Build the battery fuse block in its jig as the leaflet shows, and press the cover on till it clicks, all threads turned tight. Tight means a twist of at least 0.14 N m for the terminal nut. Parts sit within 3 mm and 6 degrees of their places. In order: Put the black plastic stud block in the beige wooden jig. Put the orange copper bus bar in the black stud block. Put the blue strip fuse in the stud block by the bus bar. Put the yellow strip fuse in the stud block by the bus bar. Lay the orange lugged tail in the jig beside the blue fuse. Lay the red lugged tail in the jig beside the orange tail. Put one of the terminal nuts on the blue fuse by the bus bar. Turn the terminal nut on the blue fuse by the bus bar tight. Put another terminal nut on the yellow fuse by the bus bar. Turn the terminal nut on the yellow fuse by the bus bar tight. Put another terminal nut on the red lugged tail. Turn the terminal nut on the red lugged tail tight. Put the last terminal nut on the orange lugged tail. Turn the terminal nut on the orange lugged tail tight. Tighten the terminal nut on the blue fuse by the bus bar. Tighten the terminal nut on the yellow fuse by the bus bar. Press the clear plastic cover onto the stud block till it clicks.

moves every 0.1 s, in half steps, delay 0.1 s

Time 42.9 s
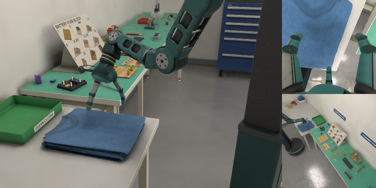C525 R462629523488599508552500586148t500416653i573542653m427542653e525575487

hold
R494496502503496501500t500506500i495497500m505497500
R486488503503488503500t500512500i490494500m510494500
R472478506509474507500t500511500i490494500m510494500
R455470511514458510500t500509500i491495500m509495500
R440468512523444510500t500506500i491495500m509495500
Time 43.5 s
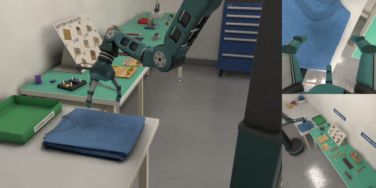C525 R459627524484598509544498590130t500427653i563537653m437537653e523574488

R428466515528432511500t500505500i491495500m509495500
R424470510531426508500t500505500i491495500m509495500
R426472507531424503500t500507500i491495500m509495500
R432474500532424499500t500508500i491495500m509495500
R437476496530424495500t500508500i490494500m510494500
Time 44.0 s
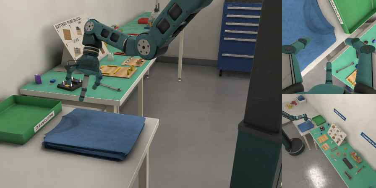C525 R440619527468593519481474595101t500438653i549528653m451528653e510565493

R439478491531424492500t500508500i490494500m510494500
R444478487531424490500t500508500i490494500m510494500
R450480483529424487500t500508500i489494500m511494500
R456480480528424485500t500509500i489494500m511494500
R461482476529424487500t500512500i489494500m511494500
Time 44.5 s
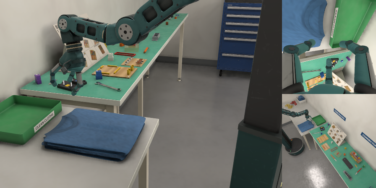C525 R425613524462591519426458552069t500450653i534520653m466520653e494553492

R468484472529424487500t500512500i489493500m511493500
R475486469529424487500t500513499i489493499m511493499
R483486466529426487500t500513499i494497499m506497499
R488488462529426487500t500513500i495497500m505497500
R493488460530424489500t500512500i496498500m504498500
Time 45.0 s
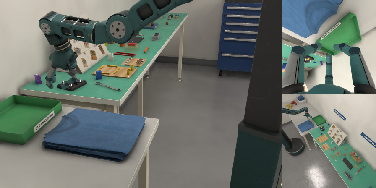C525 R418609516461591516408464484034t500470652i520512652m480512652e487549484

R501490459530424489500t500503499i494496498m506496498
R510492458527424487500t500514494i479488489m521488489
R514494454527424487500t500502500i499499500m501499500
R521496454528424489500t500509497i492495496m508495496
R528500451531424490500t500495503i510506505m491505505
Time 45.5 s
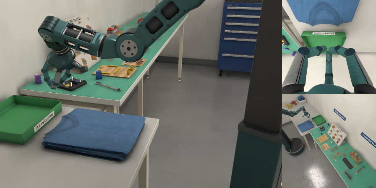C525 R420607505461591512439484423009t500483650i509505649m491505649e494560473

R535502452531424490500t500497502i507504503m493504503
R540506453529430493500
R540510459526438494500
R533514468518452497500
R522514479512468498500
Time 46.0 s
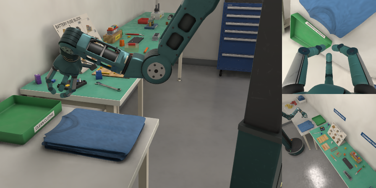C525 R429608494460591511495510401021t500480652i516509652m484509652e512574464

R511510489506484500500
R503506497
R500502500500498500500
hold
R500500500500500500500
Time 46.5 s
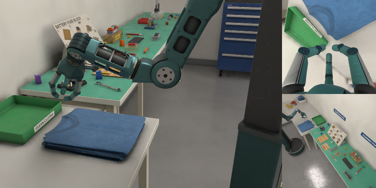C525 R431610491459591510506514401021t500480652i516509652m484509652e519578463

hold
R500500500 B500500498
B500500492
B500500484
B500500474
R501500502 B500500466
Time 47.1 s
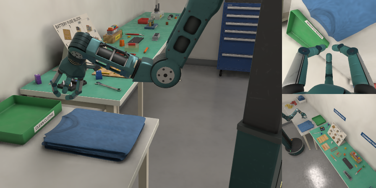C525 R432610495459591512503514401021t500480652i516509652m484509652e519578464

R501500504 B500500458
B500500452
B500500444
B500500438
B500500432
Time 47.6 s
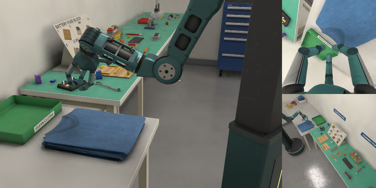C525 R442610518462591518487514402021t500480652i516509652m484509652e522578471

R503498501 B500500427
B500500422
B500500419
B500500416
B500500413
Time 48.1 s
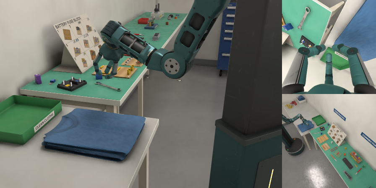C525 R463610546467591527464514408021t500480652i516509652m484509652e530578482

R500500500 B500500412
B500500411
B500500412
B500500413
R500500500 B500500415
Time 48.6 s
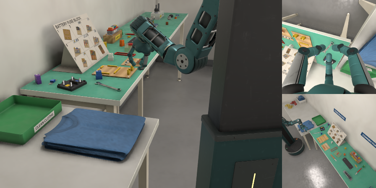C525 R502610575478591536435514426021t500480652i516509652m484509652e543578492

B500500417
B500500421
B500500426
B500500431
B500500436
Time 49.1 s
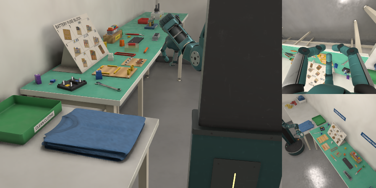C525 R537610588488591540418514445021t500480652i516509652m484509652e556578498

B500500443
B500500450
R497500499 B500500458
B500500465
B500500473
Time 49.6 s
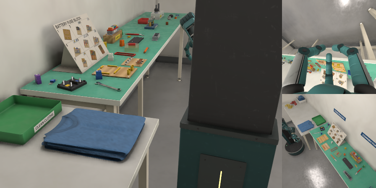C525 R566610591497591542408514463021t500480652i516509652m484509652e566578499

B500500481
R498500501 B500500490
B503500497
B511500500
B522500501
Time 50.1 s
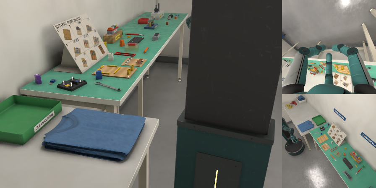C525 R573610592499591542406514468021t500480652i516509652m484509652e569578499

B535500501
B546500500
B555500500
B562500500
B567500500
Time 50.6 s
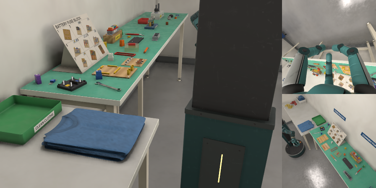C525 R582610611499591542406514468021t500480652i516509652m484509652e577578516

B569500500
B569500500
B566500500
B562500499
B555500499
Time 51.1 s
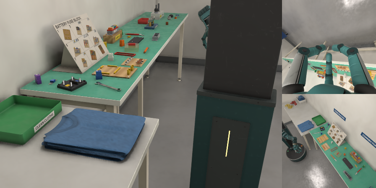C525 R596610643499591542406514468021t500480652i516509652m484509652e591578548

B546500500
B535500500
B524500500
B511500500
B504500503
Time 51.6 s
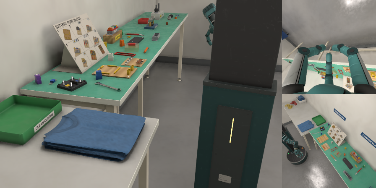C525 R604610661499591542406514468021t500480652i516509652m484509652e600577568

B503500508
B507500515
B510500522
R500504506 B515500528
B518501535
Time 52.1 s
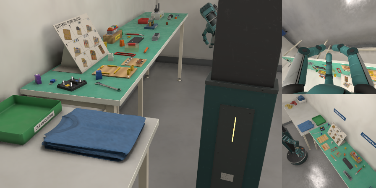C525 R599609663497591542408514464021t500480652i516509652m484509652e599578571

B522501542
B524501547
R497498499 B527501552
R498500501 B529502558
B532502563
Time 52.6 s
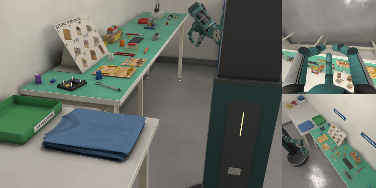C525 R578610673490591541415514449021t500480652i516509652m484509652e595577581

B535502567
B537502571
R498500501 B539503577
B541503580
B543503582
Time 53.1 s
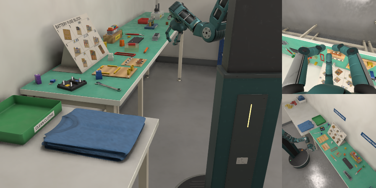C525 R545610681480591537431514429021t500480652i516509652m484509652e585577595

B543504584
B544504588
B545504588
B546504587
B546504589
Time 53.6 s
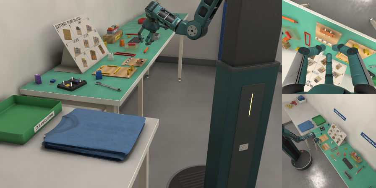C525 R504610679470591529456514411021t500480652i516509652m484509652e568577609

B546504590
B546504589
R499500498 B546504588
B544504585
B543504584
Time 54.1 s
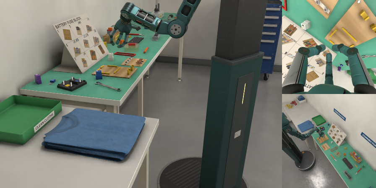C525 R463610663462591518486514402021t500480652i516509652m484509652e546577618

B541504580
B540504576
B538503573
B536503569
B534503565
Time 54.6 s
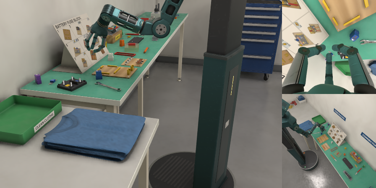C525 R436610642459591508512514402021t500480652i516509652m484509652e525577619

B532503561
B529502554
B526502549
R501500502 B522502543
B519502537
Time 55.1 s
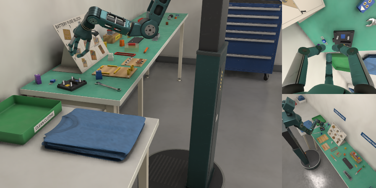C525 R416610617458591498534514407021t500480652i516509652m484509652e510577616

B516502530
B513501524
B510501518
B507501513
R501498502 B503501507
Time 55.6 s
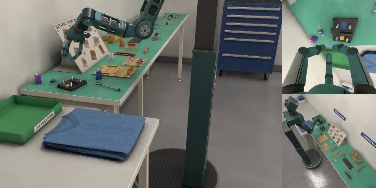C525 R410610607458591494542514411021t500480652i516509652m484509652e502577613

hold
R503498501
hold
hold
hold
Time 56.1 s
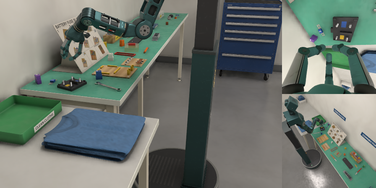C525 R410610606458591494543514411021t500480652i516509652m484509652e502577613

hold
hold
hold
R502506499502500493500 B500500500
R504514500503500486500
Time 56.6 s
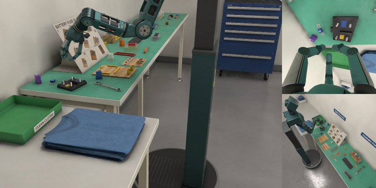C525 R410610605459591494544514411021t500480652i516509652m484509652e502577613

R506528500505498473500
R511542500505498462500
R510546498505498457500
R511546500505498457500
R509534501504498466500
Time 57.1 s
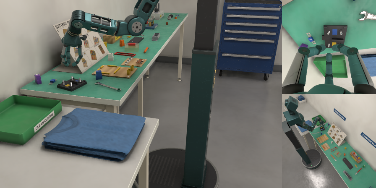C525 R413619605486599498547505412021t500480652i516509652m484509652e493573611

R506522500505498479500
R504510499503498490500
hold
hold
hold
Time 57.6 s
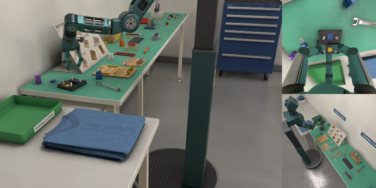C525 R414623605500600500549500413021t500480652i516509652m484509652e486568609

R499504498
R499510492
R498522488
R497532486
R498542488
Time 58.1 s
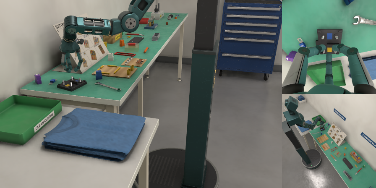C525 R414626604500600500549500413021t500480652i516509652m484509652e486568608

R499546492
R499544496
R499538498
R500528500
R500520500
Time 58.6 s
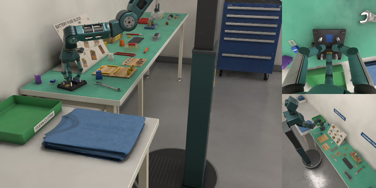C525 R414637602500600500549500413021t500480652i516509652m484509652e484566607

R500512500
R500510500
hold
hold
hold
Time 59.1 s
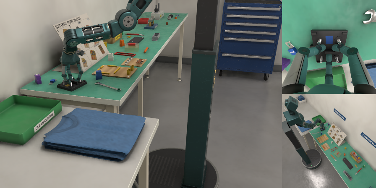C525 R414640602500600500549500413022t500480652i516509652m484509652e483566607

Rt500505500i496498500m504498500
hold
Rt500505500i496498500m504498500
Rt500504498i495497497m505497497
Rt500511494i486492491m514492491
Rt500516491i479488486m520488486
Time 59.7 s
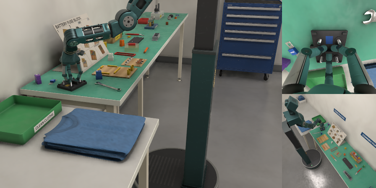C525 R414640602500600500549500413012t500486652i512507652m488507652e483566607

R500498500m520488486
R500494500t500513493i483490488
R500492500t500511493
R500488500t500510494i485492490m520488487
R500480500t500509494i486492490m520489487
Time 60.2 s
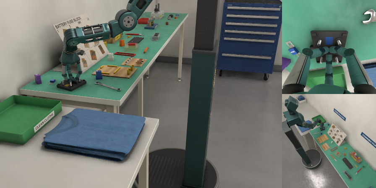C525 R414639602500600500549500413005t500491649i507504649m487507651e483566607

R502468499t500508495
R500460500t500510493i484491488m522487485
R500458500t500513492i481489486m525486482
R501464502t500515490i479488483m527484479
R501474502t500515490i478487482m528484478
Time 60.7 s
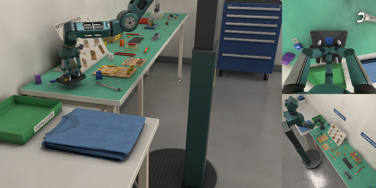C525 R414631602500600500549500413004t500492648i507504649m487507651e485567607

R500486500
hold
hold
hold
R503484503499498503500
R507468508498498507500
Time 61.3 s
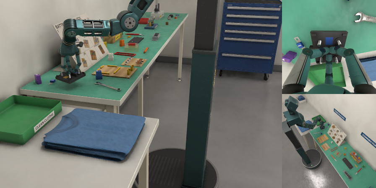C525 R414629602500600500549500413003t500493648i507504649m487507651e485567607

R517448521498496518500
R528434534497492531500
R545428551499488541500
R557430564502488544500
R566442578507486540500
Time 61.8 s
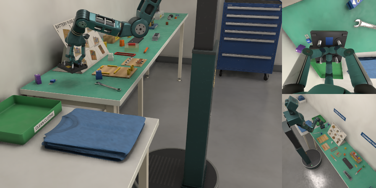C525 R418616609480598498553509416003t500493648i507504649m487507651e501577614

R572458588512486532500
R575480595515486518500
R576498597517488504500
R573520596514490491500
R569536591509492477500
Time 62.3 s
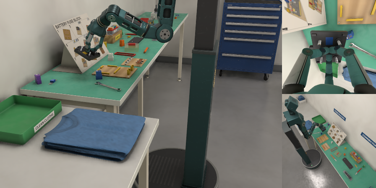C525 R436607631459591503559529425003t500493648i507504649m487507651e531584623

R561556586501492463500
R553572576494494451500
R541580562490496450500
R528580545488496457500
R517564528489498472500
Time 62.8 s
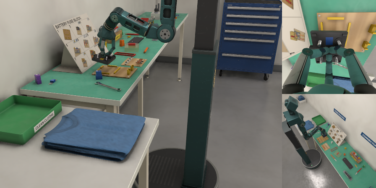C525 R452623652490600500570507429003t500493648i507504649m487507651e532584624

R509542514494498485500
R506520504498500494500
R503506501
hold
hold
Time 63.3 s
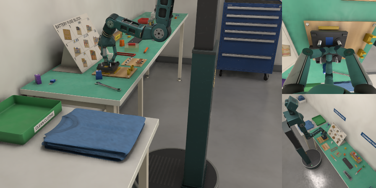C525 R455633656505600494571493430003t500493648i507504649m487507651e527584626

R500500500499498503500
R502504499496498506500
R502510499495498508500
R502512499495500510500
R504510500497500508500
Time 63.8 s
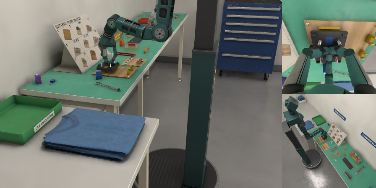C525 R455634656502600493572493430003t500493648i507504649m487507651e528584625

R503504501
R501502502500500500500
R500502500501500497500
R499504498503500492500
R497506499505500490500
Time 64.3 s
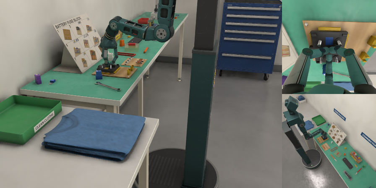C525 R455637656499600491572495431003t500493648i507504649m487507651e530584625

R497508499505500492500
R497506499502500495500
R499502498500500496500
hold
hold
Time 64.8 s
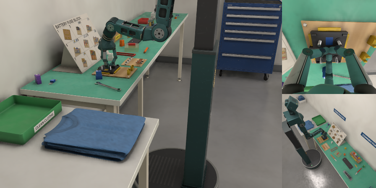C525 R455638656505600494571492430003t500493648i506504649m487507651e527584626

R500500500m529483478
Rt500509495i485491489m522487485
Rt500498501i498499499m509495496
Rt500490504i509505503m498501500
Rt500488504i510506504m497502501
Rt500489504i511506504m497502501
Rt500495502i511506504
Ri511506503
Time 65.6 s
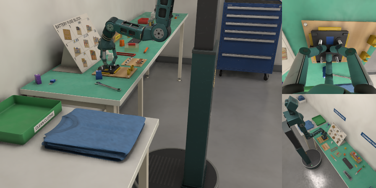C525 R454638656505600494571492430016t500482652i511506650m484509652e526584626

R505504502i510506503
Ri510506503
hold
Ri509505504
Ri508505503
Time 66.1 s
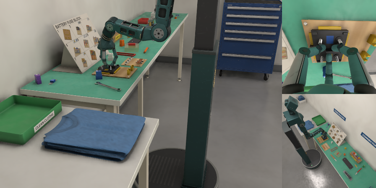C525 R454638655505600494571492430022t500480653i516509652m483510653e526584626

R503504503i507504503
R503500501
R503492501i506503502
R503478501t500501500
R500464500i501501500
R500458500t500501499i498499499
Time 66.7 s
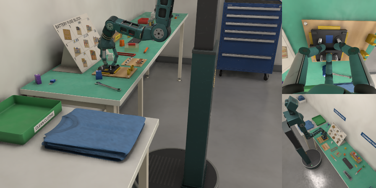C525 R455636655506600494571492430027t500480653i522513655m483510653e526584626

R499456498i495497498
R500464500i494497498
R500476500
hold
R500496500
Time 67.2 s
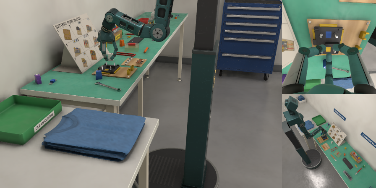C525 R455626655505600494571492430022t500481652i517510653m483510653e525584626

hold
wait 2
Rt500491504i508504503m492504503
Rt500470507i526515506m474515506
Rt500448503i544526503m456525503
Rt500449497i547527497m453527497
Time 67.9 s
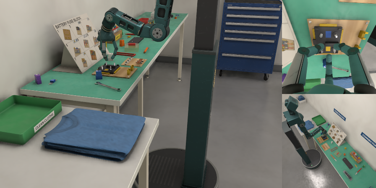C525 R455626655506600494571492430043t500469657i525515656m475515656e525584626

Rt500464494i533519494m467519494
Rt500482495
hold
hold
R502490506504502505500t500507500i499499499m501499499
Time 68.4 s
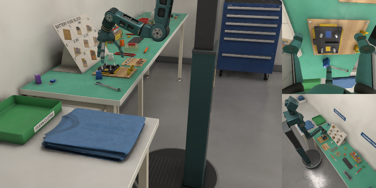C525 R455626655506600494571492430148t500415653i572542653m428542653e525584626

R506478510508508510500t500514500i493496500m507496500
R513462523513518518500t500513500i491495500m510494500
R521452537518526530500t500509500i491495500m510495500
R531446552521538539500t500505499i491495499m509495499
R541448563523546543500t500504499i491495499m509495499
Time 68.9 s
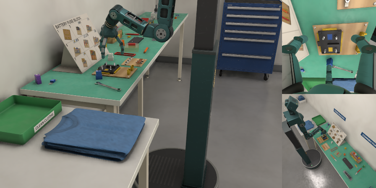C525 R457619660492600503563507423127t500429653i563536653m438536653e531584624

R551452572519554538500t500504500i491495500m509495500
R557458577512560532500t500506500i490494500m510494500
R565464580503564525500t500508500i489494500m511494500
R573468579498568518500t500508500i490494500m510494500
R582474576494570513500t500508500i490494500m510494499
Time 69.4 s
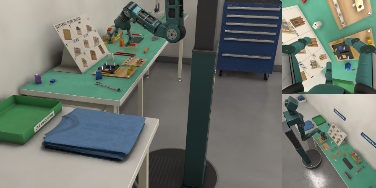C525 R469607679469592525514531406099t500438652i548528652m452528652e543584618

R588480569493570509500t500508500i490494495m510494494
R596488562490570508500t500508500i490494491m510494490
R599494552492572507500t500509500i490494486m511494486
R601506541492570507500t500512495i490494489m510494490
R600518532492568507500t500512491i490494493m510494494
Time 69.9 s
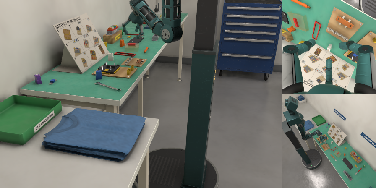C525 R492602696478591536454523414065t500451652i532518644m469518642e538584619

R590530523495560508500t500511487i491495497m508496498
R574536514498548507500t500511489
R550534507500532506500t500510493
R529528502500518504500t500508497
R511516500501508502500t500506499
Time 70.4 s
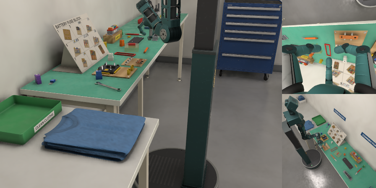C525 R513609702489591541418515444035t500470637i520512636m480512637e538584617

R502506499t500500502
Rt500499500i492496496m508496496
Rt500502499i501500500m501500500
Rt500503499i502501501m499501501 B500500501
B501500508
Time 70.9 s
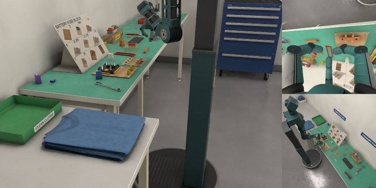C525 R515611702490591541416515447026t500474637i516509635m484509635e538584616

B503500522
B506500540
B508500555
R496500500 B510501566
B510501572
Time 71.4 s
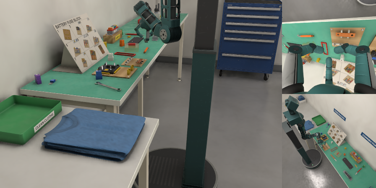C525 R505611698486591540422515439030t500476637i520512636m480511637e536584615

B511501575
B510501572
B510501567
B508501557
B506500543
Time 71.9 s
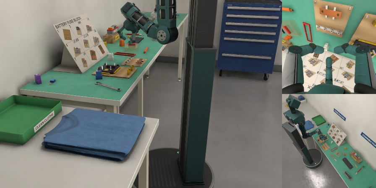C525 R482611686477591536438515423030t500476637i520512636m480511637e532584612

B504500527
R503500501
R503500503
hold
hold
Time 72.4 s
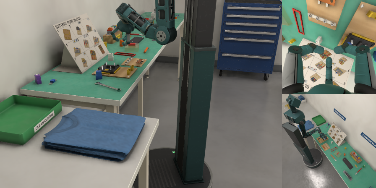C525 R473611678473591533447515416030t500476637i520512637m480511637e531584611

hold
hold
R507502508499498496500
R519504521500496494500
R534512538502492489500
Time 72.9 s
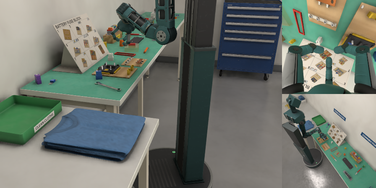C525 R474611679474591533448515416030t500476637i520512637m480511637e531584611

R550522552504488483500
R565534563505484479500
R575544568500482478500
R576550563488482479500
R569550557474484478500
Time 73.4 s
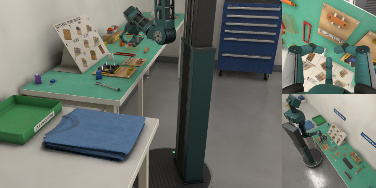C525 R487618692484594531460523411030t500476637i520512637m480511637e529584608

R555544548462486480500
R541538536457490482500
R526526522463494486500
R515516511476496492500
R508506503488498496500
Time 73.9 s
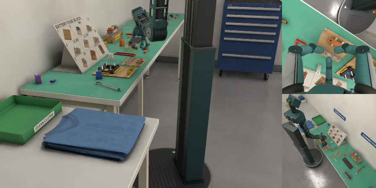C525 R500629702497600500473499404030t500476637i520512637m480511637e520584624

hold
hold
hold
R500508500
R500518500
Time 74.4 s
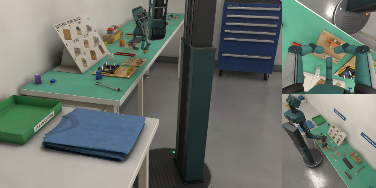C525 R501629702498600495474494404030t500476637i520512637m480511637e519583628

R499534498
R499546498502498499500
R501552497
R501552497
R500542500
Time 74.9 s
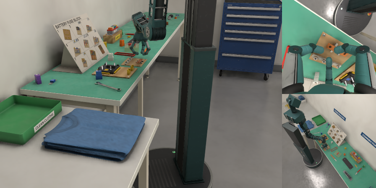C525 R501638702499600495474495403030t500476637i520512637m480511637e520584626

R500532500
R500518500
R500512500
hold
hold
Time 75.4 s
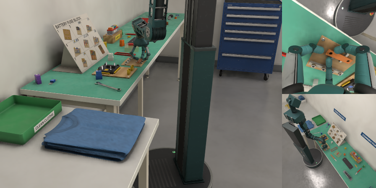C525 R501646702499600495474495403030t500476637i520512636m480511637e520584626

Ri500500501
hold
Rt500503500i498499501m502499500
Rt500505500i496498501m505497500
Rt500505500
Rt500504500i496498500m504497500
Rt500504500i500500499m500500499
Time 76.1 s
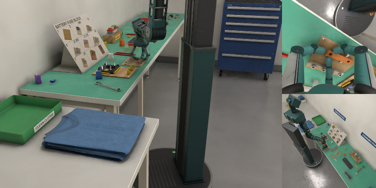C525 R501646702499600495474495403022t500481637i518510637m484509637e520584626

Rt500504500i500500499
Rt500504500
Rt500504500
Rt500500499
Rt500500499i497498499m503498499
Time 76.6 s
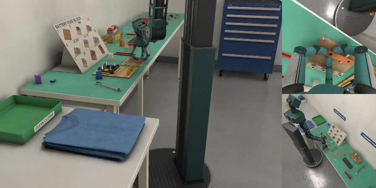C525 R501646702499600495474495403019t500486637i518510636m483510636e520584626

Rt500502497i494497497m506497497
Rt500504497i493496496m507496496
hold
R500498500t500501500i496498498m504498498
R500496500i497498498m503498498
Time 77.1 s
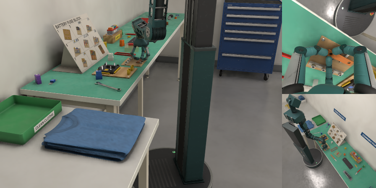C525 R501646702499600495474495403015t500488635i516509635m485509635e520584626

R500492500
R500486500
R500476500
R500468500
R499462498
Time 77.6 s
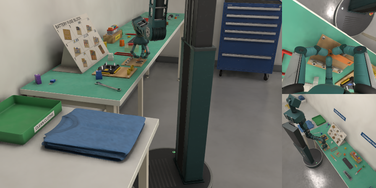C525 R501642702499600496474495403015t500488635i516509635m485509636e520584626

R499462498
R500470500
R501480502
hold
hold
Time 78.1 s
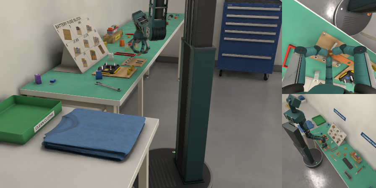C525 R501635702499600496474495403015t500488635i516509635m485509636e520584626

hold
R494488496505500502500
R486476492512500504500
R468462484527502509500
R450454476539502513500
R430452463546500519500
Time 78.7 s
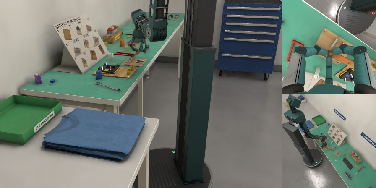C525 R500632702497600501474501403015t500488635i516509635m485509636e521584621

R416456453543500524500
R403468443531500525500
R398482436515500522500
R398498430498498516500
R403512426483498506500
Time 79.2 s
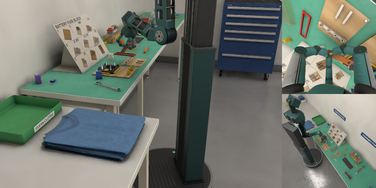C525 R476621689479591535470528409015t500488635i516509635m485509636e531584609

R409528424473500491500
R417540423466500479500
R433550431464500469500
R451552446467502465500
R469544465476502471500
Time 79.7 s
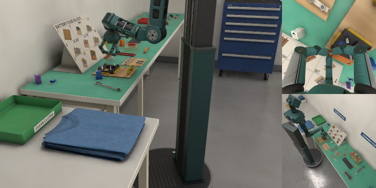C525 R455628670488598516472512405015t500488635i516509635m485509636e517584618

R484530480487500482500
R495516491493500492500
hold
hold
hold
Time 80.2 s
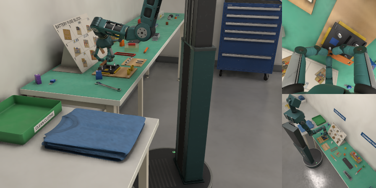C525 R451635664503600504472505404015t500488635i516509635m485509636e506582622

R501500502
hold
R501500504
R501502504499500498500
R501508504
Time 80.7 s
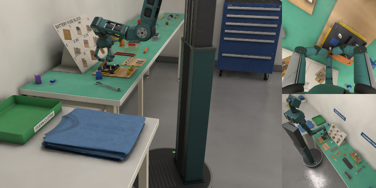C525 R451635665503600504472505404015t500488635i516509635m485509636e506582622

R501512502
R501516502
R500516500
R500516500
R500516500
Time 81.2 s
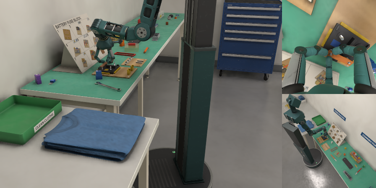C525 R451639665504600504472505404015t500488635i516509636m485509636e506582622

R500512500
R500508500
R500504500
hold
Ri497499498
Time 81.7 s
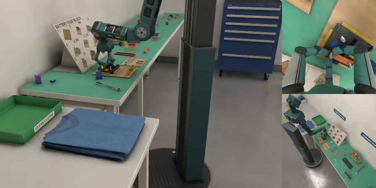C525 R451641665504600504472505404015t500488635i516509636m485509636e506582622

hold
Ri498499499m502499499
Ri499500500m501500500
Rt500499500i501500500m499500500
Rt500498500i501501500m499501500
Rt500497500i502501500m498501500
Rt500497500i503502500m497502500
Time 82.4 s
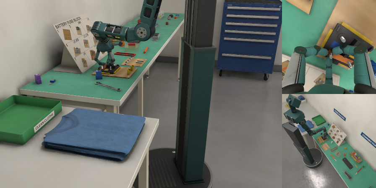C525 R451641665504600504472505404017t500487635i517510636m484509636e506582622

Rt500497500i504502500m496502500
Ri502501500m498501500
Rt500496501i499500500
Rt500496501m501500500
Rt500496501
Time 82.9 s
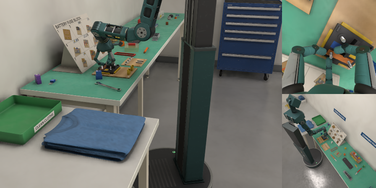C525 R451641665504600504472505404025t500483635i520511636m481511636e506582622

hold
hold
R500498500i500500501
R500492500
R500478500t500499500
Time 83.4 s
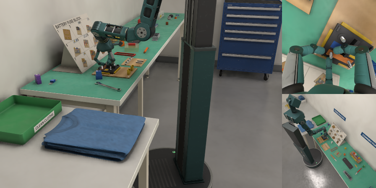C525 R451641665504600504472505404026t500479636i519511636m481511636e506582622

R500466500
R502458499
R500454500
R500460500
R500472500
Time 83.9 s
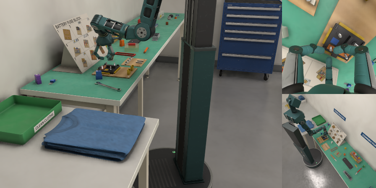C525 R451632665503600504472505404027t500478636i519511637m481511636e506582622

R500486500
hold
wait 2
Rt500498503i502501502m498501503
Rt500485512i513508511m486508512
Rt500462518i533519517m467519518
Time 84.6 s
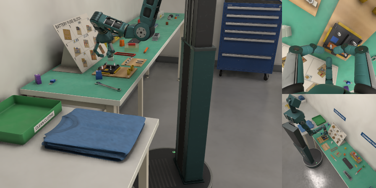C525 R451629665504600504472505404030t500476638i520511638m480511638e505582623

Rt500451513i546527513m454527513
Rt500459504i541523504m460523504
Rt500473498m476514498
hold
hold
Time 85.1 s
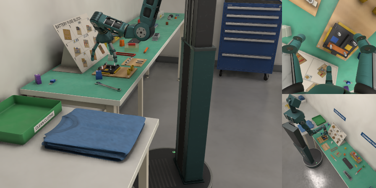C525 R451629665504600504472505404147t500419653i571541653m429541653e505582623

hold
hold
R500492500501498502500t500510500i495497500m505497500
R497482499501496504500t500513500i490494500m509495500
R493468494503492507500t500512500i490494500m510494500
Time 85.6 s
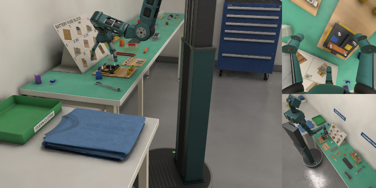C525 R451628665503600504473505404143t500421653i569540653m431540653e505582623

R489456487504488511500t500507500i490494500m509495500
R481448479508482516500t500505500i490494500m509495500
R474444476510476522500t500504500i490494500m509495500
R468450472513470523500t500505500i490494500m509495500
R464456469514466525500t500507500i490494500m509495500
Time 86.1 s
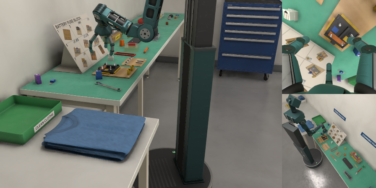C525 R446616661488599510487508401111t500433653i553531653m445532653e509583620

R461464466514466525500t500508500i490494500m509495500
R459466464514464525500t500508500i490494500m510494500
R456472463514462520500t500508500i490494500m510494500
R453476460515462516500t500508500i490494500m510494500
R448480458512462510500t500508500i489494500m510494500
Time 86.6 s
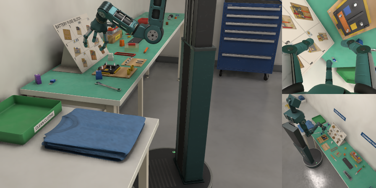C525 R435607652465593514516521404080t500446653i538522653m459523653e517584617

R445484457510460505500t500510500i489494500m511494500
R442488456511458500500t500512500i494497500m511494500
R442490454510458498500t500512500i495497500m505497500
R441494452510458498500t500513500i497498500m505497500
R441498452510458498500t500503499i498499499m503498499
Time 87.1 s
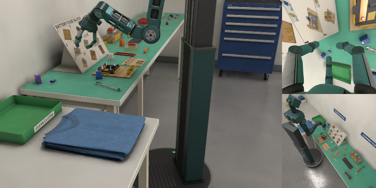C525 R422604642459591510545530416052t500460653i527516653m472516653e514584616

R442504454512460498500t500509497i486492495m515491495
R442508454512462498500t500503500i499499500m501499500
R442512456510462494500t500503501
R442516456508462488500t500500501i504503502m495503502
R443522458506464483500t500502500i503502500m497502500
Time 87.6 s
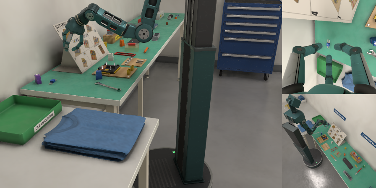C525 R406605628461592505575535443039t500470652i523513652m477513652e505582616

R446528459506466476500i502501500m499501500
R446534461504468471500
R450538464503470469500
R456546468501474470500
R461552472502478471500
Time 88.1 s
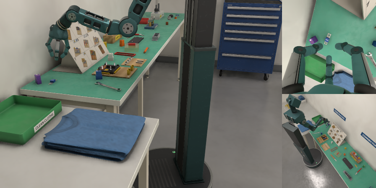C525 R393614618483599500594516469040t500472652i525514652m476514652e485575614

R470554477500482477500
R481550484500488483500
R490538491499494492500
R496524495499496496500
R499512498
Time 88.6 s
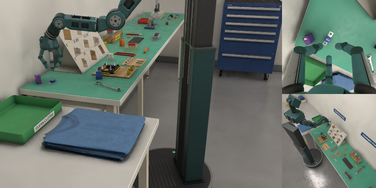C525 R387626613499600500598501481040t500472652i525514652m476514652e471566613

R501504502500500500500
hold
hold
R500508500
R500518500
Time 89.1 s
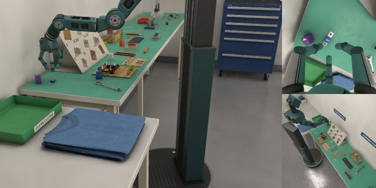C525 R387627613500600499598500481040t500472652i525514652m476514652e470566613

R498534501
R496546501502502499500
R498554501
R498552501
R498544501
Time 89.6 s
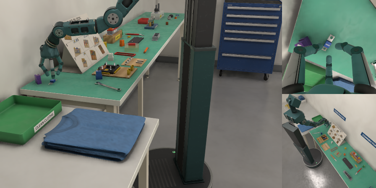C525 R387637614501600500598499480040t500472652i525514652m476514652e468564613

R498530501
R500520500
R502510499
R500504500
hold
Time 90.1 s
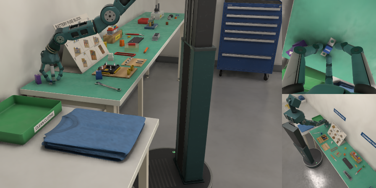C525 R387643614500600500598500480040t500472652i525514652m476514652e465560613

R500500500
hold
Rt500502500i498499500m502499500
Rt500504500i496498500m504498500
Rt500504500m504498500
Rt500504500i496498500m504498500
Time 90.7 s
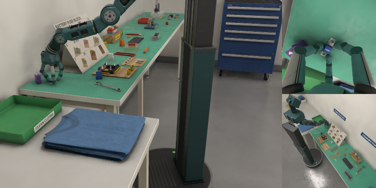C525 R387644614500600500598500480037t500474652i523513652m477513652e465561613

Rt500504500i496498500m504498500
Rt500504500i496498500m504498500
Rt500504500i496498500m504497500
Rt500504500i496498500m504497500
Rt500501499i498499499m502499499
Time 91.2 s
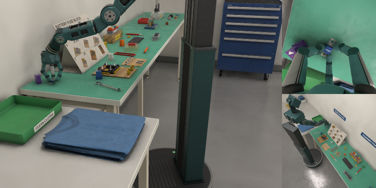C525 R387644614500600500598500480025t500479653i518511653m482510653e465561613

Rt500504498i494497497m506497497
Rt500508496i490494494m510494494
Rt500509496i489494494m511494494
Ri490494495
R500498500m510494495
R500496500t500508497
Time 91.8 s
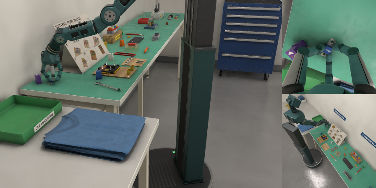C525 R387644614500600500598500480022t500480652i517510652m484509652e465561613

R500492500
R500486500
R500474500
R500466500
R500462500
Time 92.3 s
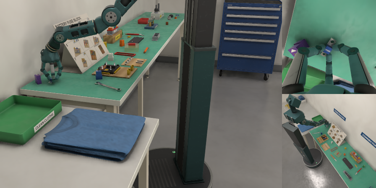C525 R387641614500600500598500480023t500480652i517510652m484509652e466562613

R500464500
R500470500
R500480500
hold
hold
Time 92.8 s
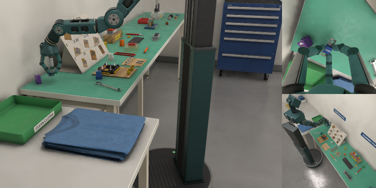C525 R387633614500600500598500480023t500480652i517510652m484509652e469564613

hold
R506488504500504504500
R514478510500508511500
R533466519500516523500
R550456530498526535500
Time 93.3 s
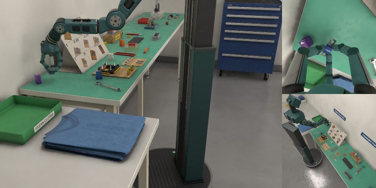C525 R388630615497600500597503478023t500480652i517510652m484509652e473567613

R573452545497538542500i491493495m509493495
R587456554493546543500i491493495m509493495
R598466561491554538500i491493495m509493495
R600474565489558528500t500509496i491493495m509493495
R600484567487560516500i491493495m509493495
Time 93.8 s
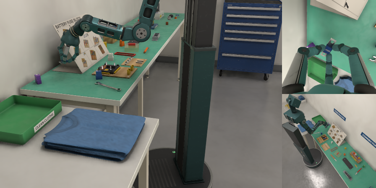C525 R405619626464593503578532446023t500480652i517510652m484509652e505582615

R601492568484562508500i491493495m509493495
R602500570482564503500i491493496m509493496
R599506569482566498500i491493496m509493495
R596512566481566490500i491493496m509493495
R591518564478566483500i491493495m509493495
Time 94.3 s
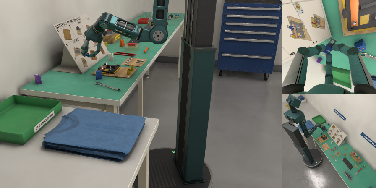C525 R431617644460591511536526410022t500480652i517510652m484509652e524584615

R580528559477562473500i491493495m509493495
R572536554476558464500i491493495m509493495
R558542544477550462500t500508497i491493495m509493495
R546542536479540467500i491493495m509493495
R531538525486528475500i492493495m509493495
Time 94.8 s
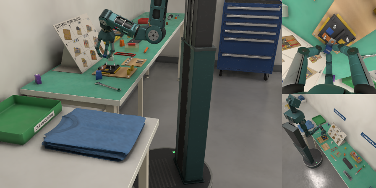C525 R451625658488599506488505401022t500480652i517510652m484509652e518584617

R520528514492516484500i492493495m509493495
R508514505497508493500i492493495m509493495
Ri492493495m509493495
R500500500i492493496m509493495
Ri492492496m509493495
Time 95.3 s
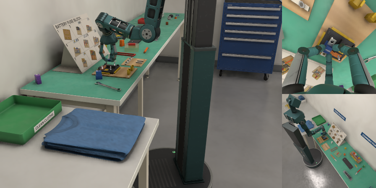C525 R457631661501600500474500403022t500480652i517510652m484509652e512583620

Ri492492496m509493495
R500502500t500509496i492492495m509492495
R500506500498498501500i492492495m509492495
R500510500i492492495m508492495
R500512500i492492496m509492495
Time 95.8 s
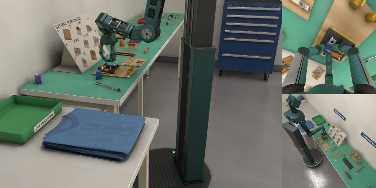C525 R457631661501600500475500403022t500480652i517510652m484509652e512583620

R497516499499500503500i492492496m509492495
R497518499i492492496m508492495
R500520500i492492496m508492495
R500518500i492492495m508492495
R500514500i492492495m508492495
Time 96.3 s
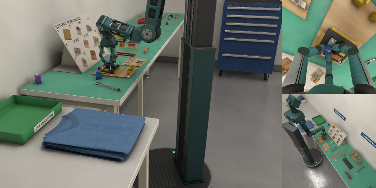C525 R456635661500600498475498403022t500480652i517510652m484509652e513583620

R500510500i492492495m508492495
Ri492492496m508492495
Ri492492495m508492495
Ri492492496m508492496
Ri492492496m508492496
Rt500506498i494494497m506494497
Rt500502499i498498499m502498499
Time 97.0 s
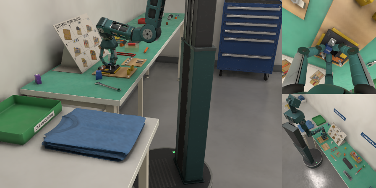C525 R456637661499600499475498403022t500480652i517510652m484509652e513583620

Rt500499500i501500500m499500500
Rt500499500i501501500m499501500
Rt500498500i502501500m498501500
Rt500498500i502501500m498501500
Rt500497500m497502500
Rt500499500
hold
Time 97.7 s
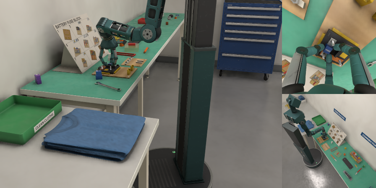C525 R456637661499600499475498403029t500476652i520512652m481511652e513583620

hold
Rm498501501
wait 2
R500498500m498501500
R500492500
R497478503500502500500i501500500
R493466509503506501500t500499500i501501500
R484458525507520506500
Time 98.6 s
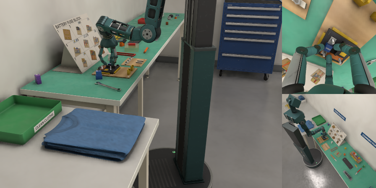C525 R456635661499600499474499403032t500476652i521512652m478512652e513583620

R472456545509534512500
R458462570513550518500
R453472589515562522500
R452480600513572527500
R458482604509576529500
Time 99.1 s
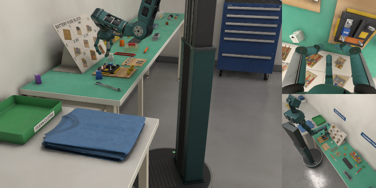C525 R447625678487598511439501421033t500475652i521512652m478512652e503581626

R467484605505576530500i501500500
R475486604503574531500
R484486603501576530500
R494486601496576529500
R501486598491576527500
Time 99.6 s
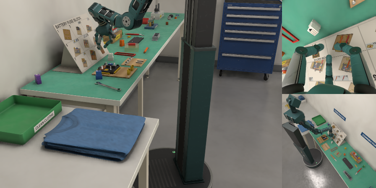C525 R439622704475593528405481476034t500475652i522513652m478513652e489572642

R511486596488576526500
R520484591486576525500
R527486586485576523500
R535486581485576523500
R541486574485576523500
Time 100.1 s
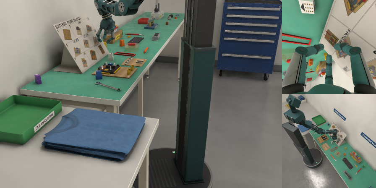C525 R443618728476591534418462543034t500475652i522513652m478513652e484558663

R549488567486576525500
R555488560486576525500
R562488551486574525500
R567488545486574525500
R569490536488574524500
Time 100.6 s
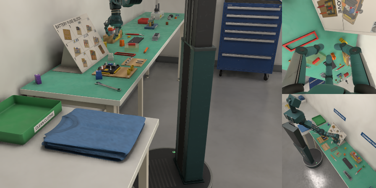C525 R457615744481591537472458587034t500475652i522513652m478513652e491546679

R573490528488576526500
R577490518490576525500
R581490510490576525500
R584490500490576525500
R584490491490576525500
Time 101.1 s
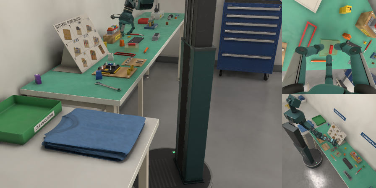C525 R476613750487591539541469586034t500475652i522513652m478513652e506553679

R585492480492576524500
R584492472492576524500
R582494462494576524500
R581494454494576524500
R580496441497576525500
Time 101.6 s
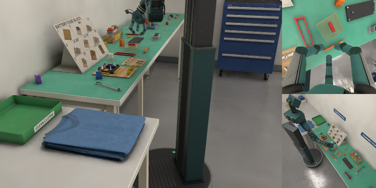C525 R498610744494592540591489540034t500475652i522513652m478513652e520568665

R576496437499576526500
R567498434501568525500
R556500440500558523500
R540502453502542516500
R525504471502526510500
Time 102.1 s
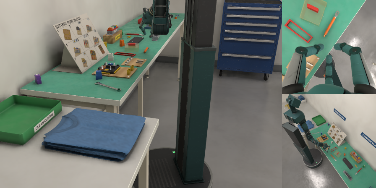C525 R516610728497591541598511482034t500475652i522513652m478513652e527580641

R512504487500514504500
hold
R500502500500500500500
hold
hold
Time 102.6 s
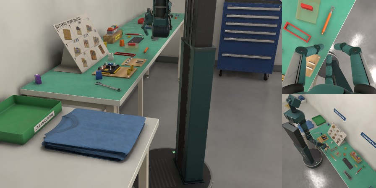C525 R518610726498591542595515474034t500475652i522513652m478513652e527582635

hold
B500500504
B500500512
B500500522
B500500532
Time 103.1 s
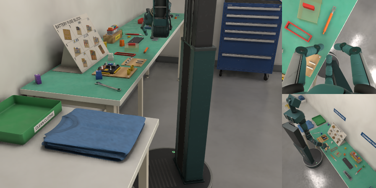C525 R516610725497591542596514476034t500475652i522513652m478513652e527582635

R497498499 B500500540
B500500548
B500500555
B500500562
B500500569
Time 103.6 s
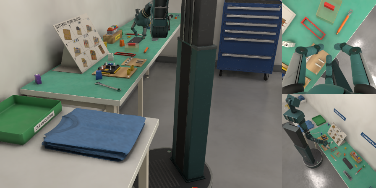C525 R499610719490591541599514492034t500475652i522513652m478513652e524582632

R499500498 B500500574
B500500578
B500500582
B500500584
B500500586
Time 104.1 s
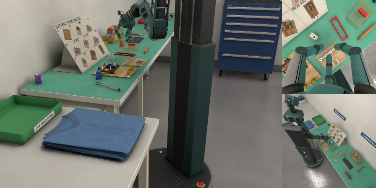C525 R473610703479591537597514519034t500475652i522513652m478513652e522582626

R500500500 B501500588
B501500588
B500500586
B500500584
B500500581
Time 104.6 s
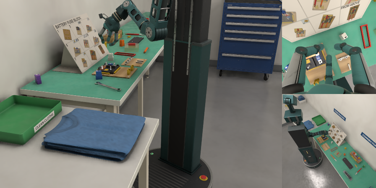C525 R451610677469591529587514548034t500475652i522513652m478513652e520582619

B500500577
B500500572
B500500565
B500500558
B500500551
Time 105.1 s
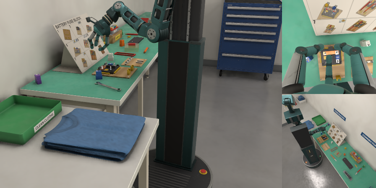C525 R439610651463591520572514568034t500475652i522513652m478513652e521582613

R501500502 B501500544
B500500535
B500500527
B500500517
R501500504 B500500508
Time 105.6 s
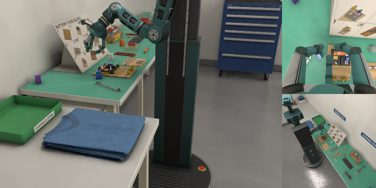C525 R435610637461591515562514577034t500475652i522513652m478513652e522582610

B498500502
B494500500
B489500499
B482500499
B477500499
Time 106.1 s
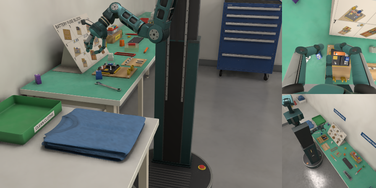C525 R436610638460591515561514578034t500475652i522513652m478513652e522582611

B471500499
B466500499
B461500499
B457500500
B453500500
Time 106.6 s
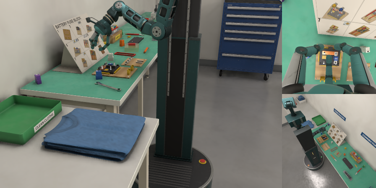C525 R440610655460591514561514578034t500475652i522513652m478513652e526582626

B448500500
B444500500
B440500500
B437500500
B433500500
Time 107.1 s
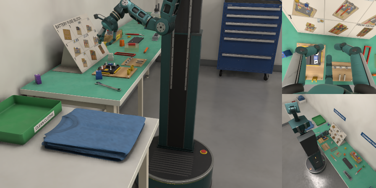C525 R446610680460591514561514578034t500475652i522513652m478513652e533582653

B430500500
B428500500
B425500500
B424500501
B423500501
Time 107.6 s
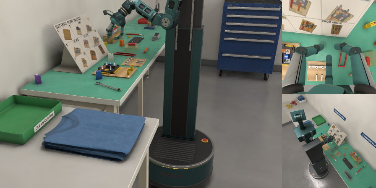C525 R457610718460591514561514578034t500475652i522513652m478513652e542582687

B422500501
B421500500
B421500500
B421500500
B421500500
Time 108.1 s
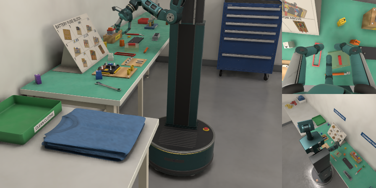C525 R467610757460591514561514578034t500475652i522513652m478513652e553582726

B423500500
R499500498 B424500500
B426500501
B428500501
B431500500
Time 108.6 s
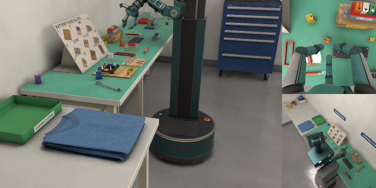C525 R476610792460591514561514578034t500475652i522513652m478513652e562582765

B433500500
B436500500
B440500500
B444500500
B448500500
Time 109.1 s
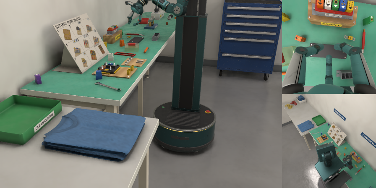C525 R485610827460591514561515578034t500475652i522513652m478513652e571582797

B453500500
B457500500
B462500500
B467500501
B472500501
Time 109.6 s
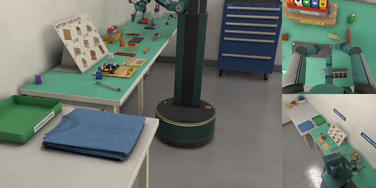C525 R490610849460591514561515578034t500475652i522513652m478513652e577582820

B477500500
B483500500
B489500500
B494500500
hold
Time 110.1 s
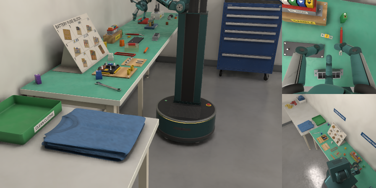C525 R493610858460591514561515578034t500475652i522513652m478513652e580582831

hold
hold
hold
hold
R497504503498502494500
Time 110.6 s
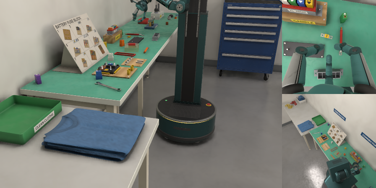C525 R493610858460591514561514578034t500475652i522513652m478513652e580582831

R490508506493504488500
R476518511490508478500
R461530517486512473500
R447544524486518473500
R439552532486522475500
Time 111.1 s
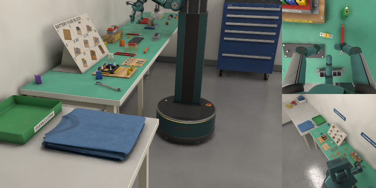C525 R488615861476597509568510573034t500475652i522513652m478513652e571579836

R441552531488524479500
R449546528491522482500
R463534521492516486500
R477520513496508489500
R491508505498504494500
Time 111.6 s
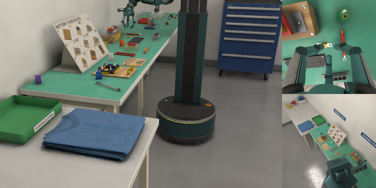C525 R475627867495600502581503559034t500475652i522513652m478513652e552568845

hold
hold
hold
R502502493t500497500i503501500m497502500
R503506486
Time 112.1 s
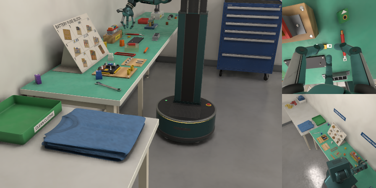C525 R475627867496600502581502558034t500475652i522513652m478513652e550566846

R506514476500498500500
R506522472
R507534474
R507544480
R504548488
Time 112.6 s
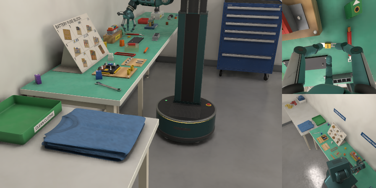C525 R476632862496600502581502559040t500472652i525514652m475514652e552568843

R500546496
R500536500
R500524500
R500514500
R500510500
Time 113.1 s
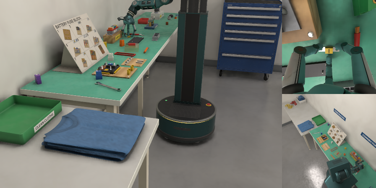C525 R477642861496600501581502559040t500472652i525514652m475514652e551568843

hold
hold
hold
Rt500504500i496497500m504498500
hold
Rt500504500i496497500
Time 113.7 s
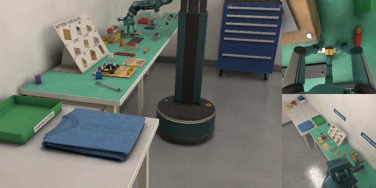C525 R477643861496600502581502559038t500473652i524514653m476514652e550567843

Rt500504500i495497500m504498500
Rt500504500
Rt500504500i495497500m504498500
Rt500504500i495497500m504498500
Rt500501500i498499499m501500500
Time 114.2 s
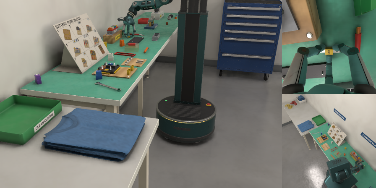C525 R477643861496600502581502559025t500479652i517510653m481511652e550567843

Rt500503498i495497497m504497498
Rt500507497i491495495m509495496
Rt500509496i489493494m511494494
hold
Rt500507497
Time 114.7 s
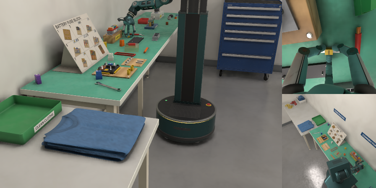C525 R477643861496600502581502559022t500481652i516509652m482510652e550567843

Rm510494495
hold
hold
hold
hold
R500500500
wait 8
R500498500
R500494500
R500490500
R502482499
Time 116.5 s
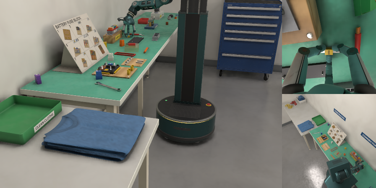C525 R477643861496600502581502559022t500481652i516509652m482510652e550567843

R502472499
R500464500
R500460500
R500464500
R500474500
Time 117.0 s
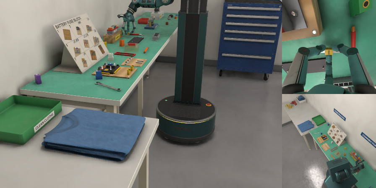C525 R477636861496600502581502559022t500481652i516509652m482510652e552569842

R500486500
hold
hold
hold
R501488497502500506500
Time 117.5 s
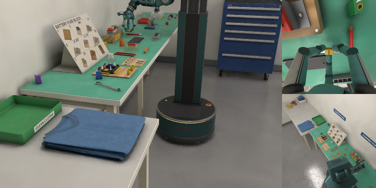C525 R477632861496600502581502559022t500481652i516509652m482510652e553569842

R500474494505498513500
R501452487507496525500
R502432482508496533500
R505422481511496539500
R504424481512496536500
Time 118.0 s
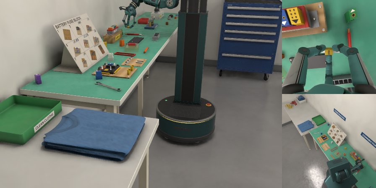C525 R476621858477597507578514561022t500481652i516509652m482510652e561575838

R503442486509498529500
R498462490505498519500
R499482496
hold
R500500500500500500500
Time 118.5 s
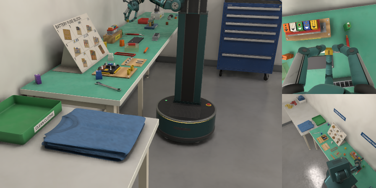C525 R476610855459591511573525563022t500481652i516509652m482510652e570579833

hold
hold
B504500500
B512500500
B522500500
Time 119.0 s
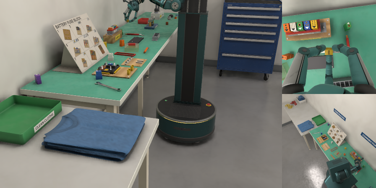C525 R476610855459591511573525563022t500481652i516509652m482510652e570579833

B530500500
B538500501
B546500501
B553500501
B559500501
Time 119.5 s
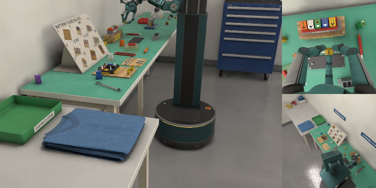C525 R472610839459591511573525564022t500481652i516509652m482510652e566579817

B564500501
B569500501
B572500501
B573500502
B575500502
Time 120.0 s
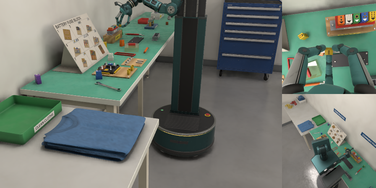C525 R463610803459591511573525564022t500481652i516509652m482510652e558579785

B575500502
B574500501
B570500501
B567500501
B563500501
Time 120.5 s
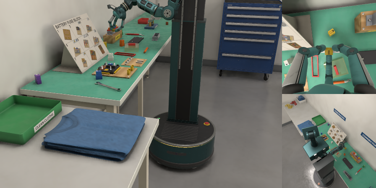C525 R454610766459591511573525564022t500481652i516509652m482510652e549579748

B558500501
Rt500508496i490495495m510493495 B551500501
Rm510493495 B544500501
Rm510493495 B536500501
Rt500507497m510493495 B528500501
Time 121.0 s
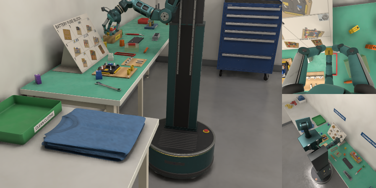C525 R447610741459591511572525564022t500481652i516509652m482510652e542579720

Rm510493495 B519500500
Rm510493495 B510500500
Rm510493495
Rm510493495
Rm510493495
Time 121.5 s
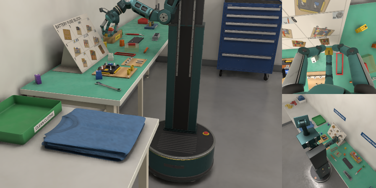C525 R445610732459591511572525565022t500481652i516509652m482510652e540579712

Rm510493495
Rm510493495
Rm510493495
Rm510493495
Rm510493495
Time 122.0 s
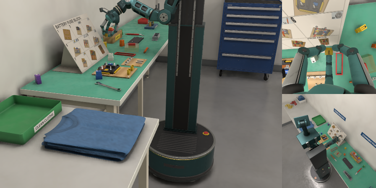C525 R445610733459591511572525564022t500481652i516509652m482510652e540579712

Ri490495496m510493495
Ri490495496m510493495
R501500497500498500500m510493495
R502498493504492500500i490495495m510493495
R503498486510484503500i490495495m510493495
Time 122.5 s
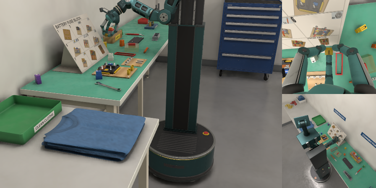C525 R446610733459591511572525565022t500481652i516509652m482510652e540579712

R505498474517468506500i490495495m510493495
R506500466525454510500i490495495m510493495
R509502456532444511500i490495495m510493495
R509504451535438512500i490495495m510493495
R510506449539434513500i490495495m510493495
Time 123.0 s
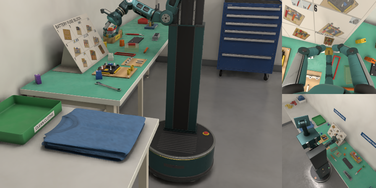C525 R447610724449585512542512590022t500481652i516509652m482510652e543580710

R509508451540436515500i490495495m510493495
R509508450542436514500i490495495m510493495
R507508452543438511500i490495495m510493495
R509510451544438509500i490495495m510493495
R507510452544440509500i490495495m510493495
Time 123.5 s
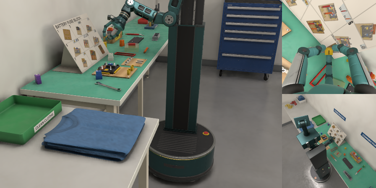C525 R449612712433574508488479597022t500481652i516509652m482510652e546582706

R506508453545440506500i490495495m510492495
R506510453546442504500i490495495m510492495
R506510453548440501500i490495495m510492495
R506510453547442499500i490495495m510492495
R506508453548442501500i490495495m510492494
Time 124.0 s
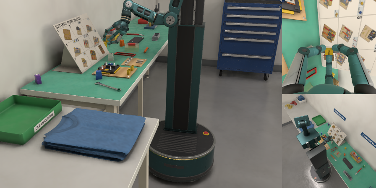C525 R451614699428569500445443561022t500481652i516509652m482510652e546582703

R506510453548442501500i490495495m510492494
R504512454548442503500i490495495m510492494
R504512454548442503500i490495495m510492495
R504512454548442503500i490495495m510492495
R504512454547442506500i490495495m510492495
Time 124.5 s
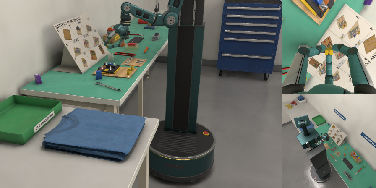C525 R452617688428569493430429506022t500481652i516509652m482510652e544581698

R503512452548442507500i490495495m510492495
R503512452548442507500i490495495m510492495
R503512452548442507500i490495495m510492495
R504512454547442506500i490495495m510492495
R504512454548442503500i490495495m510492494
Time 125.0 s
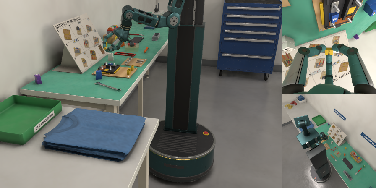C525 R452620676430570485448436443022t500481652i516509652m482510652e545581693

R501512452547442499500i490495495m510492494
R499512453548442492500i490495495m510492494
R499512451548442486500i490495495m510492495
R497510452546442480500i490495495m510492495
R497512454545440477500i490495495m510492495
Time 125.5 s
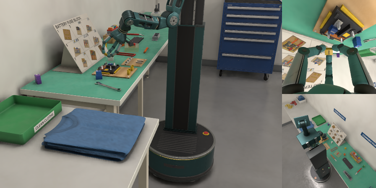C525 R453624663444581483493475403022t500481652i516509652m482510651e543580687

R497512454541440472500i490495495m510492495
R497512454539440468500i490496495m510492495
R497512454536438465500i490496495m510492495
R498514456531440463500i490496496m510492495
R498514460526446462500i490496496m510492495
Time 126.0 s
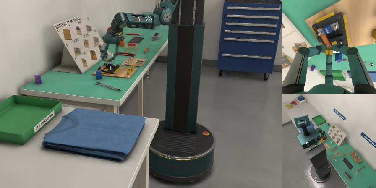C525 R453627651476597493543504410022t500481652i516509652m482510652e531573677

R498512467519454467500i490496496m510492495
R500510477512466476500i490495495m510492495
R501508485507480485500i490495495m510492495
Ri490495495m510492495
R501500497501498497500i490496496m510492495
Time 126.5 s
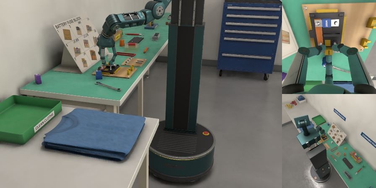C525 R454630645499600502569502428022t500481652i516509652m482510652e520563668

Ri490496496m510492495
R500500500i490496496m510492495
Ri490495495m510492494
R499500503i490495495m510492495
R498500505i490495495m510492495
R497500510i490496495m510492495
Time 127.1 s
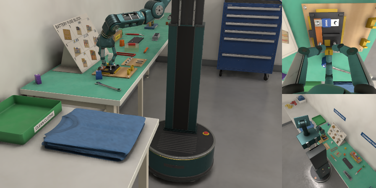C525 R454630645500600503569502428022t500481652i516509652m482510651e520563668

R498502511i490496496m510492495
R498504511499498498500i490496496m510492495
R497506510i490496496m510492495
R498510507i490496495m510492494
R500514504i490496495m510492494
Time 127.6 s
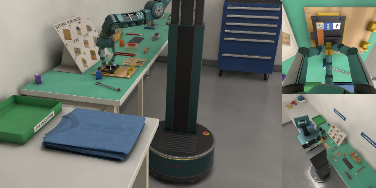C525 R453631647501600502570501429022t500481652i516509652m482510652e519563669

R501516502i490496495m510492494
R500516500i490496495m510492495
R500516500t500504499i494498498m507494497
R500516500i494498498m506494497
R500512500m507494496
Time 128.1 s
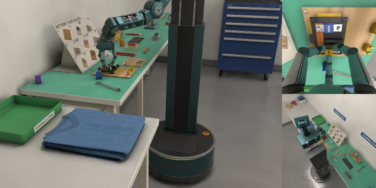C525 R453635648501600502570501429022t500481652i516509652m482510652e519563669

R500508500t500505498i493497498m507494497
Ri493497497m507494496
Ri493497497m507494496
R500500500i493497497m507494497
Ri493497497m507494497
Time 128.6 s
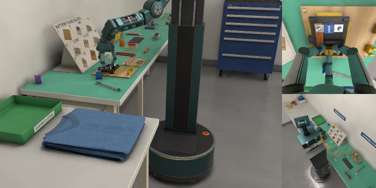C525 R453637648501600502570501429023t500480652i516509653m482510652e518562669

Rt500504499i495498498m505496498
Rt500501499i499499499m502499499
Rt500499500i501500500m500500499
Rt500498500i501501500m499501500
Rt500498500i502501500m498501500
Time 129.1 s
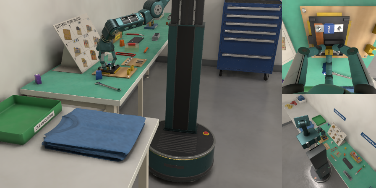C525 R453637648501600502570501429025t500480652i517510653m481511652e518562669

Rt500497500i502501500m498501500
Rt500497500i502501500m498501500
Ri503502500
hold
Rt500499500
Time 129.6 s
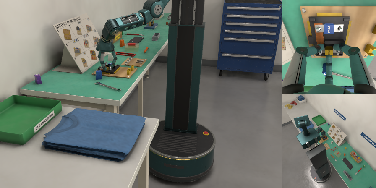C525 R453637648501600502570501429032t500476652i521512653m479512652e518562669

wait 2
R500498500
R500492500
R503480501
R504470505499500503500
R512462515495502510500
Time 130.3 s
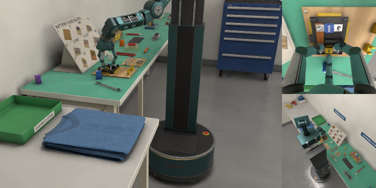C525 R453634648500600502570501429033t500475652i522513653m479512652e519563669

R521456528493506520500
R536460548489508528500
R547464566487510533500
R556470579486512531500
R558472591488516526500
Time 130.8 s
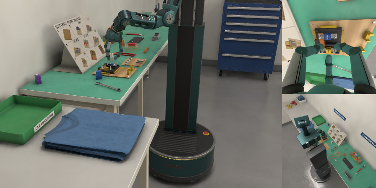C525 R459625656482598495566508425033t500475652i522513653m479512652e536576681

R555478599492520518500
R548482604495524510500
R535488598499526509500
R523494588500524511500
R511500567500520511500
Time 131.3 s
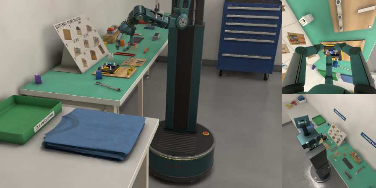C525 R471619683465593494547512413033t500475652i522513653m479512652e558584696

R502502544498514511500
R499502524499508509500
R499502509
hold
hold
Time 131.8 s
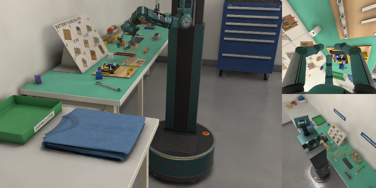C525 R472620692458591496539514409033t500475652i522513653m479512652e564584699

hold
B496500500
B485500499
B470500498
B455500496
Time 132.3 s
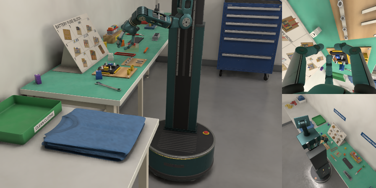C525 R472620694458591497539515409033t500475652i522513653m479512652e564584701

B445500495
B439500495
B438500495
B441500495
B448500495
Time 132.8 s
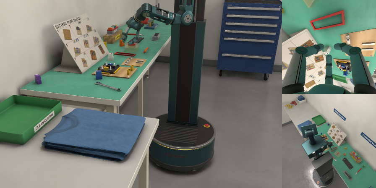C525 R479620725458591497537514408033t500475652i522513653m479512652e571584728

B459500496
B473500497
B488500499
hold
hold
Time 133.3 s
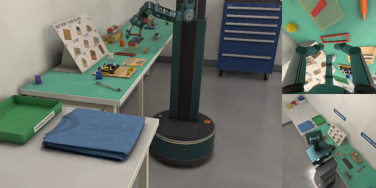C525 R483619742458591497536514408033t500475652i522513653m479512652e575584746

hold
hold
hold
R505496513500500496500
R510494522501502491500
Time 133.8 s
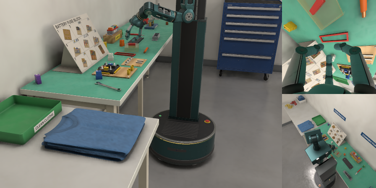C525 R483620741458591497537514408033t500475652i522513653m479512652e575584745

R521496537504504488500
R533500554505504485500
R551504571506504487500
R564510578506506489500
R570518572504506483500
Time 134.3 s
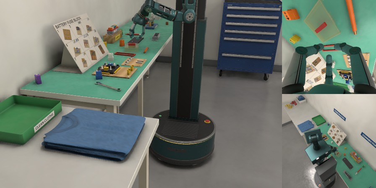C525 R492620754468595502535514407033t500475652i522513653m479512652e578584746

R570524561501506474500
R560526545496504467500
R547526533495504464500
R529520521495502470500
R517514511496502478500
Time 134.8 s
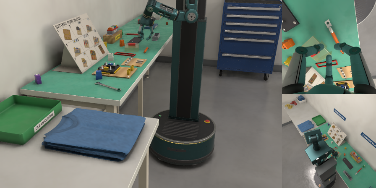C525 R508626766492600501534503406033t500475652i522513653m479512652e583584746

R508506505498500488500
R503502501500500496500
R502500499
hold
R499500498
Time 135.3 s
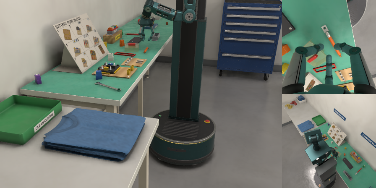C525 R509627767500600500533500406033t500475652i522513653m479512652e579584746

R500504496
R502510493
R504522488
R503534486
R501542487
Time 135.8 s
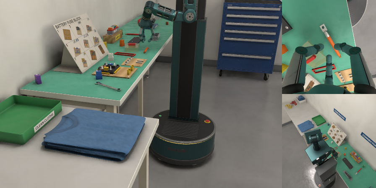C525 R510630766500600500533500406033t500475652i522513653m479512652e580584746

R501546491
R500544496
R499538498
R500528500
R500520500
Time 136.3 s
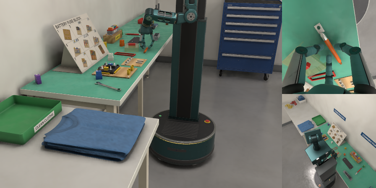C525 R510641764500600500533500406033t500475652i522513653m479512652e582584746

R500514500
R500508500
R500504500
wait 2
Rt500505500i496497500m503498500
hold
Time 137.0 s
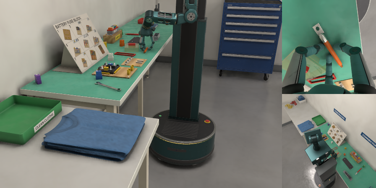C525 R510644764500600500533500406033t500475652i522513652m479512652e582584746

Rt500505500i496497500
Rt500505500i496497500m503498500
Rt500505500i496498500m503498500
Rt500505500i496498500m503498500
Rt500499500i500500499m503498501
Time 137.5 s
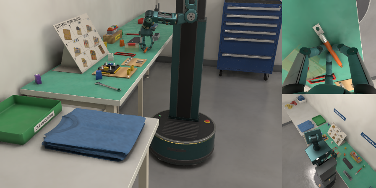C525 R510643764500600500533500406021t500483653i516510653m483510652e582584746

Rm504498501
Rm504497500
Rm505497500
Ri500500501m506497499
Rm503498499
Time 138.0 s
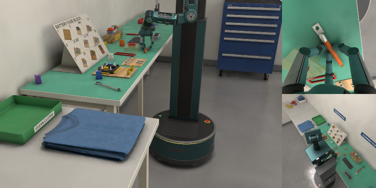C525 R510643764499600500533500406019t500481653i518510652m487507653e582584746

Rt500504498i496498498m504497497
Rt500507497i492495496m508495495
Rt500509496i489493494m511494493
Rm510494494
hold
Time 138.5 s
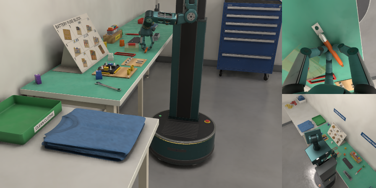C525 R510644764500600500533500406012t500487650i517510652m490506651e582584746

R500498500t500503499
R500494500
R500488500
R500480500
R500470500
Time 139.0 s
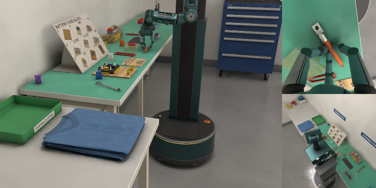C525 R510642764500600500533500406012t500488650i517510652m491505651e582584746

R500462500
R500460500
R500466500
R500476500
R500488500
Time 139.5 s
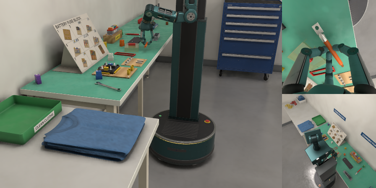C525 R510633764500600500533500406011t500488650i517510652m491505651e582584746

hold
R500498500
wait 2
R494490496501498504500
R487478488502492510500
R475462473504482522500
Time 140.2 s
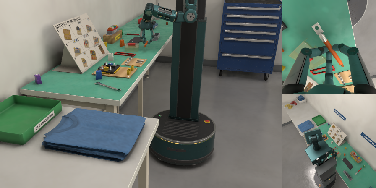C525 R510632764499600500534500406011t500488650i517510652m491505651e581584746

R460454457506474532500
R446452437507464540500
R435456420508456544500
R433466408508452538500
R432474400504452528500
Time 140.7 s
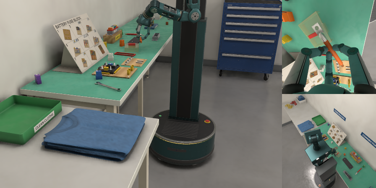C525 R498621751471596502554518418011t500488650i517510652m491505651e587584748

R436482394504452516500
R443488389505452509500
R449492384504454505500
R457496382503456503500
R464500379504458500500
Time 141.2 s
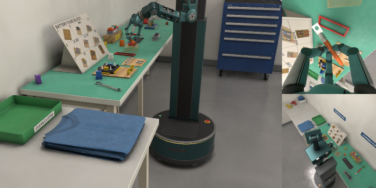C525 R482616723459591491579531448011t500488650i517510652m491505651e578584747

R472502376506458500500
R481506377507460495500
R486508375510462492500
R493512374513464484500
R499516374519464478500
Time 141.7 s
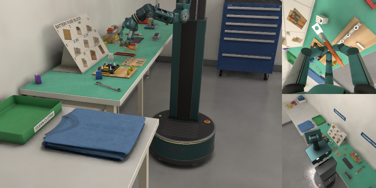C525 R476617695465592483592531478011t500488650i517510652m491505651e564583736

R503524375524464474500
R507530379527466470500
R511534393525472471500
R512536414523478476500
R513534444515484484500
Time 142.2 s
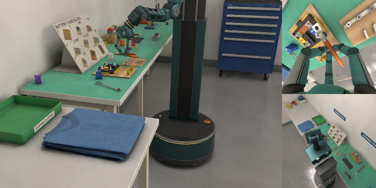C525 R477623663489599496599511512011t500488650i517510652m491505651e545570713

R508524469509490490500
R505514490
hold
hold
hold
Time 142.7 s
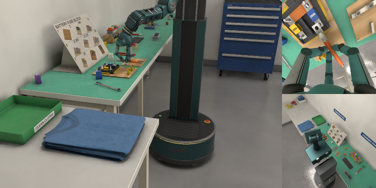C525 R480630653500600506597499523011t500488650i517510652m491505651e540562703

R498500501
R497502503
R496504506499500498500
R497508508
R498510505
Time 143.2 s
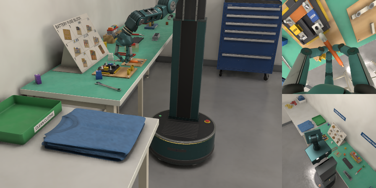C525 R479630653500600505597499523011t500488650i517510652m491505651e539562703

R501514504
R501516502
R500516500
R502516499
R501514497498500501500
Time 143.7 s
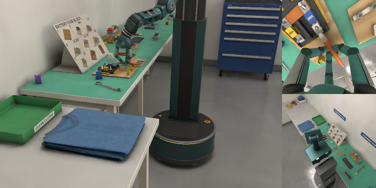C525 R479634654501600505597498523011t500488650i517510652m491505651e539561703

R500512500
R500508500
R499504503
R500500500
hold
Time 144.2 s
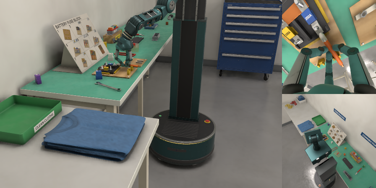C525 R479637654500600504597499523011t500488650i517510652m491505651e538561703

hold
R500500500t500501499i491495495m506496496
Rt500496501i496498498m499500499
Rt500490502i501501500m491505501
Rt500489503i503502501m489506502
Rt500491502m489506502
R502500499t500496501m494503501
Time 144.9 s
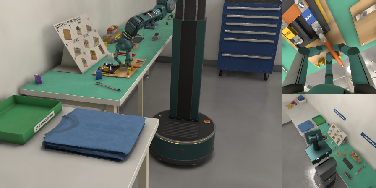C525 R479637654500600504597499523023t500480652i518511652m485509652e538561703

Rt500499500i501501500
hold
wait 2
R500496500
R500492500
R501480502
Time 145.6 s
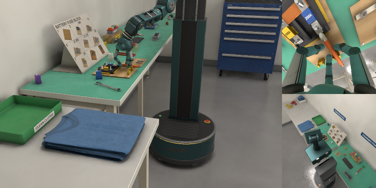C525 R479637654500600504597499523031t500476653i521512653m479512653e538561703

R501466508499502503500
R500452523493508509500
R505448545487512516500
R508452572479520523500
R512458592473528530500
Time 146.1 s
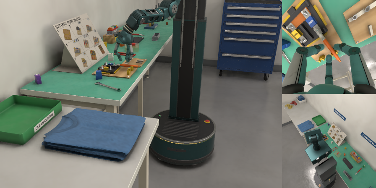C525 R479627658495600500598505518031t500476653i521512653m479512653e544569710

R514466610471534530500
R517472618470538527500
R519478621474542521500
R517480622479546512500
R517484624485550506500
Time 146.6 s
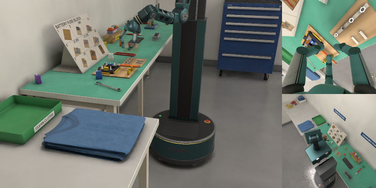C525 R482618685469593481595528485031t500476653i521512653m479512653e565583735

R515486623487554501500
R513490624488558496500
R508492621490562495500
R503500621492564495500
R494506620490568495500
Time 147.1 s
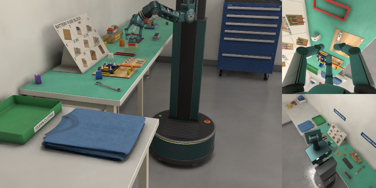C525 R485615716460591486576524439031t500476653i521512653m479512653e576584746

R490516609490562495500
R486522593490554497500
R486524565494538500500
R490518540494526502500
R496512519
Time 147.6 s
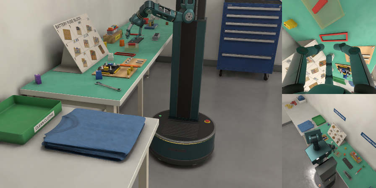C525 R483618741459591498539515409031t500476653i521512653m479512653e575584746

hold
hold
R500500500
hold
B496500499
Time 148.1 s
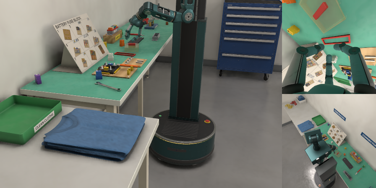C525 R482620744458591499534514407031t500476653i521512653m479512653e575584746

B486500499
B473500500
R502498506 B460500500
B450500500
B442500500
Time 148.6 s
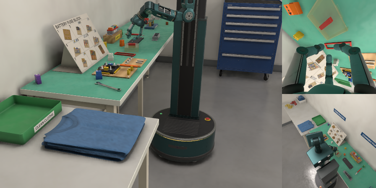C525 R485620755458591499534515407031t500476653i521512653m479512653e577584755

B436500500
B432500500
B430500500
B432500500
B435500500
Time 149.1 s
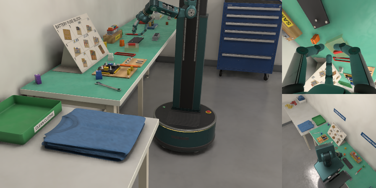C525 R494620788458591499534515407031t500476653i521512653m479512653e586584786

B441500500
B450500500
B460500500
B471500500
B483500500
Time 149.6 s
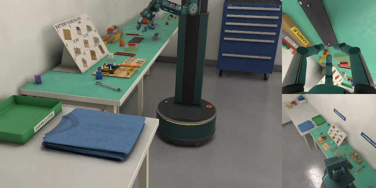C525 R501620814458591498534514407031t500476653i521512653m479512653e593584814

hold
hold
hold
hold
hold
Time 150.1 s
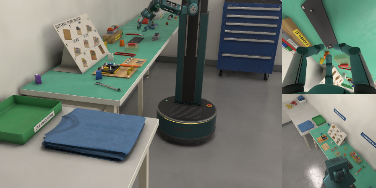C525 R502620816458591499534515407031t500476653i521512653m479512653e594584818

hold
R502492510500502500500
R502486521499506498500
R501478542499514498500
R500476566499520498500
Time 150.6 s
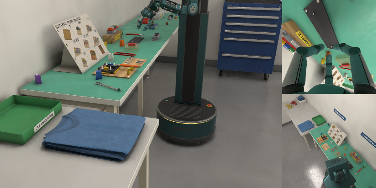C525 R502618819459591500531514406031t500476653i521512653m479512653e594584818

R496482591500526500500
R492490608501530502500
R484500615503532501500
R478508616502532499500
R471516614498530494500
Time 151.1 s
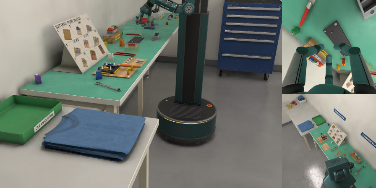C525 R500615844460591510508514401031t500476653i521512653m479512653e589584819

R466520614495526487500
R464526612491524476500
R465530610485522467500
R469532598481518462500
R475532580481514462500
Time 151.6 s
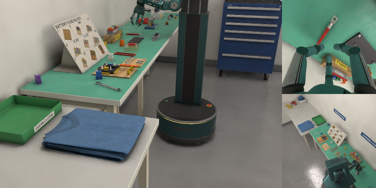C525 R493621870476597509489507401031t500476653i521512653m479512653e566578828

R483528556486510469500
R491520533492506479500
R499512513496502491500
hold
hold
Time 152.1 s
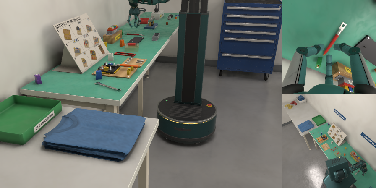C525 R489627883500600499482499402031t500476653i521512653m479512653e547564840

hold
R502504493t500499500i501501500m499500500
R504508488
R505516481502500499500t500499500
R507524478t500499500
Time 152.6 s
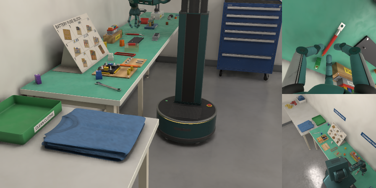C525 R490629882500600500482499402033t500475653i521512653m478512653e547565840

R507538480
R507546485
R503546492
R499542498
R498532501
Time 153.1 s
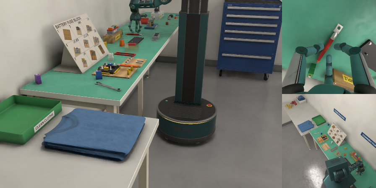C525 R491639878500600500482500402034t500475653i522513653m478513653e548567837

R500524500
R502514499
R500508500
hold
hold
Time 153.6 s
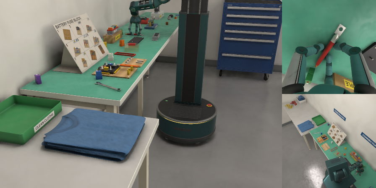C525 R491643878500600500482500402034t500475653i522513653m478513653e547565838

R500500500
hold
Rt500503500i497498500m503498500
Rt500505500i495497500m505497500
Rt500505500
Rt500505500i495497500m505497500
Rt500505500i495497500m505497500
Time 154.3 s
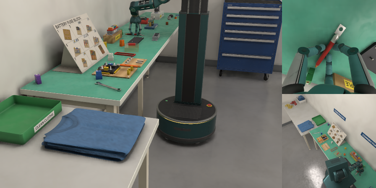C525 R491643878500600500482500402024t500480653i517510653m483510653e546565838

Rt500505500i495497500m505497500
Rt500500499i495497500m506497500
Ri494496499m506496499
Rt500500499i493496499m507496499
Ri494496499m507496499
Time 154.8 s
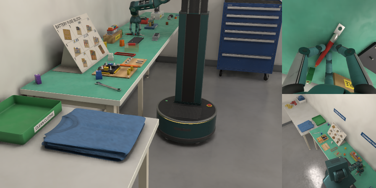C525 R491643878500600500482500402015t500479653i512507653m488507653e546565838

Rt500501500i494497499m506496499
Ri494496499m506496499
Rt500505498i495497497m505497497
Rt500509496i492495494m509495494
Rt500512495i489493492m512493492
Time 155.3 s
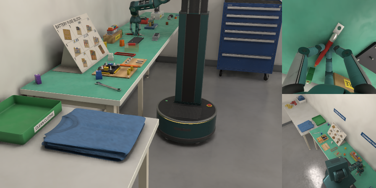C525 R491643878500600500482500402010t500478653i508504653m493504653e546565838

R500500500
R500496500
R500492500
R500486500
R500476500
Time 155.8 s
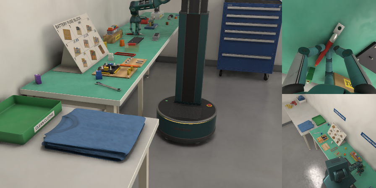C525 R491643878500600500482500402008t500479653i507504652m493504653e547565838

R500466500
R500460500
R500462500
R500470500
R500482500
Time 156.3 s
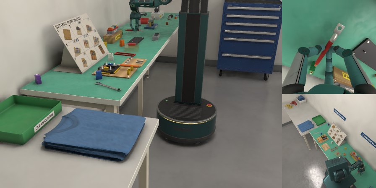C525 R491634878500600500482500402008t500479653i507504652m493504653e549567837

R500492500
R500496500
hold
hold
R494490496501506504500
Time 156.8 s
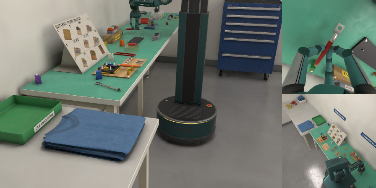C525 R491632878500600500482500402008t500479653i507504652m493504653e549567837

R485480493504510511500
R469466486509520524500
R457458478511530539500
R443454468509540550500
R435456459505548558500
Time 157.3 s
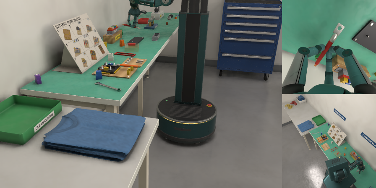C525 R483625875480598508466500406008t500479653i507504652m493504653e551569834

R429460450498552561500
R429464444488552563500
R429466433475550559500
R435468424464550552500
R441468413450552543500
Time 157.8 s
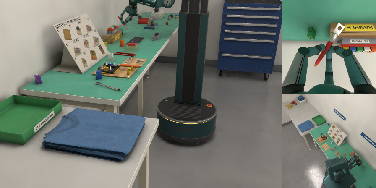C525 R464615860439578518436466431008t500479653i507504652m493504653e553571827

R448468404439550532500
R458470396433550521500
R471472391428548515500
R487476387427548511500
R501478386426548507500
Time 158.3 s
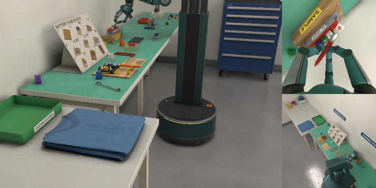C525 R453607834429570508430429494008t500479653i507504652m493504653e547568823

R518482386424548503500
R531484390425548499500
R545488393426548492500
R558490399430548484500
R571494406432550474500
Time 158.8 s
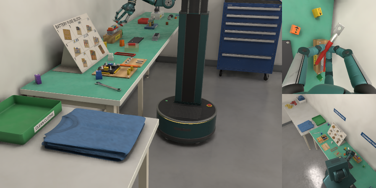C525 R459603808430571496441445559008t500479653i507504652m493504653e552571820

R580498414438552468500
R590506423446554461500
R596514433455552460500
R593522445464550462500
R579528459475542467500
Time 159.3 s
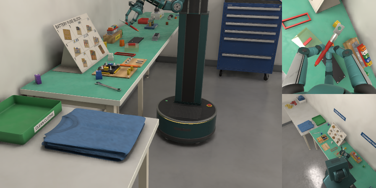C525 R483605785450586485475502597008t500479653i507504652m493504653e567579816

R556526474484530476500
R534522487491518486500
R515512494496508495500
hold
R501500502500500500500
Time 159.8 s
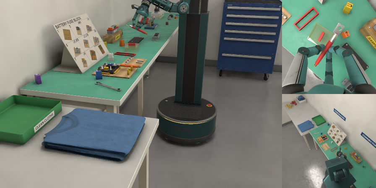C525 R494610780461591485496514599008t500479653i507504652m493504653e577582816

hold
hold
R500500500
B502500500
B507500500
B514500500
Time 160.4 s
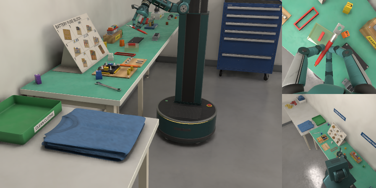C525 R494610780461591485496515599008t500479653i507504652m493504653e577582815

B522500500
B530500500
B537500501
B544500501
B550500501
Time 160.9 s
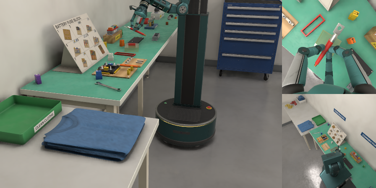C525 R490610766461591485496515599008t500479653i507504652m493504653e574582804

B555500501
B561500501
B565500501
B569500501
B572500501
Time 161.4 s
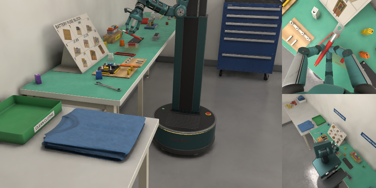C525 R482610737461591485495515599008t500479653i507504652m493504653e567582776

B574500501
B575500501
B577500501
B577500501
B576500501
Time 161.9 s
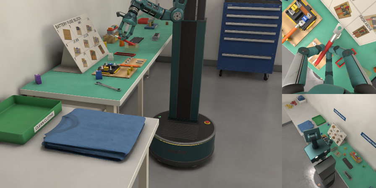C525 R473610699461591485495515599008t500479653i507504652m493504653e557582739

B573500501
B570500501
B568500501
B564500501
B559500501
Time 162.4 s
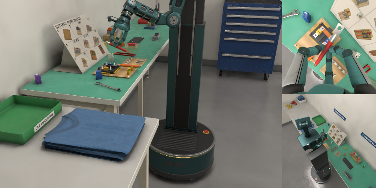C525 R464610663461591485495514599008t500479653i507504652m493504653e548582702

B553500501
B547500501
B541500501
B535500501
B527500501
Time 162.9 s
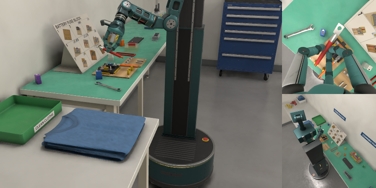C525 R458610638461591485495514599008t500479653i507504652m493504653e541582677

B519500500
B511500500
hold
hold
hold
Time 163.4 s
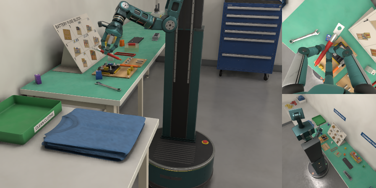C525 R456610631461591485494514599008t500479653i507504652m493504653e539582668

hold
hold
hold
hold
hold
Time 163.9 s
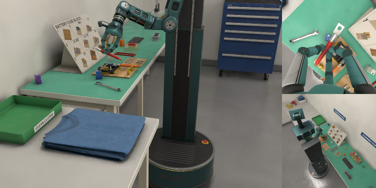C525 R456610631461591485494514599008t500479653i507504652m493504653e539582668

R503502503502502493500
R510508505503504486500
R520522507504510477500
R533536513505516473500
R548552518503524469500
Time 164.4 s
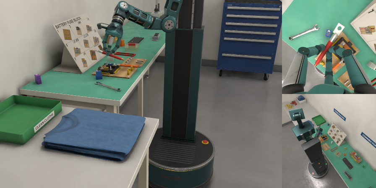C525 R459613633471595488501513599008t500479653i507504652m493504653e538582668

R558562523503528469500
R556558524502528471500
R548550520501524474500
R533534513500516478500
R515520507502508482500
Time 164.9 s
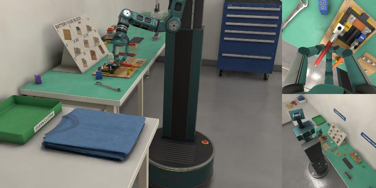C525 R472626638492599494524508597008t500479653i507504652m493504653e544583669

R505508502502504489500
hold
hold
R501500502
R501500504
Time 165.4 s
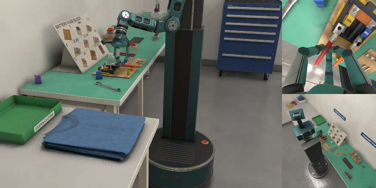C525 R474629639501600495528505596008t500479653i507504652m493504653e543583669

R503500507500498500500
R502500510502498499500
R503500514502498499500
R503502514504498499500
R504504511
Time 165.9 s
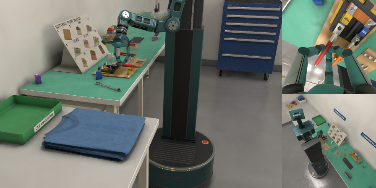C525 R475629641501600496527504596008t500479653i507504652m493504653e543583669

R501508508502498499500
R502512506
R501514502
R500514500
R500516500
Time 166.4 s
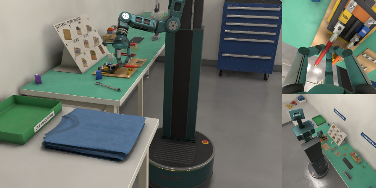C525 R475632643501600497526502597008t500479653i507504652m493504653e544583670

R502516499
R502514499
R500510500
R500508500
hold
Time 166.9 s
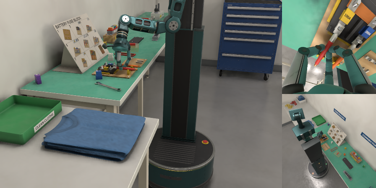C525 R475636643501600497526502597008t500479653i507504652m493504653e544583670

hold
hold
Rt500510496i492495495m508495494
Rt500505497i501500497m499500497
Rt500500499i510506500m490506500
Rt500498500i514508501m487508501
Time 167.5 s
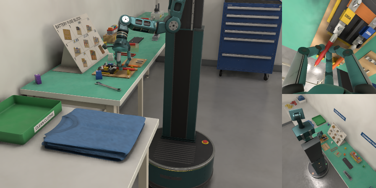C525 R475636643501600497526502597010t500478653i508504651m492504651e544583670

Rt500498500i514508502m486508502
Ri508504501m492504501
Ri502501500m497502500
hold
Rm501500500
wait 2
R500496500
R500492500
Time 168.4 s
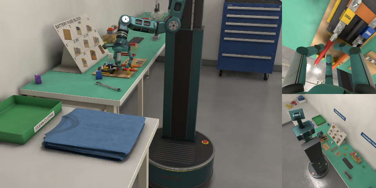C525 R475636643501600497526502597031t500476653i521512652m479512653e544583670

R500480500
R500468500
R500456500
R500452500
R500460500
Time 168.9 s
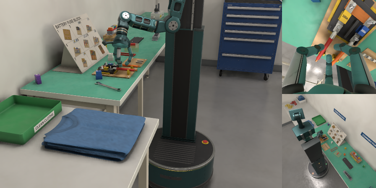C525 R475630643501600497526502597031t500476653i521512652m479512653e544583669

R500472500
R500486500
hold
hold
hold
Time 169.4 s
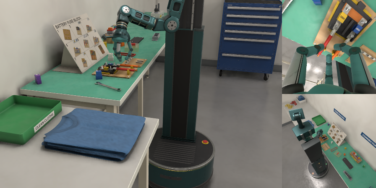C525 R475623643501600497526502597031t500476653i521512652m479512653e542583669

Rt500497501i503501501m497502501
Rt500483504i515509504m485509504
Rt500465505i534519505m466519505
Rt500448500i544526500m456526500
Rt500460496i538522496m462522495
Rt500473494
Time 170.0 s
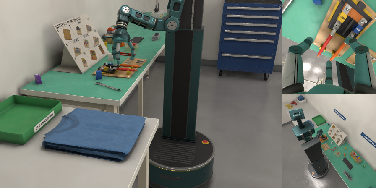C525 R475624643501600497526502597118t500431657i558533657m442533657e542583669

hold
hold
hold
Rt500501500
R500496500t500512500i495497499m505497500
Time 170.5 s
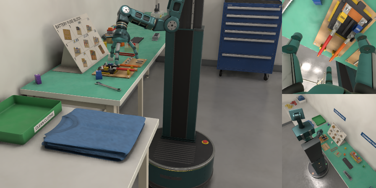C525 R475624643501600497526502597148t500414652i573542653m427542652e542583669

R499492503499500503500t500514500i490494499m510494500
R498484507498504507500t500512500i491495500m510494500
R499476515498506511500t500507500i490494500m510494500
R497470525496510517500t500505500i490494500m510494500
R495468532496514523500t500504500i490494500m510494500
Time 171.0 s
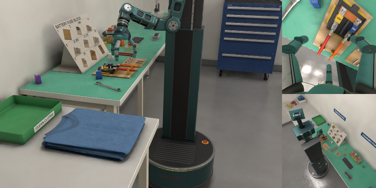C525 R475620645495600496528505596122t500431653i560535653m440535653e544583670

R497472537495516526500t500505500i490494500m510494500
R497476542495516527500t500507500i490494500m510494500
R496482545495518527500t500508500i490494500m510494500
R496484546497520527500t500508500i490494500m510494500
R500488549499522524500t500508500i490494496m510494496
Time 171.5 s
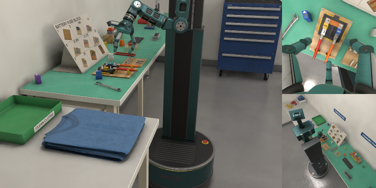C525 R473613655472596494540518590092t500440653i545526653m456526653e556584671

R500490551497522520500t500509500i490494491m510494491
R499494554497522514500t500509500i490494487m510494486
R500494556499522509500t500511497i490494488m510494488
R502496555500522504500t500512492i490494493m510494493
R504500556498524501500t500512488i491495496m509495497
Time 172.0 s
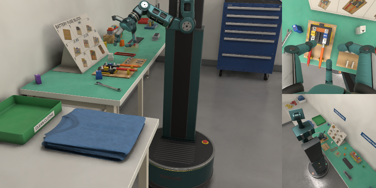C525 R472611669458591498553526581056t500456651i528516639m472516638e566584670

R506502555498524501500t500512487i494497499m506497499
R506502555500524500500t500510491i495497499m505497499
R510504554500524500500t500508496i495497500m505497500
R512506553498524501500t500506499
R514508553497522499500t500505500
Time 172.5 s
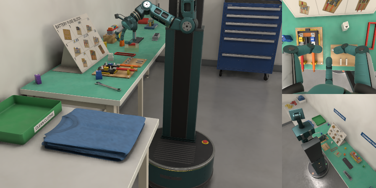C525 R474611682458591505567527569032t500472636i519511636m481511636e568584668

R514510553499522498500t500505500
R514512553498524494500t500502499m501499499
R517514549496524489500t500504498i495497497m505497497
R517514549494522485500t500502500i499500500m499500500
R518518547492520479500t500502500i498499499m502499499
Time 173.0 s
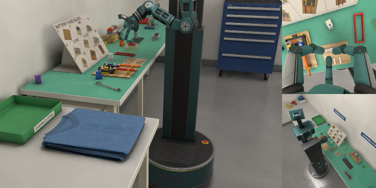C525 R478614697465593511582525551020t500479635i515509635m486508635e567584666

R517520545491520476500t500501501i502501501m498501501
R516522543490520474500m498501501
R515526539488518475500
R515530535488516475500
R515534528489514476500
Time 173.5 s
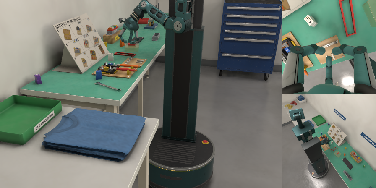C525 R483620707487599505593511534022t500480636i516509636m483510636e559584672

R511534524491512482500
R508530516495508487500
R505522509497504493500
R503512503499502496500
hold
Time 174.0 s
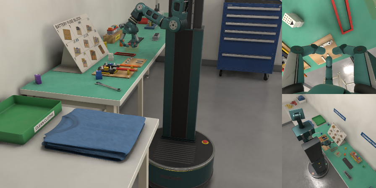C525 R486628712500600500596500527022t500480636i516509636m483510636e553584676

hold
R500500500
hold
R500504500
R502512499
R503526497
R503540497500502500500
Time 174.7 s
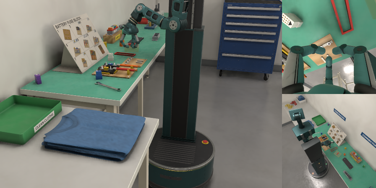C525 R486629712500600500596500526022t500480636i516509636m483510636e553584676

R503550497
R503554497
R503548497
R501538497
R500526500
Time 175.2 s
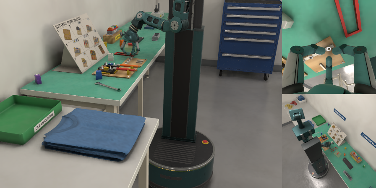C525 R487641711500600500597500525022t500480636i516509636m483510636e555584674

R500516500
hold
R500502500
hold
R500500500
hold
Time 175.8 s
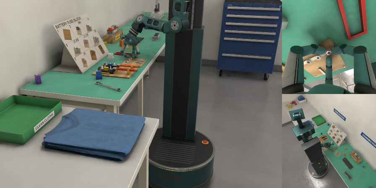C525 R486645711500600500597500526022t500480636i516509636m483510636e555584674

Rt500505500i496498500m504498500
hold
Rt500505500i496498500m504497500
Rt500504500i496498500m504497500
Rt500504500i496498500m504497500
Rt500504500i496498500m504497500
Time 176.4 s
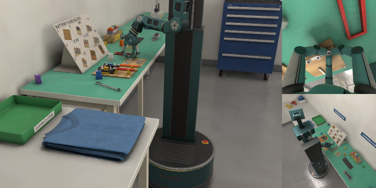C525 R486645711500600500597500526010t500487636i512507636m488507637e555584674

Rt500500499i499499499m501499499
Rt500502498i496498497m504498497
Ri496497496m504498496
R500498500
R500494500
R500490500
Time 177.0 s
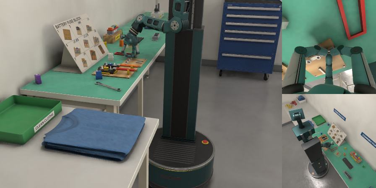C525 R486644711500600500597500526008t500487636i511506636m490506636e555584674

R500482500t500503498i495497497m504497497
R500472500t500502499i497498498m503498498
R500464500
R500462500
R500466500t500502498
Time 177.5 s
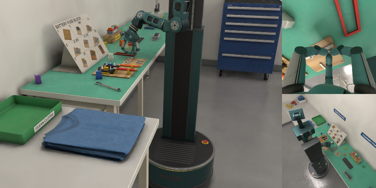C525 R486639711500600500597500526008t500487636i511506636m490506636e555584674

R500476500
R500486500
hold
hold
hold
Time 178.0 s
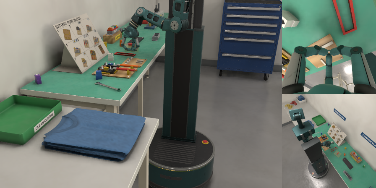C525 R486634711500600500597500525008t500487636i511506636m490506636e555584675

R495492498504496505500
R490484491506490510500
R480478482512478521500
R471474475517466532500
R460474464522454536500
R452476454525446538500i496497497
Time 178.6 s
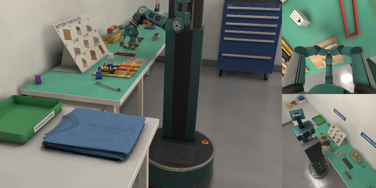C525 R482630708486599507591511540008t500487636i511506636m490506636e559584672

R444482444524438529500t500503498i496497496m504497497
R439488436524434517500i495496496m505497496
R434492429522428507500i495496496
R437498424519426499500i495496496
R440504420515428490500i495496496
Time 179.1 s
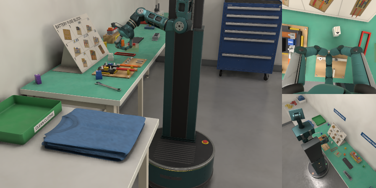C525 R469625695461591512559515579008t500487636i511506636m490506636e558584672

R445508418514432482500i495496496
R450514419512434470500
R455520423508438459500
R464524434504448455500
R471524447503460458500
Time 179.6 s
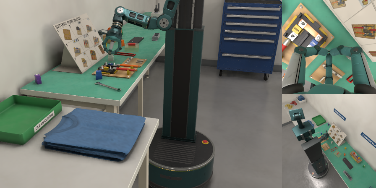C525 R454628672476597501496498600008t500487636i511506636m490506636e532580677

R482522464500474468500
R491516478500484478500
R500510489
R502504495499498498500
hold
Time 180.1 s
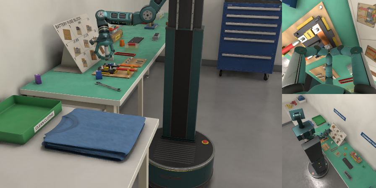C525 R450633664500600500474500597008t500487636i511506636m490506636e511570675

R501500502
R499500503500500500500
Ri495496496m504496497
Ri495496496m504496497
Ri495496496m504496497
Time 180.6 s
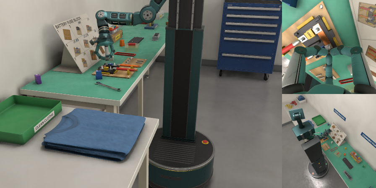C525 R451633664500600500474501597008t500487636i511506636m490506636e511570675

R501504502i495496496m504496497
R501512502i495496496m504496497
R498514501i495496496m504496497
R500512500i495495496m504496497
R500510500i495495496m504496497
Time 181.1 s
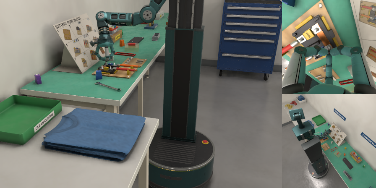C525 R451635664500600499474501597008t500487636i511506636m490506636e511570676

R502508499i495495496m504496497
R500504500i495495496m504496497
Ri495495496m504496497
Ri495495496m504496497
Ri495495496m504496497
Ri495495496m504496497
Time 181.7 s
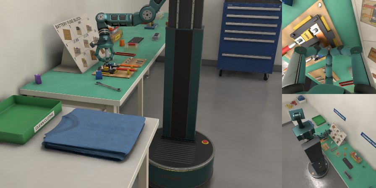C525 R451637664500600500474501597008t500487636i510506636m490506636e511570676

Ri495495496m504496497
R500504500i495495496m504496497
R500508500i495495496m504496497
R500510500i495495496m504496497
R500510500i495495496m504496497
R500510500i495495496m504496497
Ri495495496m504496497
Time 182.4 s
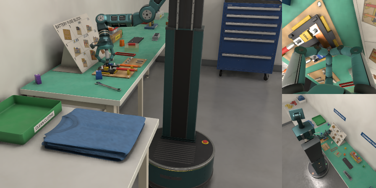C525 R451639664500600500474501597008t500487636i510506636m490506636e511569676

Rt500504498i496495496m504496497
Ri496495496m504496497
R500502500i496495496m504496497
Ri496495496m504496497
Rt500502499i498498498m502498498
Rt500499500i499500500m501500500
Ri501501500m499501500
Rt500498500i502501500m498501500
Rt500497500i503502500m497502500
Rt500497500i503502500m497502500
Rt500497500i503502500m497502500
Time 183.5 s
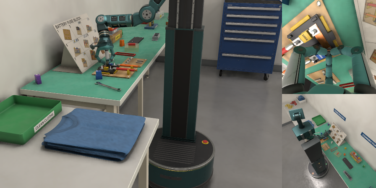C525 R451640664500600500474501597012t500485636i512507636m488507636e510569676

hold
R502496499500516496500
R502494499499544485500
R502492499500566477500
R502492499500572472500
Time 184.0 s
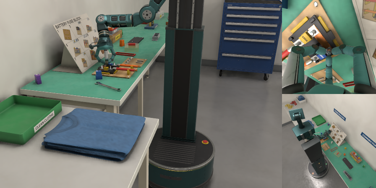C525 R451639664504600499487501599018t500482636i515509636m485509636e511569676

R504494499503572473500
R504498499506572472500
R504502499511572472500
R504506499515572471500
R497506497512556476500
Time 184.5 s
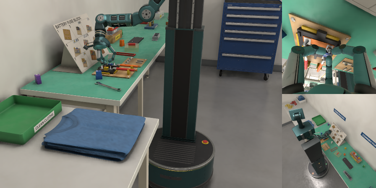C525 R452638664527596493548493587018t500482636i515509636m485509636e510569676

R482502492506528487500
R489500489
R518500487
R537502496
R534500515t500500501
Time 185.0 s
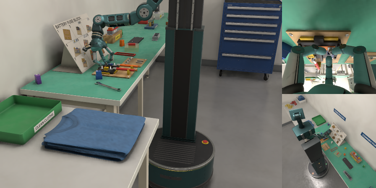C525 R451639662535593491567482572019t500482636i516509636m485509636e508568675

R509500524
R474500523
R462502508
R465500492
R493500477t500502498
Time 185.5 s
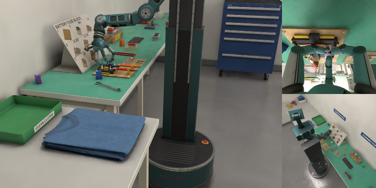C525 R453639664535593491567482572020t500480638i515509636m485509636e507567676

R526500477t500500499
R542500492
R535498512
R506500526
R471502526
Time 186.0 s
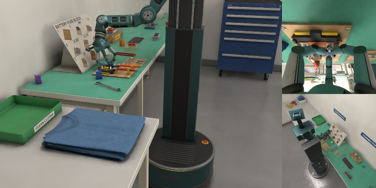C525 R456639662535593491567482572019t500482636i516509636m485509636e512570675

R460502509
R461502493t500502500
R490502480
R526500477
R541498491
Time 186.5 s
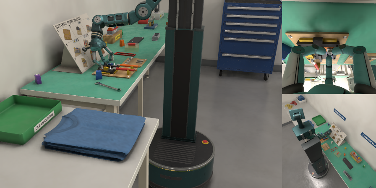C525 R450639663535593491567482572018t500482636i515509636m485509636e506566676

R535498512
R507500525
R471500526
R461502511t500502499
R463502493
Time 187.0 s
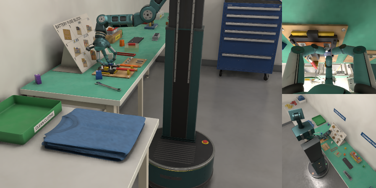C525 R455639664536593490567482572019t500481637i515509636m485509636e510569676

R492502479
R525500475
R540498493
R533498513
R506500526
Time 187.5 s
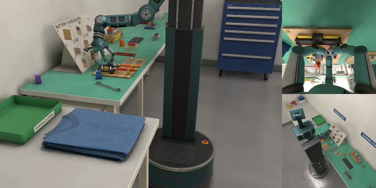C525 R453639662535593491567482572020t500482637i518510637m485509636e511570675

R471502526
R461502511
R463500493
R492502479
R526500477
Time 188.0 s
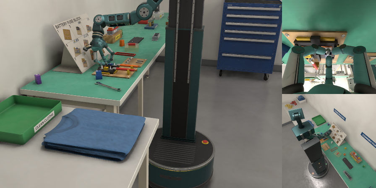C525 R451639664535593491567482572019t500482637i515509636m485509636e506566676

R540500493
R533498513
R507500523
R473500525
R461504511
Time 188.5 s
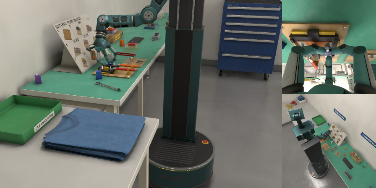C525 R456639664535593491567482572020t500481638i515509636m485509636e512570676

R463502493
R488500481t500502498
R523500476t500500499
R540500493
R535500512t500500501
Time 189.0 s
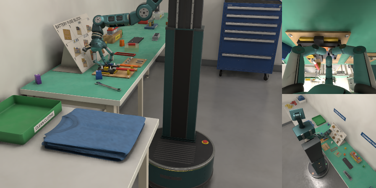C525 R451639662535593491567482572018t500483636i515509636m485509636e508568675

R507500525
R473500525
R468502512t500502499
R485500499
R506500489t500503498
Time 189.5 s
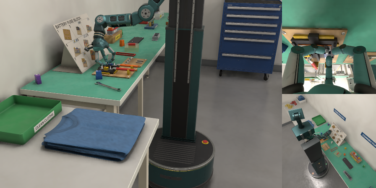C525 R453639664535593491567482572020t500480638i515509636m485509636e508567677

hold
Rt500501499
hold
hold
hold
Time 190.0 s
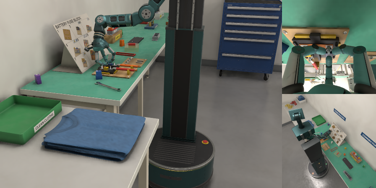C525 R454639663535593491567482572018t500483636i515509636m485509636e509568676

hold
R496500501t500499500
hold
hold
hold
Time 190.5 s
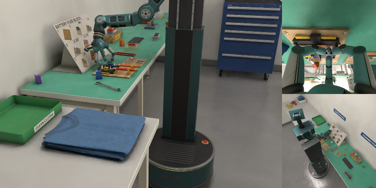C525 R453639663535593491567482572019t500482636i515509636m485509636e509568676

R487498494500502500500
R480498488
R501498485
R530502489
R538502505
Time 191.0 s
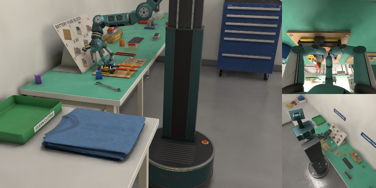C525 R451639662535593491568482571019t500482636i516509636m485509636e507567675

R525500520
R491500527
R466500517t500501500
R461502500500500500500
R469502486
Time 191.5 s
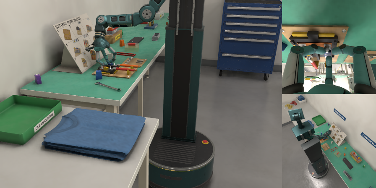C525 R454639664536593490567482572020t500480637i515509636m485509636e509568676

R508502476
R536498482
R542498503
R525500520
R488500526
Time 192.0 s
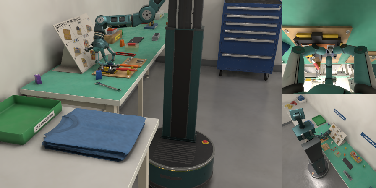C525 R455639662535593490568482571020t500482636i517510637m485509636e512570675

R462502519
R461502500
R473500487t500502499
R512500474
R536498482
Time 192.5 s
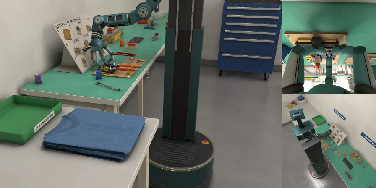C525 R450639663535593490568482572019t500482636i515509636m485509636e506566676

R541500501
R524500519
R489502528
R463502521
R461502500
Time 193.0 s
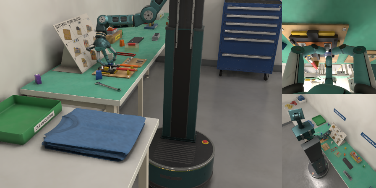C525 R455639664535593490568483571020t500481637i515509636m485509636e511570676

R472500487
R510500475
R536500482
R540500504
R525500520
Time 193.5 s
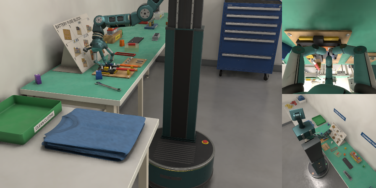C525 R453639662535593490568482571020t500482636i518510637m485509636e509569675

R488500526
R464502518
R461502500
R472500487
R510500475
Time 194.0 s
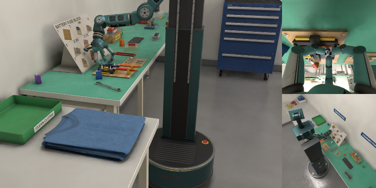C525 R451639664535593490568482572019t500482637i515509636m485509636e506566676

R536498482
R542500503
R525500520
R488500526
R462502519
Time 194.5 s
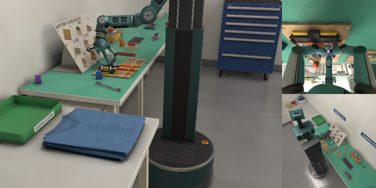C525 R456639663534593490568483571019t500481637i516509636m485509636e512570676

R461502500
R473500487
R512500474
R536500482
R538500505
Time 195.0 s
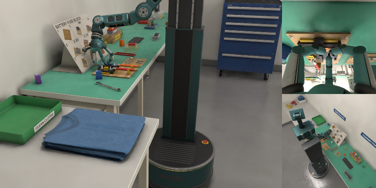C525 R451640662535593490568482571019t500482636i516509636m485509636e507567675

R523500521
R488500526
R466502517
R465502498
R477500485
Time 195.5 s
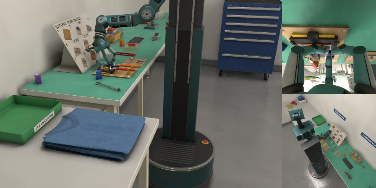C525 R454640664536593489567482572019t500481637i515509636m485509636e509568676

R510500477
R532500483
R536500504i499500500
R522500519
R490500525
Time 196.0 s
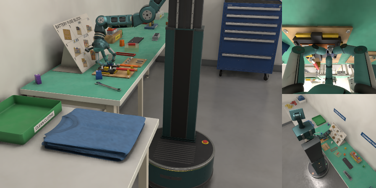C525 R455640662535593490568482571019t500482636i517510637m485509636e512570675

R471502520
R478502504
R490500497
R503500492
R502498495
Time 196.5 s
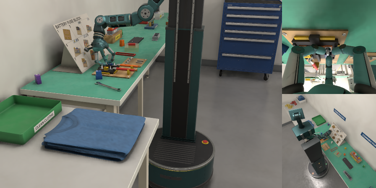C525 R453640664535593490568482571019t500482637i515509636m485509636e509568676

hold
hold
hold
hold
R500500500
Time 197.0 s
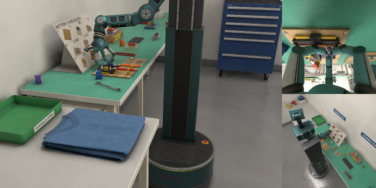C525 R453640663535593490568482571018t500482636i515509636m485509636e509568676

hold
R501500497
hold
hold
hold
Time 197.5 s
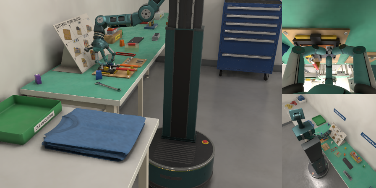C525 R453640663535593490568482571018t500482636i515509636m485509636e509568676

R498502501500528500500
R498504501500550500500
R500504500500540500500
R499502498500516500500
R499502498
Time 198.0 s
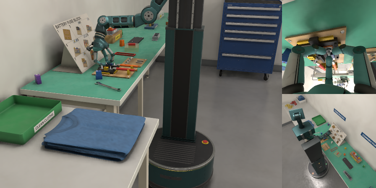C525 R453640663532593482582482554018t500482636i515509636m485509636e513571676

Rm499500501
Rt500503500i498499500m501499501
Rt500505500i496498500m504498501
hold
Rt500499500i500500499
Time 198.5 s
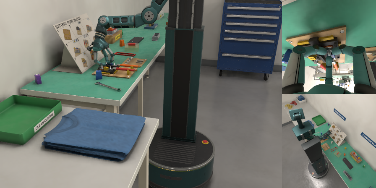C525 R453640663532593482583482553016t500485637i514508637m485509636e514571676

Rt500499499i500500499m504498500
Rm504498500
hold
Rm504498501
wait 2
Rm504498501
Rm504498501
hold
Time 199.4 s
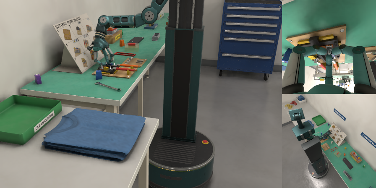C525 R453639662532593482583482553012t500484636i514508637m491505636e514571676

Rm504498501
Rt500501500i499499500m499500501
Rt500509495i489493492m508495493
Rt500516489i479488482m517490483
Rt500521483i473485473m523487474
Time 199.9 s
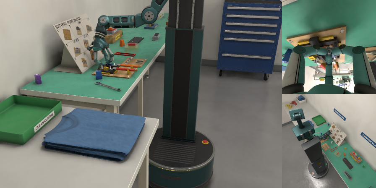C525 R453640663532593482583482553008t500485636i514508636m495503634e513571676

R500504500500502500500m521488476
R500502500500518500500m520488477
R498502501500536500500m519489478
R496504501499546498500m518490480
R494504502499546498500
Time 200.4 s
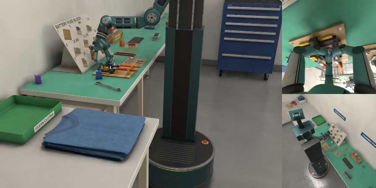C525 R453640662527593477591483539005t500485636i514508636m498501633e517573675

R497502503499530498500
R497504503
hold
hold
Rt500516487i478487481m514492486
Rt500506496i491495495m505497496
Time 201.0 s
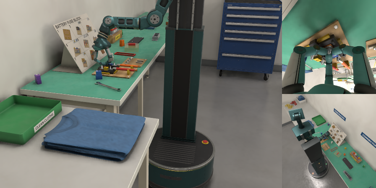C525 R453640661523593473596483523006t500486637i515508636m498501634e521575675

Rt500499500i500500501m501500500
Rt500498500i501501500m499500500
Rt500498500i502501500m499501499
Rt500497500i503502500m499501499
R499502503t500495500i505503500m494503500
Rm487508502
Rt500498500i501501500m485509503
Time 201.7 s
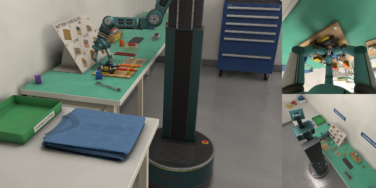C525 R452640662524593473596482523013t500482637i517510636m494503633e521575675

Ri498499500m488507503
R500500500500498500500m495503502
R500500500500482500500m501499501
R502498499500464500500
R501500502500454500500
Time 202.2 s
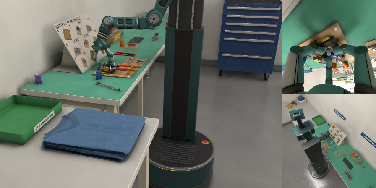C525 R452640662525593474595482527025t500480636i517510636m480511637e520575675

R501500502500456500500
R501502502500472500500
hold
R502500499500498500500
hold
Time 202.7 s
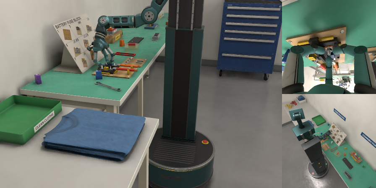C525 R453640663531593482583482553024t500480637i517510636m482510636e514571676

R500500500500494500500
R501500502500458500500
R501500502500418500500
R499500503499396503500
R497502503498400501500
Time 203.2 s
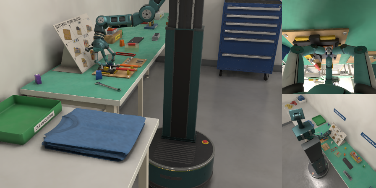C525 R453640663535593492565482574023t500480637i516510636m483510637e508568676

R498502501498434501500
hold
R503502501500496500500
Ri501501501
hold
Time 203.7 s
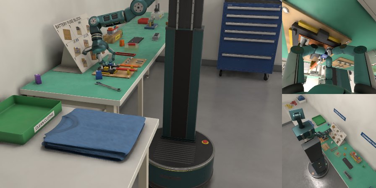C525 R453640664535593508523483596023t500480637i516509636m483510637e498559674

Rt500503500i499499501m503498500
Rt500505500i497498501m505497500
Rt500505500
Rt500505500i496498500m505497500
Rt500504500i500500499
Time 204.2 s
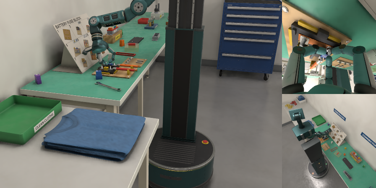C525 R453640664535593508523483596017t500484637i515508637m485509636e498559674

Rt500499500i500500499m504497500
Rm504497500
hold
Rm504498501
Rm504498501
hold
Rm504497500
Rm504497500
hold
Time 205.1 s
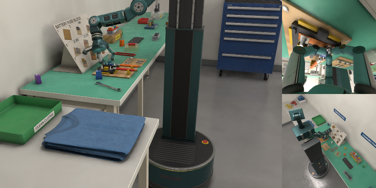C525 R453639664535593508523483596013t500484637i515509636m490506636e498559674

Rm504498501
Rm503498501
Rt500504497i495497497m503498498
Rt500513491i484491488m513493488
Rt500519485i477486478m520488478
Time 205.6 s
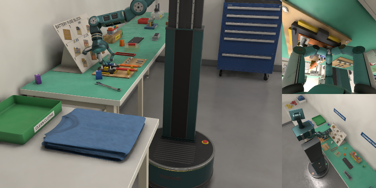C525 R453640664535593508523483596008t500485636i514508636m495503635e498559674

Rt500521483i474485474m521488475
R500502500500504500500m520488477
R500502500500520500500
R497502499502538499500m519489479
R497502499501548497500
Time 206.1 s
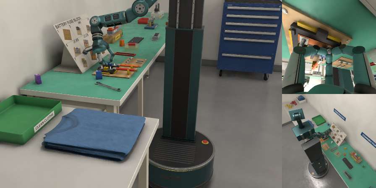C525 R453640664535594505531484594006t500486636i515509636m498501633e500561674

R497502499499548498500
R496502501499532498500
R496502501
hold
hold
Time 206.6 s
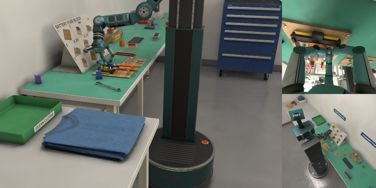C525 R453640663535594496554484583006t500486636i515508636m498501633e506566675

Rt500511492i485491489m510494491
Rt500500501i499500500m501500500
Rt500499500i501500500m499500500
Rt500498500i502501500
Rt500497499i503502500m499501499
Rt500497500i503502500m498501500
Rt500495500i506504501m490506501
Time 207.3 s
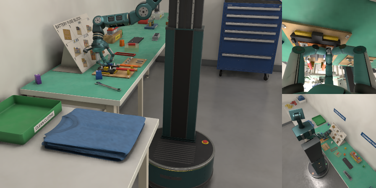C525 R453640663536593496554483582010t500483637i515509635m496502634e505566676

Rt500498500i507504501m485508502
Ri508505502m484509503
hold
R497500503500494500500i508504503m499501501
R497500503501482502500
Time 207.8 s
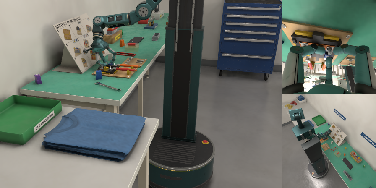C525 R453640663536593496554483582027t500480636i519511634m479512636e505565675

R495500504501472502500i508505504m503498500
R497502503500470500500i508504504m502499500
R499504503500476500500i507504504
R501504502500486500500i506504505
hold
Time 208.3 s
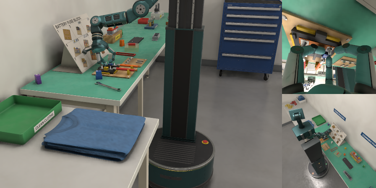C525 R453640664535594504536483592027t500480636i521512635m482510636e501562674

Ri506503505
Ri506503505
Rt500504500i498499502m504498500
Ri497498501
R503504501t500504500i497498501m504498500
Rt500503500i497498501m504498500
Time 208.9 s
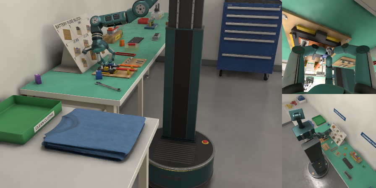C525 R453640664535594505535483592021t500483636i519511636m485509636e501562674

Rt500503500i496498500m504498500
Rt500503500i496498500m504498500
Rt500499500i496498500m504498501
Ri500500501
Rm504498501
Ri500500499m504498500
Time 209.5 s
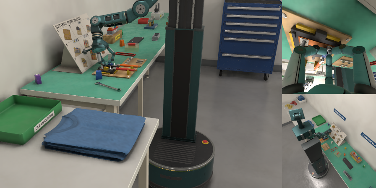C525 R453640664535593504535483592014t500485637i515509637m489507636e501562674

Rm504497500
Rm504497500
hold
Rm504498501
Rm503498501
Rt500505497i495497496m504498497
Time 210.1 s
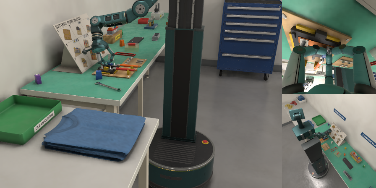C525 R453640664535593504535483592010t500484637i515509636m494504635e501562674

Rt500513491i484491488m513492488
Rt500519485i476486478m520488477
R500504500499512498500t500521483i474485475m521488476
R500504500499530498500
R501504502499544498500m520489478
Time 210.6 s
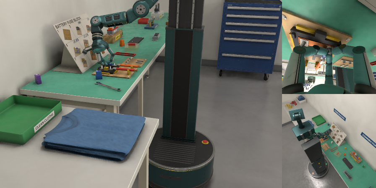C525 R453640664536593502539483590007t500486636i515509635m497502634e501562675

R500504500501550497500
R498504501501540497500
R498504501501522497500
hold
hold
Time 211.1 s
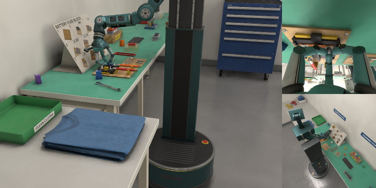C525 R453640663535593491564483575006t500486636i515509635m498501633e508567676

Rt500516488i479487482m515492485
Rt500506496i492495495m506497495
Rt500499500i500500501m501500500
Rt500499500i501501500m499500500
Rt500498500i502501500m499501500
Rt500497500i503502500m498501500
Rt500494500i506503500m493504501
Ri507504501m486508502
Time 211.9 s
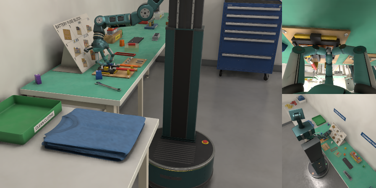C525 R453640663536593492564482575010t500483636i516509635m496503634e508567676

Rt500499500i507504502m485509503
Ri508504503m486508503
R499502503500498500500i508504503m494503502
R498502505500488500500i508505504m501500501
R498500505500476500500m504498500
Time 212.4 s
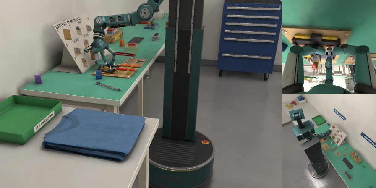C525 R453640663536593492563482575027t500480636i518511634m479512636e507567676

R498500505499470503500i509505505
R495502504499470503500i509505505
R493502505500480500500i510506505
R493502505500492500500i510506506
Ri511506506
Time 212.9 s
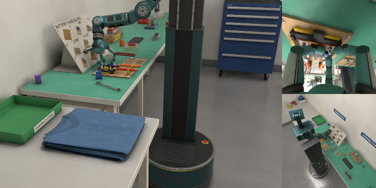C525 R454640663537593499546482587024t500480636i519511634m483510636e503564675

Ri511507506
Rt500502500i505503504m502499500
Rt500504500i499500503m504498500
Rt500504500i498499502m504498500
Rt500504500i498499501m504498500
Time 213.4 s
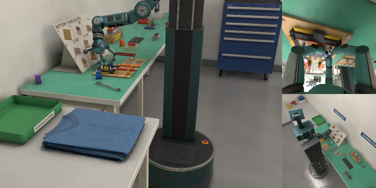C525 R454640663536593500546483587021t500482636i518510635m484509636e503564675

Rt500504500i497498501m504498500
Rt500499500i497498501
Ri496498501m504498501
Ri501500500m504498501
Rm504498501
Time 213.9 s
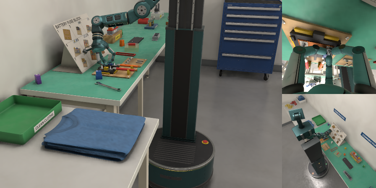C525 R453640664536593499546483587015t500484637i514508637m487507636e503564675

Rm504498501
Rm504498500
Rm504497500
hold
Rm504498500
Rm504498501
hold
Rt500504497i494497496m505497497
Rt500513492i484491488m515492488
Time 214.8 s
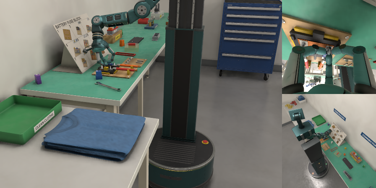C525 R453639664536593499546483587013t500483636i515509636m491505636e503564675

Rt500519485i477487478m521488477
Rt500521484i475485476m519489479
R498504501500504500500m518490481
R496504500500520500500
R494504500502538499500i474485475
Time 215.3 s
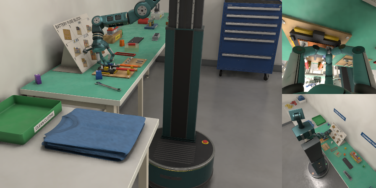C525 R453640664536593499546483587007t500485636i514508635m497502632e503564675

R494504500502548499500
R494504500501546497500
R492506501499532498500
hold
hold
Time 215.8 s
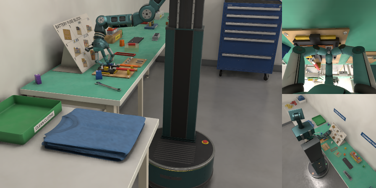C525 R453640663534593487572483568006t500485636i514508635m497501632e510569676

Rt500516487i479487482m513493487
Rt500506496i492495495m505497496
Rt500499500i500500501m501500500
Ri501501500m499500500
R493504503t500498500i502501500m499501499
Rt500497500i503502500m499501499
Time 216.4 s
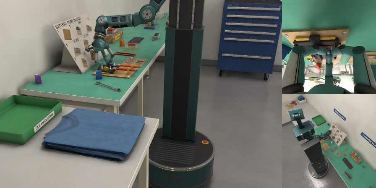C525 R453640663534593487573483567008t500484636i514508635m496503633e510569676

Rt500495500i506503501m495503500
Ri507504502m489506502
Rt500499500i508504502m488507502
Rt500501500i508505503m492505502
R499502503500498500500i508505504m496502502
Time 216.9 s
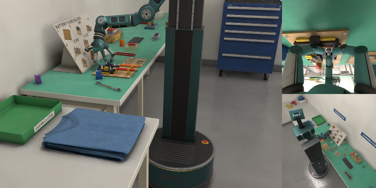C525 R453640663534593487573483566021t500479636i516510634m486508634e510569676

R497500503500488500500i509505504m500500501
R498500505500476500500i509505505
R498500505500470500500i509505505
R496502506501470502500i510506505
R493502505501480502500i510506505
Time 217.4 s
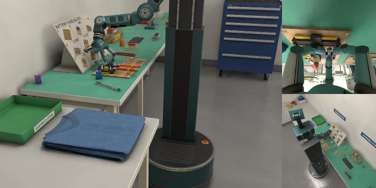C525 R453640663536593492563482576024t500480636i518510634m482510636e507567676

Ri511506506
hold
Ri512507506
R493502505500502500500i512507507
R491502505500516500500i513507507
R491502505498528501500
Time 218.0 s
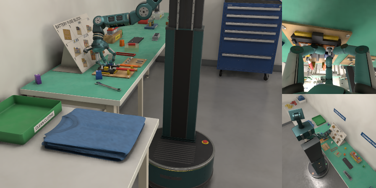C525 R453640663536593495556482581024t500480636i518511635m482510636e505566675

R492504507498524501500i513508507
hold
Ri514508507
hold
Rt500502500i505503505m502499500
Rt500505500i499499502m504498500
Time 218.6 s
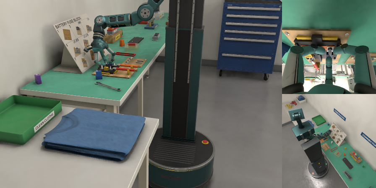C525 R453640662535593490567483572024t500480636i518511635m482510636e508567676

Ri497498501
Rt500504500i497498501m504498500
Rt500499500i497498501m504498501
Ri497498501
Ri496498501m504498501
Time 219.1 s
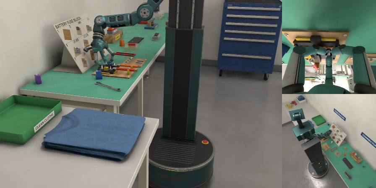C525 R452640664535593490567483572015t500484637i514508636m486508636e507567676

Ri501500501m504498501
Rm504498500
Ri501501500m504498500
Rt500504498i494497496m504498497
Rt500512492i484491487m514492488
Rt500519486i476486477m521488478
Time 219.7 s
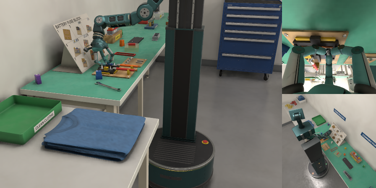C525 R452640664535593490567483572010t500483636i512507636m492505635e507567676

Rt500521483i474485473m523487475
R501502497500506500500
R501504497499530498500m522488476
R501504497499556498500
R499504496501572497500
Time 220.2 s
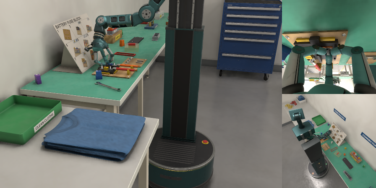C525 R452640664533593487572483567009t500484636i512507636m494504635e510569676

R499502496500570496500
R499502496499546496500
Ri476486476
hold
hold
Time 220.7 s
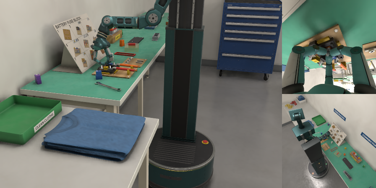C525 R452640663525594474594483530007t500484636i510506634m494504635e519574676

Rt500511492i487492490m512493489
Rt500501500i499500500m501500500
Rt500499500i501500500m499500500
Rt500498500i501501500
Rt500497500i502501500m498501501
R497502497499504498500t500497500i503502500m497502502
Rt500495501i505503501m489507504
R497500497t500495501m486508504
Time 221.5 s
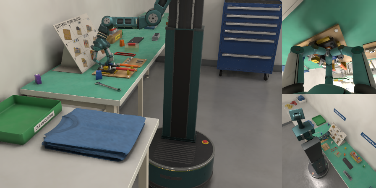C525 R452640663525593474594483529010t500481635i512507634m494504632e519574676

Rt500496501i503502501m485509505
Rt500500501i502501501m485509507
R502498493499488498500t500503500m484509508
R504496494499468498500i503502502m483510509
R503496497499450498500t500503500m482511510
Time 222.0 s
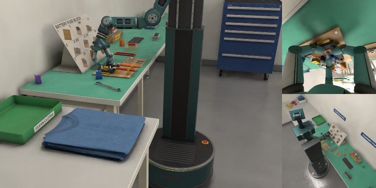C525 R451641664525593475594483529019t500477636i515509635m489506631e518574676

R502498499498444501500i502501502m486508508
R500500500498454501500i500500501m497502501
Rt500503498i496498497m510494494
Rt500508495i489494493m519489488
Rt500513491i483490487m524486483
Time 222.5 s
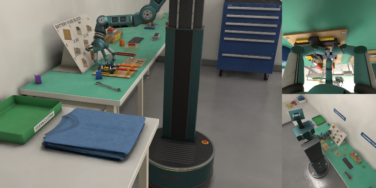C525 R452640663533593486576483563027t500482636i516509636m475514638e511569676

R500500500t500510493i487492490m515491489
Rt500507497i492495496m504498500
Rt500508496i490494494m505497499
Rt500513491i484490486m512493492
R506502498499514498500t500516488i481489482m515491488
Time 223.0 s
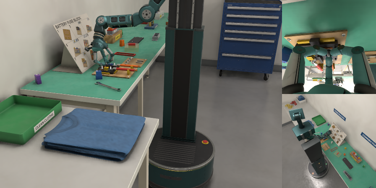C525 R452640663533593486576483563010t500486635i511507634m489506631e510569676

R507502495499540498500t500517485i479487478m517490485
R507502495501558497500i482489483
R507502495501566497500
R506502493499550498500t500515488i482490482
R504502494500526500500t500513489i482490483
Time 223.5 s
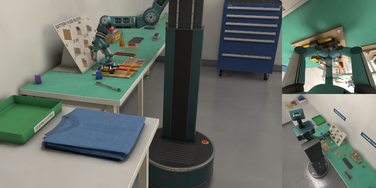C525 R452640663527593476592482534005t500489632i509505631m490506631e518574676

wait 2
Rt500510492i487492489m512493489
Rt500503498i496497497m504498497
Rt500499500i500500501m500500501
Rt500498500i501501500m499501500
Rt500498500i502501500m498501500
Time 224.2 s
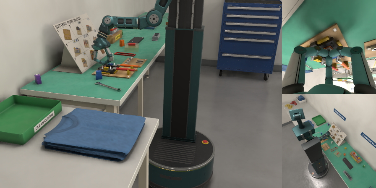C525 R452640663523593473596483523005t500488633i509505632m490506631e520575675

Rt500497500i502501500m497502500
R501502497t500496500i502501500
Ri502501500
R500500500500496500500t500497501
R500500500500478500500
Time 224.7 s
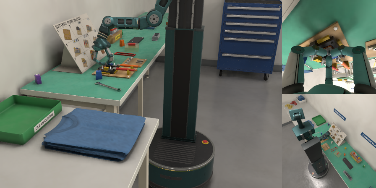C525 R452640662524593473596482523013t500485632i512507632m487507631e520575675

R501498502500460500500m501500500
R501500502500450500500t500499501i501501501m499500501
R499500503500454500500t500499502i502501503m498501503
R500500500500470500500t500498503i503502504m497502504
Ri504502504
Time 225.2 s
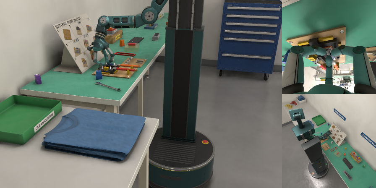C525 R452640663532593482582482554016t500482634i513507632m486508633e514571676

hold
Rm498501501
hold
Ri501501501
hold
R503502501
hold
Ri502501501
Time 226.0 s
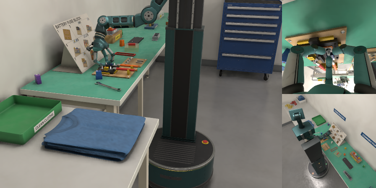C525 R453640663532593483581482556021t500481636i516509636m483510636e513571676

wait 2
R500498500
R500494500
R500482500
R501468502500500504500i499500500
R503456507503502514500
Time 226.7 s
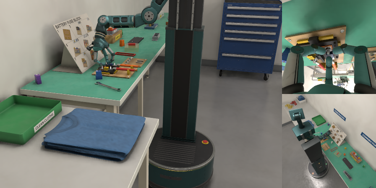C525 R453639663532593483581482556022t500481636i518510636m483510636e514571676

R510448515508504527500
R518450525513508544500
R528456534517510560500
R538466550519512566500
R548472563520516563500
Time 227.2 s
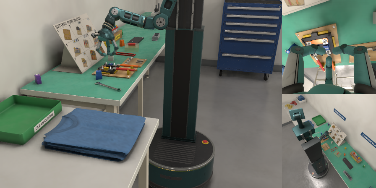C525 R455627668502599490586504551022t500481636i517510636m483510636e534581675

R558480579517520549500
R568486589512522532500
R574496592507522506500
R577506588500522483500
R570518576493520464500
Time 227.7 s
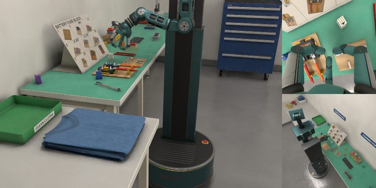C525 R469622688467594505588529539022t500481636i517510636m483510636e565584669

R560528561489518455500
R544528543491514459500
R527524526492508469500
R515516511495504482500
hold
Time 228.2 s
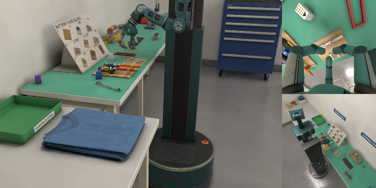C525 R484628702497600500597503525022t500481636i517510636m483510636e558584672

hold
R500500500
hold
R498506501
R498512501
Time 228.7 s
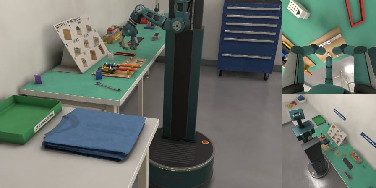C525 R485629702500600500597500524022t500481636i517510636m483510636e557584673

R498526501
R500540500500498500500
R500550500
R498552501
R498544501
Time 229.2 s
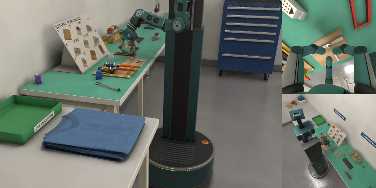C525 R484635702500600500597500525022t500481636i517510636m483510636e557584672

R500534500
R500522500
R500514500
R500506500
hold
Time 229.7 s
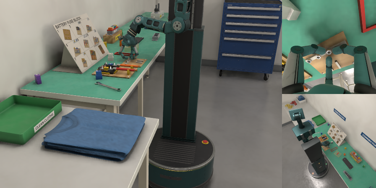C525 R484644702500600500597500525022t500481636i517510636m483510636e557584672

hold
R500500500
Rt500504500i496498500m504498500
hold
Rt500504500i496498500
Rt500504500i496498500m504498500
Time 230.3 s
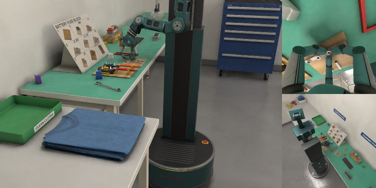C525 R484645702500600500597500525015t500484636i514508636m486508636e557584672

Ri496498500
Rt500504501i496498500m504498501
Rt500499500i500500499m500500501
Rt500501499i497498498m502499498
Rt500502497i495497496m504498496
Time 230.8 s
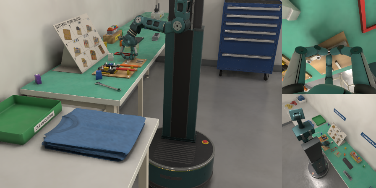C525 R484645702500600500597500525009t500487637i511506637m489506637e557584672

Ri496498498
Rt500503499i496498498
R500500500
R500494500t500503499
R500490500t500503498i495497497m505497497
R500480500i496498498m504498498
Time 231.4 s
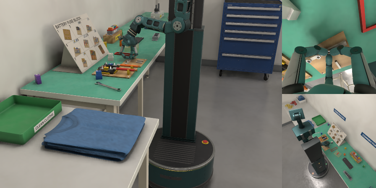C525 R484644702500600500597500525008t500488636i510506636m489506636e557584672

R500470500
R500462500
R500462500
R498468501
R498476501
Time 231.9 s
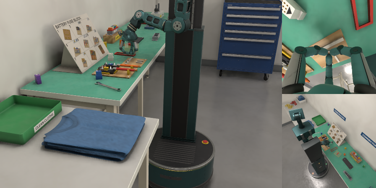C525 R484636702500600500597500525008t500488636i510506637m489506636e557584672

R500486500
hold
hold
R499500498500498500500
R499498496502496506500
R495492491505490513500
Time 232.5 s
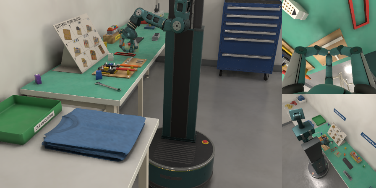C525 R484633702500600500597500525008t500488636i510506637m489506636e557584673

R488482485510482522500
R480472476513470529500
R468460467516458530500
R458448458516446526500
R449440451517438517500i496497497m504496497
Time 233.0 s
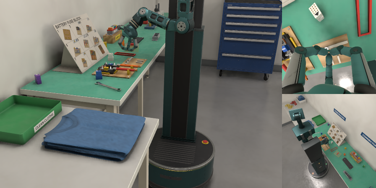C525 R479628698480598507588515546008t500488636i510506637m489506636e562584669

R446436448515436511500t500504497i495497496m505496496
R450440453515442511500m505496496
R460450462513452512500m505496496
R472466472511466513500i495496496m505496496
R483478483507480512500t500503498i496497497m504496497
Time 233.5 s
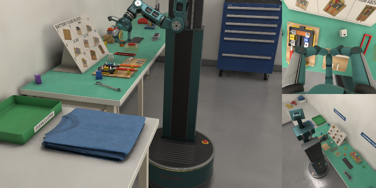C525 R466613686464593506551514585008t500488636i510506636m489506636e554584673

Ri497497497m503497497
Rm503497497
R500500500m503497497
Rm503497497
Rm503497497 B501500500
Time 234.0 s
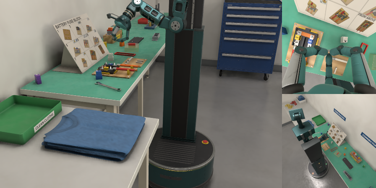C525 R464610684458591505543514589008t500488636i510506636m489506636e553584674

Rm503497497 B510500496
Rm503497497 B524500490
Rm503497497 B535499484
Rm503497498 B534499485
Rm503497498 B522500491
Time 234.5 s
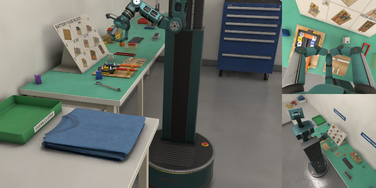C525 R462610679458591506545515588008t500488636i510506636m489506636e550584666

Rm503497498
Rm503497497
Rm503497497
Rm503496497
Ri497498498m503496497
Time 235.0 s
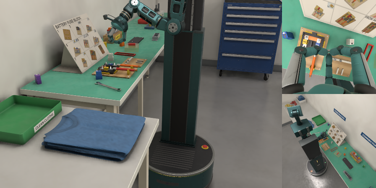C525 R461610675459591507547515587008t500488636i510506636m489506636e549584661

Ri497498498m503496497
Rm503496497
Ri497498498m503496498
Rm503496498
Rm503496497
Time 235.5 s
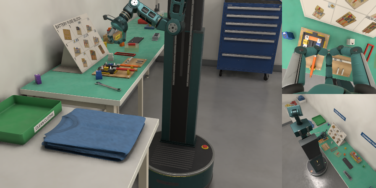C525 R460610674459591507547514587008t500488636i510506636m489506636e549584661

R499502496m503496497
R496506489502494495500m503496497
R492514484503486490500m503496497
R483526472505474485500m503496497
R475540458506462483500m503496497
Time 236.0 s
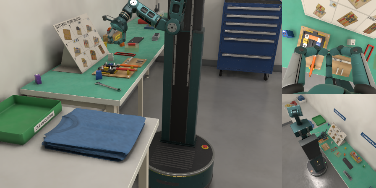C525 R460611673460592507544513589008t500488636i510506636m489506636e547584662

R467554442509448484500m503496497
R463562431511442485500i497497498m504496497
R459562428511442483500t500504497i496497497m504495496
R462554433508446476500i495496497m505495496
R465544447505456468500i495496497m505495496
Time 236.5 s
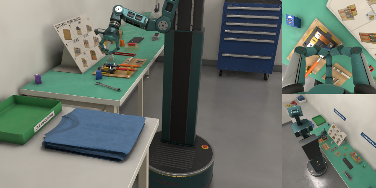C525 R452625658474597501502500600008t500488636i510506636m489506636e531581663

R472532459504468464500i496496497m505495496
R482520475502480471500i496496496m505495495
R492510486499488481500i496496496m505495495
R500504494i497497497m504496496
Rt500503498i498498498m503496497
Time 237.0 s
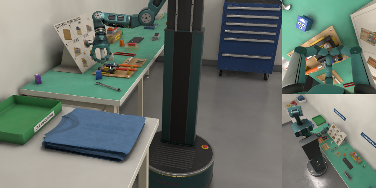C525 R446633649499600500475500597008t500488636i510506637m489506636e509571662

R502500499500500500500i498498498m503496497
Ri498498498m503496497
Ri498498498m503496497
Ri498498498m503496497
R500504500502500499500i498498498m503496497
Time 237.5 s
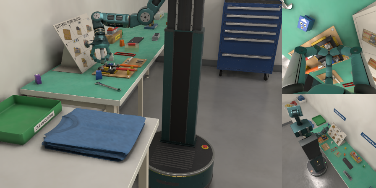C525 R446633648500600499475501597008t500488636i510506636m489506636e508570662

R502508499i498498498m503496497
R502510499502500499500i498498498m503496497
R500512500i498498498m503496497
R498514501i498498499m503496497
R500512500i498498499m503496497
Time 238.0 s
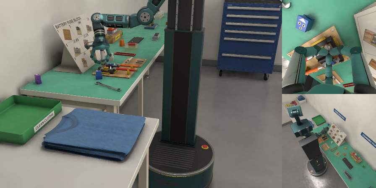C525 R447635648501600501475500597008t500488636i510506636m489506636e507570661

R501508502i498498499m503496497
Ri498498498m503496497
R500502500i498498498m503496497
Ri498498498m503496497
Ri498498498m503496497
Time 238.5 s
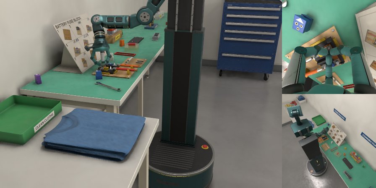C525 R447637648501600501475500597008t500488636i510506637m489506636e507570661

Ri498497498m503496497
Ri498497498m503496497
Ri498497498m503496497
Ri498497498m503496497
R500504500i498497498m503496497
R500508500i498497498m503496497
R500510500i498497498m503496497
R500510500i498497498m503496497
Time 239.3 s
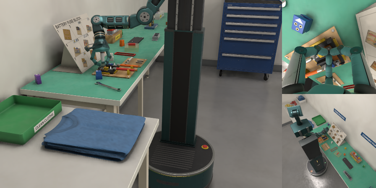C525 R446638648500600501475500597008t500488636i510506637m489506636e507570661

R500510500i498497498m503496497
Ri498497498m503496497
Ri498497498m503496497
Rt500504498i497497498m504495497
Rt500504497i496496497m504495496
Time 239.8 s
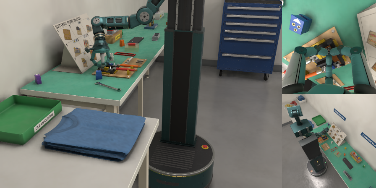C525 R446639648500600501475500597008t500488636i510506636m489506636e506569661

Ri496496497m504495496
Rt500502499i498498499m502498499
Rt500500501i500500501m500500501
Rt500499500i501501500m499501500
Rt500498500i502501500m498501500
Rt500497500i503502500m497502500
Rt500496500i504502500m497502500
hold
R503500501m497501500
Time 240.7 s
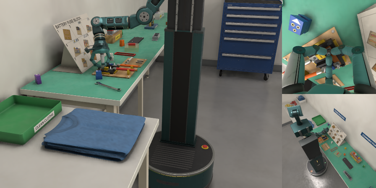C525 R446640648501600501475500597015t500484636i514508636m487508636e506570661

hold
hold
R500498500499518492500m498501501
R502494499498546484500
R502492499500566477500m499500501
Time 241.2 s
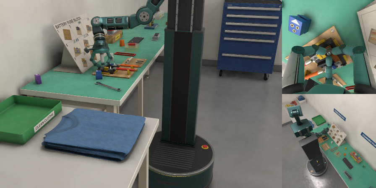C525 R447639648504600500483501599018t500483636i515509636m485509636e506569661

R504492499501572474500
R504494499505574473500t500500501
R504498499507574474500
R504504499511572472500
R503506497515570471500
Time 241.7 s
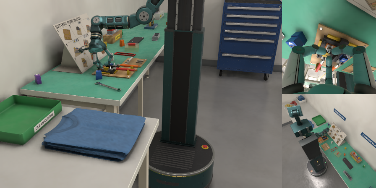C525 R448638648524597495540495592019t500483636i515509636m484509636e506569662

R495504493513552478500
R481502490506526489500
R491500488
R521500488
R538502498
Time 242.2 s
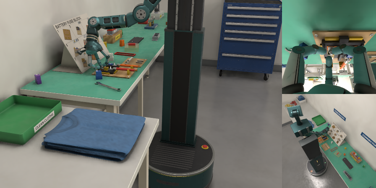C525 R447639646536593491568480571020t500483637i516509637m484509636e502566661

R534502515i498499499
R505500524i497498499
R473500523i499500500
R462502508t500501499
R468500489
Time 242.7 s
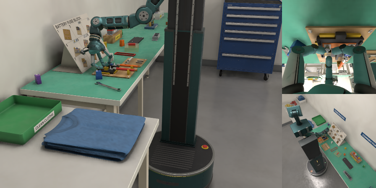C525 R449639649536593491568481571020t500481638i515509637m484509636e505569662

R499500475
R529500476
R543500494
R533498513
R501500525i497498498
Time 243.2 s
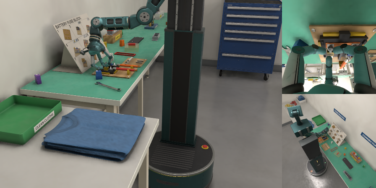C525 R451639646536593491568481571021t500482637i517510637m484509636e507570661

R469502525i499499499
R460502509
R467500491t500502499
R499500475
R529500476
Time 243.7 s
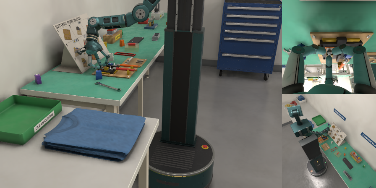C525 R446639648536593491568480571019t500482637i515509636m484509636e501566662

R543500494
R535500512
R501500525
R469502525
R460502509
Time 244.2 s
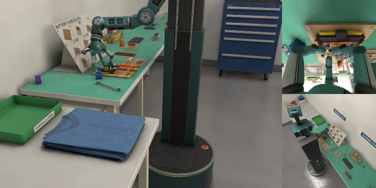C525 R451639648536593491568481571020t500481637i515509636m484509636e508570662

R467500491
R498500477
R527500477
R540500493
R533500513
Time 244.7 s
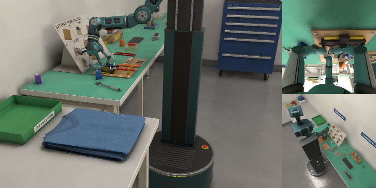C525 R449639646535593492568481571021t500483636i518511638m484509636e504568661

R503500525
R471500524
R460502509
R467502491501500502500
R498502477
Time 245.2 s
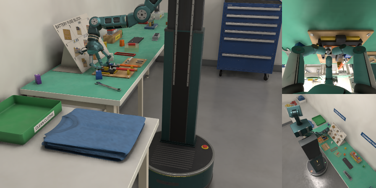C525 R447639649536593491568481571019t500482637i515509636m484509636e503567662

R529500476
R540498493
R533498513
R503500525
R471502524
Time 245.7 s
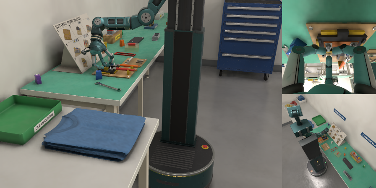C525 R452639647535593491568481571020t500482637i516509637m484509636e508571661

R460502509
R467502491
R498500477
R529500476
R541500495
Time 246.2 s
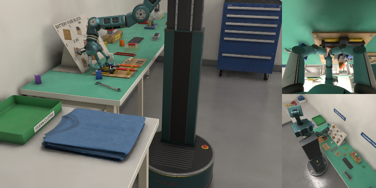C525 R447639646536593491568481571020t500483636i516510637m484509636e502566661

R533500513
R503498525
R471500524
R468502512
R487502499
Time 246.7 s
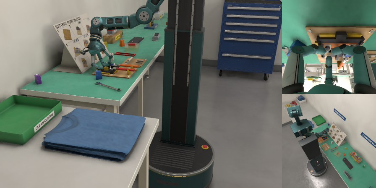C525 R450639648536593490567481571020t500481637i515509636m484509636e506569662

R505502492
R509500490
hold
hold
hold
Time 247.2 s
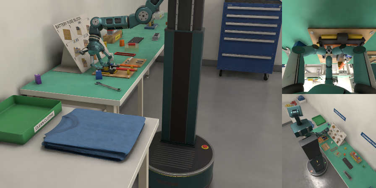C525 R449639648535593491568481571019t500483636i515509636m484509636e505569661

hold
hold
hold
R500498500
hold
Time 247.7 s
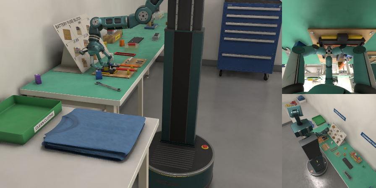C525 R449639648535593491568481571019t500483636i515509636m484509636e505569661

hold
R496500500
R485500495498500501500
R477500491
R499500487498500501500
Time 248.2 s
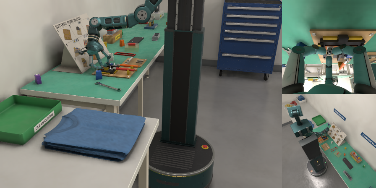C525 R448639647535593491568481571019t500483636i516509637m484509636e504568661

R528500489
R538502505
R525500520
R493500526
R466500517
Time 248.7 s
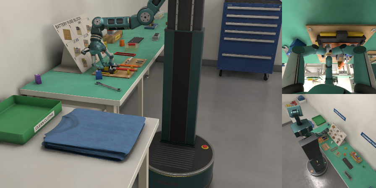C525 R451639648535593490568482571020t500482636i516509637m484509636e508570662

R461502500t500501499
R467502487
R506502476
R536498482
R542498503
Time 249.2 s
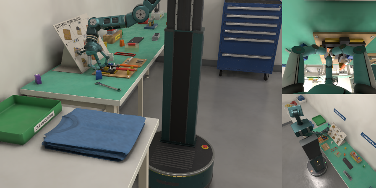C525 R447639646535593490568482571020t500482636i517510637m484509636e502566661

R527500520
R490500525
R462502519
R460502500
R472502487
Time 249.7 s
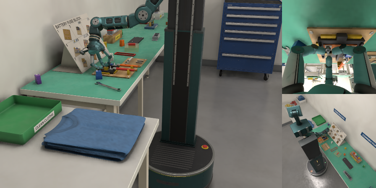C525 R448639649535593490568482571020t500481637i515509636m484509636e504568662

R510500475
R538498481
R541498501
R524500519
R487502527
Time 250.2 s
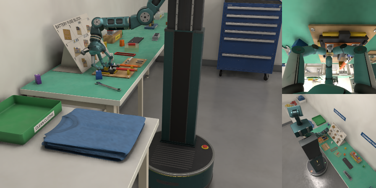C525 R451639646535593490568482571021t500482636i517510637m484509636e507570661

R463502521
R461502500t500501500
R473502487
R510500475
R536498482
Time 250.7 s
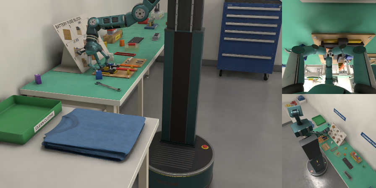C525 R445640647535593490568482571019t500482636i515509636m484509636e501566662

R541500501
R524500519
R489500528
R463502521
R461502500
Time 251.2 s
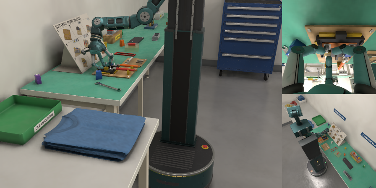C525 R450639648536593489568482571020t500481637i515509636m484509636e507570662

R471502485t500502499
R510500475
R536500482
R542500503
R524500519
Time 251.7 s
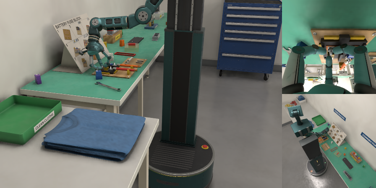C525 R449640646535593490568482571021t500483636i518510638m484509636e505569661

R488500526
R463502521
R461502500
R475500486
R510500475
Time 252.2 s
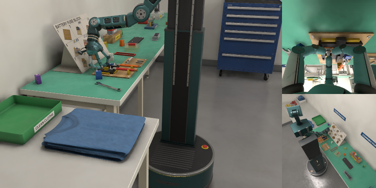C525 R446640648535593490568482571019t500483636i515509636m484509636e502566663

R536500482
R537500503
R524500519
R488500526
R465502520
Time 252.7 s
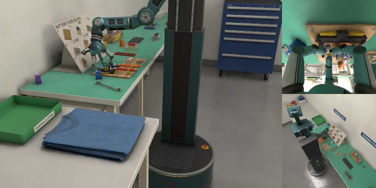C525 R451639648535593490568482571020t500481637i516509637m484509636e508570662

R465502498
R477500485
R510500475
R532500483t500499501
R536500504
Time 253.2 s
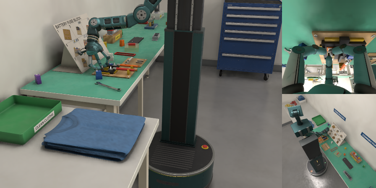C525 R448640646535593490568482571020t500483636i517510637m484509636e503567661

R522500519
R490500525
R471502520
R476500505
R490500497
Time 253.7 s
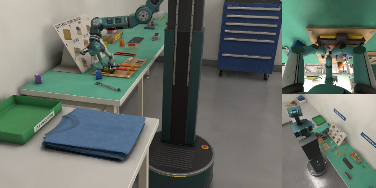C525 R450640648536593489567482572020t500481637i515509636m484509636e505568662

R503500490
hold
hold
hold
R500500500
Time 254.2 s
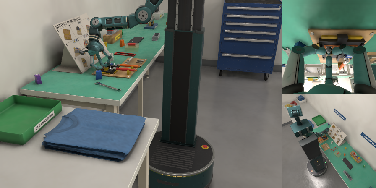C525 R449639648535593490568482571019t500482637i515509636m484509636e505568662

hold
R499502503500484500500
R499502503498452501500
R498500501499428503500
R498502501501420502500
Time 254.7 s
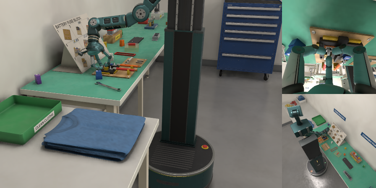C525 R449640648536593497551483584019t500482637i515509636m484509636e501566662

R498502501500436500500
R498502501500466500500
hold
R501500502500500500500
hold
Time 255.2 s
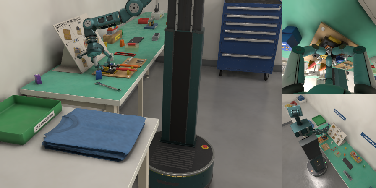C525 R448640649534593510518483597019t500482637i515509636m484509636e492558659

Rt500505500i496498500m504498501
hold
Rt500505500i496498500
Rt500499499i500500499m504498500
Rm504498500
hold
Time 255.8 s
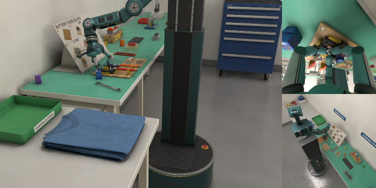C525 R448640649534593510518483597014t500485638i514508638m488507636e492558659

Rm504498501
R500504500m504498501
hold
Rm504497500
Rm504498501
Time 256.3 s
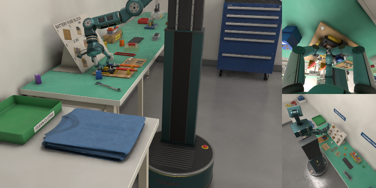C525 R448640649534593510518483597011t500483637i514508636m493504636e492558659

Rt500505497i495497497m504498497
Rt500513491i484491488m514492487
Rt500520485i477487478m521488476
Rt500521483i475485475m523487474
hold
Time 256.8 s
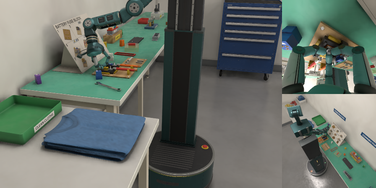C525 R448640649534593510518483597008t500484636i513508636m495503635e493558659

R500504500500516500500t500521483m522488475
R501504497501544497500
R501504497501566497500
R501504497501574497500
R501504497501560497500
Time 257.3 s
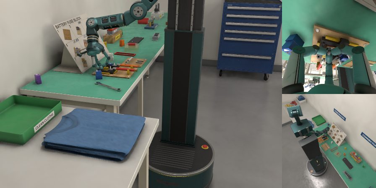C525 R448640648535594498548484586008t500484636i514508635m495503635e498563661

R501502497501532497500
hold
hold
hold
Rt500520485i477486479m520489479
Rt500510494i488493492m510494492
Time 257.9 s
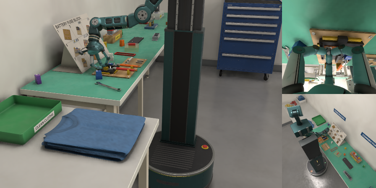C525 R448640648534594491564484575007t500484636i513507635m495503635e504568662

Rt500499500i499500500m501500500
Ri501500500m500500499
Rt500498500i502501500m499501499
R499504498t500498500i503502500m498501500
Rt500496500i504502500m497502500
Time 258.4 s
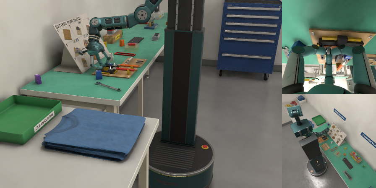C525 R448640648535593492564483575010t500482637i514508635m494503634e504568662

Rt500496500i504502501m489506502
Rt500496500i502501501m487508502
Rt500496501m487508502
Rm490506501
R499500498500486500500t500496502m499501501
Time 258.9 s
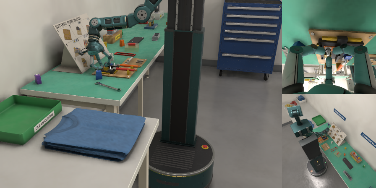C525 R448640648535593492564483575025t500480635i517510636m480511636e503567662

R499498498500464500500m503498500
R499500498500448500500
R501502502500442500500m503498500
R499500503500458500500t500501500
Rt500503500
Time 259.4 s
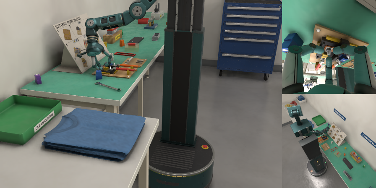C525 R448640648536593505533483593026t500476637i517510636m482510636e497562661

Rt500504499
hold
Rt500501500
hold
R502502499
hold
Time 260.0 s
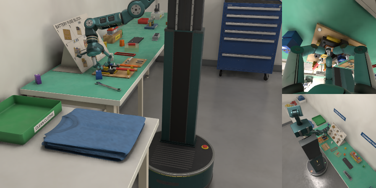C525 R448640649535593506530483594023t500480637i517510636m483510637e495560660

hold
hold
Rt500504500i497498500m503498500
Rt500505500i496498500m504498500
Rt500505500i496497500
Rt500504500i496497500m504498501
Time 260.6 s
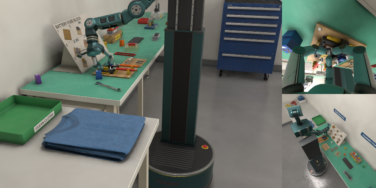C525 R449640649536593506530483594017t500483637i515508637m485509636e495561660

R500502500t500499499i496497500m504498500
Ri500500499m504498500
Ri500500499m504497500
Rm504498500
hold
Rm504498500
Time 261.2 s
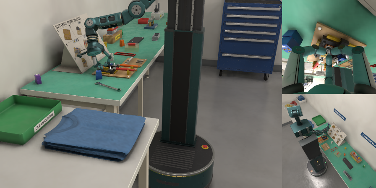C525 R449640649535593506530483594014t500483636i513508637m489507636e495561660

Rm504498501
hold
Rm504498501
hold
Rm504498501
Rm504498501
Rt500502500i497499499m501500500
Rt500510494i487492490m510494491
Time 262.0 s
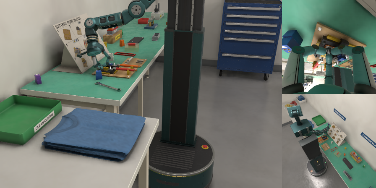C525 R448640649535593506530483594010t500483636i513508637m494503635e495561660

Rt500517488i478487480m519489480
Rt500521483i474485473m522487474
R500504500500504500500m521488476
R499502498499522498500m520488477
R499502496499540498500m519489478
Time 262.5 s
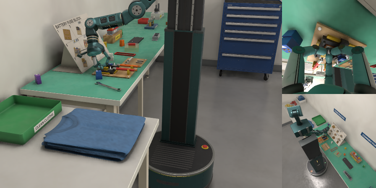C525 R449640649535594505531483594007t500484636i513508636m497502633e496561660

R497502497501550497500m519489479
R497502497501544497500
R497502497502526499500
hold
hold
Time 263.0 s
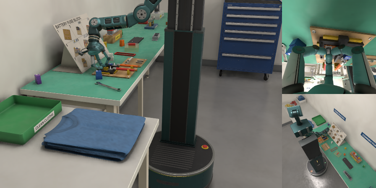C525 R449640648535593493559483579006t500484636i513508636m498501633e503567662

Rt500521481i474484473m518490480
Rt500515489i481489484m512493488
Rt500504498i495497497m503498498
Rt500499500i500500501m499500500
Rt500498500i501501500
Rt500497500i502501500m499501500
Rt500497500i503502500m498501500
Rt500495500i505503500m492505501
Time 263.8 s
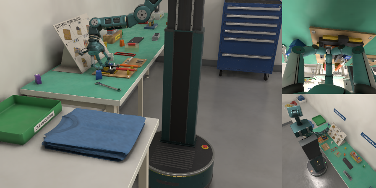C525 R449640648535593494560483578009t500482637i514508636m496502634e503567662

Rt500498500i503502500m486508502
Ri501501500m484509503
Rm489506502
R500500500500498500500m498501501
R501500502500486500500
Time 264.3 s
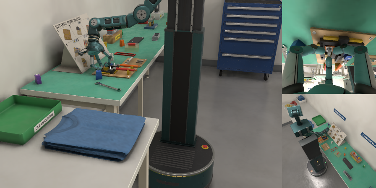C525 R449640648535593494560483578025t500480636i517510636m481511636e503567661

R501500502500474500500
R500500500500468500500
R500502500500472500500t500501500
R500500500500484500500
R500500500500494500500
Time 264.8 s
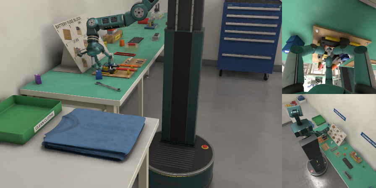C525 R449640648536593500544483588024t500479637i517510636m482510636e499564661

hold
hold
hold
R500500500499524498500
R500500500499542498500
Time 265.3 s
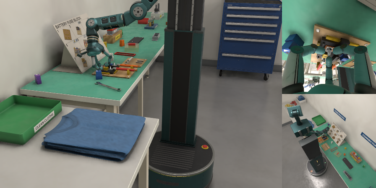C525 R448640648536593501542483589024t500480637i517510636m482510636e498563661

R502500499500536500500
hold
hold
hold
Rt500503500i498499500m502499500
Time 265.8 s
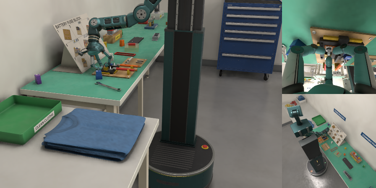C525 R449640648536593494559483579023t500480636i517510636m482510636e502567662

Rt500505500i496498500m504498500
Ri496498500
Rt500504500i496498500m504498500
Rt500499500i496498500m504498500
Ri500500499m504498501
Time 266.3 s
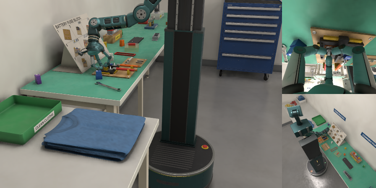C525 R449640648535593494559483579015t500485637i514508637m486508636e502566662

R500502500i500500499m504498500
Rm504498501
Rm504498500
Rm504498500
Rm504498500
Rm504498500
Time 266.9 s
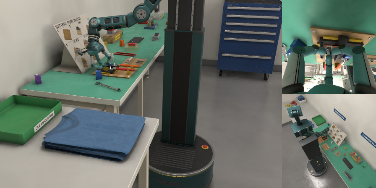C525 R449639648536593494559483579013t500483636i514508636m490506636e502566662

Rm504498501
Rm503498501
Rm503498501
Rt500504498i495497497m504498497
Rt500513492i484491488m513492488
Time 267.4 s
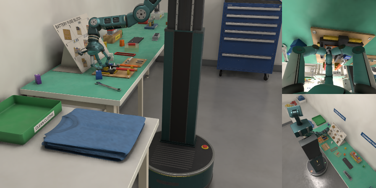C525 R448639648535593494559483579010t500483636i514508636m494503636e502566662

Rt500519485i476486477m520488477
R500504500500504500500t500521483i474485474m522488475
R500504500499528498500m521488476
R499504498501556497500m520488477
R497504499501572497500m519489478
R496502500499570498500m518490479
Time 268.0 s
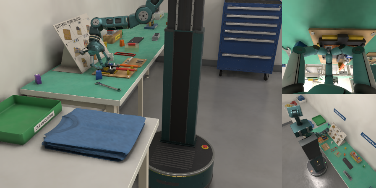C525 R449640647534593488572483567006t500485636i514508636m498501633e506569662

R494502500499546498500
R494504502499520498500
Rt500520482m517490481
hold
Rt500516487i479487482m514492486
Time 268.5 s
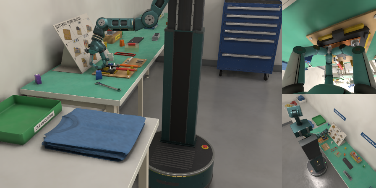C525 R449640646528593477590483540006t500485637i514508636m498501633e513574662

Rt500506496i492495495m505497496
Rt500499500i499500500m500500499
Rt500498500i501500500m499500499
Ri502501500m499501499
R496502501t500497500i503502501m499501500
Rt500494499i505503500m494503500
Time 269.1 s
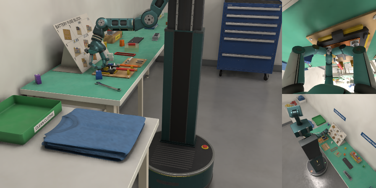C525 R448640647528593477590483540010t500483637i515509636m495503634e513573662

Rt500494500m487507502
Rt500496500i501501500m486508502
Ri499499501m491505502
R500500500500498500500t500499501m498501501
R500500500500478500500
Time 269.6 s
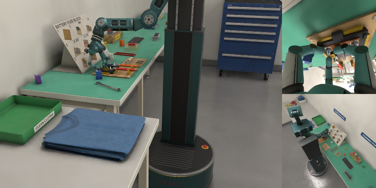C525 R448640647528593477590482539026t500478635i518510637m482510636e513573662

R502500499500458500500
R502500499500446500500t500499502
R500502500500448500500t500499502
R500502500500466500500t500499502
R502502499500486500500
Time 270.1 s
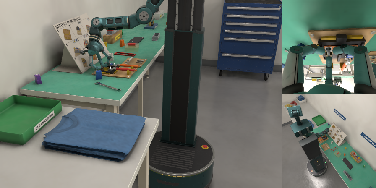C525 R448640648534593488570483569023t500480636i517510637m483510636e506569662

hold
hold
R502504495501520497500t500497503
R500504496501536497500
R500504496502532499500
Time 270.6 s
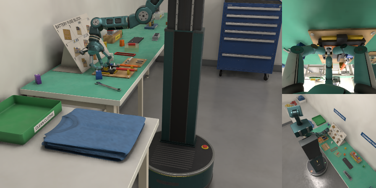C525 R448640648534593488571483568023t500480636i517510637m483510636e505569662

Rt500495503
hold
Rt500495503
Rt500500502i497498499m502499500
Rt500504501i495497499m504498500
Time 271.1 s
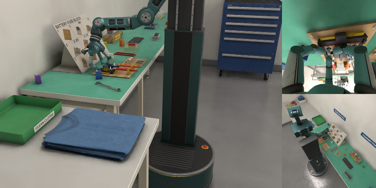C525 R449640647533593484579482558023t500481636i517510637m483510636e508571662

Ri495497500
Rt500504500i496498500m504498500
Rt500504500i500500499m504498500
Rt500499500i500500499
Rm504498501
hold
Rm504498501
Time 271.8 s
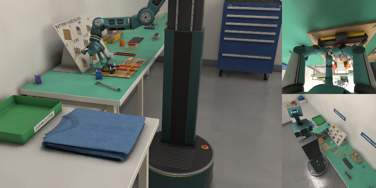C525 R449640647533593484579482558014t500485637i515508637m488507636e508571662

Rm504498500
Rm504497500
hold
Rm504498501
Rm504498501
hold
Rm504497500
hold
Rm504497500
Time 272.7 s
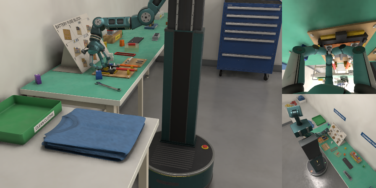C525 R449639647533593484579482558012t500484636i515508637m492505636e508571662

hold
Rt500508495i489494493m508496494
Rt500516489i480488483m516491484
Rt500520484i473485473m522488475
R500504500500504500500
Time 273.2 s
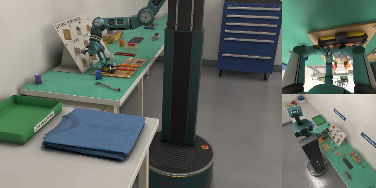C525 R448640647533593484579482558007t500485636i515508636m497502634e508571662

R500504500500520500500m520489477
R498504501499538498500
R498504501499548498500m519489478
R496504501499548498500
R496504501499532498500
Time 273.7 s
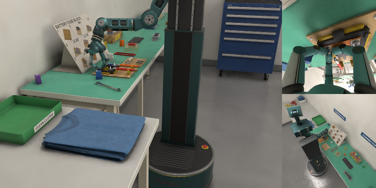C525 R448640646527593477591482537006t500486636i515509636m498501633e513573662

hold
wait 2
Rt500510492i484490488m510494490
Rt500501500i499499500m501500500
Rt500499500i500500501m499500500
Rt500498500i501501501
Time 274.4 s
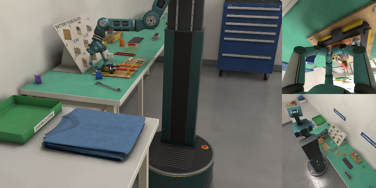C525 R448640646526593475594482529006t500487636i516509636m498501634e515575661

Rt500497499i502501500m499501499
Rt500497500i503502500m498501500
Rt500494500i506503500m490506502
Rt500496501i504502500m485509503
Ri502501500m484509503
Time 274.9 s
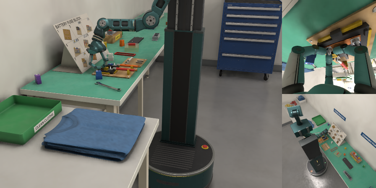C525 R448640646526593474594482528014t500482636i518511636m494504633e515575661

Rm488507503
R503500501500490500500m498501501
R503500501500472500500i499499501
R501500502500458500500t500501500i498499499m502499499
R500502500498452501500t500504498i494497496m505497496
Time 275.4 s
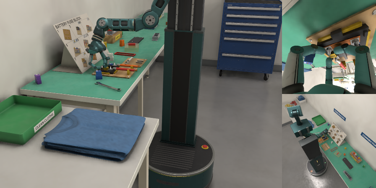C525 R448640646527593476593482532027t500481636i519511636m479512637e513574662

R500502500498462501500t500507497i491495494m509495494
R500500500500480500500t500506497i491495495m509495495
Rt500496502i502501503m498501503
Rt500495503i503502504
Rt500494503i504502504
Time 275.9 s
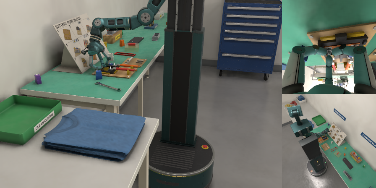C525 R448640647533593484579482558014t500484635i515508634m488507632e508571662

Rt500503502i502501501m502499502
Rt500505501
Ri499500499m504498500
Rt500505500m504497500
Rt500499499m504498500
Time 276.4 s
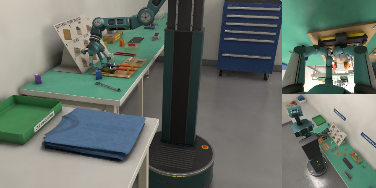C525 R448640647533593484579482558018t500485637i517510637m486508636e508571662

Rm504498500
Rm504498500
Rm504498500
Rm504498501
Rm504498501
hold
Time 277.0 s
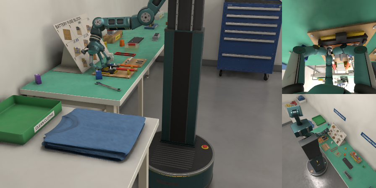C525 R448640647533593484579482558015t500484636i517510637m490506636e508571662

Rm504497500
Rm505497500
hold
Rt500502499i496498498m502499499
Rt500509494i487493491m509495491
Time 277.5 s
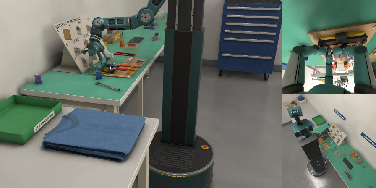C525 R448640647533593484579482558011t500484636i517510637m495503636e508571662

Rt500516489i479488483m518490482
Rt500520484i475486476m522487475
R500504500500510500500m521488476
R500502500499530498500m520489477
R498502501499544498500m519489478
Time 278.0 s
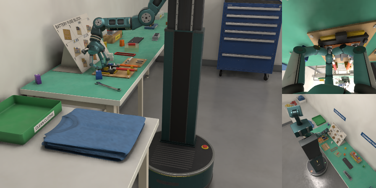C525 R449640647531593483582482554006t500486635i515509635m498501633e509571662

R496502501499550498500m518490479
R496502501500540500500
hold
R497502503499508498500
Rt500518483m517490481
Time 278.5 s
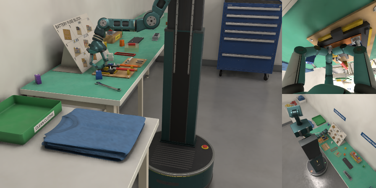C525 R448640646525593474594483529005t500487636i516509635m499501633e516575661

hold
Rt500510492i485491490m510495491
Rt500499500i499499500m501500500
Ri500500501m499500500
Rt500498499i501501500m499501499
Rt500498500i502501500m499501499
Rt500497500i503502500m499501499
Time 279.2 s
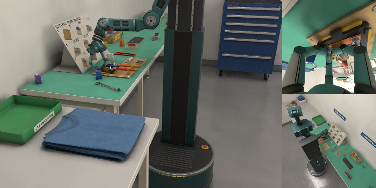C525 R448640646525593474594482528008t500486636i516509635m497502634e515575661

Rt500494501i506503501m490506501
Rt500496500i504502501m486508502
Ri503502501m486508502
R503502501t500499500i503502501m494504502
R503502501500490500500m499501501
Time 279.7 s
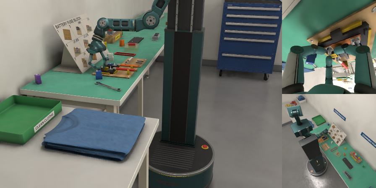C525 R448640646525593474595482527024t500481636i520511635m484509635e515575661

R503500501500470500500t500499501i500500501
R501500502500456500500t500501500
R501502502498452501500t500503499i495497498m504498498
R500502500498462501500t500506497i492495495m507496495
R500500500498480501500t500506497i491495494m509495494
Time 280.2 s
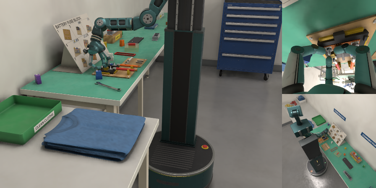C525 R448640647531593481584482551023t500482635i519511636m483510636e510572662

Rt500496502i501500502m497501502
Rt500494503i502501504
Ri503502504
Ri501501501
hold
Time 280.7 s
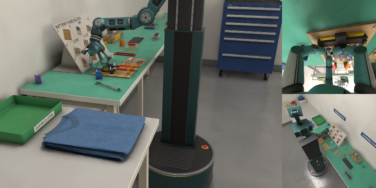C525 R449640647532593483580483558022t500481636i517510637m484509636e508571662

Rt500503501i496498499m502499500
Rt500505501i495497500m504498501
hold
Rt500504500i496497500m504498500
Rt500499500i500500499m505497500
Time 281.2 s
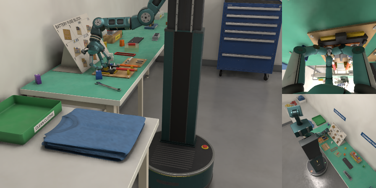C525 R448640647532593483580483558016t500485637i514508637m485509637e508571662

hold
Rm504497500
Rm504497500
Rm504497500
Rm504498500
Rm504498500
Rm504498501
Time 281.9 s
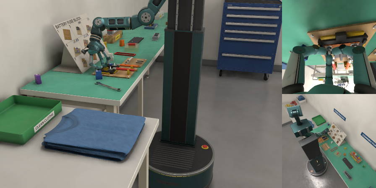C525 R448639647532593483580483558012t500484637i514508636m491505636e508571662

Rm504498501
Rt500501500m499500501
Rt500509495i490494493m508496494
Rt500515489i481489484m516491484
Rt500518485i477487478m520489479
Rm518489480
R500504500499502498500m518490482
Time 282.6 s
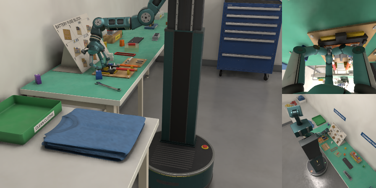C525 R448640647532593483580483558007t500485636i514508636m496502634e509571662

R499504498501516497500i476486479
R497504499501530497500
R497504499499536498500
R496504500499534498500
R496504501499522498500
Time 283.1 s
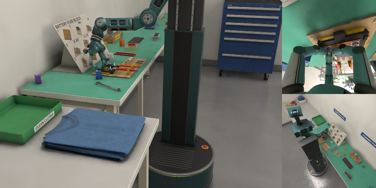C525 R448640646529593479588483544006t500485636i515508636m497502634e512573662

R496504501
Ri476486478m516491483
hold
Rt500513490i482489486m512494489
Rt500504498i494496497m504498497
Rt500499500i500500501m499500500
Rt500498500i501501500
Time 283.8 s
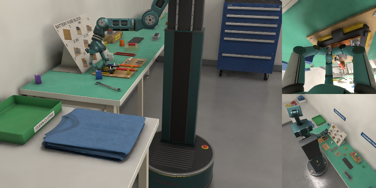C525 R448640646527593476592483536007t500485637i515508636m497502634e514574662

Rt500497500i502501500m499501500
Rt500497500i503502500m498501500
Rt500495500i505503500m493504501
Rt500495500i503502500m487508502
Ri501500500m485508502
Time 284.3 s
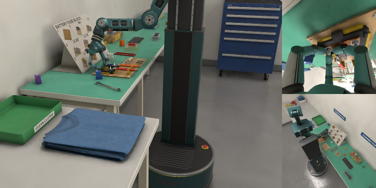C525 R448640647527593476592482535016t500481636i518511636m492505634e513574662

Rt500496501i498499500m487507502
R500502500500498500500t500497502m496502502
R500500500500490500500t500499502m501499501
R500500500502480499500t500503500i497498498m504497498
R501502497502474499500t500507497i493496495m508495495
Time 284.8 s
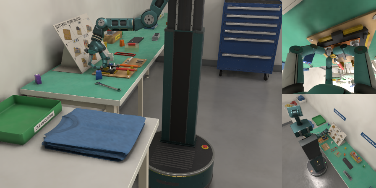C525 R448640647528593477590482539025t500479636i517510636m481511637e513573662

R501502497500476500500t500509496i490494493m510494493
R500500500t500506497i493496496m507496496
Rt500496503i503502503m496502504
Rt500495503i504502503
Rt500494503i505503503
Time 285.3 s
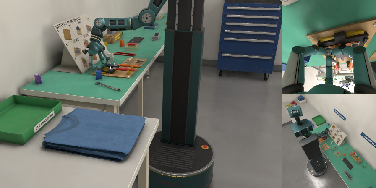C525 R448640647531593481584482551016t500483635i515509635m487507633e510572662

R500500500500498500500t500496502i502501501
R500498500t500496502
R499492498
R500478500501502502500
R501466504502502506500t500500501
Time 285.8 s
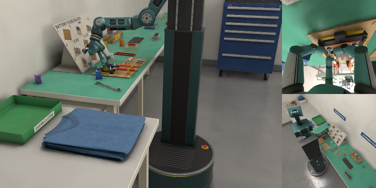C525 R448639647531593481584482551024t500478637i518510637m483510636e510572662

R502454510505502518500t500502499
R503448518508504533500
R508452531515506550500
R512460543517508562500
R517470556519510566500
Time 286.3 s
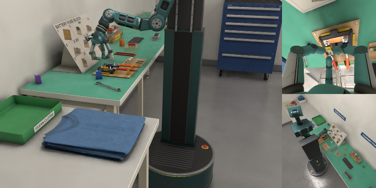C525 R448627652503599488588503548023t500480637i518510637m483510636e523578661

R525476570520514563500
R534482583519516550500
R545486594517516534500
R558492600512516515500
R571498597507516497500
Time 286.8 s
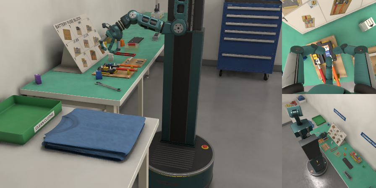C525 R455622672461592505585534540023t500480637i518510637m483510636e554584659

R582506586500516478500
R586516574494514462500
R577524556488512453500
R565528541486510452500
R546526525488508462500
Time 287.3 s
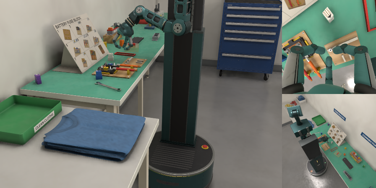C525 R475625691485599505595513529023t500480637i518510637m483510636e556584658

R529520515493504475500
hold
R504504500499500496500
hold
R500500500
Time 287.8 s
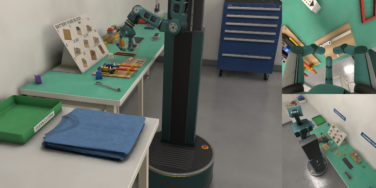C525 R481629693500600500597500526023t500480637i518510637m483510636e551584661

R500500500i499499499
R500508500t500501500
R500518500
R502534499500502500500
R502546499
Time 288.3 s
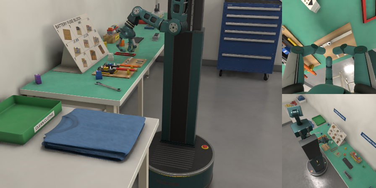C525 R481631694500600500597500526022t500481636i517510636m483510636e551584661

R502552499
R500550500
R500542500
R500530500
R500518500
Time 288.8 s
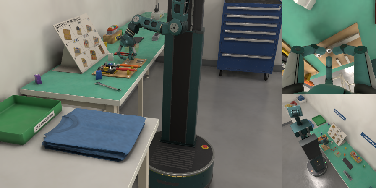C525 R481643694501600500597500525022t500481636i517510636m483510636e552584660

R500510500
hold
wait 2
Rt500505500i496498500m504498500
hold
Ri496498500m504498500
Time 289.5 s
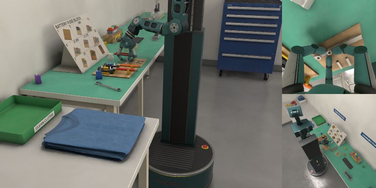C525 R481645694500600500597500525020t500482636i516509636m484509636e552584660

Rt500504500i496498500m504498500
Rt500504500i496498500m504498500
Rt500504500i496498500m504498500
Rt500500499i499500500m501500500
Rt500501498i497498497m503498497
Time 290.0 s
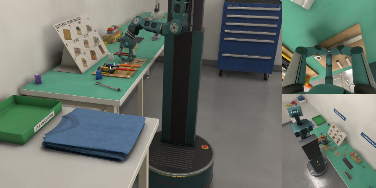C525 R481645694500600500597500525009t500488637i512507637m489506637e552584660

Rt500502497i496497496m504498496
Rt500503498m504497497
R500500500
R500498500t500504498i495497497m505497497
R500494500
R500488500i494497496
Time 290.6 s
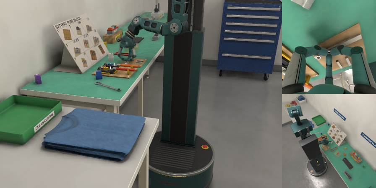C525 R481645693500600500597500525008t500488636i511506636m490506636e552584660

R500480500
R502472499
R500464500
R500462500
R498466501
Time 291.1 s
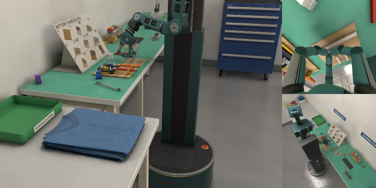C525 R482638694500600500597500525008t500488636i511506636m490506636e552584660

R500476500
R500488500
hold
hold
R500498500
R498494494502498506500
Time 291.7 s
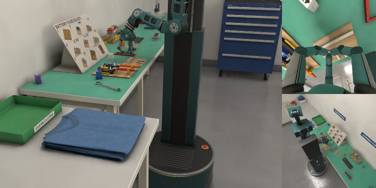C525 R482634694500600500597500525008t500488636i511506636m490506636e552584660

R492488486505496513500
R484478470509488524500
R474466454511482530500
R460462436511476530500
R450460425509470524500
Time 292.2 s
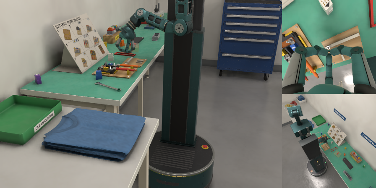C525 R477628687483598506593514535008t500488636i511506636m490506636e558584656

R444464416505468518500m506496496
R440468416501468515500
R445478423499472515500
R455486434501476519500
R471496451501484519500
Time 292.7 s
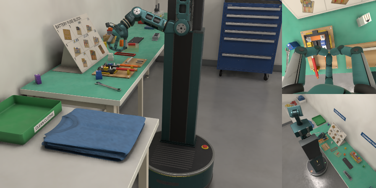C525 R463620666466594503577526558008t500488636i511506636m490506636e558584657

R484500470501490515500t500504498i495496496m505496496
R492502486499494509500t500503499i496497497m504497497
R497500497500498504500i496497497m504497497
Rm504497497
Ri496497497m504497497
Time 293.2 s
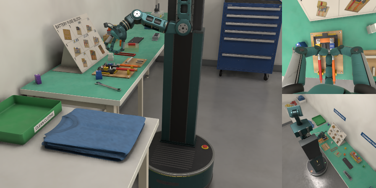C525 R459620660458591501570532563008t500488637i511506636m490506636e559584657

B499500500
B492500501
B478500502
R501500504 B461500505
B449499509
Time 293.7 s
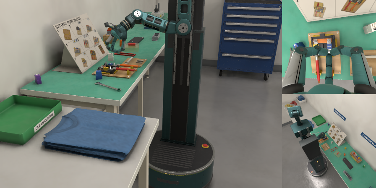C525 R460620665458591502571532563008t500488637i511506636m490506636e560584661

B442499511
Ri497497498m504497497 B442499509
Ri497497498m504497497 B447499506
Ri497497497m504497497 B458499505
Ri497497497m504497497 B474499503
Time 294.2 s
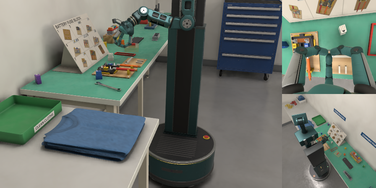C525 R469620691457591500569533565008t500488637i511506636m490506636e569584687

Ri497497497m503497497
Ri497497498m503497497
Ri497497498m503497497
Ri497497498m503497497
Rt500503498i497497497m503497497
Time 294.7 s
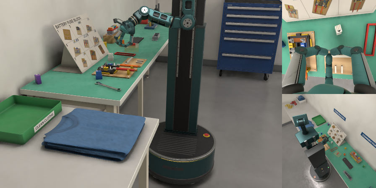C525 R470620693458591500569532565008t500488637i511506636m490506636e570584694

Ri497497497m503497497
Ri497497497m503497497
Ri497497498m503497497
Ri497497498m503497497
Ri497497498m503497497
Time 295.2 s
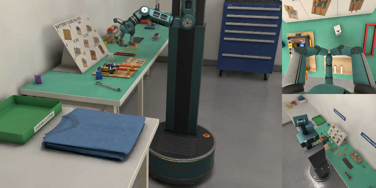C525 R470620694458591500569532565008t500488637i511506636m490506636e570584694

Ri497497498m503497497 B500500500
R500498494501496497500i497497497m503497497
R500498478502490495500i497497497m503497497
R496502450502480495500i497497497m503497497
R490508423504468494500i497497498m503497498
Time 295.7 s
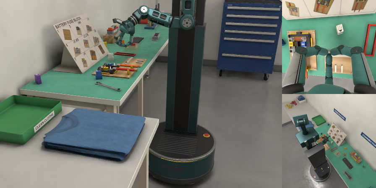C525 R470620691460591499567530568008t500488637i511506636m490506636e569584694

R482516398506458493500i497497498m503497498
R475524383507454495500i496496497m504496497
R469532379506454489500t500504497i496496496m504496496
R462536379510458477500i495495496m505496496
R460536391512464465500i495495496m505496496
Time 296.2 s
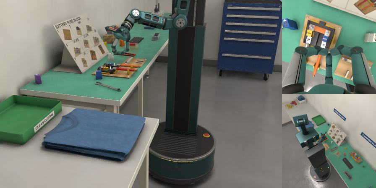C525 R465626664469595492539521590008t500488637i511506636m490506636e557584694

R464532405514470458500i495495496m505496496
R473524435514480463500i495495496m505496496
R484516459509488473500i495495496m505495496
R495510482504494483500i495495496m505495496
R500502494i495495496m505495496
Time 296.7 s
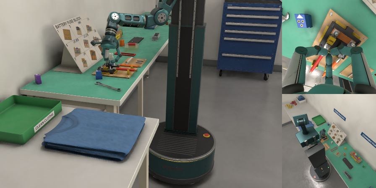C525 R458633646499600499524501597008t500488637i511506636m490506636e528575683

Ri495495496m505495496
Ri495495496m505495496
Ri495495496m505495496
R500502500i495495496m505495496
R501504497502500499500i495495496m505495496
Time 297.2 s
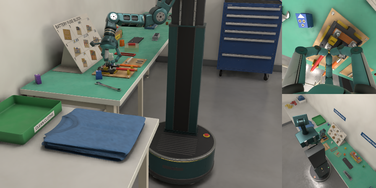C525 R458633645500600499523500597008t500488637i511506636m490506636e525573682

R500508496i495495496m505495496
R500512496502498499500i495495496m505495496
R502516499i495495496m505495496
R500514500i495495496m505495496
R500510500i495495496m505495496
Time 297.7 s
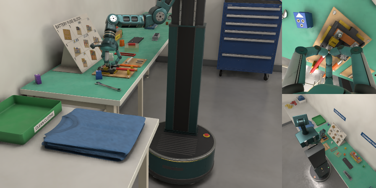C525 R459636645501600501522499597008t500488637i511506636m490506636e525573682

R500506500i495495496m505495496
Ri496495496m505495496
R500502500i496495496m505495496
Rt500505497i496495497m505495496
Rt500504497i497496497m503496497
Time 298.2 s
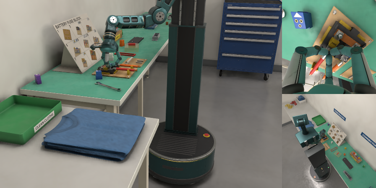C525 R459637645501600501522499597008t500488637i511506636m490506636e525573682

Ri497496498m503497498
R500502500i497496497m503497497
R500506500i497496497m503497497
R500508500i497496497m503497497
R500508500i497496498m503497498
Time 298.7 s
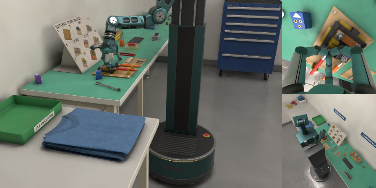C525 R459638645501600501522499597008t500488636i511506636m490506636e524573682

R500506500i497496497m503497497
Ri497496497m503496497
Ri496496497m504496497
Ri496495496m505496496
Ri496496497m504496497
Rt500502499i498498499m502498499
Rt500499500i501500500m499500500
hold
Rt500498500i502501500m498501500
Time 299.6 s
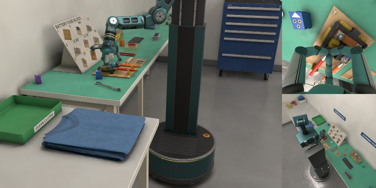C525 R459639645501600501523499597008t500488636i511506636m489506636e524573681

Rt500497500i503502500m497502500
Rt500495500i504502500m496502500
hold
Rt500498500
hold
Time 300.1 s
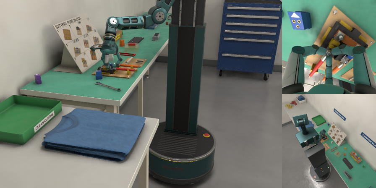C525 R459639645501600501522499597018t500483636i515509636m485509636e524573681

hold
R498496501509482507500
R496490501522454519500
R496492500531436525500
R496502500536432522500
R505504502529452515500m500500501
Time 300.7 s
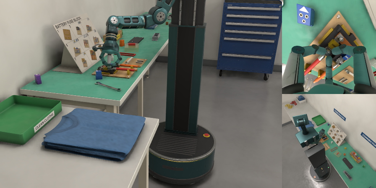C525 R458638645489599512497488599018t500483636i515509636m485509636e525573679

R518500508514478508500
R507498512
R478500515500500500500
R464502501
R469506486t500503499
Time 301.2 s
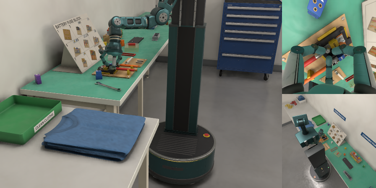C525 R458638647478595520477474594020t500480637i515509636m485509637e526573678

R499506475t500503499
R530502478
R542498497
R537498512
R500496523t500499500
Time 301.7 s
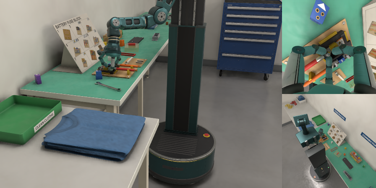C525 R458639644478595521477474594019t500483636i515509636m484509637e527573676

R468500523
R458504503
R468506484t500502499
R503506473t500503499
R534500476
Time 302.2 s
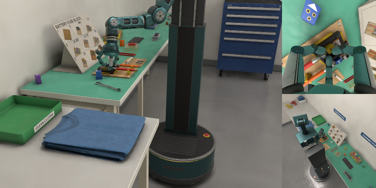C525 R454639646478595521477474594019t500481637i515509636m485509637e523571676

R543498494
R531494514m503498498
R497496527
R466500524m500500499
R460504502
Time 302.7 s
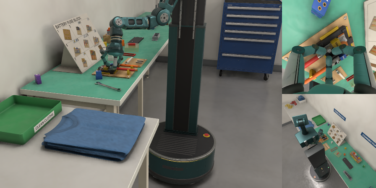C525 R460638646478595521477474594018t500483636i515509636m485509637e528574678

R470506484t500502499
R503506475t500502499
R532500477
R543498494m501499500
R537498512
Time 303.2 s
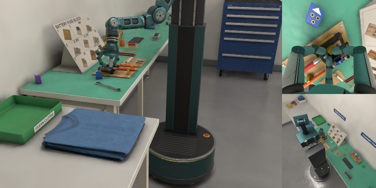C525 R455639645477595521478474594020t500482636i515509636m483510637e524572676

R499496524
R468500523
R460502502
R471506485
R503506475
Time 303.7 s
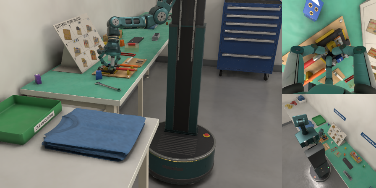C525 R455638647478595521477474594020t500480637i515509636m485509636e524572677

R532502477
R543500494
R534498511
R499494524
R468498523
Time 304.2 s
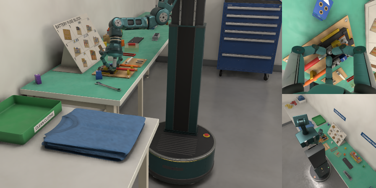C525 R459639645478595521477474594019t500482636i515509636m484509637e528574677

R461502504
R471506485
R503506475
R532502477
R541498495
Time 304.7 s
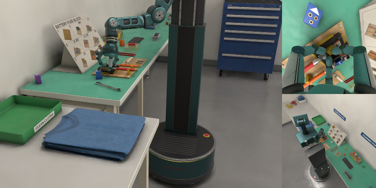C525 R454639645478595521477474594020t500482637i515509636m484509637e523571676

R531496514
R497496525
R468500523
R461502504
R471506485
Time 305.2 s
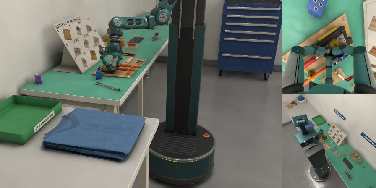C525 R458638647478595521477475594020t500480637i515509636m484509637e526573678

R503506473
R531502475
R533500492
R509498507
R490498514
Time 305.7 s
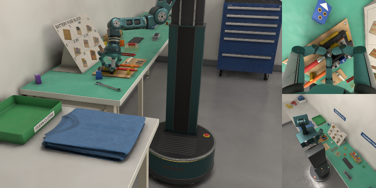C525 R458639644478595521477474594020t500482636i515509636m483510637e526573676

hold
hold
hold
hold
hold
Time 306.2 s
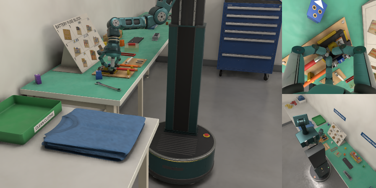C525 R457639646478595521477474594019t500482636i515509636m485509636e526572677

hold
hold
hold
hold
hold
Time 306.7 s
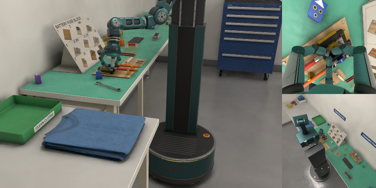C525 R457639645478595521477474594019t500482636i515509636m485509636e526572677

R514496503
R523492509501500502500
R501494515
R473498513
R464504495
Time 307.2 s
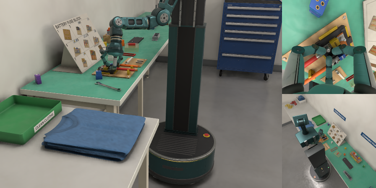C525 R459638647477595521477474594019t500482637i515509636m485509636e528574678

R477508479
R508506476
R534502483
R541500501
R522496519m502499499
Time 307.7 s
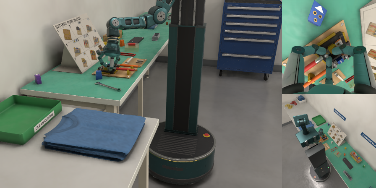C525 R457639644478595521477474594020t500482636i515509636m483510637e526572676

R488496526
R462500519
R463504497
R478506481
R512504474
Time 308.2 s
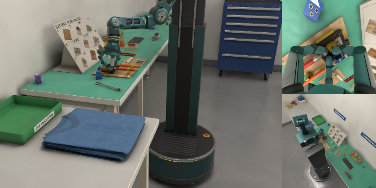C525 R455638647477595521477474594020t500481637i515509636m485509636e525572677

R538500481
R542498499
R524496519
R488496526
R462500519
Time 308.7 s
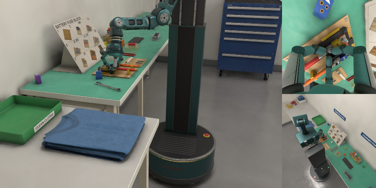C525 R460638645477595521477474594019t500482637i515509636m484509637e529574678

R463504497
R478506481
R512504474
R536500482
R540498500
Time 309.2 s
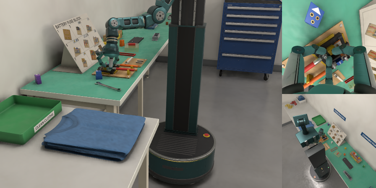C525 R455639645477595522478473594020t500482637i515509636m483510637e524571676

R522496519
R488496526
R463500521
R463504497
R478506481
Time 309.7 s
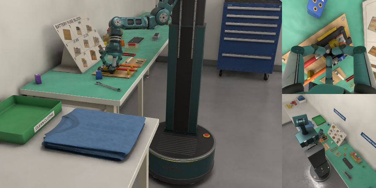C525 R459638647477595521477474594020t500481637i515509636m485509636e527573678

R512504474
R538500481
R540498500
R522496519
R487496527
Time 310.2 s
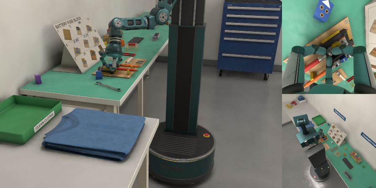C525 R460639644477595521477474594019t500482636i515509636m484509637e528574677

R462500519
R463504497
R480506480
R513504473t500502499
R538500481
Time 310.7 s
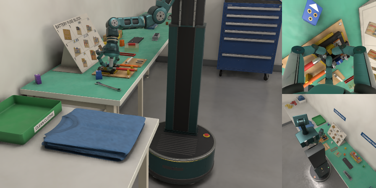C525 R455639645478595521477474594019t500482637i515509636m484509636e524571676

R542498499
R524496519
R488496526
R464500518
R463504497
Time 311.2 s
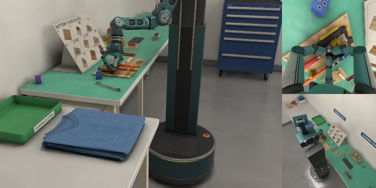C525 R460639647477595521477474594019t500482637i515509636m485509636e528574678

R478506481
R512504474
R536500482
R540500500
R520496520
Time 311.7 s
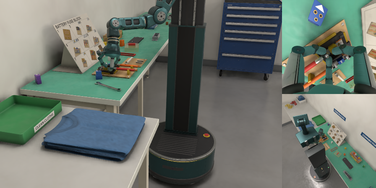C525 R457639644478595521477474594020t500482636i515509636m483510637e526572676

R487496527
R465500520
R464504496
R480506480
R510504475
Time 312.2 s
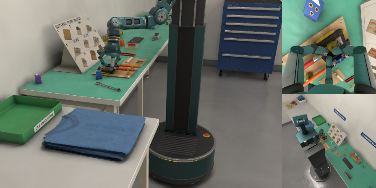C525 R456639647477595521477474594020t500480637i516509636m485509636e525572677

R533502481
R526500496
R504500509
R490498512
hold
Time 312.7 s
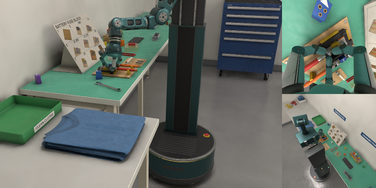C525 R458639645477595521477474594019t500483636i516509636m484509636e527573677

hold
hold
R513498506
R521496509t500499500
R499498515
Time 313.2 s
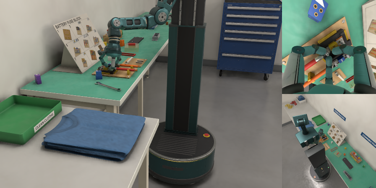C525 R458639646477595521477474594019t500483636i516509636m485509636e527573677

R470500511
R464504495t500501500
R478508481t500504499
R510506475
R536500482500498500500
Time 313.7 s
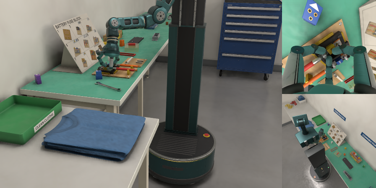C525 R455639645477595521477474594019t500482637i516509636m485509636e523571676

R541500501
R522496519t500499500
R488496526
R464500518
R463504497
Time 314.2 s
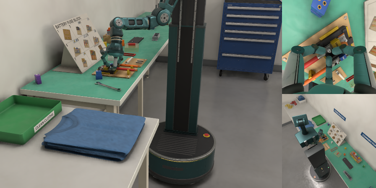C525 R459639647477595521477474594020t500481637i516509636m485509636e528574678

R478506481t500503499
R510506475t500503499
R536502482t500501500
R540500500
R525498516
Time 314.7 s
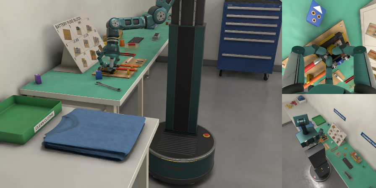C525 R456639645477595521477473594020t500483636i516509636m484510637e525572676

R488496526
R466498517
R464504496
R478508481
R510506475
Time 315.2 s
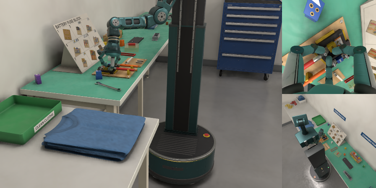C525 R455639647477595521477474594020t500480637i516509636m485509636e524572677

R534502483
R536500504
R520498518
R488496526
R470500518
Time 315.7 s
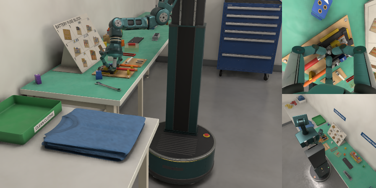C525 R459639646477595521477474594018t500483636i516509636m485509636e528574678

R467504498
R480508480
R506506476t500503498
R528502485t500501499
R533500502
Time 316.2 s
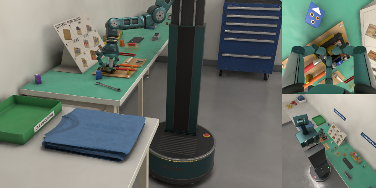C525 R455639645477595521477473594020t500482636i516509636m484509636e523571676

R525498516t500499501
R496498523
R474500516
R469504497
R478508481t500503499
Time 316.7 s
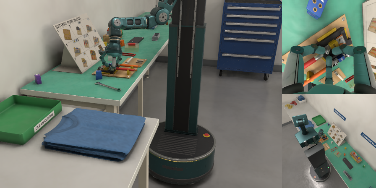C525 R457639647477595521476474594021t500479638i516509636m485509636e526573678

R504506477t500503499
R528502483
R535500502
R527498515
R496498523t500499500
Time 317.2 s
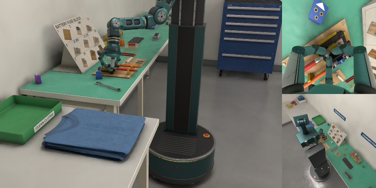C525 R458639645477595521476474594018t500483636i516509636m485509636e526573677

R472500517
R467504498
R478506481t500503499
R506506476
R528502483
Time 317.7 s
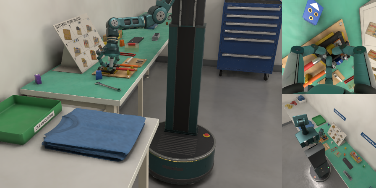C525 R454639646477595521477474594019t500481637i516509636m485509636e523571676

R535500502
R525498516
R494498524
R470500518
R467504498m499501501
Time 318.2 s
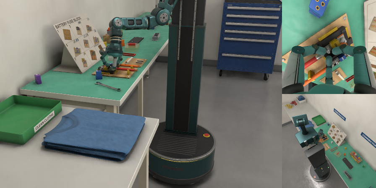C525 R459639647477595521477474594019t500482637i516509636m485508636e527574678

R478506483
R504506477
R526502484
R525502497
R512500504
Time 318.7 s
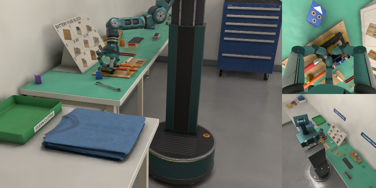C525 R456639645477595521477473594020t500482636i516509636m483510637e525572676

R499500509
R496500506
hold
hold
R497500499500476500500
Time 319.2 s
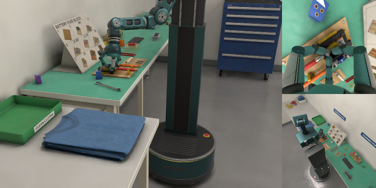C525 R457639645477595521477474594019t500483636i516509636m485509636e526573677

R499500496500450500500
R499502498500438500500
R499504498498442501500m500500501
R500504500499462498500
hold
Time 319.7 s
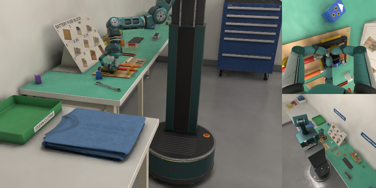C525 R457639645471595511444474579018t500483636i516509636m485509636e524572677

R498504501500498500500
Rm498501502
hold
Rt500502500i498499500m499501501
Rt500505500i496498500
hold
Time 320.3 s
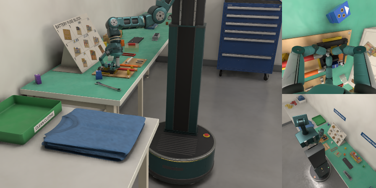C525 R457639645471595509438474574018t500483636i515509636m486508636e523571677

Rt500499500i496498500
Ri496498500
Ri496498500
Ri496498500
Ri496498500
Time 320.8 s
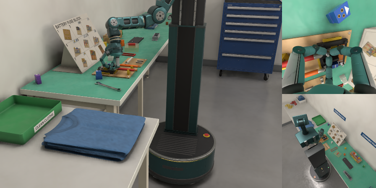C525 R457639645471595509438474574013t500484636i510506636m486508636e523571677

Ri496498500
Rt500501500i500500499m500500501
Rt500509495i491495491m510494493
Rt500516489i482490481m519489484
Rt500521483i477487474m525485475
Ri479488477
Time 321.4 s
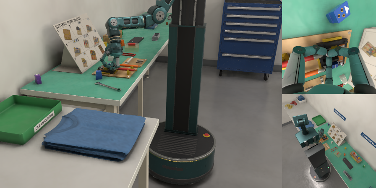C525 R457639645471595509438474574009t500484636i505503634m486508636e523571677

R501504502500506500500i480489479m526485474
R501504504500530500500i482490480
R504504505500556500500i483491481
R507504506500572500500i485491483
R507504506501572502500
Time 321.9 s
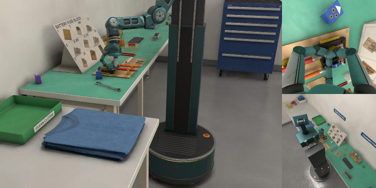C525 R456639645473595514453474584004t500486635i500500632m485509636e524571677

R508504503501548502500t500519484i485492484m526484472
R507504502500522500500
hold
Ri486492485m526484472
Rt500513490i490495490m519487481
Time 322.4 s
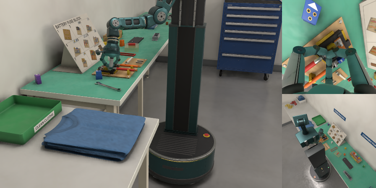C525 R456639646479595523484474595002t500488634i499499631m487508636e525572677

Rt500502499i503502500m503498498
Rt500494503i513507504m493504504
Rt500490503i517510504m489506504
Ri515509504m491505504
Rt500491503
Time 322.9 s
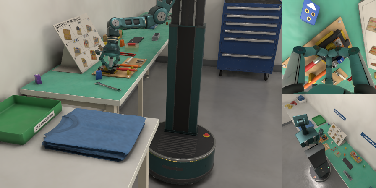C525 R456639646479595522484474595010t500486634i508505634m486508635e525572677

Rt500498501
Rt500501500
R503502501500496500500t500502500
R502502499500478500500
R502500499500458500500m497502501
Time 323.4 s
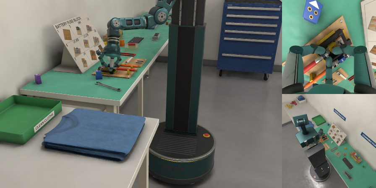C525 R457639646479595523483474595023t500479636i517510636m483510636e526572677

R502502499500446500500m497502502
R502502499498446501500
R500502500498464501500
hold
R498504501
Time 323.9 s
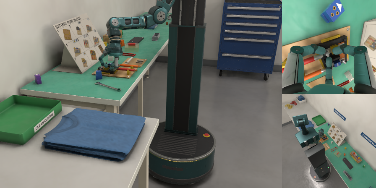C525 R457639645472595513449474582023t500480636i517510636m482510636e524572677

hold
R499504503500506500500m497502503
R498506505500534500500
R498506505500558500500
R501506504500548500500
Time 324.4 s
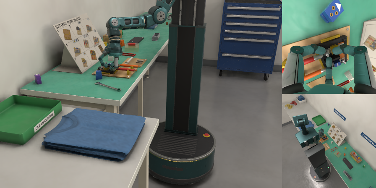C525 R457639645473595515455474585023t500480636i517510636m482510636e524572677

R503506501500522500500m497502503
hold
hold
Rt500502500i498499500m501500502
Rt500505500i496498500m504498500
hold
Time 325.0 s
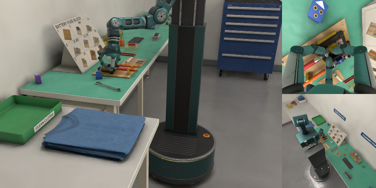C525 R456639646477595521474473593023t500481636i517510636m482510636e525572677

Rt500504500i496498500m504498500
Rt500498500i496498500m504498500
R501504502i496498500m500500501
Ri496498500
Ri496498500
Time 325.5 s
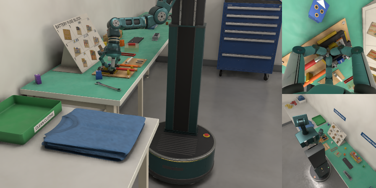C525 R457639646477595521474473593014t500483636i511506636m487508636e525572677

Ri496498500
Ri496498501
Ri496498501
Rt500505498i496498497m505497497
Rt500513492i487493487m516491488
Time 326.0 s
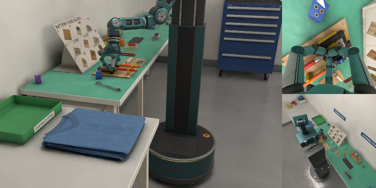C525 R457639646477595521474473593010t500482636i506503636m486508636e525572677

Rt500519486i480488476m524486477
R502504499500504500500t500520484i479488474m526485474
R503504501500520500500i481489478
R501504504498538501500i482490479m526485473
R505506502498548501500i483490481
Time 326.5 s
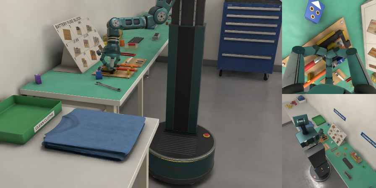C525 R456639646479595523482473595005t500484635i501500632m486508637e525572677

R505506502501546502500i484491482m527484472
R507506502501532502500
hold
hold
Ri485491483m525484471
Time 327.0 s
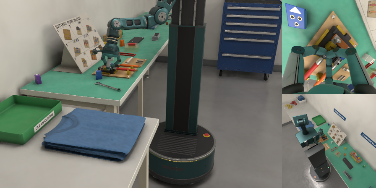C525 R456639647485595527507474596005t500484635i500500632m487507637e526572676

Rt500516488i488493488m521487479
Rt500506496i495497496m508495494
Rt500499500i501500500m500500501
Rt500498500m499501500
Rt500498500i502501500m498501500
R504504499t500497500i502501500m497502500
Rt500495500i506504500m494503500
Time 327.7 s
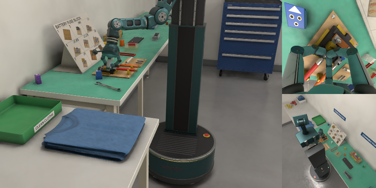C525 R457640647485595527508474596008t500482635i503501633m487508637e526573676

Rt500496501i514508502m494503500
Rt500499501i516509503m495503500
R500500500500500500500t500502501i510506503
R500500500500498500500
R500498500500488500500i500500501
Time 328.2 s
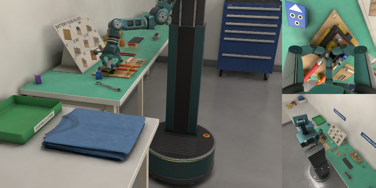C525 R457640646485595527508474596026t500479636i518510635m481511636e526573676

R500498500500476500500
R498500501500470500500
R498502501500470500500m501500500
R498502501500480500500t500501499i498499499m502499499
R499504503t500504498i494497497m505497498
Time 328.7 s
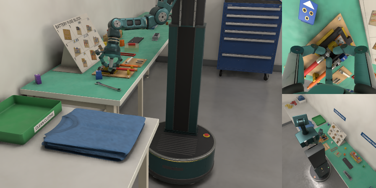C525 R457639646480595524490474596025t500480636i518510636m481511636e526573676

Rt500507496i491495494m508495495
hold
Rt500497502i501501503m498501503
Ri501500505m497502503
Ri500500505m497502503
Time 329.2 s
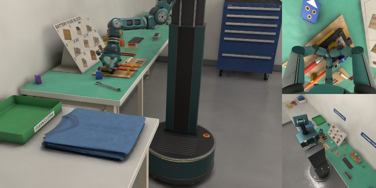C525 R457640646479595523486474596013t500484634i510506632m486508633e526573677

Ri498499502
Ri497498501
Ri497498501
Ri496498501
Ri497498501
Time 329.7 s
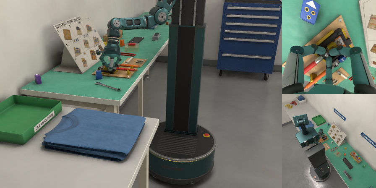C525 R457639646479595523487474596015t500480636i508505635m483510635e526573677

Ri497498501
Rt500505498i496498497m504497498
Rt500514492i487493488m515491490
Rt500520486i480488477m523487480
Rt500520485i479488476m523487478
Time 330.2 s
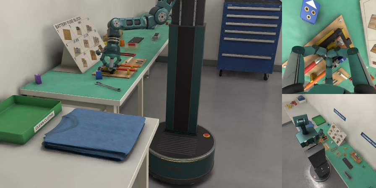C525 R457640646479595523486474596007t500484635i503502633m486508634e526573677

Ri481489479
R503504501500502500500
R504504500500518500500i482490480m524486477
R507504502500536500500i483490481m524486476
R507504502502548499500
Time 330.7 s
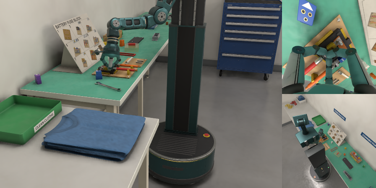C525 R456639646481595524494474596005t500484635i500500632m485508635e525572676

R507504502502548499500
R506504500501532502500
R506504498501514502500
Ri483490478m523487477
hold
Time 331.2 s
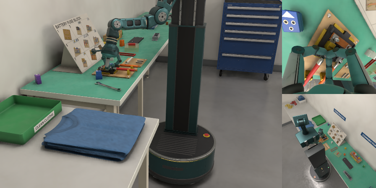C525 R457639647488595528518474595004t500484635i500500633m487508635e526572676

Rt500519486i483490479
Rt500514491i490494487m517490484
Rt500504497i504503498m506496495
Rt500497501i516509503m497502500
Rt500496501i518510505m496502501
Rt500496502m495503502
Ri506503502
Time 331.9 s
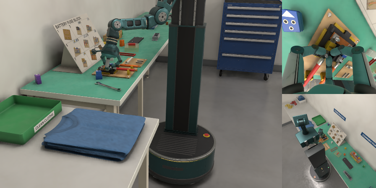C525 R457640647488595529519474595018t500482635i514508635m484509636e526572676

Ri502501501m499501500
R500500500500498500500
R500500500500484500500
R500500500500470500500t500501500
R499500498500462500500
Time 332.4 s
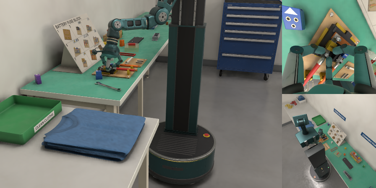C525 R457640646486595528512474596024t500480637i517510636m483510636e526573676

R499502498500462500500
R497502499500476500500i500500501m500500501
hold
Rt500499500
hold
R499502503i500500499
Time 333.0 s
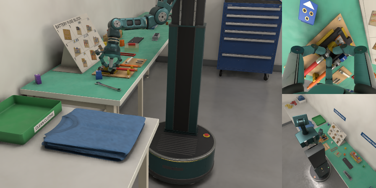C525 R457639646481595524492474596023t500480636i517510637m483510636e526573676

R499500503
R499494503
R500480504498500501500m499500501
R502466506494500500500
R509450518484502504500
R517442532473504508500
R528444558464506512500
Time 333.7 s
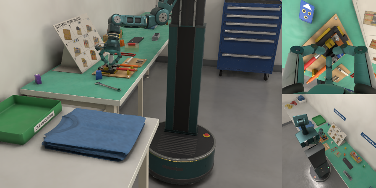C525 R457633647480596520493478597023t500480636i517510636m483510637e529574679

R541452580458510514500
R552466598464518512500
R558478602474524506500
R559496597489526494500
R554510591500526478500
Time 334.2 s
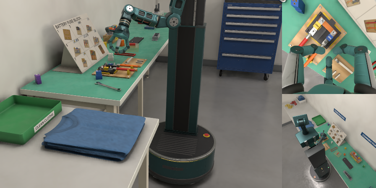C525 R468622667471596493505509600023t500480636i517510636m483510637e549583693

R544524575506524466500
R531530559508520460500
R519530538507512467500
R510522522504506477500
R505512509
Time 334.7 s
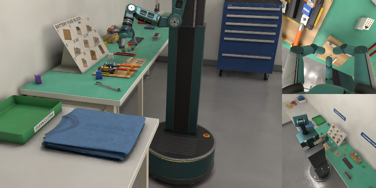C525 R478627684495600499524502597023t500480636i517510636m483510637e550583696

R501504504500502496500
R502500499
hold
Rm501499499
R500508500t500501500
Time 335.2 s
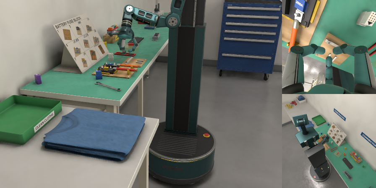C525 R479629685500600500526500597023t500480636i517510636m483510637e548583696

R500518500
R500532500i499500500
R499544498
R501550497
R502550499
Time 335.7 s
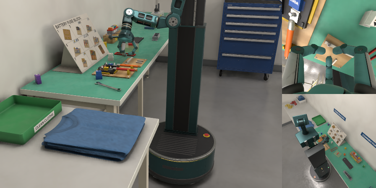C525 R479635685500600500526500597022t500481636i517510636m484509636e549583696

R500540500
R500530500
R500518500
R500510500
hold
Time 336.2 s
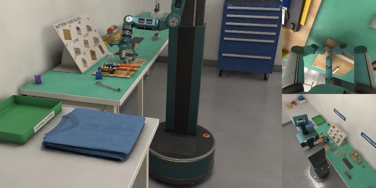C525 R479644685500600500526500597022t500481636i517510636m484509636e549583696

hold
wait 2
R500500500t500503500i498499500m502499500
Rt500505500i496498500m504498500
hold
Rt500504500i496498500m504498500
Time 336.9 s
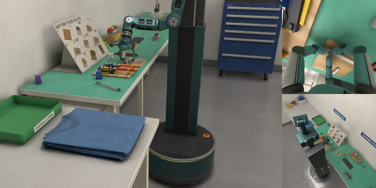C525 R479645685500600500526500597017t500483636i515509636m485509636e549583696

Rt500504500i496498500m504498500
Rt500504500i496498500m504498500
Rt500499500i500500501m504498500
Rt500501498i498499498m502499498
Rt500503497i496497496m504498496
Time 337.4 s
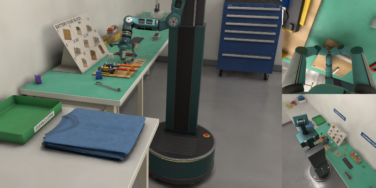C525 R479645685500600500526500597009t500488637i512507637m489506637e549583696

Rm503498497
Rt500503499
R500500500
R500498500i495497497m504498498
R500492500t500504498m504498497
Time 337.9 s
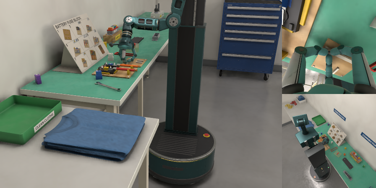C525 R479644685500600500526500597008t500488636i511507636m490506636e549583696

R500486500
R500476500
R500468500i495496496m505497496
R500462500
R500462500
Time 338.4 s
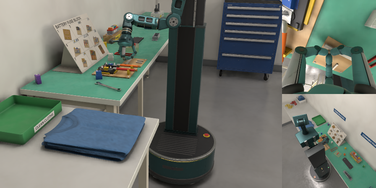C525 R479639685500600500526500597008t500488636i511507636m490506636e550583696

R500470500
R500482500
R500492500
hold
hold
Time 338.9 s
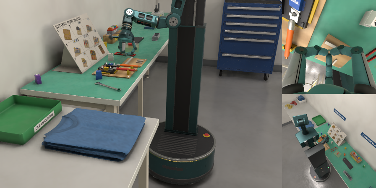C525 R479634685500600500526500597008t500488636i511507636m490506636e549583696

hold
R497496493498500507500
R492490484498498516500
R481484467496498523500
R469484448495496526500
R456490429496496519500
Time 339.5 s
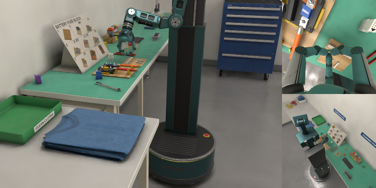C525 R477632682491600498525504597008t500488636i511507636m490506636e552583695

R447496417498496505500
R447504422502498489500i494496496
R453510434504498477500i494496496
R468512456505500474500i494496496
R482510475505500481500i494496496
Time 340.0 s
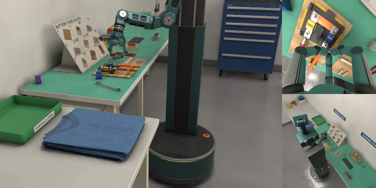C525 R464632662494600499522503597008t500488636i511506636m490506636e539580691

R495506491503500490500
hold
hold
R500500500500500500500
hold
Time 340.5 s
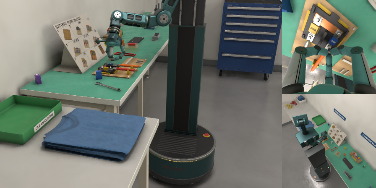C525 R463633660500600501522499597008t500488636i511506636m490506636e532577689

hold
Ri494495496
Ri494495496
Ri494495496
R503502501498500501500i495495495
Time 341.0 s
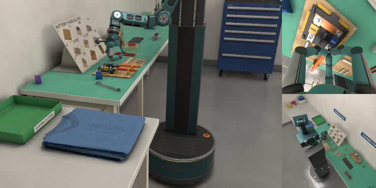C525 R463633660501600501522499597008t500488636i511506636m490506636e532577689

R503508501i495495495
R503512501i495495495
R502514499i495495495
R500512500i495495495
R500510500i495495495
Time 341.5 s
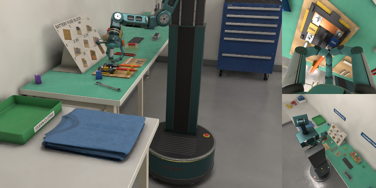C525 R464636660500600500522500597008t500488636i511506636m490506636e532578689

R500506500i495495495
Ri495495495
R500502500i495495495
Ri495495495
Ri494495495
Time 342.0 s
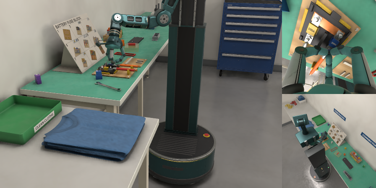C525 R464637660500600500522500597008t500488636i511506636m490506636e532577689

Ri494495495
R500502500i495495495
R500506500i495495495
R502508499i494495495
R502508499i494495495
R500508500i494495495
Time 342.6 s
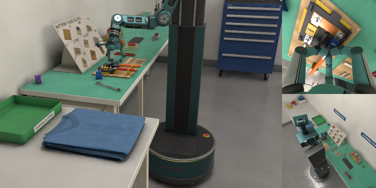C525 R464638660500600500522500597008t500488636i511506636m490506636e532577689

Ri494495495
Ri495495495
Ri494495495
Ri494495495
Rt500502499i497497498m502498498
Rt500500501i499500500m501500500
Rt500499500i501501500m499500500
Rt500498500i502501500m498501500
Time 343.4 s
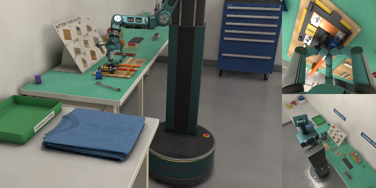C525 R463638660500600500522500597008t500488636i511507636m490506636e532577689

Rt500497500i503502500m497502500
Rt500496500i503502500m497502500
Rt500496500m497502500
Rt500498500
hold
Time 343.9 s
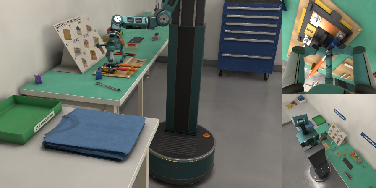C525 R464639660500600500522500597017t500483636i515509636m486508636e532577689

hold
R500496500499486509500
R498490501497460527500
R496492501498440539500t500499500m499501500
R494500502502434544500
R501506504505448536500
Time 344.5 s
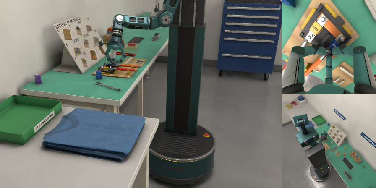C525 R463638660485599497499503600018t500483636i515509636m485508636e536579690

R515506507503472520500
R509504512
R482502513
R465500503
R469496486t500502500m500500501
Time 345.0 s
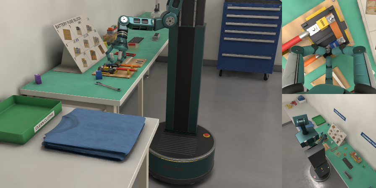C525 R463638662470595493474499597020t500480637i515509636m484509636e540581691

R493496475
R525496475
R540500491
R540508508m503498498
R509506522
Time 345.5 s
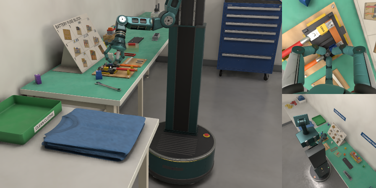C525 R462638659470595493475499597020t500482637i515509636m483510638e541581691

R474504523
R459500509
R467496487
R495498476t500502499
R527496475
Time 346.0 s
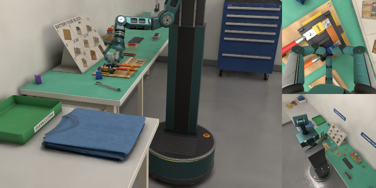C525 R459638661470595493475499597019t500482637i515509636m485509636e537579691

R541498489
R534504511
R506506526
R471506526
R459500509
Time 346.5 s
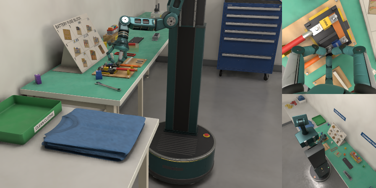C525 R464638661470595493475499597019t500482636i515509636m485509637e542581691

R467494487
R496496474
R529496474
R540500491
R539508507
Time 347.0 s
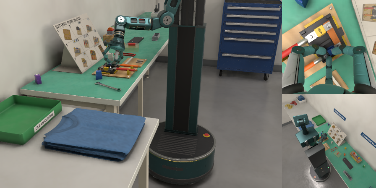C525 R459638660469595494475498597021t500482636i515509636m482510638e538580690

R506506521
R474504523
R460500509
R467496487
R495496476
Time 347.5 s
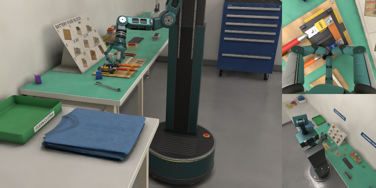C525 R460638662470595493474499597019t500481637i515509636m485509636e538580691

R527496475
R540500491
R534504511
R506506526
R473504525
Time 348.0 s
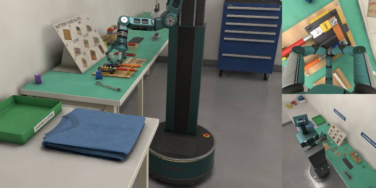C525 R464638660470595494475499597019t500482636i515509636m484509637e542581691

R460500509
R466496485
R494498474
R527496475
R540500491m502499499
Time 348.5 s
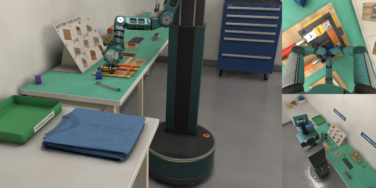C525 R459638660470595494475499597020t500482636i515509636m483510637e537579690

R532504511
R505506524
R475504525
R460500509
R469496486
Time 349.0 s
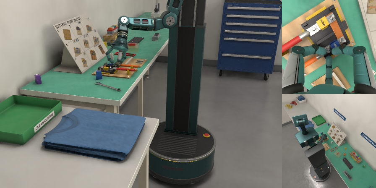C525 R463639662470595493475499597019t500481637i515509636m485509637e540580691

R494496474
R527496475
R532498488
R514502503
R494502513
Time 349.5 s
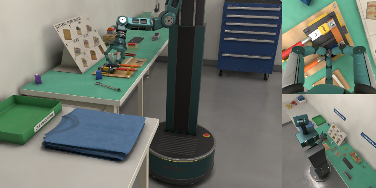C525 R462638659470595493475499597020t500482636i515509636m483510637e540580690

R490504512
hold
hold
R502498499
hold
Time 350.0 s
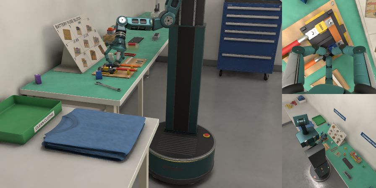C525 R461639661470595493475499597018t500482636i515509636m485509637e539580691

R504500499
R513500501502500499500
R522500507504500499500
R500500511
R472500511
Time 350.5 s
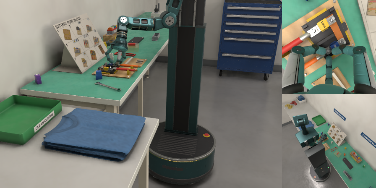C525 R464639661470595495475498597018t500482636i515509636m485509637e541581691

R466496494
R479496478
R509498473
R535498480
R542504497500500500500
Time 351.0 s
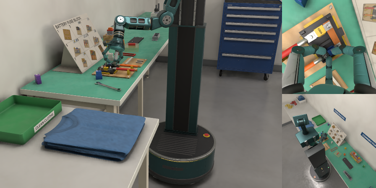C525 R459638660470595496475497597021t500482636i515509636m482510638e537579690

R525506516m504498498
R490504525m501499499
R464502518
R461498498
R479496478
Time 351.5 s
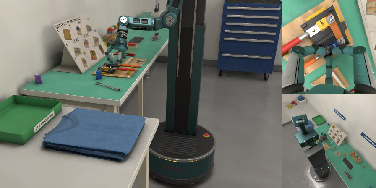C525 R463639661470595496475496597018t500482636i515509636m485509636e539580691

R513496472
R537496479
R542504497
R524506517
R488504526
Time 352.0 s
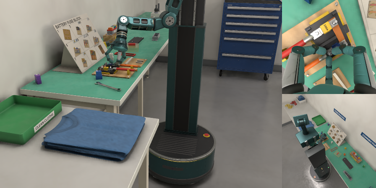C525 R464638659470595496475497597019t500482636i515509636m484509637e541581690

R465502520
R461498498
R479496478t500501500
R513498472
R537498479
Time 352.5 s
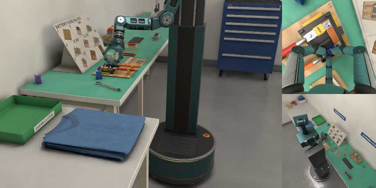C525 R459639660470595496475497597019t500482636i515509636m484509636e537579690

R544504496
R527506515m504498498
R490504525m501499500
R464502518
R461498498
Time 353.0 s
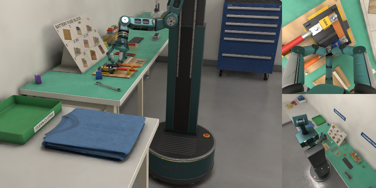C525 R464639661470595496475496597019t500482637i515509636m485509636e542581691

R479496478
R513496472
R537496479
R542504497
R522506519m504498497
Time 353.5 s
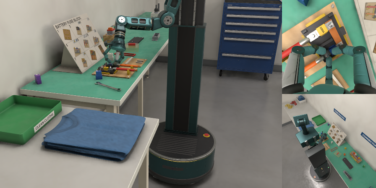C525 R460638659470595496475496597021t500482637i515509636m481511639e539580690

R489504528m501499499
R464502518
R462498495
R479496478
R513496472
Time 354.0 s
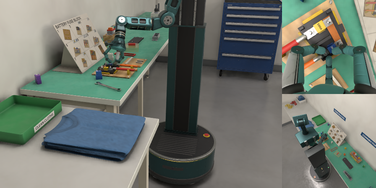C525 R459639661470595495475497597019t500481637i515509636m485509636e538580691

R537498479
R542504497
R524506517
R488504526
R464502518
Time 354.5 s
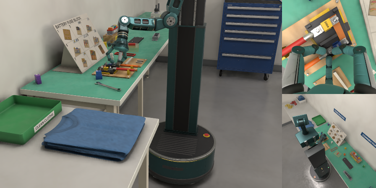C525 R465639660470595496475496597019t500482637i515509636m484509637e542581691

R461498498
R481496479
R513496472
R537498479
R544504496
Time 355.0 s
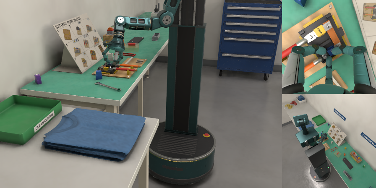C525 R459639660470595496475496597020t500482637i515509636m483510637e537579690

R530508512
R490504525
R464502518
R461498498
R479496478
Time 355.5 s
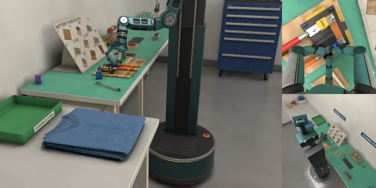C525 R462639662470595495475497597019t500481637i515509636m485509636e539580691

R513496473
R535498480
R529502491
R503502507
R488502513
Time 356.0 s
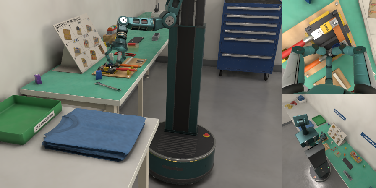C525 R463639658470595496475496597019t500483636i515509636m484509637e541581690

hold
R497500503
hold
hold
R514502503
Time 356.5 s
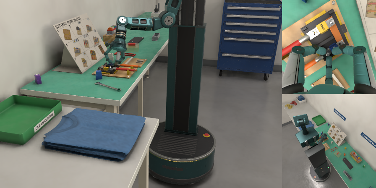C525 R461639660470595496475497597019t500483636i515509636m485509636e539580690

R519502510500502500500
R498502516
R471500513
R466498496
R479496478
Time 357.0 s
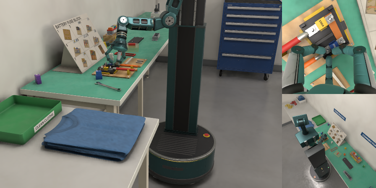C525 R462639662470595495476497597020t500480637i515509636m485509636e539580691

R511498472
R533498481
R540504498
R522504517m503498498
R488504526
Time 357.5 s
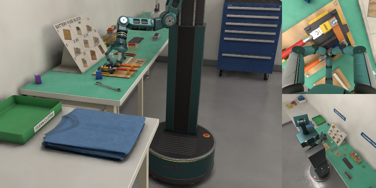C525 R464639659470595496476497597019t500482637i515509636m484509637e542581690

R465502520
R463498497m500500501
R478496481
R513498472
R537498479
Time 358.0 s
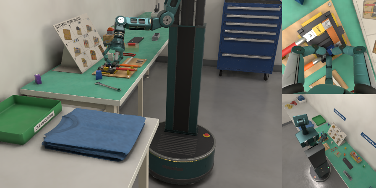C525 R459639660470595496476497597019t500482636i515509636m484509637e537579690

R542504497m502499498
R527506515m503498497
R488504526
R464502518
R463498497
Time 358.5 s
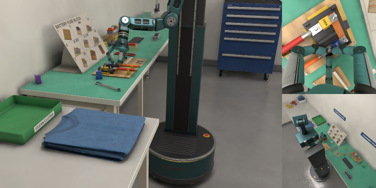C525 R465639661470595496476497597019t500482637i515509636m485509636e542581691

R480496480
R513498473
R535498480m500500501
R542504497m502499499
R525508514
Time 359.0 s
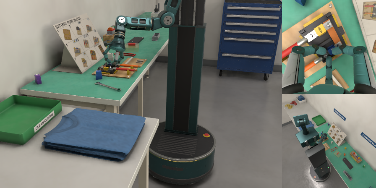C525 R461638660470595496476496597020t500483636i515509636m482510638e539580690

R488504526
R466502517
R464498496
R480496480
R511496472
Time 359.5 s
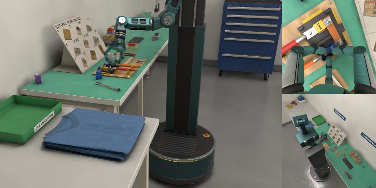C525 R460639662470595496476497597019t500481637i515509636m485509636e538580691

R533498481
R538504498m502499499
R525508514
R490504523
R468502517
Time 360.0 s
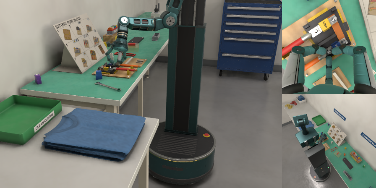C525 R464639660470595496476496597019t500483636i515509636m484509637e542581691

R467498498
R480496480
R509498473
R530498482
R536504499
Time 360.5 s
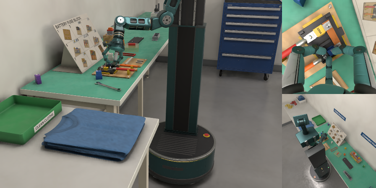C525 R459639660470595496476496597020t500483636i515509636m483510638e537579690

R528508513m503498498
R493504522m501499499
R472502517
R469498497
R481496479
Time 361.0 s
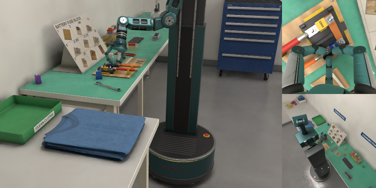C525 R462639662470595496476497597019t500482637i515509636m485509636e539580691

R507498474
R528500483
R534504500
R525506514
R492504524
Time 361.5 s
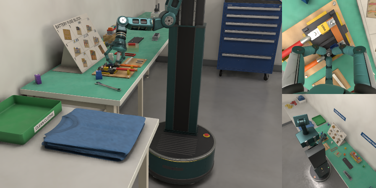C525 R463639659470595496476497597019t500483636i515509636m484509637e541581690

R470502516
R468498495
R481498479
R507498474
R527498481
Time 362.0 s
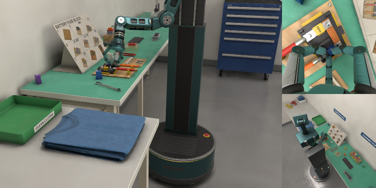C525 R459639660470595496476497597018t500483636i515509636m484509636e537579690

R526502494
R512504504
R495502510
hold
Rt500499500
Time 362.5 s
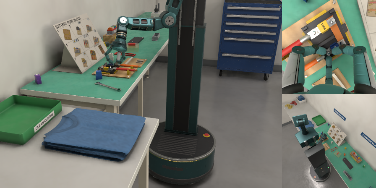C525 R462639660470595496476497597019t500483636i515509636m484509636e540580690

hold
hold
hold
R502500499500478500500
R500502500500454500500
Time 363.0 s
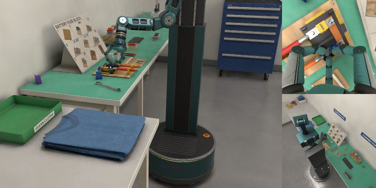C525 R462639660470595496476497597019t500482636i515509636m485509636e539580690

R498502501499442498500
R497502499499446498500
R499502498499466498500
R501502497500486500500
hold
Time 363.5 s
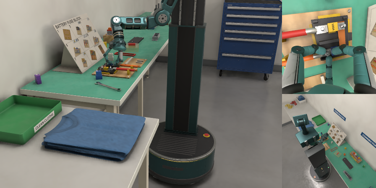C525 R461640660475595484440497580019t500482636i515509636m485509636e531577691

Ri500500501
Rt500503500i498499500m502499500
R500500500t500505500i496498500m504498500
hold
Rt500504500i496498500m499500500
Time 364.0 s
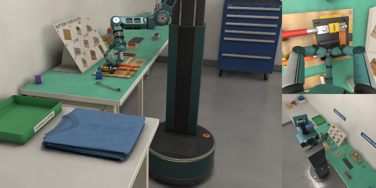C525 R462640660475595484439497579016t500485636i514508636m485508636e531577691

Rt500499500i496498501
hold
Ri496498501
Ri496498501
Ri496498501
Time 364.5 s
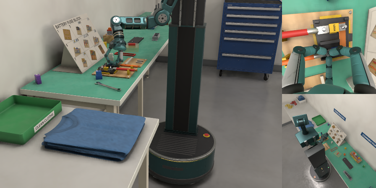C525 R462639659475595484439497579012t500484637i508505636m485509637e531577690

Rt500504497i496498497m505497497
Rt500513491i487493487m516491488
Rt500519486i479488476m524486478
R503502501499506498500t500521483i478487474m526485474
R503502501500530500500i479488477
R505502502500556500500i481489479
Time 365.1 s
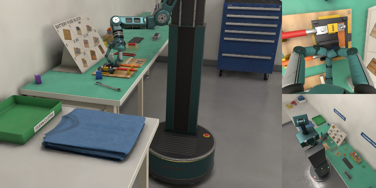C525 R461639660475595484440497580007t500485636i503502633m485508636e530577691

R508502503501570502500t500521481i483490480m526485475
R509502501501570502500i483490481
R511502500498546501500
R510502498498520501500i484491482m525485475
hold
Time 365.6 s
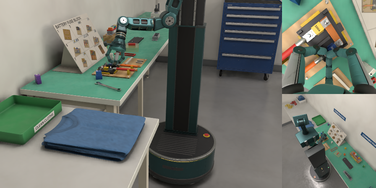C525 R461639661470595498486497599005t500485638i501501633m486508636e540580690

Rt500522479i484491483m525484474
Rt500518485i488493488m520487482
Rt500507495i495497496m508495495
Rt500499500i501500500m500500501
Rt500498500m499501500
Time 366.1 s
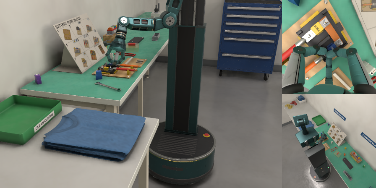C525 R461639661469595499487497599005t500485638i501501633m486508636e541581690

Rt500498500i501501500m498501500
Rt500497500i501501499m497502499
Rt500494500i505503500m495503500
R504504499t500493499i513507500
Ri515508502m498501501
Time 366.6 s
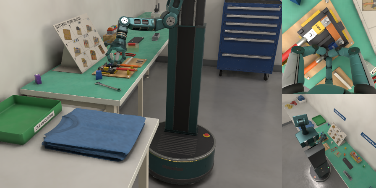C525 R462639661469595499487497599015t500481636i507504634m482510636e542581690

Ri509505502m500500501
R499502498500496500500i503502502
R499502498500478500500t500500501m501499500
R499502498502458499500t500503500i498499499m503498498
R499502498501446497500t500507498i494496496m507496496
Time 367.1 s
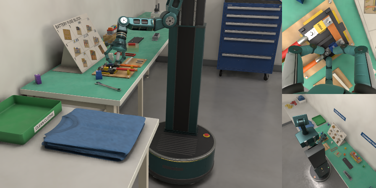C525 R462639660470595496477497597025t500478635i518510636m482510636e541581691

R497502499499446498500t500509496i490494493m510494493
R497500497500466500500t500507497i492495495m508496495
R499500498500486500500t500496503i505503504m496502504
Rm494503504
Rt500495503i507504505m494504504
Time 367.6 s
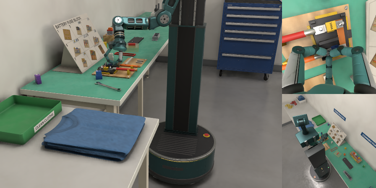C525 R462640660473595487449497586015t500483635i512507633m486508635e533578691

Rt500498501m497501501
hold
hold
R498502501
Rt500501500m501500500
hold
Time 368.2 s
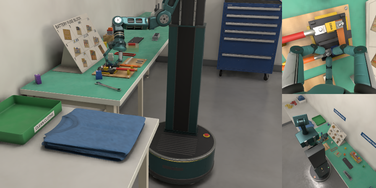C525 R461640660473595487449497586023t500480637i517510636m482510636e533578691

hold
R499500503500516500500
R499500503501530502500i501501501
R501500502501524502500
hold
R499500498500502500500t500499500
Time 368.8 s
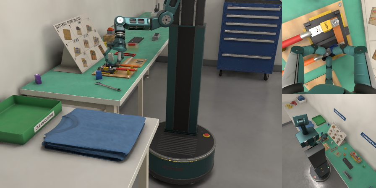C525 R461640660471595491460497592022t500481636i517510636m483510636e536579691

hold
hold
Rt500502500i497498500m502499500
Rt500505500i495497500m504498500
hold
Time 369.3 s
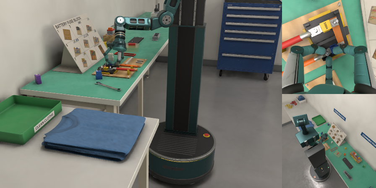C525 R461639660471595491462497593022t500481636i517510637m483510636e536579691

R500502500t500504500i495497500m504498500
Rt500499500i496497500m502499500
Ri496497500m500500499
Ri496498500m500500499
Ri496498501
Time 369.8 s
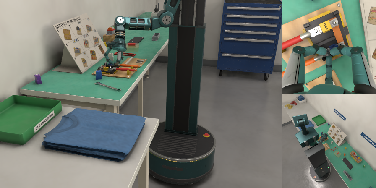C525 R461639660471595491462497593013t500484637i511506636m486508637e536579691

Ri496498500
Ri496498501
Rt500504498i496498497m505497497
Rt500512492i487493488m515491488
Rt500519486i480488477m523487478
Rt500521483i478488475m526485474
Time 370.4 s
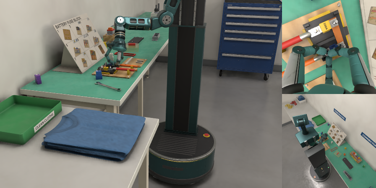C525 R461639660471595491462497593008t500484636i505503635m487508636e536579691

R502502499500504500500i480488477
R502502499500520500500t500522482i482489480
R506502500500536500500t500522481
R508502499501546502500t500522480i484491482m525485476
R508502499501546502500
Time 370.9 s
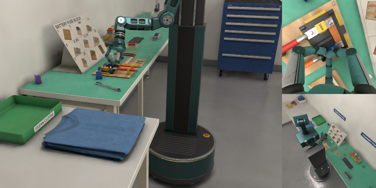C525 R460639661470595495474497597004t500483637i500500632m488507635e538580691

R508502499500532500500
hold
Rt500523479i485491483m523485475
Ri485491484m523485475
Rt500519484i489493488m518488482
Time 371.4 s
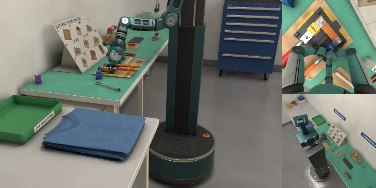C525 R461639662470595501496497600004t500483638i500500632m489507636e542581690

Rt500507495i496497496m507495495
Rt500499500i501500500m500500501
Rt500498500m499501500
Rt500498500i501501500m498501500
Rt500496500i501501499m498501499
Rt500493501i506503500m495503500
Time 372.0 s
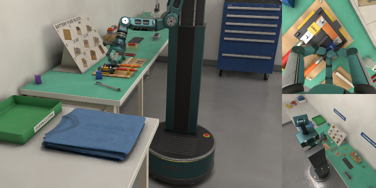C525 R461639661470595501496497600007t500482637i503502634m487507636e543581690

Rt500493500i514508501m494503500
Ri515509502m497502501
Ri510505502
R499504498502498499500
R499502498502488499500i500500501
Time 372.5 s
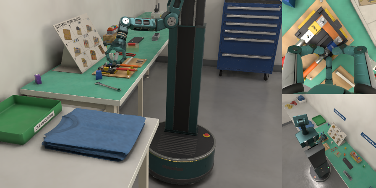C525 R461639661470595501496497600025t500477635i517510635m483510636e543581690

R499502498500476500500t500502501m501499499
R499504498500468500500t500505500i496498498m505497497
R499504498502470499500t500508497i492495495m509495494
R499504498502480499500t500508497i491495494m510495494
Rt500498502i503502502m496502502
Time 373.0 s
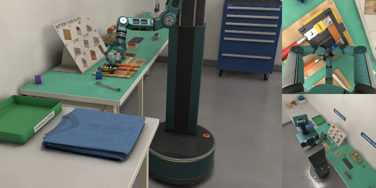C525 R461639661470595496477497597017t500482634i514508634m486508634e540580691

Rt500497503m495503503
Rt500496503
R500500500t500496503m498501502
R500498500
R500494500t500497502
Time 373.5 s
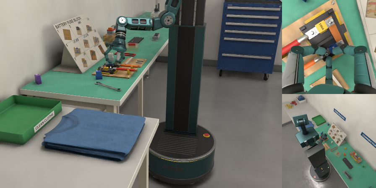C525 R461639661470595495474497597022t500481636i517510636m483510636e539580691

R500482500
R500470500499504496500t500499500
R496460500496514491500t500502499m500500499
R490456502493526481500
R484466504491540471500t500502499
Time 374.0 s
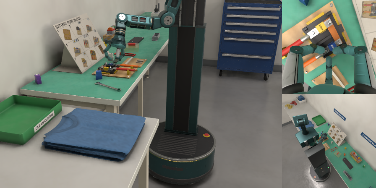C525 R461634661473596495478499597024t500478638i517510636m483510637e538580691

R479478506490552463500
R478492504492558458500
R478500504496562456500
R478506504502564454500
R479512506506564455500
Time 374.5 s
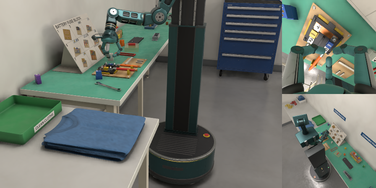C525 R457629662503600494523505597023t500480637i517510636m483510636e525574690

R481516505508556460500
R484520504511548466500
R488518502509534477500
R494514500508520486500
R498508501504510494500
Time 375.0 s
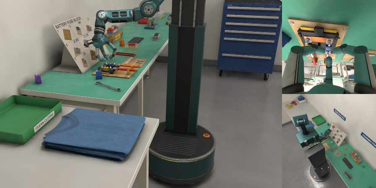C525 R453633663533594493563484576023t500480637i517510636m483510636e510564688

hold
R501500502500500500500
R500500500
R500500500
hold
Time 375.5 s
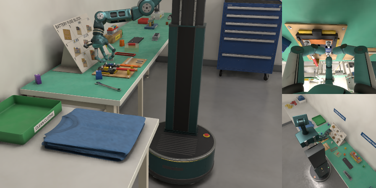C525 R453634663535593493565480573023t500480637i517510636m483510636e508562688

R500508500
R500516500497500499500
R499522498
R499524498
R499522498498500501500
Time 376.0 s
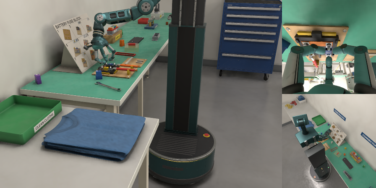C525 R453637663536593493565481573023t500480637i517510636m483510636e507561688

R500514500
R500506500
Ri500500501
hold
hold
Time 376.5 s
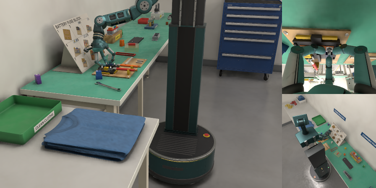C525 R453640663535593492565482574023t500480637i517510636m483510636e505559688

hold
Rt500503500i498499501m502499500
Rt500505500i496498501m504498501
Rm504498500
Rt500505500i498499500m504497500
R500502500t500504500i500500499m505497500
Rt500499499
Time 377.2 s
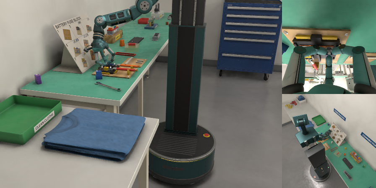C525 R453640663535593492565482574015t500485637i514508637m486508636e505559688

Rt500499499i500500499m504497500
Rm504497500
Rm504497500
Rm504498500
Rm504498501
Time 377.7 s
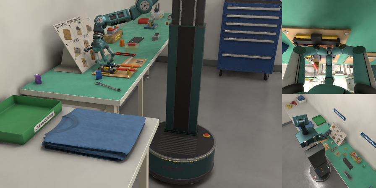C525 R453640663535593492565482574012t500485637i515509636m491505636e505559688

hold
Rm503498501
Rt500508495i490494493m508495493
Rt500516489i480489484m517490483
Rt500521483i474485474m522487473
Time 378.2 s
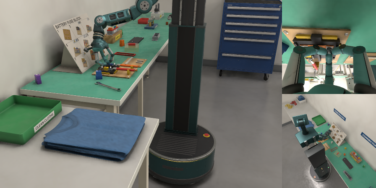C525 R453640663535593492565482574008t500485636i515508636m495503636e505559688

Rm521488475
R500506500500502500500
R500508500499506498500m520488476
R498508501499520498500m520489477
R498508501501534497500
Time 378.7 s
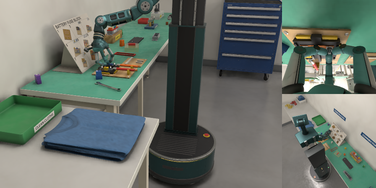C525 R453640663534593491567482572007t500486636i515509636m497502634e506560688

R498508501501544497500
R498508501499546498500
R498508501499532498500
hold
R499508503t500520483i473484474m519490479
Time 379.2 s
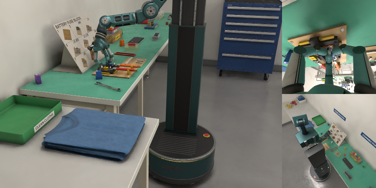C525 R453640662530594481586483548006t500486636i515509636m498501634e514567689

hold
Rt500516488i478487482m515492485
R499504503t500506496i491495495m506497495
R499502503t500499500i499500500m501500500
Rt500499500i501501500m499500500
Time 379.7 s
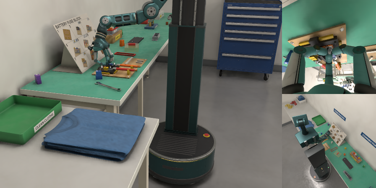C525 R453640662529594481586483547006t500486636i515509636m498501634e514567689

Rt500498500i502501500m499501500
R499502503499492498500t500497500i503502500m498501500
R499500503499484498500t500494500i505503500m493504501
R498500501500482500500i503502500m486508502
R500500500500482500500t500498500i501501500m484509502
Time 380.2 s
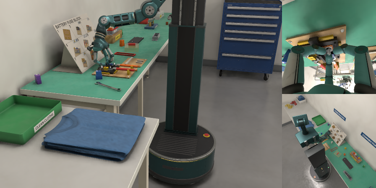C525 R453640662532593483583481553016t500481636i519511636m493504634e512566689

Ri498499500m490506502
Rm497502501
Rm501499501
hold
R500500500500498500500
R498500501500486500500
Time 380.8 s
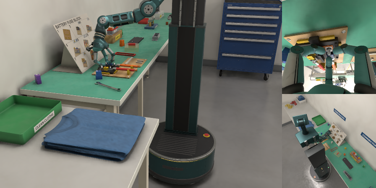C525 R453640662533593485579481558024t500480636i518510636m482510637e511564689

R498500501500474500500
R498500501500478500500
Ri500500501
hold
Ri500500501
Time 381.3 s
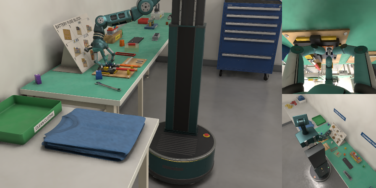C525 R453640663535593489571481568023t500480636i517510636m482510637e507561688

Rt500502501i498499501m503498500
Rt500504501i496498501m505497500
Rt500505500i496498500
Rt500505500i496497500m505497500
Rt500504500i499500500m505497500
Rt500499500
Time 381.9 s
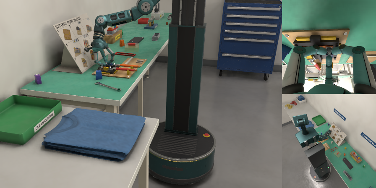C525 R453640663535593489571481568015t500485637i514508637m486508637e507561688

Rt500499499m505497500
hold
Rm505497500
Rm504498501
Rm504498501
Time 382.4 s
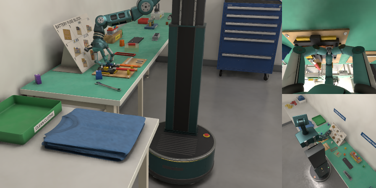C525 R453640663535593489571481568011t500484637i514508637m492505636e507561688

Rt500504498i493496496m504498497
Rt500512491i483490486m513493487
Rt500519485i475486475m520488476
R500504500t500521483i473484472m522487474
R500508500500502500500m521488476
R500512500500506500500
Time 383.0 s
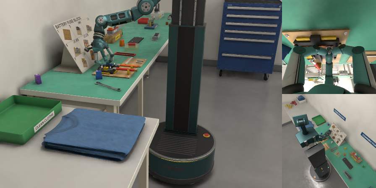C525 R453640663535593489571482568007t500485636i514508637m496502634e507561688

R500514500499522498500
R500514500499538498500
R499514498499548498500
R497512499501548497500m519489478
R498512501500532496500t500520484m520489476
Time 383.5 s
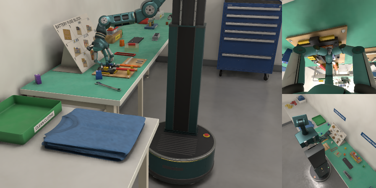C525 R453640662531594483582483554007t500486635i515509637m497502634e513566689

hold
hold
hold
R499506503t500511493i484490488m511493489
R499502503t500500501i499500500m501500500
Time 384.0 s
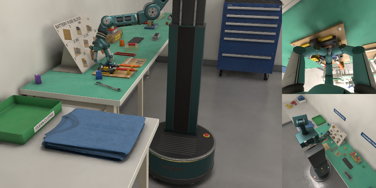C525 R452640662527594478591482538006t500486635i515509637m497502634e516568689

Rt500499500i501500500m499500500
R499502503499500498500t500498500
R499500503499492498500t500497499i503501500m499501500
R498500501499482498500t500497499i503502500m498501500
R498500501500476500500t500495500i504502500m490506501
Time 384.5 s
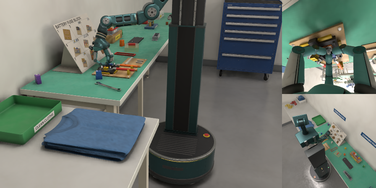C525 R453640662530593479589481542011t500483636i516509637m495503634e516568689

R498500501498476501500t500498501i502501500m486508502
R500500500i500500499m486508502
Rm493504502
Ri499499500m499501501
Rm502499500
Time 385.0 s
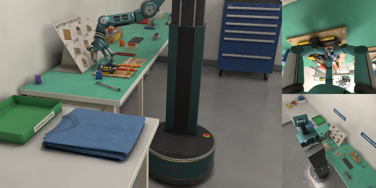C525 R452640662532593482583482553025t500480636i518510636m481511636e512565689

Rt500503500i498499500
Rt500505500i496497500m504497500
hold
Rt500504500i496498500m504498500
Rt500504500i499500500m504497500
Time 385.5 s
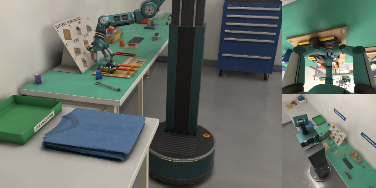C525 R452640662532593482583482553016t500485636i515508637m485509636e512565689

Rt500499500m504497500
Rm504498500
Rm504498500
Rm504498500
Rm504498500
R500504500502498499500m504498500
Rm504498500
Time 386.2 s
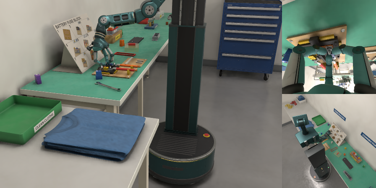C525 R453639662532593482583482553013t500484637i515508637m491505636e512565689

R500502500m503498501
Rt500501500i499499499m499500501
Rt500508494i488493491m508495493
Rt500516488i479488481m517490482
Rt500521483i473485473m522487475
Rm521488476
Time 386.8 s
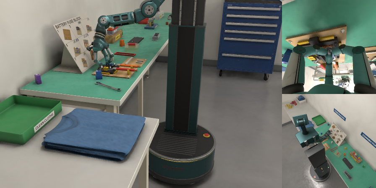C525 R453640662532593483582481553007t500485636i514508636m496502634e512565689

R500502500m520489477
R498508501500502500500i473484473m519489478
R498514501499506498500
R498514501499516498500
R498514501499528498500
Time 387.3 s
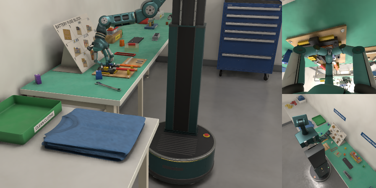C525 R453640662531594483584482551006t500486636i515509636m497502633e512565688

R498514501499536498500
R496514501499536496500i473484474m519489477
R496514501499524496500
hold
hold
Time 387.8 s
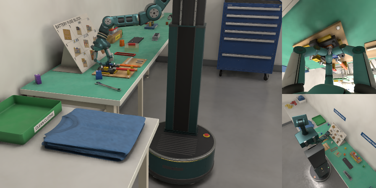C525 R452640661525594476594483530006t500486636i515509636m498501633e518570689

R499506503500502496500t500515489i478487482m515491484
R499500503t500505496i491495495m506497495
Rt500499500i499500500m501500500
Ri501501500m499500500
R497500503497494499500t500498500i502501500m498501500
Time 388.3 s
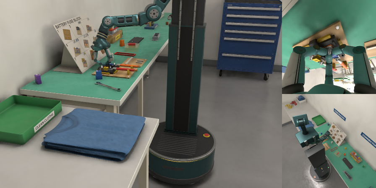C525 R453640661526594476594481529006t500485636i515509636m498501633e518570689

R497498503497486499500t500497500i503502500m498501500
R499498503500480500500t500494500i505503500m493504501
R498500501500482500500t500497500i503502500m487507501
R500500500500488500500i501500500m486508502
Rt500500501i498499500m492505502
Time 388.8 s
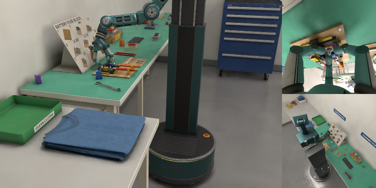C525 R452640662529593479590481540021t500480636i519511636m488507634e516568689

hold
Rm501500501
hold
hold
R500498500
R499492498
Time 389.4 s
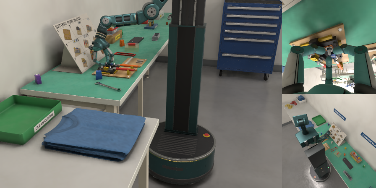C525 R452640662529593479589481541023t500480637i517510636m483510637e515568689

R493480494500498504500
R487468488498494511500
R475458475499488526500
R470450460499484541500
R476450449501476559500
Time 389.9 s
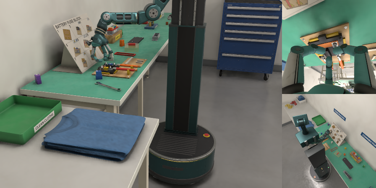C525 R448633659518596480588493546023t500480637i517510636m483510637e517569688

R488452447505472569500
R510456453509472567500
R526462467508476561500
R529474480506482545500
R524486491504488528500
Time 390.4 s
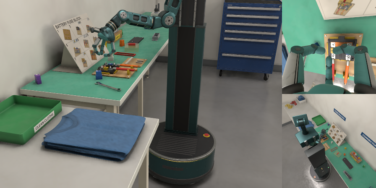C525 R448621648469594483568534565023t500480637i517510636m483510637e538579687

R513494495503494514500
hold
hold
hold
B501500499
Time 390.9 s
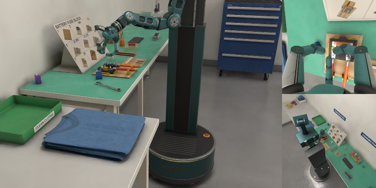C525 R450620647461591484562539568023t500480637i517510636m483510637e546582688

B510500491
B525500478
R497502497 B540499463
R495504491 B550498454
B551498453
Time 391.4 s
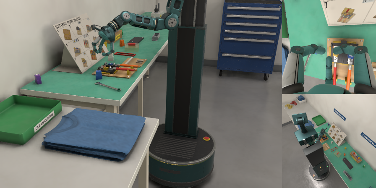C525 R442619646460591486567539563023t500480637i517510636m483510637e542582681

B543498461
B527499475
hold
R509494512
hold
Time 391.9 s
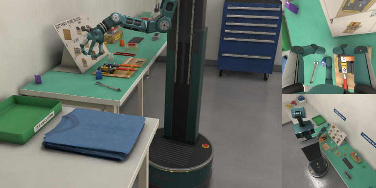C525 R430620643459591491573538557023t500480637i517510636m483510637e532582668

hold
hold
hold
hold
hold
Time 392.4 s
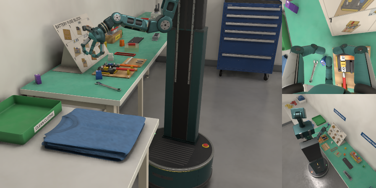C525 R431620642459591490572539557023t500480637i517510636m483510637e533582668

hold
hold
R506506500499500492500
R513512499500498483500
R524520506499498468500
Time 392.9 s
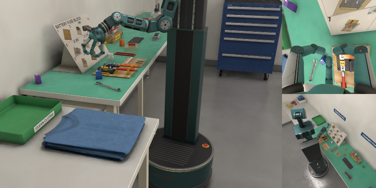C525 R433621643462592490574536557023t500480637i517510636m483510637e533582668

R534528511497498454500
R543536511496496439500
R545542511496496433500
R540540508495496436500
R531534508496498444500
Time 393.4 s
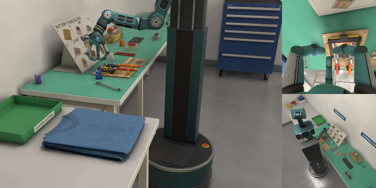C525 R442628645502599487581506559023t500480637i517510636m483510637e521578668

R521524505498498460500
R514516503499498475500
R510508503
hold
R502500499500500500500
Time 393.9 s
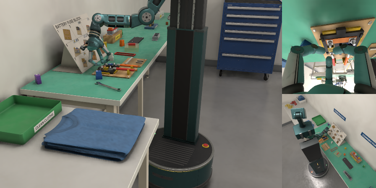C525 R448634647533593486578482560023t500480637i517510636m483510637e509572669

hold
hold
R499506503
R498514505
R498522505
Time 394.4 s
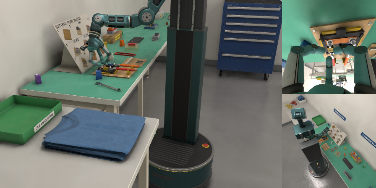C525 R448635647534593486578481560023t500480637i517510636m483510637e509572669

R499526503
R499522503
R498516501
hold
hold
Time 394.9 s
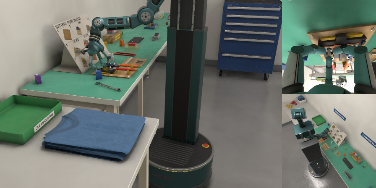C525 R448640647533593485578481560022t500481636i517510636m483510637e507571669

R502502499
Rt500498501
Rt500501501i498499500m503499500
Rt500504501i496498500m504497500
Ri496498500
Rt500504500i496498500m504497500
Rt500504500i496498500m504497500
Rt500499500i500500499m504497500
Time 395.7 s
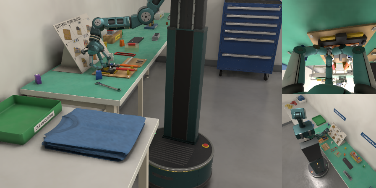C525 R448640647533593485578482560016t500485637i514508637m486508636e507571669

Rt500499499i500500499m504497500
Rm504497500
hold
Rm504498500
Rm504498500
Rm504498501
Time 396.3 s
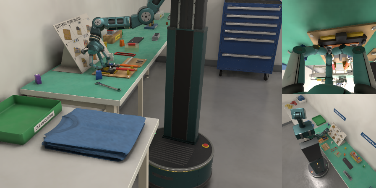C525 R448640647533593485578482560011t500484636i514508637m492505636e507571669

Rm503498501
Rt500504497i494497496m504498497
Rt500512491i484491487m513492487
Rt500519486i476486477m521488477
Rt500520484i474485474m522487475
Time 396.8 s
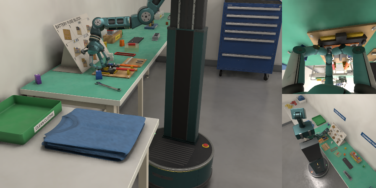C525 R448640647533593485578482560008t500485636i514508636m495503635e507571669

R500510500t500520484m521488476
R500514500498506501500
R500516500497522499500m520489477
R497516499499538498500
R497516499500548496500
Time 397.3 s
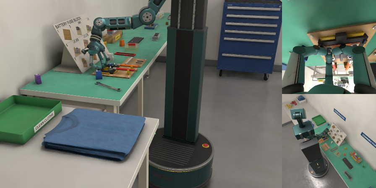C525 R448640647531594483582483555007t500485635i515509636m497502634e509572669

R497514499500550496500
R498514501499534496500
hold
hold
R499508503t500515489i478487482m515491484
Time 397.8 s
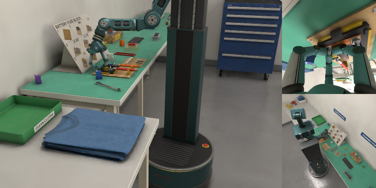C525 R448640646524593474594483528006t500486635i515509636m498501633e515575669

R499502503t500505497i491495495m506497495
Rt500499500i499500500m501500500
R499502503499500498500i501500500m499500500
R499500503499492498500t500498500i502501500m499501500
R499500503499484498500t500497500i503502500m498501500
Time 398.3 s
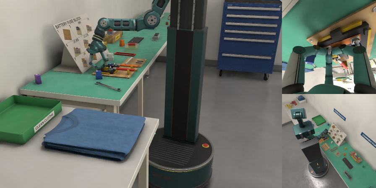C525 R448640646525593474594482529008t500485635i515509636m496502634e516576669

R496500501500480500500t500494500i506503500m494503500
R498502501500480500500t500497500i504502500m487507501
R500500500500486500500t500499501i501500501m486508502
Ri498499500m492505502
R500500500
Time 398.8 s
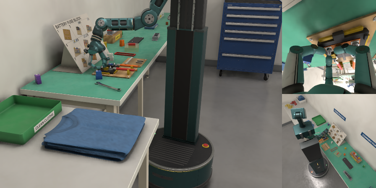C525 R448640647529593478589482542023t500481635i520511636m485508635e512574669

Rt500499501i498499500
Rt500499501m501500501
R500502500500498500500
R500502500500484500500
R501504502500470500500
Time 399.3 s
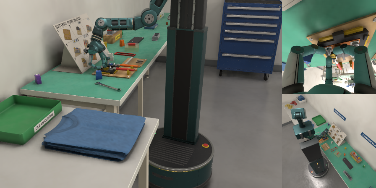C525 R448640647529593479588482544023t500481636i517510636m483510637e512574670

R500504500500474500500t500498501
Rt500498502
hold
hold
Rt500503501i496498500m504497500
Rt500504501
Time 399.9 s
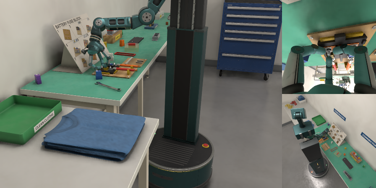C525 R448640647532593483581483556022t500481636i517510636m483510637e509572669

Ri496498500m504497500
Rt500504500i496498500m504497500
Rt500499500i499500500
Rm504497500
Ri500500499m504498500
Rm504498500
Rm504498500
Rm504498501
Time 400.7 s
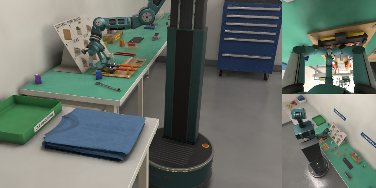C525 R448640647532593483581482556015t500484637i514508637m488507636e509572669

hold
Rm504498501
Rm504497500
hold
Rm504497500
hold
Rm503498501
Rt500508495i490494493m508495494
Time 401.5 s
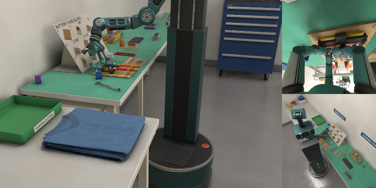C525 R448640647532593483581482556011t500484637i515508637m493504635e509572669

Rt500516489i480489483m517490484
Rt500521483i474485473m523487474
Rm522488475
Rm521488477
R498508501499502498500
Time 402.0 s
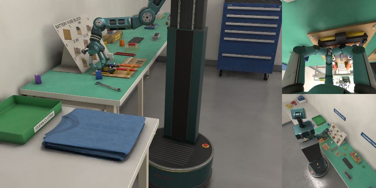C525 R448640647532593483581483556007t500485636i515508636m496502634e509572669

R498514501499504498500
R498516501499514498500
R498516501501528497500
R496516500501540497500
R496516500500546496500
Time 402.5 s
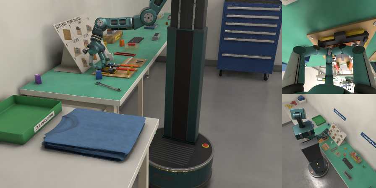C525 R448640647529594480586483548007t500485636i515508636m497502633e511573669

R496516501499538496500
R496516501499522498500
hold
hold
R497508503t500515489i478487483m515491484
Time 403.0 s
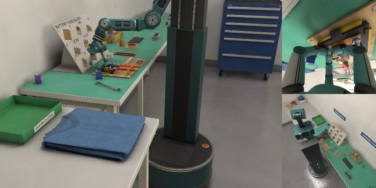C525 R448640646523594474595483526006t500486635i516509635m498501633e516576669

R497502503t500505496i491495495m506497495
R497500503499502496500t500499500i499500500m501500500
R497500503499500496500t500498500i501500500m499500500
R498500505499492498500t500497500i502501500m498501500
R498498505499484498500t500497500m498501500
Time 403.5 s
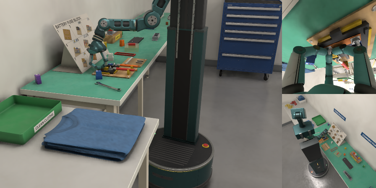C525 R448640646525593474595482526007t500485635i516509636m497502633e516576669

R500498504500480500500t500495500i504503500m493504501
R500498504498480501500t500495501i503502501m486508503
R501500502498486501500i501500501m485509503
R500500500t500498502i498499501m491505503
Rm498501501
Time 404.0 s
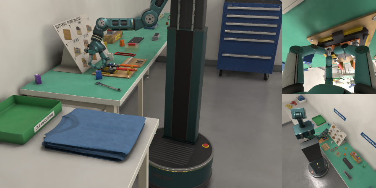C525 R448640647528593478590482540023t500480635i519511636m485509635e513574670

hold
hold
R500498500
R500492500t500498502
R501480502501500502500
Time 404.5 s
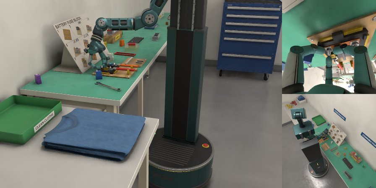C525 R448640647528593478590482541024t500480636i517510637m483510636e513574670

R503468507502500506500t500501500
R510458522505500519500t500502499
R518456542509500535500
R530462568516500552500
R538470588520502563500
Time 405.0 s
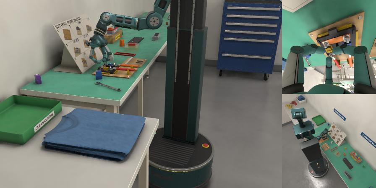C525 R449632651516597481591493540023t500480637i517510637m483510636e522578671

R544480605524502564500
R544484616527502558500
R542488621528502545500
R542490625527504530500
R540490626523504515500
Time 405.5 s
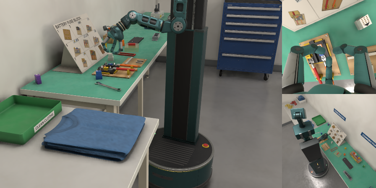C525 R458626678466594500585531542023t500480637i517510637m483510636e556584670

R540490626520504503500
R540490626518504497500
R540492628517506494500
R540494626515504490500
R540494626512504487500
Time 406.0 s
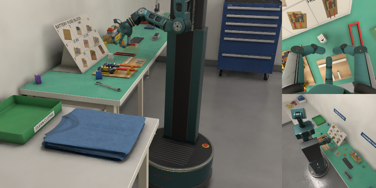C525 R468623711461591517585528544023t500480637i517510637m483510636e557584668

R539494629505502481500
R537496629499500475500
R535498630490496469500
R536498628482494464500
R534500618476494464500
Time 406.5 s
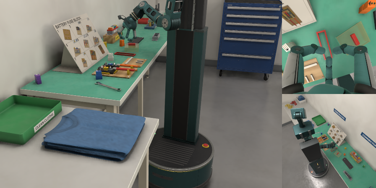C525 R478622743478596519588512545023t500480637i517510637m483510636e543582687

R530502600475494469500
R520504569481496479500
R514502542487496488500
R509502518493498494500
hold
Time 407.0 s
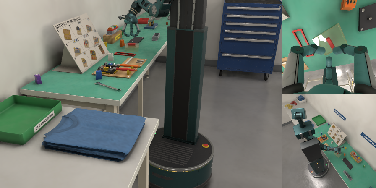C525 R485623765499600502588500548023t500480637i517510637m483510636e531569715

hold
hold
hold
R499508498t500497500i502501500m498501501
R499518498t500494500i505503500m495503501
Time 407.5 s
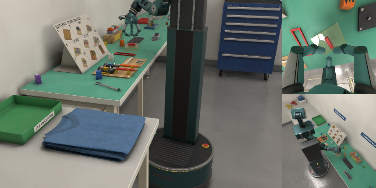C525 R485623766500600500587500549023t500480637i517510637m483510636e531568716

R500534496t500495500
R502544495m497502500
R502552493
R500552496
R499544498
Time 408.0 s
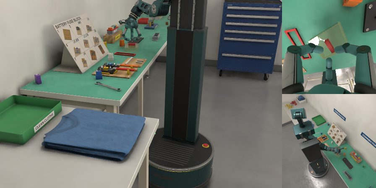C525 R486630765501600500587500549034t500475637i522513637m478513637e531568715

R500530500
R500518500
R500510500
R500504500
R500502500
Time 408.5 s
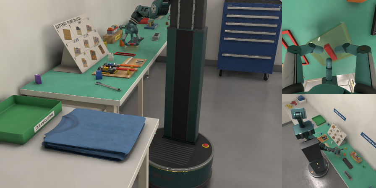C525 R486639765500600500587500549034t500475637i522513637m478513637e530568716

hold
hold
Rt500504500i497498500m503498500
Rt500507500i495497500m505497500
hold
Rt500504500i495497500m505497500
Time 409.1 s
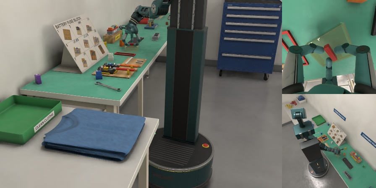C525 R486640765500600500587500549028t500478637i520512637m480511637e530568716

Rt500503500i495497500m505497500
Rt500503500i499500500m505497500
Rt500498499i500500499m505497499
Rt500498499m506497499
Rm506497499
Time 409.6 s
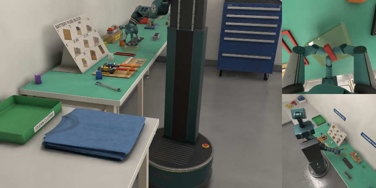C525 R486639765500600500587500549019t500483637i517510637m486508638e530568716

hold
Rm506497499
Ri499499499m506497499
Rm506497499
Rm506496498
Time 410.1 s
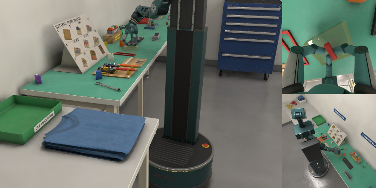C525 R486639765500600500587500549019t500481636i519511638m490506638e530568716

Rt500503499i495497497m505497496
Rt500508496i488493492m511494490
Rt500512493i482490487m516491485
Rt500510493i481489486m517490484
Rt500507496i480489486m518490484
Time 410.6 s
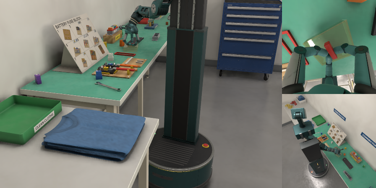C525 R486640765500600500587500549011t500490631i519511637m492505637e530568716

Rt500504498
hold
R500498500
R500496500
R500492500t500503498
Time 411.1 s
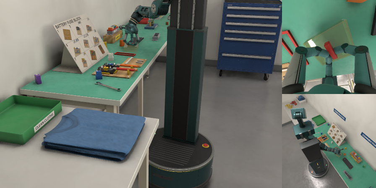C525 R486639765500600500587500549010t500491631i519511637m493504637e530568716

R500486500
R500474500
R500466500
R500462500
R500462500
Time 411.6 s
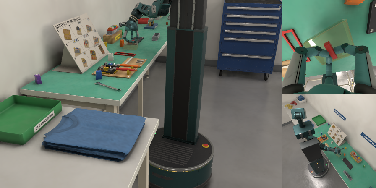C525 R486634765500600500587500549010t500491631i519511637m493504637e531568715

R500470500
R500480500
hold
Rm517491484
hold
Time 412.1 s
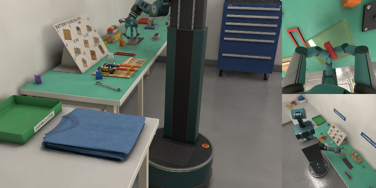C525 R486628765500600500587500549010t500491631i519511637m493504637e531569715

Rm517491484
R500498500501500502500m517491484
R501488491506498504500m517491484
R499478481512498508500m517491484
R498464460519498516500m517491484
R495450442526498522500m517491484
R493440419526496524500m517491484
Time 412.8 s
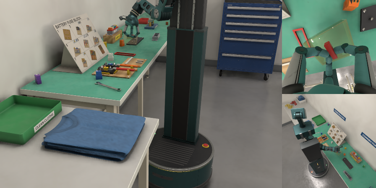C525 R485623760492599510587502550010t500491631i519511637m493504637e534574708

R487438404521494522500m517491484
R480446396513492518500m517491484
R474456399506492515500m517491484
R470476411503492514500m517491484
R471492425503494514500m517491484
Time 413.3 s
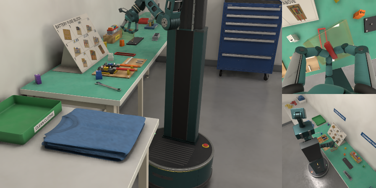C525 R480609736474594523583509555010t500491631i519511637m493504637e544583685

R478504448505496513500m517491484
R486508469504496511500m517491484
R493508488m517491484
Rm517491484
Rm517491484
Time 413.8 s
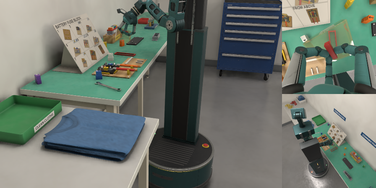C525 R476610726466591525580514558010t500491631i519511637m493504637e549584676

Rm517491484
Rm517491484 B501500501
Rm517491484 B509500511
Rm517491484 B524501528
R498500494m517492484 B540502550
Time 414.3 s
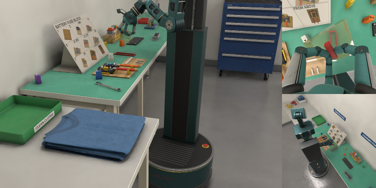C525 R475610725466591524580515559010t500491631i519511637m493504637e549584675

R495500487m517492484 B550503566
Rm517492484 B552504567
Rm517492484 B546504561
Rm518492484 B533503544
Rm518492484 B515502522
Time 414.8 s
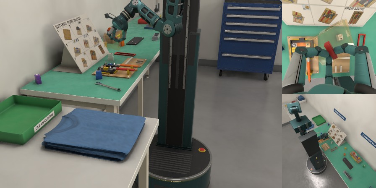C525 R461610683462591518567513573010t500491631i519511637m493504637e544584651

Rm518492484
Rm518492484
R500500506m518492484
Rm518492484
Rm518492484
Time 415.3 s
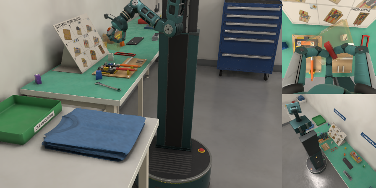C525 R460610682461591516565515574010t500491631i519511637m493504637e543584647

Rm518492484
Rm518492484
Rm518492484
Rm518492484
Rm518492484
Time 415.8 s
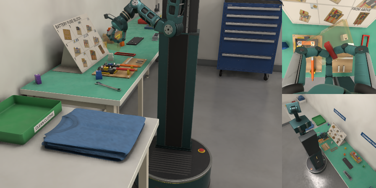C525 R461610681461591516565514574010t500491631i519511637m493504637e543584647

R499500492498502501500m518492484 B500500500
R498500484496506500500m518492484
R496506467489514498500m518492484
R491514448481524501500m518492484
R487526428477532500500m518492484
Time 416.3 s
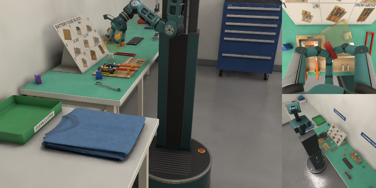C525 R460611676463592514571518569010t500491631i519511637m493504637e544584646

R486536413472538500500m518492484
R486544413473540491500m518492484
R485546422476536477500m518492484
R485544439479530467500m518492484
R487538456482522460500m518492484
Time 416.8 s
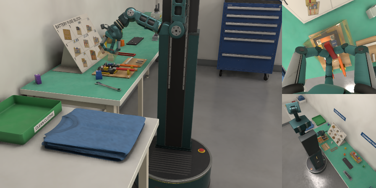C525 R457621656476597504590520538010t500491631i519511637m493504637e549584643

R490528469488516462500m518492484
R493518481493510471500m518493484
R498510490496504484500m518493484
Rm518493484
R502498499499500498500m518493484
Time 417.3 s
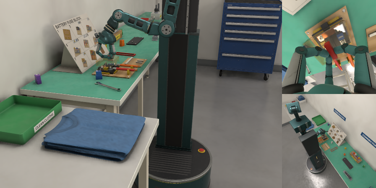C525 R455627650501600498596500527010t500491631i519511637m493504637e536583646

Rm518493484
Rm518493484
Rm518493484
R501500502m518493484
R500502506m518493484
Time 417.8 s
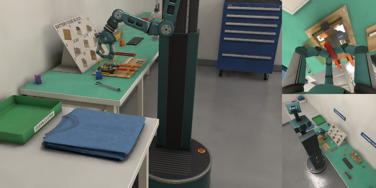C525 R456627650501600498596499527010t500491631i519511637m493504637e535583646

R499504509502500499500m518493484
R498508507m518493484
R498514505m518493485
R499520503m518493485
R501520502m518493485
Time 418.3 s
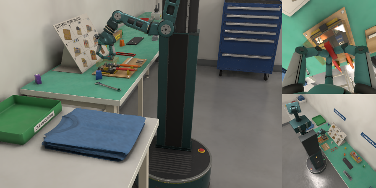C525 R455630651502600499596499527010t500491631i519511637m493504637e535583646

R500516500m518493484
R502512499m518493484
R500508500m518493484
Rm518493484
R500502500m518493484
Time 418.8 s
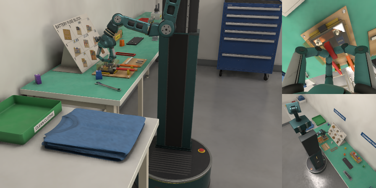C525 R455633651502600498596499527010t500491631i519511637m493504637e536583646

Rm518493485
Rm518493485
Rm518493485
Rm518493485
Rm518493485
Rm518493485
R500502500m518493485
Rm518493485
R500506500m518493485
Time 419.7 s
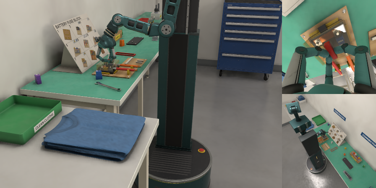C525 R455633651502600498596499527010t500491631i519511637m493504637e536583646

R500508500m518493485
R502514499m518493485
R502520499m518493485
R503524501m518494485
R503528501
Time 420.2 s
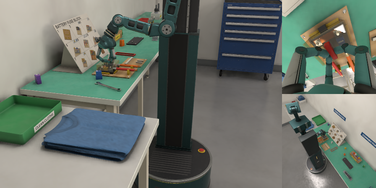C525 R455634651501600499596500527010t500491631i520511636m493504636e536583646

R501530502
R501532502i480488488
hold
hold
R501528502
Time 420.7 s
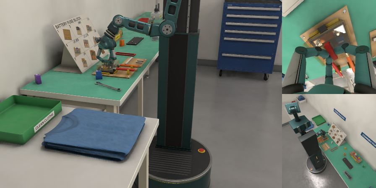C525 R455635651500600499596500527010t500491630i520511635m493504635e536583646

R501522502
R501516502
R501506502
R501500502
R500496500
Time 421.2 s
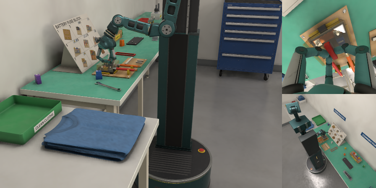C525 R455634651502600499596499527010t500491631i520511636m493504636e536583646

R500494500
R501494502i480488486m517490484
R501494502
R500494500
hold
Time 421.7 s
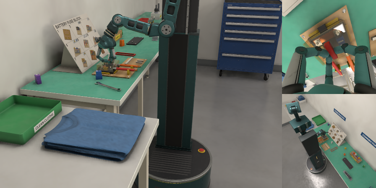C525 R455634651502600498596499527009t500491631i520511637m493504637e536583646

hold
hold
R500498500
R500500500
hold
hold
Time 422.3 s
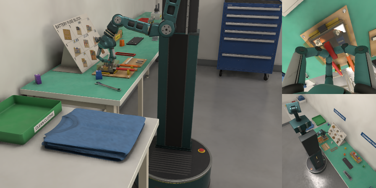C525 R455634651502600498596499527010t500491631i520511637m493504638e536583646

Rt500502498i484491490m513492488
Rt500501499i494497497m505497496
R500500500t500499500i500500501m499500500
Ri501501500
Rt500498500i502501500m498501500
Rt500497500m498501500
Rt500493501i504503499m493504499
Rt500488503i509505499m485509499
Rt500489504i507504499m487507499
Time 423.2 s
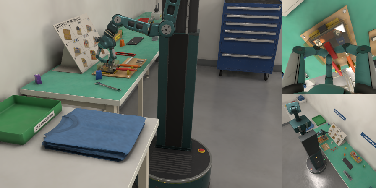C525 R455634651502600499596499527020t500485632i523513637m488507637e536583646

Ri502501500m492505500
Rt500496502i498499500
Ri496498500
Ri496497500
Ri496497500
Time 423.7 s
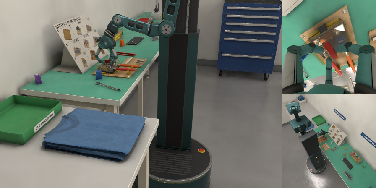C525 R455634651502600499596499527037t500475636i526515636m478513637e536583646

hold
hold
hold
R500496500t500494500i505503500m495503500
R500488500t500490505i510506507m490506507
R500472500501500502500t500489507i510506508m490506508
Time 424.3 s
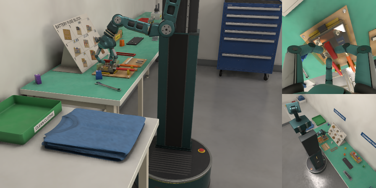C525 R455634651502600499596499527037t500473636i523513636m477513637e536583646

R503454501501500508500
R504428500502500523500t500497503
R506408500503500535500
R506398498505500545500
R506404498506500549500
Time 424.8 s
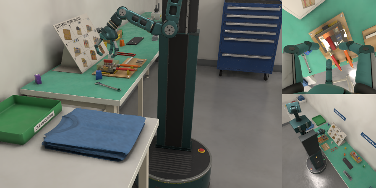C525 R455619652487599500595512527059t500463644i533519644m467519645e542584645

R504426499506500543500
R503452501504500528500t500499501
R501478502501500515500
R498492501
hold
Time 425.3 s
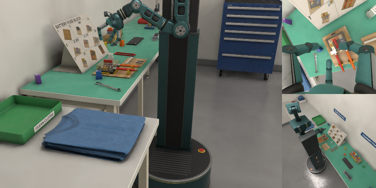C525 R456603651458591503587539528059t500462645i533519644m467519645e554584642

hold
hold
hold
hold
hold
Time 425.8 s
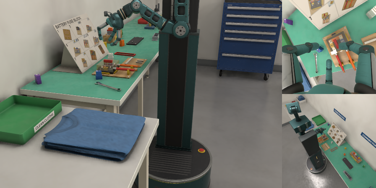C525 R455602651458591503587540528060t500462645i533519644m467519645e554584642

hold
hold
hold
hold
hold
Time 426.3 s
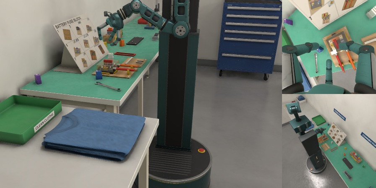C525 R455602651458591503587540528060t500462645i533519644m467519645e554584642

done
